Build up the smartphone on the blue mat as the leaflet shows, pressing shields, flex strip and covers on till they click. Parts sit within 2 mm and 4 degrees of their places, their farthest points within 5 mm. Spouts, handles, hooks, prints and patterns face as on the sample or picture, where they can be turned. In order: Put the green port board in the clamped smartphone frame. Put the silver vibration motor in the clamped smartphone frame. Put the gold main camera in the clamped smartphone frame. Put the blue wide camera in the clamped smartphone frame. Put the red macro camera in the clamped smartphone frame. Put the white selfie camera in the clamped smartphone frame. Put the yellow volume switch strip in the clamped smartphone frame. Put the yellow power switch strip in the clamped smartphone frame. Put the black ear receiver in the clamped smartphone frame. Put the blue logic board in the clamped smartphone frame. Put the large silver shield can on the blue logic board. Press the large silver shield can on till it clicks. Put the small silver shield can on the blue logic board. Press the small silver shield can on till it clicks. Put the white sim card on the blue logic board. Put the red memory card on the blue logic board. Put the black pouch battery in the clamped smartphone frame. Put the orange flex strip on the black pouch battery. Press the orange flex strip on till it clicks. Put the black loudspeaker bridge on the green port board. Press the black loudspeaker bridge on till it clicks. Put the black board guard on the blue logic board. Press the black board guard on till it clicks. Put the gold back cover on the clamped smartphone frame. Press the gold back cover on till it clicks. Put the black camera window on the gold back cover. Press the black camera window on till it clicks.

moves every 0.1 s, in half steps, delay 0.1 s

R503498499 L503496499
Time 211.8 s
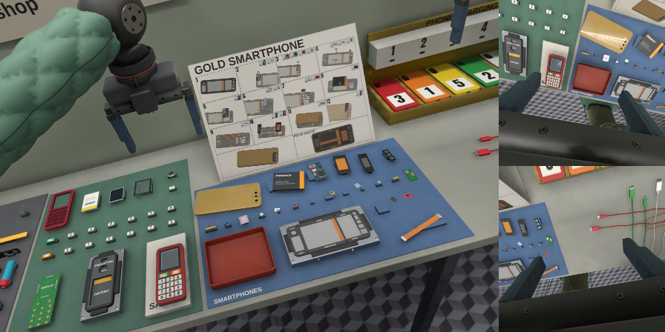C543 R599592420500600500597500522110e710559363 L445594371500600500597500523110e390564260

B496497500
B485491500
L505496493 B471483500
B460476500
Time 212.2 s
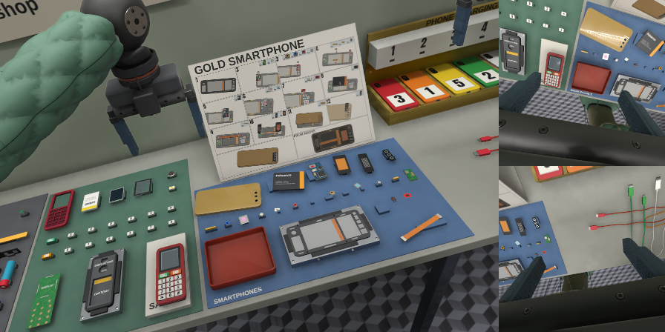C543 R601593418501600499597499522110e712559361 L448595369501600499597500523110e392564258

B454472500
B457474500
B465479500
B479487500
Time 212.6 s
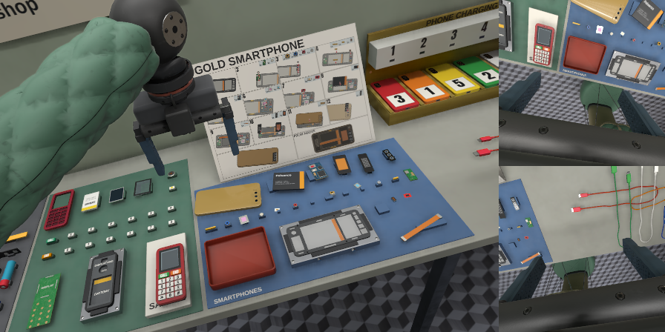C543 R617592400500600500597500522110e726559346 L464593351500600500597500522110e406564243

R490504509
hold
hold
hold
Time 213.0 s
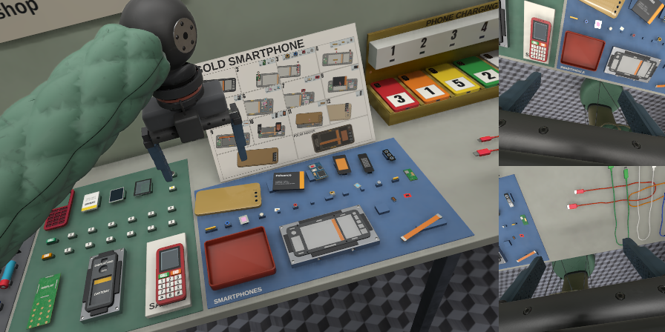C543 R618593400500600499597500522110e729559343 L465595351500600499597500523110e410564240

hold
hold
hold
hold
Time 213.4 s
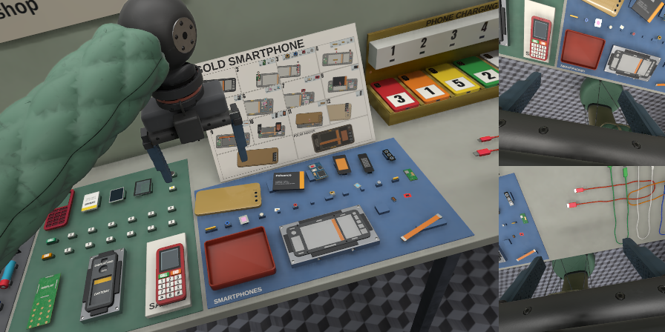C543 R619592398500600500597500522110e730559342 L466594349500600500597500522110e410564239

hold
hold
L512494503497502501500
L522492509494506500500e508492542
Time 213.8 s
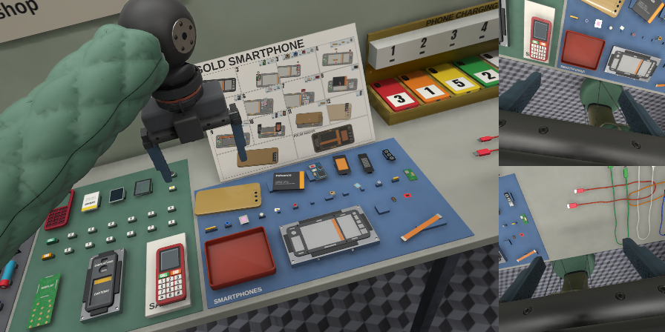C543 R619593399500600500597500522110e730559342 L466594350500600500597500522110e410564239

L539488521487512499500e515488567
L548488531483514499500
L560484538481516499500
L564482538479518498500
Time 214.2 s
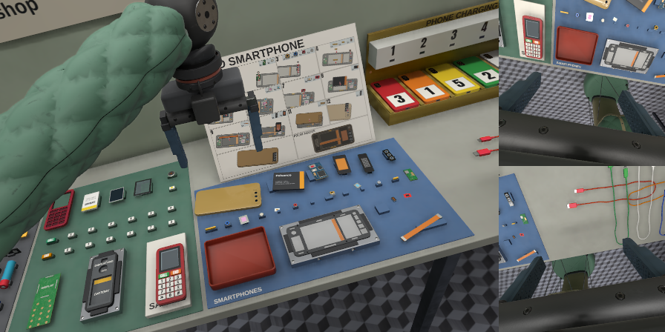C543 R619593399500600500597500522110e730559342 L473593355500599490599501514110e413561249

L557484530482516497500e544460581
L545486523486514498500e538468566
L529490514490510498500e527480548
L520494509
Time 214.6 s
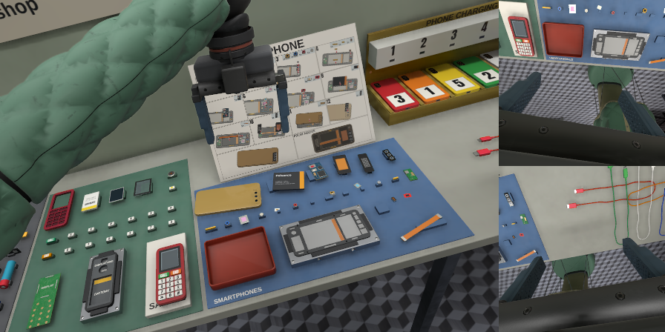C543 R619593399500600500597500522110e730559342 L484590362500598478600501503110e421553263

L509496504498502499500
hold
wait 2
R501498498
hold
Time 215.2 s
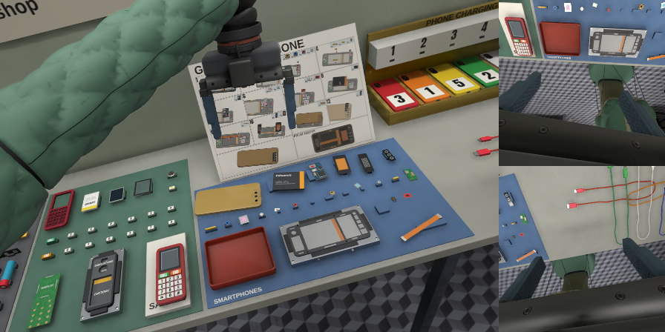C543 R619593399500600500597500522110e730559342 L486590363500597476600500501110e424551266

L500496496
hold
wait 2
L513504501
L527512503503500499500
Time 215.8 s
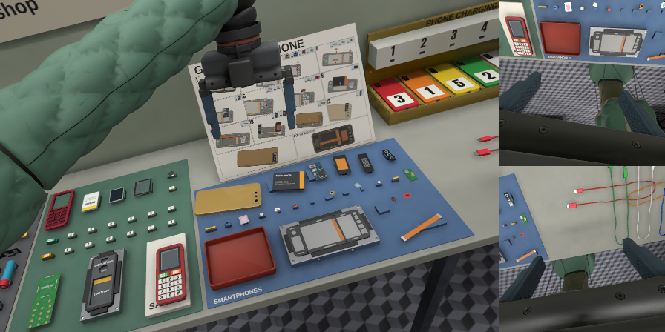C543 R619593399500600500597500522110e730559342 L486589362500597476600500501110e423551266

L549526507504498500500
L566538513506498500500e521492537
L584548518508498501500e530486547
L597556521511498500500e535486556
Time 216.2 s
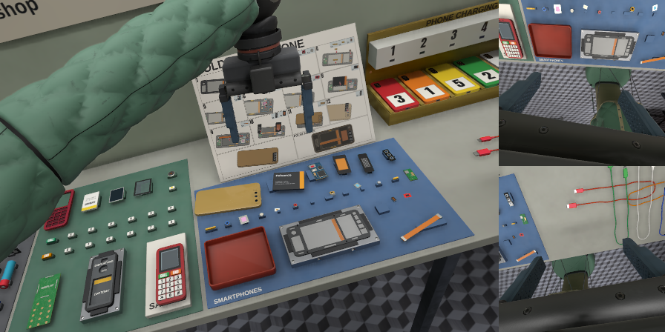C543 R619593399500600500597500522110e730559342 L494595364500598479600500502110e426550270

L602560521511498500500e536488563
L604562522512496498500e541490567
L600558520512496498500e544490566
L602560521512498498500e549492570
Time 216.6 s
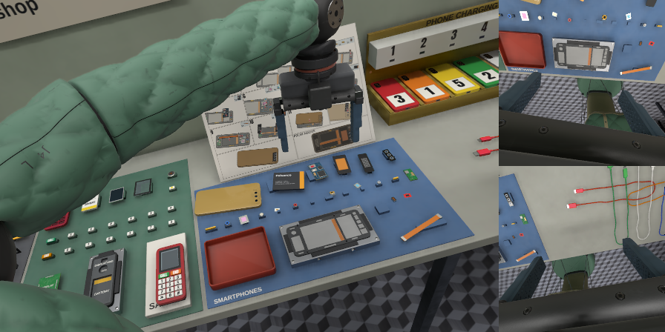C543 R619593399500600500597500522110e730559342 L515607369500599486600501504110e433547280

L594554520511498500500e549492568
L588552517511498500500e550494567
L573542513509498499500e543498557
L558534511507498499500e536500548
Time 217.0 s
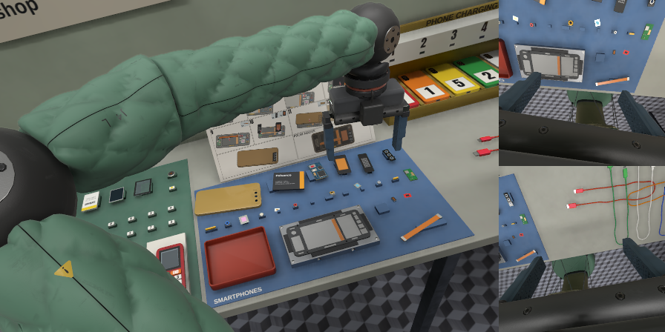C543 R619593399500600500597500522110e730559342 L534619374500600493600501506110e443544292

L538524507
L523514503503500499500
L509504499503500499500
hold
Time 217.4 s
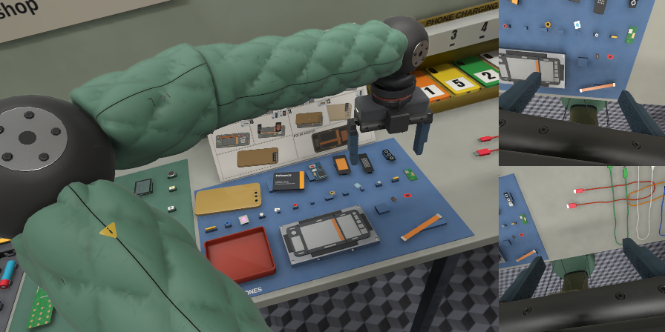C543 R619593399500600500597500522110e730559342 L544625376500600496600500507110e449543299

hold
hold
hold
hold
hold
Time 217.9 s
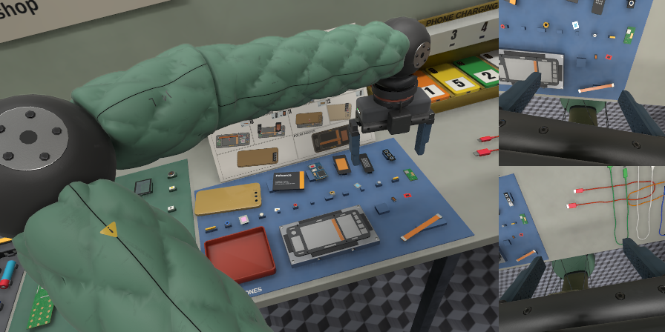C543 R619593399500600500597500522110e730559342 L544625376500600497600500507110e449543299

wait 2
L503506503500510500500
L511514511501524498460
L522530520501546498460e511534550
L531542528503564499460e517544563
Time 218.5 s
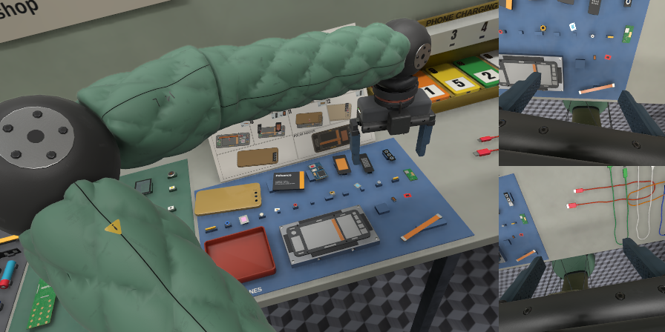C543 R619593399500600500597500522110e730559342 L545627377500600497600500499110e449545301

L539552536503580499460e520556576
L544556540503588497460e522566581
L544556540503588497500e525568580
L544558540503590499500e528570577
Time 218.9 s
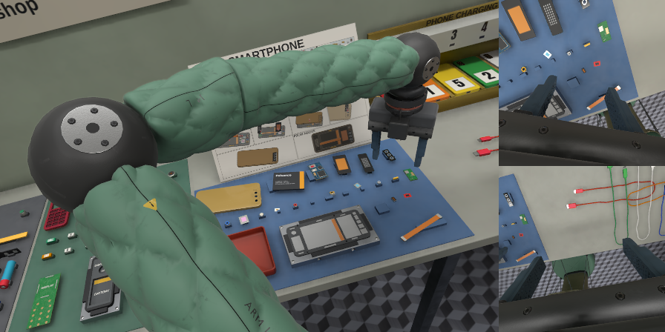C543 R619593399500600500597500522110e730559342 L553637385500600498586499449060e452554314

L542558539503588499500e532570574
L540558534503582499500e531566565
L531554528503564499500e525558554
L522550520503548499500e521550543
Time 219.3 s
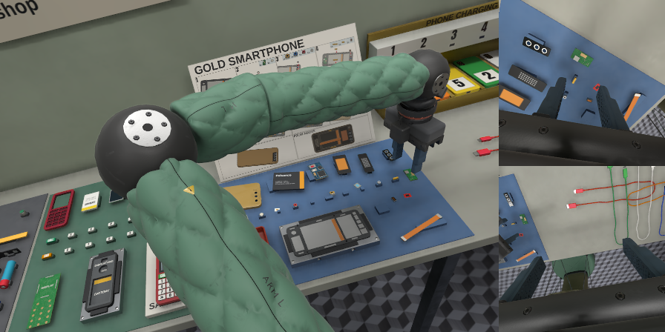C543 R619593399500600500597500522110e730559342 L562650393500600499540499408044e458566327

L511540511503528499500e514538530
L504528502
L501512498
L499500497500500500500
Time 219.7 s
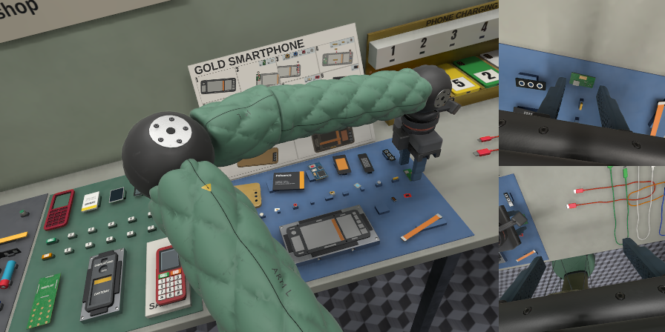C543 R619593399500600500597500522110e730559342 L565659396500600500518500402044e460573332

L499498497
L499498497
hold
L499502497
L499508497
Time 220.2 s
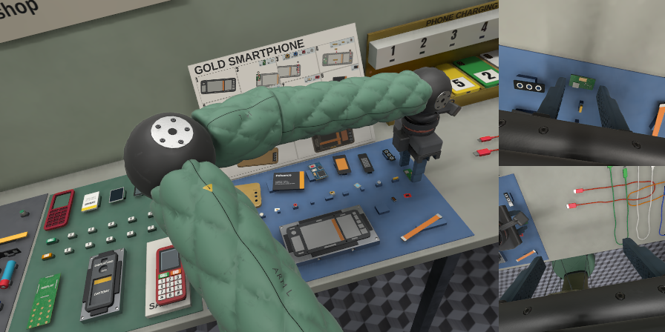C543 R619593399500600500597500522110e730559342 L565660396500600500517500402044e460573333

L499510497
L498506499
L498502499
hold
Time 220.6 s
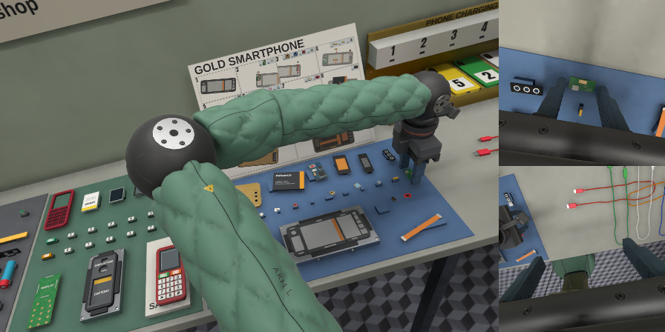C543 R619593399500600500597500522110e730559342 L565662396500600500518500402044e460574333

L499498497500500500488
hold
hold
hold
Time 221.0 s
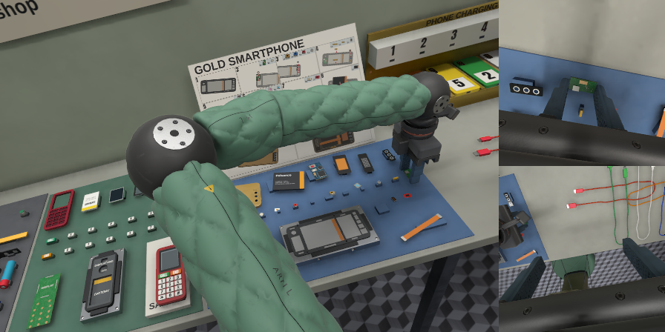C543 R619593399500600500597500522110e730559342 L565662396500600500518500402035e460575333

hold
L499498497501500498496
hold
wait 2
L499482497
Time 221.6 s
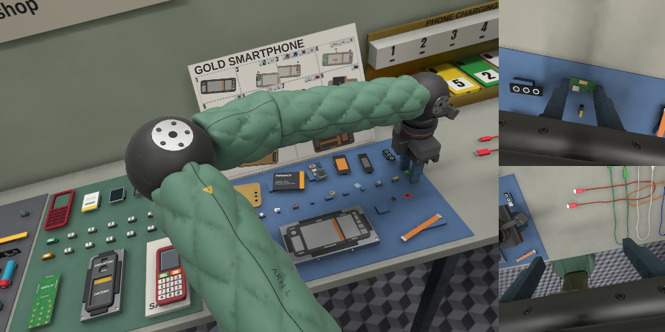C543 R619593399500600500597500522110e730559342 L565662396501600500518500402035e460575333

L495464496e503490497
L473448482e483480478
L446446464
L414458447
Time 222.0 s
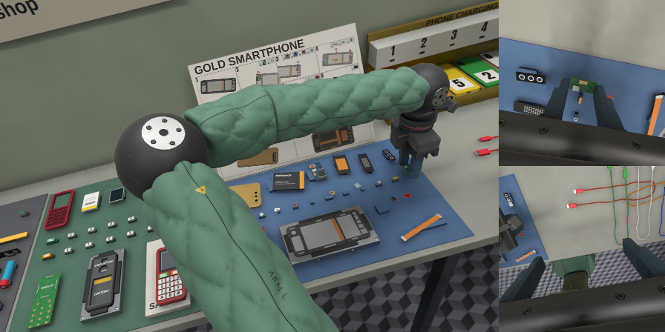C543 R619593399500600500597500522110e730559342 L562655394500600500518500402035e458572331

L397480435500498500500e415506429
L389494429e411510422
L389496429e412514415
L392498431e416524415
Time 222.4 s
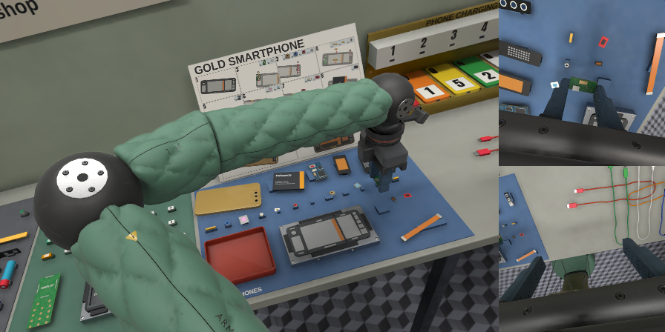C543 R619593399500600500597500522110e730559342 L541651382501600501518501402035e440571314

L390498430499498502500e417528409
L390498430e421532404
L392498433e426536402
L390498432500498500500e429540394
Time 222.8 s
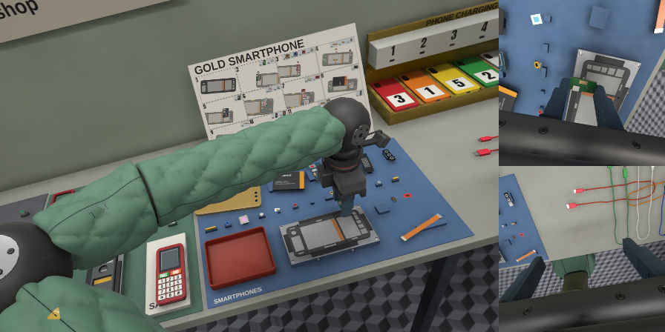C543 R619593399500600500597500522110e730559342 L519651368500600501519501402035e423575294

L399500436e439540398
L415508445497498501500
L435516458
L463520476
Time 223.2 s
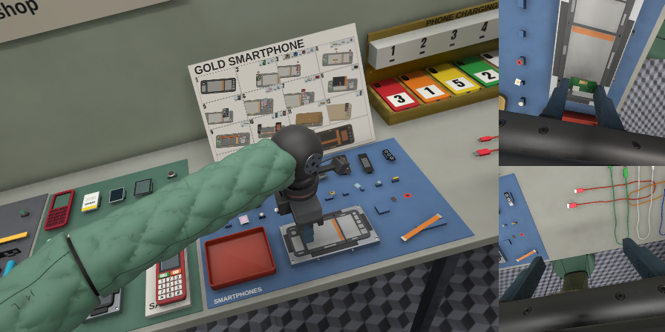C543 R619592399500600500597500522110e730559342 L500653356501600500520500402035e409583271

L483520489
L497512497
L501502498
hold
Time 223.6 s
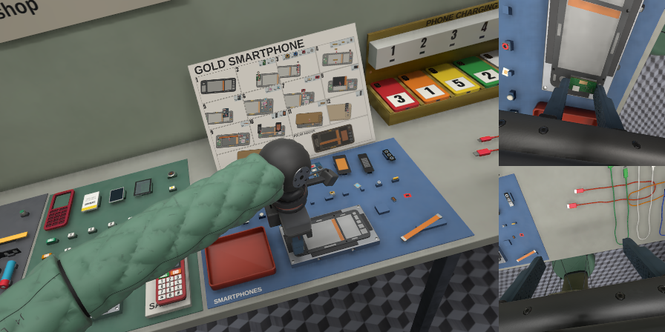C543 R619593399500600500597500522110e730559342 L496657354500600499520499402035e406588266

hold
hold
hold
L503498499
L504498500
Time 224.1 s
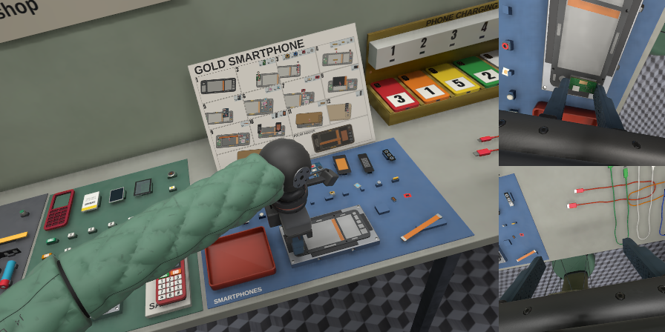C543 R619593399500600500597500522110e730559342 L496656353500600499520499402035e406588266

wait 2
L501496498
hold
L501498498
L501502498
L501504498
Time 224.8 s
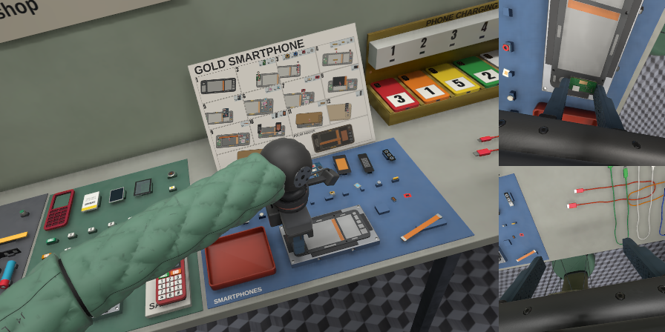C543 R619593399500600500597500522110e730559342 L496656354500600500520500402035e406588267

L501502498
L501500498
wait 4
L499500497
hold
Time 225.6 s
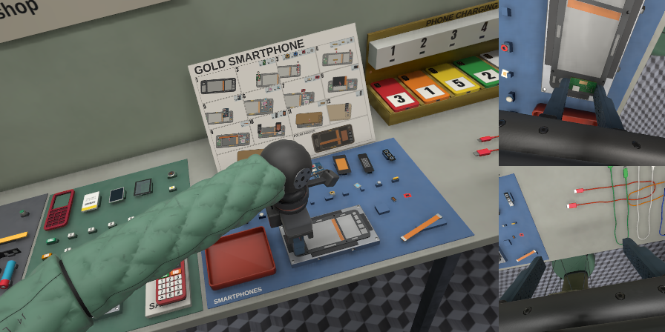C543 R619593399500600500597500522110e730559342 L496657354500600500520500402035e406588267

hold
hold
L501498498500500500510
L501498498500500500505
hold
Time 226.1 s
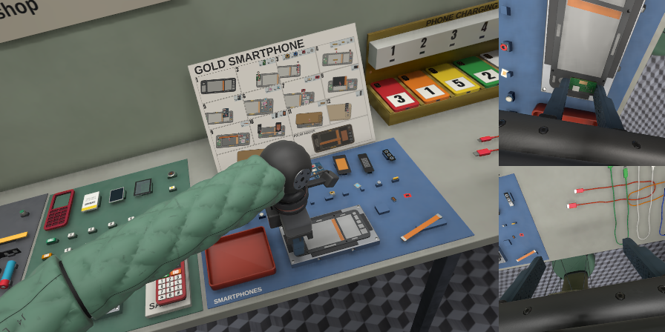C543 R619593399500600500597500522110e730559342 L496657354500600500520500402035e406588267

hold
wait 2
L501486498
L497474503500496500500e505488504
L476472531500476500500e507486509
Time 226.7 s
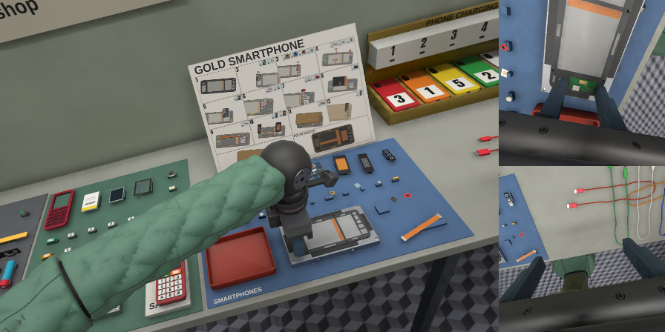C543 R619593399500600500597500522110e730559342 L496657353500600500520500402040e406588266

L454480563502454501478e510490522
L440492586500440500500e511492531
L440500587500440500500e514494538
L447508575500446500500e514498538
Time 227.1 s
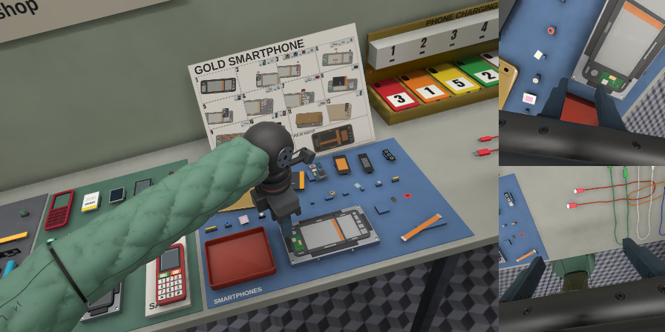C543 R619593399500600500597500522110e730559342 L488653364500600500545500411027e407586268

L461514553502460501500e512502533
L479518530502476501500
L491518511
L497510501
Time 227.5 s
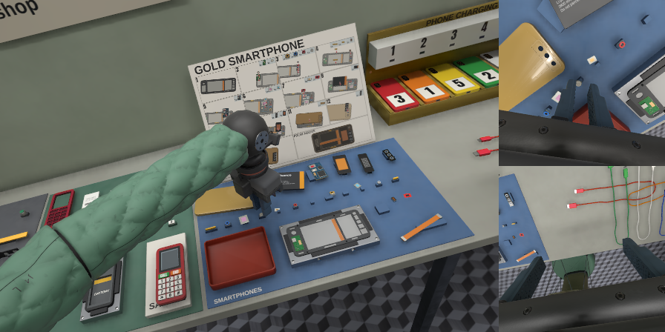C543 R619593399500600500597500522110e730559342 L479656377501600500570499429018e409585273

hold
hold
L503498499
hold
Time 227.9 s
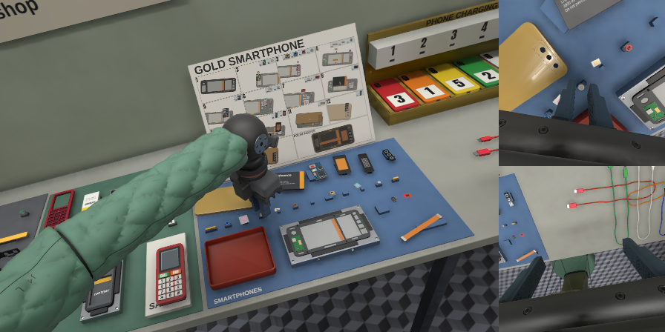C543 R619593399500600500597500522110e730559342 L479658377500600500570500429018e408586273

hold
L501500498500492500500
L501504498500486500500
L501506498
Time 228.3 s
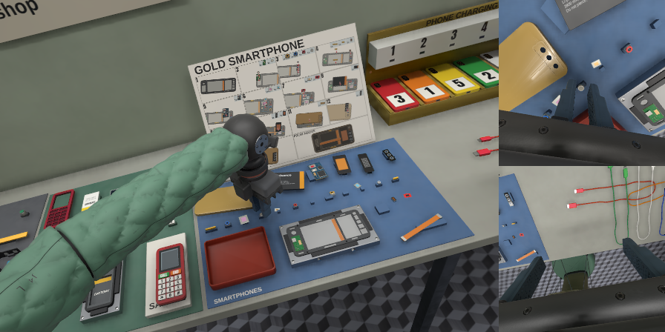C543 R619593399500600500597500522110e730559342 L479658377500600500573500431018e408586273

L501504498
L501502498
hold
L501498498500500500490
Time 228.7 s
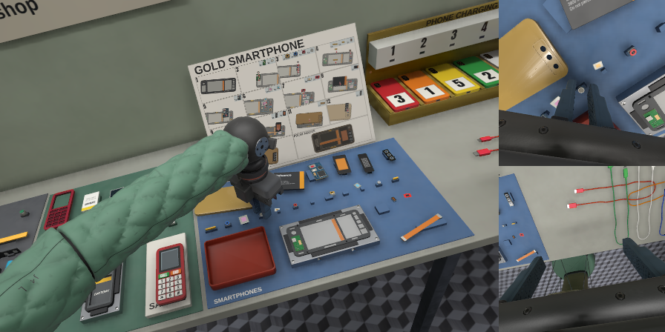C543 R619593399500600500597500522110e730559342 L479660377500600500575500433018e408587273

hold
hold
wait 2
L503496499500500500497
hold
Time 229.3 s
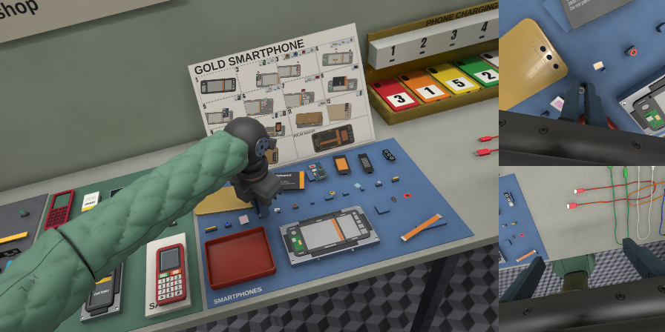C543 R619593399500600500597500522110e730559342 L479660377500600500575500433009e408587273

L501498498
hold
hold
L501478498
L508462492
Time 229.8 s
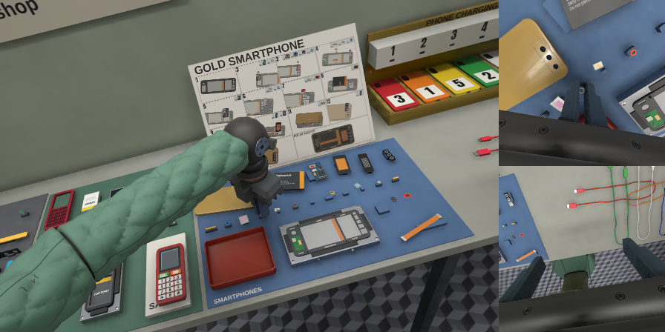C543 R619593399500600500597500522110e730559342 L479660377500600500575500433008e408587273

L536458465e506482500
L568472435e507478499
L578486427e506482500
L571500434
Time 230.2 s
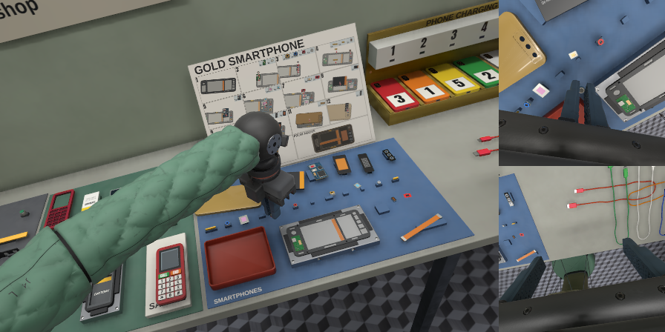C543 R619593399500600500597500522110e730559342 L488653369500600500575500433008e409584271

L547512455
L525518478
L508512490
L502502494500500500500
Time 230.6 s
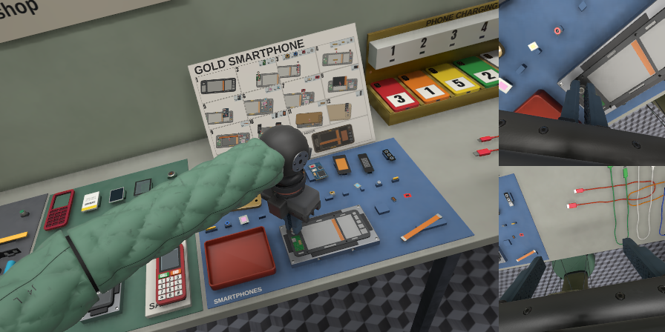C543 R619593399500600500597500522110e730559342 L496656362500600500575500433008e409583271

hold
L501496498
hold
L500500500
L501504498
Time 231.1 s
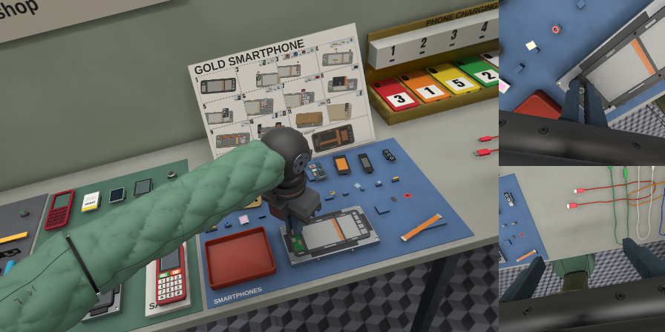C543 R619593399500600500597500522110e730559342 L496656361500600500575500433008e409583271

hold
L501502498
L501500498
hold
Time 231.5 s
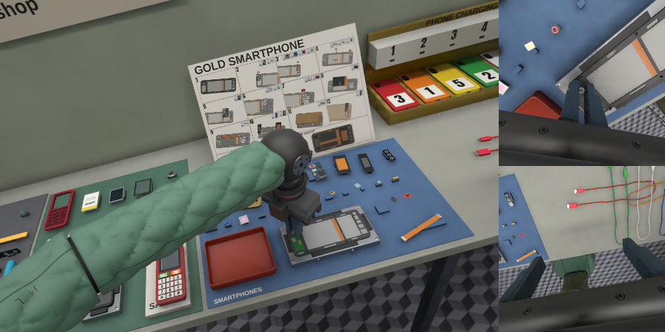C543 R619593399500600500597500522110e730559342 L496657361500600500575500433008e409584272

hold
L501498498500500500506
hold
hold
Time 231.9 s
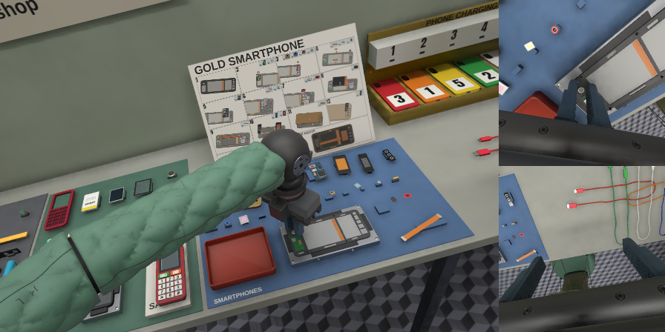C543 R619593399500600500597500522110e730559342 L496657361500600500575500433014e409584272

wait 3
L501482498
L504468502497496501500
L525466523485476500500e533466555
L547472548471456501506e561452604
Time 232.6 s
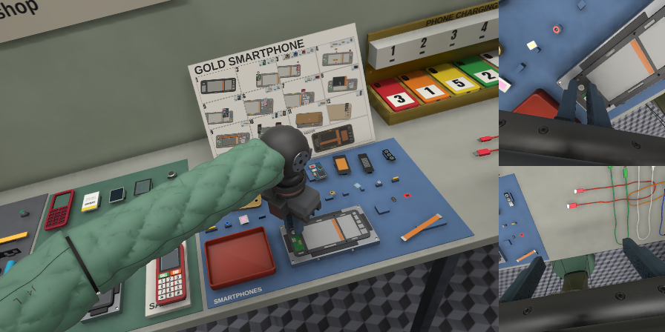C543 R619593399500600500597500522110e730559342 L496654361500600499575500434014e409583272

L563484567462442503500e583452634
L568494572458438506500e592464638
L567500567457438510500e598476634
L564500564457442515500e600486629
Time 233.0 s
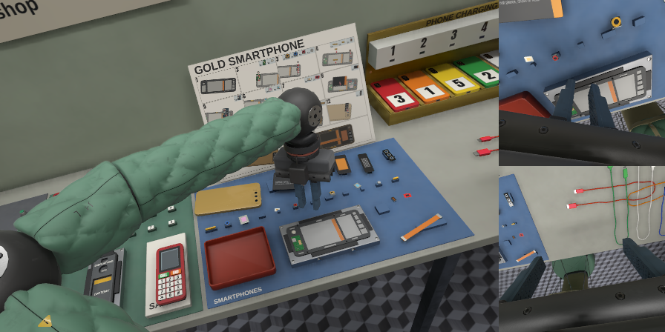C543 R619593399500600500597500522110e730559342 L507651374503597475594489468020e424573294

L553506555463452515500e590498611
L540518543472464514500
L523524523485478509500
L510524508494490504500
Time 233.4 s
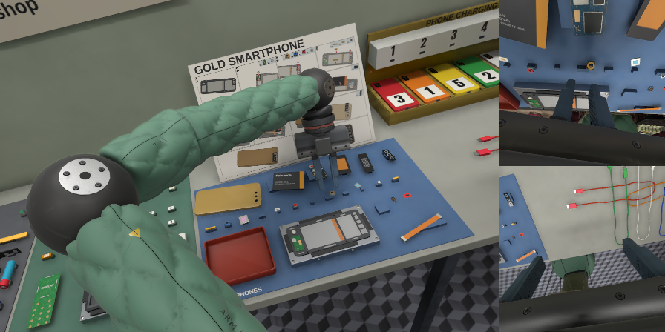C543 R619593399500600500597500522110e730559342 L519653386506587452600495504020e441571315

L498512499
L499504497500500500500
hold
hold
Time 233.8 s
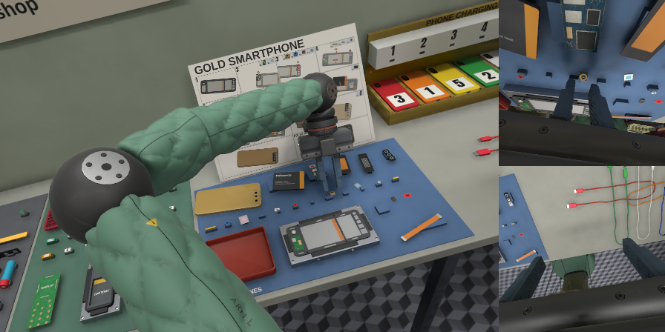C543 R619593399500600500597500522110e730559342 L520657387507586449600498509020e443572318

hold
hold
L495498496
hold
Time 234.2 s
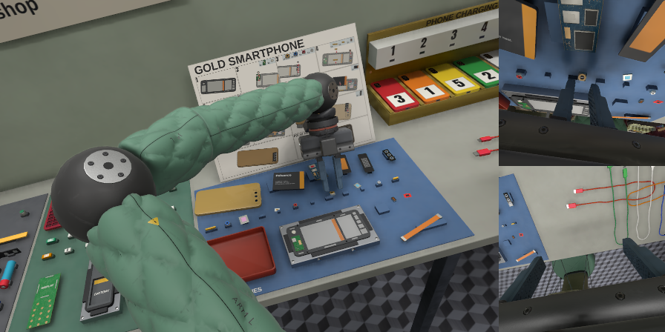C543 R619593399500600500597500522110e730559342 L520657387506586449600498509020e443572318

L495498496
hold
hold
hold
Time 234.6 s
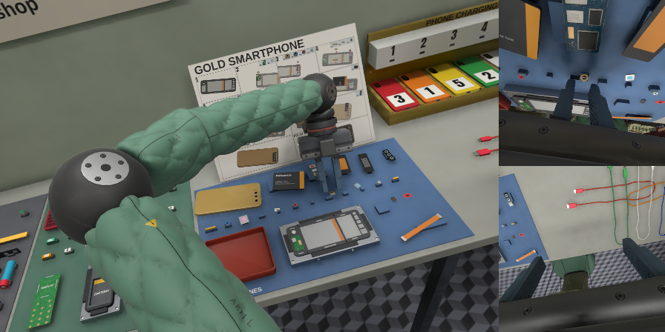C543 R619593399500600500597500522110e730559342 L520657387506586449600498509020e442572318

L499500497503498503500
L498504499504494506500
L499508497
L499510497
L499510497
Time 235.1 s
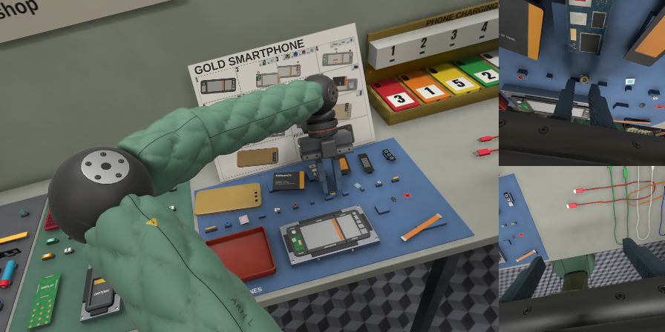C543 R619593399500600500597500522110e730559342 L520658387505587451599500512020e443572318

L498510499
L499508497
L499504497
L499500497
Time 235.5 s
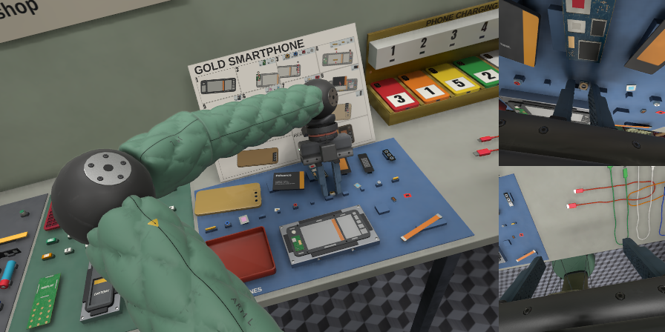C543 R619593399500600500597500522110e730559342 L520661387505587451599500512020e442573318

hold
hold
L499498497500500500489
hold
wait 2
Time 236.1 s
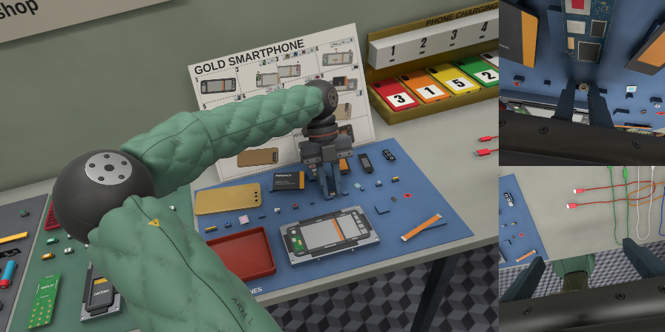C543 R619593399500600500597500522110e730559342 L519661387505587451599501512011e442573318

L499500497500500500497
hold
hold
hold
L501486498e510496506
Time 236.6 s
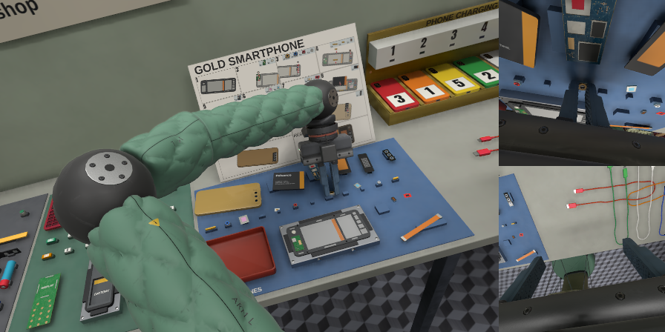C543 R619593399500600500597500522110e730559342 L519661387505587451599501511011e443573318

L500472494503500499500
L508456475513498501500
L514454452522496505500
L525464426534494506500e471454436
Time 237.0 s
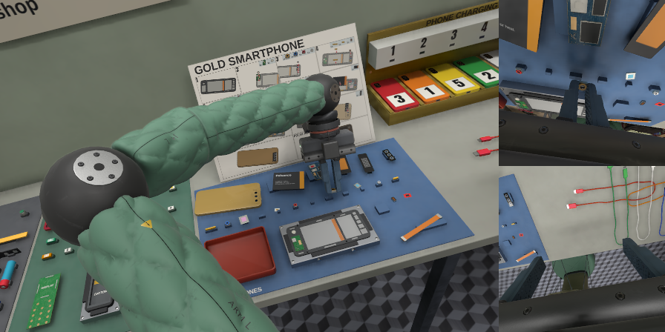C543 R619593399500600500597500522110e730559342 L521655384505589455599501512011e442570315

L532482409543494507500e469454429
L533494405545492506500e471460429
L533500412543492505500e477466436
L526506428535494504500e485476453
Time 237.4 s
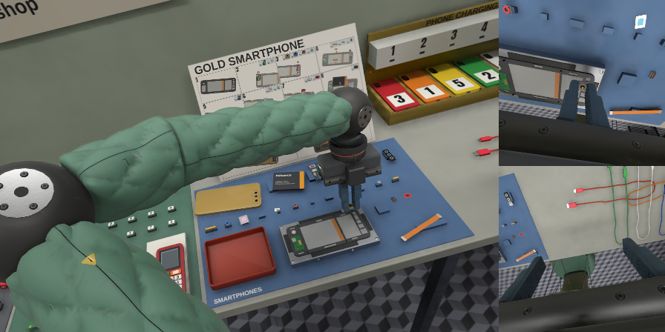C543 R619592399500600500597500522110e730559342 L527652366502599484598501518011e435560300

L519510445525496502500e491486470
L510514465514498502500
L505516483506498500500
hold
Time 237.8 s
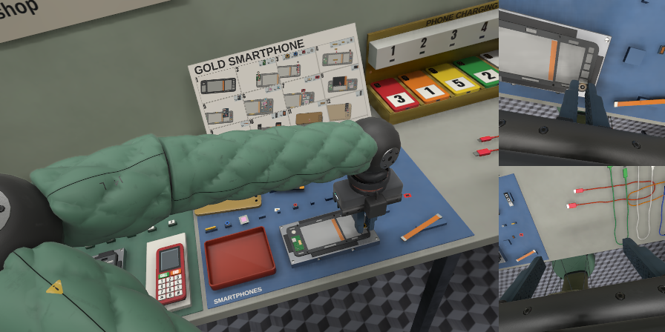C543 R619593399500600500597500522110e730559342 L531655357500600500598500520011e433555291

hold
L499498497
hold
hold
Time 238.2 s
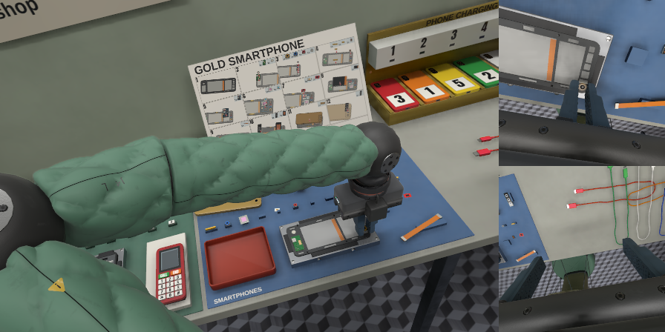C543 R619593399500600500597500522110e730559342 L531656356500600500598500521011e433555291

hold
hold
L501498498
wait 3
L499498497494500500500
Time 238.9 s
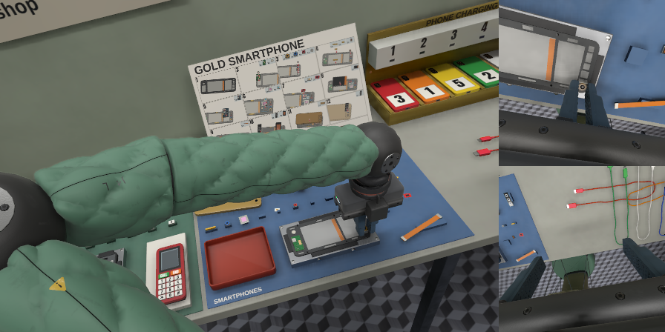C543 R619593399500600500597500522110e730559342 L531656356500600500598500521011e433555292

L501500498486502498500
L501502498
L500502500496500498500
L499500497
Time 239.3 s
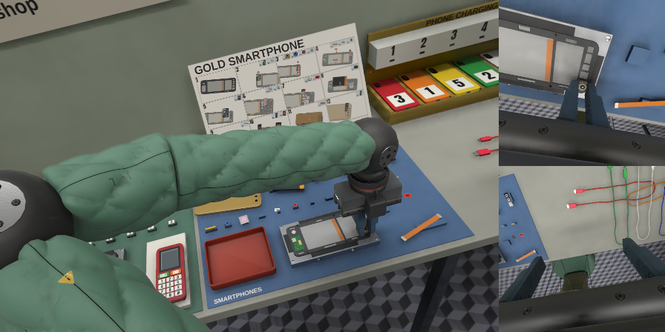C543 R619593399500600500597500522110e730559342 L531657357501600493598501520011e433557294

L499500497
hold
L499502497
hold
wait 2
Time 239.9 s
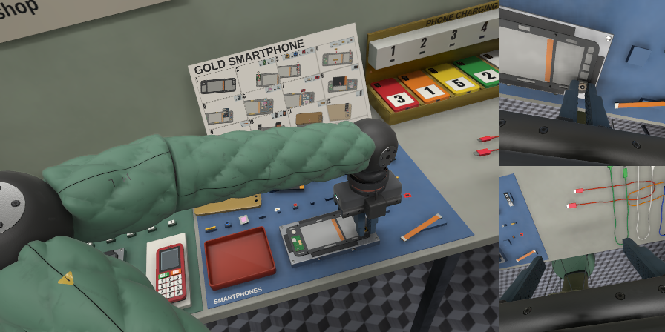C543 R619593399500600500597500522110e730559342 L531657357501600493598500520011e433557294

L497502497
hold
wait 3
L499500497500500500505
hold
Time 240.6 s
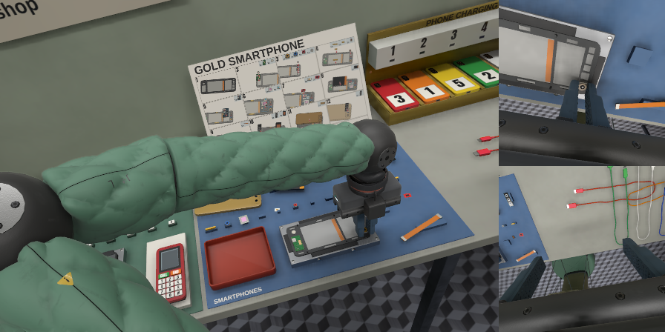C543 R619593399500600500597500522110e730559342 L531657356501600493598500520011e433557294

hold
hold
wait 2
L499484497
L492470499
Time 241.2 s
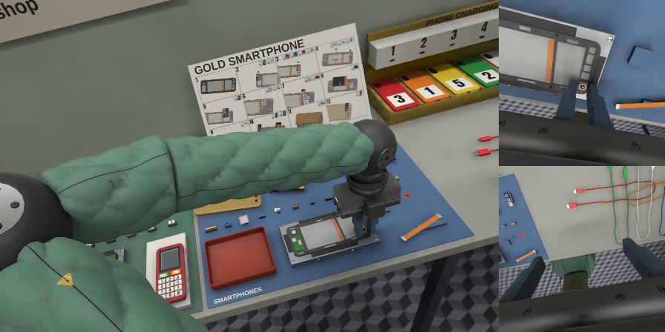C543 R619593399500600500597500522110e730559342 L531657356501600493598500520016e433557294

L453466509e477506471
L409474520502500501503e451530451
L378486527504500500500e424572442
L369496527504500500500
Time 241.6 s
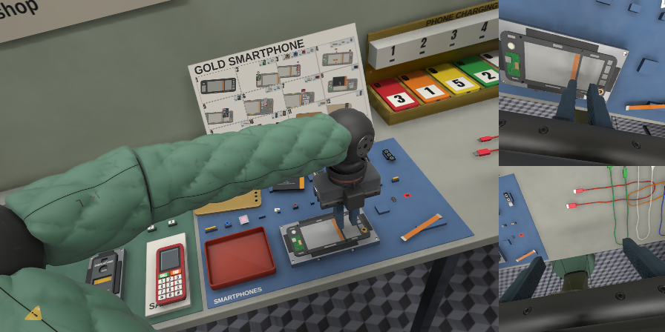C543 R620593399500600500597500522110e730559342 L519651359501600494598500520016e428559286

L370500530
L370498530504500502500e445574451
L372498531506500502500e450574453
L370498530e462556456
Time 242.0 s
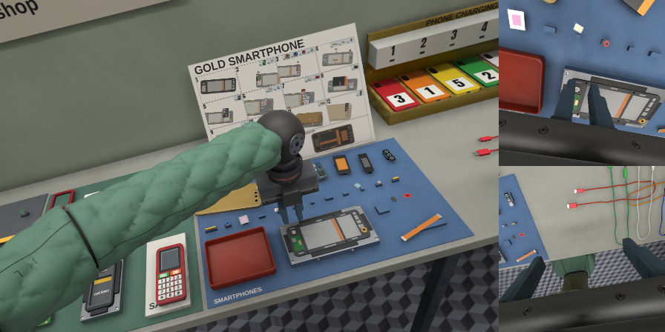C543 R619593399500600500597500522110e730559342 L492652366501600497598499520019e413574273

L373498529504498502500e474538463
L382498529e481532473
L399508525504500502500e486528481
L423520518e487538495
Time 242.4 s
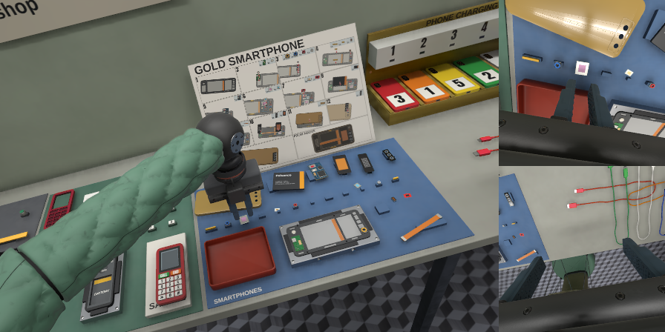C543 R619593399500600500597500522110e730559342 L467652372501600499598499521019e406584263

L457524510503500503500e490536504
L483524504e495530513
L500514500
L503502499
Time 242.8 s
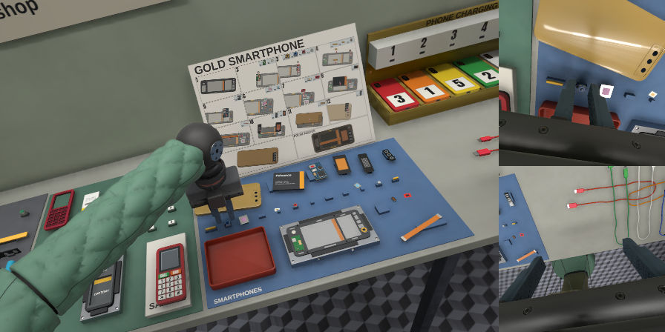C543 R619593399500600500597500522110e730559342 L458658374500600500598500521019e403591260

hold
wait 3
L504496500
hold
L504496500
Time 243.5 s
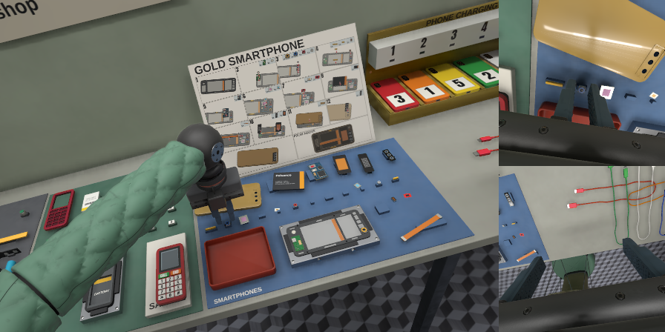C543 R619593399500600500597500522110e730559342 L458658374500600500598500521019e403592260

hold
hold
hold
L503500497
L503506497
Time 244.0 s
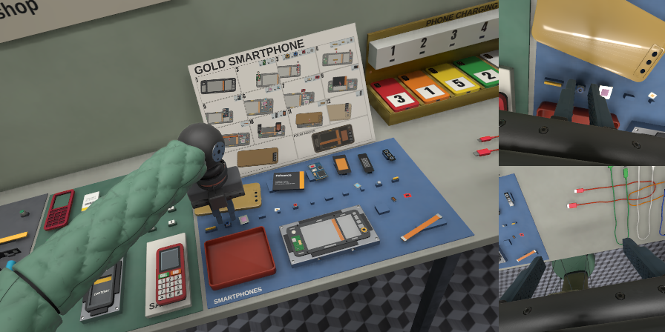C543 R619593399500600500597500522110e730559342 L459658374500600500598500521019e403592261

L501508498
L501506498
hold
L503498499
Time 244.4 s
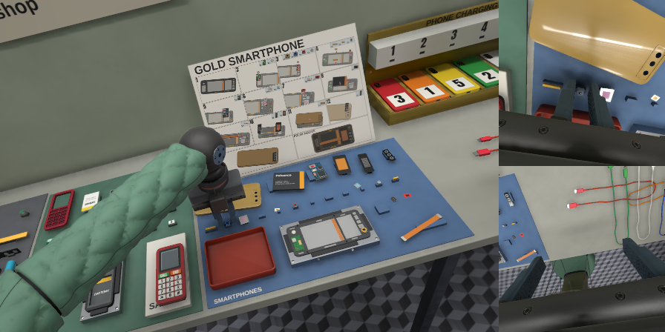C543 R619593399500600500597500522110e730559342 L459660374500600500598500521019e403592261

L503498499500500500489
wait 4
L501496498500500500497
L501496498500500500506
hold
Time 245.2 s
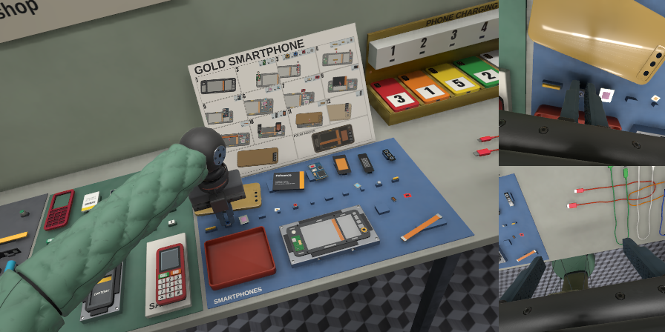C543 R619593399500600500597500522110e730559342 L459660374500600500598500521009e403592261

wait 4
L503480499
L510464498
L541454491
L578458485e518468534
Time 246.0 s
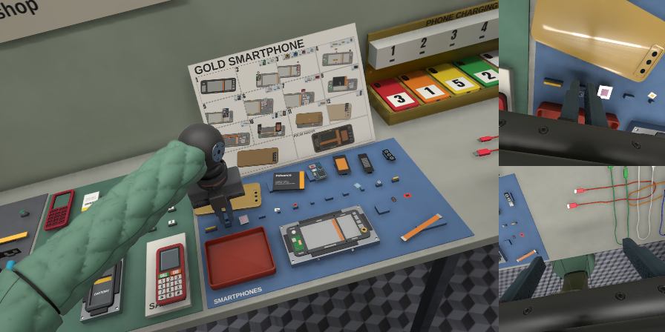C543 R619593399500600500597500522110e730559342 L459657374500600500598500521009e403592261

L610470481e524462547
L626486479e528464557
L630496479e531468565
L630498479e535470571
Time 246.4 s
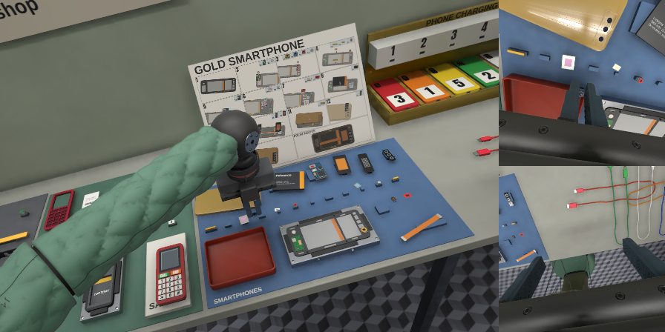C543 R619593399500600500597500522110e730559342 L479651371500600500598500521009e407585267

L631496477e542466576
L632496475e547464578
L629496476e553462581
L625500476e557466582
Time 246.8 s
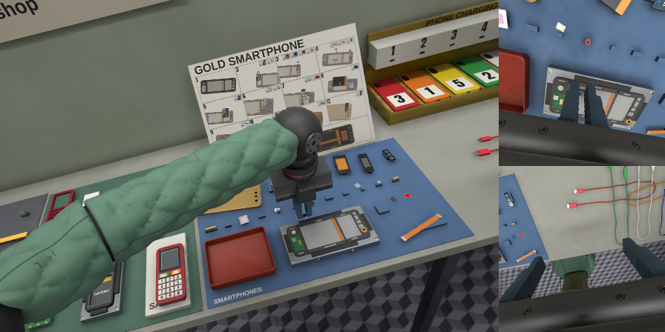C543 R619593399500600500597500522110e730559342 L505651367499600500598500521009e415577281

L603506482e552478574
L581514484e544488562
L548520490
L522520494
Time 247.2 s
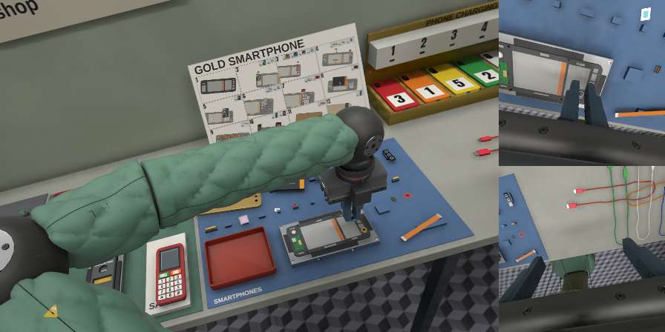C543 R619593399500600500597500522110e730559342 L527653363499600500598501521009e425571294

L505514498
L499504497
hold
hold
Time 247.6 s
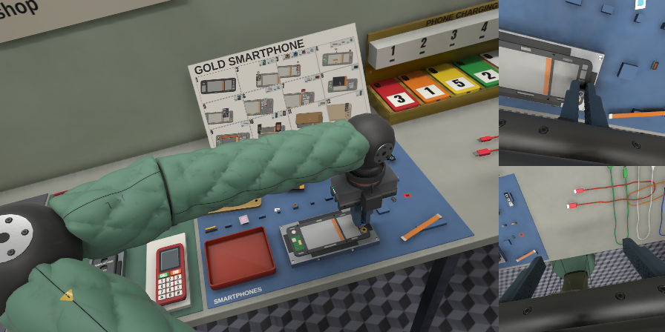C543 R619593399500600500597500522110e730559342 L530656362500600500598500521009e426571297

hold
hold
L496498498
hold
hold
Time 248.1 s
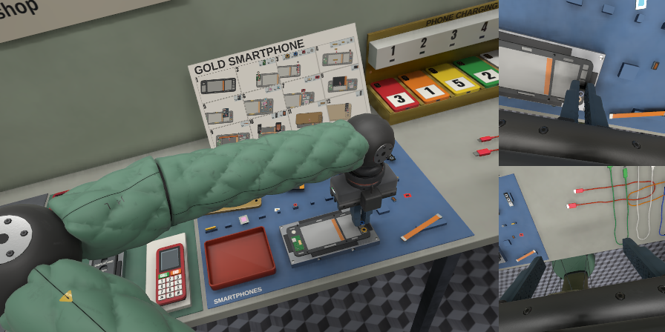C543 R619593399500600500597500522110e730559342 L530656362500600500598500521009e426571297

L499498497
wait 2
L499500497
L499502497
L499504497
hold
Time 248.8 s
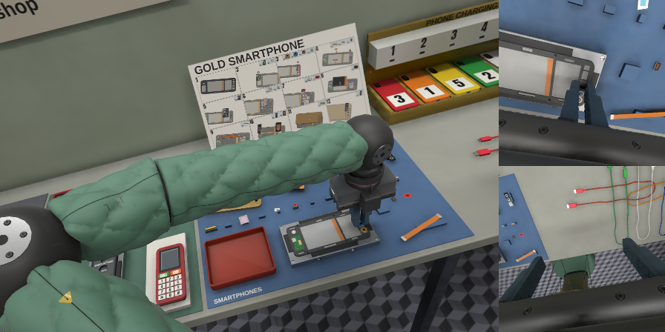C543 R619593399500600500597500522110e730559342 L530657362500600500598500521009e426572297

L499502497
hold
hold
hold
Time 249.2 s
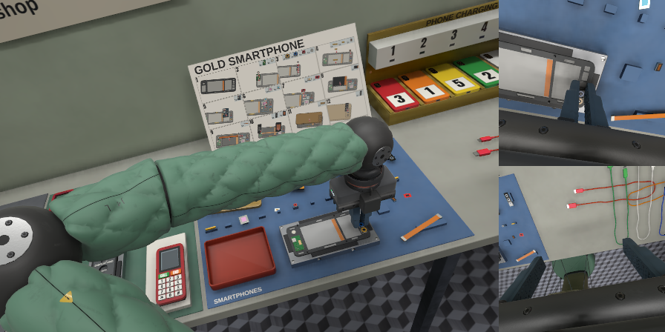C543 R619593399500600500597500522110e730559342 L530657362500600500598500521009e426572297

hold
L499498497500500500510
L499498497500500500505
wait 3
L501498498
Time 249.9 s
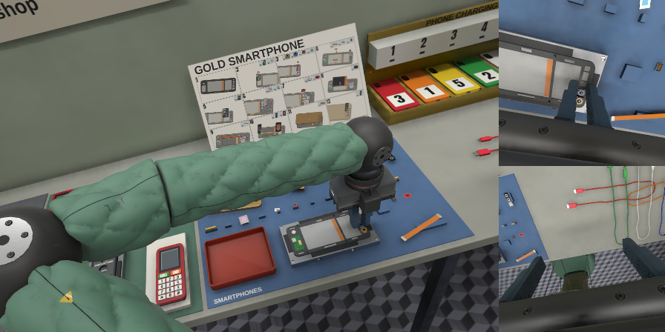C543 R619593399500600500597500522110e730559342 L530657362500600500598500521014e426572297

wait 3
L499486497
L493474501
L469472517
L440478535500500500503e481512479
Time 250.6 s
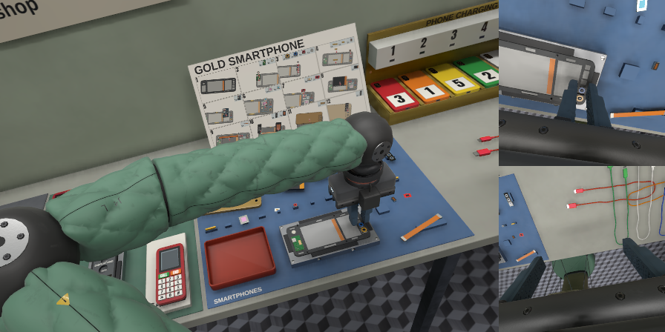C543 R619593399500600500597500522110e730559342 L529654363500600500598500521014e426572296

L414486551e476520475
L402492559e473526476
L402500557e474530480
L414502551e482526490
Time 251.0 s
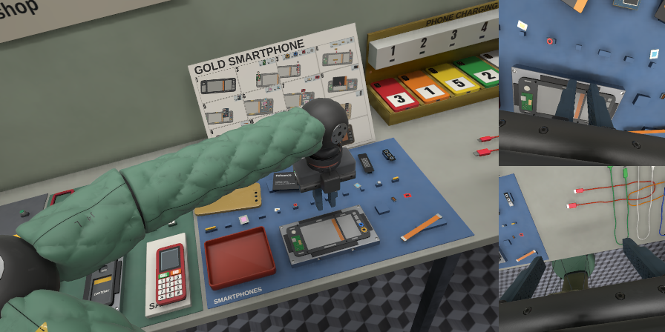C543 R619593399500600500597500522110e730559342 L512652374500600499598500521017e421575290

L428510543502502501500e488524497
L447518532
L469522517
L489518506
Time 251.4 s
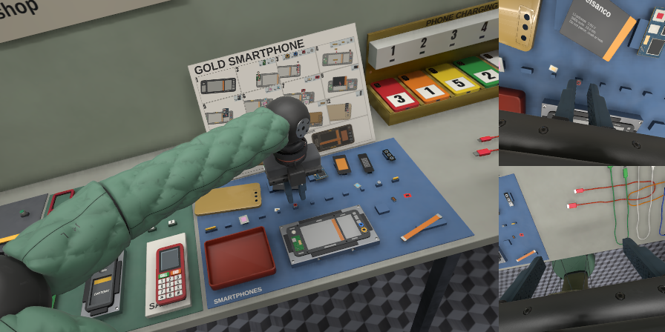C543 R619593399500600500597500522110e730559342 L498656382500600500598500520017e417579287

L497508501
L501500498
hold
hold
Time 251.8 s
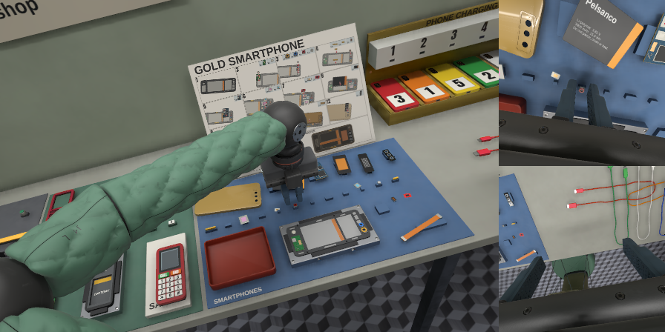C543 R619593399500600500597500522110e730559342 L497658382500600500598500520017e416581287

L501498498
hold
hold
L503498499
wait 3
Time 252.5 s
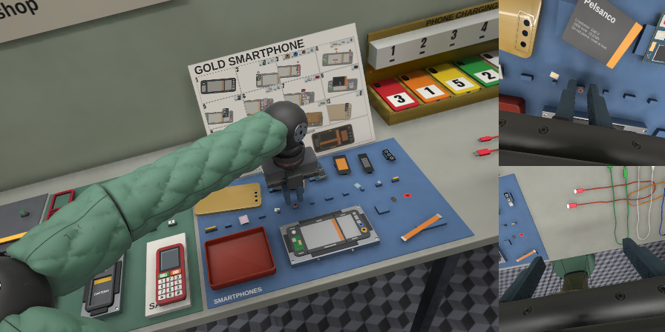C543 R619593399500600500597500522110e730559342 L498658383500600500598500520017e417581287

L501502498
L501506498
L501508498
L501506498
hold
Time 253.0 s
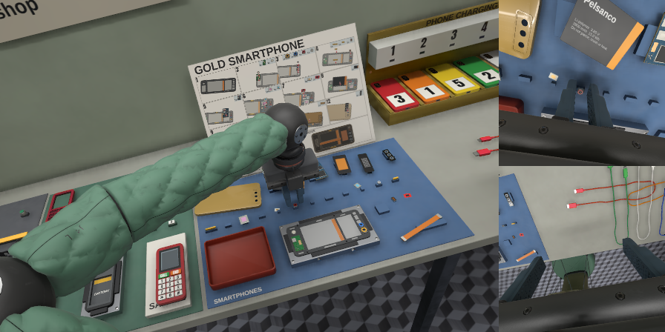C543 R619593399500600500597500522110e730559342 L498659383500600500598500520017e416581288

L501500498
L501498498500500500490
hold
hold
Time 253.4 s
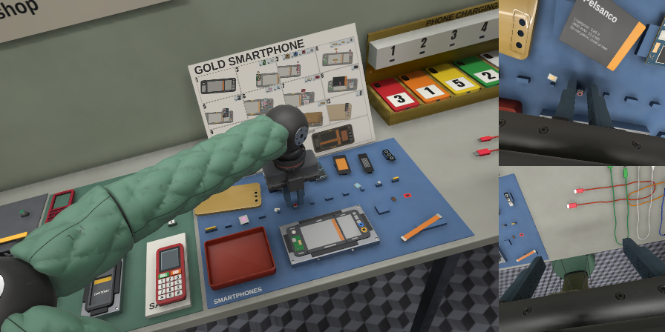C543 R619593399500600500597500522110e730559342 L498660383500600500598500520011e416582288

hold
hold
L501498498500500500497
L501498498500500500506
hold
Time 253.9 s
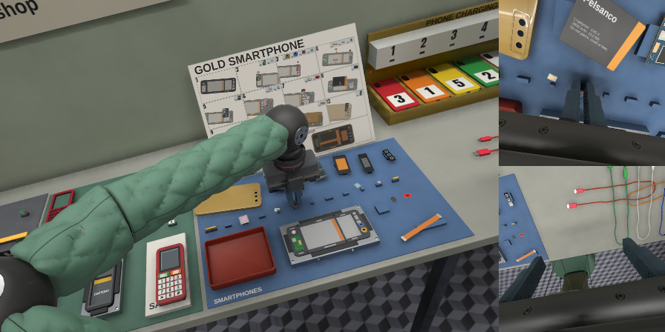C543 R619593399500600500597500522110e730559342 L498660383500600500598500520007e417582288

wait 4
L499480497
L507462494
L541456476e517476511
L579466455e527468524
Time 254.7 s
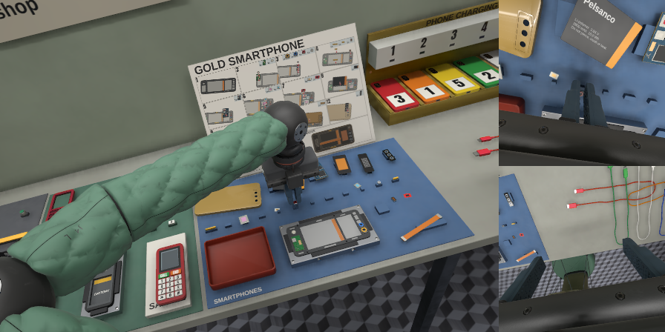C543 R619593399500600500597500522110e730559342 L498657382500600500598500520007e417581287

L607478441e533468535
L615492438e537474546
L599504444e535482545
L580510453498498499500e532486542
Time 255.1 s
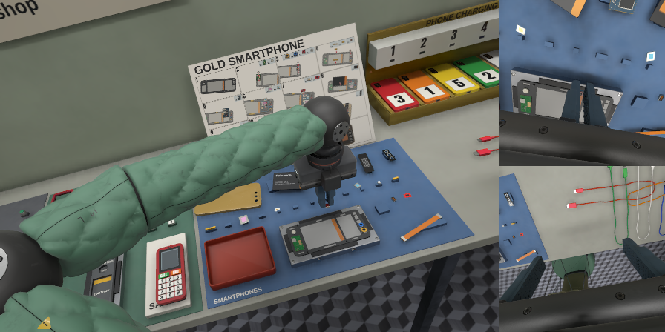C543 R619593399500600500597500522110e730559342 L517652372500600500598500520007e422574292

L549516471
L525518482
L508512492501500498500
L502504496
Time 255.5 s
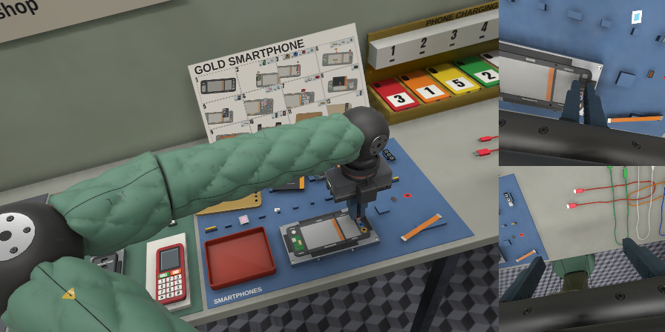C543 R619593399500600500597500522110e730559342 L529655366500600499598501521007e427571298

hold
hold
L499500497
L499502497
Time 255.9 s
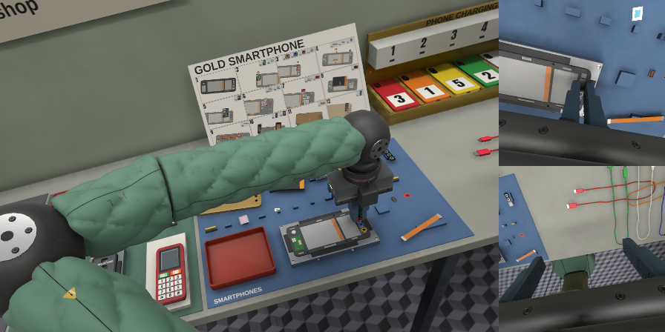C543 R619593399500600500597500522110e730559342 L529656365500600500598500521007e427572298

L499504497
hold
L501502498
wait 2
L498500499
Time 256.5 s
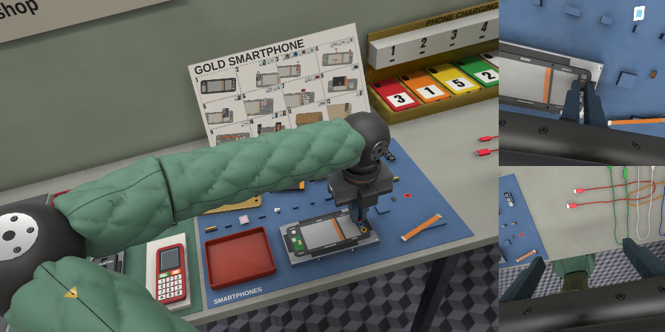C543 R619593399500600500597500522110e730559342 L529657365500600500598500521007e427572298

hold
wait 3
L499498497500500500510
L499498497500500500505
hold
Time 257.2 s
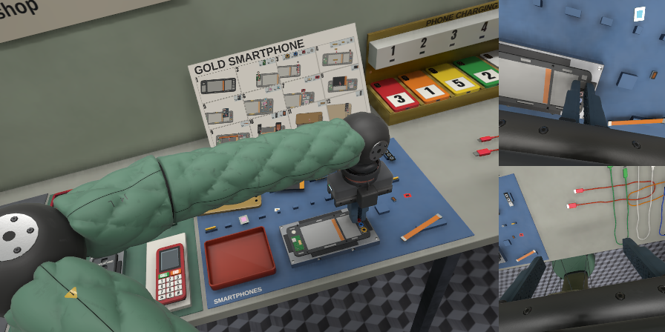C543 R619593399500600500597500522110e730559342 L529657365500600500598500521007e427572298

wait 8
L499498497
hold
hold
L499486497
L503474503
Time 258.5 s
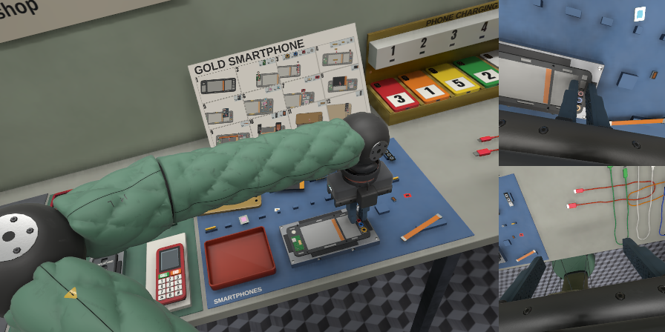C543 R619593399500600500597500522110e730559342 L529657365500600500598500521012e427572298

L524474536
L548482572500500500503e558486570
L563492593500498500500e575490590
L564498596e578498589
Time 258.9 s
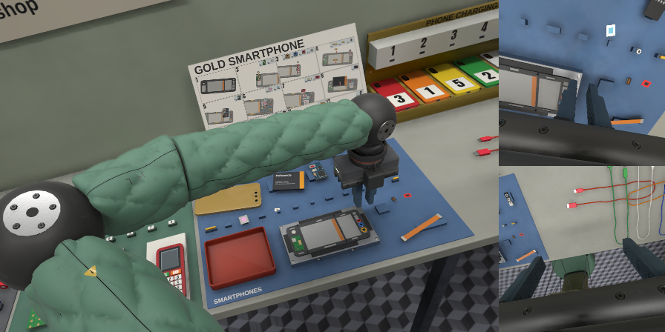C543 R619593399500600500597500522110e730559342 L535653375500600499598500521015e432570304

L554506579e565508577
L542512561
L523516533
L507518514
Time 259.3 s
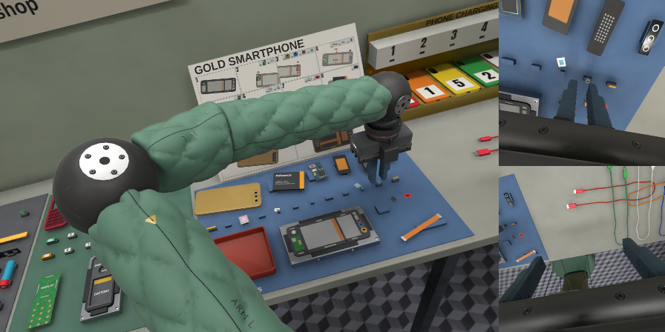C543 R619593399500600500597500522110e730559342 L546655391500600499598500522015e445570318

L499512502
hold
hold
hold
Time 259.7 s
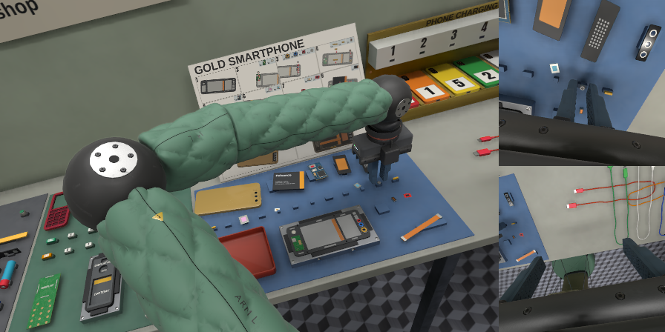C543 R619593399500600500597500522110e730559342 L546658392500600500598500522015e446571321

L501502498500498500500
L501506498500494500500
L501508498
L499506497
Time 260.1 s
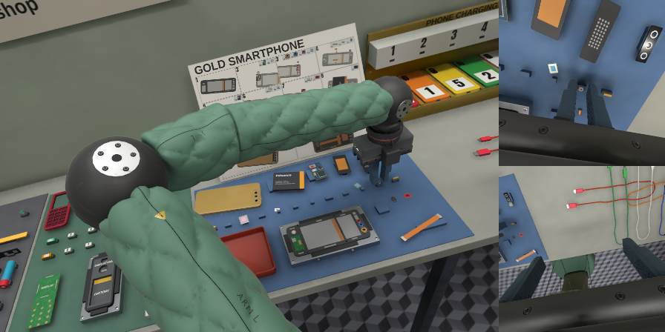C543 R619593399500600500597500522110e730559342 L547659392500600500597500524015e447571321

hold
hold
L499498497500500500491
hold
hold
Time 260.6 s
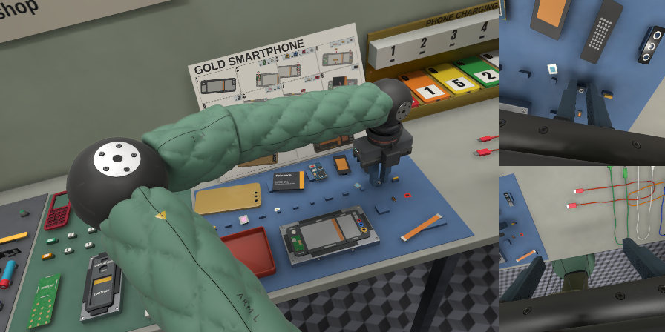C543 R619593399500600500597500522110e730559342 L547660392500600500597500524015e447572321

hold
hold
L498498499502500501497
hold
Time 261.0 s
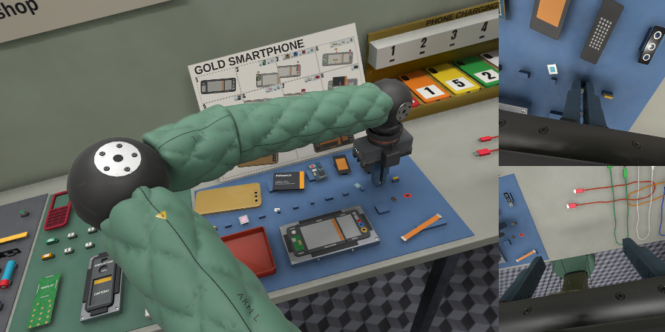C543 R619593399500600500597500522110e730559342 L547660392500600500597500524005e447572321

hold
L499484497501500498506
L496470494
L476466470500502500500e482488475
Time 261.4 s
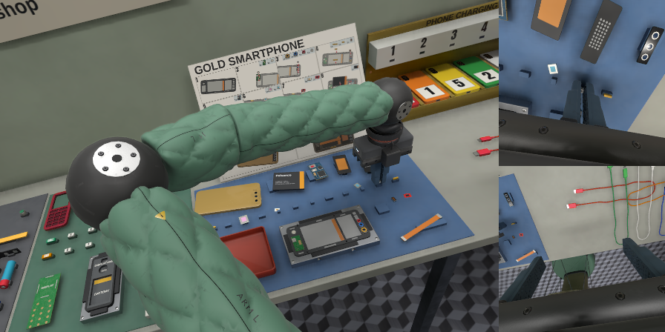C543 R619593399500600500597500522110e730559342 L547658392500600500597500524005e447572321

L454472444
L437482424500504500500
L432492419
L440500427498504499500e444516442
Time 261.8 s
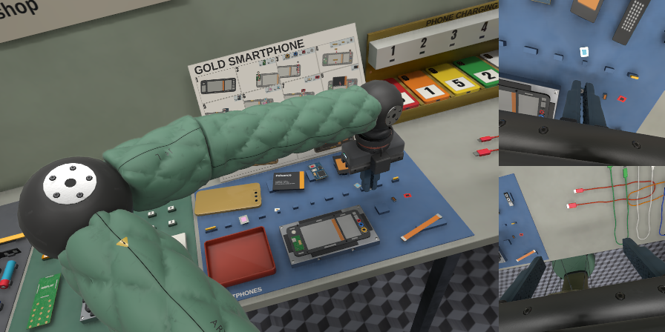C543 R619593399500600500597500522110e730559342 L537654381500600501598500522006e438569311

L453504441e458512454
L472508464
L484512480
hold
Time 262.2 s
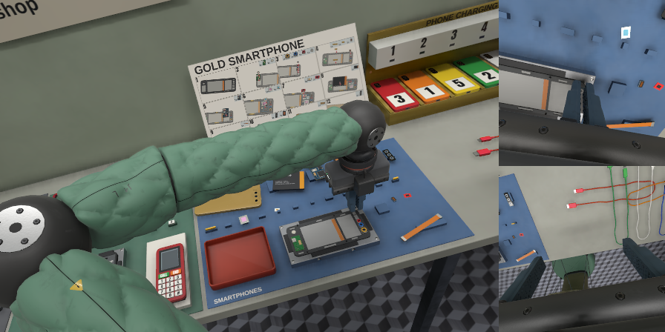C543 R619593399500600500597500522110e730559342 L529655371500600500598500521006e428571300

hold
hold
hold
L499500497
L499504497
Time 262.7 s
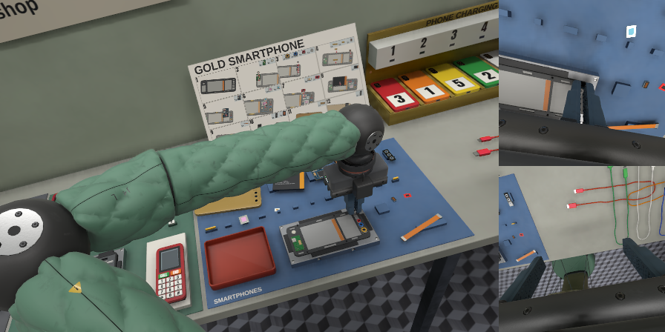C543 R619593399500600500597500522110e730559342 L528656370500600500598500521006e427572299

L499504497
L499502497
L499500497
hold
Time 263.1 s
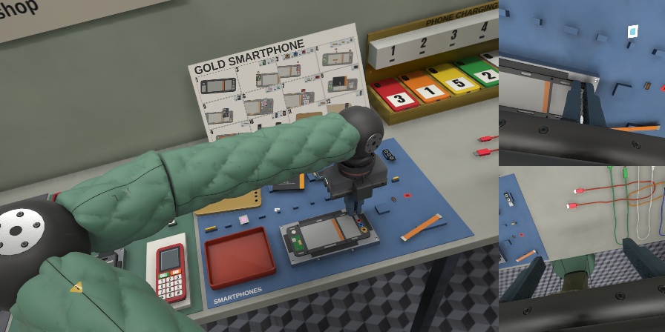C543 R619593399500600500597500522110e730559342 L528657370500600500598500521006e427573300

hold
L499498497500500500510
L499498497500500500504
hold
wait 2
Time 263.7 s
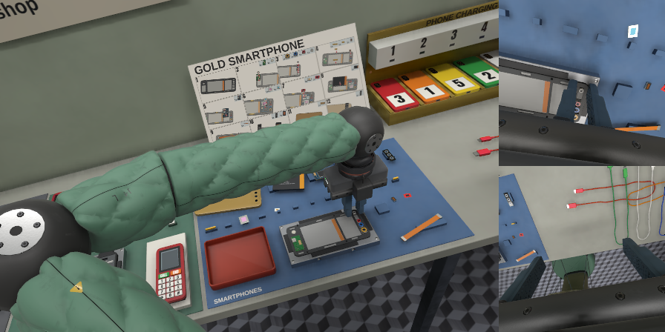C543 R619593399500600500597500522110e730559342 L528657370500600500598500521012e427573300

hold
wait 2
L501484498
L494472500
L459468500
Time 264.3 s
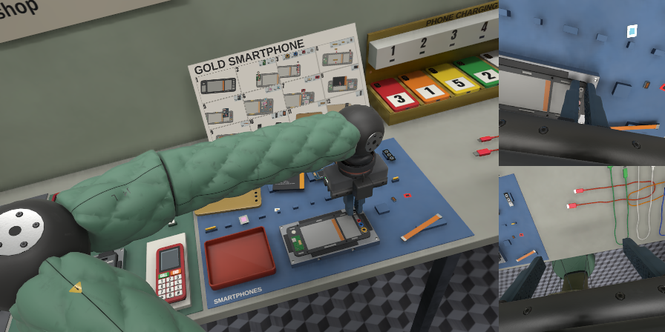C543 R619593399500600500597500522110e730559342 L528656370500600500598500521009e427572299

L420474499500500500523e461516449
L390484499e450526433
L378492501e447534430
L374498501e449540431
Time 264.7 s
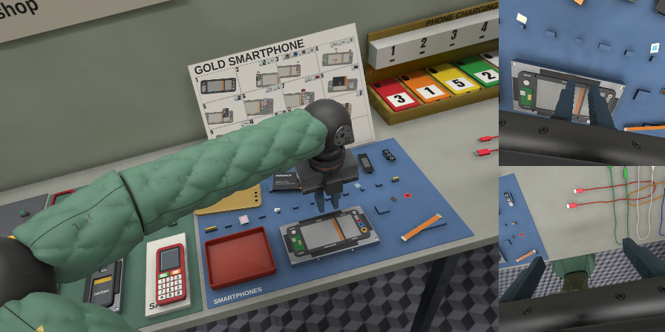C543 R619593399500600500597500522110e730559342 L512652370500600500598500521030e420574289

L376498502e452540432
L376498500e459540437
L376498500e465538440
L376498500e469536444
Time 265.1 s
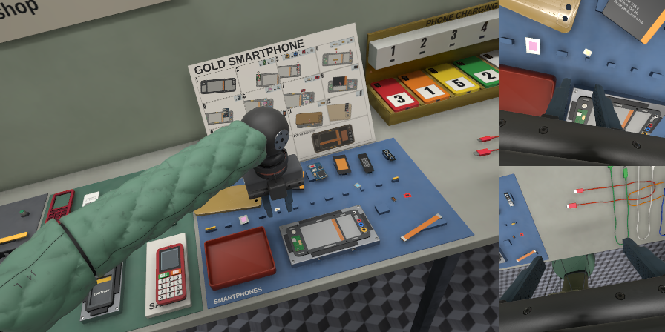C543 R619593399500600500597500522110e730559342 L486652371501600500598499521032e410582273

L376498502e475532451
L380498502e479530457
L392502500e484526465
L413512500
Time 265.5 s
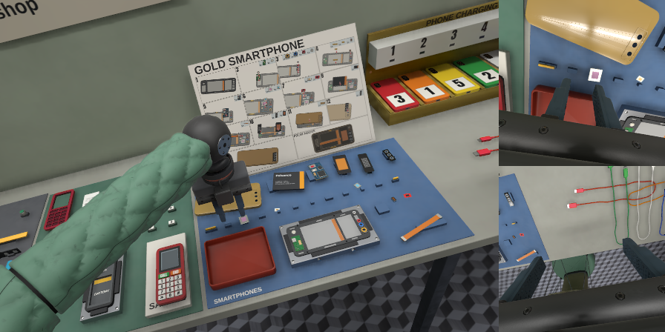C543 R619593399500600500597500522110e730559342 L461652371501600500598499521032e404590260

L435520501
L465524501
L486520498
L501510498
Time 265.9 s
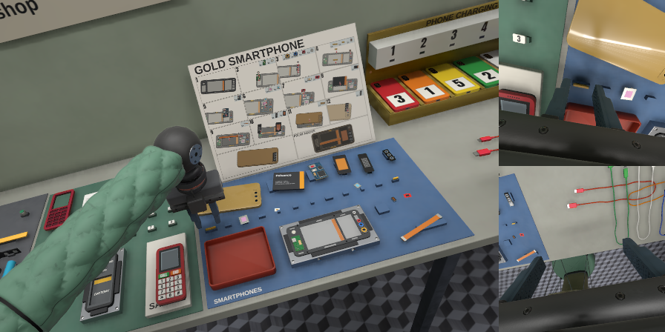C543 R619593399500600500597500522110e730559342 L448657372501600500598499521032e401595254

hold
hold
hold
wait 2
L504496500
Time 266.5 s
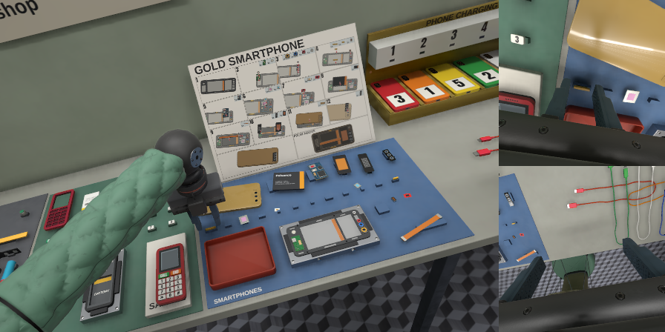C543 R619593399500600500597500522110e730559342 L448658372500600500598500521032e401595254

hold
L504496500
hold
hold
hold
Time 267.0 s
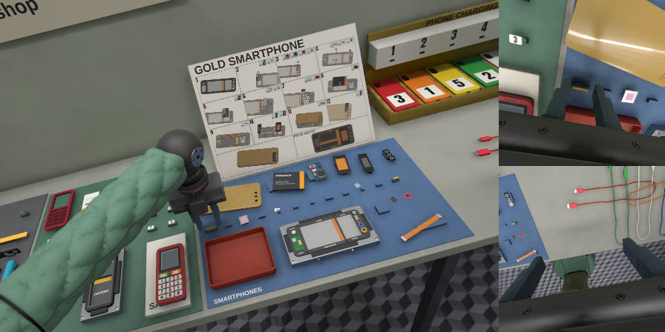C543 R619593399500600500597500522110e730559342 L449658372500600500598500521032e401595255

L501500498
L501504498
L501506498
L503504499
hold
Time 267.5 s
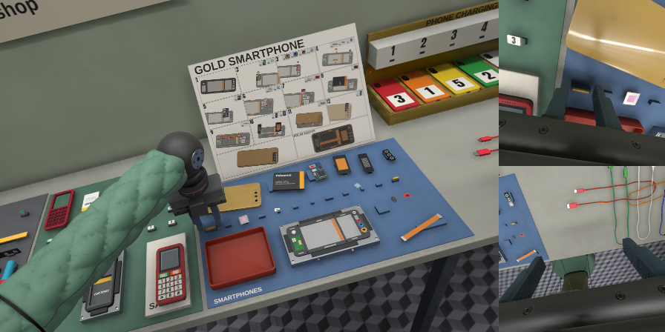C543 R619593399500600500597500522110e730559342 L449659372500600500598500521032e401596255

L503498499
L503498499502502501488
hold
L501496498500500500500
hold
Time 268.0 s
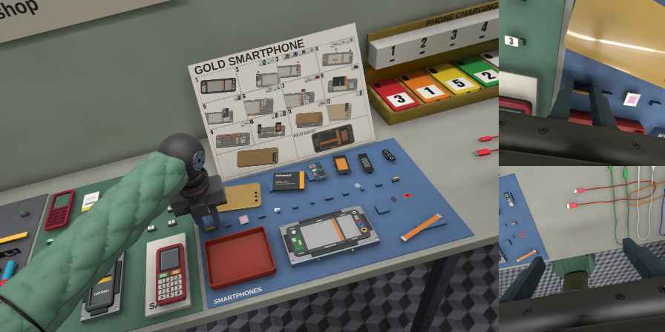C543 R619593399500600500597500522110e730559342 L449660372500600500598500520023e401596255

hold
L503496497500500500496
hold
L503496499
hold
L503494499
L501482498
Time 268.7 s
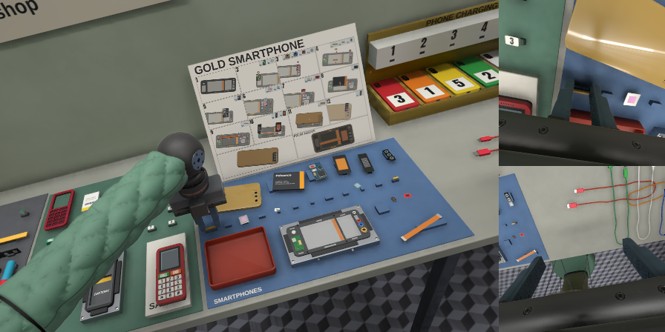C543 R619593399500600500597500522110e730559342 L449660372501600500598500520023e401596255

L506466496e506484511
L533456488e508476512
L568456478e511474520
L597468469e513476527
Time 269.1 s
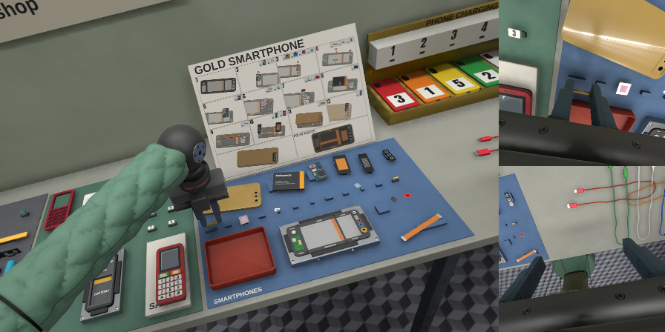C543 R619592399500600500597500522110e730559342 L453654370500600500598500520023e401593254

L612484465e514478534
L623496460e516474539
L622498462e519474547
L622496462e523470553
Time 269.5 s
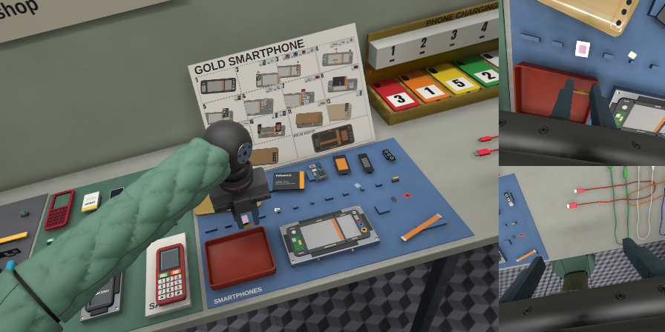C543 R619593399500600500597500522110e730559342 L476651363500600500598500521023e404588259

L620496461e526468557
L617498460e530466558
L613500463e533464561
L593506470
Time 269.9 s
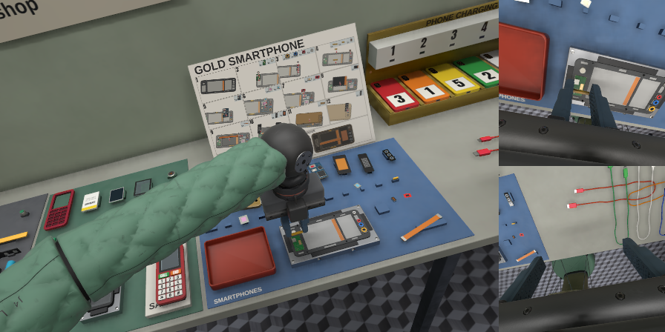C543 R619593399500600500597500522110e730559342 L500651356500600500598500520023e408581268

L573514476
L543520485
L521520491
L506512496
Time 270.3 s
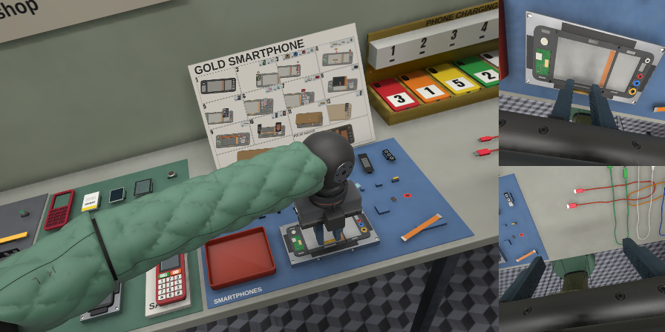C543 R619593399500600500597500522110e730559342 L513655352500600500598500520023e413577277

L499504497
hold
hold
hold
hold
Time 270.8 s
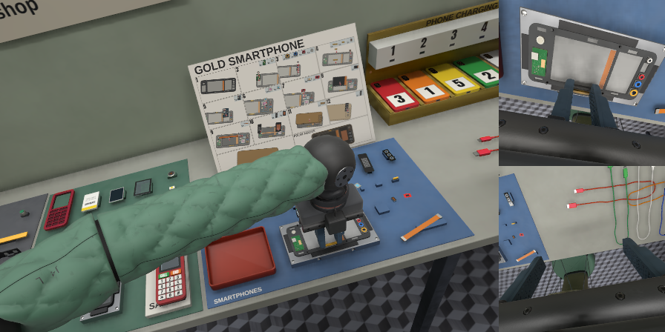C543 R619593399500600500597500522110e730559342 L513656352500600500598500520023e413578278

hold
L498498499
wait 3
L499500497
L499502497
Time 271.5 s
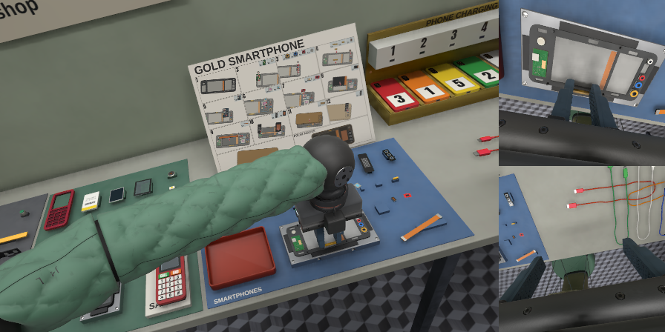C543 R619593399500600500597500522110e730559342 L513656352500600500598500520023e413578278

L499504497
L501502498
L501502498
hold
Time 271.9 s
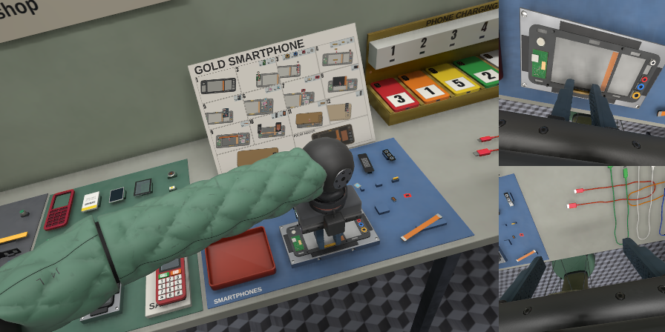C543 R619593399500600500597500522110e730559342 L512657352500600500598500520023e413579278

hold
hold
L501500498
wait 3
L501500498500500500510
L501500498500500500505
L501498498
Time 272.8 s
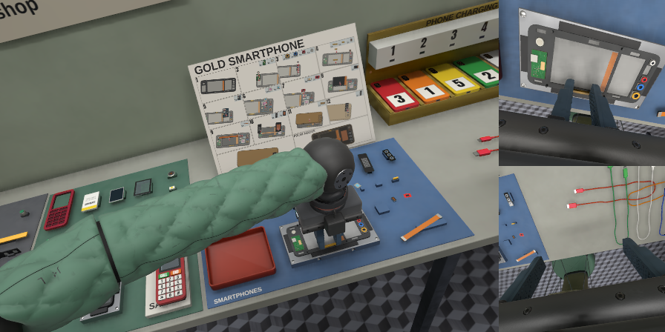C543 R619593399500600500597500522110e730559342 L513657352500600500598500520023e413579278

hold
hold
hold
L501484498
L507470505
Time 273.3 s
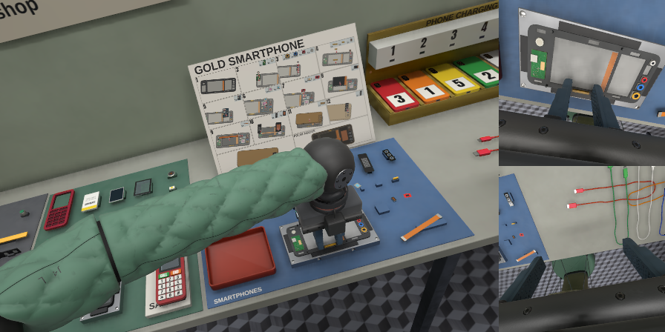C543 R619593399500600500597500522110e730559342 L513657352500600500598500520028e413579278

L534466532e533472546
L567474563500500500492e560460590
L591486584e579462618
L597494590e587476623
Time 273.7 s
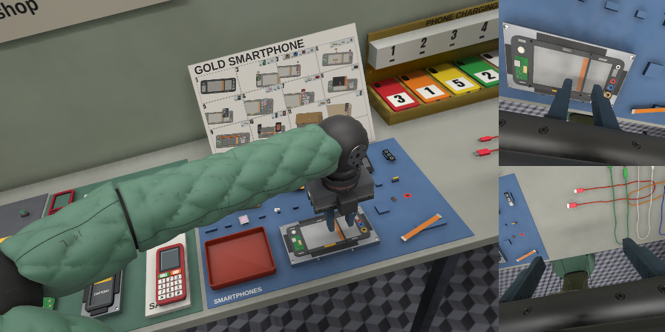C543 R619592399500600500597500522110e730559342 L521652361500600500598500520021e419573286

L597498590e590482616
L595498588
L592496586
L587502582e589502594
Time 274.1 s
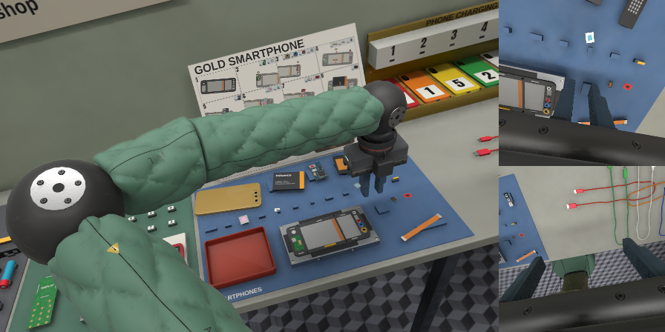C543 R619593399500600500597500522110e730559342 L541652380500600499598500521020e437568309

L576510573
L557522554
L531526530
L512524512
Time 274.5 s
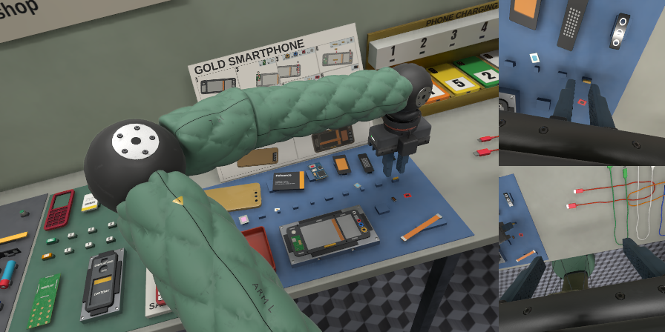C543 R619593399500600500597500522110e730559342 L556655394500600499598500520020e452568324

L500512500
hold
hold
hold
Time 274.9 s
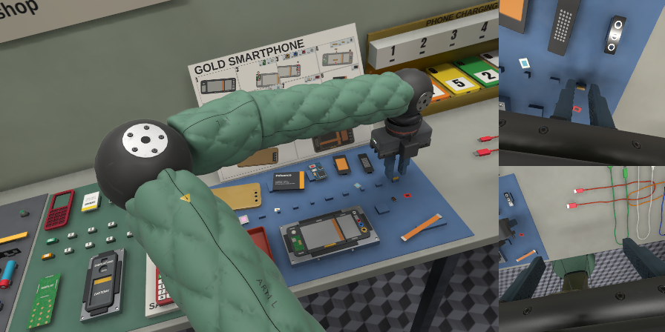C543 R619593399500600500597500522110e730559342 L556658394500600500598500520020e454570327

L499502497
L499508497
L498508499
L498504499
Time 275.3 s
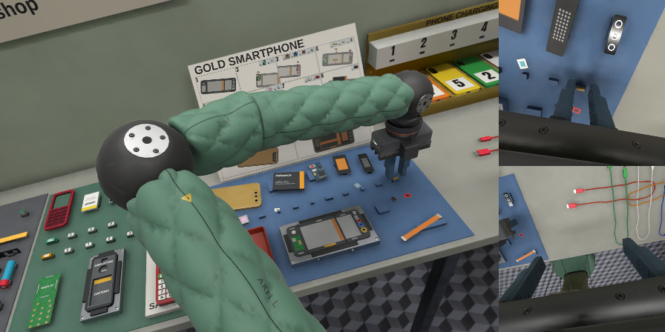C543 R619593399500600500597500522110e730559342 L557659394500600500598500520020e454571327

L499502497
L499500497502498501489
L499498497
L499496497500500500500
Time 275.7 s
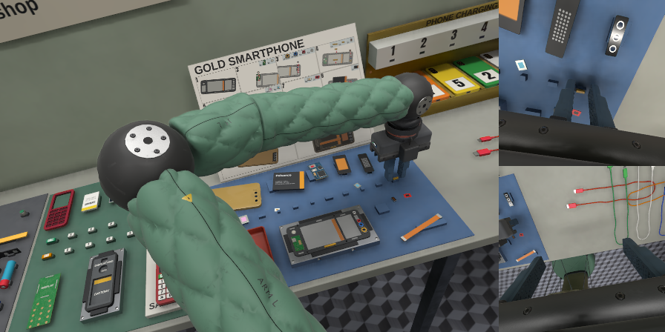C543 R619593399500600500597500522110e730559342 L556660395500600500598500521019e454571327

L499498497
hold
L499498497500500500497
hold
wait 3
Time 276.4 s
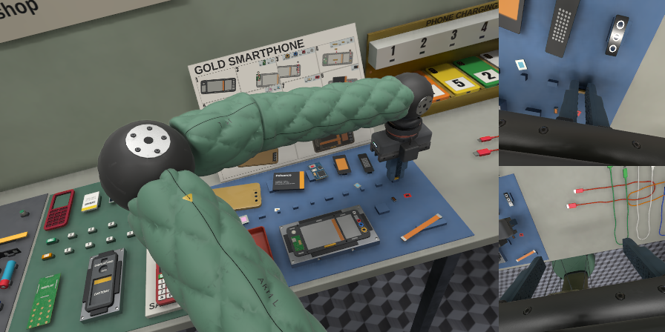C543 R619593399500600500597500522110e730559342 L557660394500600500598500521011e454571327

L497496497
hold
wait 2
L499482497
L493468495e502490496
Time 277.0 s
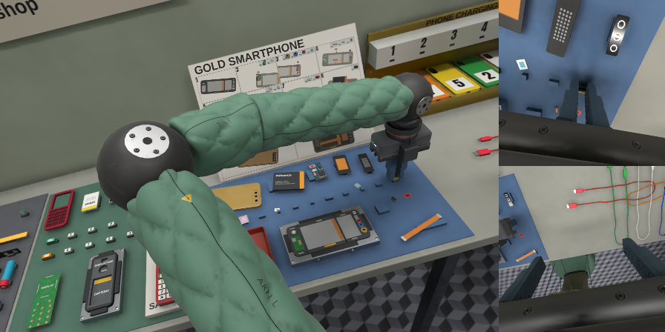C543 R619593399500600500597500522110e730559342 L556660394500600500598500521011e454571327

L470456483e480486476
L441456464e454490455
L413468448e429504437
L395486441e418514427
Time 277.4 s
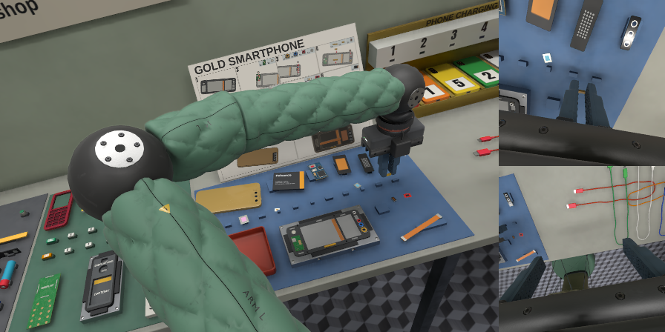C543 R619593399500600500597500522110e730559342 L549652390500600500598500521011e449568321

L389496438e414522421
L387498438e415526414
L395498441e423526416
L399500440e429530416
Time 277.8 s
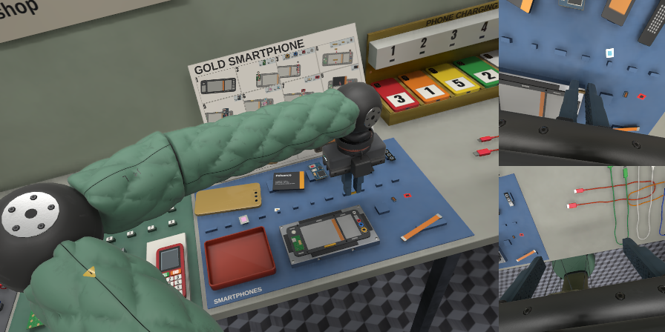C543 R619593399500600500597500522110e730559342 L526651378500600500598500521011e431570303

L415508449e442532430
L434516461e458530450
L462520477
L484520491
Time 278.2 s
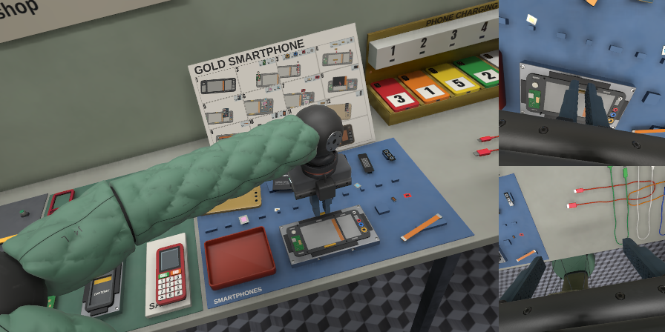C543 R619592399500600500597500522110e730559342 L510654368500600500598500521011e418576286

L497512497
hold
hold
hold
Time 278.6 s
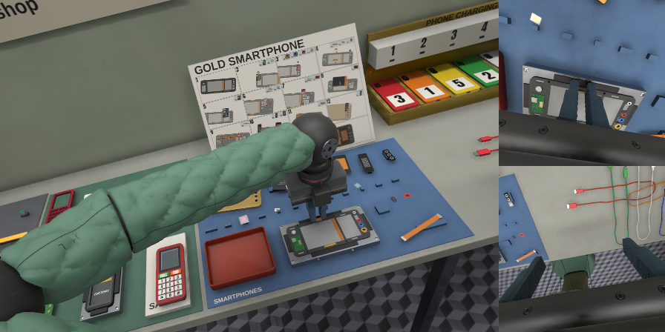C543 R619593399500600500597500522110e730559342 L509656368500600500598500521011e416578285

hold
hold
L500498500
L502498501
hold
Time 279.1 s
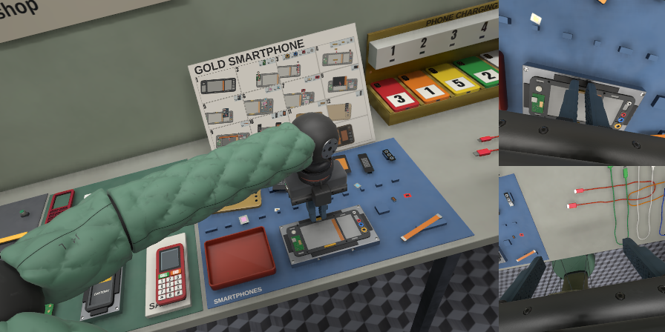C543 R619593399500600500597500522110e730559342 L509656368500600500598500521011e417578285

hold
hold
L501500498
L501502498
L501504498
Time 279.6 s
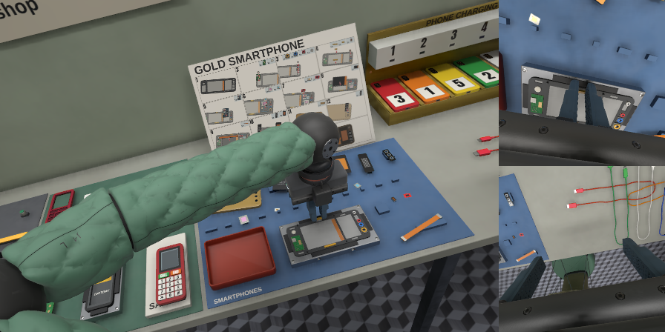C543 R619593399500600500597500522110e730559342 L509656368500600500598500521011e417578285

hold
L501502498
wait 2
L499502497
hold
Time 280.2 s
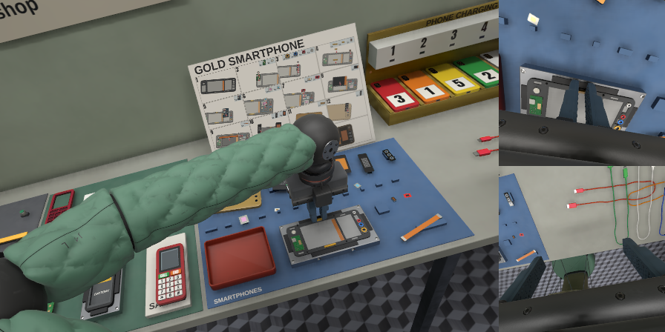C543 R619593399500600500597500522110e730559342 L509657368500600500598500521011e417578286

L499500497
hold
hold
L501498498500502500505
hold
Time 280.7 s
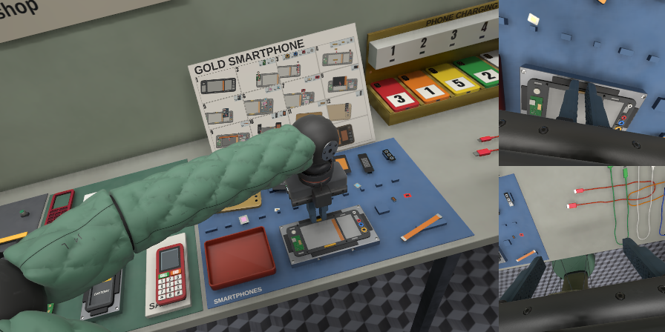C543 R619593399500600500597500522110e730559342 L509657368500600500598500521011e417579286

hold
hold
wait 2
L499484497
L507470499502498501500
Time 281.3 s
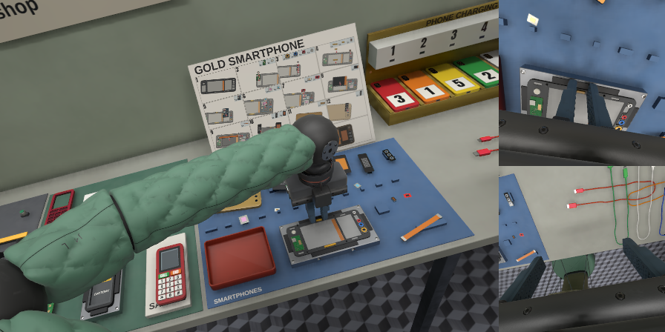C543 R619593399500600500597500522110e730559342 L509657368500600500598500520016e417579286

L544466510508496501500e530472532
L586472523512492503500e556458567
L615484531516490504500e575456590
L624494535517490505500e587456597
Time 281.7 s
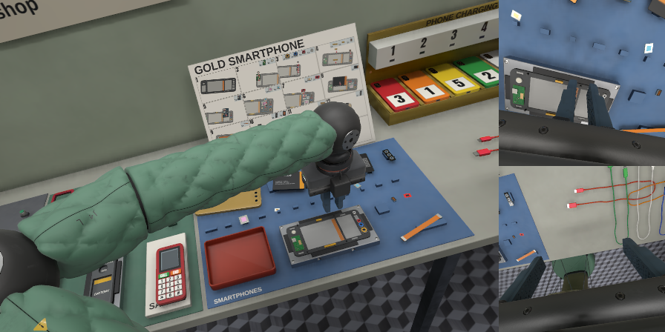C543 R619592399500600500597500522110e730559342 L520652372498600505597500524016e422573291

L623500532516490504500e591460594
L618502530516490504500e593470593
L595518522514492502500e580486579
L565530516511496500500
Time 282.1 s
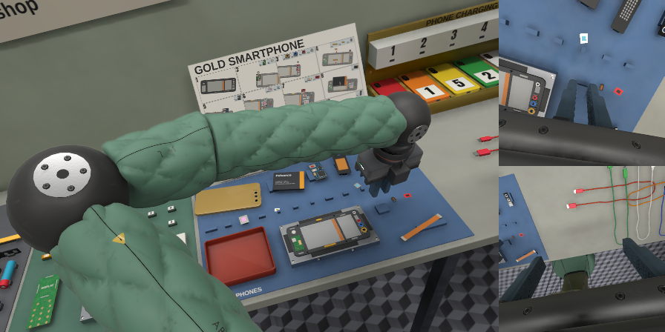C543 R619593399500600500597500522110e730559342 L545652378494599516595501531016e440564309

L534534508506498500500
L512526503
L501514498
L499502497501500498500
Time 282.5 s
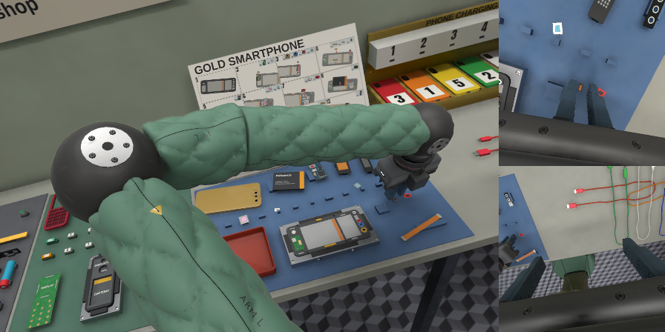C543 R619593399500600500597500522110e730559342 L552659380493598520595501532016e448564317

L499498497
hold
hold
hold
L497498497
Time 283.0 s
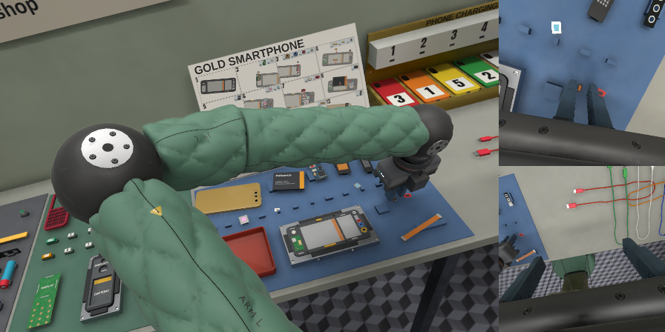C543 R619593399500600500597500522110e730559342 L552659380493598520595500532016e448564318

L495498496
hold
hold
hold
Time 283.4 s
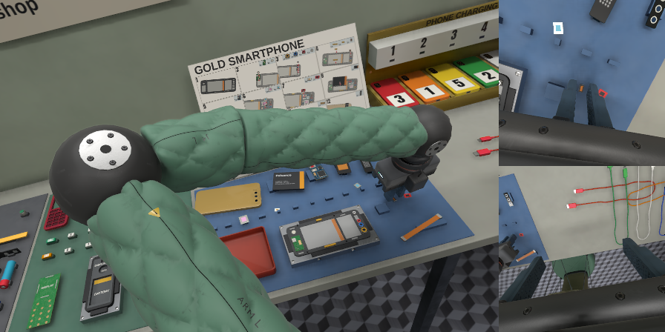C543 R619593399500600500597500522110e730559342 L552659380493598520595500532016e448564317

L498502499
L498506499
L499506497
L499504497
L499502497
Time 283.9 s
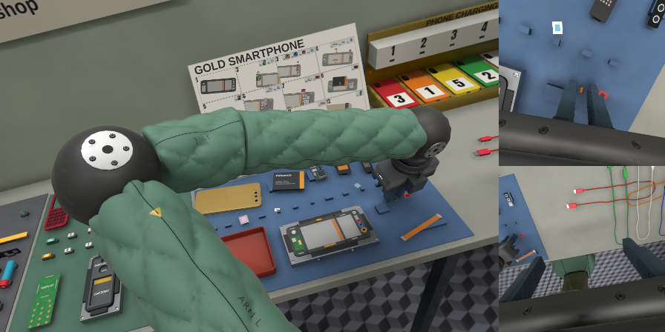C543 R619593399500600500597500522110e730559342 L552661380493598520595500532016e448565318

hold
hold
L499498497500500500491
hold
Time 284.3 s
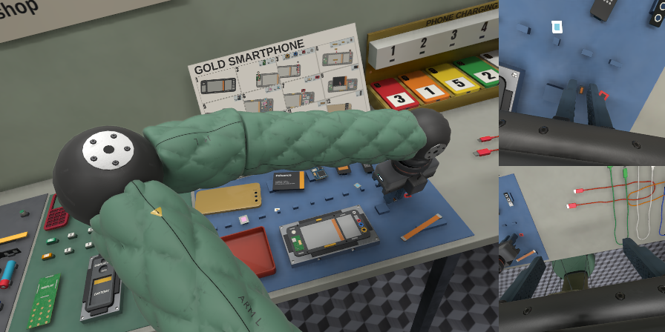C543 R619593399500600500597500522110e730559342 L552661380493598520595500532016e448565318

hold
L498498499500500500497
hold
hold
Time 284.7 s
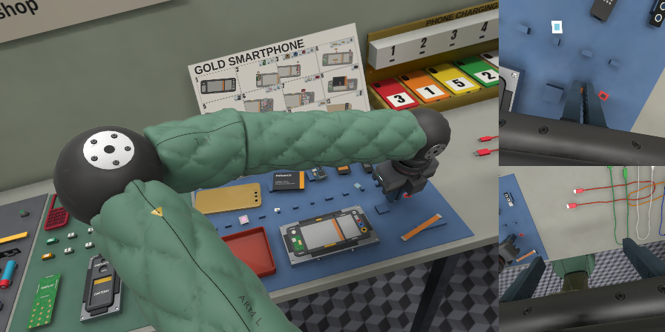C543 R619593399500600500597500522110e730559342 L552662380493598519595500532006e448565318

L499496497500500500506
hold
hold
L499498497
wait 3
L499484497
L493468495e498488490
L474456485501504498500
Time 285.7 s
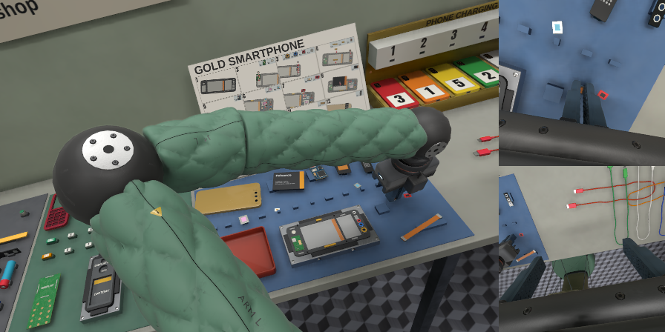C543 R619593399500600500597500522110e730559342 L551660380493598519595500532006e448565318

L450454470500508500500
L424468455500512500500
L412486450500512500500e423522426
L422502454500512500500e432526435
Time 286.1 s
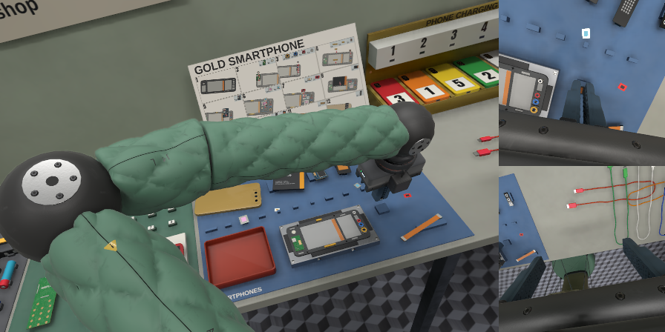C543 R619593399500600500597500522110e730559342 L540653374495598520596500526006e438564307

L439506466500510500500e450524449
L462512477e469524472
L481512488499502502500
L494510493
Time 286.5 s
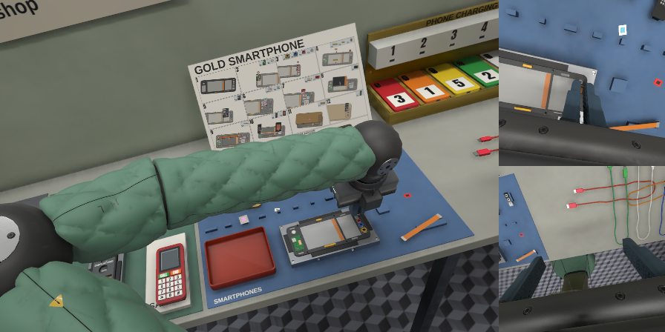C543 R619593399500600500598500522110e730559342 L529655368496598520598499521006e427568294

L499502497
hold
hold
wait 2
L501498498
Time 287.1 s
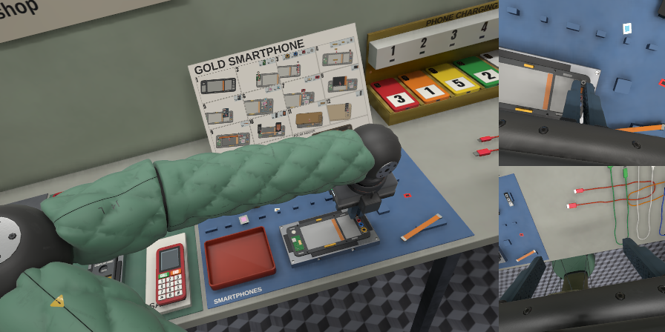C543 R619593399500600500597500522110e730559342 L529656367495598520598500521006e426569294

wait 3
L501500498
L501502498
L501504498
L499502497
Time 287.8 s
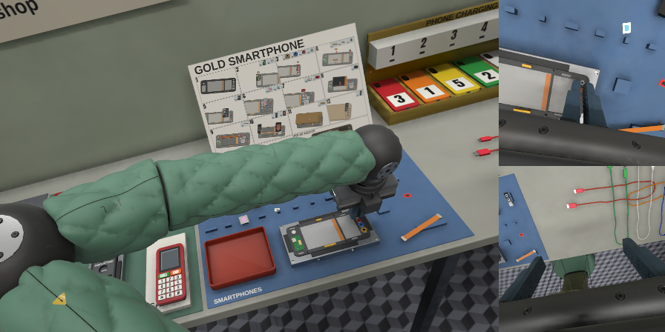C543 R619593399500600500597500522110e730559342 L529656368495598520598500521006e427569295

L499500497
L499500497
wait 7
L499500497501500498510
L499500497501500498505
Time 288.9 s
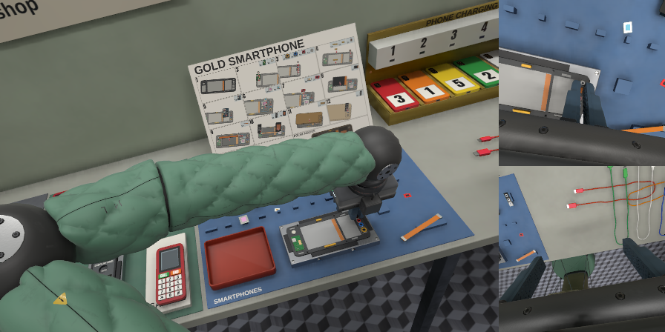C543 R619593399500600500597500522110e730559342 L529657367495598520598500521006e426569295

hold
hold
hold
hold
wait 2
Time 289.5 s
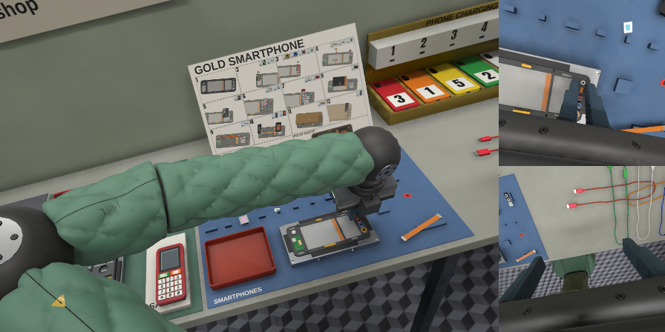C543 R619593399500600500597500522110e730559342 L529657367496598520598500521011e426569295

L499486497
L497474503499506502500
L488470528495534507500
L479476556490562509540e504516521
L471486575487580510540e507524531
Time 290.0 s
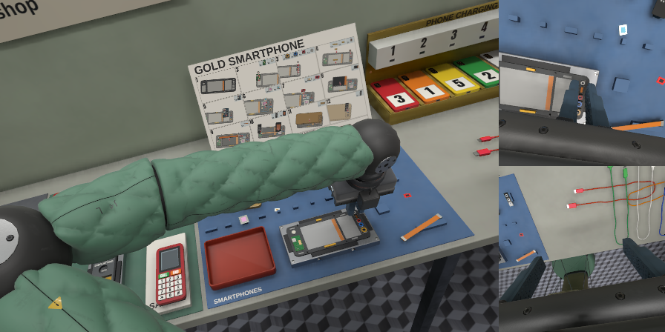C543 R619593399500600500597500522110e730559342 L528653369496598519599502512011e426569294

L469494580485588511540e510530539
L469498578485590509540e512536544
L469496578488590508525e515538547
L469496580489592506500e517536548
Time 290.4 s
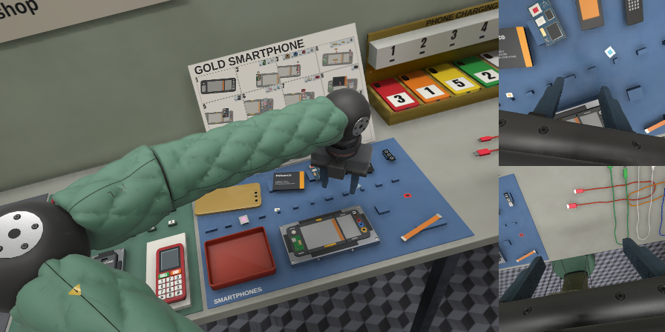C543 R619593399500600500597500522110e730559342 L522652385498599510589506454057e427574300

L469502578488590504500e520538552
L473510569491580501500e520538550
L478520553494564500500
L484526532496542500500
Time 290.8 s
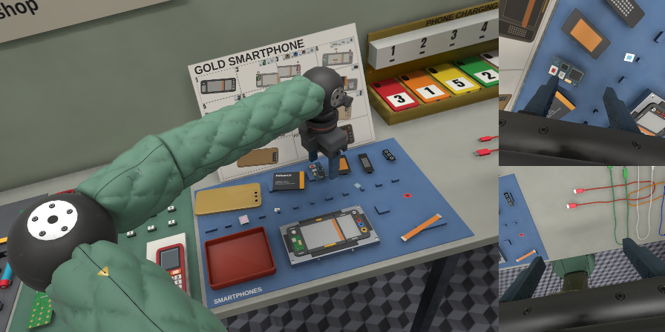C543 R619593399500600500597500522110e730559342 L516653402500600502545502411064e430580309

L492524514497520501500
L497516503
L499506497502502501500
hold
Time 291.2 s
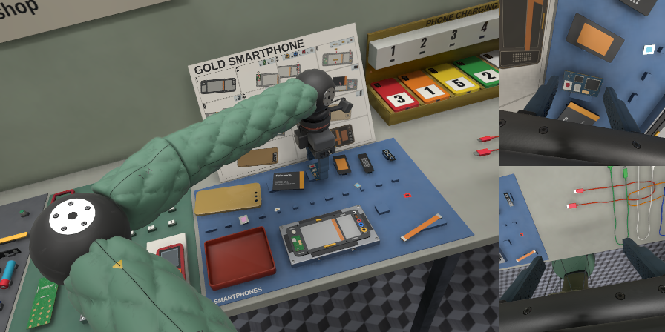C543 R619593399500600500597500522110e730559342 L514658407500600499527499404064e431585312

hold
hold
L501502498
L501506498
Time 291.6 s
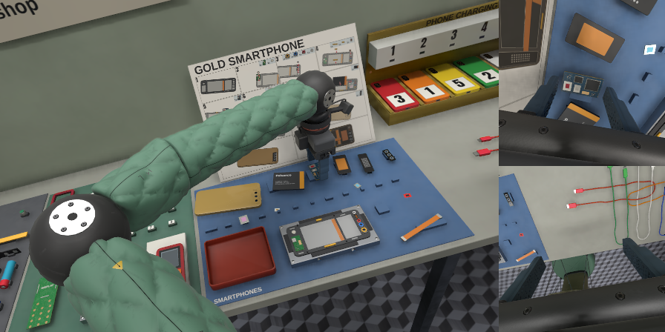C543 R619593399500600500597500522110e730559342 L514658407500600500526500403064e431585312

L499508497
L499504497
L499502497
L499500497501500498489
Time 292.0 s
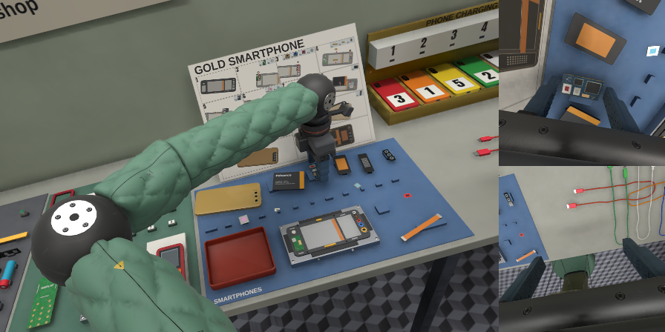C543 R619593399500600500597500522110e730559342 L514660407500600500526500403064e431586312

hold
L499498497500500500500
L501498498500500500495
hold
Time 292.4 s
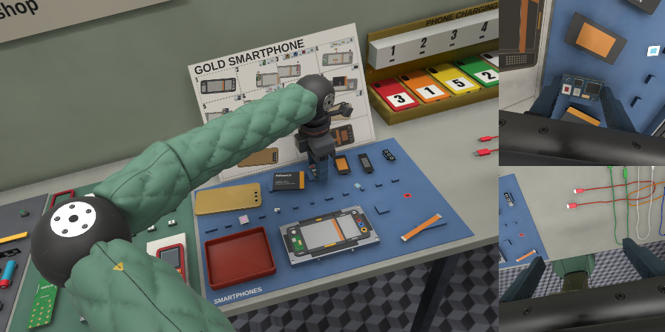C543 R619593399500600500597500522110e730559342 L514660406500600500526500403056e431586312

L499498497500500500500
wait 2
L499480497e508494506
L499464491e506486500
L508454460500502500500e495482485
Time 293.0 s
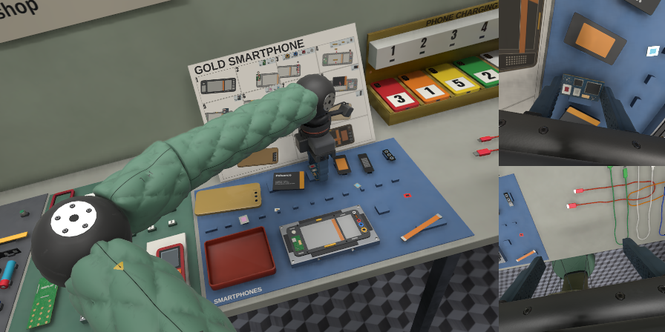C543 R619593399500600500597500522110e730559342 L514659406500600500526500403056e431585312

L518460421500504500500e482486471
L523474388500504500500e472490458
L525486374500504500500e469496455
L526496372498504499500e470500457
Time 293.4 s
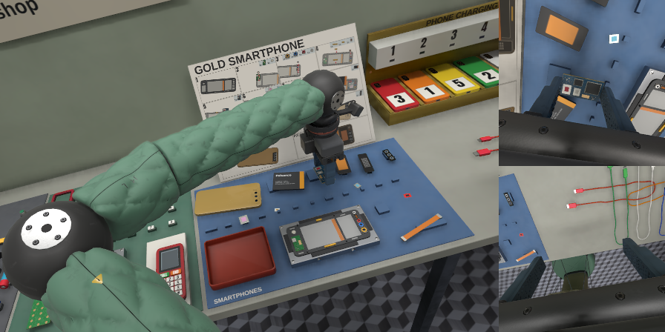C543 R619593399500600500597500522110e730559342 L517652393500600501524501403056e427581305

L528502377498504499500e475500461
L523508393498504499500e480504470
L518514414e484510480
L512518446498502499500e492512494
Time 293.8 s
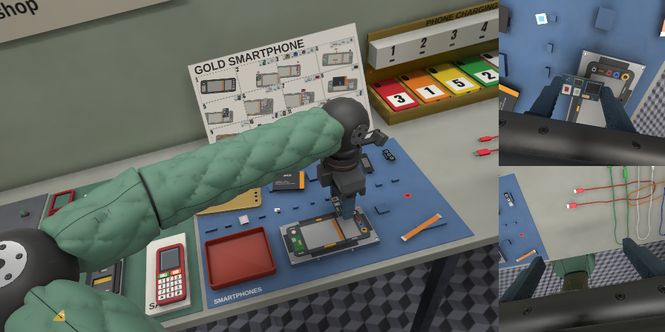C543 R619593399500600500597500522110e730559342 L522652369500600501521501402056e421580295

L506522474
L502514490
hold
hold
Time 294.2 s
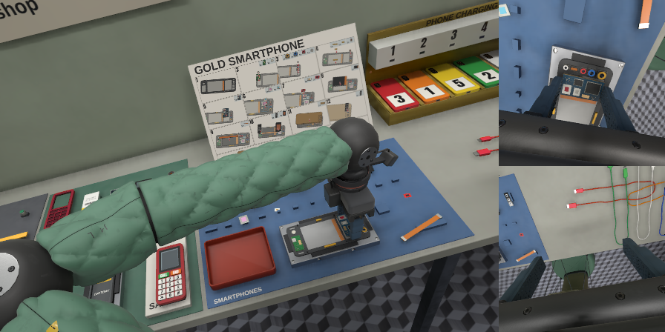C543 R619593399500600500597500522110e730559342 L524656361500600500520500402056e420581293

hold
L499500497
L499504497
L498504499
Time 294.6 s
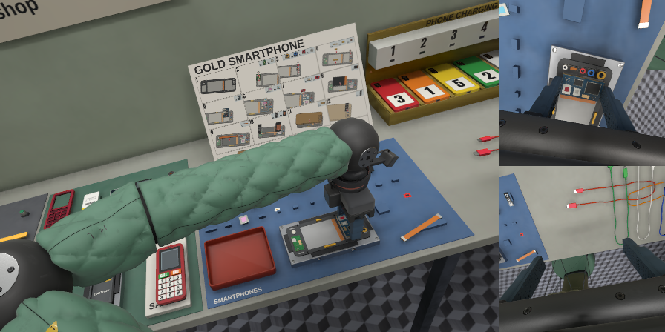C543 R619593399500600500597500522110e730559342 L524656361500600500520500402056e419582293

L500502500
hold
hold
hold
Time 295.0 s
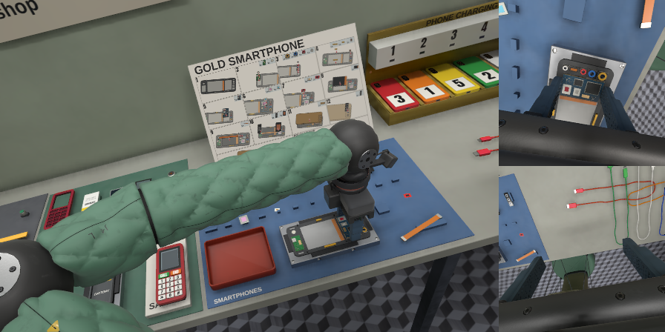C543 R619593399500600500597500522110e730559342 L524657361500600500520500402056e420582294

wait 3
L501500498
hold
hold
L501500498500502500510
L501500498500502500504
hold
hold
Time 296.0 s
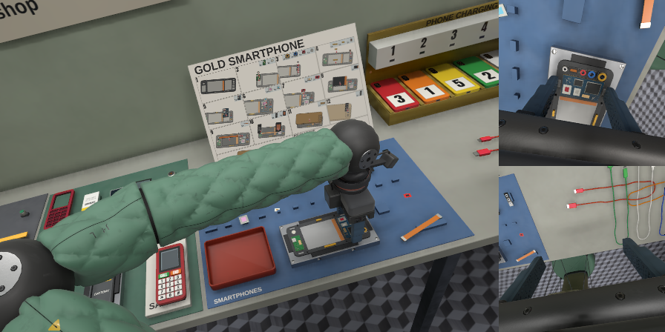C543 R619593399500600500597500522110e730559342 L524657361500600500520500402066e420582294

hold
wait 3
L501484498
L492470499
L456468507500498500500e482502471
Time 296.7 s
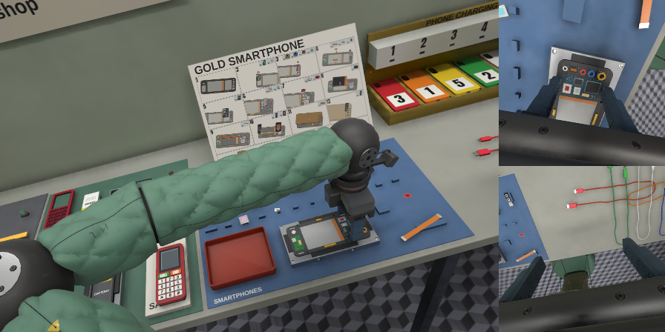C543 R619593399500600500597500522110e730559342 L524656362500600500520500402060e420582294

L412474517500496500470e465516449
L381484524501494498500e459530437
L371494528500494500500e457536436
L368498529500494500500e465538444
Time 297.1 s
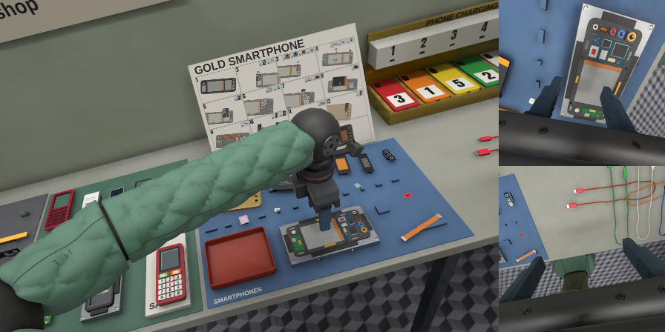C543 R619593399500600500597500522110e730559342 L506652366501600500523500403045e414584283

L375498530e471532451
L375498530502496501500e475528455
L383502527501494503500e481524464
L405514521
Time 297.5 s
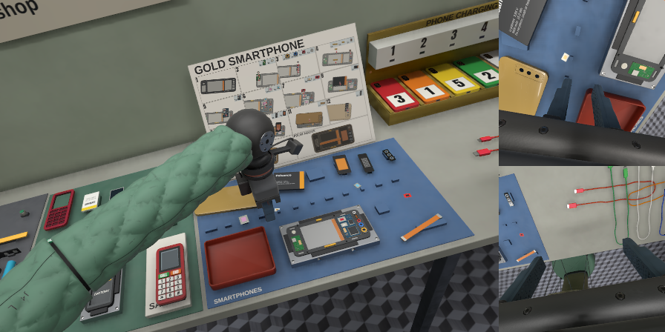C543 R619593399500600500597500522110e730559342 L480652372501600500526500403030e406591271

L436526514
L469530507
L490526502
L503514499500498500500
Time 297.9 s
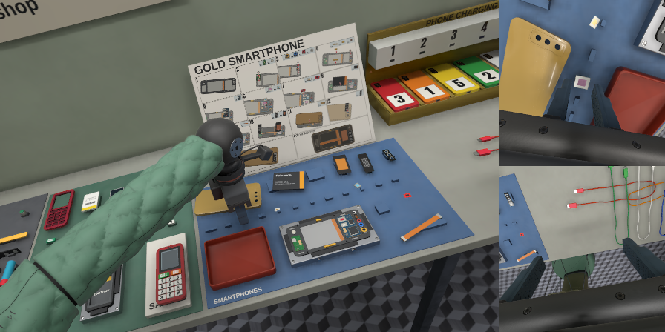C543 R619593399500600500597500522110e730559342 L468658375500600500527500404030e404595266

hold
hold
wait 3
L504496500
hold
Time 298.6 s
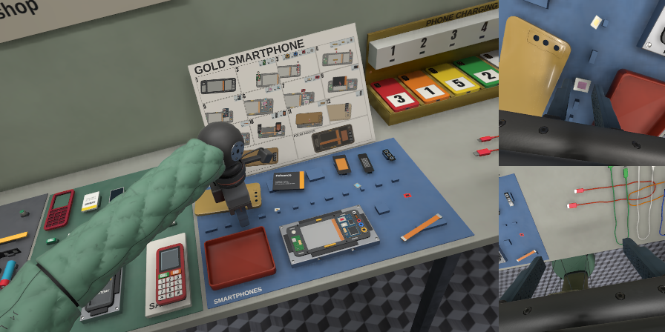C543 R619593399500600500597500522110e730559342 L468659375500600500528500404030e403596266

hold
hold
L501502498
L501506498
L501506498
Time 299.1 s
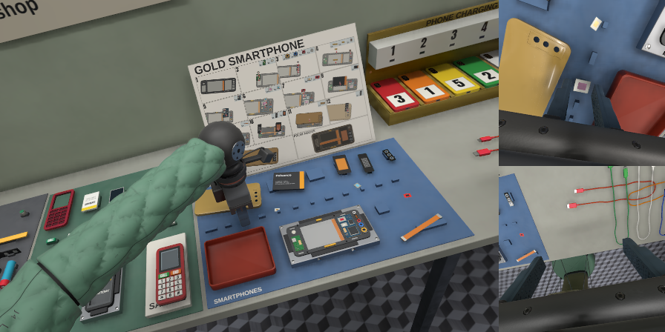C543 R619593399500600500597500522110e730559342 L468659375500600500528500404030e404596266

L501504498
hold
hold
L503498499502500501489
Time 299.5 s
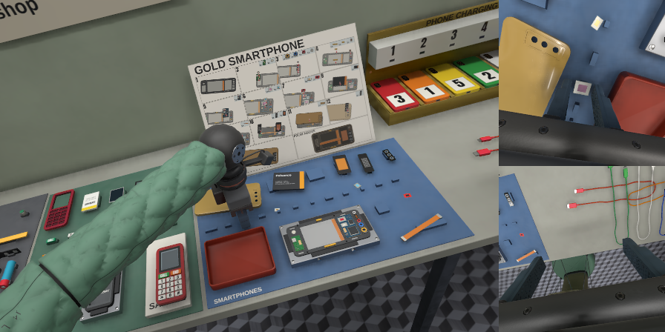C543 R619593399500600500597500522110e730559342 L468661375500600500528500404030e403597266

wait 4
L501496498500500500495
hold
hold
hold
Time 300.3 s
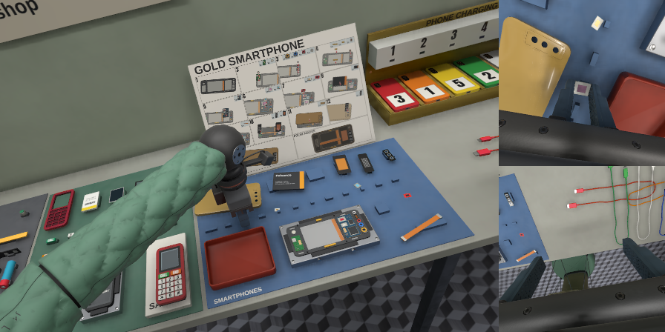C543 R619593399500600500597500522110e730559342 L468661375500600500528500404021e403597266

L503480497
L509464495e508484512
L538452488500502500500e512474518
L575454477e517470531
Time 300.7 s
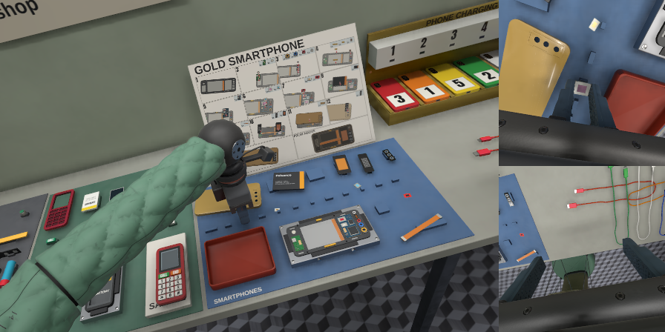C543 R619593399500600500597500522110e730559342 L469657375500600500528500404021e404596266

L608468469500504500500e522474546
L626486464500506500500e528472557
L631496462e532472563
L630496459498504499500e535470567
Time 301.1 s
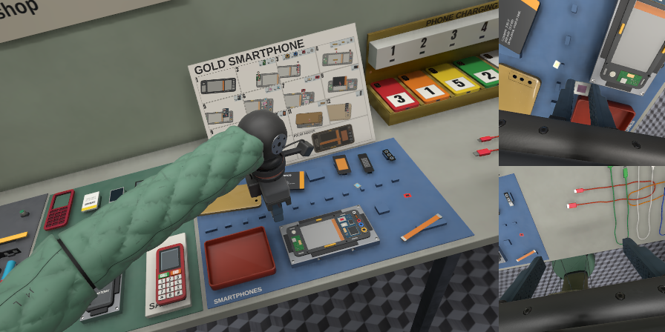C543 R619593399500600500597500522110e730559342 L491652368500600501525501403021e407590272

L627496460498504499500e541470573
L625498461500504500500e544470575
L605504468501504498500e541478567
L585510473501504498500e536486559
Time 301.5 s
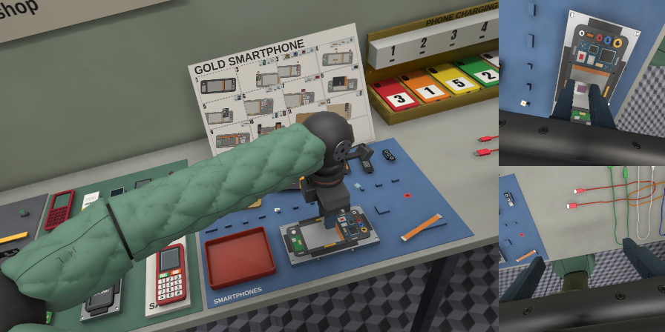C543 R619593399500600500597500522110e730559342 L516652361499600500522500403021e415582285

L553516483e523498542
L525518491e514506528
L506512496
hold
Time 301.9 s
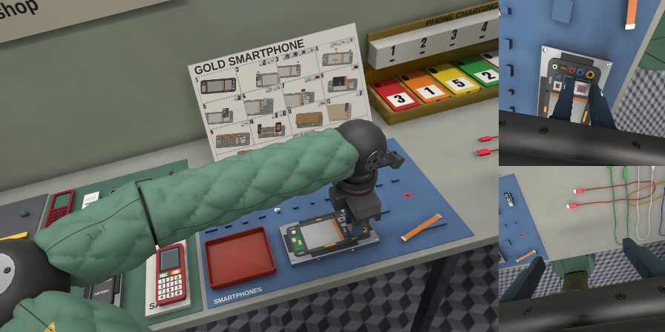C543 R619593399500600500597500522110e730559342 L526655358500600500521500402021e420580293

hold
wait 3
L498498499
L496498498
hold
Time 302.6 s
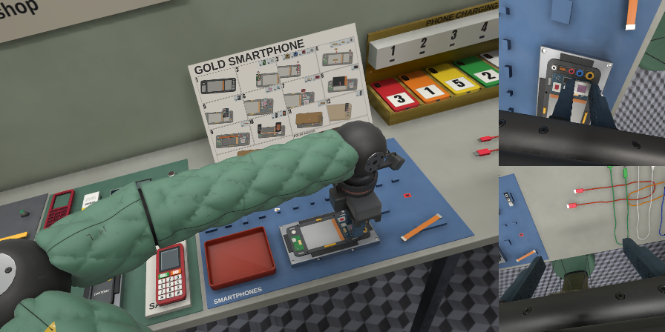C543 R619593399500600500597500522110e730559342 L526656358500600500521500402021e420581293

hold
hold
L501502498
L501504498
L501504498
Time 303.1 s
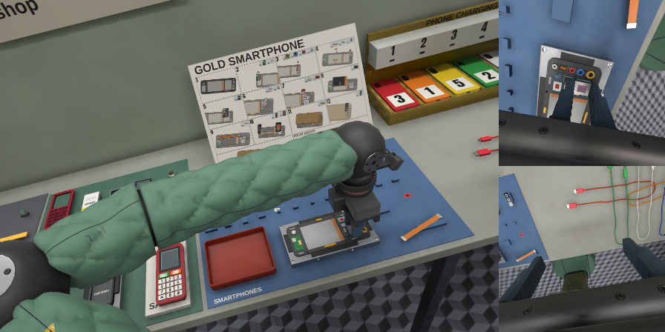C543 R619593399500600500597500522110e730559342 L526656358500600500521500402021e419581293

L499502497
hold
hold
hold
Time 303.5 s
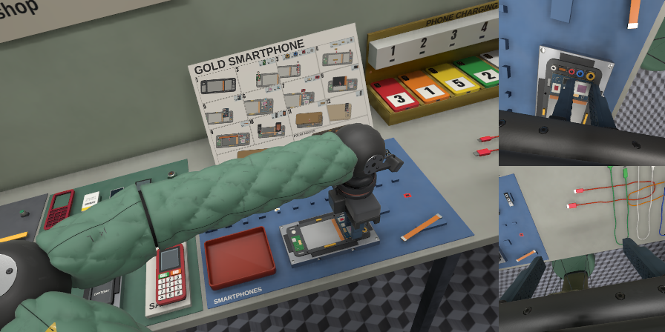C543 R619593399500600500597500522110e730559342 L526657358500600500521500402021e419581293

hold
L501498498500500500510
L501498498500500500505
hold
hold
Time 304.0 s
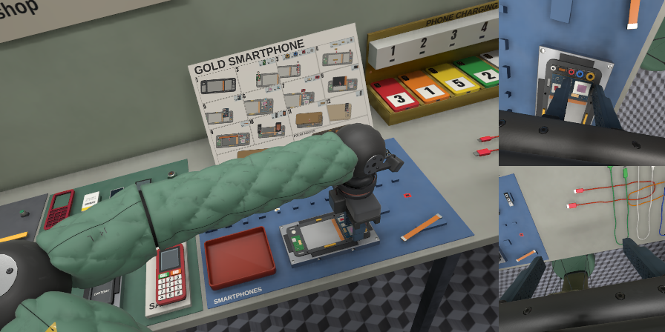C543 R619593399500600500597500522110e730559342 L526657358500600500521500402031e419581293

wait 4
L498494499
L498490499
L499490497
hold
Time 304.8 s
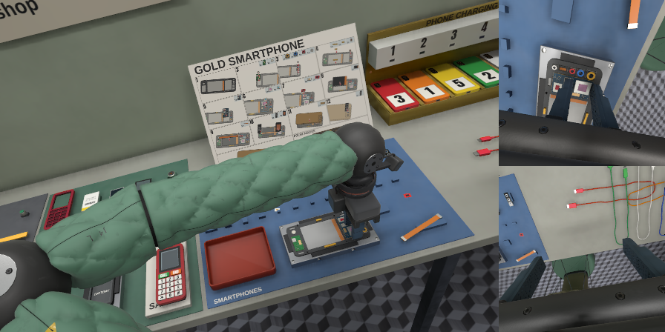C543 R619593399500600500597500522110e730559342 L526656358500600500521500402026e419581293

hold
L501496498500500500474
L499496497
hold
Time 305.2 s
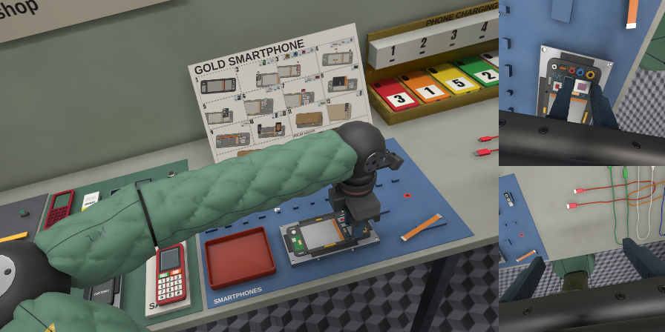C543 R619593399500600500597500522110e730559342 L526656358500600500521500402024e419581293

hold
hold
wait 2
L498502499
L498506499
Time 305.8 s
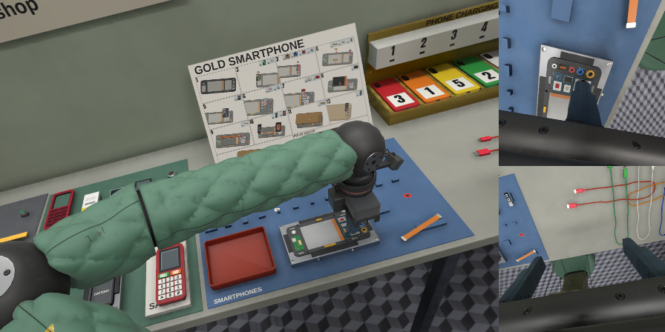C543 R619593399500600500597500522110e730559342 L525656358500600500521500402000e419581293

L501514498
L501518498
L501524498
L501528498
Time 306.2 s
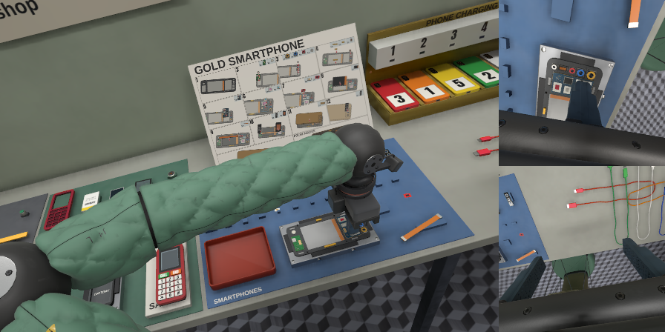C543 R619592399500600500597500522110e730559342 L525657358500600501521501402000e419582293

hold
hold
hold
hold
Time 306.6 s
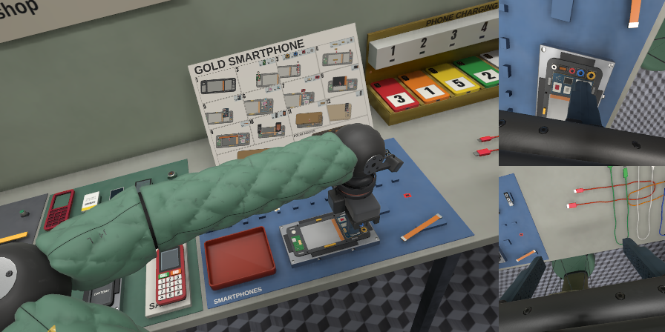C543 R619593399500600500597500522110e730559343 L525657358500600501521501402000e419582293

hold
L499512497e505504509
L499498497e503496503
L501486498
L501474503500498500500
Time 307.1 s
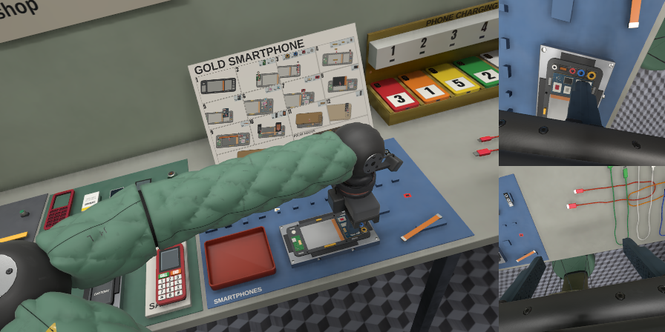C543 R619593399500600500597500522110e730559342 L525657358500600500521500402000e419581293

L509474536500490500500
L516480576500480500500e538490555
L521490606500472500500e552488572
L520496617500468500500e557492576
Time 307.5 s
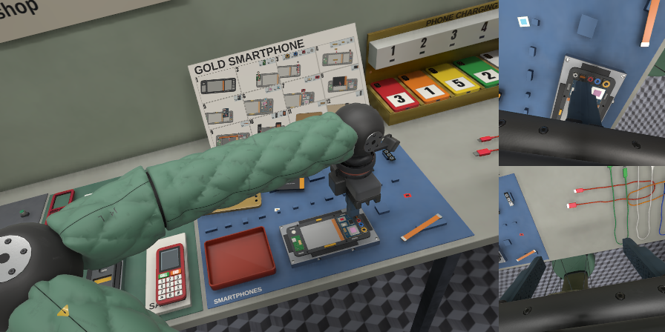C543 R619592399500600500597500522110e730559342 L527653369500600500530500405000e423579297

L522502613502468501500e557498576
L519508604502472501500e555502571
L514520580503478499500
L509534551503484499500
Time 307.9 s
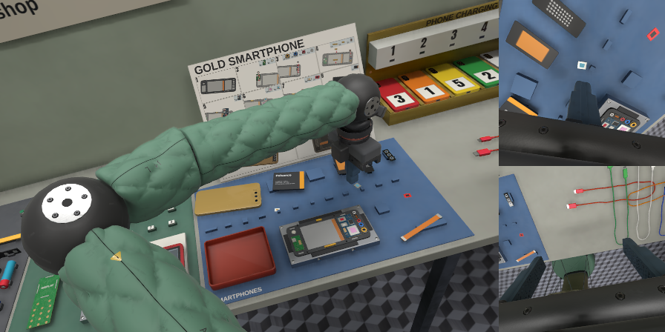C543 R619593399500600500597500522110e730559342 L531654391500600499549499413000e434577311

L504534528
L501524509
L498512499
hold
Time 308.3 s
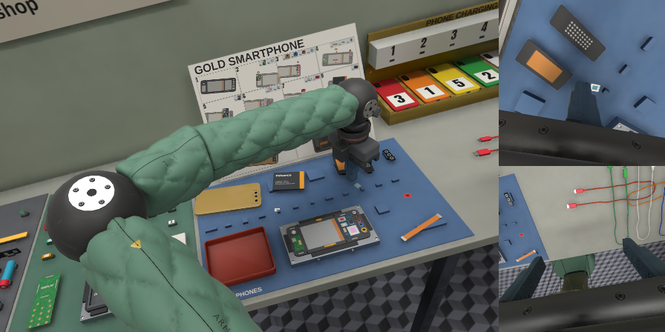C543 R619593399500600500597500522110e730559342 L532660397500600500554500416000e437580317

hold
hold
L500500500500510500500
L502502501500520500500
L502502501500518500500
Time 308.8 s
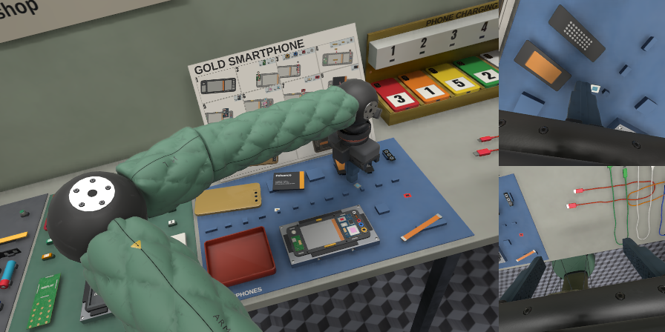C543 R619593399500600500597500522110e730559342 L533661397500600500552500414000e437581317

L501502498
L499502497
L500502496
L499502497e507502509
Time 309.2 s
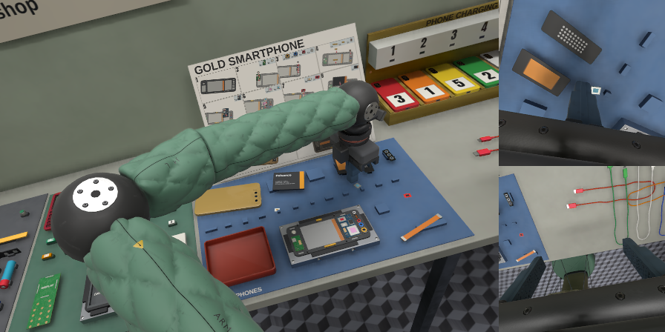C543 R619593399500600500597500522110e730559342 L533662397500600500545500411000e437582318

L499500497
L500498494
L503498488
L507498483
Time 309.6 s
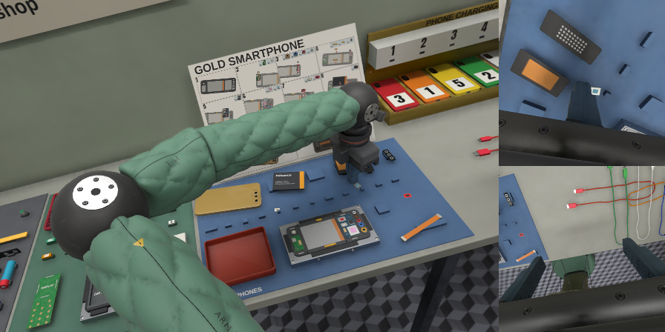C543 R619593399500600500597500522110e730559342 L533662397500600500545500411000e438581318

L508498482
L507496483
L505496483
hold
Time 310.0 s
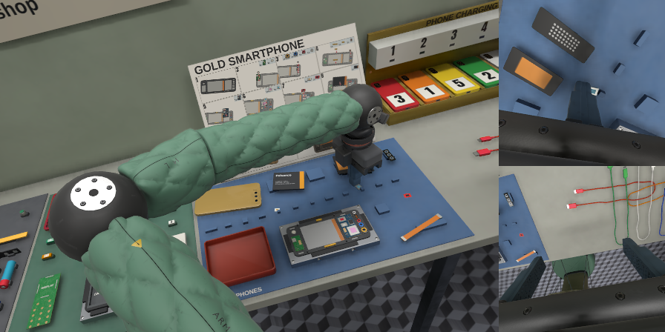C543 R619593399500600500597500522110e730559342 L534662395500600501545501411000e437581317

L504498484
hold
hold
hold
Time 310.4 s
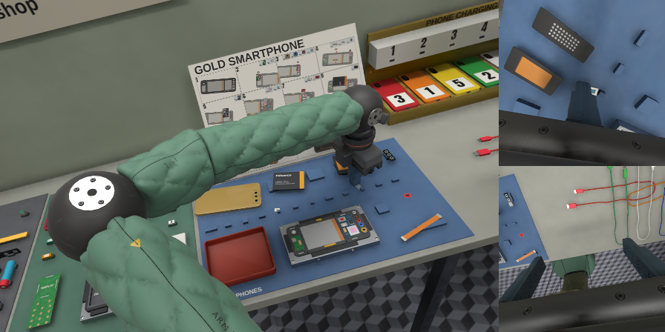C543 R619593399500600500597500522110e730559342 L534662395499600502545502411000e437581317

L503488488
L501480492
L499484497494502498500
L494498504496502498500
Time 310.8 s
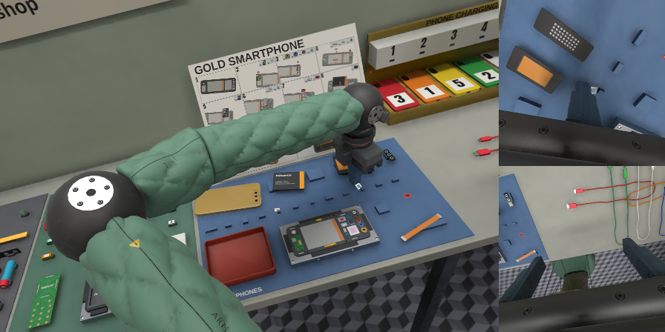C543 R619593399500600500597500522110e730559342 L534660395500600502545502411000e437580316

L494506504
L497502503
hold
hold
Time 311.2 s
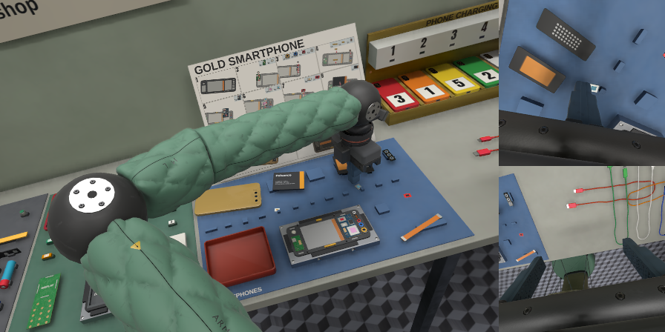C543 R619593399500600500597500522110e730559342 L534660396500600500544500410000e437581317

hold
hold
L496502498
L496506498500498500500
L498506499
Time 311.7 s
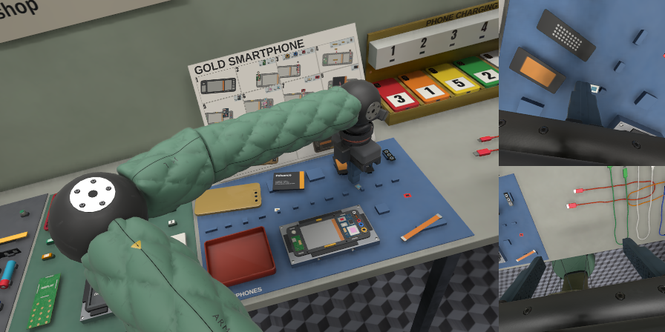C543 R619593399500600500597500522110e730559342 L534661396500600500544500410000e437581317

L498502499500498500500
L499502497
Le506502507
L500498494
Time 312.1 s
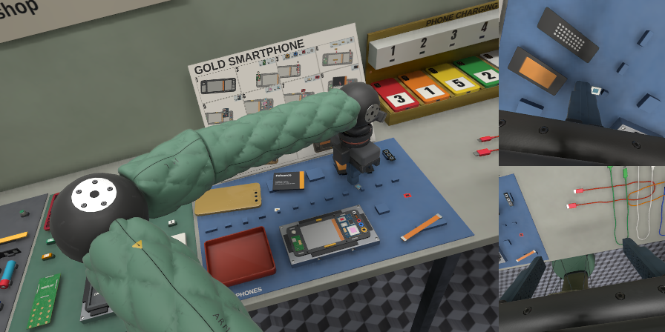C543 R619593399500600500597500522110e730559342 L533662396500600500546500411000e437582317

L503496493
L505498489
L504498486
L504498486
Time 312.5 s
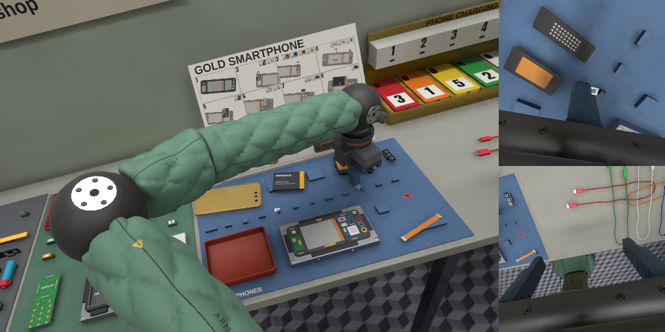C543 R619593399500600500597500522110e730559342 L534662395500600500546500411000e437581317

L504498484
hold
L504498486
hold
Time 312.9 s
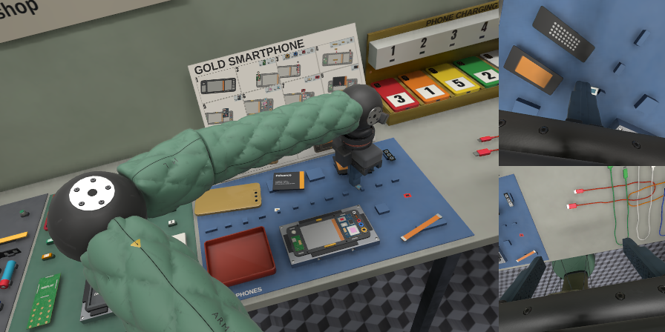C543 R619593399500600500597500522110e730559342 L534662395500600501546501411000e437581317

hold
hold
L504488486
L504478486496508498500
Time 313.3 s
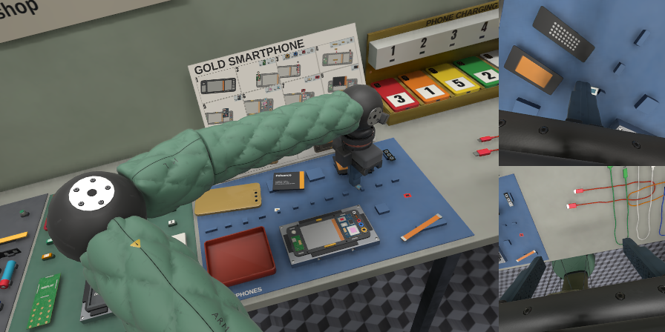C543 R619593399500600500597500522110e730559342 L534662395499600502546502411000e437581317

L504480486496546498500e501512507
L502492490498588499520e498526510
L499500497500610500500e496536514
L498500499499614502500
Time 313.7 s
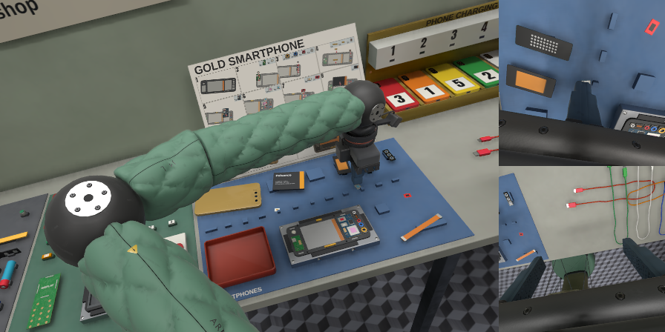C543 R620592398500600500597500522110e730559342 L535659393500600501507501400000e436581316

L498500499501614503500e495534511
L499498497502610501500
L500496496502596501500e497524507
L500496496502580501500
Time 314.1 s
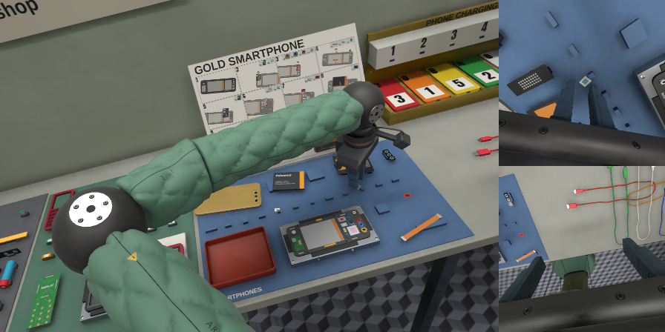C543 R619593399500600500597500522110e730559342 L535660393500600501434501425020e434588317

L499496497502556501500
L499498497500534500500
L498496499500516500500
hold
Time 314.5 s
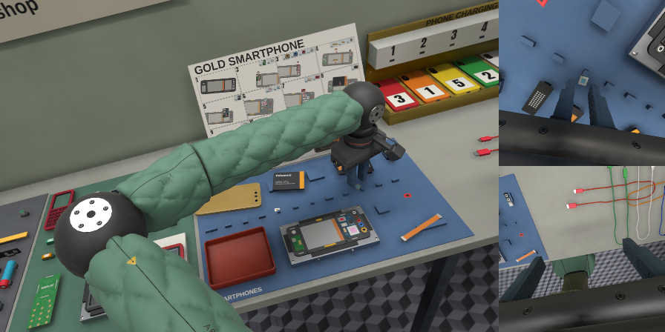C543 R619593399500600500597500522110e730559342 L535659393500600502412501453020e434590317

L499498497
hold
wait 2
L500500496498506499500e506502507
L500502494496510500500
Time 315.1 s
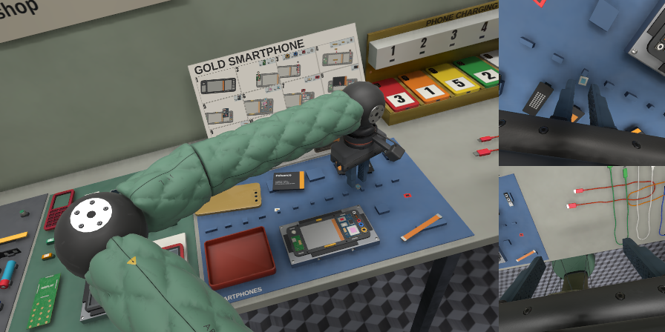C543 R619593399500600500597500522110e730559342 L535660393500600502411501454020e434590317

L500504494497508501500
L500506496
L499508497
L499506497
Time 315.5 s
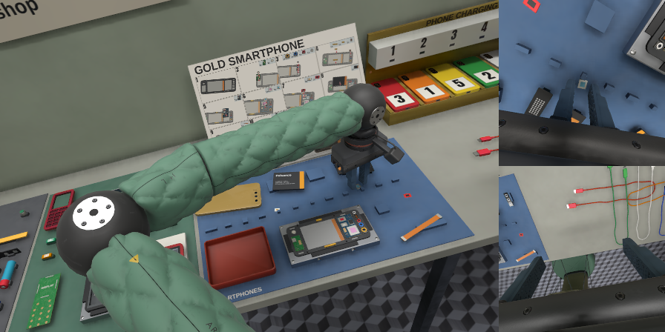C543 R619593399500600500597500522110e730559342 L535661393500600500409500458020e434590318

L499504497
L499502497
L499500497500500500489
hold
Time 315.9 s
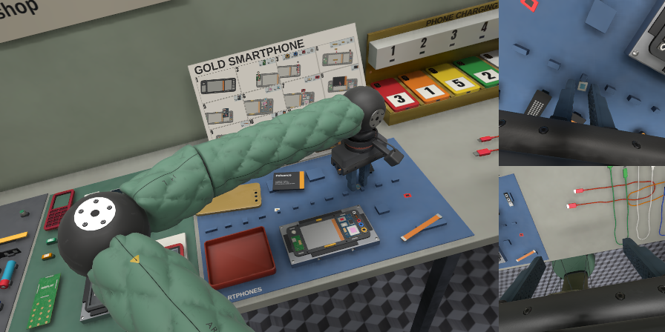C543 R619593399500600500597500522110e730559342 L535662393500600500409500458020e434591318

hold
hold
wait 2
L499484497500500500497
L497468492500502500500
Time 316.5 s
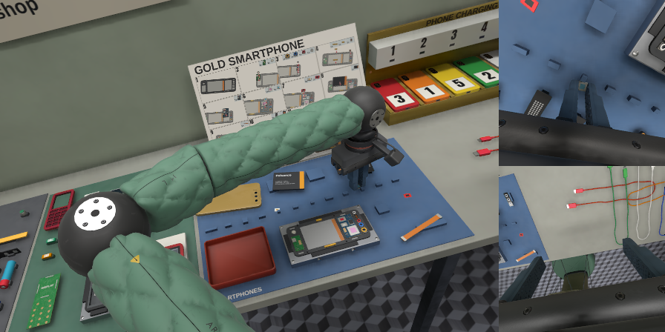C543 R619593399500600500597500522110e730559342 L535662393500600500409500458012e434591318

L488452467500508500500
L479452437500514500500e469486459
L470466407500520500500e455492442
L464486396500522500500e447504434
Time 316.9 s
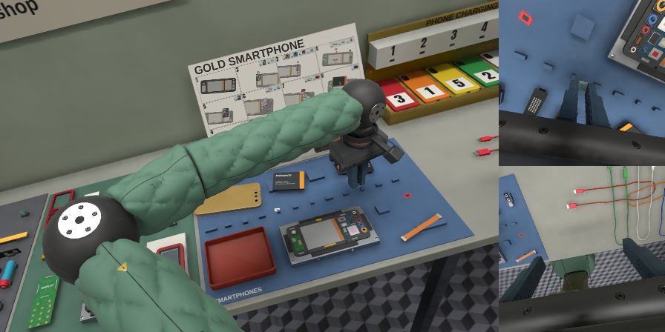C543 R619593399500600500597500522110e730559342 L533655386500600500407500463011e431588313

L466498401500520500500
L473504424498516499500
L484510450498512499500
L492512473
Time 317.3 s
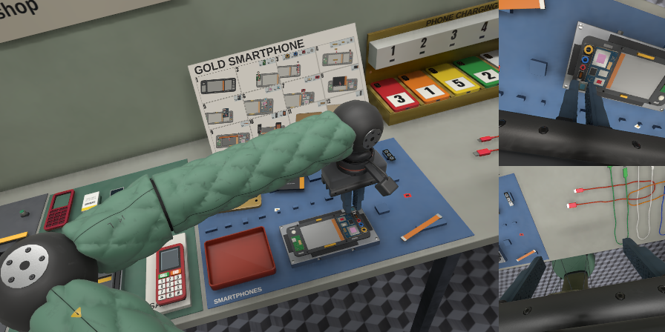C543 R619592399500600500597500522110e730559342 L527654368500600501403500476011e421589300

L498508488
hold
hold
hold
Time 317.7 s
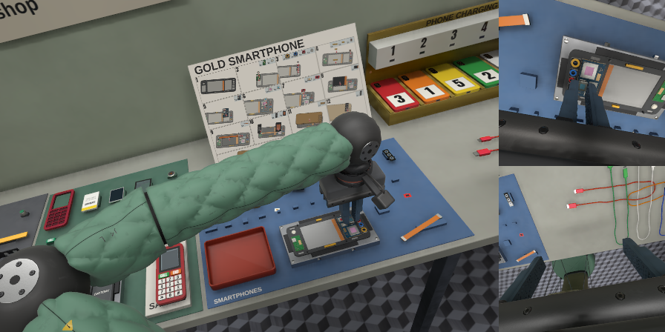C543 R619593399500600500597500522110e730559342 L525656364500600500402500479011e419591298

L499500497
L499504497
L499504497
L501502498
hold
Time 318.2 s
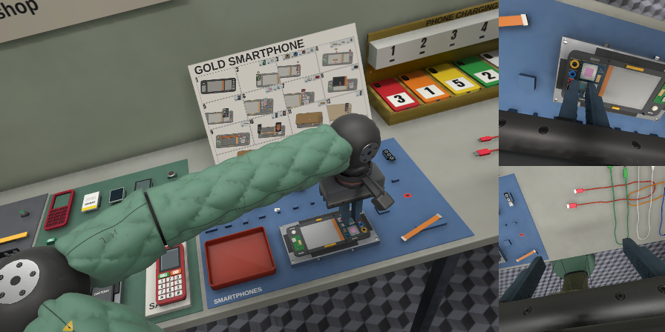C543 R619593399500600500597500522110e730559342 L525657364500600500402500479011e419591298

hold
hold
L499498497500500500505
hold
hold
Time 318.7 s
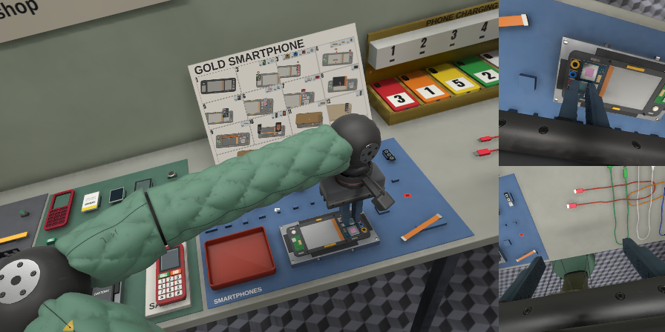C543 R619593399500600500597500522110e730559342 L525657364500600500402500479011e419591298

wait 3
L501496498
L501492498
hold
L499492497500500500484
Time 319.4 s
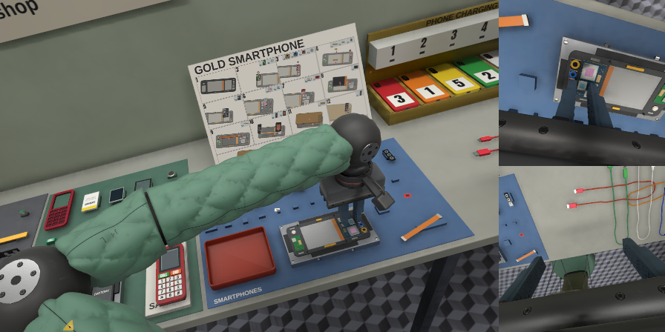C543 R619593399500600500597500522110e730559342 L525656364500600500402500479016e419591298

L498494495
L498496495
L498498495
hold
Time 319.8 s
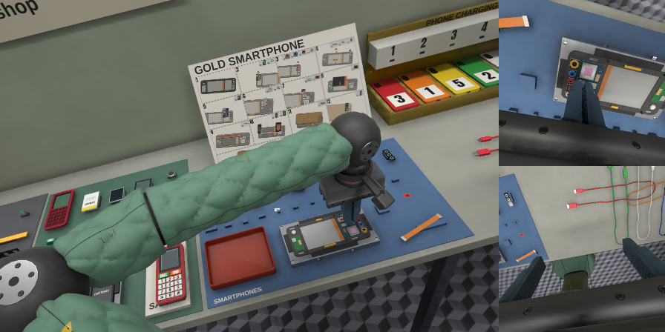C543 R619593399500600500597500522110e730559342 L525655364500600500402500479000e418591297

L499502497
L501506498
L501514498e503506508
L501518498e503504508
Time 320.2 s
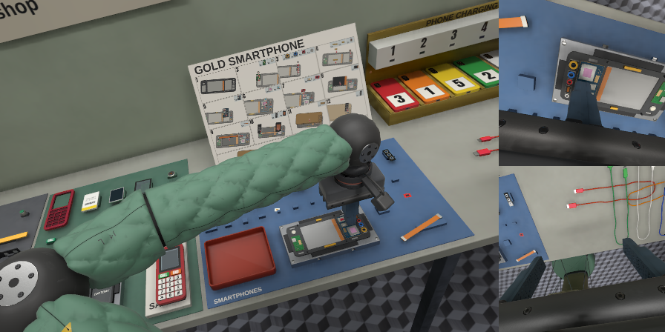C543 R619593399500600500597500522110e730559342 L525656364500600500402500479000e418592297

L499522497e502512510
L499526497e502518512
L499528497
hold
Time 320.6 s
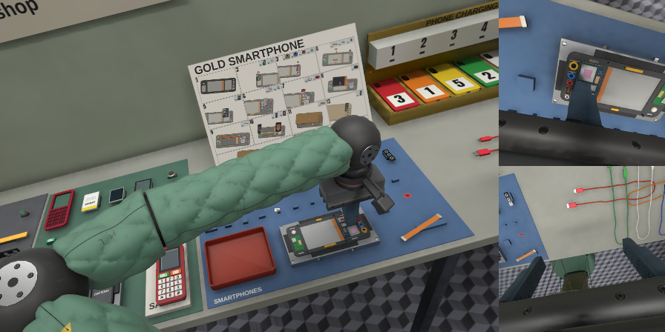C543 R619592399500600500597500522110e730559342 L525657364500600500402500479000e418591297

hold
hold
L499512497
L499498497
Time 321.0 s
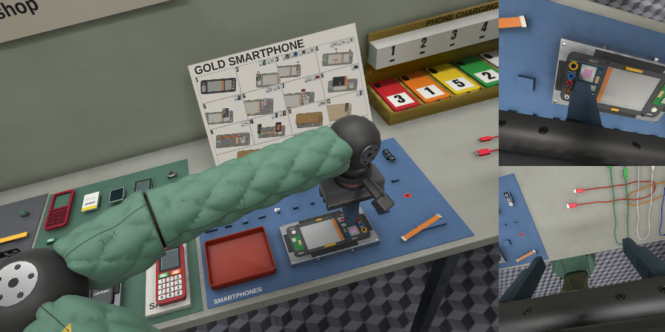C543 R619593399500600500597500522110e730559343 L525657364500600500402500479000e418591297

L499484497
L494474500502502501500
L462472514502510501500e490500483
L423478535500518500516e477512467
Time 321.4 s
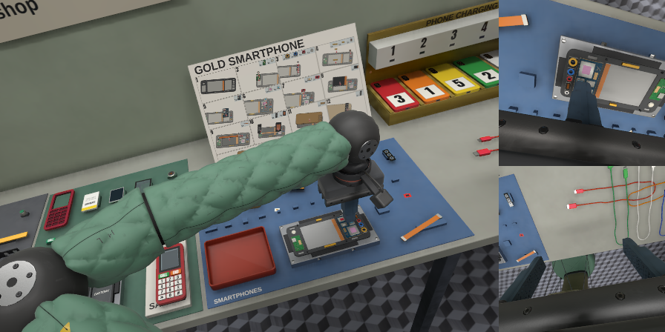C543 R619593399500600500597500522110e730559342 L524654364500600500402500480000e418591297

L397490548501522498500e471524460
L391496552501524498500e472528462
L391502552500524500500e477528471
L397506550499522502500e483528480
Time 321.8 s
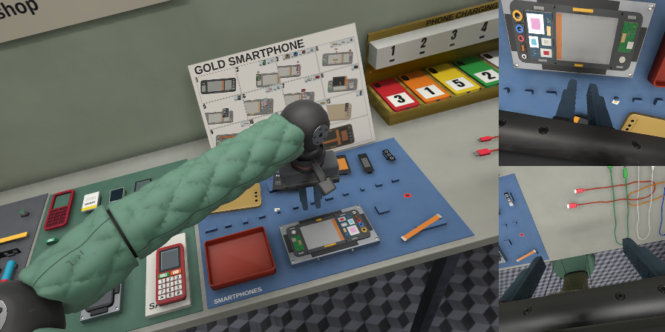C543 R619593399500600500597500522110e730559342 L503652374501600500400501496016e413594288

L419518538501516503500e488526488
L443528526502512501500e492524494
L469530513502508501500
L487526505
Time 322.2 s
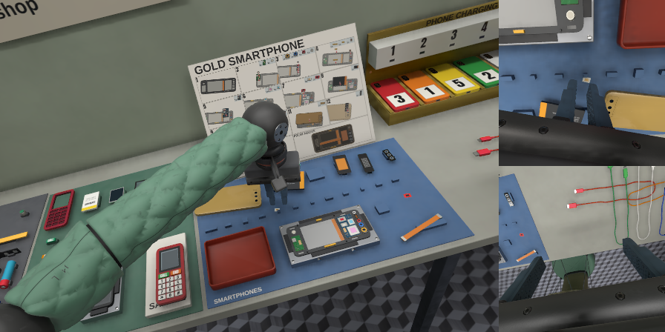C543 R619593399500600500597500522110e730559342 L488657382501600500400501507016e409599283

L500512500
hold
hold
hold
hold
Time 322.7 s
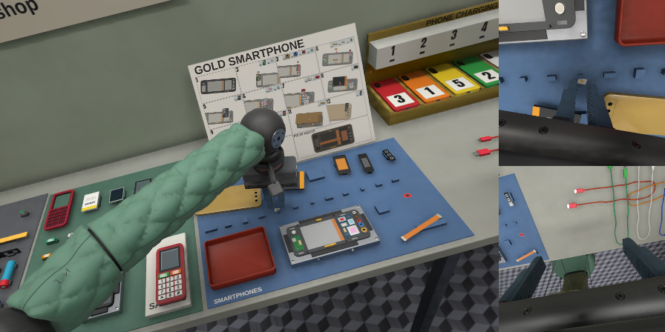C543 R619593399500600500597500522110e730559342 L487659382500600500400500508016e409600283

hold
L503498499
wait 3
L501502498500498500500
L501508498
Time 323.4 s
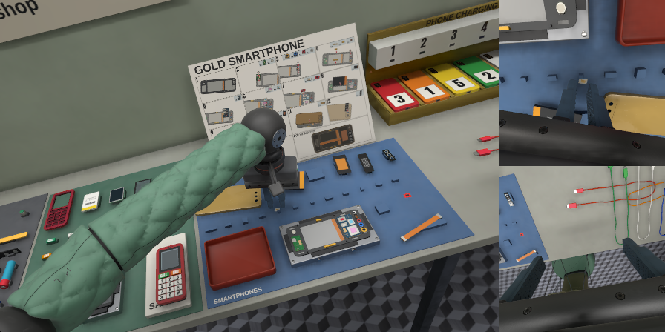C543 R619593399500600500597500522110e730559342 L487660382500600500400500508016e409600283

L501510498
L501508498
L501506498
L501504498
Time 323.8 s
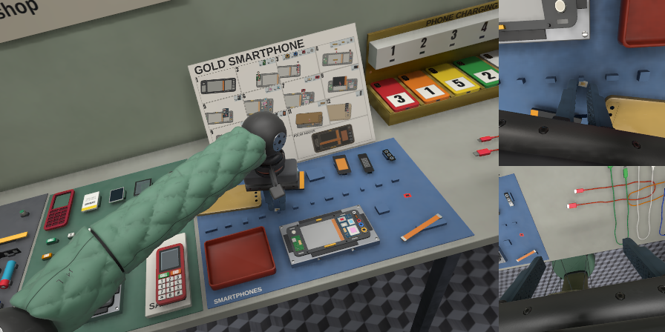C543 R619593399500600500597500522110e730559342 L487662382500600500400500507016e409601283

hold
hold
L504500500500492500500
L511500500500482500500
L516500502500470500500e512494522
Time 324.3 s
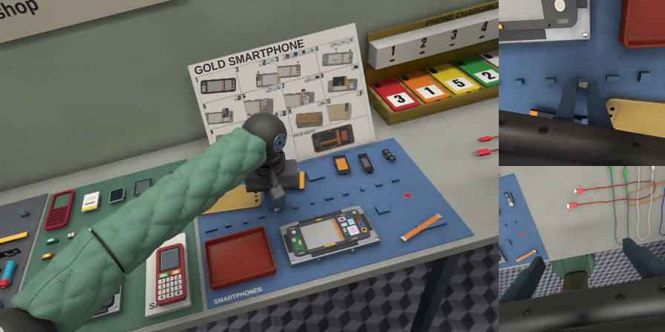C543 R619593399500600500597500522110e730559342 L487662382500600500400500505016e409602284

L522500505500460500500e513492525
L529500508500460500500e515494530
L537500511500468500500e521494539
L548500514e526494548
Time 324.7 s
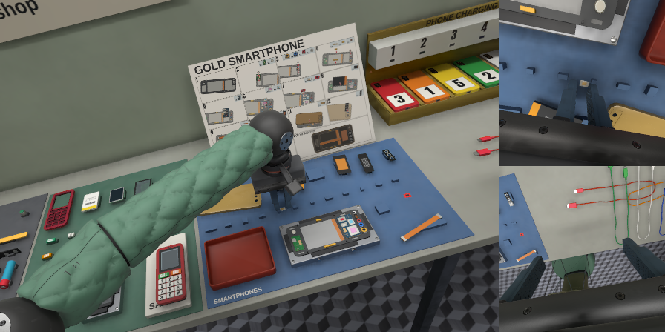C543 R619592399500600500597500522110e730559342 L491662383500600500402500481016e410600287

L558500516500498500500e528498553
L564500514501506498500e531496554
L564500514501508498500
L564500512500508500500
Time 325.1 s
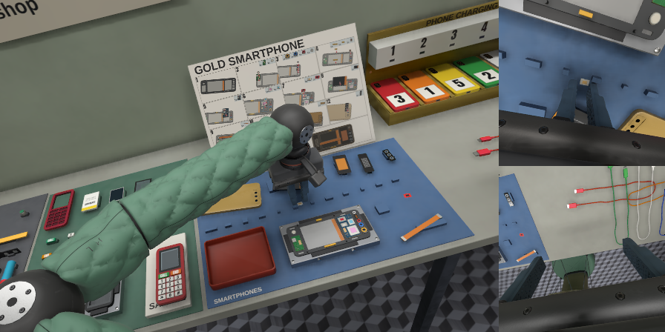C543 R619593399500600500597500522110e730559342 L502662386500600500403500475016e415598295

L561500510500506500500
L559500510
L554500510e533496546
L551500508e531494541
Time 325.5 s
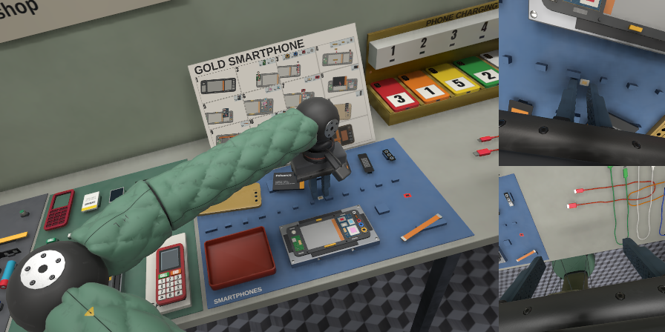C543 R619593399500600500597500522110e730559342 L514662389500600500402500479016e421597304

L546500509
L539500505
L533500505
L527500503
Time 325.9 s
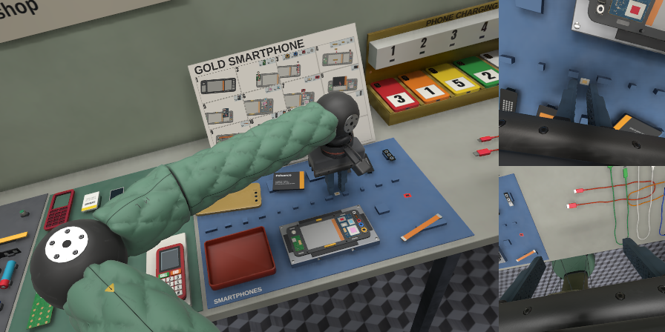C543 R619593399500600500597500522110e730559342 L523662391500600500402500479016e427595311

L523500503
L516500502
L513500501
hold
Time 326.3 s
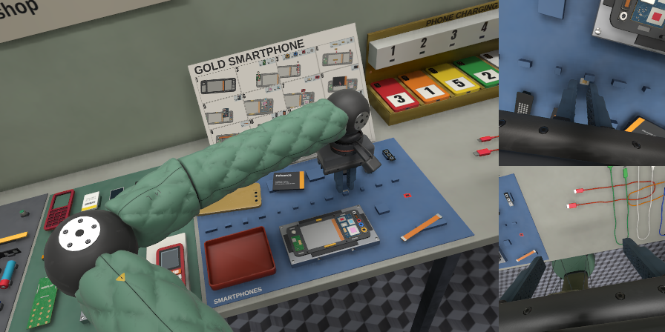C543 R619593399500600500597500522110e730559342 L528662392500600500402500479016e429595314

hold
L501500498
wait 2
L501494498
L499488497
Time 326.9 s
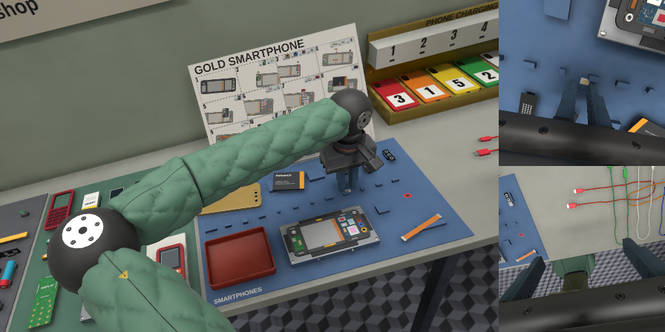C543 R619593399500600500597500522110e730559342 L529662392500600500402500479016e430595315

L499482497e505496504
L498480495e504492502
L500484496
hold
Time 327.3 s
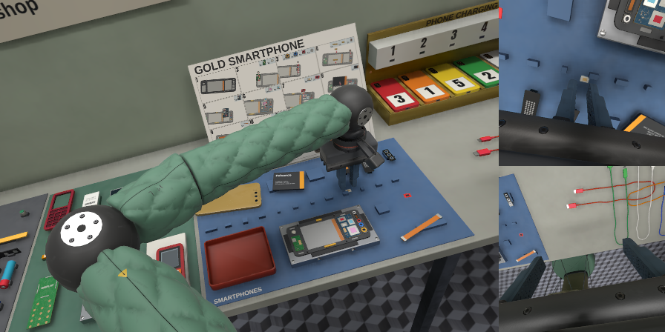C543 R619593399500600500597500522110e730559342 L529660392500600500402500479016e430593314

hold
hold
hold
hold
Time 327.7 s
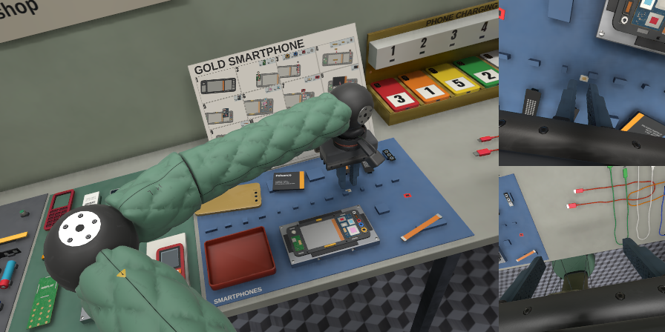C543 R619593399500600500597500522110e730559342 L529659392500600500402500479016e430593314

L497498497
hold
L497498497
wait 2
L500500496500502500500
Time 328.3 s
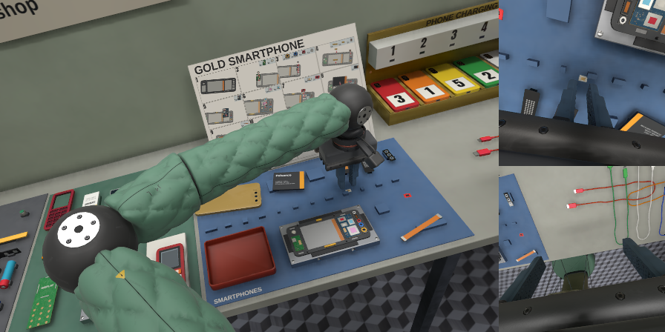C543 R619593399500600500597500522110e730559342 L529659392500600500402500479016e430593314

L500504494
L500506494500502500500
L500506496
L499506497
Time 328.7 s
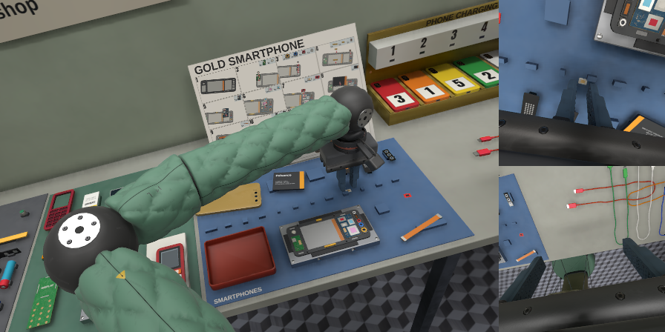C543 R619593399500600500597500522110e730559342 L529661391500600500402500481016e430593314

L499506497
L499506497
L498504499
L498502499
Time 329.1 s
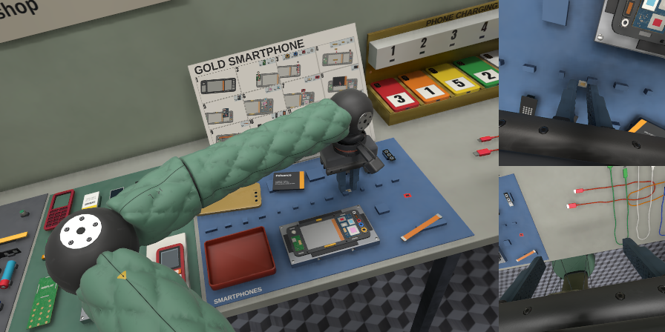C543 R619593399500600500597500522110e730559342 L529662391500600500402500481016e430594314

hold
L499500497
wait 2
L503500499500496500500
L509500499500490500500
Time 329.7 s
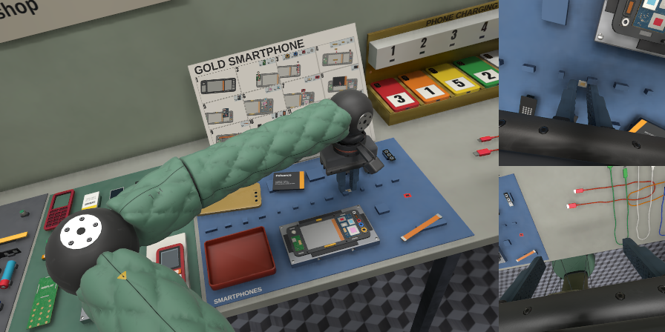C543 R619593399500600500597500522110e730559342 L529662391500600500402500481016e429594314

L516500502500480500500
L524500506500474500500
L531500509500478500500e527496529
L538500512501486498500e532496533
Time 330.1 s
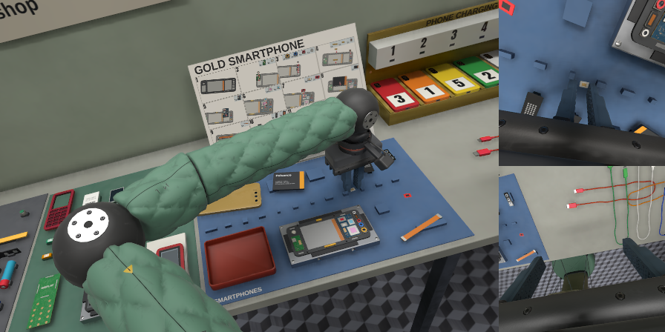C543 R619593399500600500597500522110e730559342 L532662392500600500406500467016e432594316

L542500513501496498500
L542500513500504500500
L541500511500510500500
L542500509501512498500
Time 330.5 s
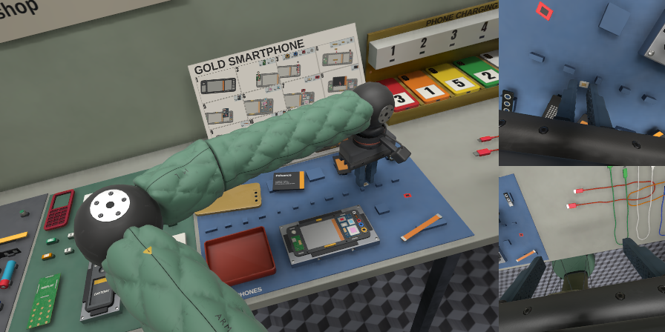C543 R619593399500600500597500522110e730559342 L541662395499600500406499465016e437592322

L542500509501514498500e534506534
L542500509500514500500e535506534
L544500508500510500500e537506535
L543500507501506498500e536508533
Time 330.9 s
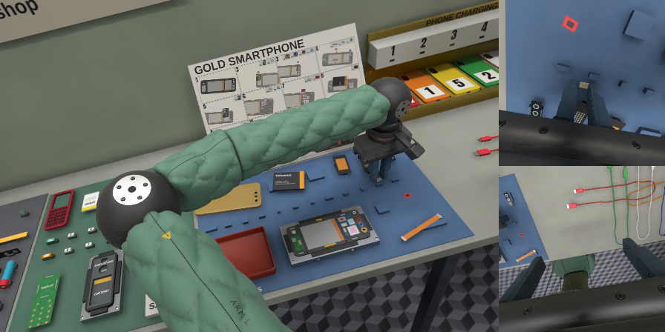C543 R619593399500600500597500522110e730559342 L549662397499600500403499474015e444592328

L543500507501504498500e535506530
L543500507
L543500505
L543500507
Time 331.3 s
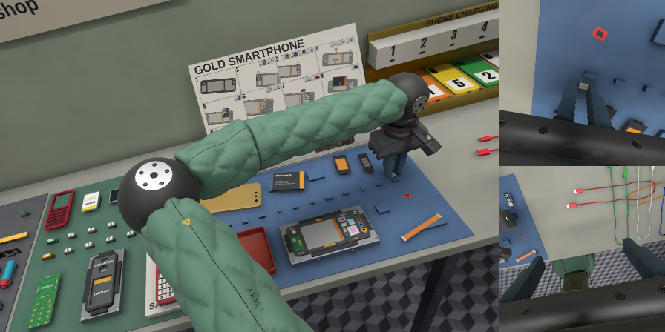C543 R619593399500600500597500522110e730559342 L558662399500600500403500476016e450591333

L543500507
L539500505e536508528
L535500504501502498500e535506525
L531500504e530506521
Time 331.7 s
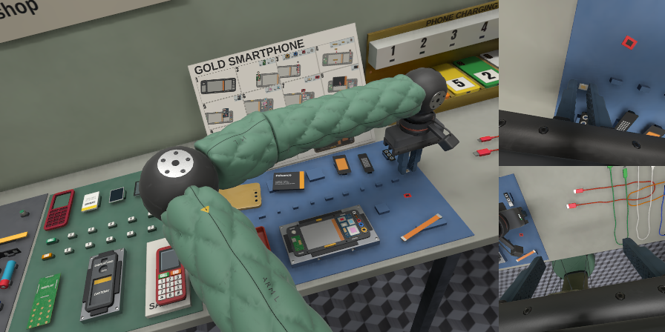C543 R619593399500600500597500522110e730559342 L566662401500600500403500476016e457591338

L524500504500502500500
L519500501
L513500501
L511500500
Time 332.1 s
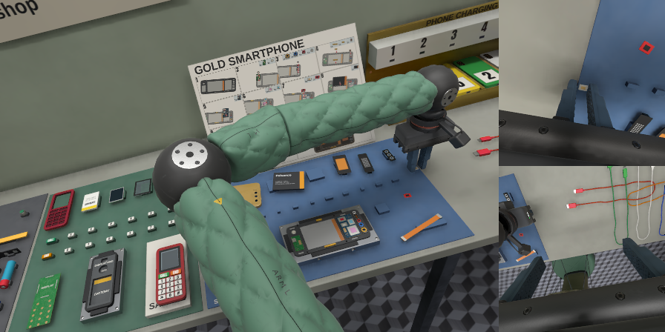C543 R619593399500600500597500522110e730559342 L571662402500600500403500477016e462591341

hold
hold
hold
L496492498
L496486498501496498500
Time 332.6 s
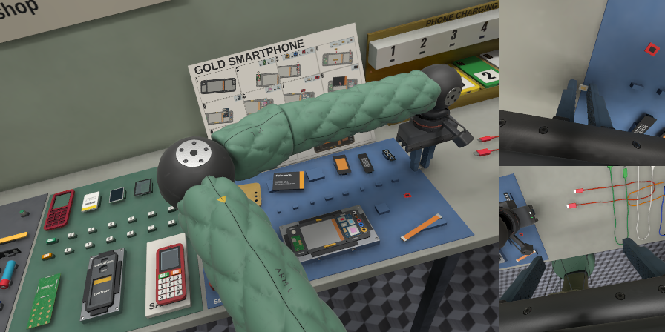C543 R619593399500600500597500522110e730559342 L573662402500600500403500477016e463591342

L501486498500466494500e498498499
L503490497499432491500e497494497
L505494498498410488500e495496496
L505496498499406487500
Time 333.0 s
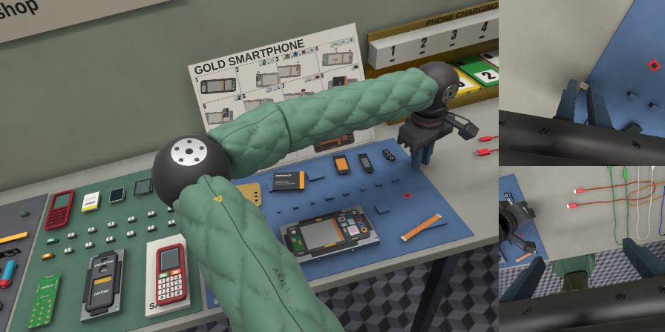C543 R619593399500600500597500522110e730559342 L573661402504600500415504448016e462589340

L504494500497404486500e492500494
L504494500494402484500
L504494500491406485500e495496496
L505498498489414485500
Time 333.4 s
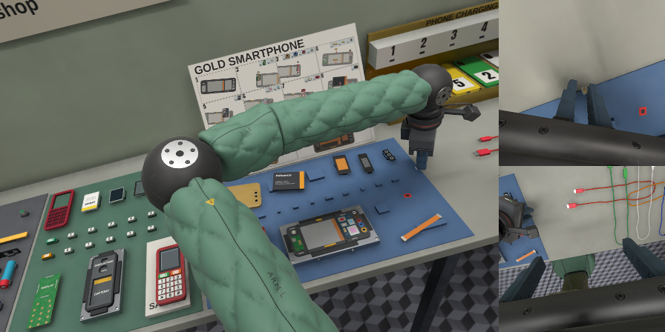C543 R619593399500600500597500522110e730559342 L574660402513599503467507406016e459587338

L503496497490426487500e499496497
L501498498491442490500
L501494498494460493500
L501498498495474496500
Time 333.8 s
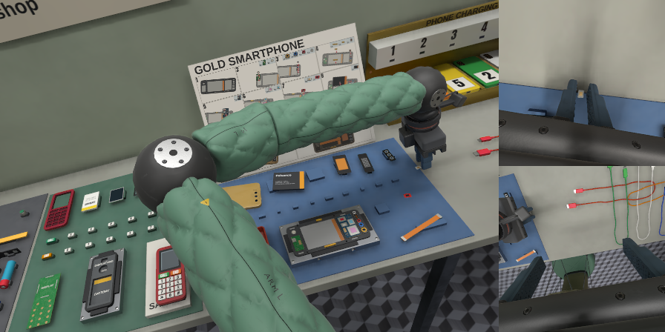C543 R619593399500600500597500522110e730559342 L575660403519598505516502401016e458585336

hold
L499498497500496500500
hold
hold
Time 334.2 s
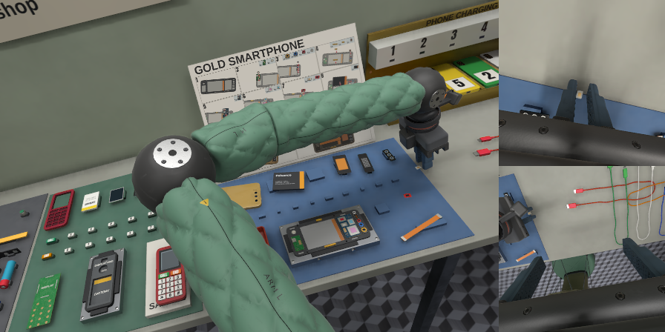C543 R619593399500600500597500522110e730559342 L576660402520598505524500403016e457585336

L499500497
L499506497501498498500
L497508497
L497504497
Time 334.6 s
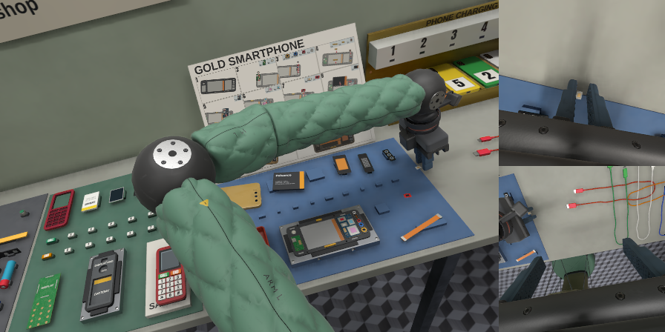C543 R619593399500600500597500522110e730559342 L576661402520598505525500403016e457585336

L498500499
hold
hold
L499498497
hold
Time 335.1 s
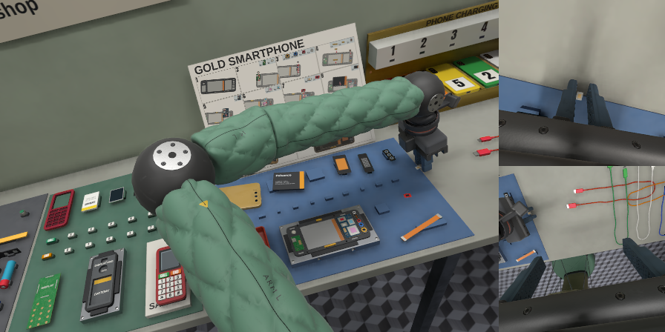C543 R619593399500600500597500522110e730559342 L575662402520598505525500403016e457586336

hold
L499496497500500500492
hold
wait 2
L499498497500500500497
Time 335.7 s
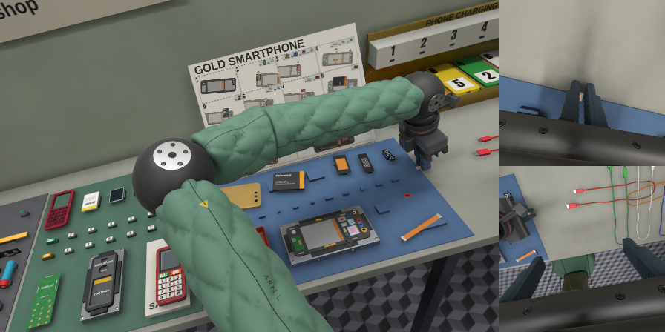C543 R619593399500600500597500522110e730559342 L575662402520598505525500403008e457586336

hold
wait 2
L499482497e506494502
L495464496
L480440485502500494500
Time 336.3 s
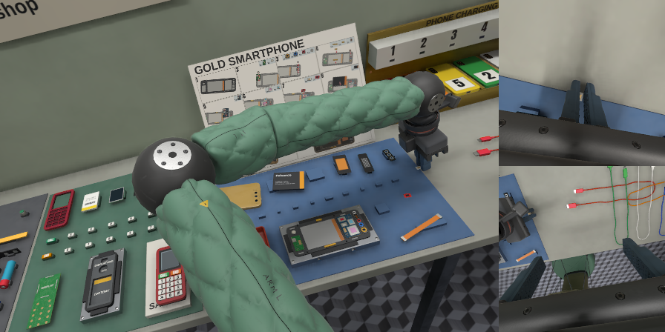C543 R619593399500600500597500522110e730559342 L575661402520598505525500403008e457585336

L461432469502502490500
L433446448503502482500e410516434
L412472431505502474500e384536410
L400490423506502470500
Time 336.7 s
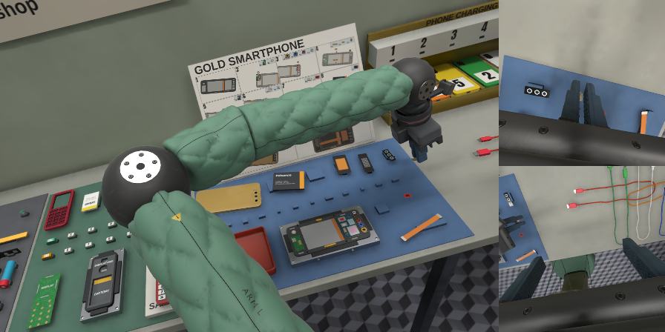C543 R619593399500600500597500522110e730559342 L568650397527596507524500403008e446583327

L397496420506502470500
L401500420505502472500e383574375
L400500419505502472500e394574365
L402498422507502473500e410572363
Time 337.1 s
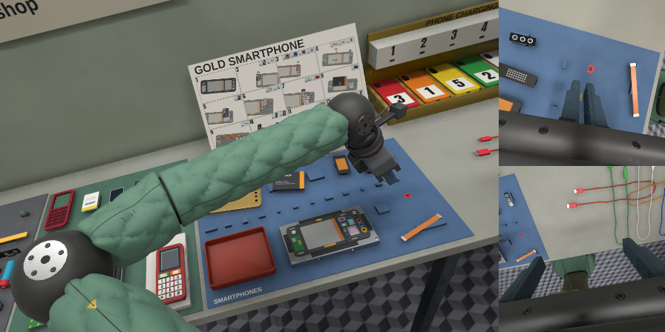C543 R619593399500600500597500522110e730559342 L548649381546588511523500403008e420595302

L407502426506502474500e423572364
L423506440505502478500e441562382
L440516451503502482500e461554408
L465520470501502487500e479534446
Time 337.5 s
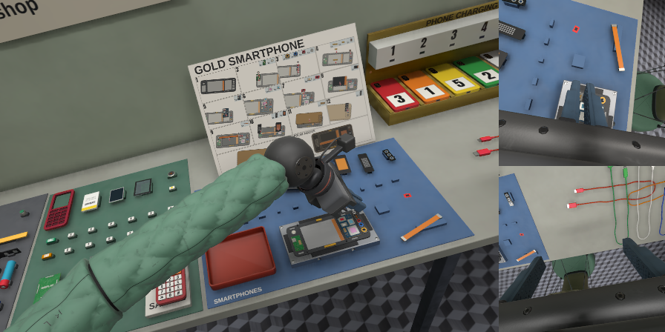C543 R619592399500600500597500522110e730559342 L529650366561578514522501402008e403609273

L486518488e492518482
L499510497
hold
hold
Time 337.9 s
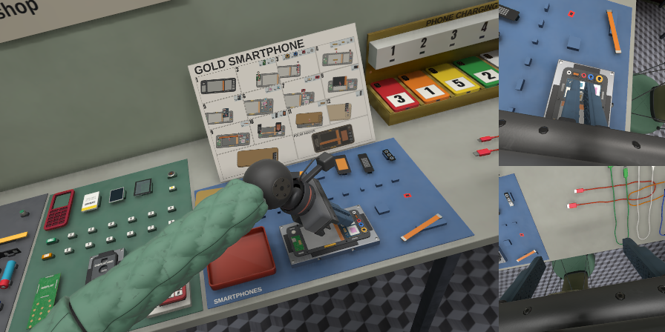C543 R619593399500600500597500522110e730559342 L524654363566574514521500402008e400613264

hold
hold
L503498499
L504498500
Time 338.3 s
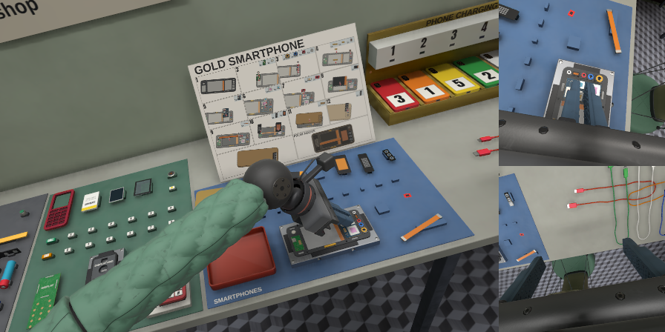C543 R619593399500600500597500522110e730559342 L524654363566574514521500402008e400613264

hold
hold
hold
L503500499502500494500
L503504499504500491500
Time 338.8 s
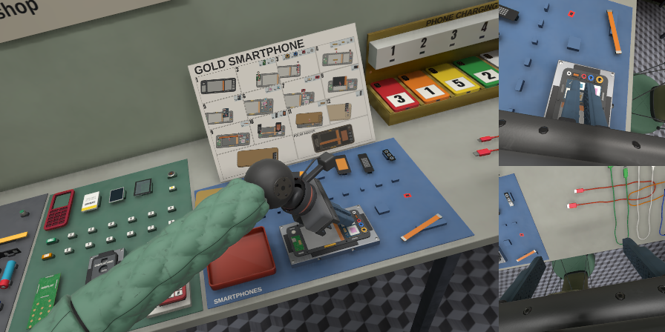C543 R619593399500600500597500522110e730559342 L524654363566574514521500402008e400613265

L501504498
L501502498
L501498498
L499498497
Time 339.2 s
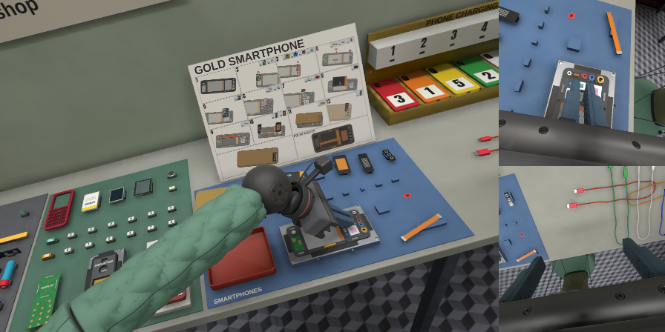C543 R619593399500600500597500522110e730559342 L525655363569571515521500402008e400615263

hold
hold
hold
L499498497500500500505
hold
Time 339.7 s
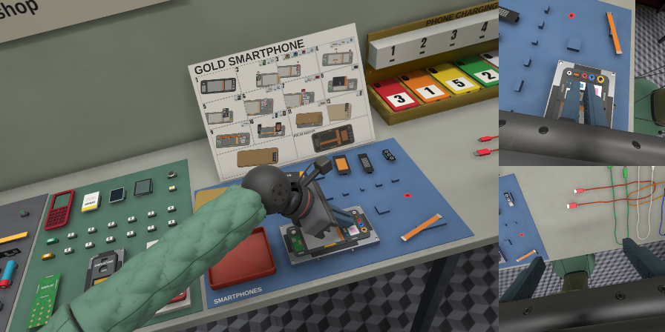C543 R619593399500600500597500522110e730559342 L524655363569571515521500402008e400615263

hold
L501496498
hold
hold
hold
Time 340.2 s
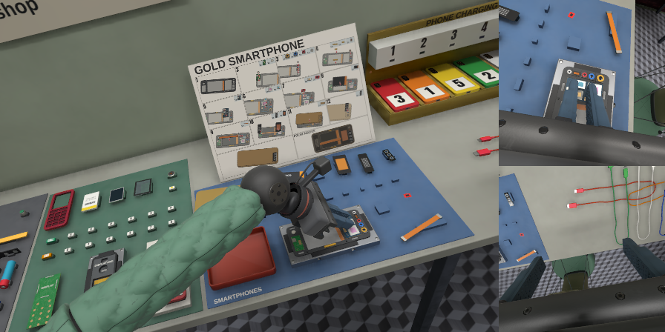C543 R619593399500600500597500522110e730559342 L524655363569571515521500402013e400615263

L503496499
L503494499500500500487
L501494498498500504500
L499496497499500508500
L498498499496500514500
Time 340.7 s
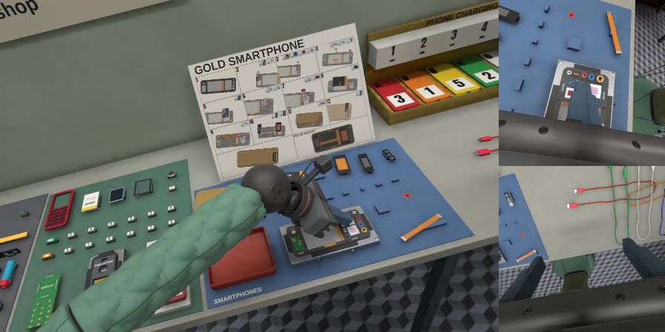C543 R619593399500600500597500522110e730559342 L524654363568572514521500402000e400615263

L498498499497500518500
L498498499494500526500
L498500499493500532500
L496502498492500536500e521456552
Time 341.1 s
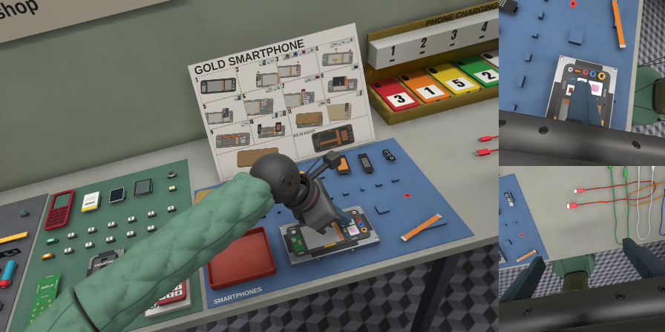C543 R619593399500600500597500522110e730559342 L523655363557582512521500402000e401611267

L496500498493500536500
L496498498493500536500
L496500498493500536500
L494500498492500536500
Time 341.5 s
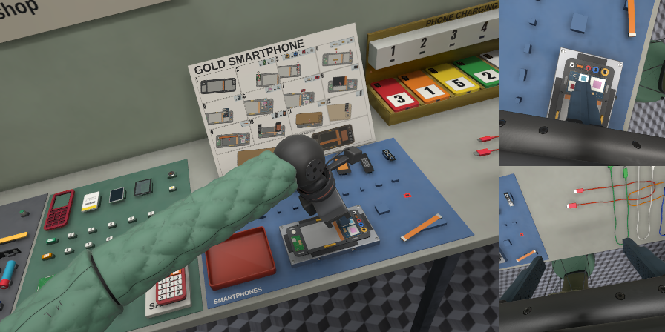C543 R619593399500600500597500522110e730559342 L522655363534594507521500402000e406602277

L494500498492500534500e535456556
L496500498494500530500
L496498498495500526500
L497500497495500522500
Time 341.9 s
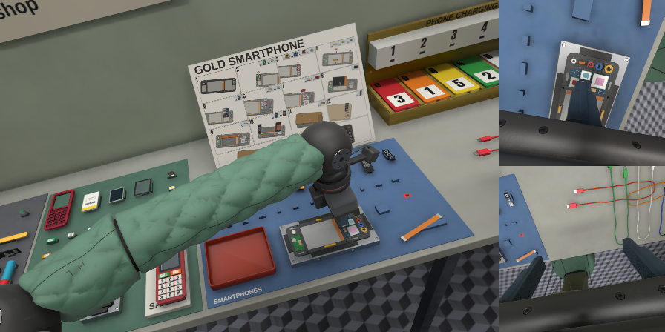C543 R619593399500600500597500522110e730559342 L521656363512599503521500402000e412593287

L496498498497500518500
L498500499497500512500
L499500497499500508500
L500502496
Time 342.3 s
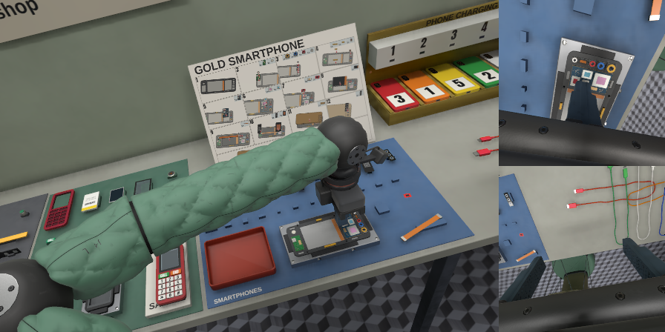C543 R619593399500600500597500522110e730559342 L521656363501600500521500402000e416589292

L499504497
L501504498
hold
L503500499
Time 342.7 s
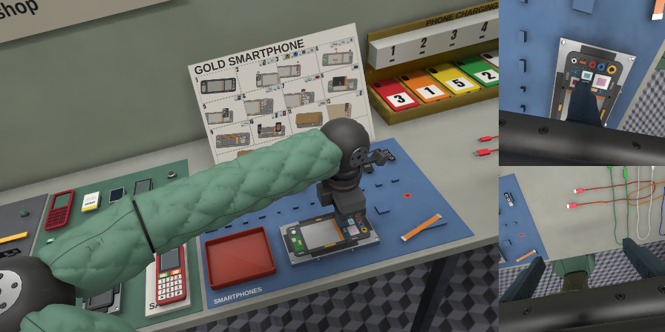C543 R619593399500600500597500522110e730559342 L521657363500600500521500402000e416589293

L504500500
hold
hold
L501498498500500500510
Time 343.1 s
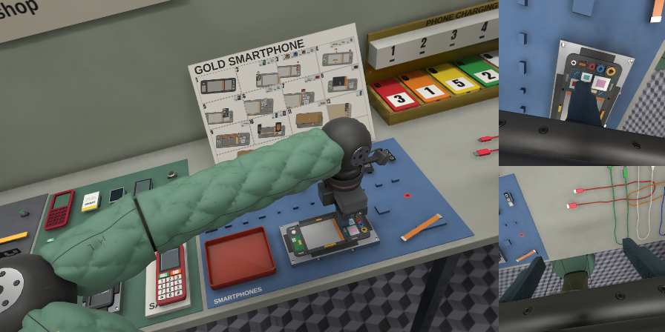C543 R619593399500600500597500522110e730559342 L521656363500600500521500402000e417589294

L498502499500500500505
hold
L500498496
hold
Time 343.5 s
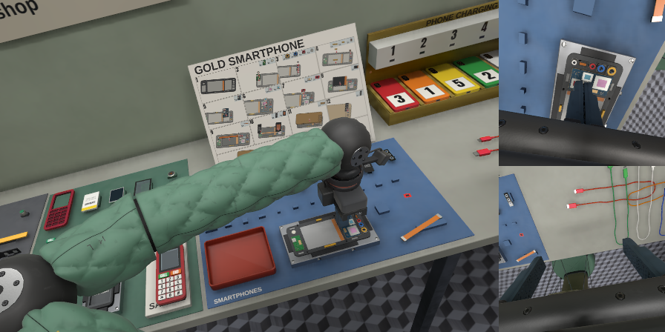C543 R619593399500600500597500522110e730559342 L521657363500600500521500402000e417589293

hold
L501500498
hold
hold
L501502498
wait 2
L501494498
L501488498
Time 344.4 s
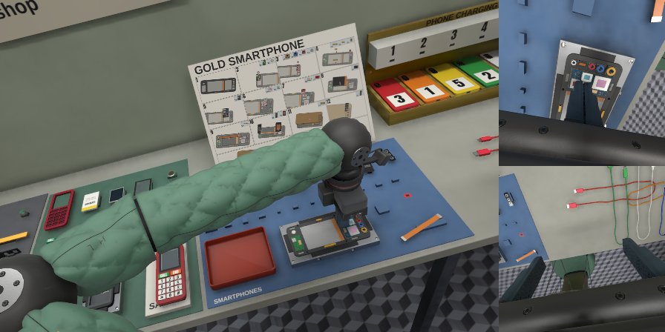C543 R619593399500600500597500522110e730559342 L521657363500600500521500402000e417589294

L511486500
L519490501
L521494502
L514496502
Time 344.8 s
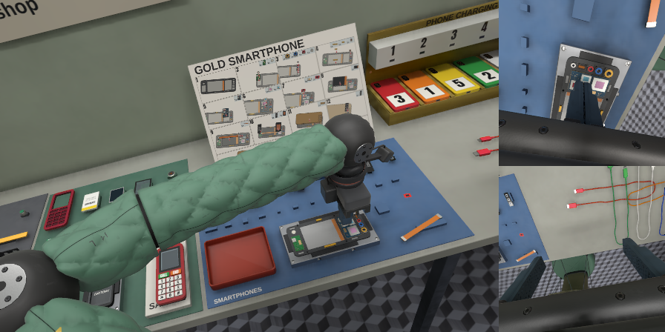C543 R619593399500600500597500522110e730559342 L523655364500600500521500402000e418588295

hold
L501498498
hold
hold
hold
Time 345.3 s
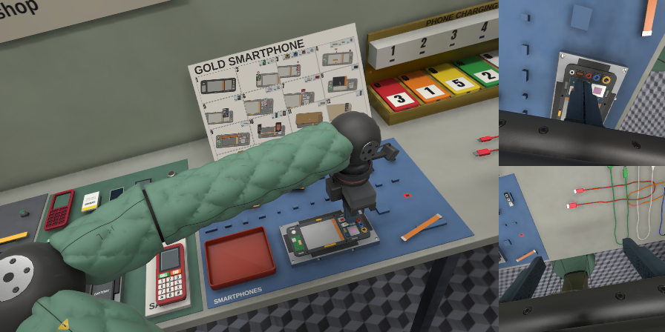C543 R619593399500600500597500522110e730559342 L525655364500600500521500402000e419588297

hold
hold
L499498497
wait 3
L499498497500500496500
L499498497501500492500
L497498497503500488500
L497498497503502484500
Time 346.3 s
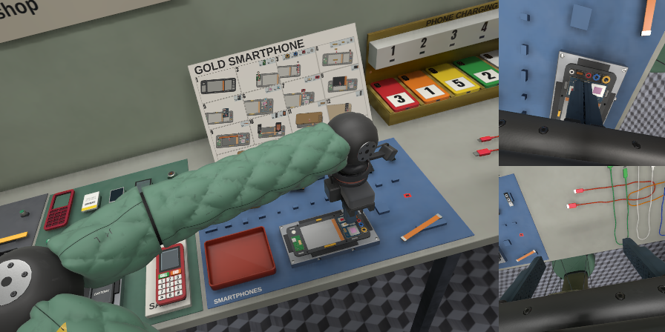C543 R619593399500600500597500522110e730559342 L525655364503600500521500402000e418589296

L498498495503502482500e481522477
L499498497504500484500
L502498496503500488500
L501500498501500492500
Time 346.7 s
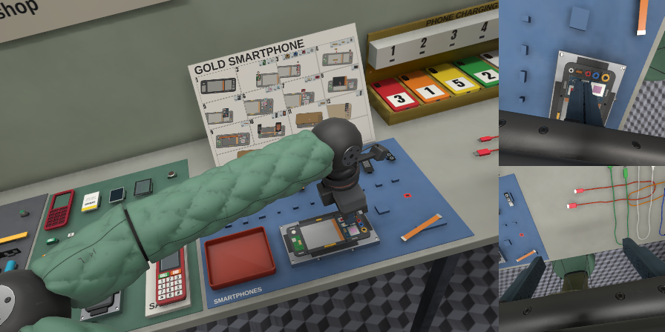C543 R619593399500600500597500522110e730559342 L525655364514599503520500402000e414593290

L501502498
L499504497
L501504498
L501502498
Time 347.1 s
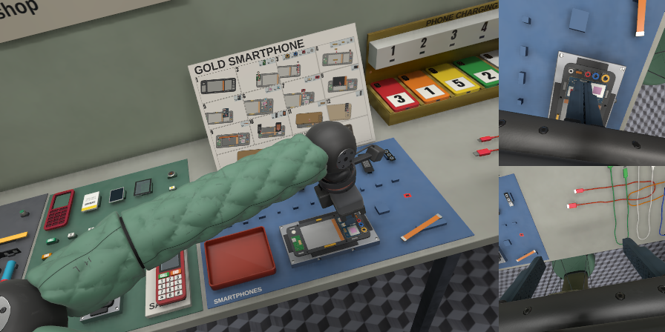C543 R619593399500600500597500522110e730559342 L525656363517598503520500402000e413595289

L499500497
L497500497
hold
L497500497
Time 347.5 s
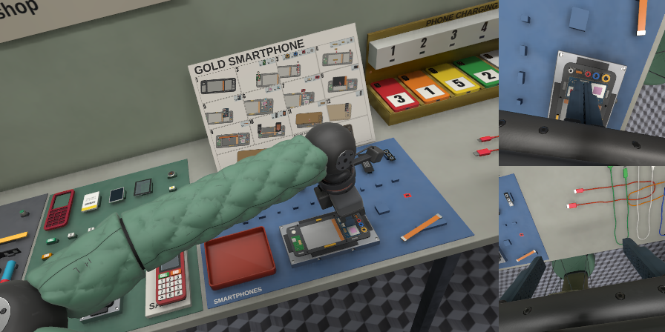C543 R619593399500600500597500522110e730559342 L524657363517598503520500402000e412595288

L494500498
L494500498
hold
hold
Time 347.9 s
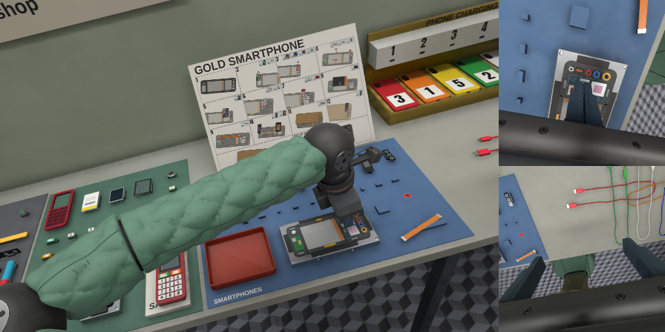C543 R619593399500600500597500522110e730559342 L524657363517598503520500402000e412595288

L499496497
L497494497498500504500
L488494497497500518500
L479498498495500533500
L484502498495500528500
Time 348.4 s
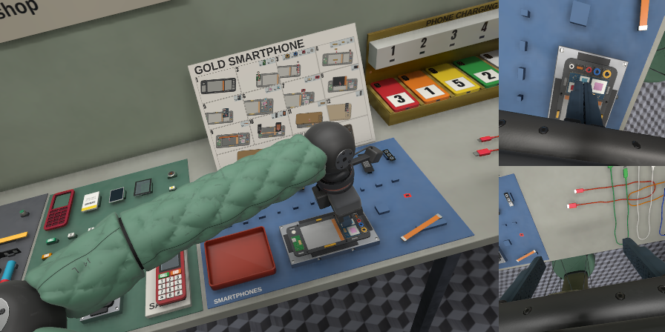C543 R619593399500600500597500522110e730559342 L522656363513599502520499402000e413594289

L494504498
hold
hold
hold
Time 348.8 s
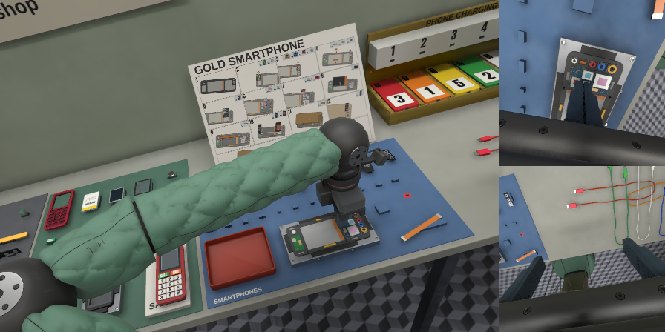C543 R619593399500600500597500522110e730559342 L521657363500600500520500402000e416590293

L499502497
hold
hold
L499494497
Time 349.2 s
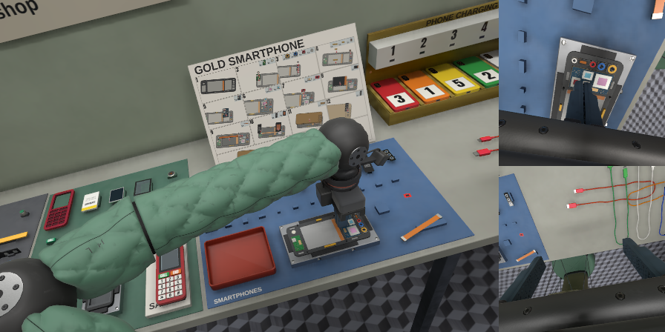C543 R619593399500600500597500522110e730559342 L521657363500600500520500402000e416590293

L503486499e506492507
L513486501
L525490502
L523496501
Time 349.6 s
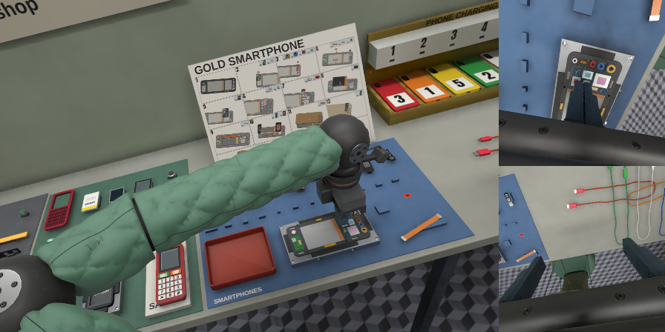C543 R619593399500600500597500522110e730559342 L521655363500600500520500402000e417589294

L516498502
L506498500
hold
hold
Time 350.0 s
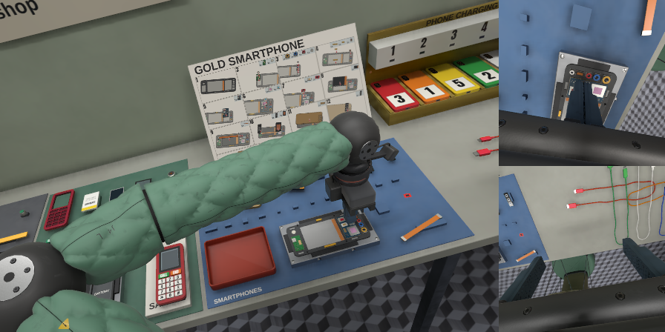C543 R619593399500600500597500522110e730559342 L525655364500600500520499402000e419588297

L491500496500496500500
L483502495500492500500
L478502495500492500500
L481502494500494500500
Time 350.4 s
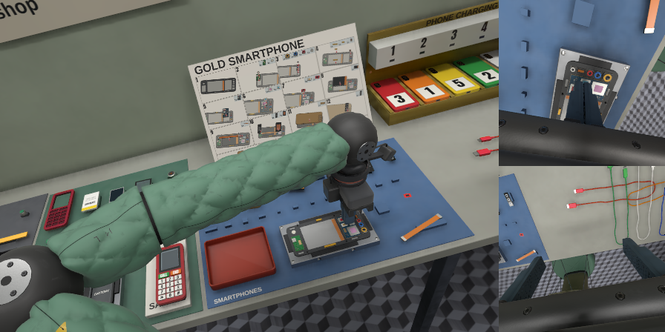C543 R619593399500600500597500522110e730559342 L524656364500600499523499403000e418589295

L489504495
L497504497
L501502498
L501502498
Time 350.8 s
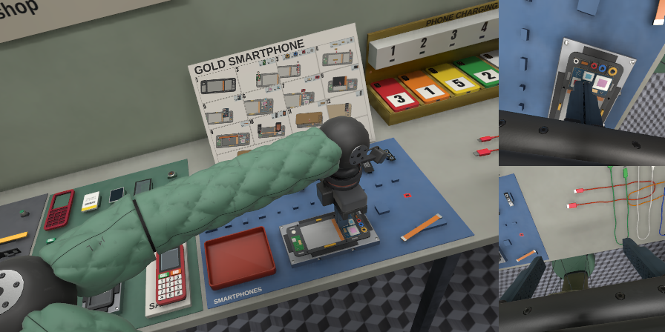C543 R619593399500600500597500522110e730559342 L521657363500600499526499403000e417590294

L499500497502504501500
L497500497502508501500
L497500497500512500500e501502503
L497498497500512500500
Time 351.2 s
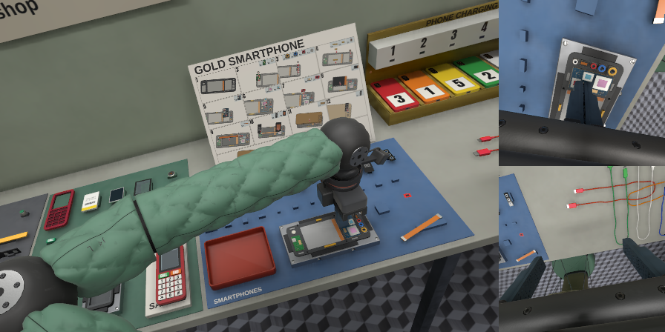C543 R619593399500600500597500522110e730559342 L521657363500600500523500403000e416590293

L497500497500508500500
hold
hold
L499484497
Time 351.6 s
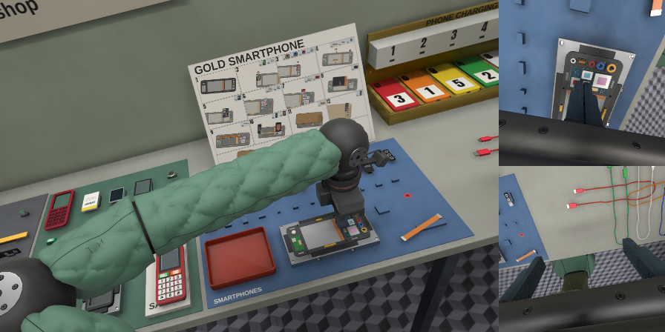C543 R619593399500600500597500522110e730559342 L521657363500600500517500402000e416590293

L504472500500494500500
L541470517500460500500
L579478535500422500519e563458578
L602486547500400500500e584448596
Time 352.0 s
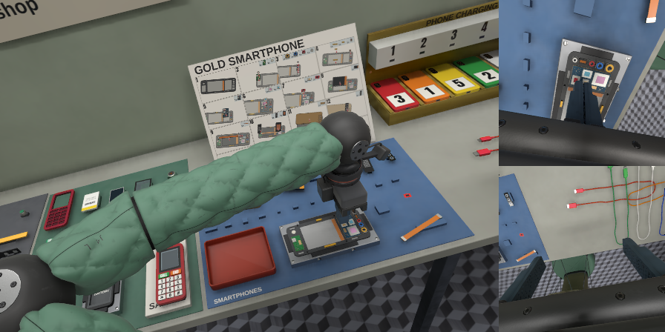C543 R619593399500600500597500522110e730559342 L523653364501600500528500404000e418588295

L604492546500396500500e590452592
L604500546500394500500e595460590
L604500546500394500500e598464587
L591514541500404500500e591472577
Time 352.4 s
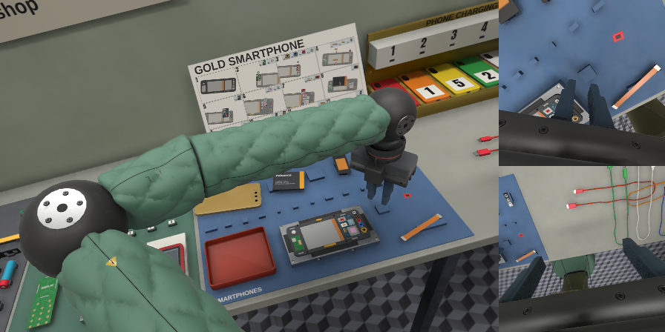C543 R619593399500600500597500522110e730559342 L544652374500600499584500446019e436577313

L570530529503426499500
L539538516503456499500
L517534507501480498500
L502520501
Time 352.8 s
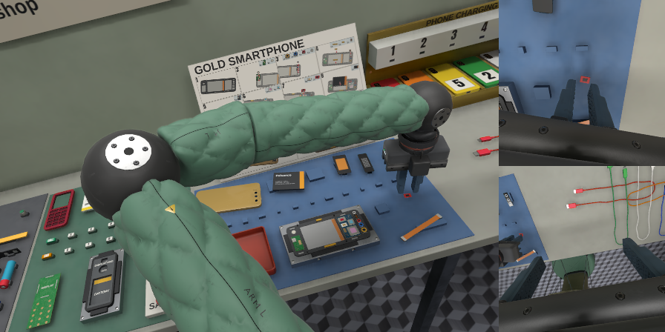C543 R619593399500600500597500522110e730559342 L560658381500600500600500497019e450572325

hold
hold
L500498496
hold
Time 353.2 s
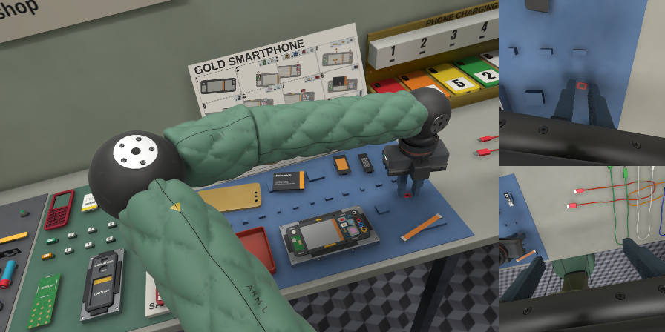C543 R619593399500600500597500522110e730559342 L560661382500600500600500499019e451574326

L499500497
L498504499
L499506497
L499504497
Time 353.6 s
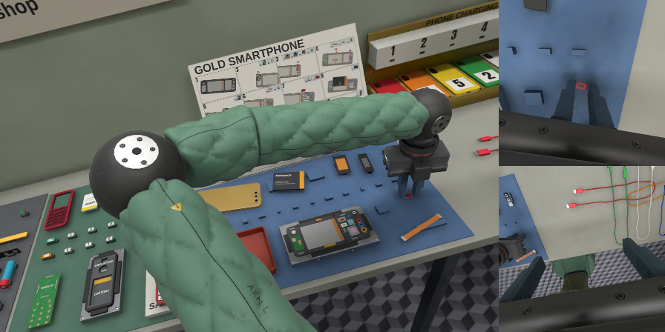C543 R619593399500600500597500522110e730559342 L560661381500600500600500499019e451574326

L499502497
L499502497
hold
hold
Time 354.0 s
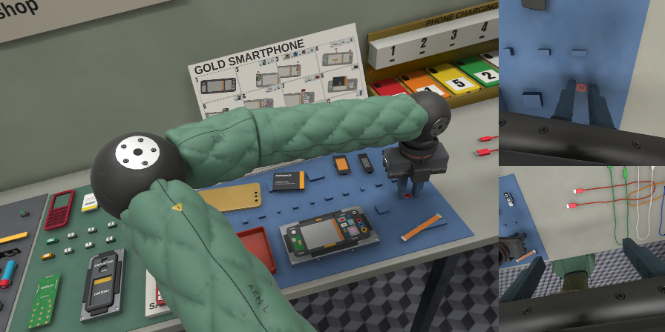C543 R619593399500600500597500522110e730559342 L560662381500600500600500499019e451575327

L503500497
L510500498500498500500
L516500498500488500500e520498515
L522500500500478500500e525494517
L528500501500472500500e530496521
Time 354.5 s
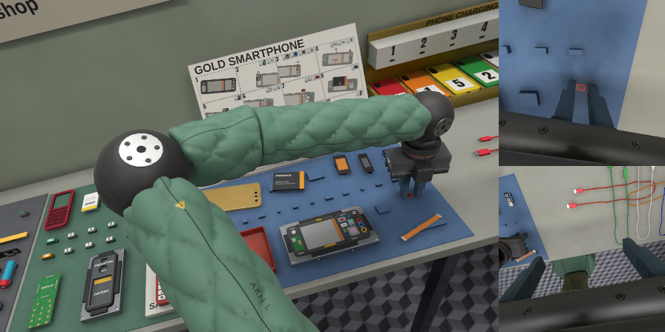C543 R619593399500600500597500522110e730559342 L562662381500600500600500502019e453574327

L533500503500472500500e533498525
L534500506501482498500e533502525
L536500507
L534500508
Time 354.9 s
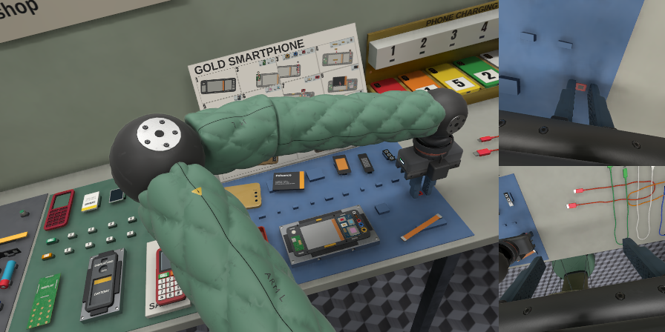C543 R619593399500600500597500522110e730559342 L568662382500600500598500520018e458571331

L529500503
L523500501500500500500
L517500501
L513500501
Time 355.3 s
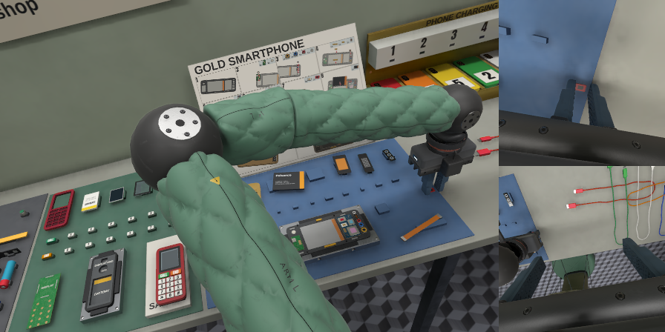C543 R619593399500600500597500522110e730559342 L574662384500600500598500520018e464571334

L508500501
L504500500
hold
hold
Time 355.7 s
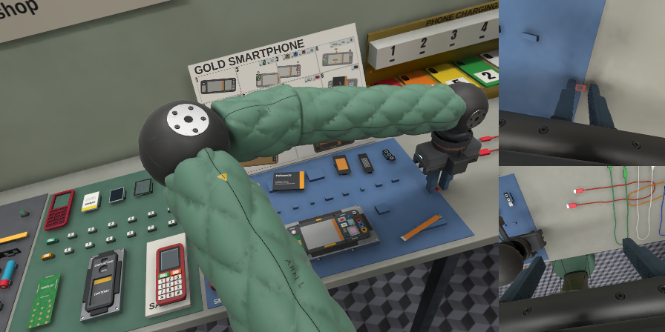C543 R619593399500600500597500522110e730559342 L576662384500600500598500521020e465571335

hold
L497492497
L497486497501506498500
L501486498502534494500e490518502
L503492499504566491500e482536506
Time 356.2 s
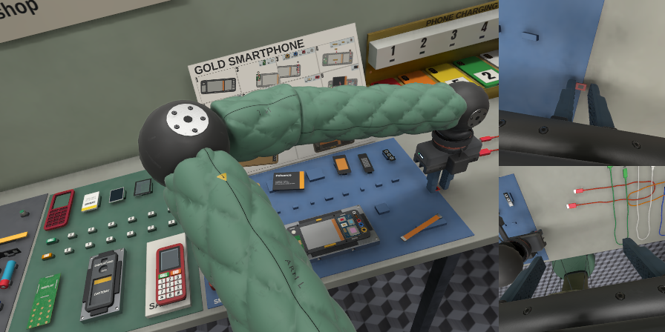C543 R619593399500600500597500522110e730559342 L576661384500600500598500519019e465571335

L504496500506588490500e475552509
L504496500509594489500
L506496500511598489500e475558509
L506496500513596490500
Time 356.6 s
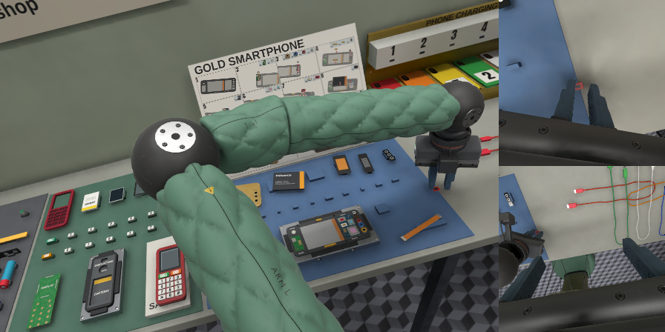C543 R619593399500600500597500522110e730559342 L577661384508600502593494465019e460579335

L507496499513592490500e481548505
L505496498515584491500
L505496498514574493500
L503498497513558495500
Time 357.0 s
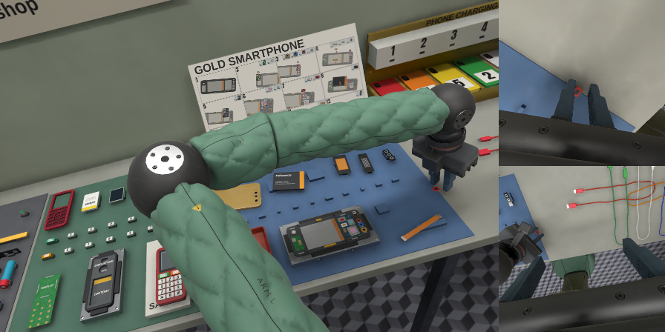C543 R619593399500600500597500522110e730559342 L579660385516599503552494415019e455587335

L501498498509540495500
L501498498505524498500e498514504
L500496500503512499500
hold
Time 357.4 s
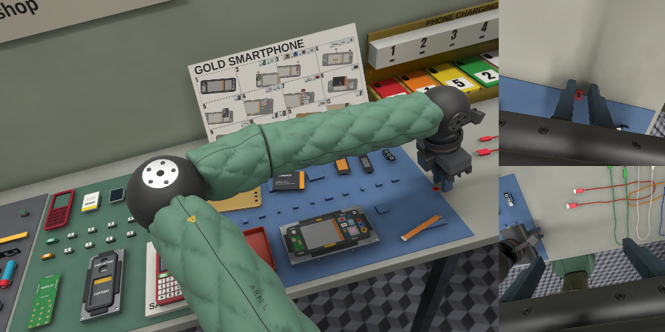C543 R619593399500600500597500522110e730559342 L579661385520598504523499403019e452592335

hold
L497498497
hold
hold
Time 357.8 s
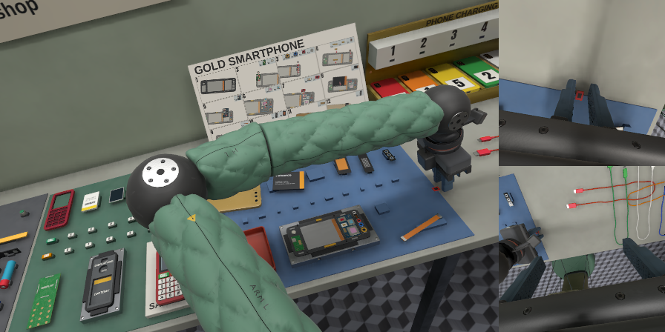C543 R619593399500600500597500522110e730559342 L580660385521598504521500402019e452592335

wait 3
L499502497
L499506497
L499506497
L499504497
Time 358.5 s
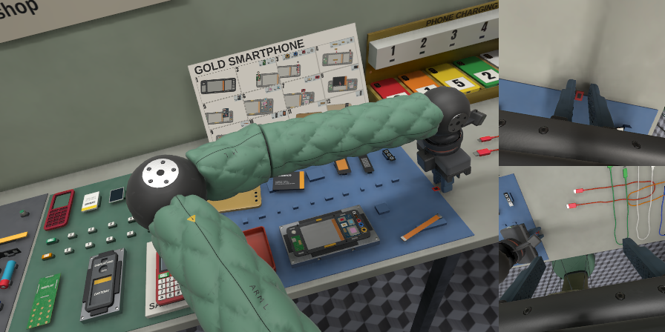C543 R619593399500600500597500522110e730559342 L580661385521598504521500402019e452592335

hold
hold
L499498497
hold
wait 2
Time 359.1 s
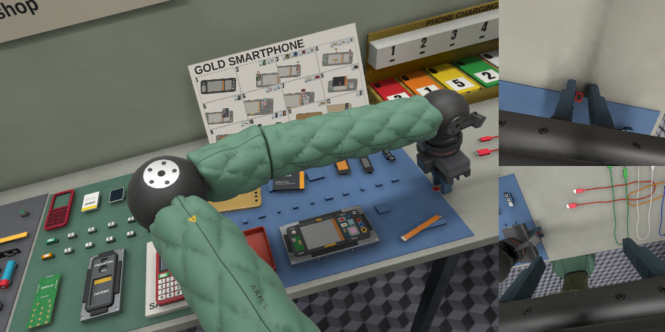C543 R619593399500600500597500522110e730559342 L580662385521598504521500402019e452593335

L499496497500500500490
hold
hold
L498498499502500501497
hold
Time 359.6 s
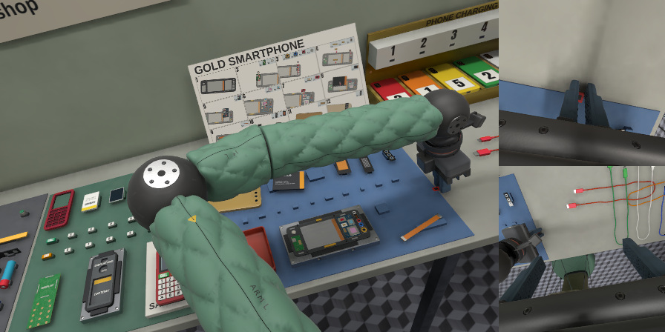C543 R619593399500600500597500522110e730559342 L580662385521598504521499402010e452593335

hold
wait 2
L499480497
L493460495
L470440488500500494500
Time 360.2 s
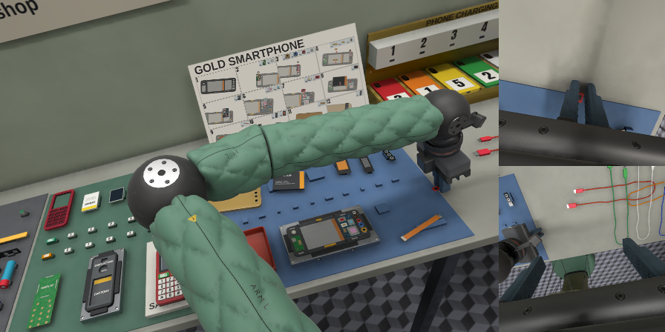C543 R619593399500600500597500522110e730559342 L580661385520598504521500402010e452592335

L440436477502500490500e436496447
L404452466503500484500e402514418
L383478459503500482500e386538400
L371496457504500480500e379564386
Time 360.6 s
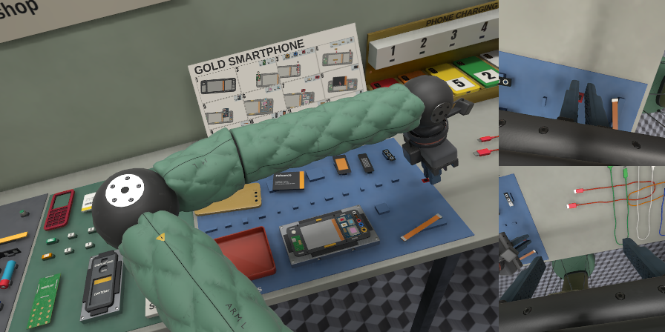C543 R619593399500600500597500522110e730559342 L569650381526596506521500402010e440591324

L373498457504500480500e385564376
L377500457504500480500e398562371
L381500459504500480500e410558367
L398506464502502484500e432552387
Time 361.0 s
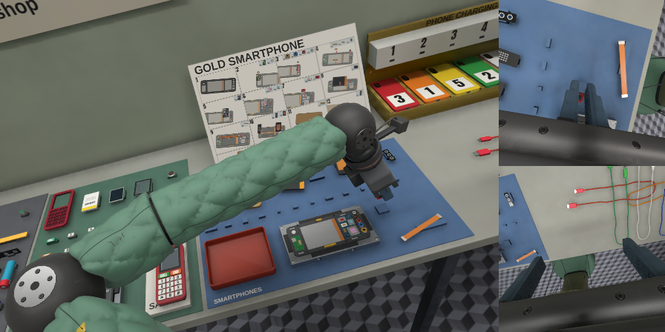C543 R619593399500600500597500522110e730559342 L542650372540591509521500402010e416602298

L417512470501500487500
L453518483500500494500
L478520491502500496500
L497514497
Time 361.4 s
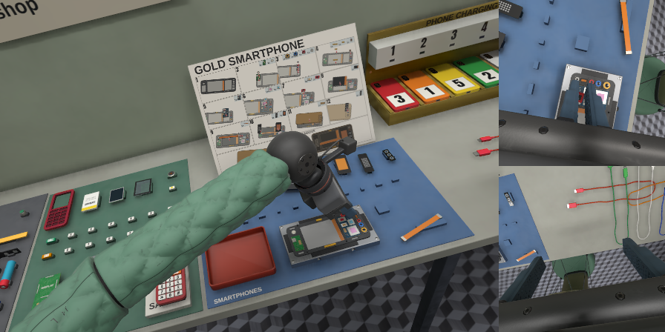C543 R619593399500600500597500522110e730559342 L525652366549587510521500402010e405611277

hold
hold
L501496498
hold
hold
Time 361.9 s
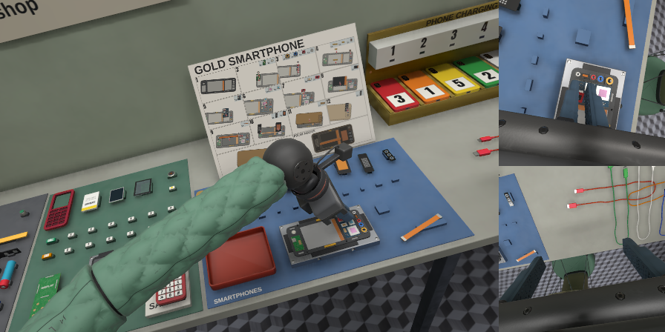C543 R619593399500600500597500522110e730559342 L524655366549586511521500402010e404612276

L502496501
L504496502
hold
hold
hold
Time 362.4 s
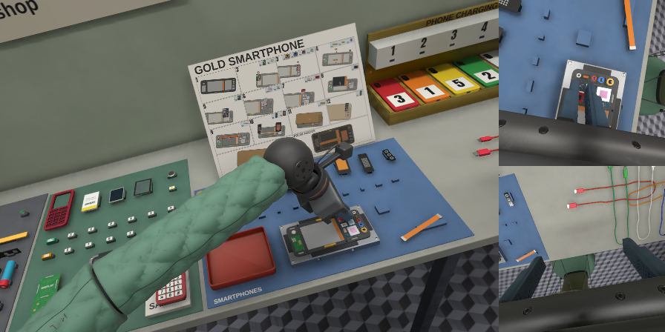C543 R619593399500600500597500522110e730559342 L525654367549586511521500402010e404612276

L503500499500500496500
L504502500500500494500
hold
L503502497
hold
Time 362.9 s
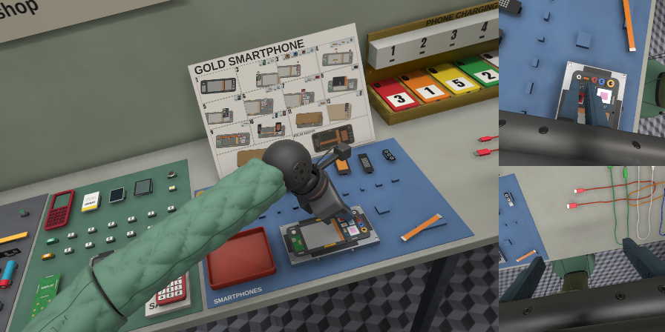C543 R619593399500600500597500522110e730559342 L525655367552585511520500402010e404613276

L501500498
L499498497
L497498497
hold
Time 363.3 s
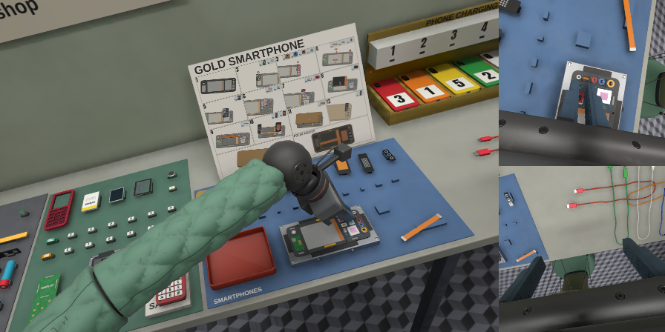C543 R619593399500600500597500522110e730559342 L525655367552585511521500402010e404613276

hold
hold
L501498498
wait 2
L499496497500500500505
hold
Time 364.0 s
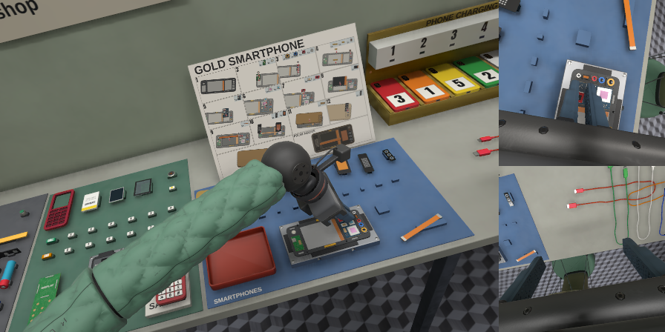C543 R619593399500600500597500522110e730559342 L525656367552585511521500402010e404614275

hold
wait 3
L501496498
L501494498500500500485
L501494498500500504500
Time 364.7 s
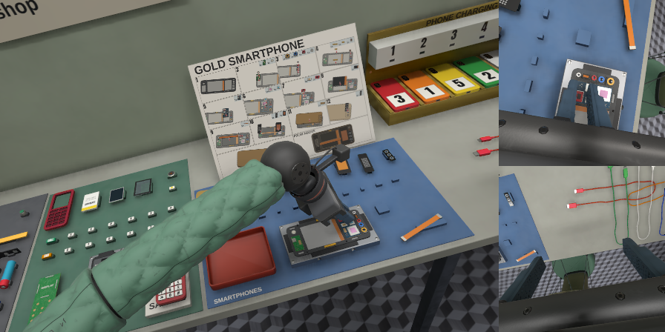C543 R619593399500600500597500522110e730559342 L524655366552585511520500402015e403614275

L498496499499500508500
L498498499496500514500
L496498498496500520500e515478532
L494498498495500528500
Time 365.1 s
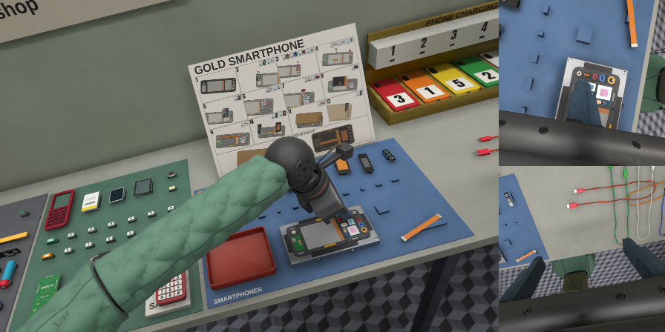C543 R619593399500600500597500522110e730559342 L524655366546589509521499402000e404612277

L493498497495500533500
L490500498493500536500e530456552
L491500496492500536500e532458553
L493500497492500534500
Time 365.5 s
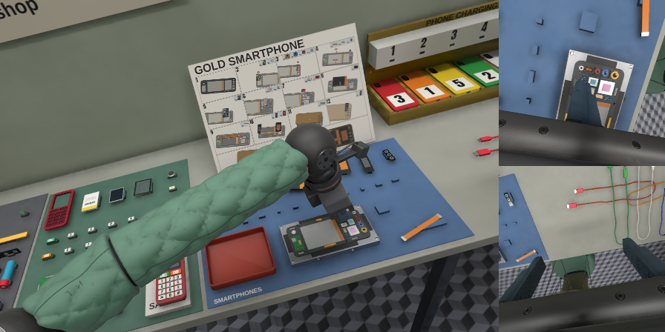C543 R619593399500600500597500522110e730559342 L522656366524597505520500402000e409604285

L493500497495500528500
L493498497496500524500
L494498498497500518500
L496498498497500512500
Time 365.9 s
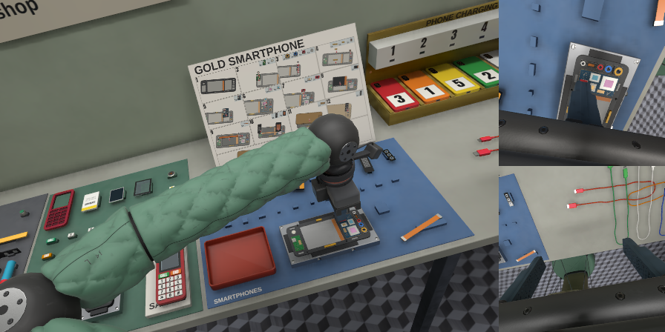C543 R619593399500600500597500522110e730559342 L521656366505600501521500402000e414598293

L499500497499500508500
L499502497
L499504497499500502500
L500504496
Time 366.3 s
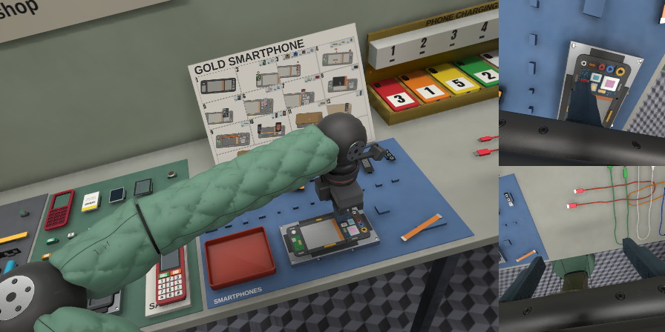C543 R619593399500600500597500522110e730559342 L520657366500600500521500402000e416596295

L502502494
L504498495
L504498495
L503498497
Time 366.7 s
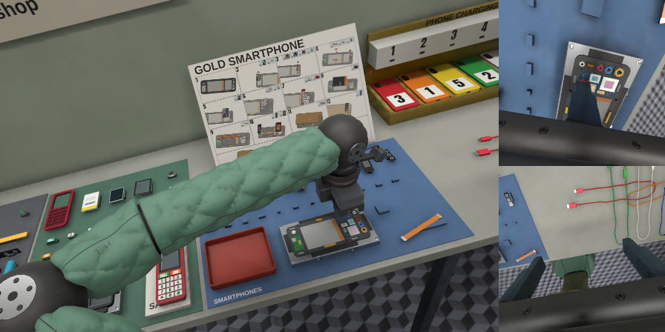C543 R619593399500600500597500522110e730559342 L521657366500600500521500402000e416596296

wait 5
L499500497
hold
hold
L500484496
L495472502500502500500
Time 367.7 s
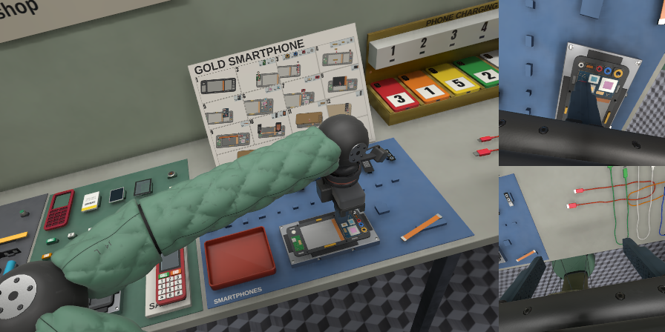C543 R619593399500600500597500522110e730559342 L521657365500600500521500402000e416596296

L468468534500510500500e499492497
L438478570500518500540e498502499
L420488592500522500540e497514503
L417496595500522500540e502520512
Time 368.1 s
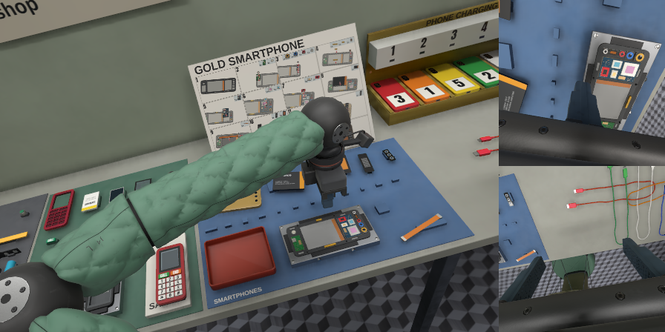C543 R619593399500600500597500522110e730559342 L513652375500600500512499401000e416595294

L413498598502524501540e506518518
L421500590502522501540e507518520
L433510576502520501526e510518524
L450520557502516501500
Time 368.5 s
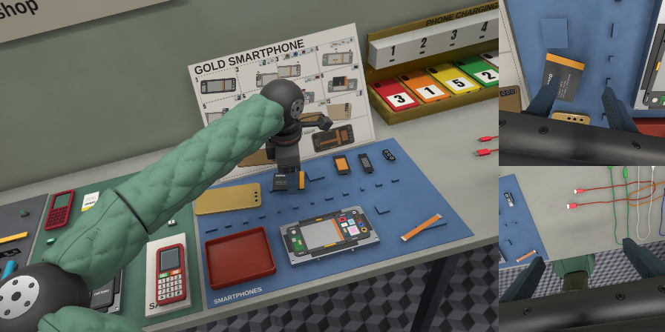C543 R619593399500600500597500522110e730559342 L496652394501600499496499400066e416598296

L471524533
L488522514
L497514503
hold
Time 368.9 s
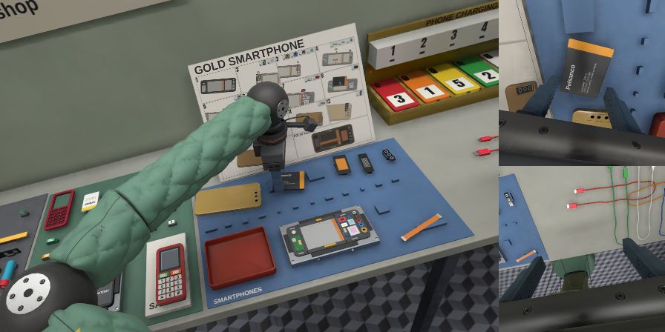C543 R619593399500600500597500522110e730559342 L490658401500600500491500400066e416601298

hold
hold
hold
L501502498
L501506498
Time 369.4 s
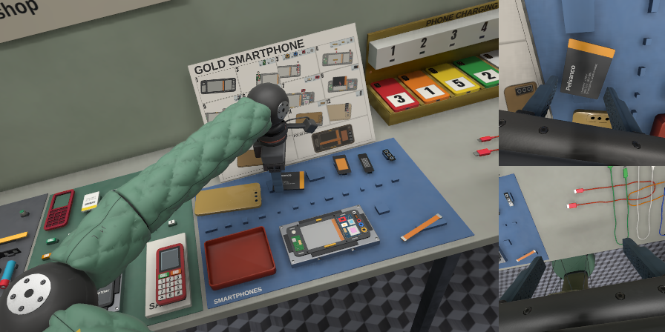C543 R619593399500600500597500522110e730559342 L490658401500600500491500400066e416601298

L501506498
L501504498
L501502498
hold
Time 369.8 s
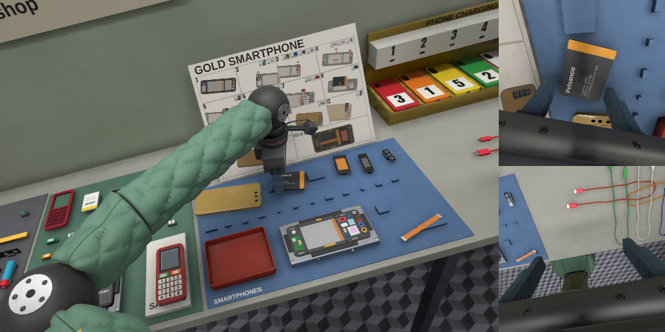C543 R619593399500600500597500522110e730559342 L490660401500600500491500400066e416602298

L501498498500500500489
hold
hold
L501498498500500500496
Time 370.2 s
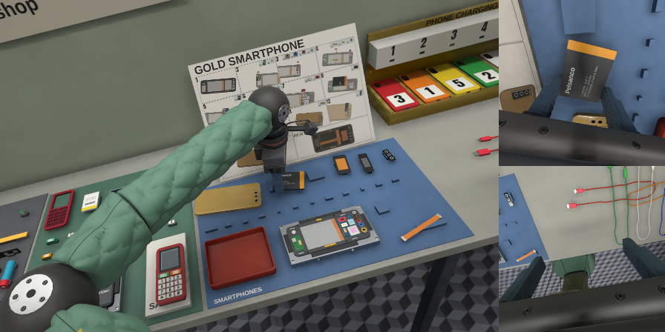C543 R619593399500600500597500522110e730559342 L490660401500600500491500400057e416602298

hold
L501498498500500500496
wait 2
L501482498
L502464490
L513454460500494500500e496482488
L524458421500486500500e485482468
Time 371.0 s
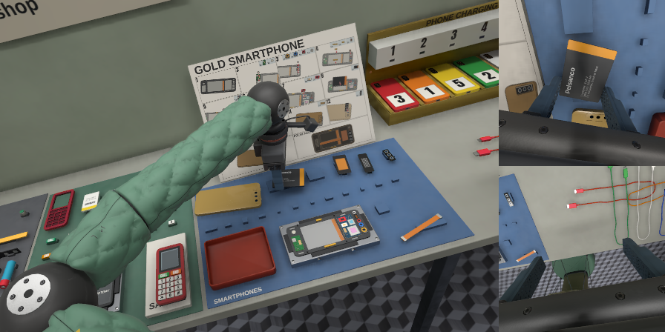C543 R619593399500600500597500522110e730559342 L491656400500600500491500400057e416601298

L535472391500480500500e477490456
L540486378500476500500e473498450
L542496374498474499500e476502453
L539500382498476499500e479502457
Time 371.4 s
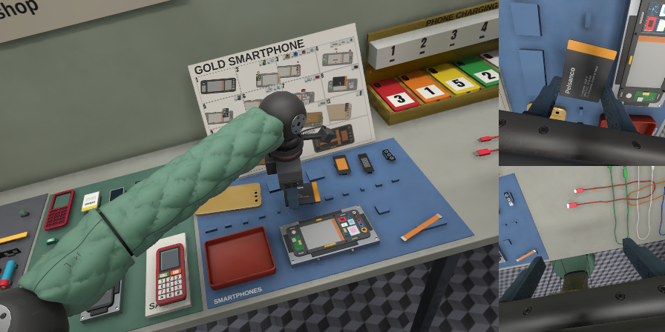C543 R619592399500600500597500522110e730559342 L498651378500600501506501400057e411598288

L534506397498480499500e482504464
L526514418498484499500e489508476
L518520447
L508520475498496499500
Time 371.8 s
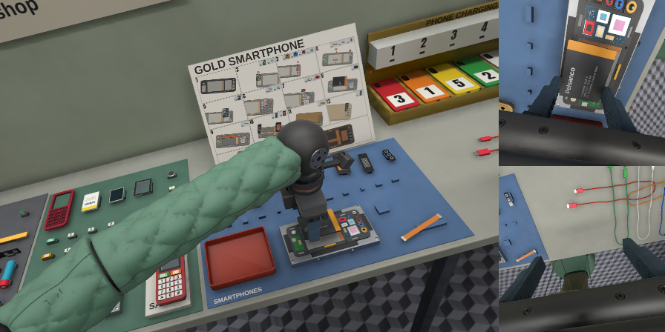C543 R619593399500600500597500522110e730559342 L504654359500600500520500402057e407598279

L503512493
hold
hold
hold
hold
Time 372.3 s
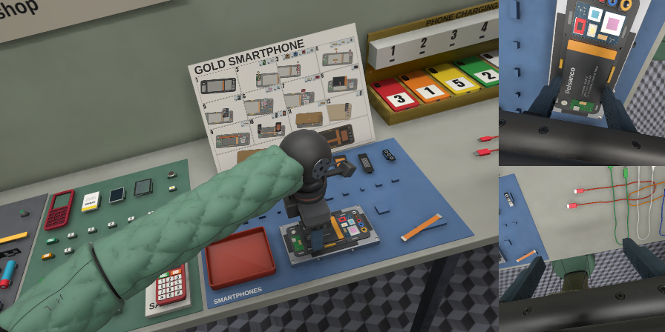C543 R619593399500600500597500522110e730559342 L505656357500600499520499402057e407600278

L501500498
L503502499
L503504499
L501502498
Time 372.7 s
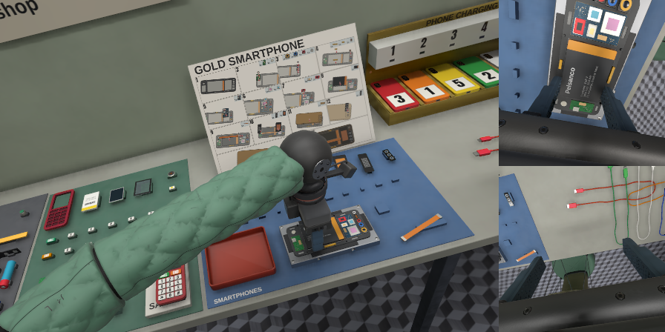C543 R619593399500600500597500522110e730559342 L505657357500600499520499402057e407600278

hold
L501500498
L501500498502500501500
hold
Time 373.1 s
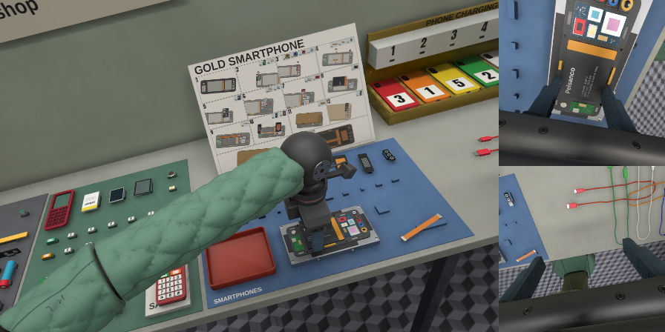C543 R619593399500600500597500522110e730559342 L505657357500600500521500402057e407600278

hold
L501500498500500500510
L501500498501500498505
hold
hold
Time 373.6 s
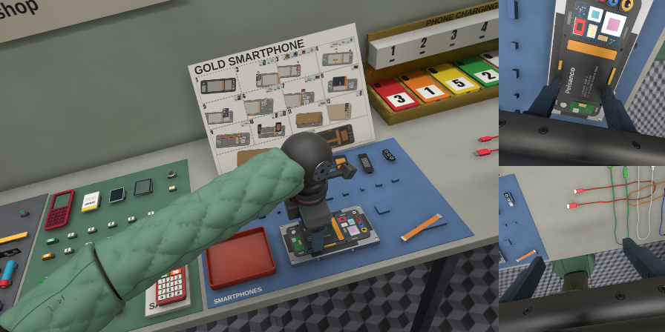C543 R619593399500600500597500522110e730559342 L505657357500600500521500402063e407600278

hold
hold
L501484498
L510470498500498500500
L552466496500492500500e526472546
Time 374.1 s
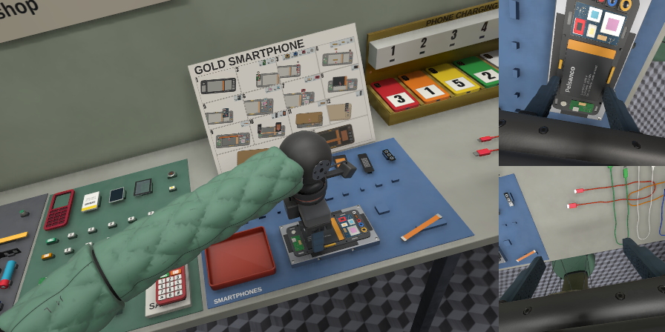C543 R619593399500600500597500522110e730559342 L505656357501600500521500402062e407600278

L600474494500484500460e546460582
L633484493499478502460e564460611
L641494494500476500460e575462616
L639498493500476500466e580464614
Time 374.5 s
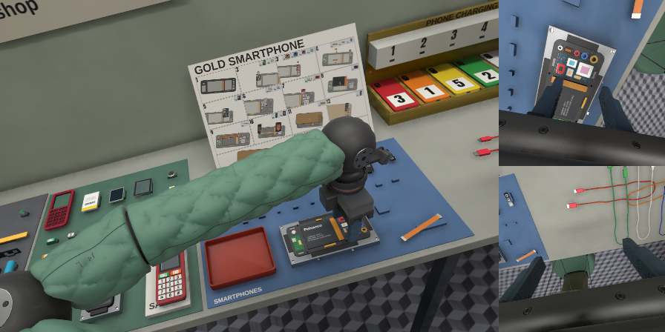C543 R619593399500600500597500522110e730559342 L525652356500600500532500405041e414593291

L629500493500476500500e583470606
L608512491500480500500e574486592
L581526493501486498500e559498570
L545532495501492498500
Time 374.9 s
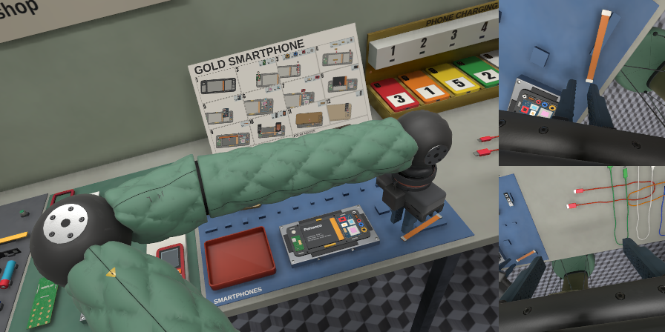C543 R619593399500600500597500522110e730559342 L550654355499600500546500411018e431585312

L519528497
L502516496
hold
hold
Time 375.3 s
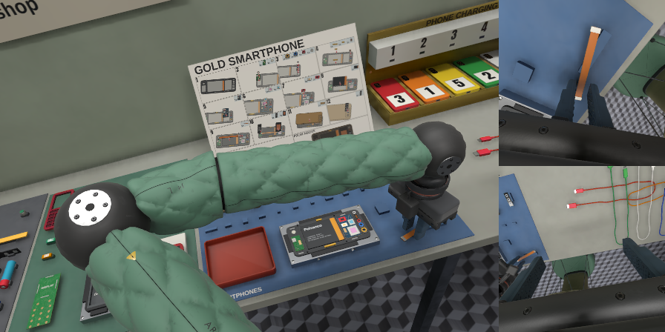C543 R619593399500600500597500522110e730559342 L554659355500600500549500413018e435587318

hold
L500502500
L500506500
L500506500
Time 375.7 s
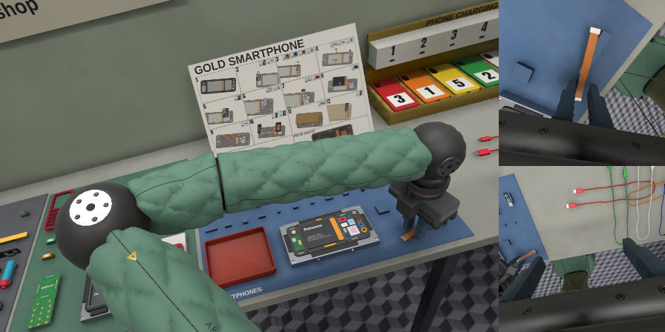C543 R619593399500600500597500522110e730559342 L555659355500600500548500413018e436587318

L499504497
L499502497
hold
hold
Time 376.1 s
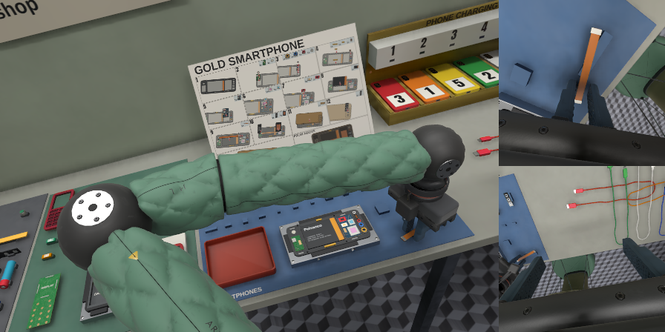C543 R619593399500600500597500522110e730559342 L554661355500600500548500413018e436588319

L499498497500500500491
hold
hold
hold
L499498497501500498497
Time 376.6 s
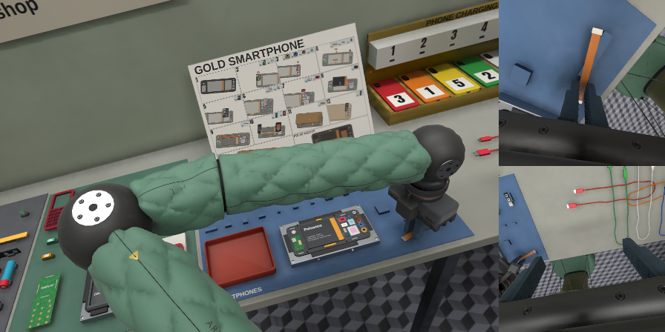C543 R619593399500600500597500522110e730559342 L554661355500600500549500413009e436588319

hold
L498498499500500500500
hold
hold
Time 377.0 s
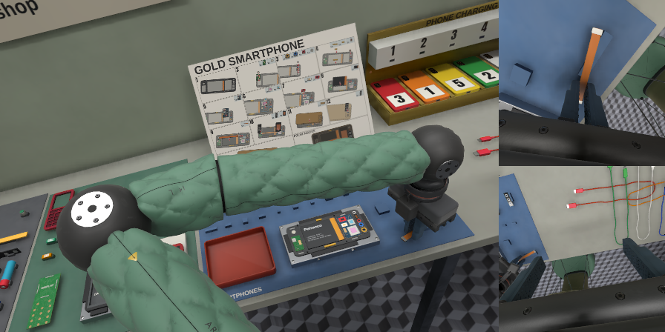C543 R619593399500600500597500522110e730559342 L554661355500600500548500413009e435588318

L499484497
L494470498
L471456497500504500500
L442454498500510500500e458496450
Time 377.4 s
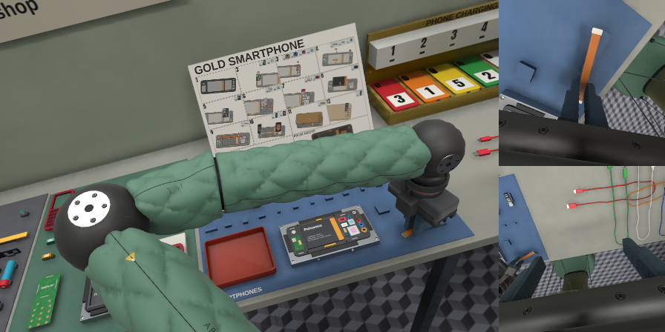C543 R619593399500600500597500522110e730559342 L554657355500600500548500412009e435587318

L410464497500514500500e437510428
L389482497500518500500e427526415
L378494496500520500500e422538407
L382498498500520500500e431542410
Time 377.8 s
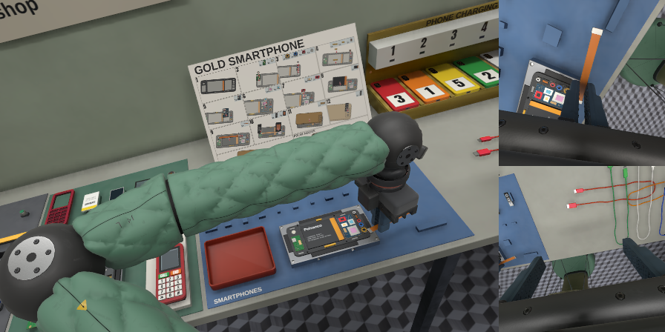C543 R619593399500600500597500522110e730559342 L535651355500600500538500408009e423588303

L386500498500520500500e439540412
L392502498499518502500e451536421
L408506498501516503500e462532434
L432510497502512501500e474528452
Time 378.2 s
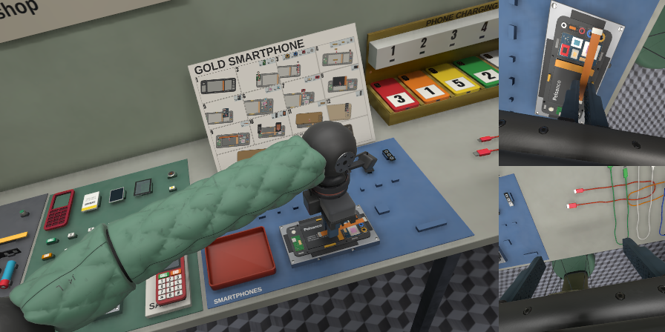C543 R619593399500600500597500522110e730559342 L512652355500600500525500403009e410595284

L460514498500508500500
L481514499
L496508500
L501502498
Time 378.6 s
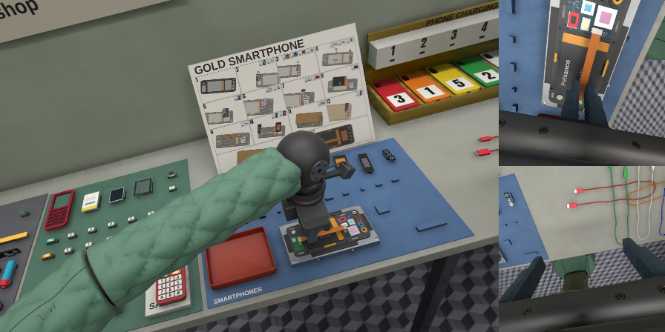C543 R619593399500600500597500522110e730559342 L504655355501600500520500402009e406600276

hold
hold
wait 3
L503496499
hold
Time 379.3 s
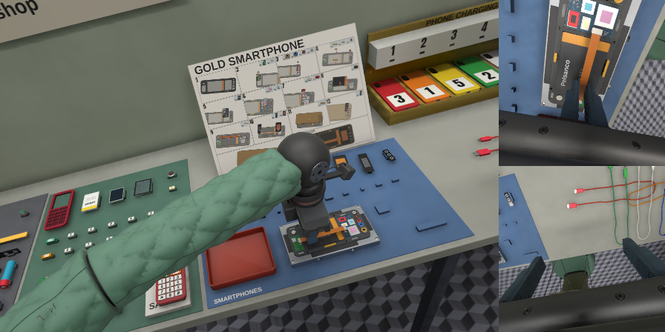C543 R619593399500600500597500522110e730559342 L504655355500600500521500402009e406600276

hold
L501498498
hold
L501500498
L501502498
L501502498
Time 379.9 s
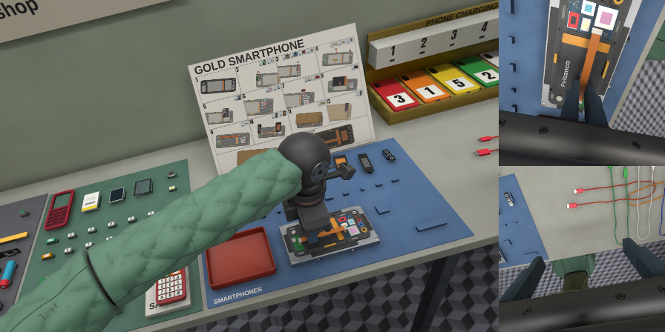C543 R619593399500600500597500522110e730559342 L504656355500600500521500402009e406600276

L501502498
L501502498
hold
L501500498
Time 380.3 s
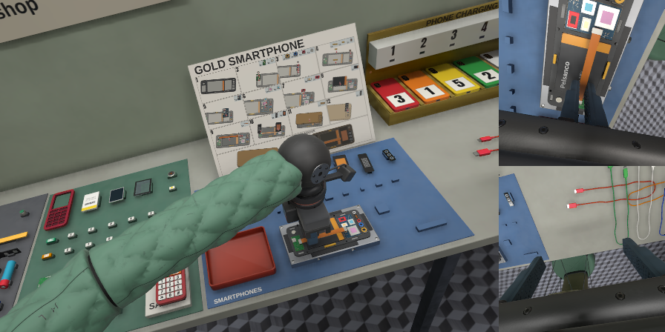C543 R619593399500600500597500522110e730559342 L504657355500600500521500402009e406600276

hold
hold
L501498498500500500505
hold
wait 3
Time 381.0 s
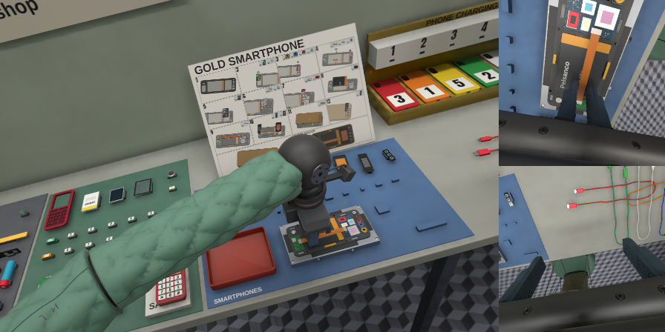C543 R619593399500600500597500522110e730559342 L504657355500600500521500402014e406600276

hold
L501494498
L501490498
L501490498
L503492499500500500486
L508494501
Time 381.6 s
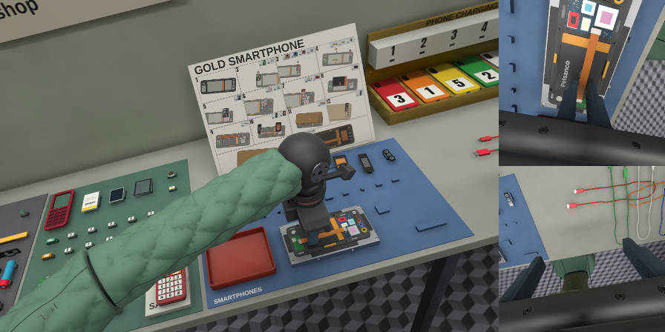C543 R619593399500600500597500522110e730559342 L504656355500600500521500402014e406600276

L516496502
L523498503
L527498503
L523496501
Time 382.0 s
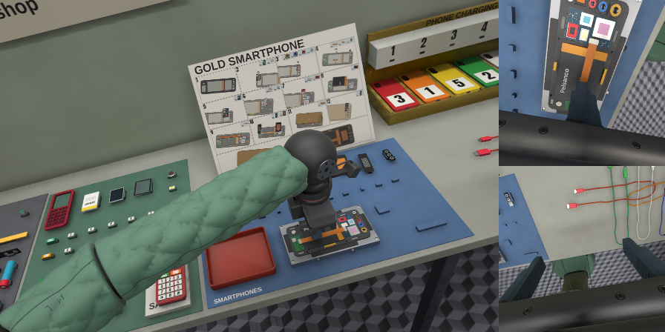C543 R619593399500600500597500522110e730559342 L507655356500600500521500402000e407600279

L515498500
L506500500
L503506499
L501514498e503502508
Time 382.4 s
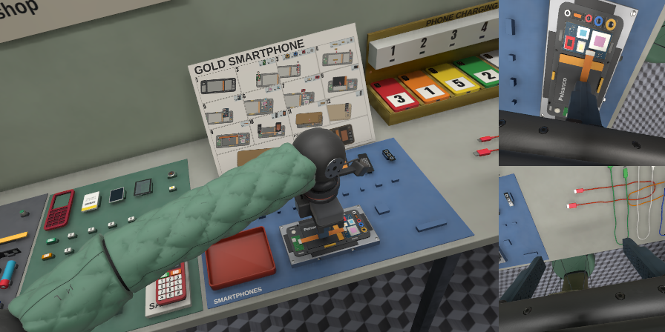C543 R619593399500600500597500522110e730559342 L510656356500600500521500402000e408599282

L501520498
L501522498
L501526498
hold
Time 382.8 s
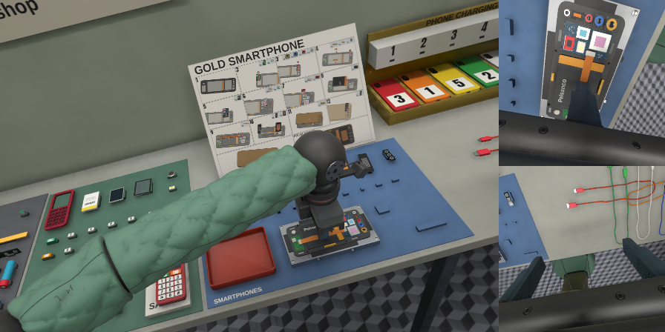C543 R619592399500600500597500522110e730559342 L510657356500600500521500402000e408599282

hold
hold
hold
L501512498
L501496498
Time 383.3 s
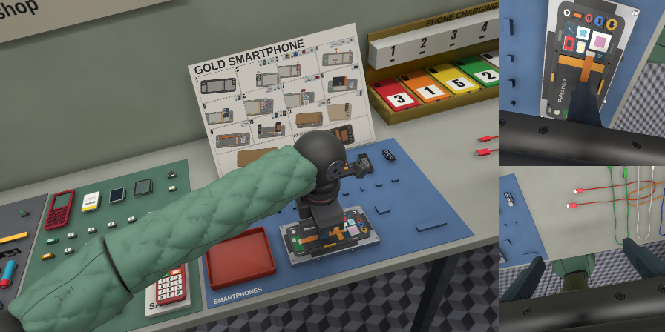C543 R619593399500600500597500522110e730559343 L510657356500600500521500402000e409599282

L501482498
L507470505
L529470540502504501500
L553480581502506501540e552476593
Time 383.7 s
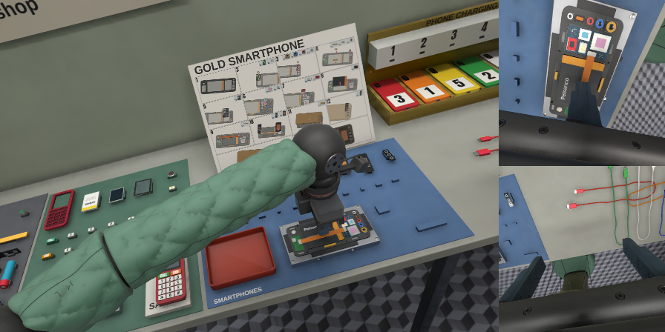C543 R619593399500600500597500522110e730559342 L511653358501600500521500402000e409598282

L571490610500508500540e570478618
L574496613500508500540e573486615
L574498613500508500540e578492613
L571496610502508501530e584496609
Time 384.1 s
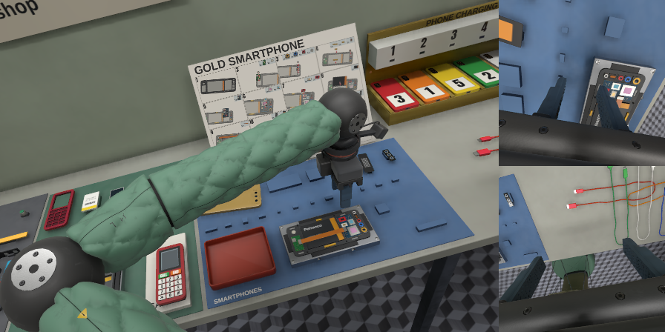C543 R619593399500600500597500522110e730559342 L525652380500600499515499401054e421593302

L569496609502508501500e582502599
L565502603503508499500e584510594
L556516589503506499500e573516579
L541526567503504499500e556518558
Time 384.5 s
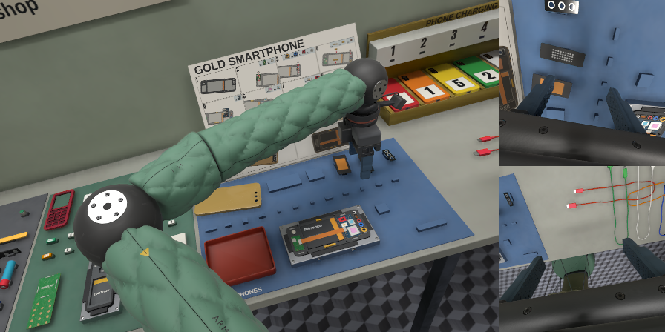C543 R619593399500600500597500522110e730559342 L539652402500600499509499400074e437592322

L521530537e536524539
L507526514e519524523
L500514500
L499502497
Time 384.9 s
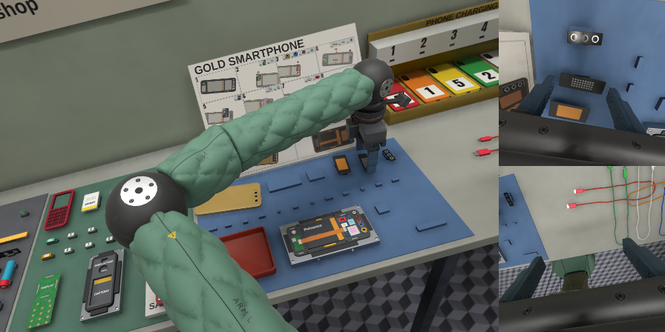C543 R619593399500600500597500522110e730559342 L543658409500600500508500400074e445595330

hold
hold
hold
L499498497500502500500
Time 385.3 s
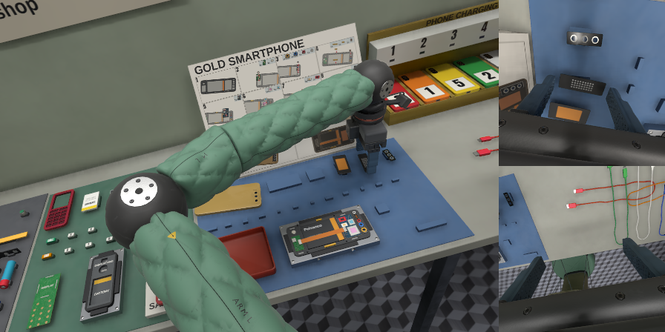C543 R619593399500600500597500522110e730559342 L543659409500600500508500400074e445595330

L497500497
L496504498
L496508498
L497506497
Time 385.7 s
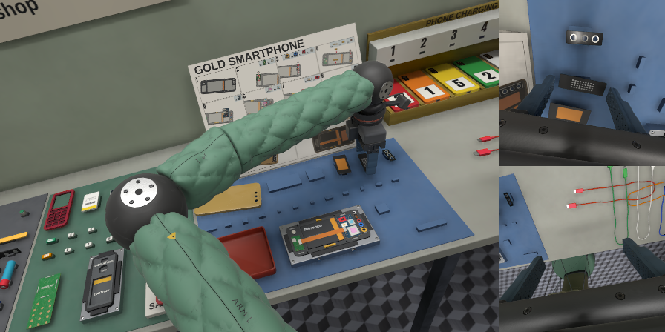C543 R619593399500600500597500522110e730559342 L543659409500600500507500400074e444596330

L499504497
hold
L499500497
L499498497500500500489
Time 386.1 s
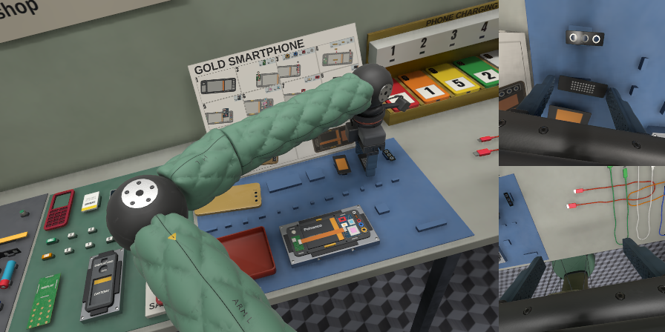C543 R619593399500600500597500522110e730559342 L543661409500600500507500400074e444597330

hold
hold
hold
L499498497500500500495
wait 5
L497498497
L495498496
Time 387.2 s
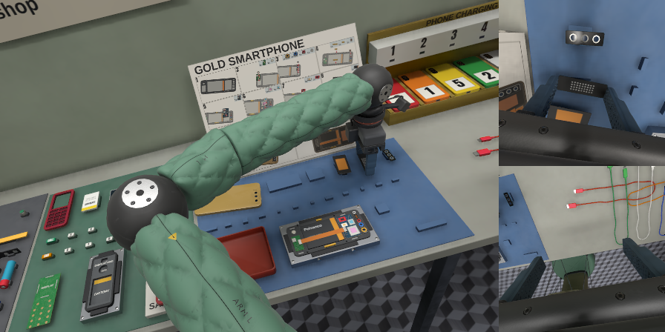C543 R619593399500600500597500522110e730559342 L543661409500600500507500400065e444597330

hold
hold
hold
L499482497
L494464493
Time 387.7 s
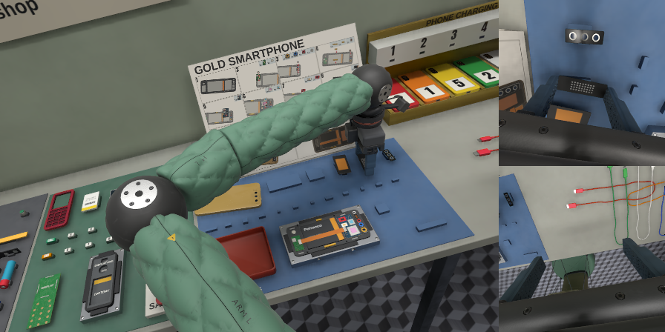C543 R619593399500600500597500522110e730559342 L543661409500600500507500400065e444597330

L477450473502498501500e483482480
L453448446500496500500e459482457
L429462420500494500500e436490434
L417482404498494499500e420504417
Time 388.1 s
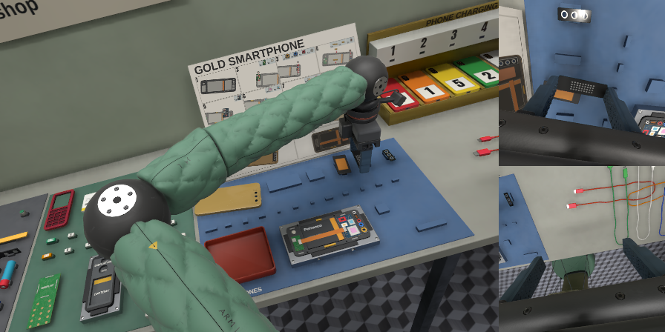C543 R619593399500600500597500522110e730559342 L537652402500600500509500400065e440593324

L410494399500492500500e419512409
L414498401498492499500e424518407
L413500398498492499500e425520399
L414498401498494499500e430524397
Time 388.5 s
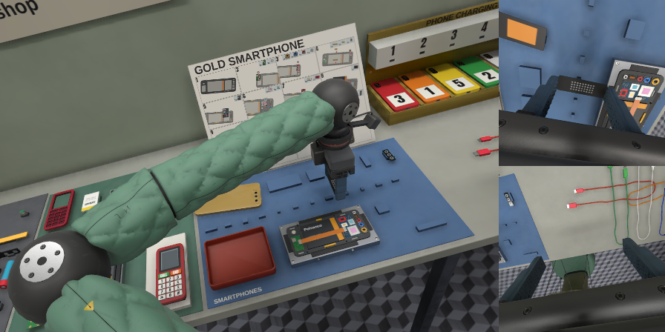C543 R619593399500600500597500522110e730559342 L519651382500600500514500401065e422593305

L414498401499494502500e435522392
L416500404499494502500e443524394
L432506419499494502500
L446510438
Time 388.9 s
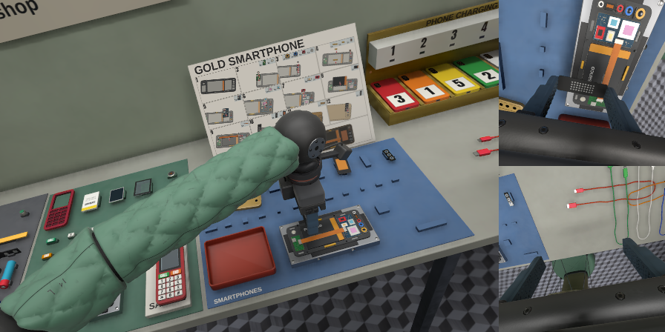C543 R619592399500600500597500522110e730559342 L502651362500600501519501402065e408597281

L468516463498498499500
L484516480
L497510492
hold
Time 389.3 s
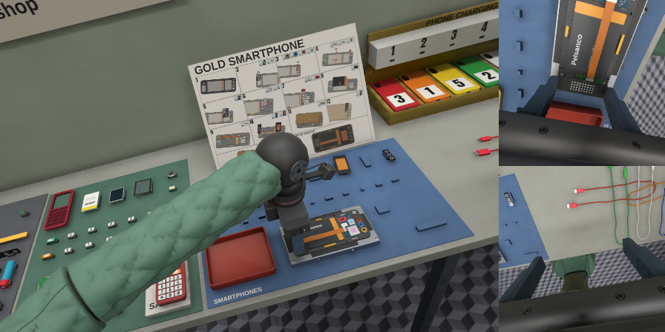C543 R619593399500600500597500522110e730559342 L495655355500600500520500402065e403602270

hold
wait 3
L502498501
hold
hold
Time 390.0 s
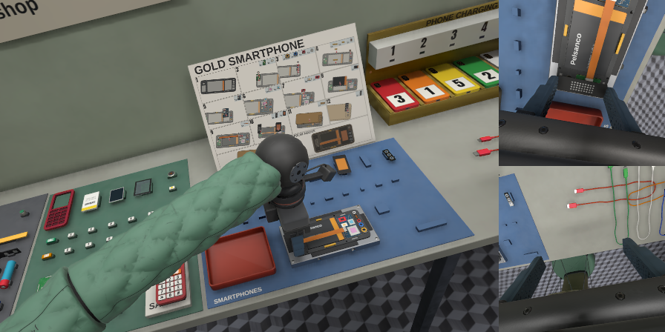C543 R619593399500600500597500522110e730559342 L495655355500600500520500402065e403602269

L503496499
hold
hold
L503500499
L505500498
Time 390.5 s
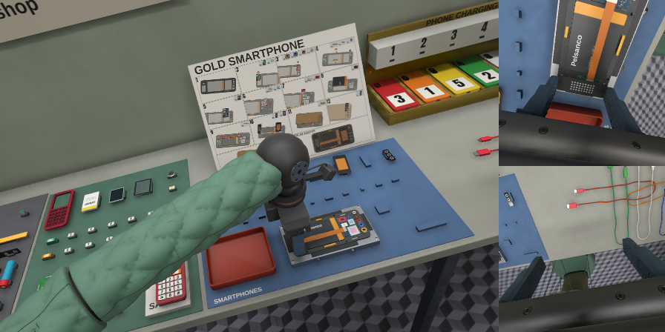C543 R619593399500600500597500522110e730559342 L496655356500600500520500402065e403602270

L505502498
L503502499
L501502498
L501502498
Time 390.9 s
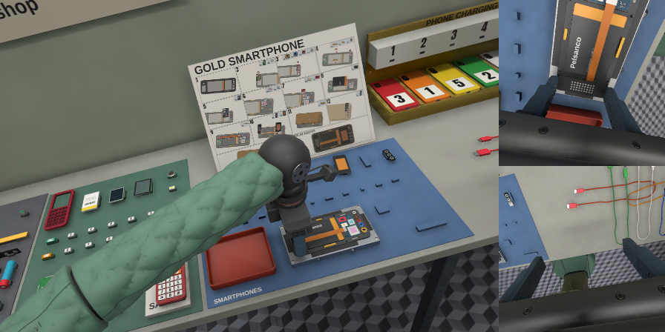C543 R619593399500600500597500522110e730559342 L496656356500600500520500402065e403602270

L501502498
L501502498
hold
hold
L501498498500500500510
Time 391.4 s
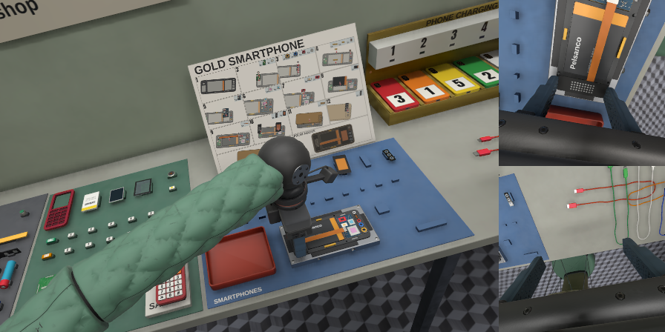C543 R619593399500600500597500522110e730559342 L496657356500600500520500402065e403603270

L501498498500500500505
hold
hold
hold
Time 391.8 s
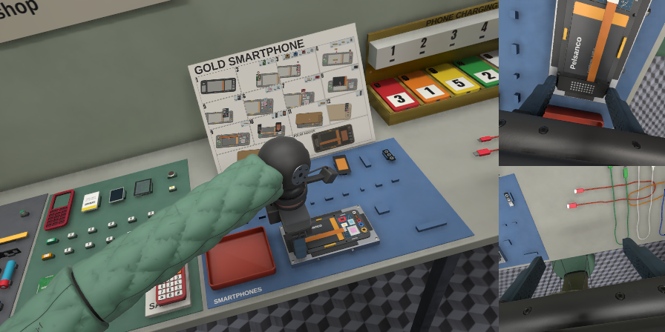C543 R619593399500600500597500522110e730559342 L496657356500600500520500402070e403603270

hold
L501492498
L501488498
L501488498
L503492499502500501473
L504494500
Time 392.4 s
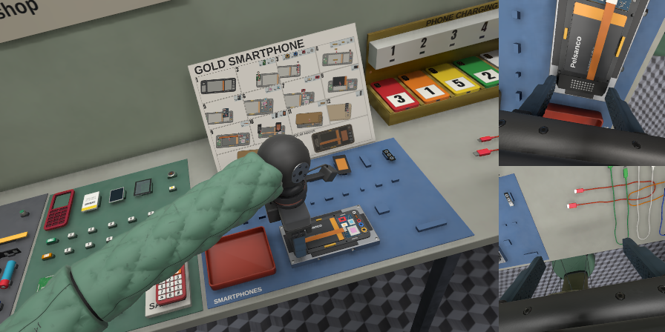C543 R619593399500600500597500522110e730559342 L496655355500600500520500402070e403602270

hold
hold
L503498499
L503502497
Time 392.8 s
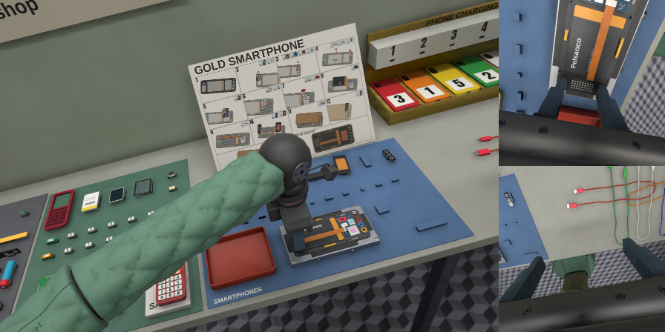C543 R619593399500600500597500522110e730559342 L496655356500600500520500402043e403602270

L503506499
L501512498
L501518498e504504510
L501524498e504504510
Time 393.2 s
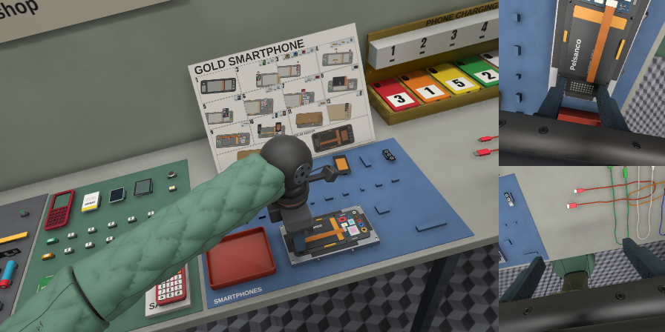C543 R619592399500600500597500522110e730559342 L497656356500600501520501402043e403603271

L501526498
L501528498
hold
hold
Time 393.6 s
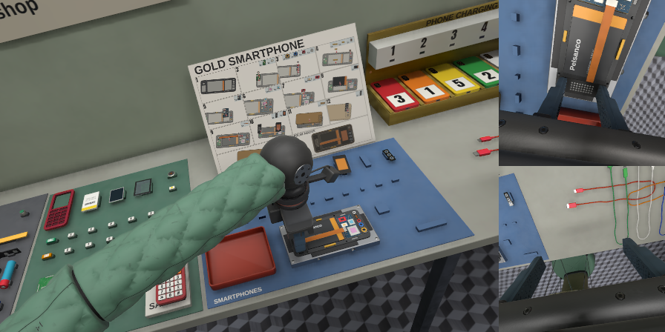C543 R619593399500600500597500522110e730559343 L497656356500600500520500402043e404602271

hold
L501512498
L501498498
L501484498500498500500
L506472507500500500500
L530470543500504500500
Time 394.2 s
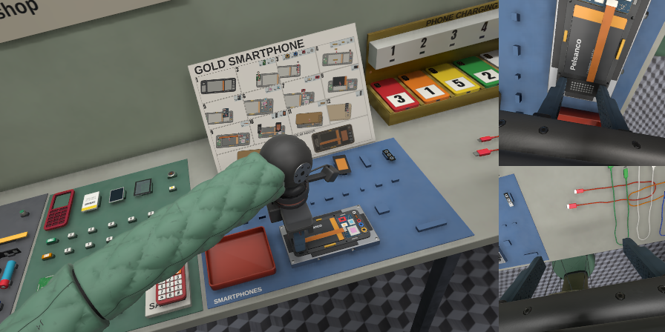C543 R619593399500600500597500522110e730559342 L497656356500600500521500402043e404602271

L556480584500508500531e545472604
L570490612500508500500e562472628
L572496619502510501500e570480629
L571498616502510501500e571488621
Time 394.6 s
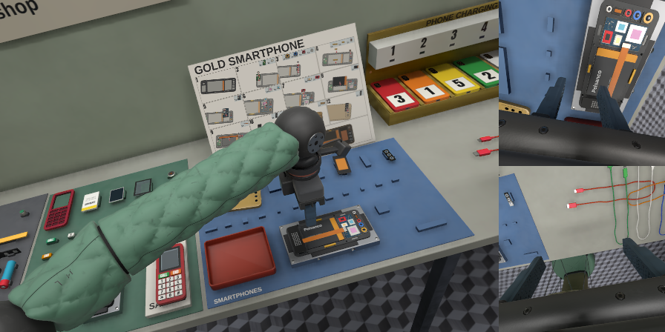C543 R619592399500600500597500522110e730559342 L506652371500600499516499401056e411597287

L571498614502510501500e578492619
L570496612503508499500e580494609
L565500608503508499500
L556514593502508501500
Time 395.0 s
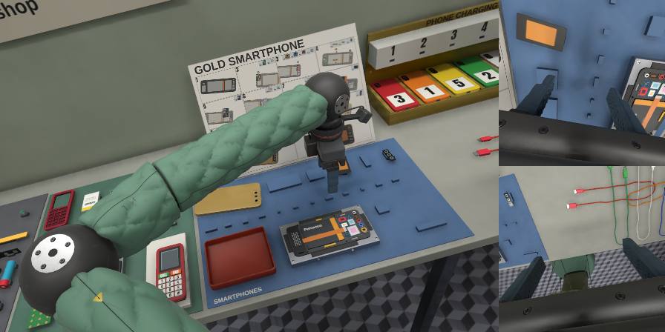C543 R619593399500600500597500522110e730559342 L520652394500600499510499400074e426594310

L543526572502506501500
L522530540
L509528515
L498514499
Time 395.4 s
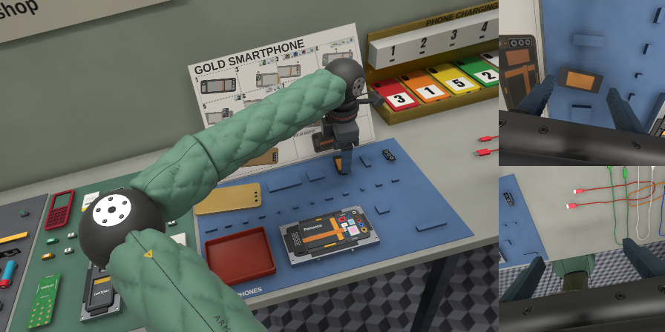C543 R619593399500600500597500522110e730559342 L529656410500600499506499400074e437596323

L497504497
hold
L501498498500502500500
hold
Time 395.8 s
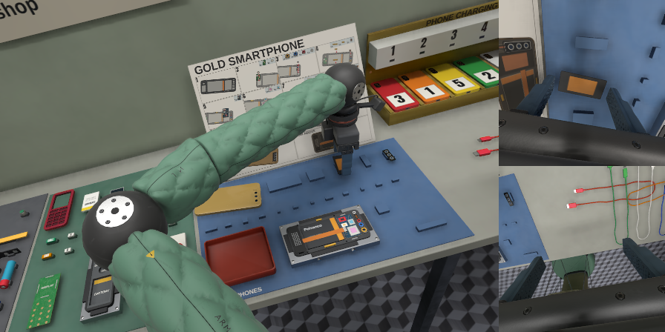C543 R619593399500600500597500522110e730559342 L529659410500600500506500400074e437597324

L499498497
hold
hold
L497498497
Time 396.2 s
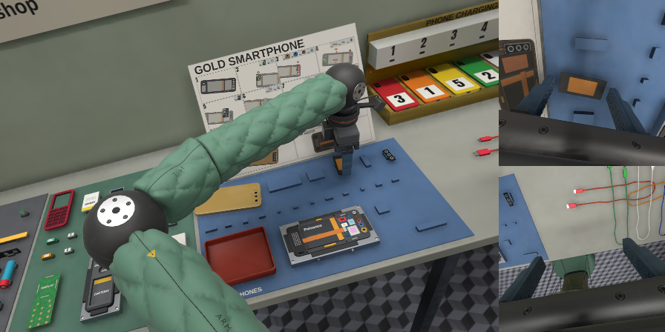C543 R619593399500600500597500522110e730559342 L530659410500600500505500400074e437597324

L495498496
hold
hold
hold
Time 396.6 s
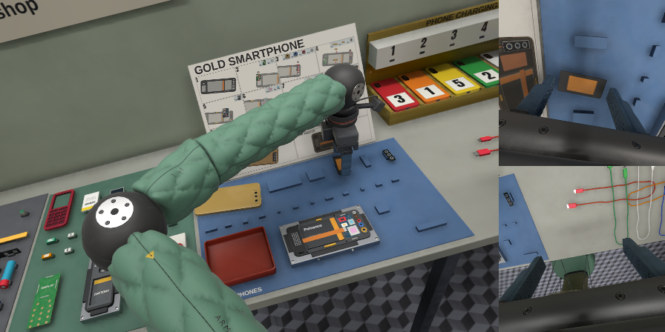C543 R619593399500600500597500522110e730559342 L529659410500600500505500400074e437597323

L496502498
L496506498
L497508497e504506506
L499504497
L499500497
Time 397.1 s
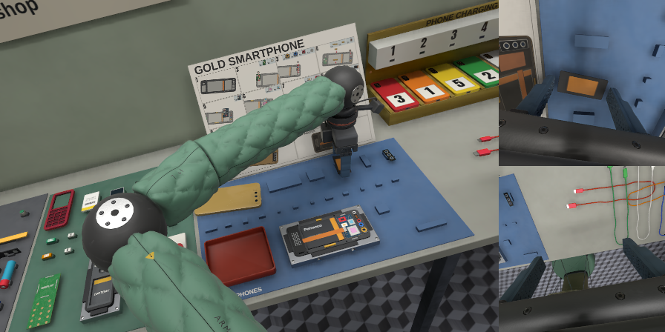C543 R619593399500600500597500522110e730559342 L529660410500600500505500400074e437598323

L499500497
L499500497501500498488
hold
hold
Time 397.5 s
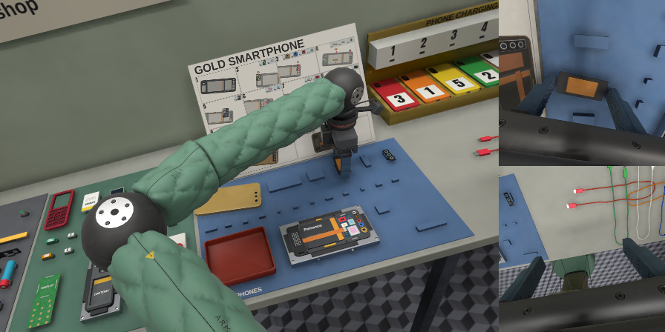C543 R619593399500600500597500522110e730559342 L529661410500600500505500400068e437598323

hold
hold
L499496497500500500495
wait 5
L501498498
hold
hold
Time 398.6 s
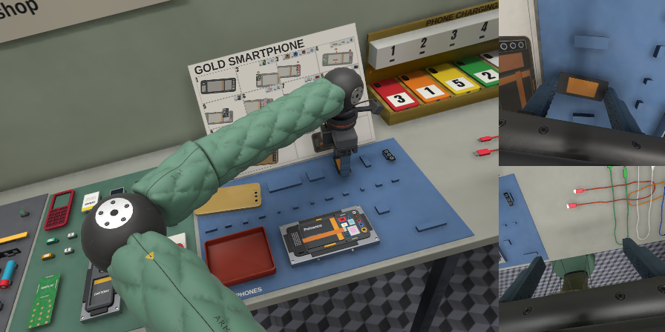C543 R619593399500600500597500522110e730559342 L529661410500600500505500400065e437598323

hold
L499478497
L498460490500498500500
L494448458500496500500
L491452418500492500500e471480462
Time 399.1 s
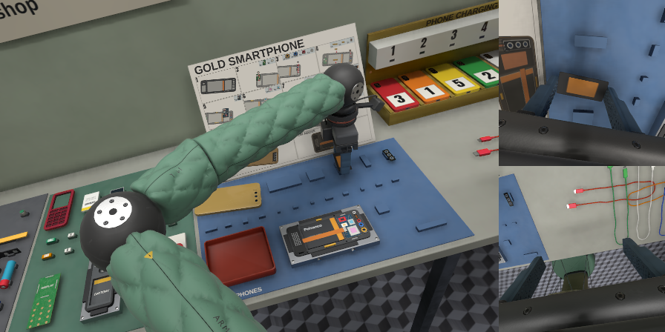C543 R619593399500600500597500522110e730559342 L529657410500600500505500400065e437596323

L486466384500490500500e455480442
L485484366500488500500e447492434
L485496361498488499500e444504431
L485500366498488499500e452506434
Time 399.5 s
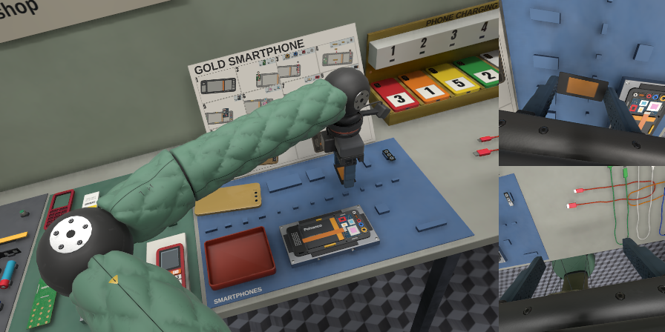C543 R619592399500600500597500522110e730559342 L527651389500600501512501401065e427592310

L488506384497490501500e459508444
L490510405497492501500e468510456
L493518439498494499500
L496520468
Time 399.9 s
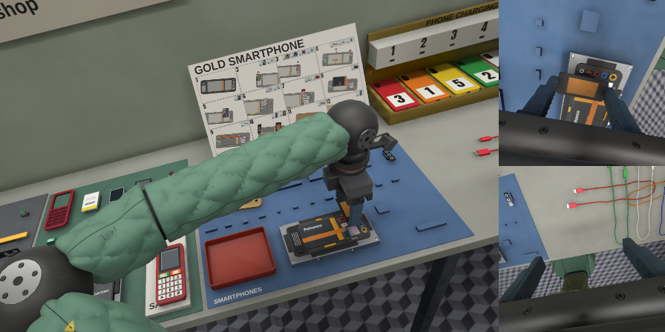C543 R619593399500600500597500522110e730559342 L524652365500600501519501402065e418593298

L498514488
hold
L501498498
hold
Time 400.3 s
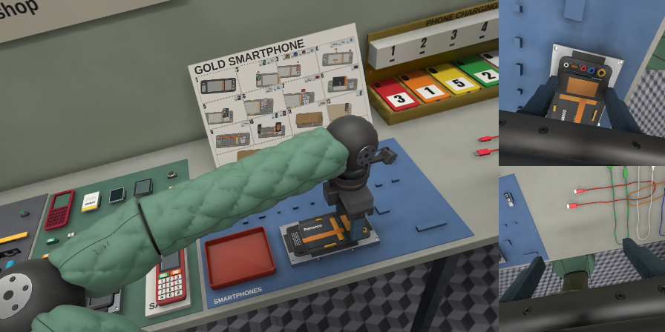C543 R619593399500600500597500522110e730559342 L524655361500600500520500402065e416594295

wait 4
L501498498
hold
hold
hold
L498502499
L498506499
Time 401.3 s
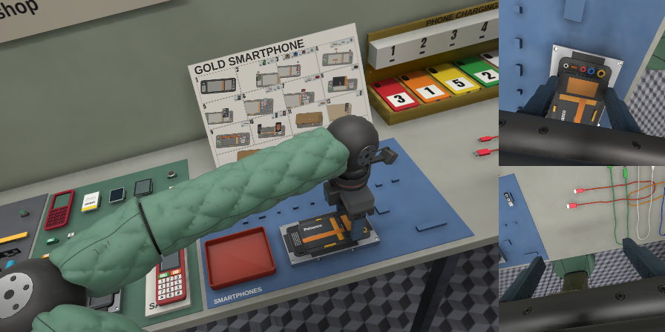C543 R619593399500600500597500522110e730559342 L524655361500600500520500402065e416594296

L499506497
L499502497
L499500497
L501500498
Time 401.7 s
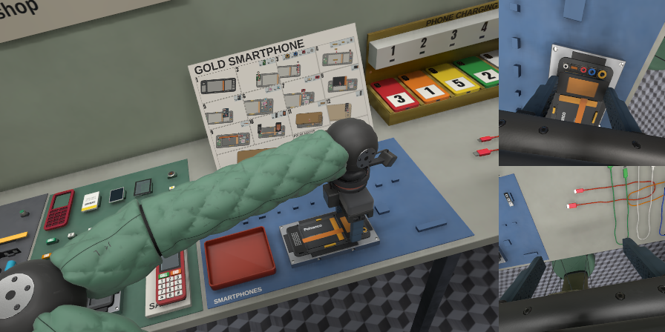C543 R619593399500600500597500522110e730559342 L524656361500600500520500402065e416595296

L501500498
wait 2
L501498498500500500510
L501498498500500500505
hold
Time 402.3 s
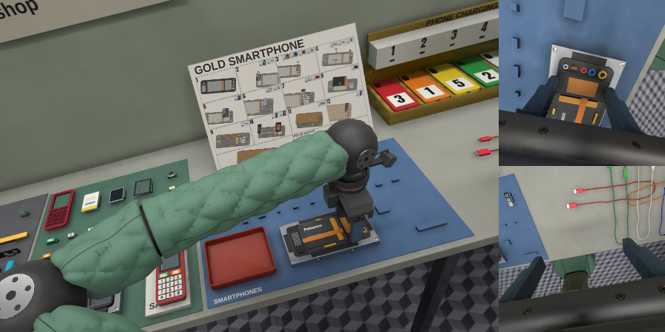C543 R619593399500600500597500522110e730559342 L524657361500600500520500402065e416595296

hold
hold
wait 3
L499492497
L499488497
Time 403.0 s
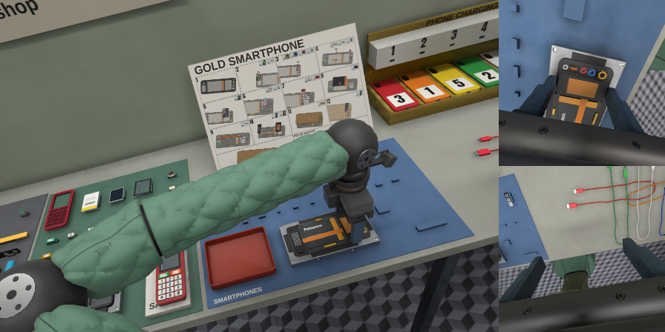C543 R619593399500600500597500522110e730559342 L524657361500600500520500402070e416595296

L499488497
L501492498500500500473
hold
L503496499
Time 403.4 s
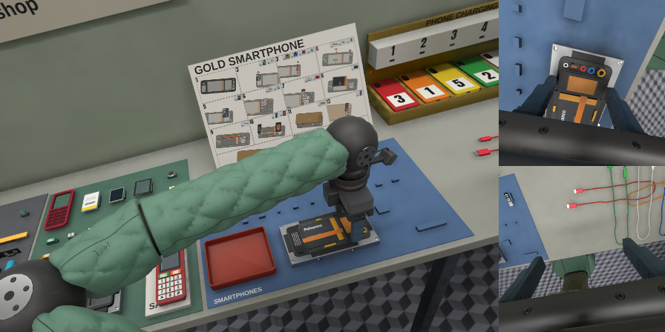C543 R619593399500600500597500522110e730559342 L524655361500600500520500402070e416595295

hold
hold
L501502498
L501506498
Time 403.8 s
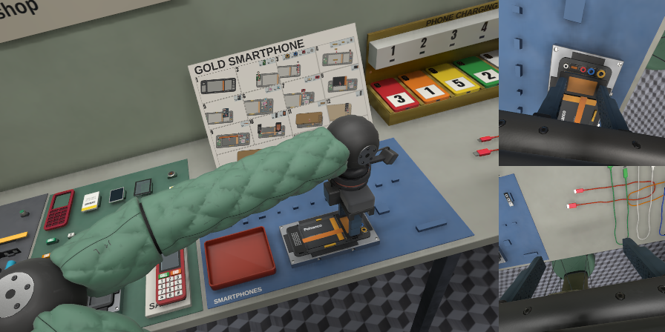C543 R619593399500600500597500522110e730559342 L524655361500600500520500402043e416595296

L501514498
L499518497
L499524497
L499528497
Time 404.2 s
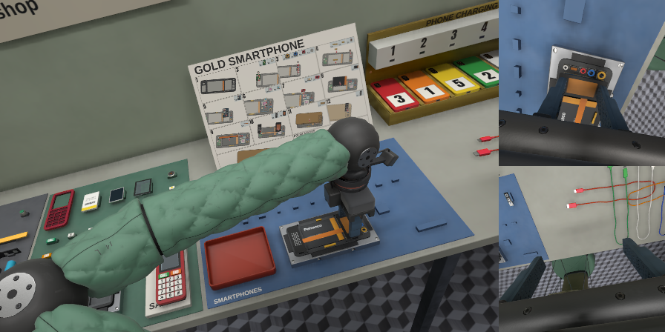C543 R619592399500600500597500522110e730559342 L524656361500600500520500402043e416595296

hold
hold
hold
hold
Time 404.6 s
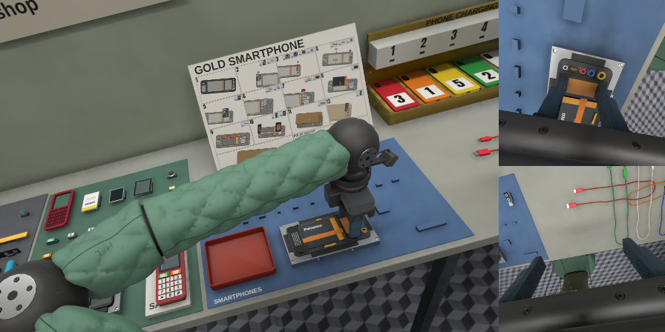C543 R619593399500600500597500522110e730559343 L524656361500600500520500402043e416596296

hold
L499512497e504502506
L499498497e505496504
L499484497e504492502
L493472501
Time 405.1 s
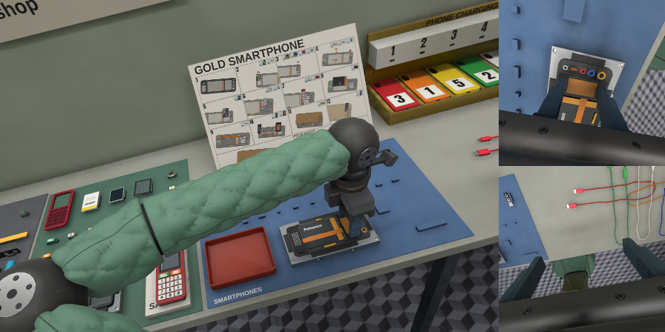C543 R619593399500600500597500522110e730559343 L524656361500600500520500402043e417595296

L456470516502502501500
L414480535500506500540
L387492548500508500540e468524452
L381498552500508500533e473522456
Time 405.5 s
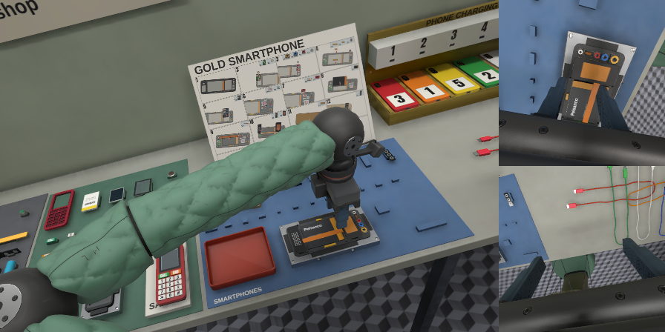C543 R619593399500600500597500522110e730559342 L515652365500600500519500402052e414595291

L380498554502508501500e480522465
L380498554502508501500e484520472
L384498553502508501500
L383496553500508500500
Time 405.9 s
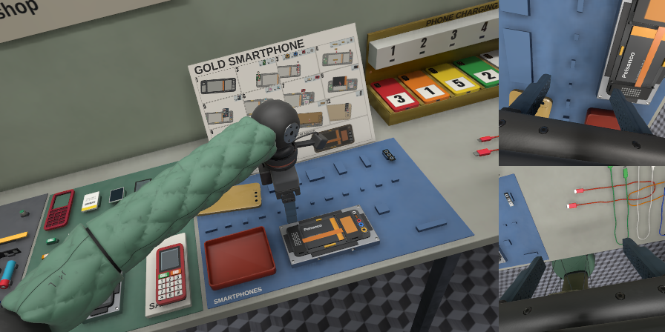C543 R619593399500600500597500522110e730559342 L491652377501600500513500401085e408599281

L385498552499508502500
L390502549501508503500e498510499
L409514542502506501500
L435524531502506501500
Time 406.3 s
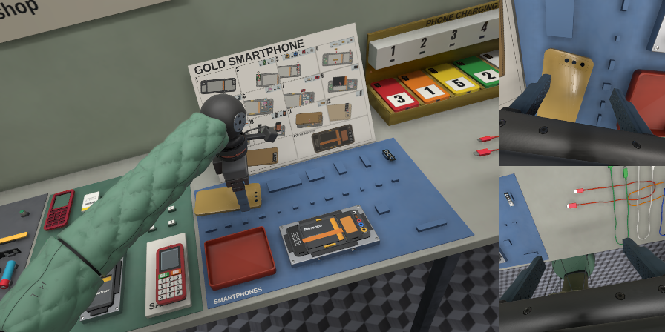C543 R619593399500600500597500522110e730559342 L467652388500600499507499400085e406603277

L464530518
L487526505
L500512500
hold
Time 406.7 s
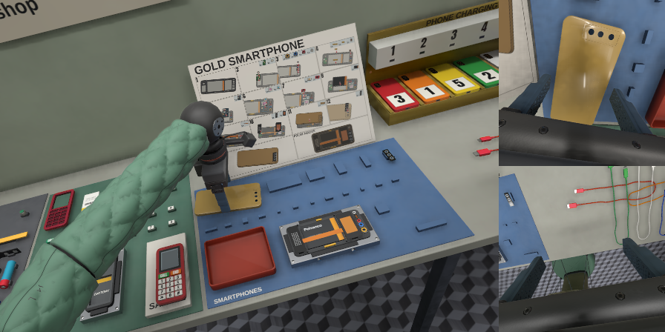C543 R619593399500600500597500522110e730559342 L457658392500600500504500400085e405605277

hold
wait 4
L503496499
hold
hold
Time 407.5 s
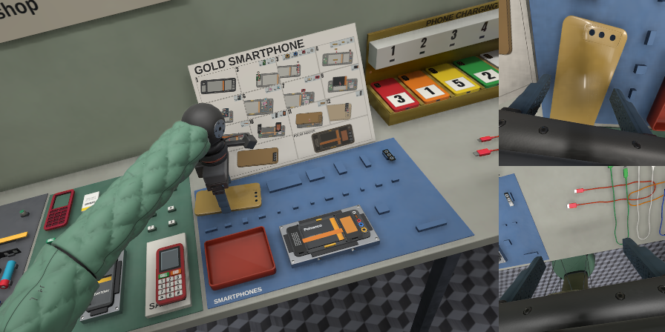C543 R619593399500600500597500522110e730559342 L458659392500600500504500400085e405606277

hold
L503502499
L503508499
L503508499
L501506498
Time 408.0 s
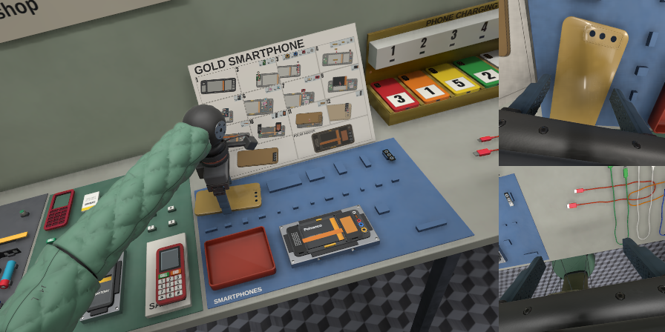C543 R619593399500600500597500522110e730559342 L458660392500600500504500400085e405606277

hold
L501500498
L503498499500500500489
hold
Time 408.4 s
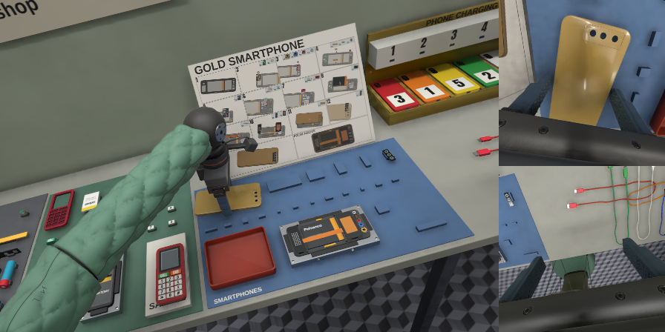C543 R619593399500600500597500522110e730559342 L458661392500600500504500400085e405607277

hold
hold
L501496498500500500495
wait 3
L503482499
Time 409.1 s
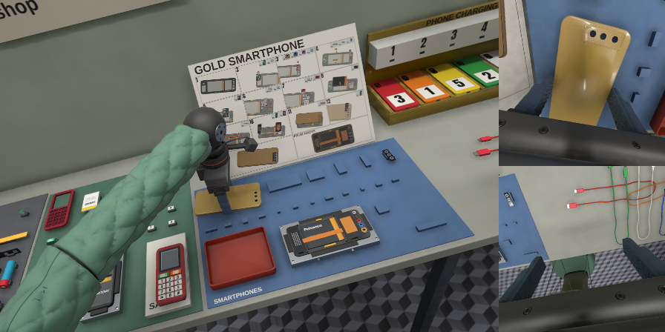C543 R619593399500600500597500522110e730559342 L458661392500600500504500400077e405607277

L506466496
L524450484502498501500e506480507
L550446469500496500500e505478504
L579460451500494500500e506482507
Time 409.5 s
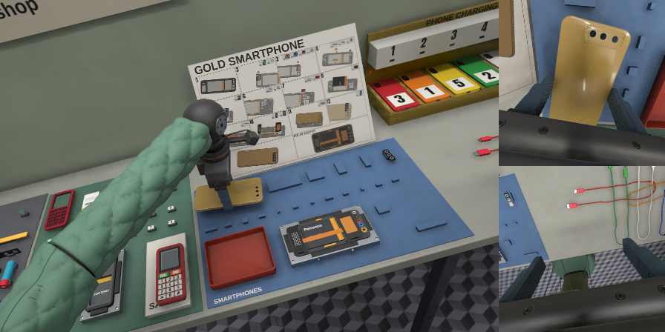C543 R619593399500600500597500522110e730559342 L461654391500600501505501400077e405605277

L598480441500492500500e506490511
L605494436500492500500e507492514
L605496436498492499500e509490519
L606498434498490499500e511490524
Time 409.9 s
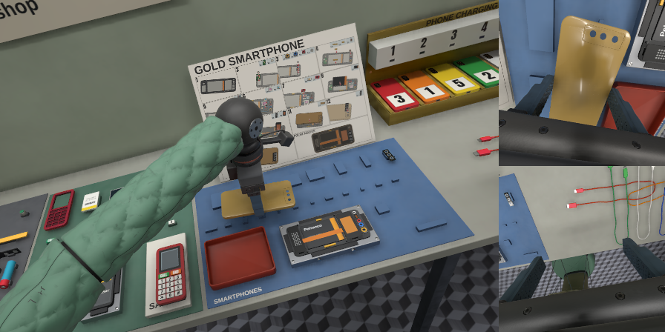C543 R619593399500600500597500522110e730559342 L480651379500600501511501401077e406601276

L608498435498490499500e514488530
L605498436498492499500e516488535
L599500440498492499500e519488538
L582504450501494498500e518488534
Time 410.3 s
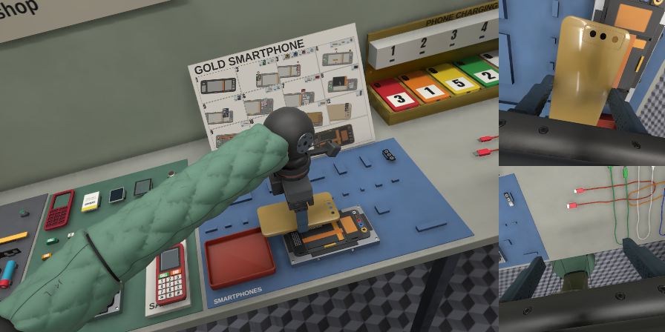C543 R619593399500600500597500522110e730559342 L501651366499600500517500401077e408598280

L564508462501494498500e515494530
L538512477
L519516486
L507510494
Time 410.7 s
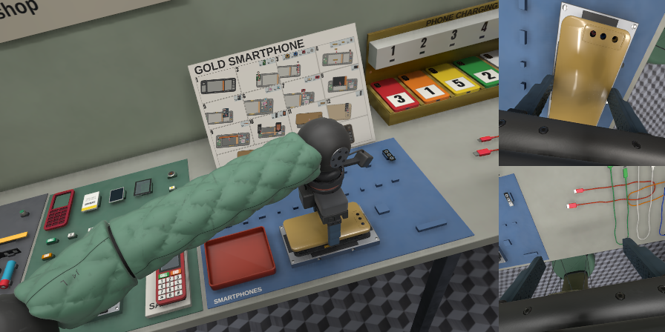C543 R619593399500600500597500522110e730559342 L513654359500600500521500402077e410596285

hold
hold
hold
L501502498
L501508498
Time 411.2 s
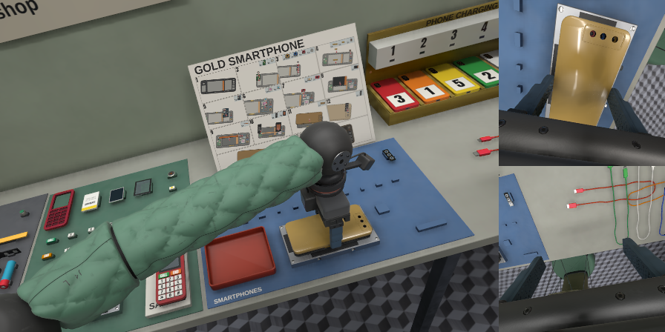C543 R619593399500600500597500522110e730559342 L513655359500600500521500402077e411597285

L501508498
L501506498
L501502498
L501500498
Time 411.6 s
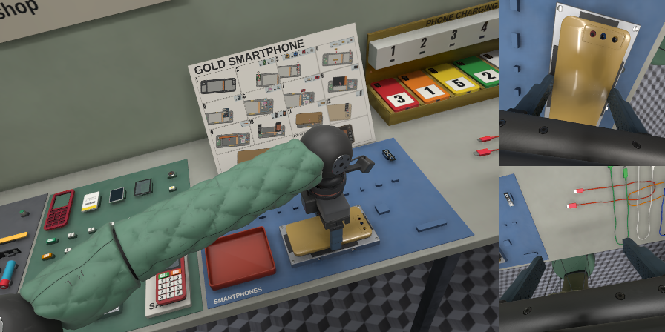C543 R619593399500600500597500522110e730559342 L513657359500600500521500402077e410598286

hold
L501498498
hold
hold
L501498498500500500510
L501498498500500500504
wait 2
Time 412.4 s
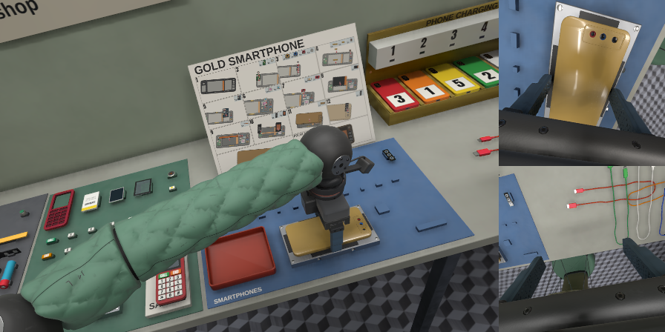C543 R619593399500600500597500522110e730559342 L513657359500600500521500402081e410598286

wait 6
L499498497
hold
hold
hold
L501492498
L501486498
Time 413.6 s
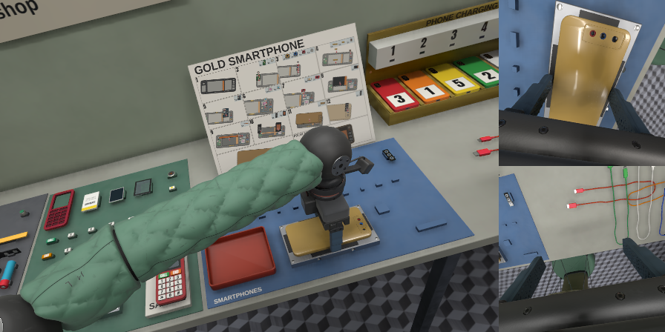C543 R619593399500600500597500522110e730559342 L513657359500600500521500402081e410598286

L501484498
L501490498500500500470
hold
L499498497
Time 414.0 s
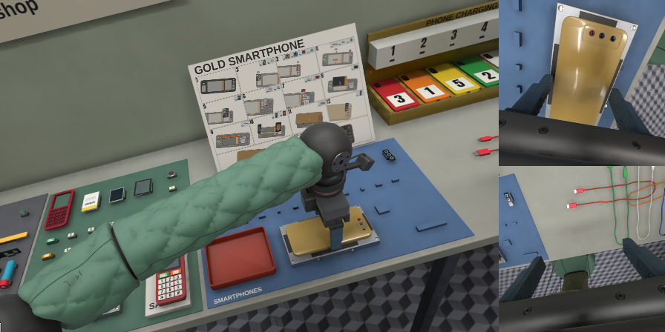C543 R619593399500600500597500522110e730559342 L513655359500600500521500402077e410597286

hold
hold
L501500498
L501504498
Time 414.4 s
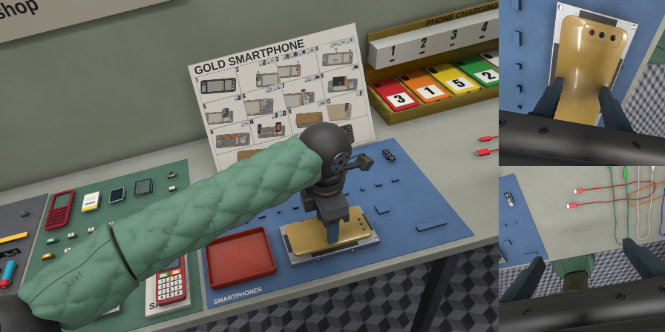C543 R619593399500600500597500522110e730559342 L513655359500600500521500402051e410597285

L501512498
L501520498
L501524498
L501526498
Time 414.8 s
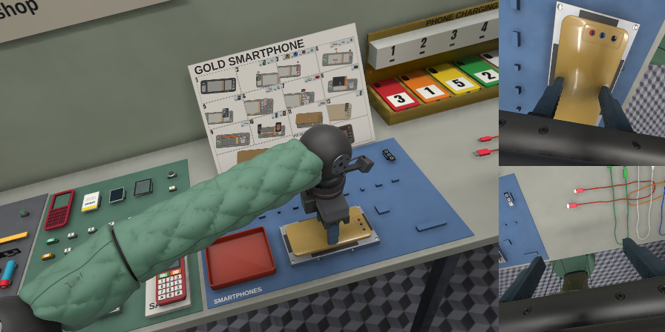C543 R619592399500600500597500522110e730559342 L513656359500600500521500402051e410598286

L501528498
hold
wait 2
L501512498
L501498498e503496503
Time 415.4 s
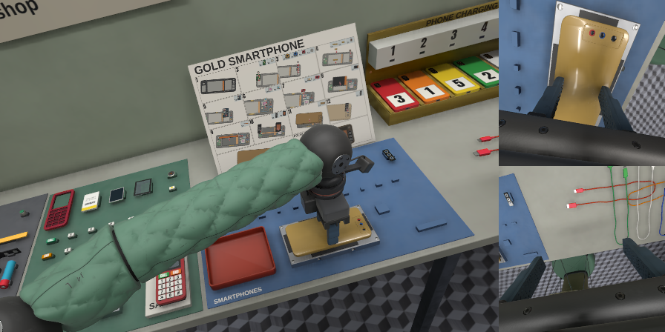C543 R619593399500600500597500522110e730559343 L513656359500600500521500402051e410598286

L501484498
L505472504
L532470533
L561478567
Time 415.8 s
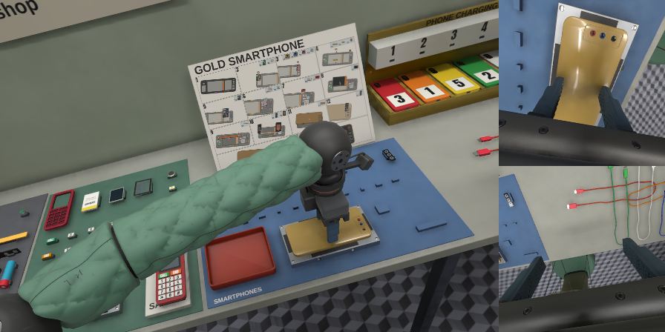C543 R619593399500600500597500522110e730559342 L513654359500600500521500402051e411597286

L580490590500498500500e570478612
L582498595e577482610
L585498596502498501500e584486611
L583498596502498501500e586496605
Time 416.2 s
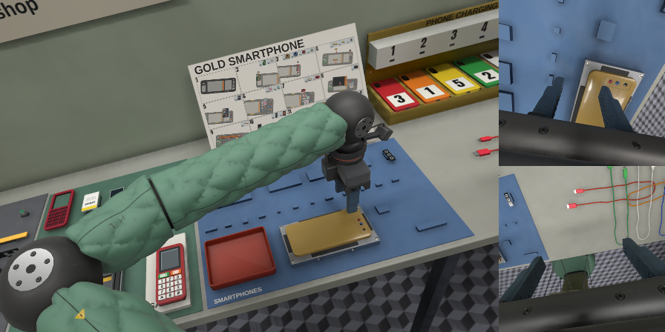C543 R619593399500600500597500522110e730559342 L527651376500600499521499402051e423592305

L583496596e590498601
L581498597e592502595
L580498594501498498500e592502586
L576504588
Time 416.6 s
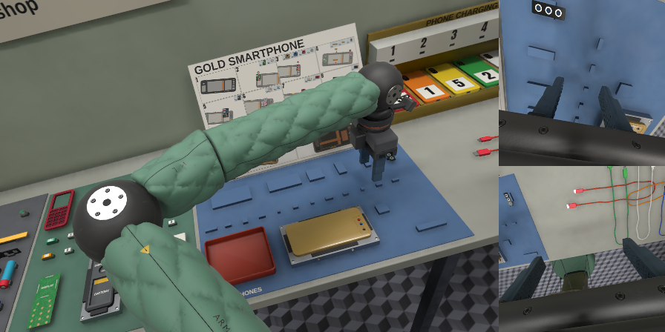C543 R619593399500600500597500522110e730559342 L544651396500600499522500403051e440590324

L561516571502498501500
L543526553
L521528528
L507526509
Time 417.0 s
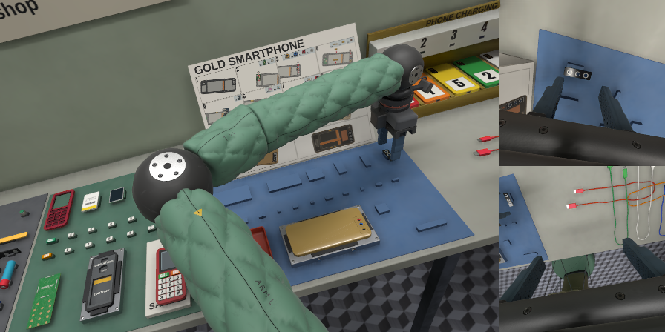C543 R619593399500600500597500522110e730559342 L557655412499600499524499403051e456591337

L498512499
hold
hold
hold
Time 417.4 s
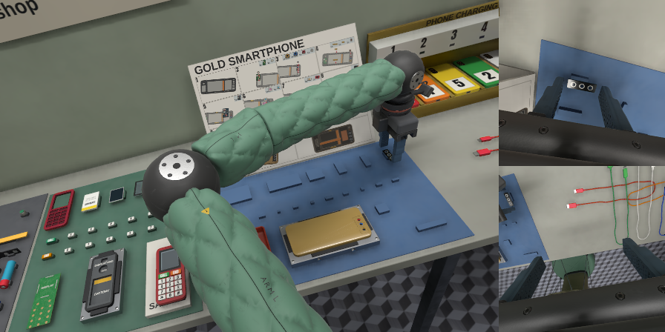C543 R619593399500600500597500522110e730559342 L559658413500600500524500403051e457594339

hold
L496498498
hold
hold
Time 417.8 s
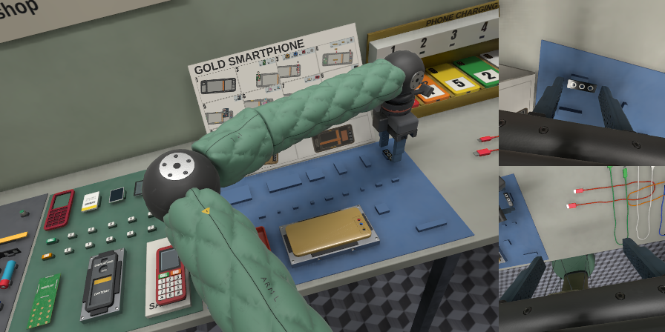C543 R619593399500600500597500522110e730559342 L558658413499600500524500403051e457594339

hold
L497502497
L497506497
L497506497
L499504497
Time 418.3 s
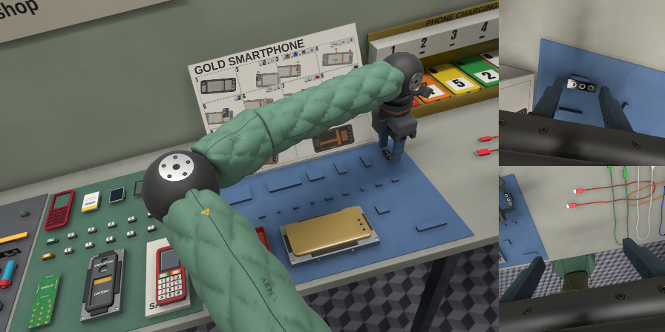C543 R619593399500600500597500522110e730559342 L558659413499600500524500403051e456594339

L499502497
hold
L499498497501498498488
hold
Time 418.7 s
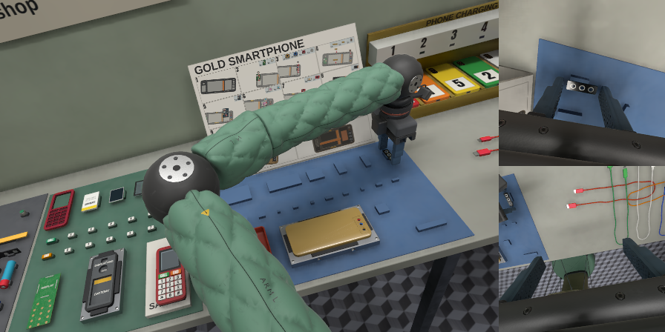C543 R619593399500600500597500522110e730559342 L558660413499600500524500403051e456595339

L499498497500500500500
hold
hold
L498498499500500500496
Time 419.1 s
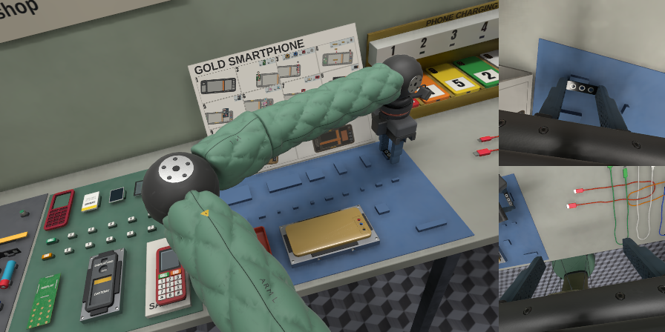C543 R619593399500600500597500522110e730559342 L558660413500600500524500403041e456595339

hold
hold
hold
L499480497e507494503
L495464491e502484496
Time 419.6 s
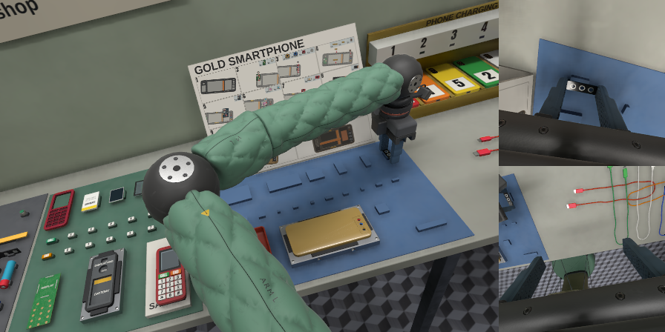C543 R619593399500600500597500522110e730559342 L558660413500600500524500403041e456595339

L481452464
L464454431
L448468402500502500500
L439486388e423500435
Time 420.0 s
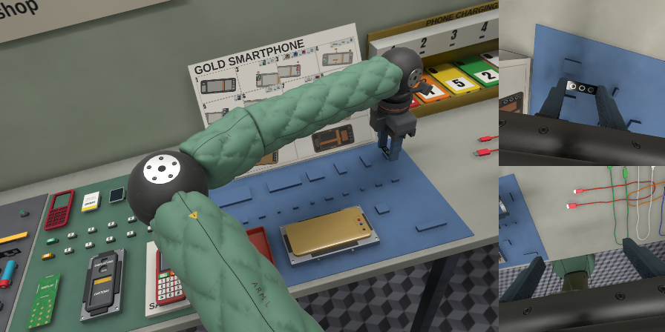C543 R619593399500600500597500522110e730559342 L555653407500600500524500403041e451590334

L437496382498502499500e420500427
L437498382498502499500
L437498380
L439498386500502500500
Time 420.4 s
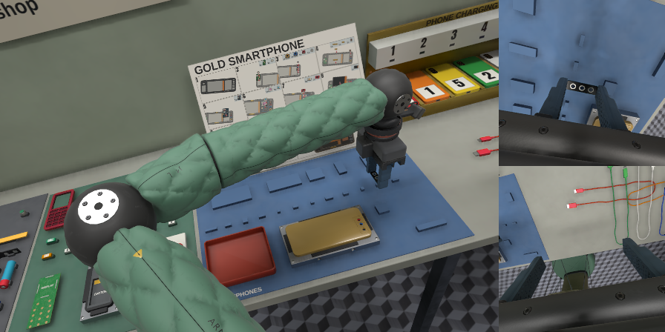C543 R619593399500600500597500522110e730559342 L542651384500600500522500403041e434589318

L448500402e442512430
L459506422498502499500e457508443
L473512450e475514468
L486516472
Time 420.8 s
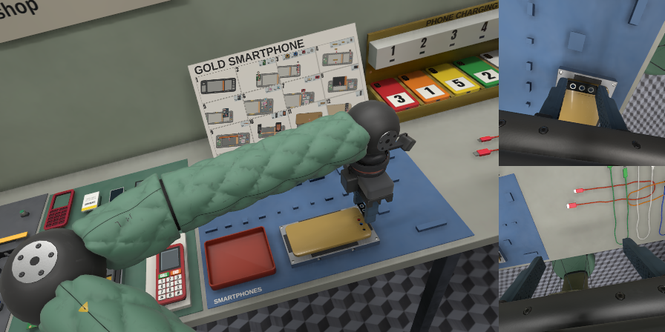C543 R619592399500600500597500522110e730559342 L532652364500600501521501402041e422591302

L496510490
hold
hold
hold
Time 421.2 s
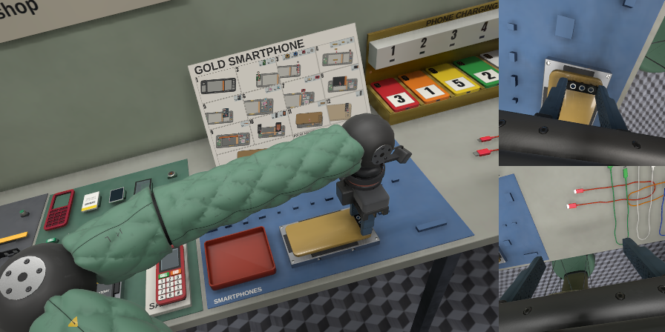C543 R619593399500600500597500522110e730559342 L530655360500600500521500402041e419593300

hold
hold
L501498498
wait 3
L501500498
L501502498
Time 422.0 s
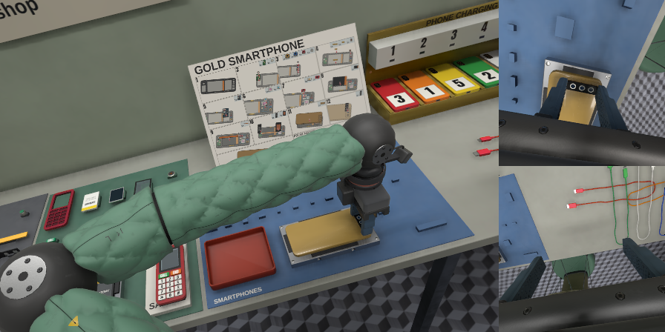C543 R619593399500600500597500522110e730559342 L530654360500600500521500402041e419593300

L501504498500502500500
L499502497
L499502497
hold
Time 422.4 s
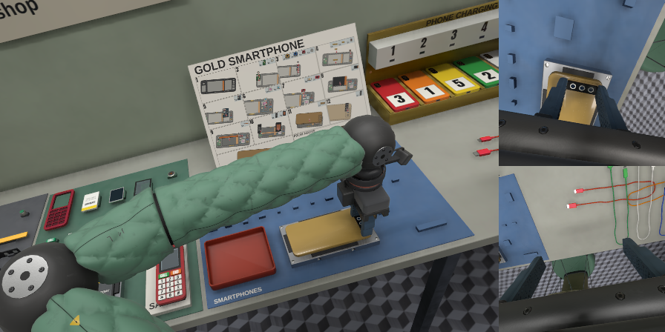C543 R619593399500600500597500522110e730559342 L530656360500600500520500402041e420593300

hold
hold
L501498498500500500510
L501498498500500500505
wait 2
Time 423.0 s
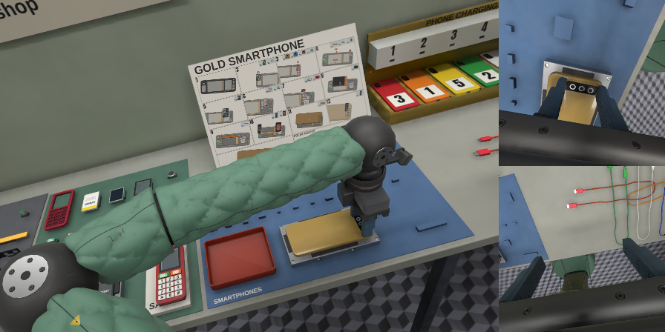C543 R619593399500600500597500522110e730559342 L530656360500600500520500402046e420593300

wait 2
L499494497
L499490497
L499490497
L501492498500500500473
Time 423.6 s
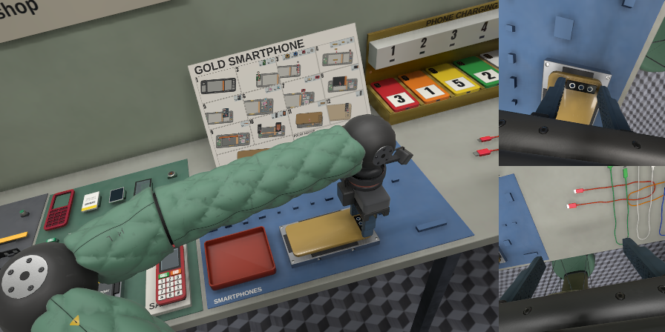C543 R619593399500600500597500522110e730559342 L530655360500600500520500402046e420593300

hold
hold
hold
hold
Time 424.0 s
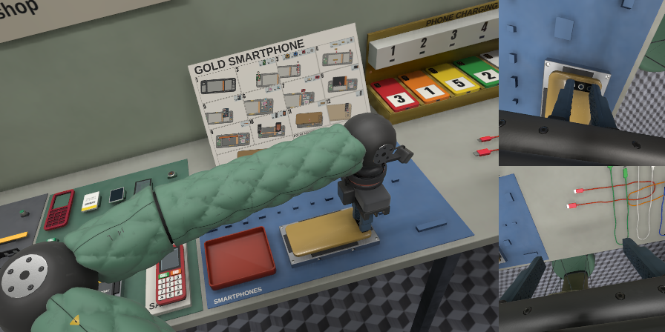C543 R619593399500600500597500522110e730559342 L530654360500600500520500402019e420593300

L501500498
L501506498
L499514497
L498518499
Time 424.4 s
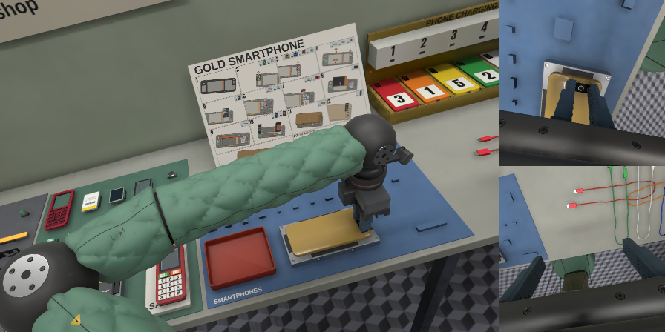C543 R619593399500600500597500522110e730559342 L530655360500600500520500402019e420593301

L498522499
L498526499
L498528499
hold
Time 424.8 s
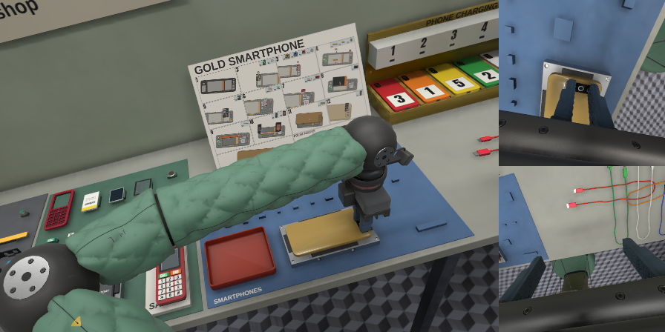C543 R619593399500600500597500522110e730559342 L530656360500600500520500402019e420594301

hold
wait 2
L498518499
L498504499500498500540e501500503
L498482499500498500540e503488499
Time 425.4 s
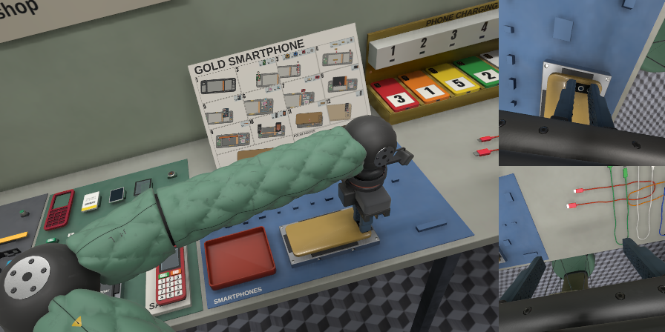C543 R619593399500600500597500522110e730559343 L530656360500600500520500402019e420594301

L498456499502500501540
L500434496502500501540
L500426494501500498521
L500434496
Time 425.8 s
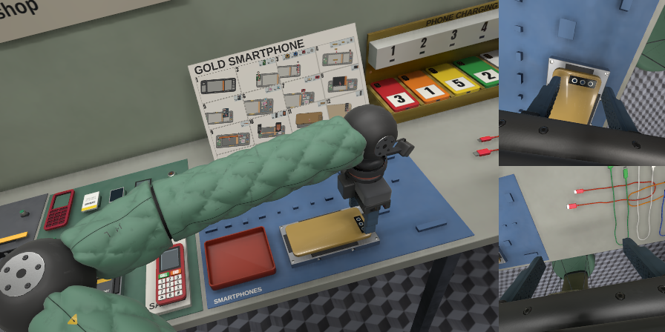C543 R619593399500600500597500522110e730559342 L530649361500600500521500402059e420590300

L499452497500500500500e508482501
L498466499e508480501
L500478500e505492504
L501486498
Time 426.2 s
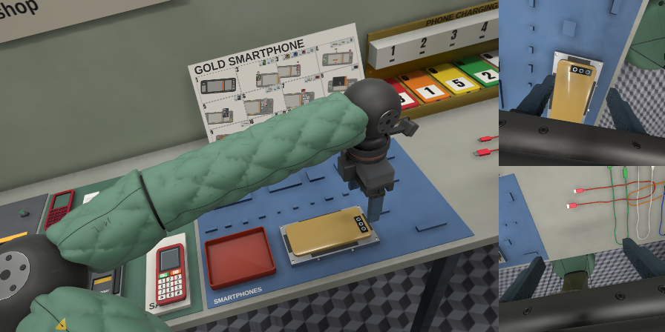C543 R619593399500600500597500522110e730559342 L530638360500600500521500402080e421585298

hold
L499498497
hold
hold
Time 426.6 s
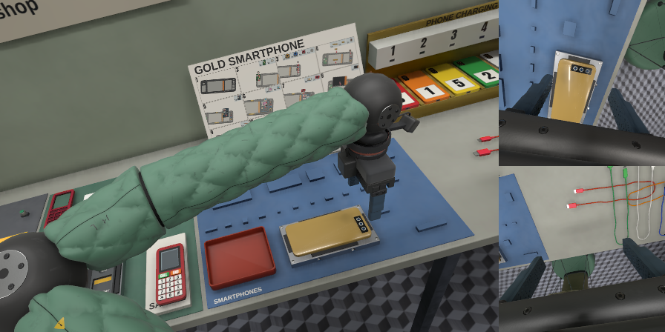C543 R619593399500600500597500522110e730559342 L530637360500600500521500402080e421585298

hold
hold
hold
hold
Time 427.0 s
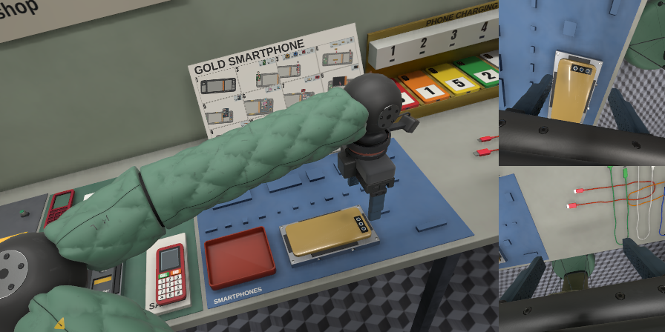C543 R619593399500600500597500522110e730559342 L530637360500600500521500402080e421585298

hold
hold
hold
hold
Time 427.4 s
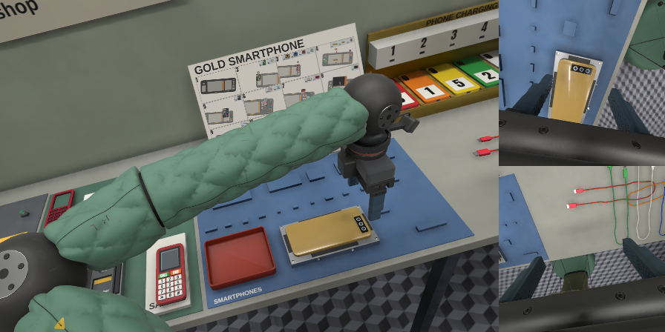C543 R619593399500600500597500522110e730559342 L530637360500600500521500402080e421585298

done
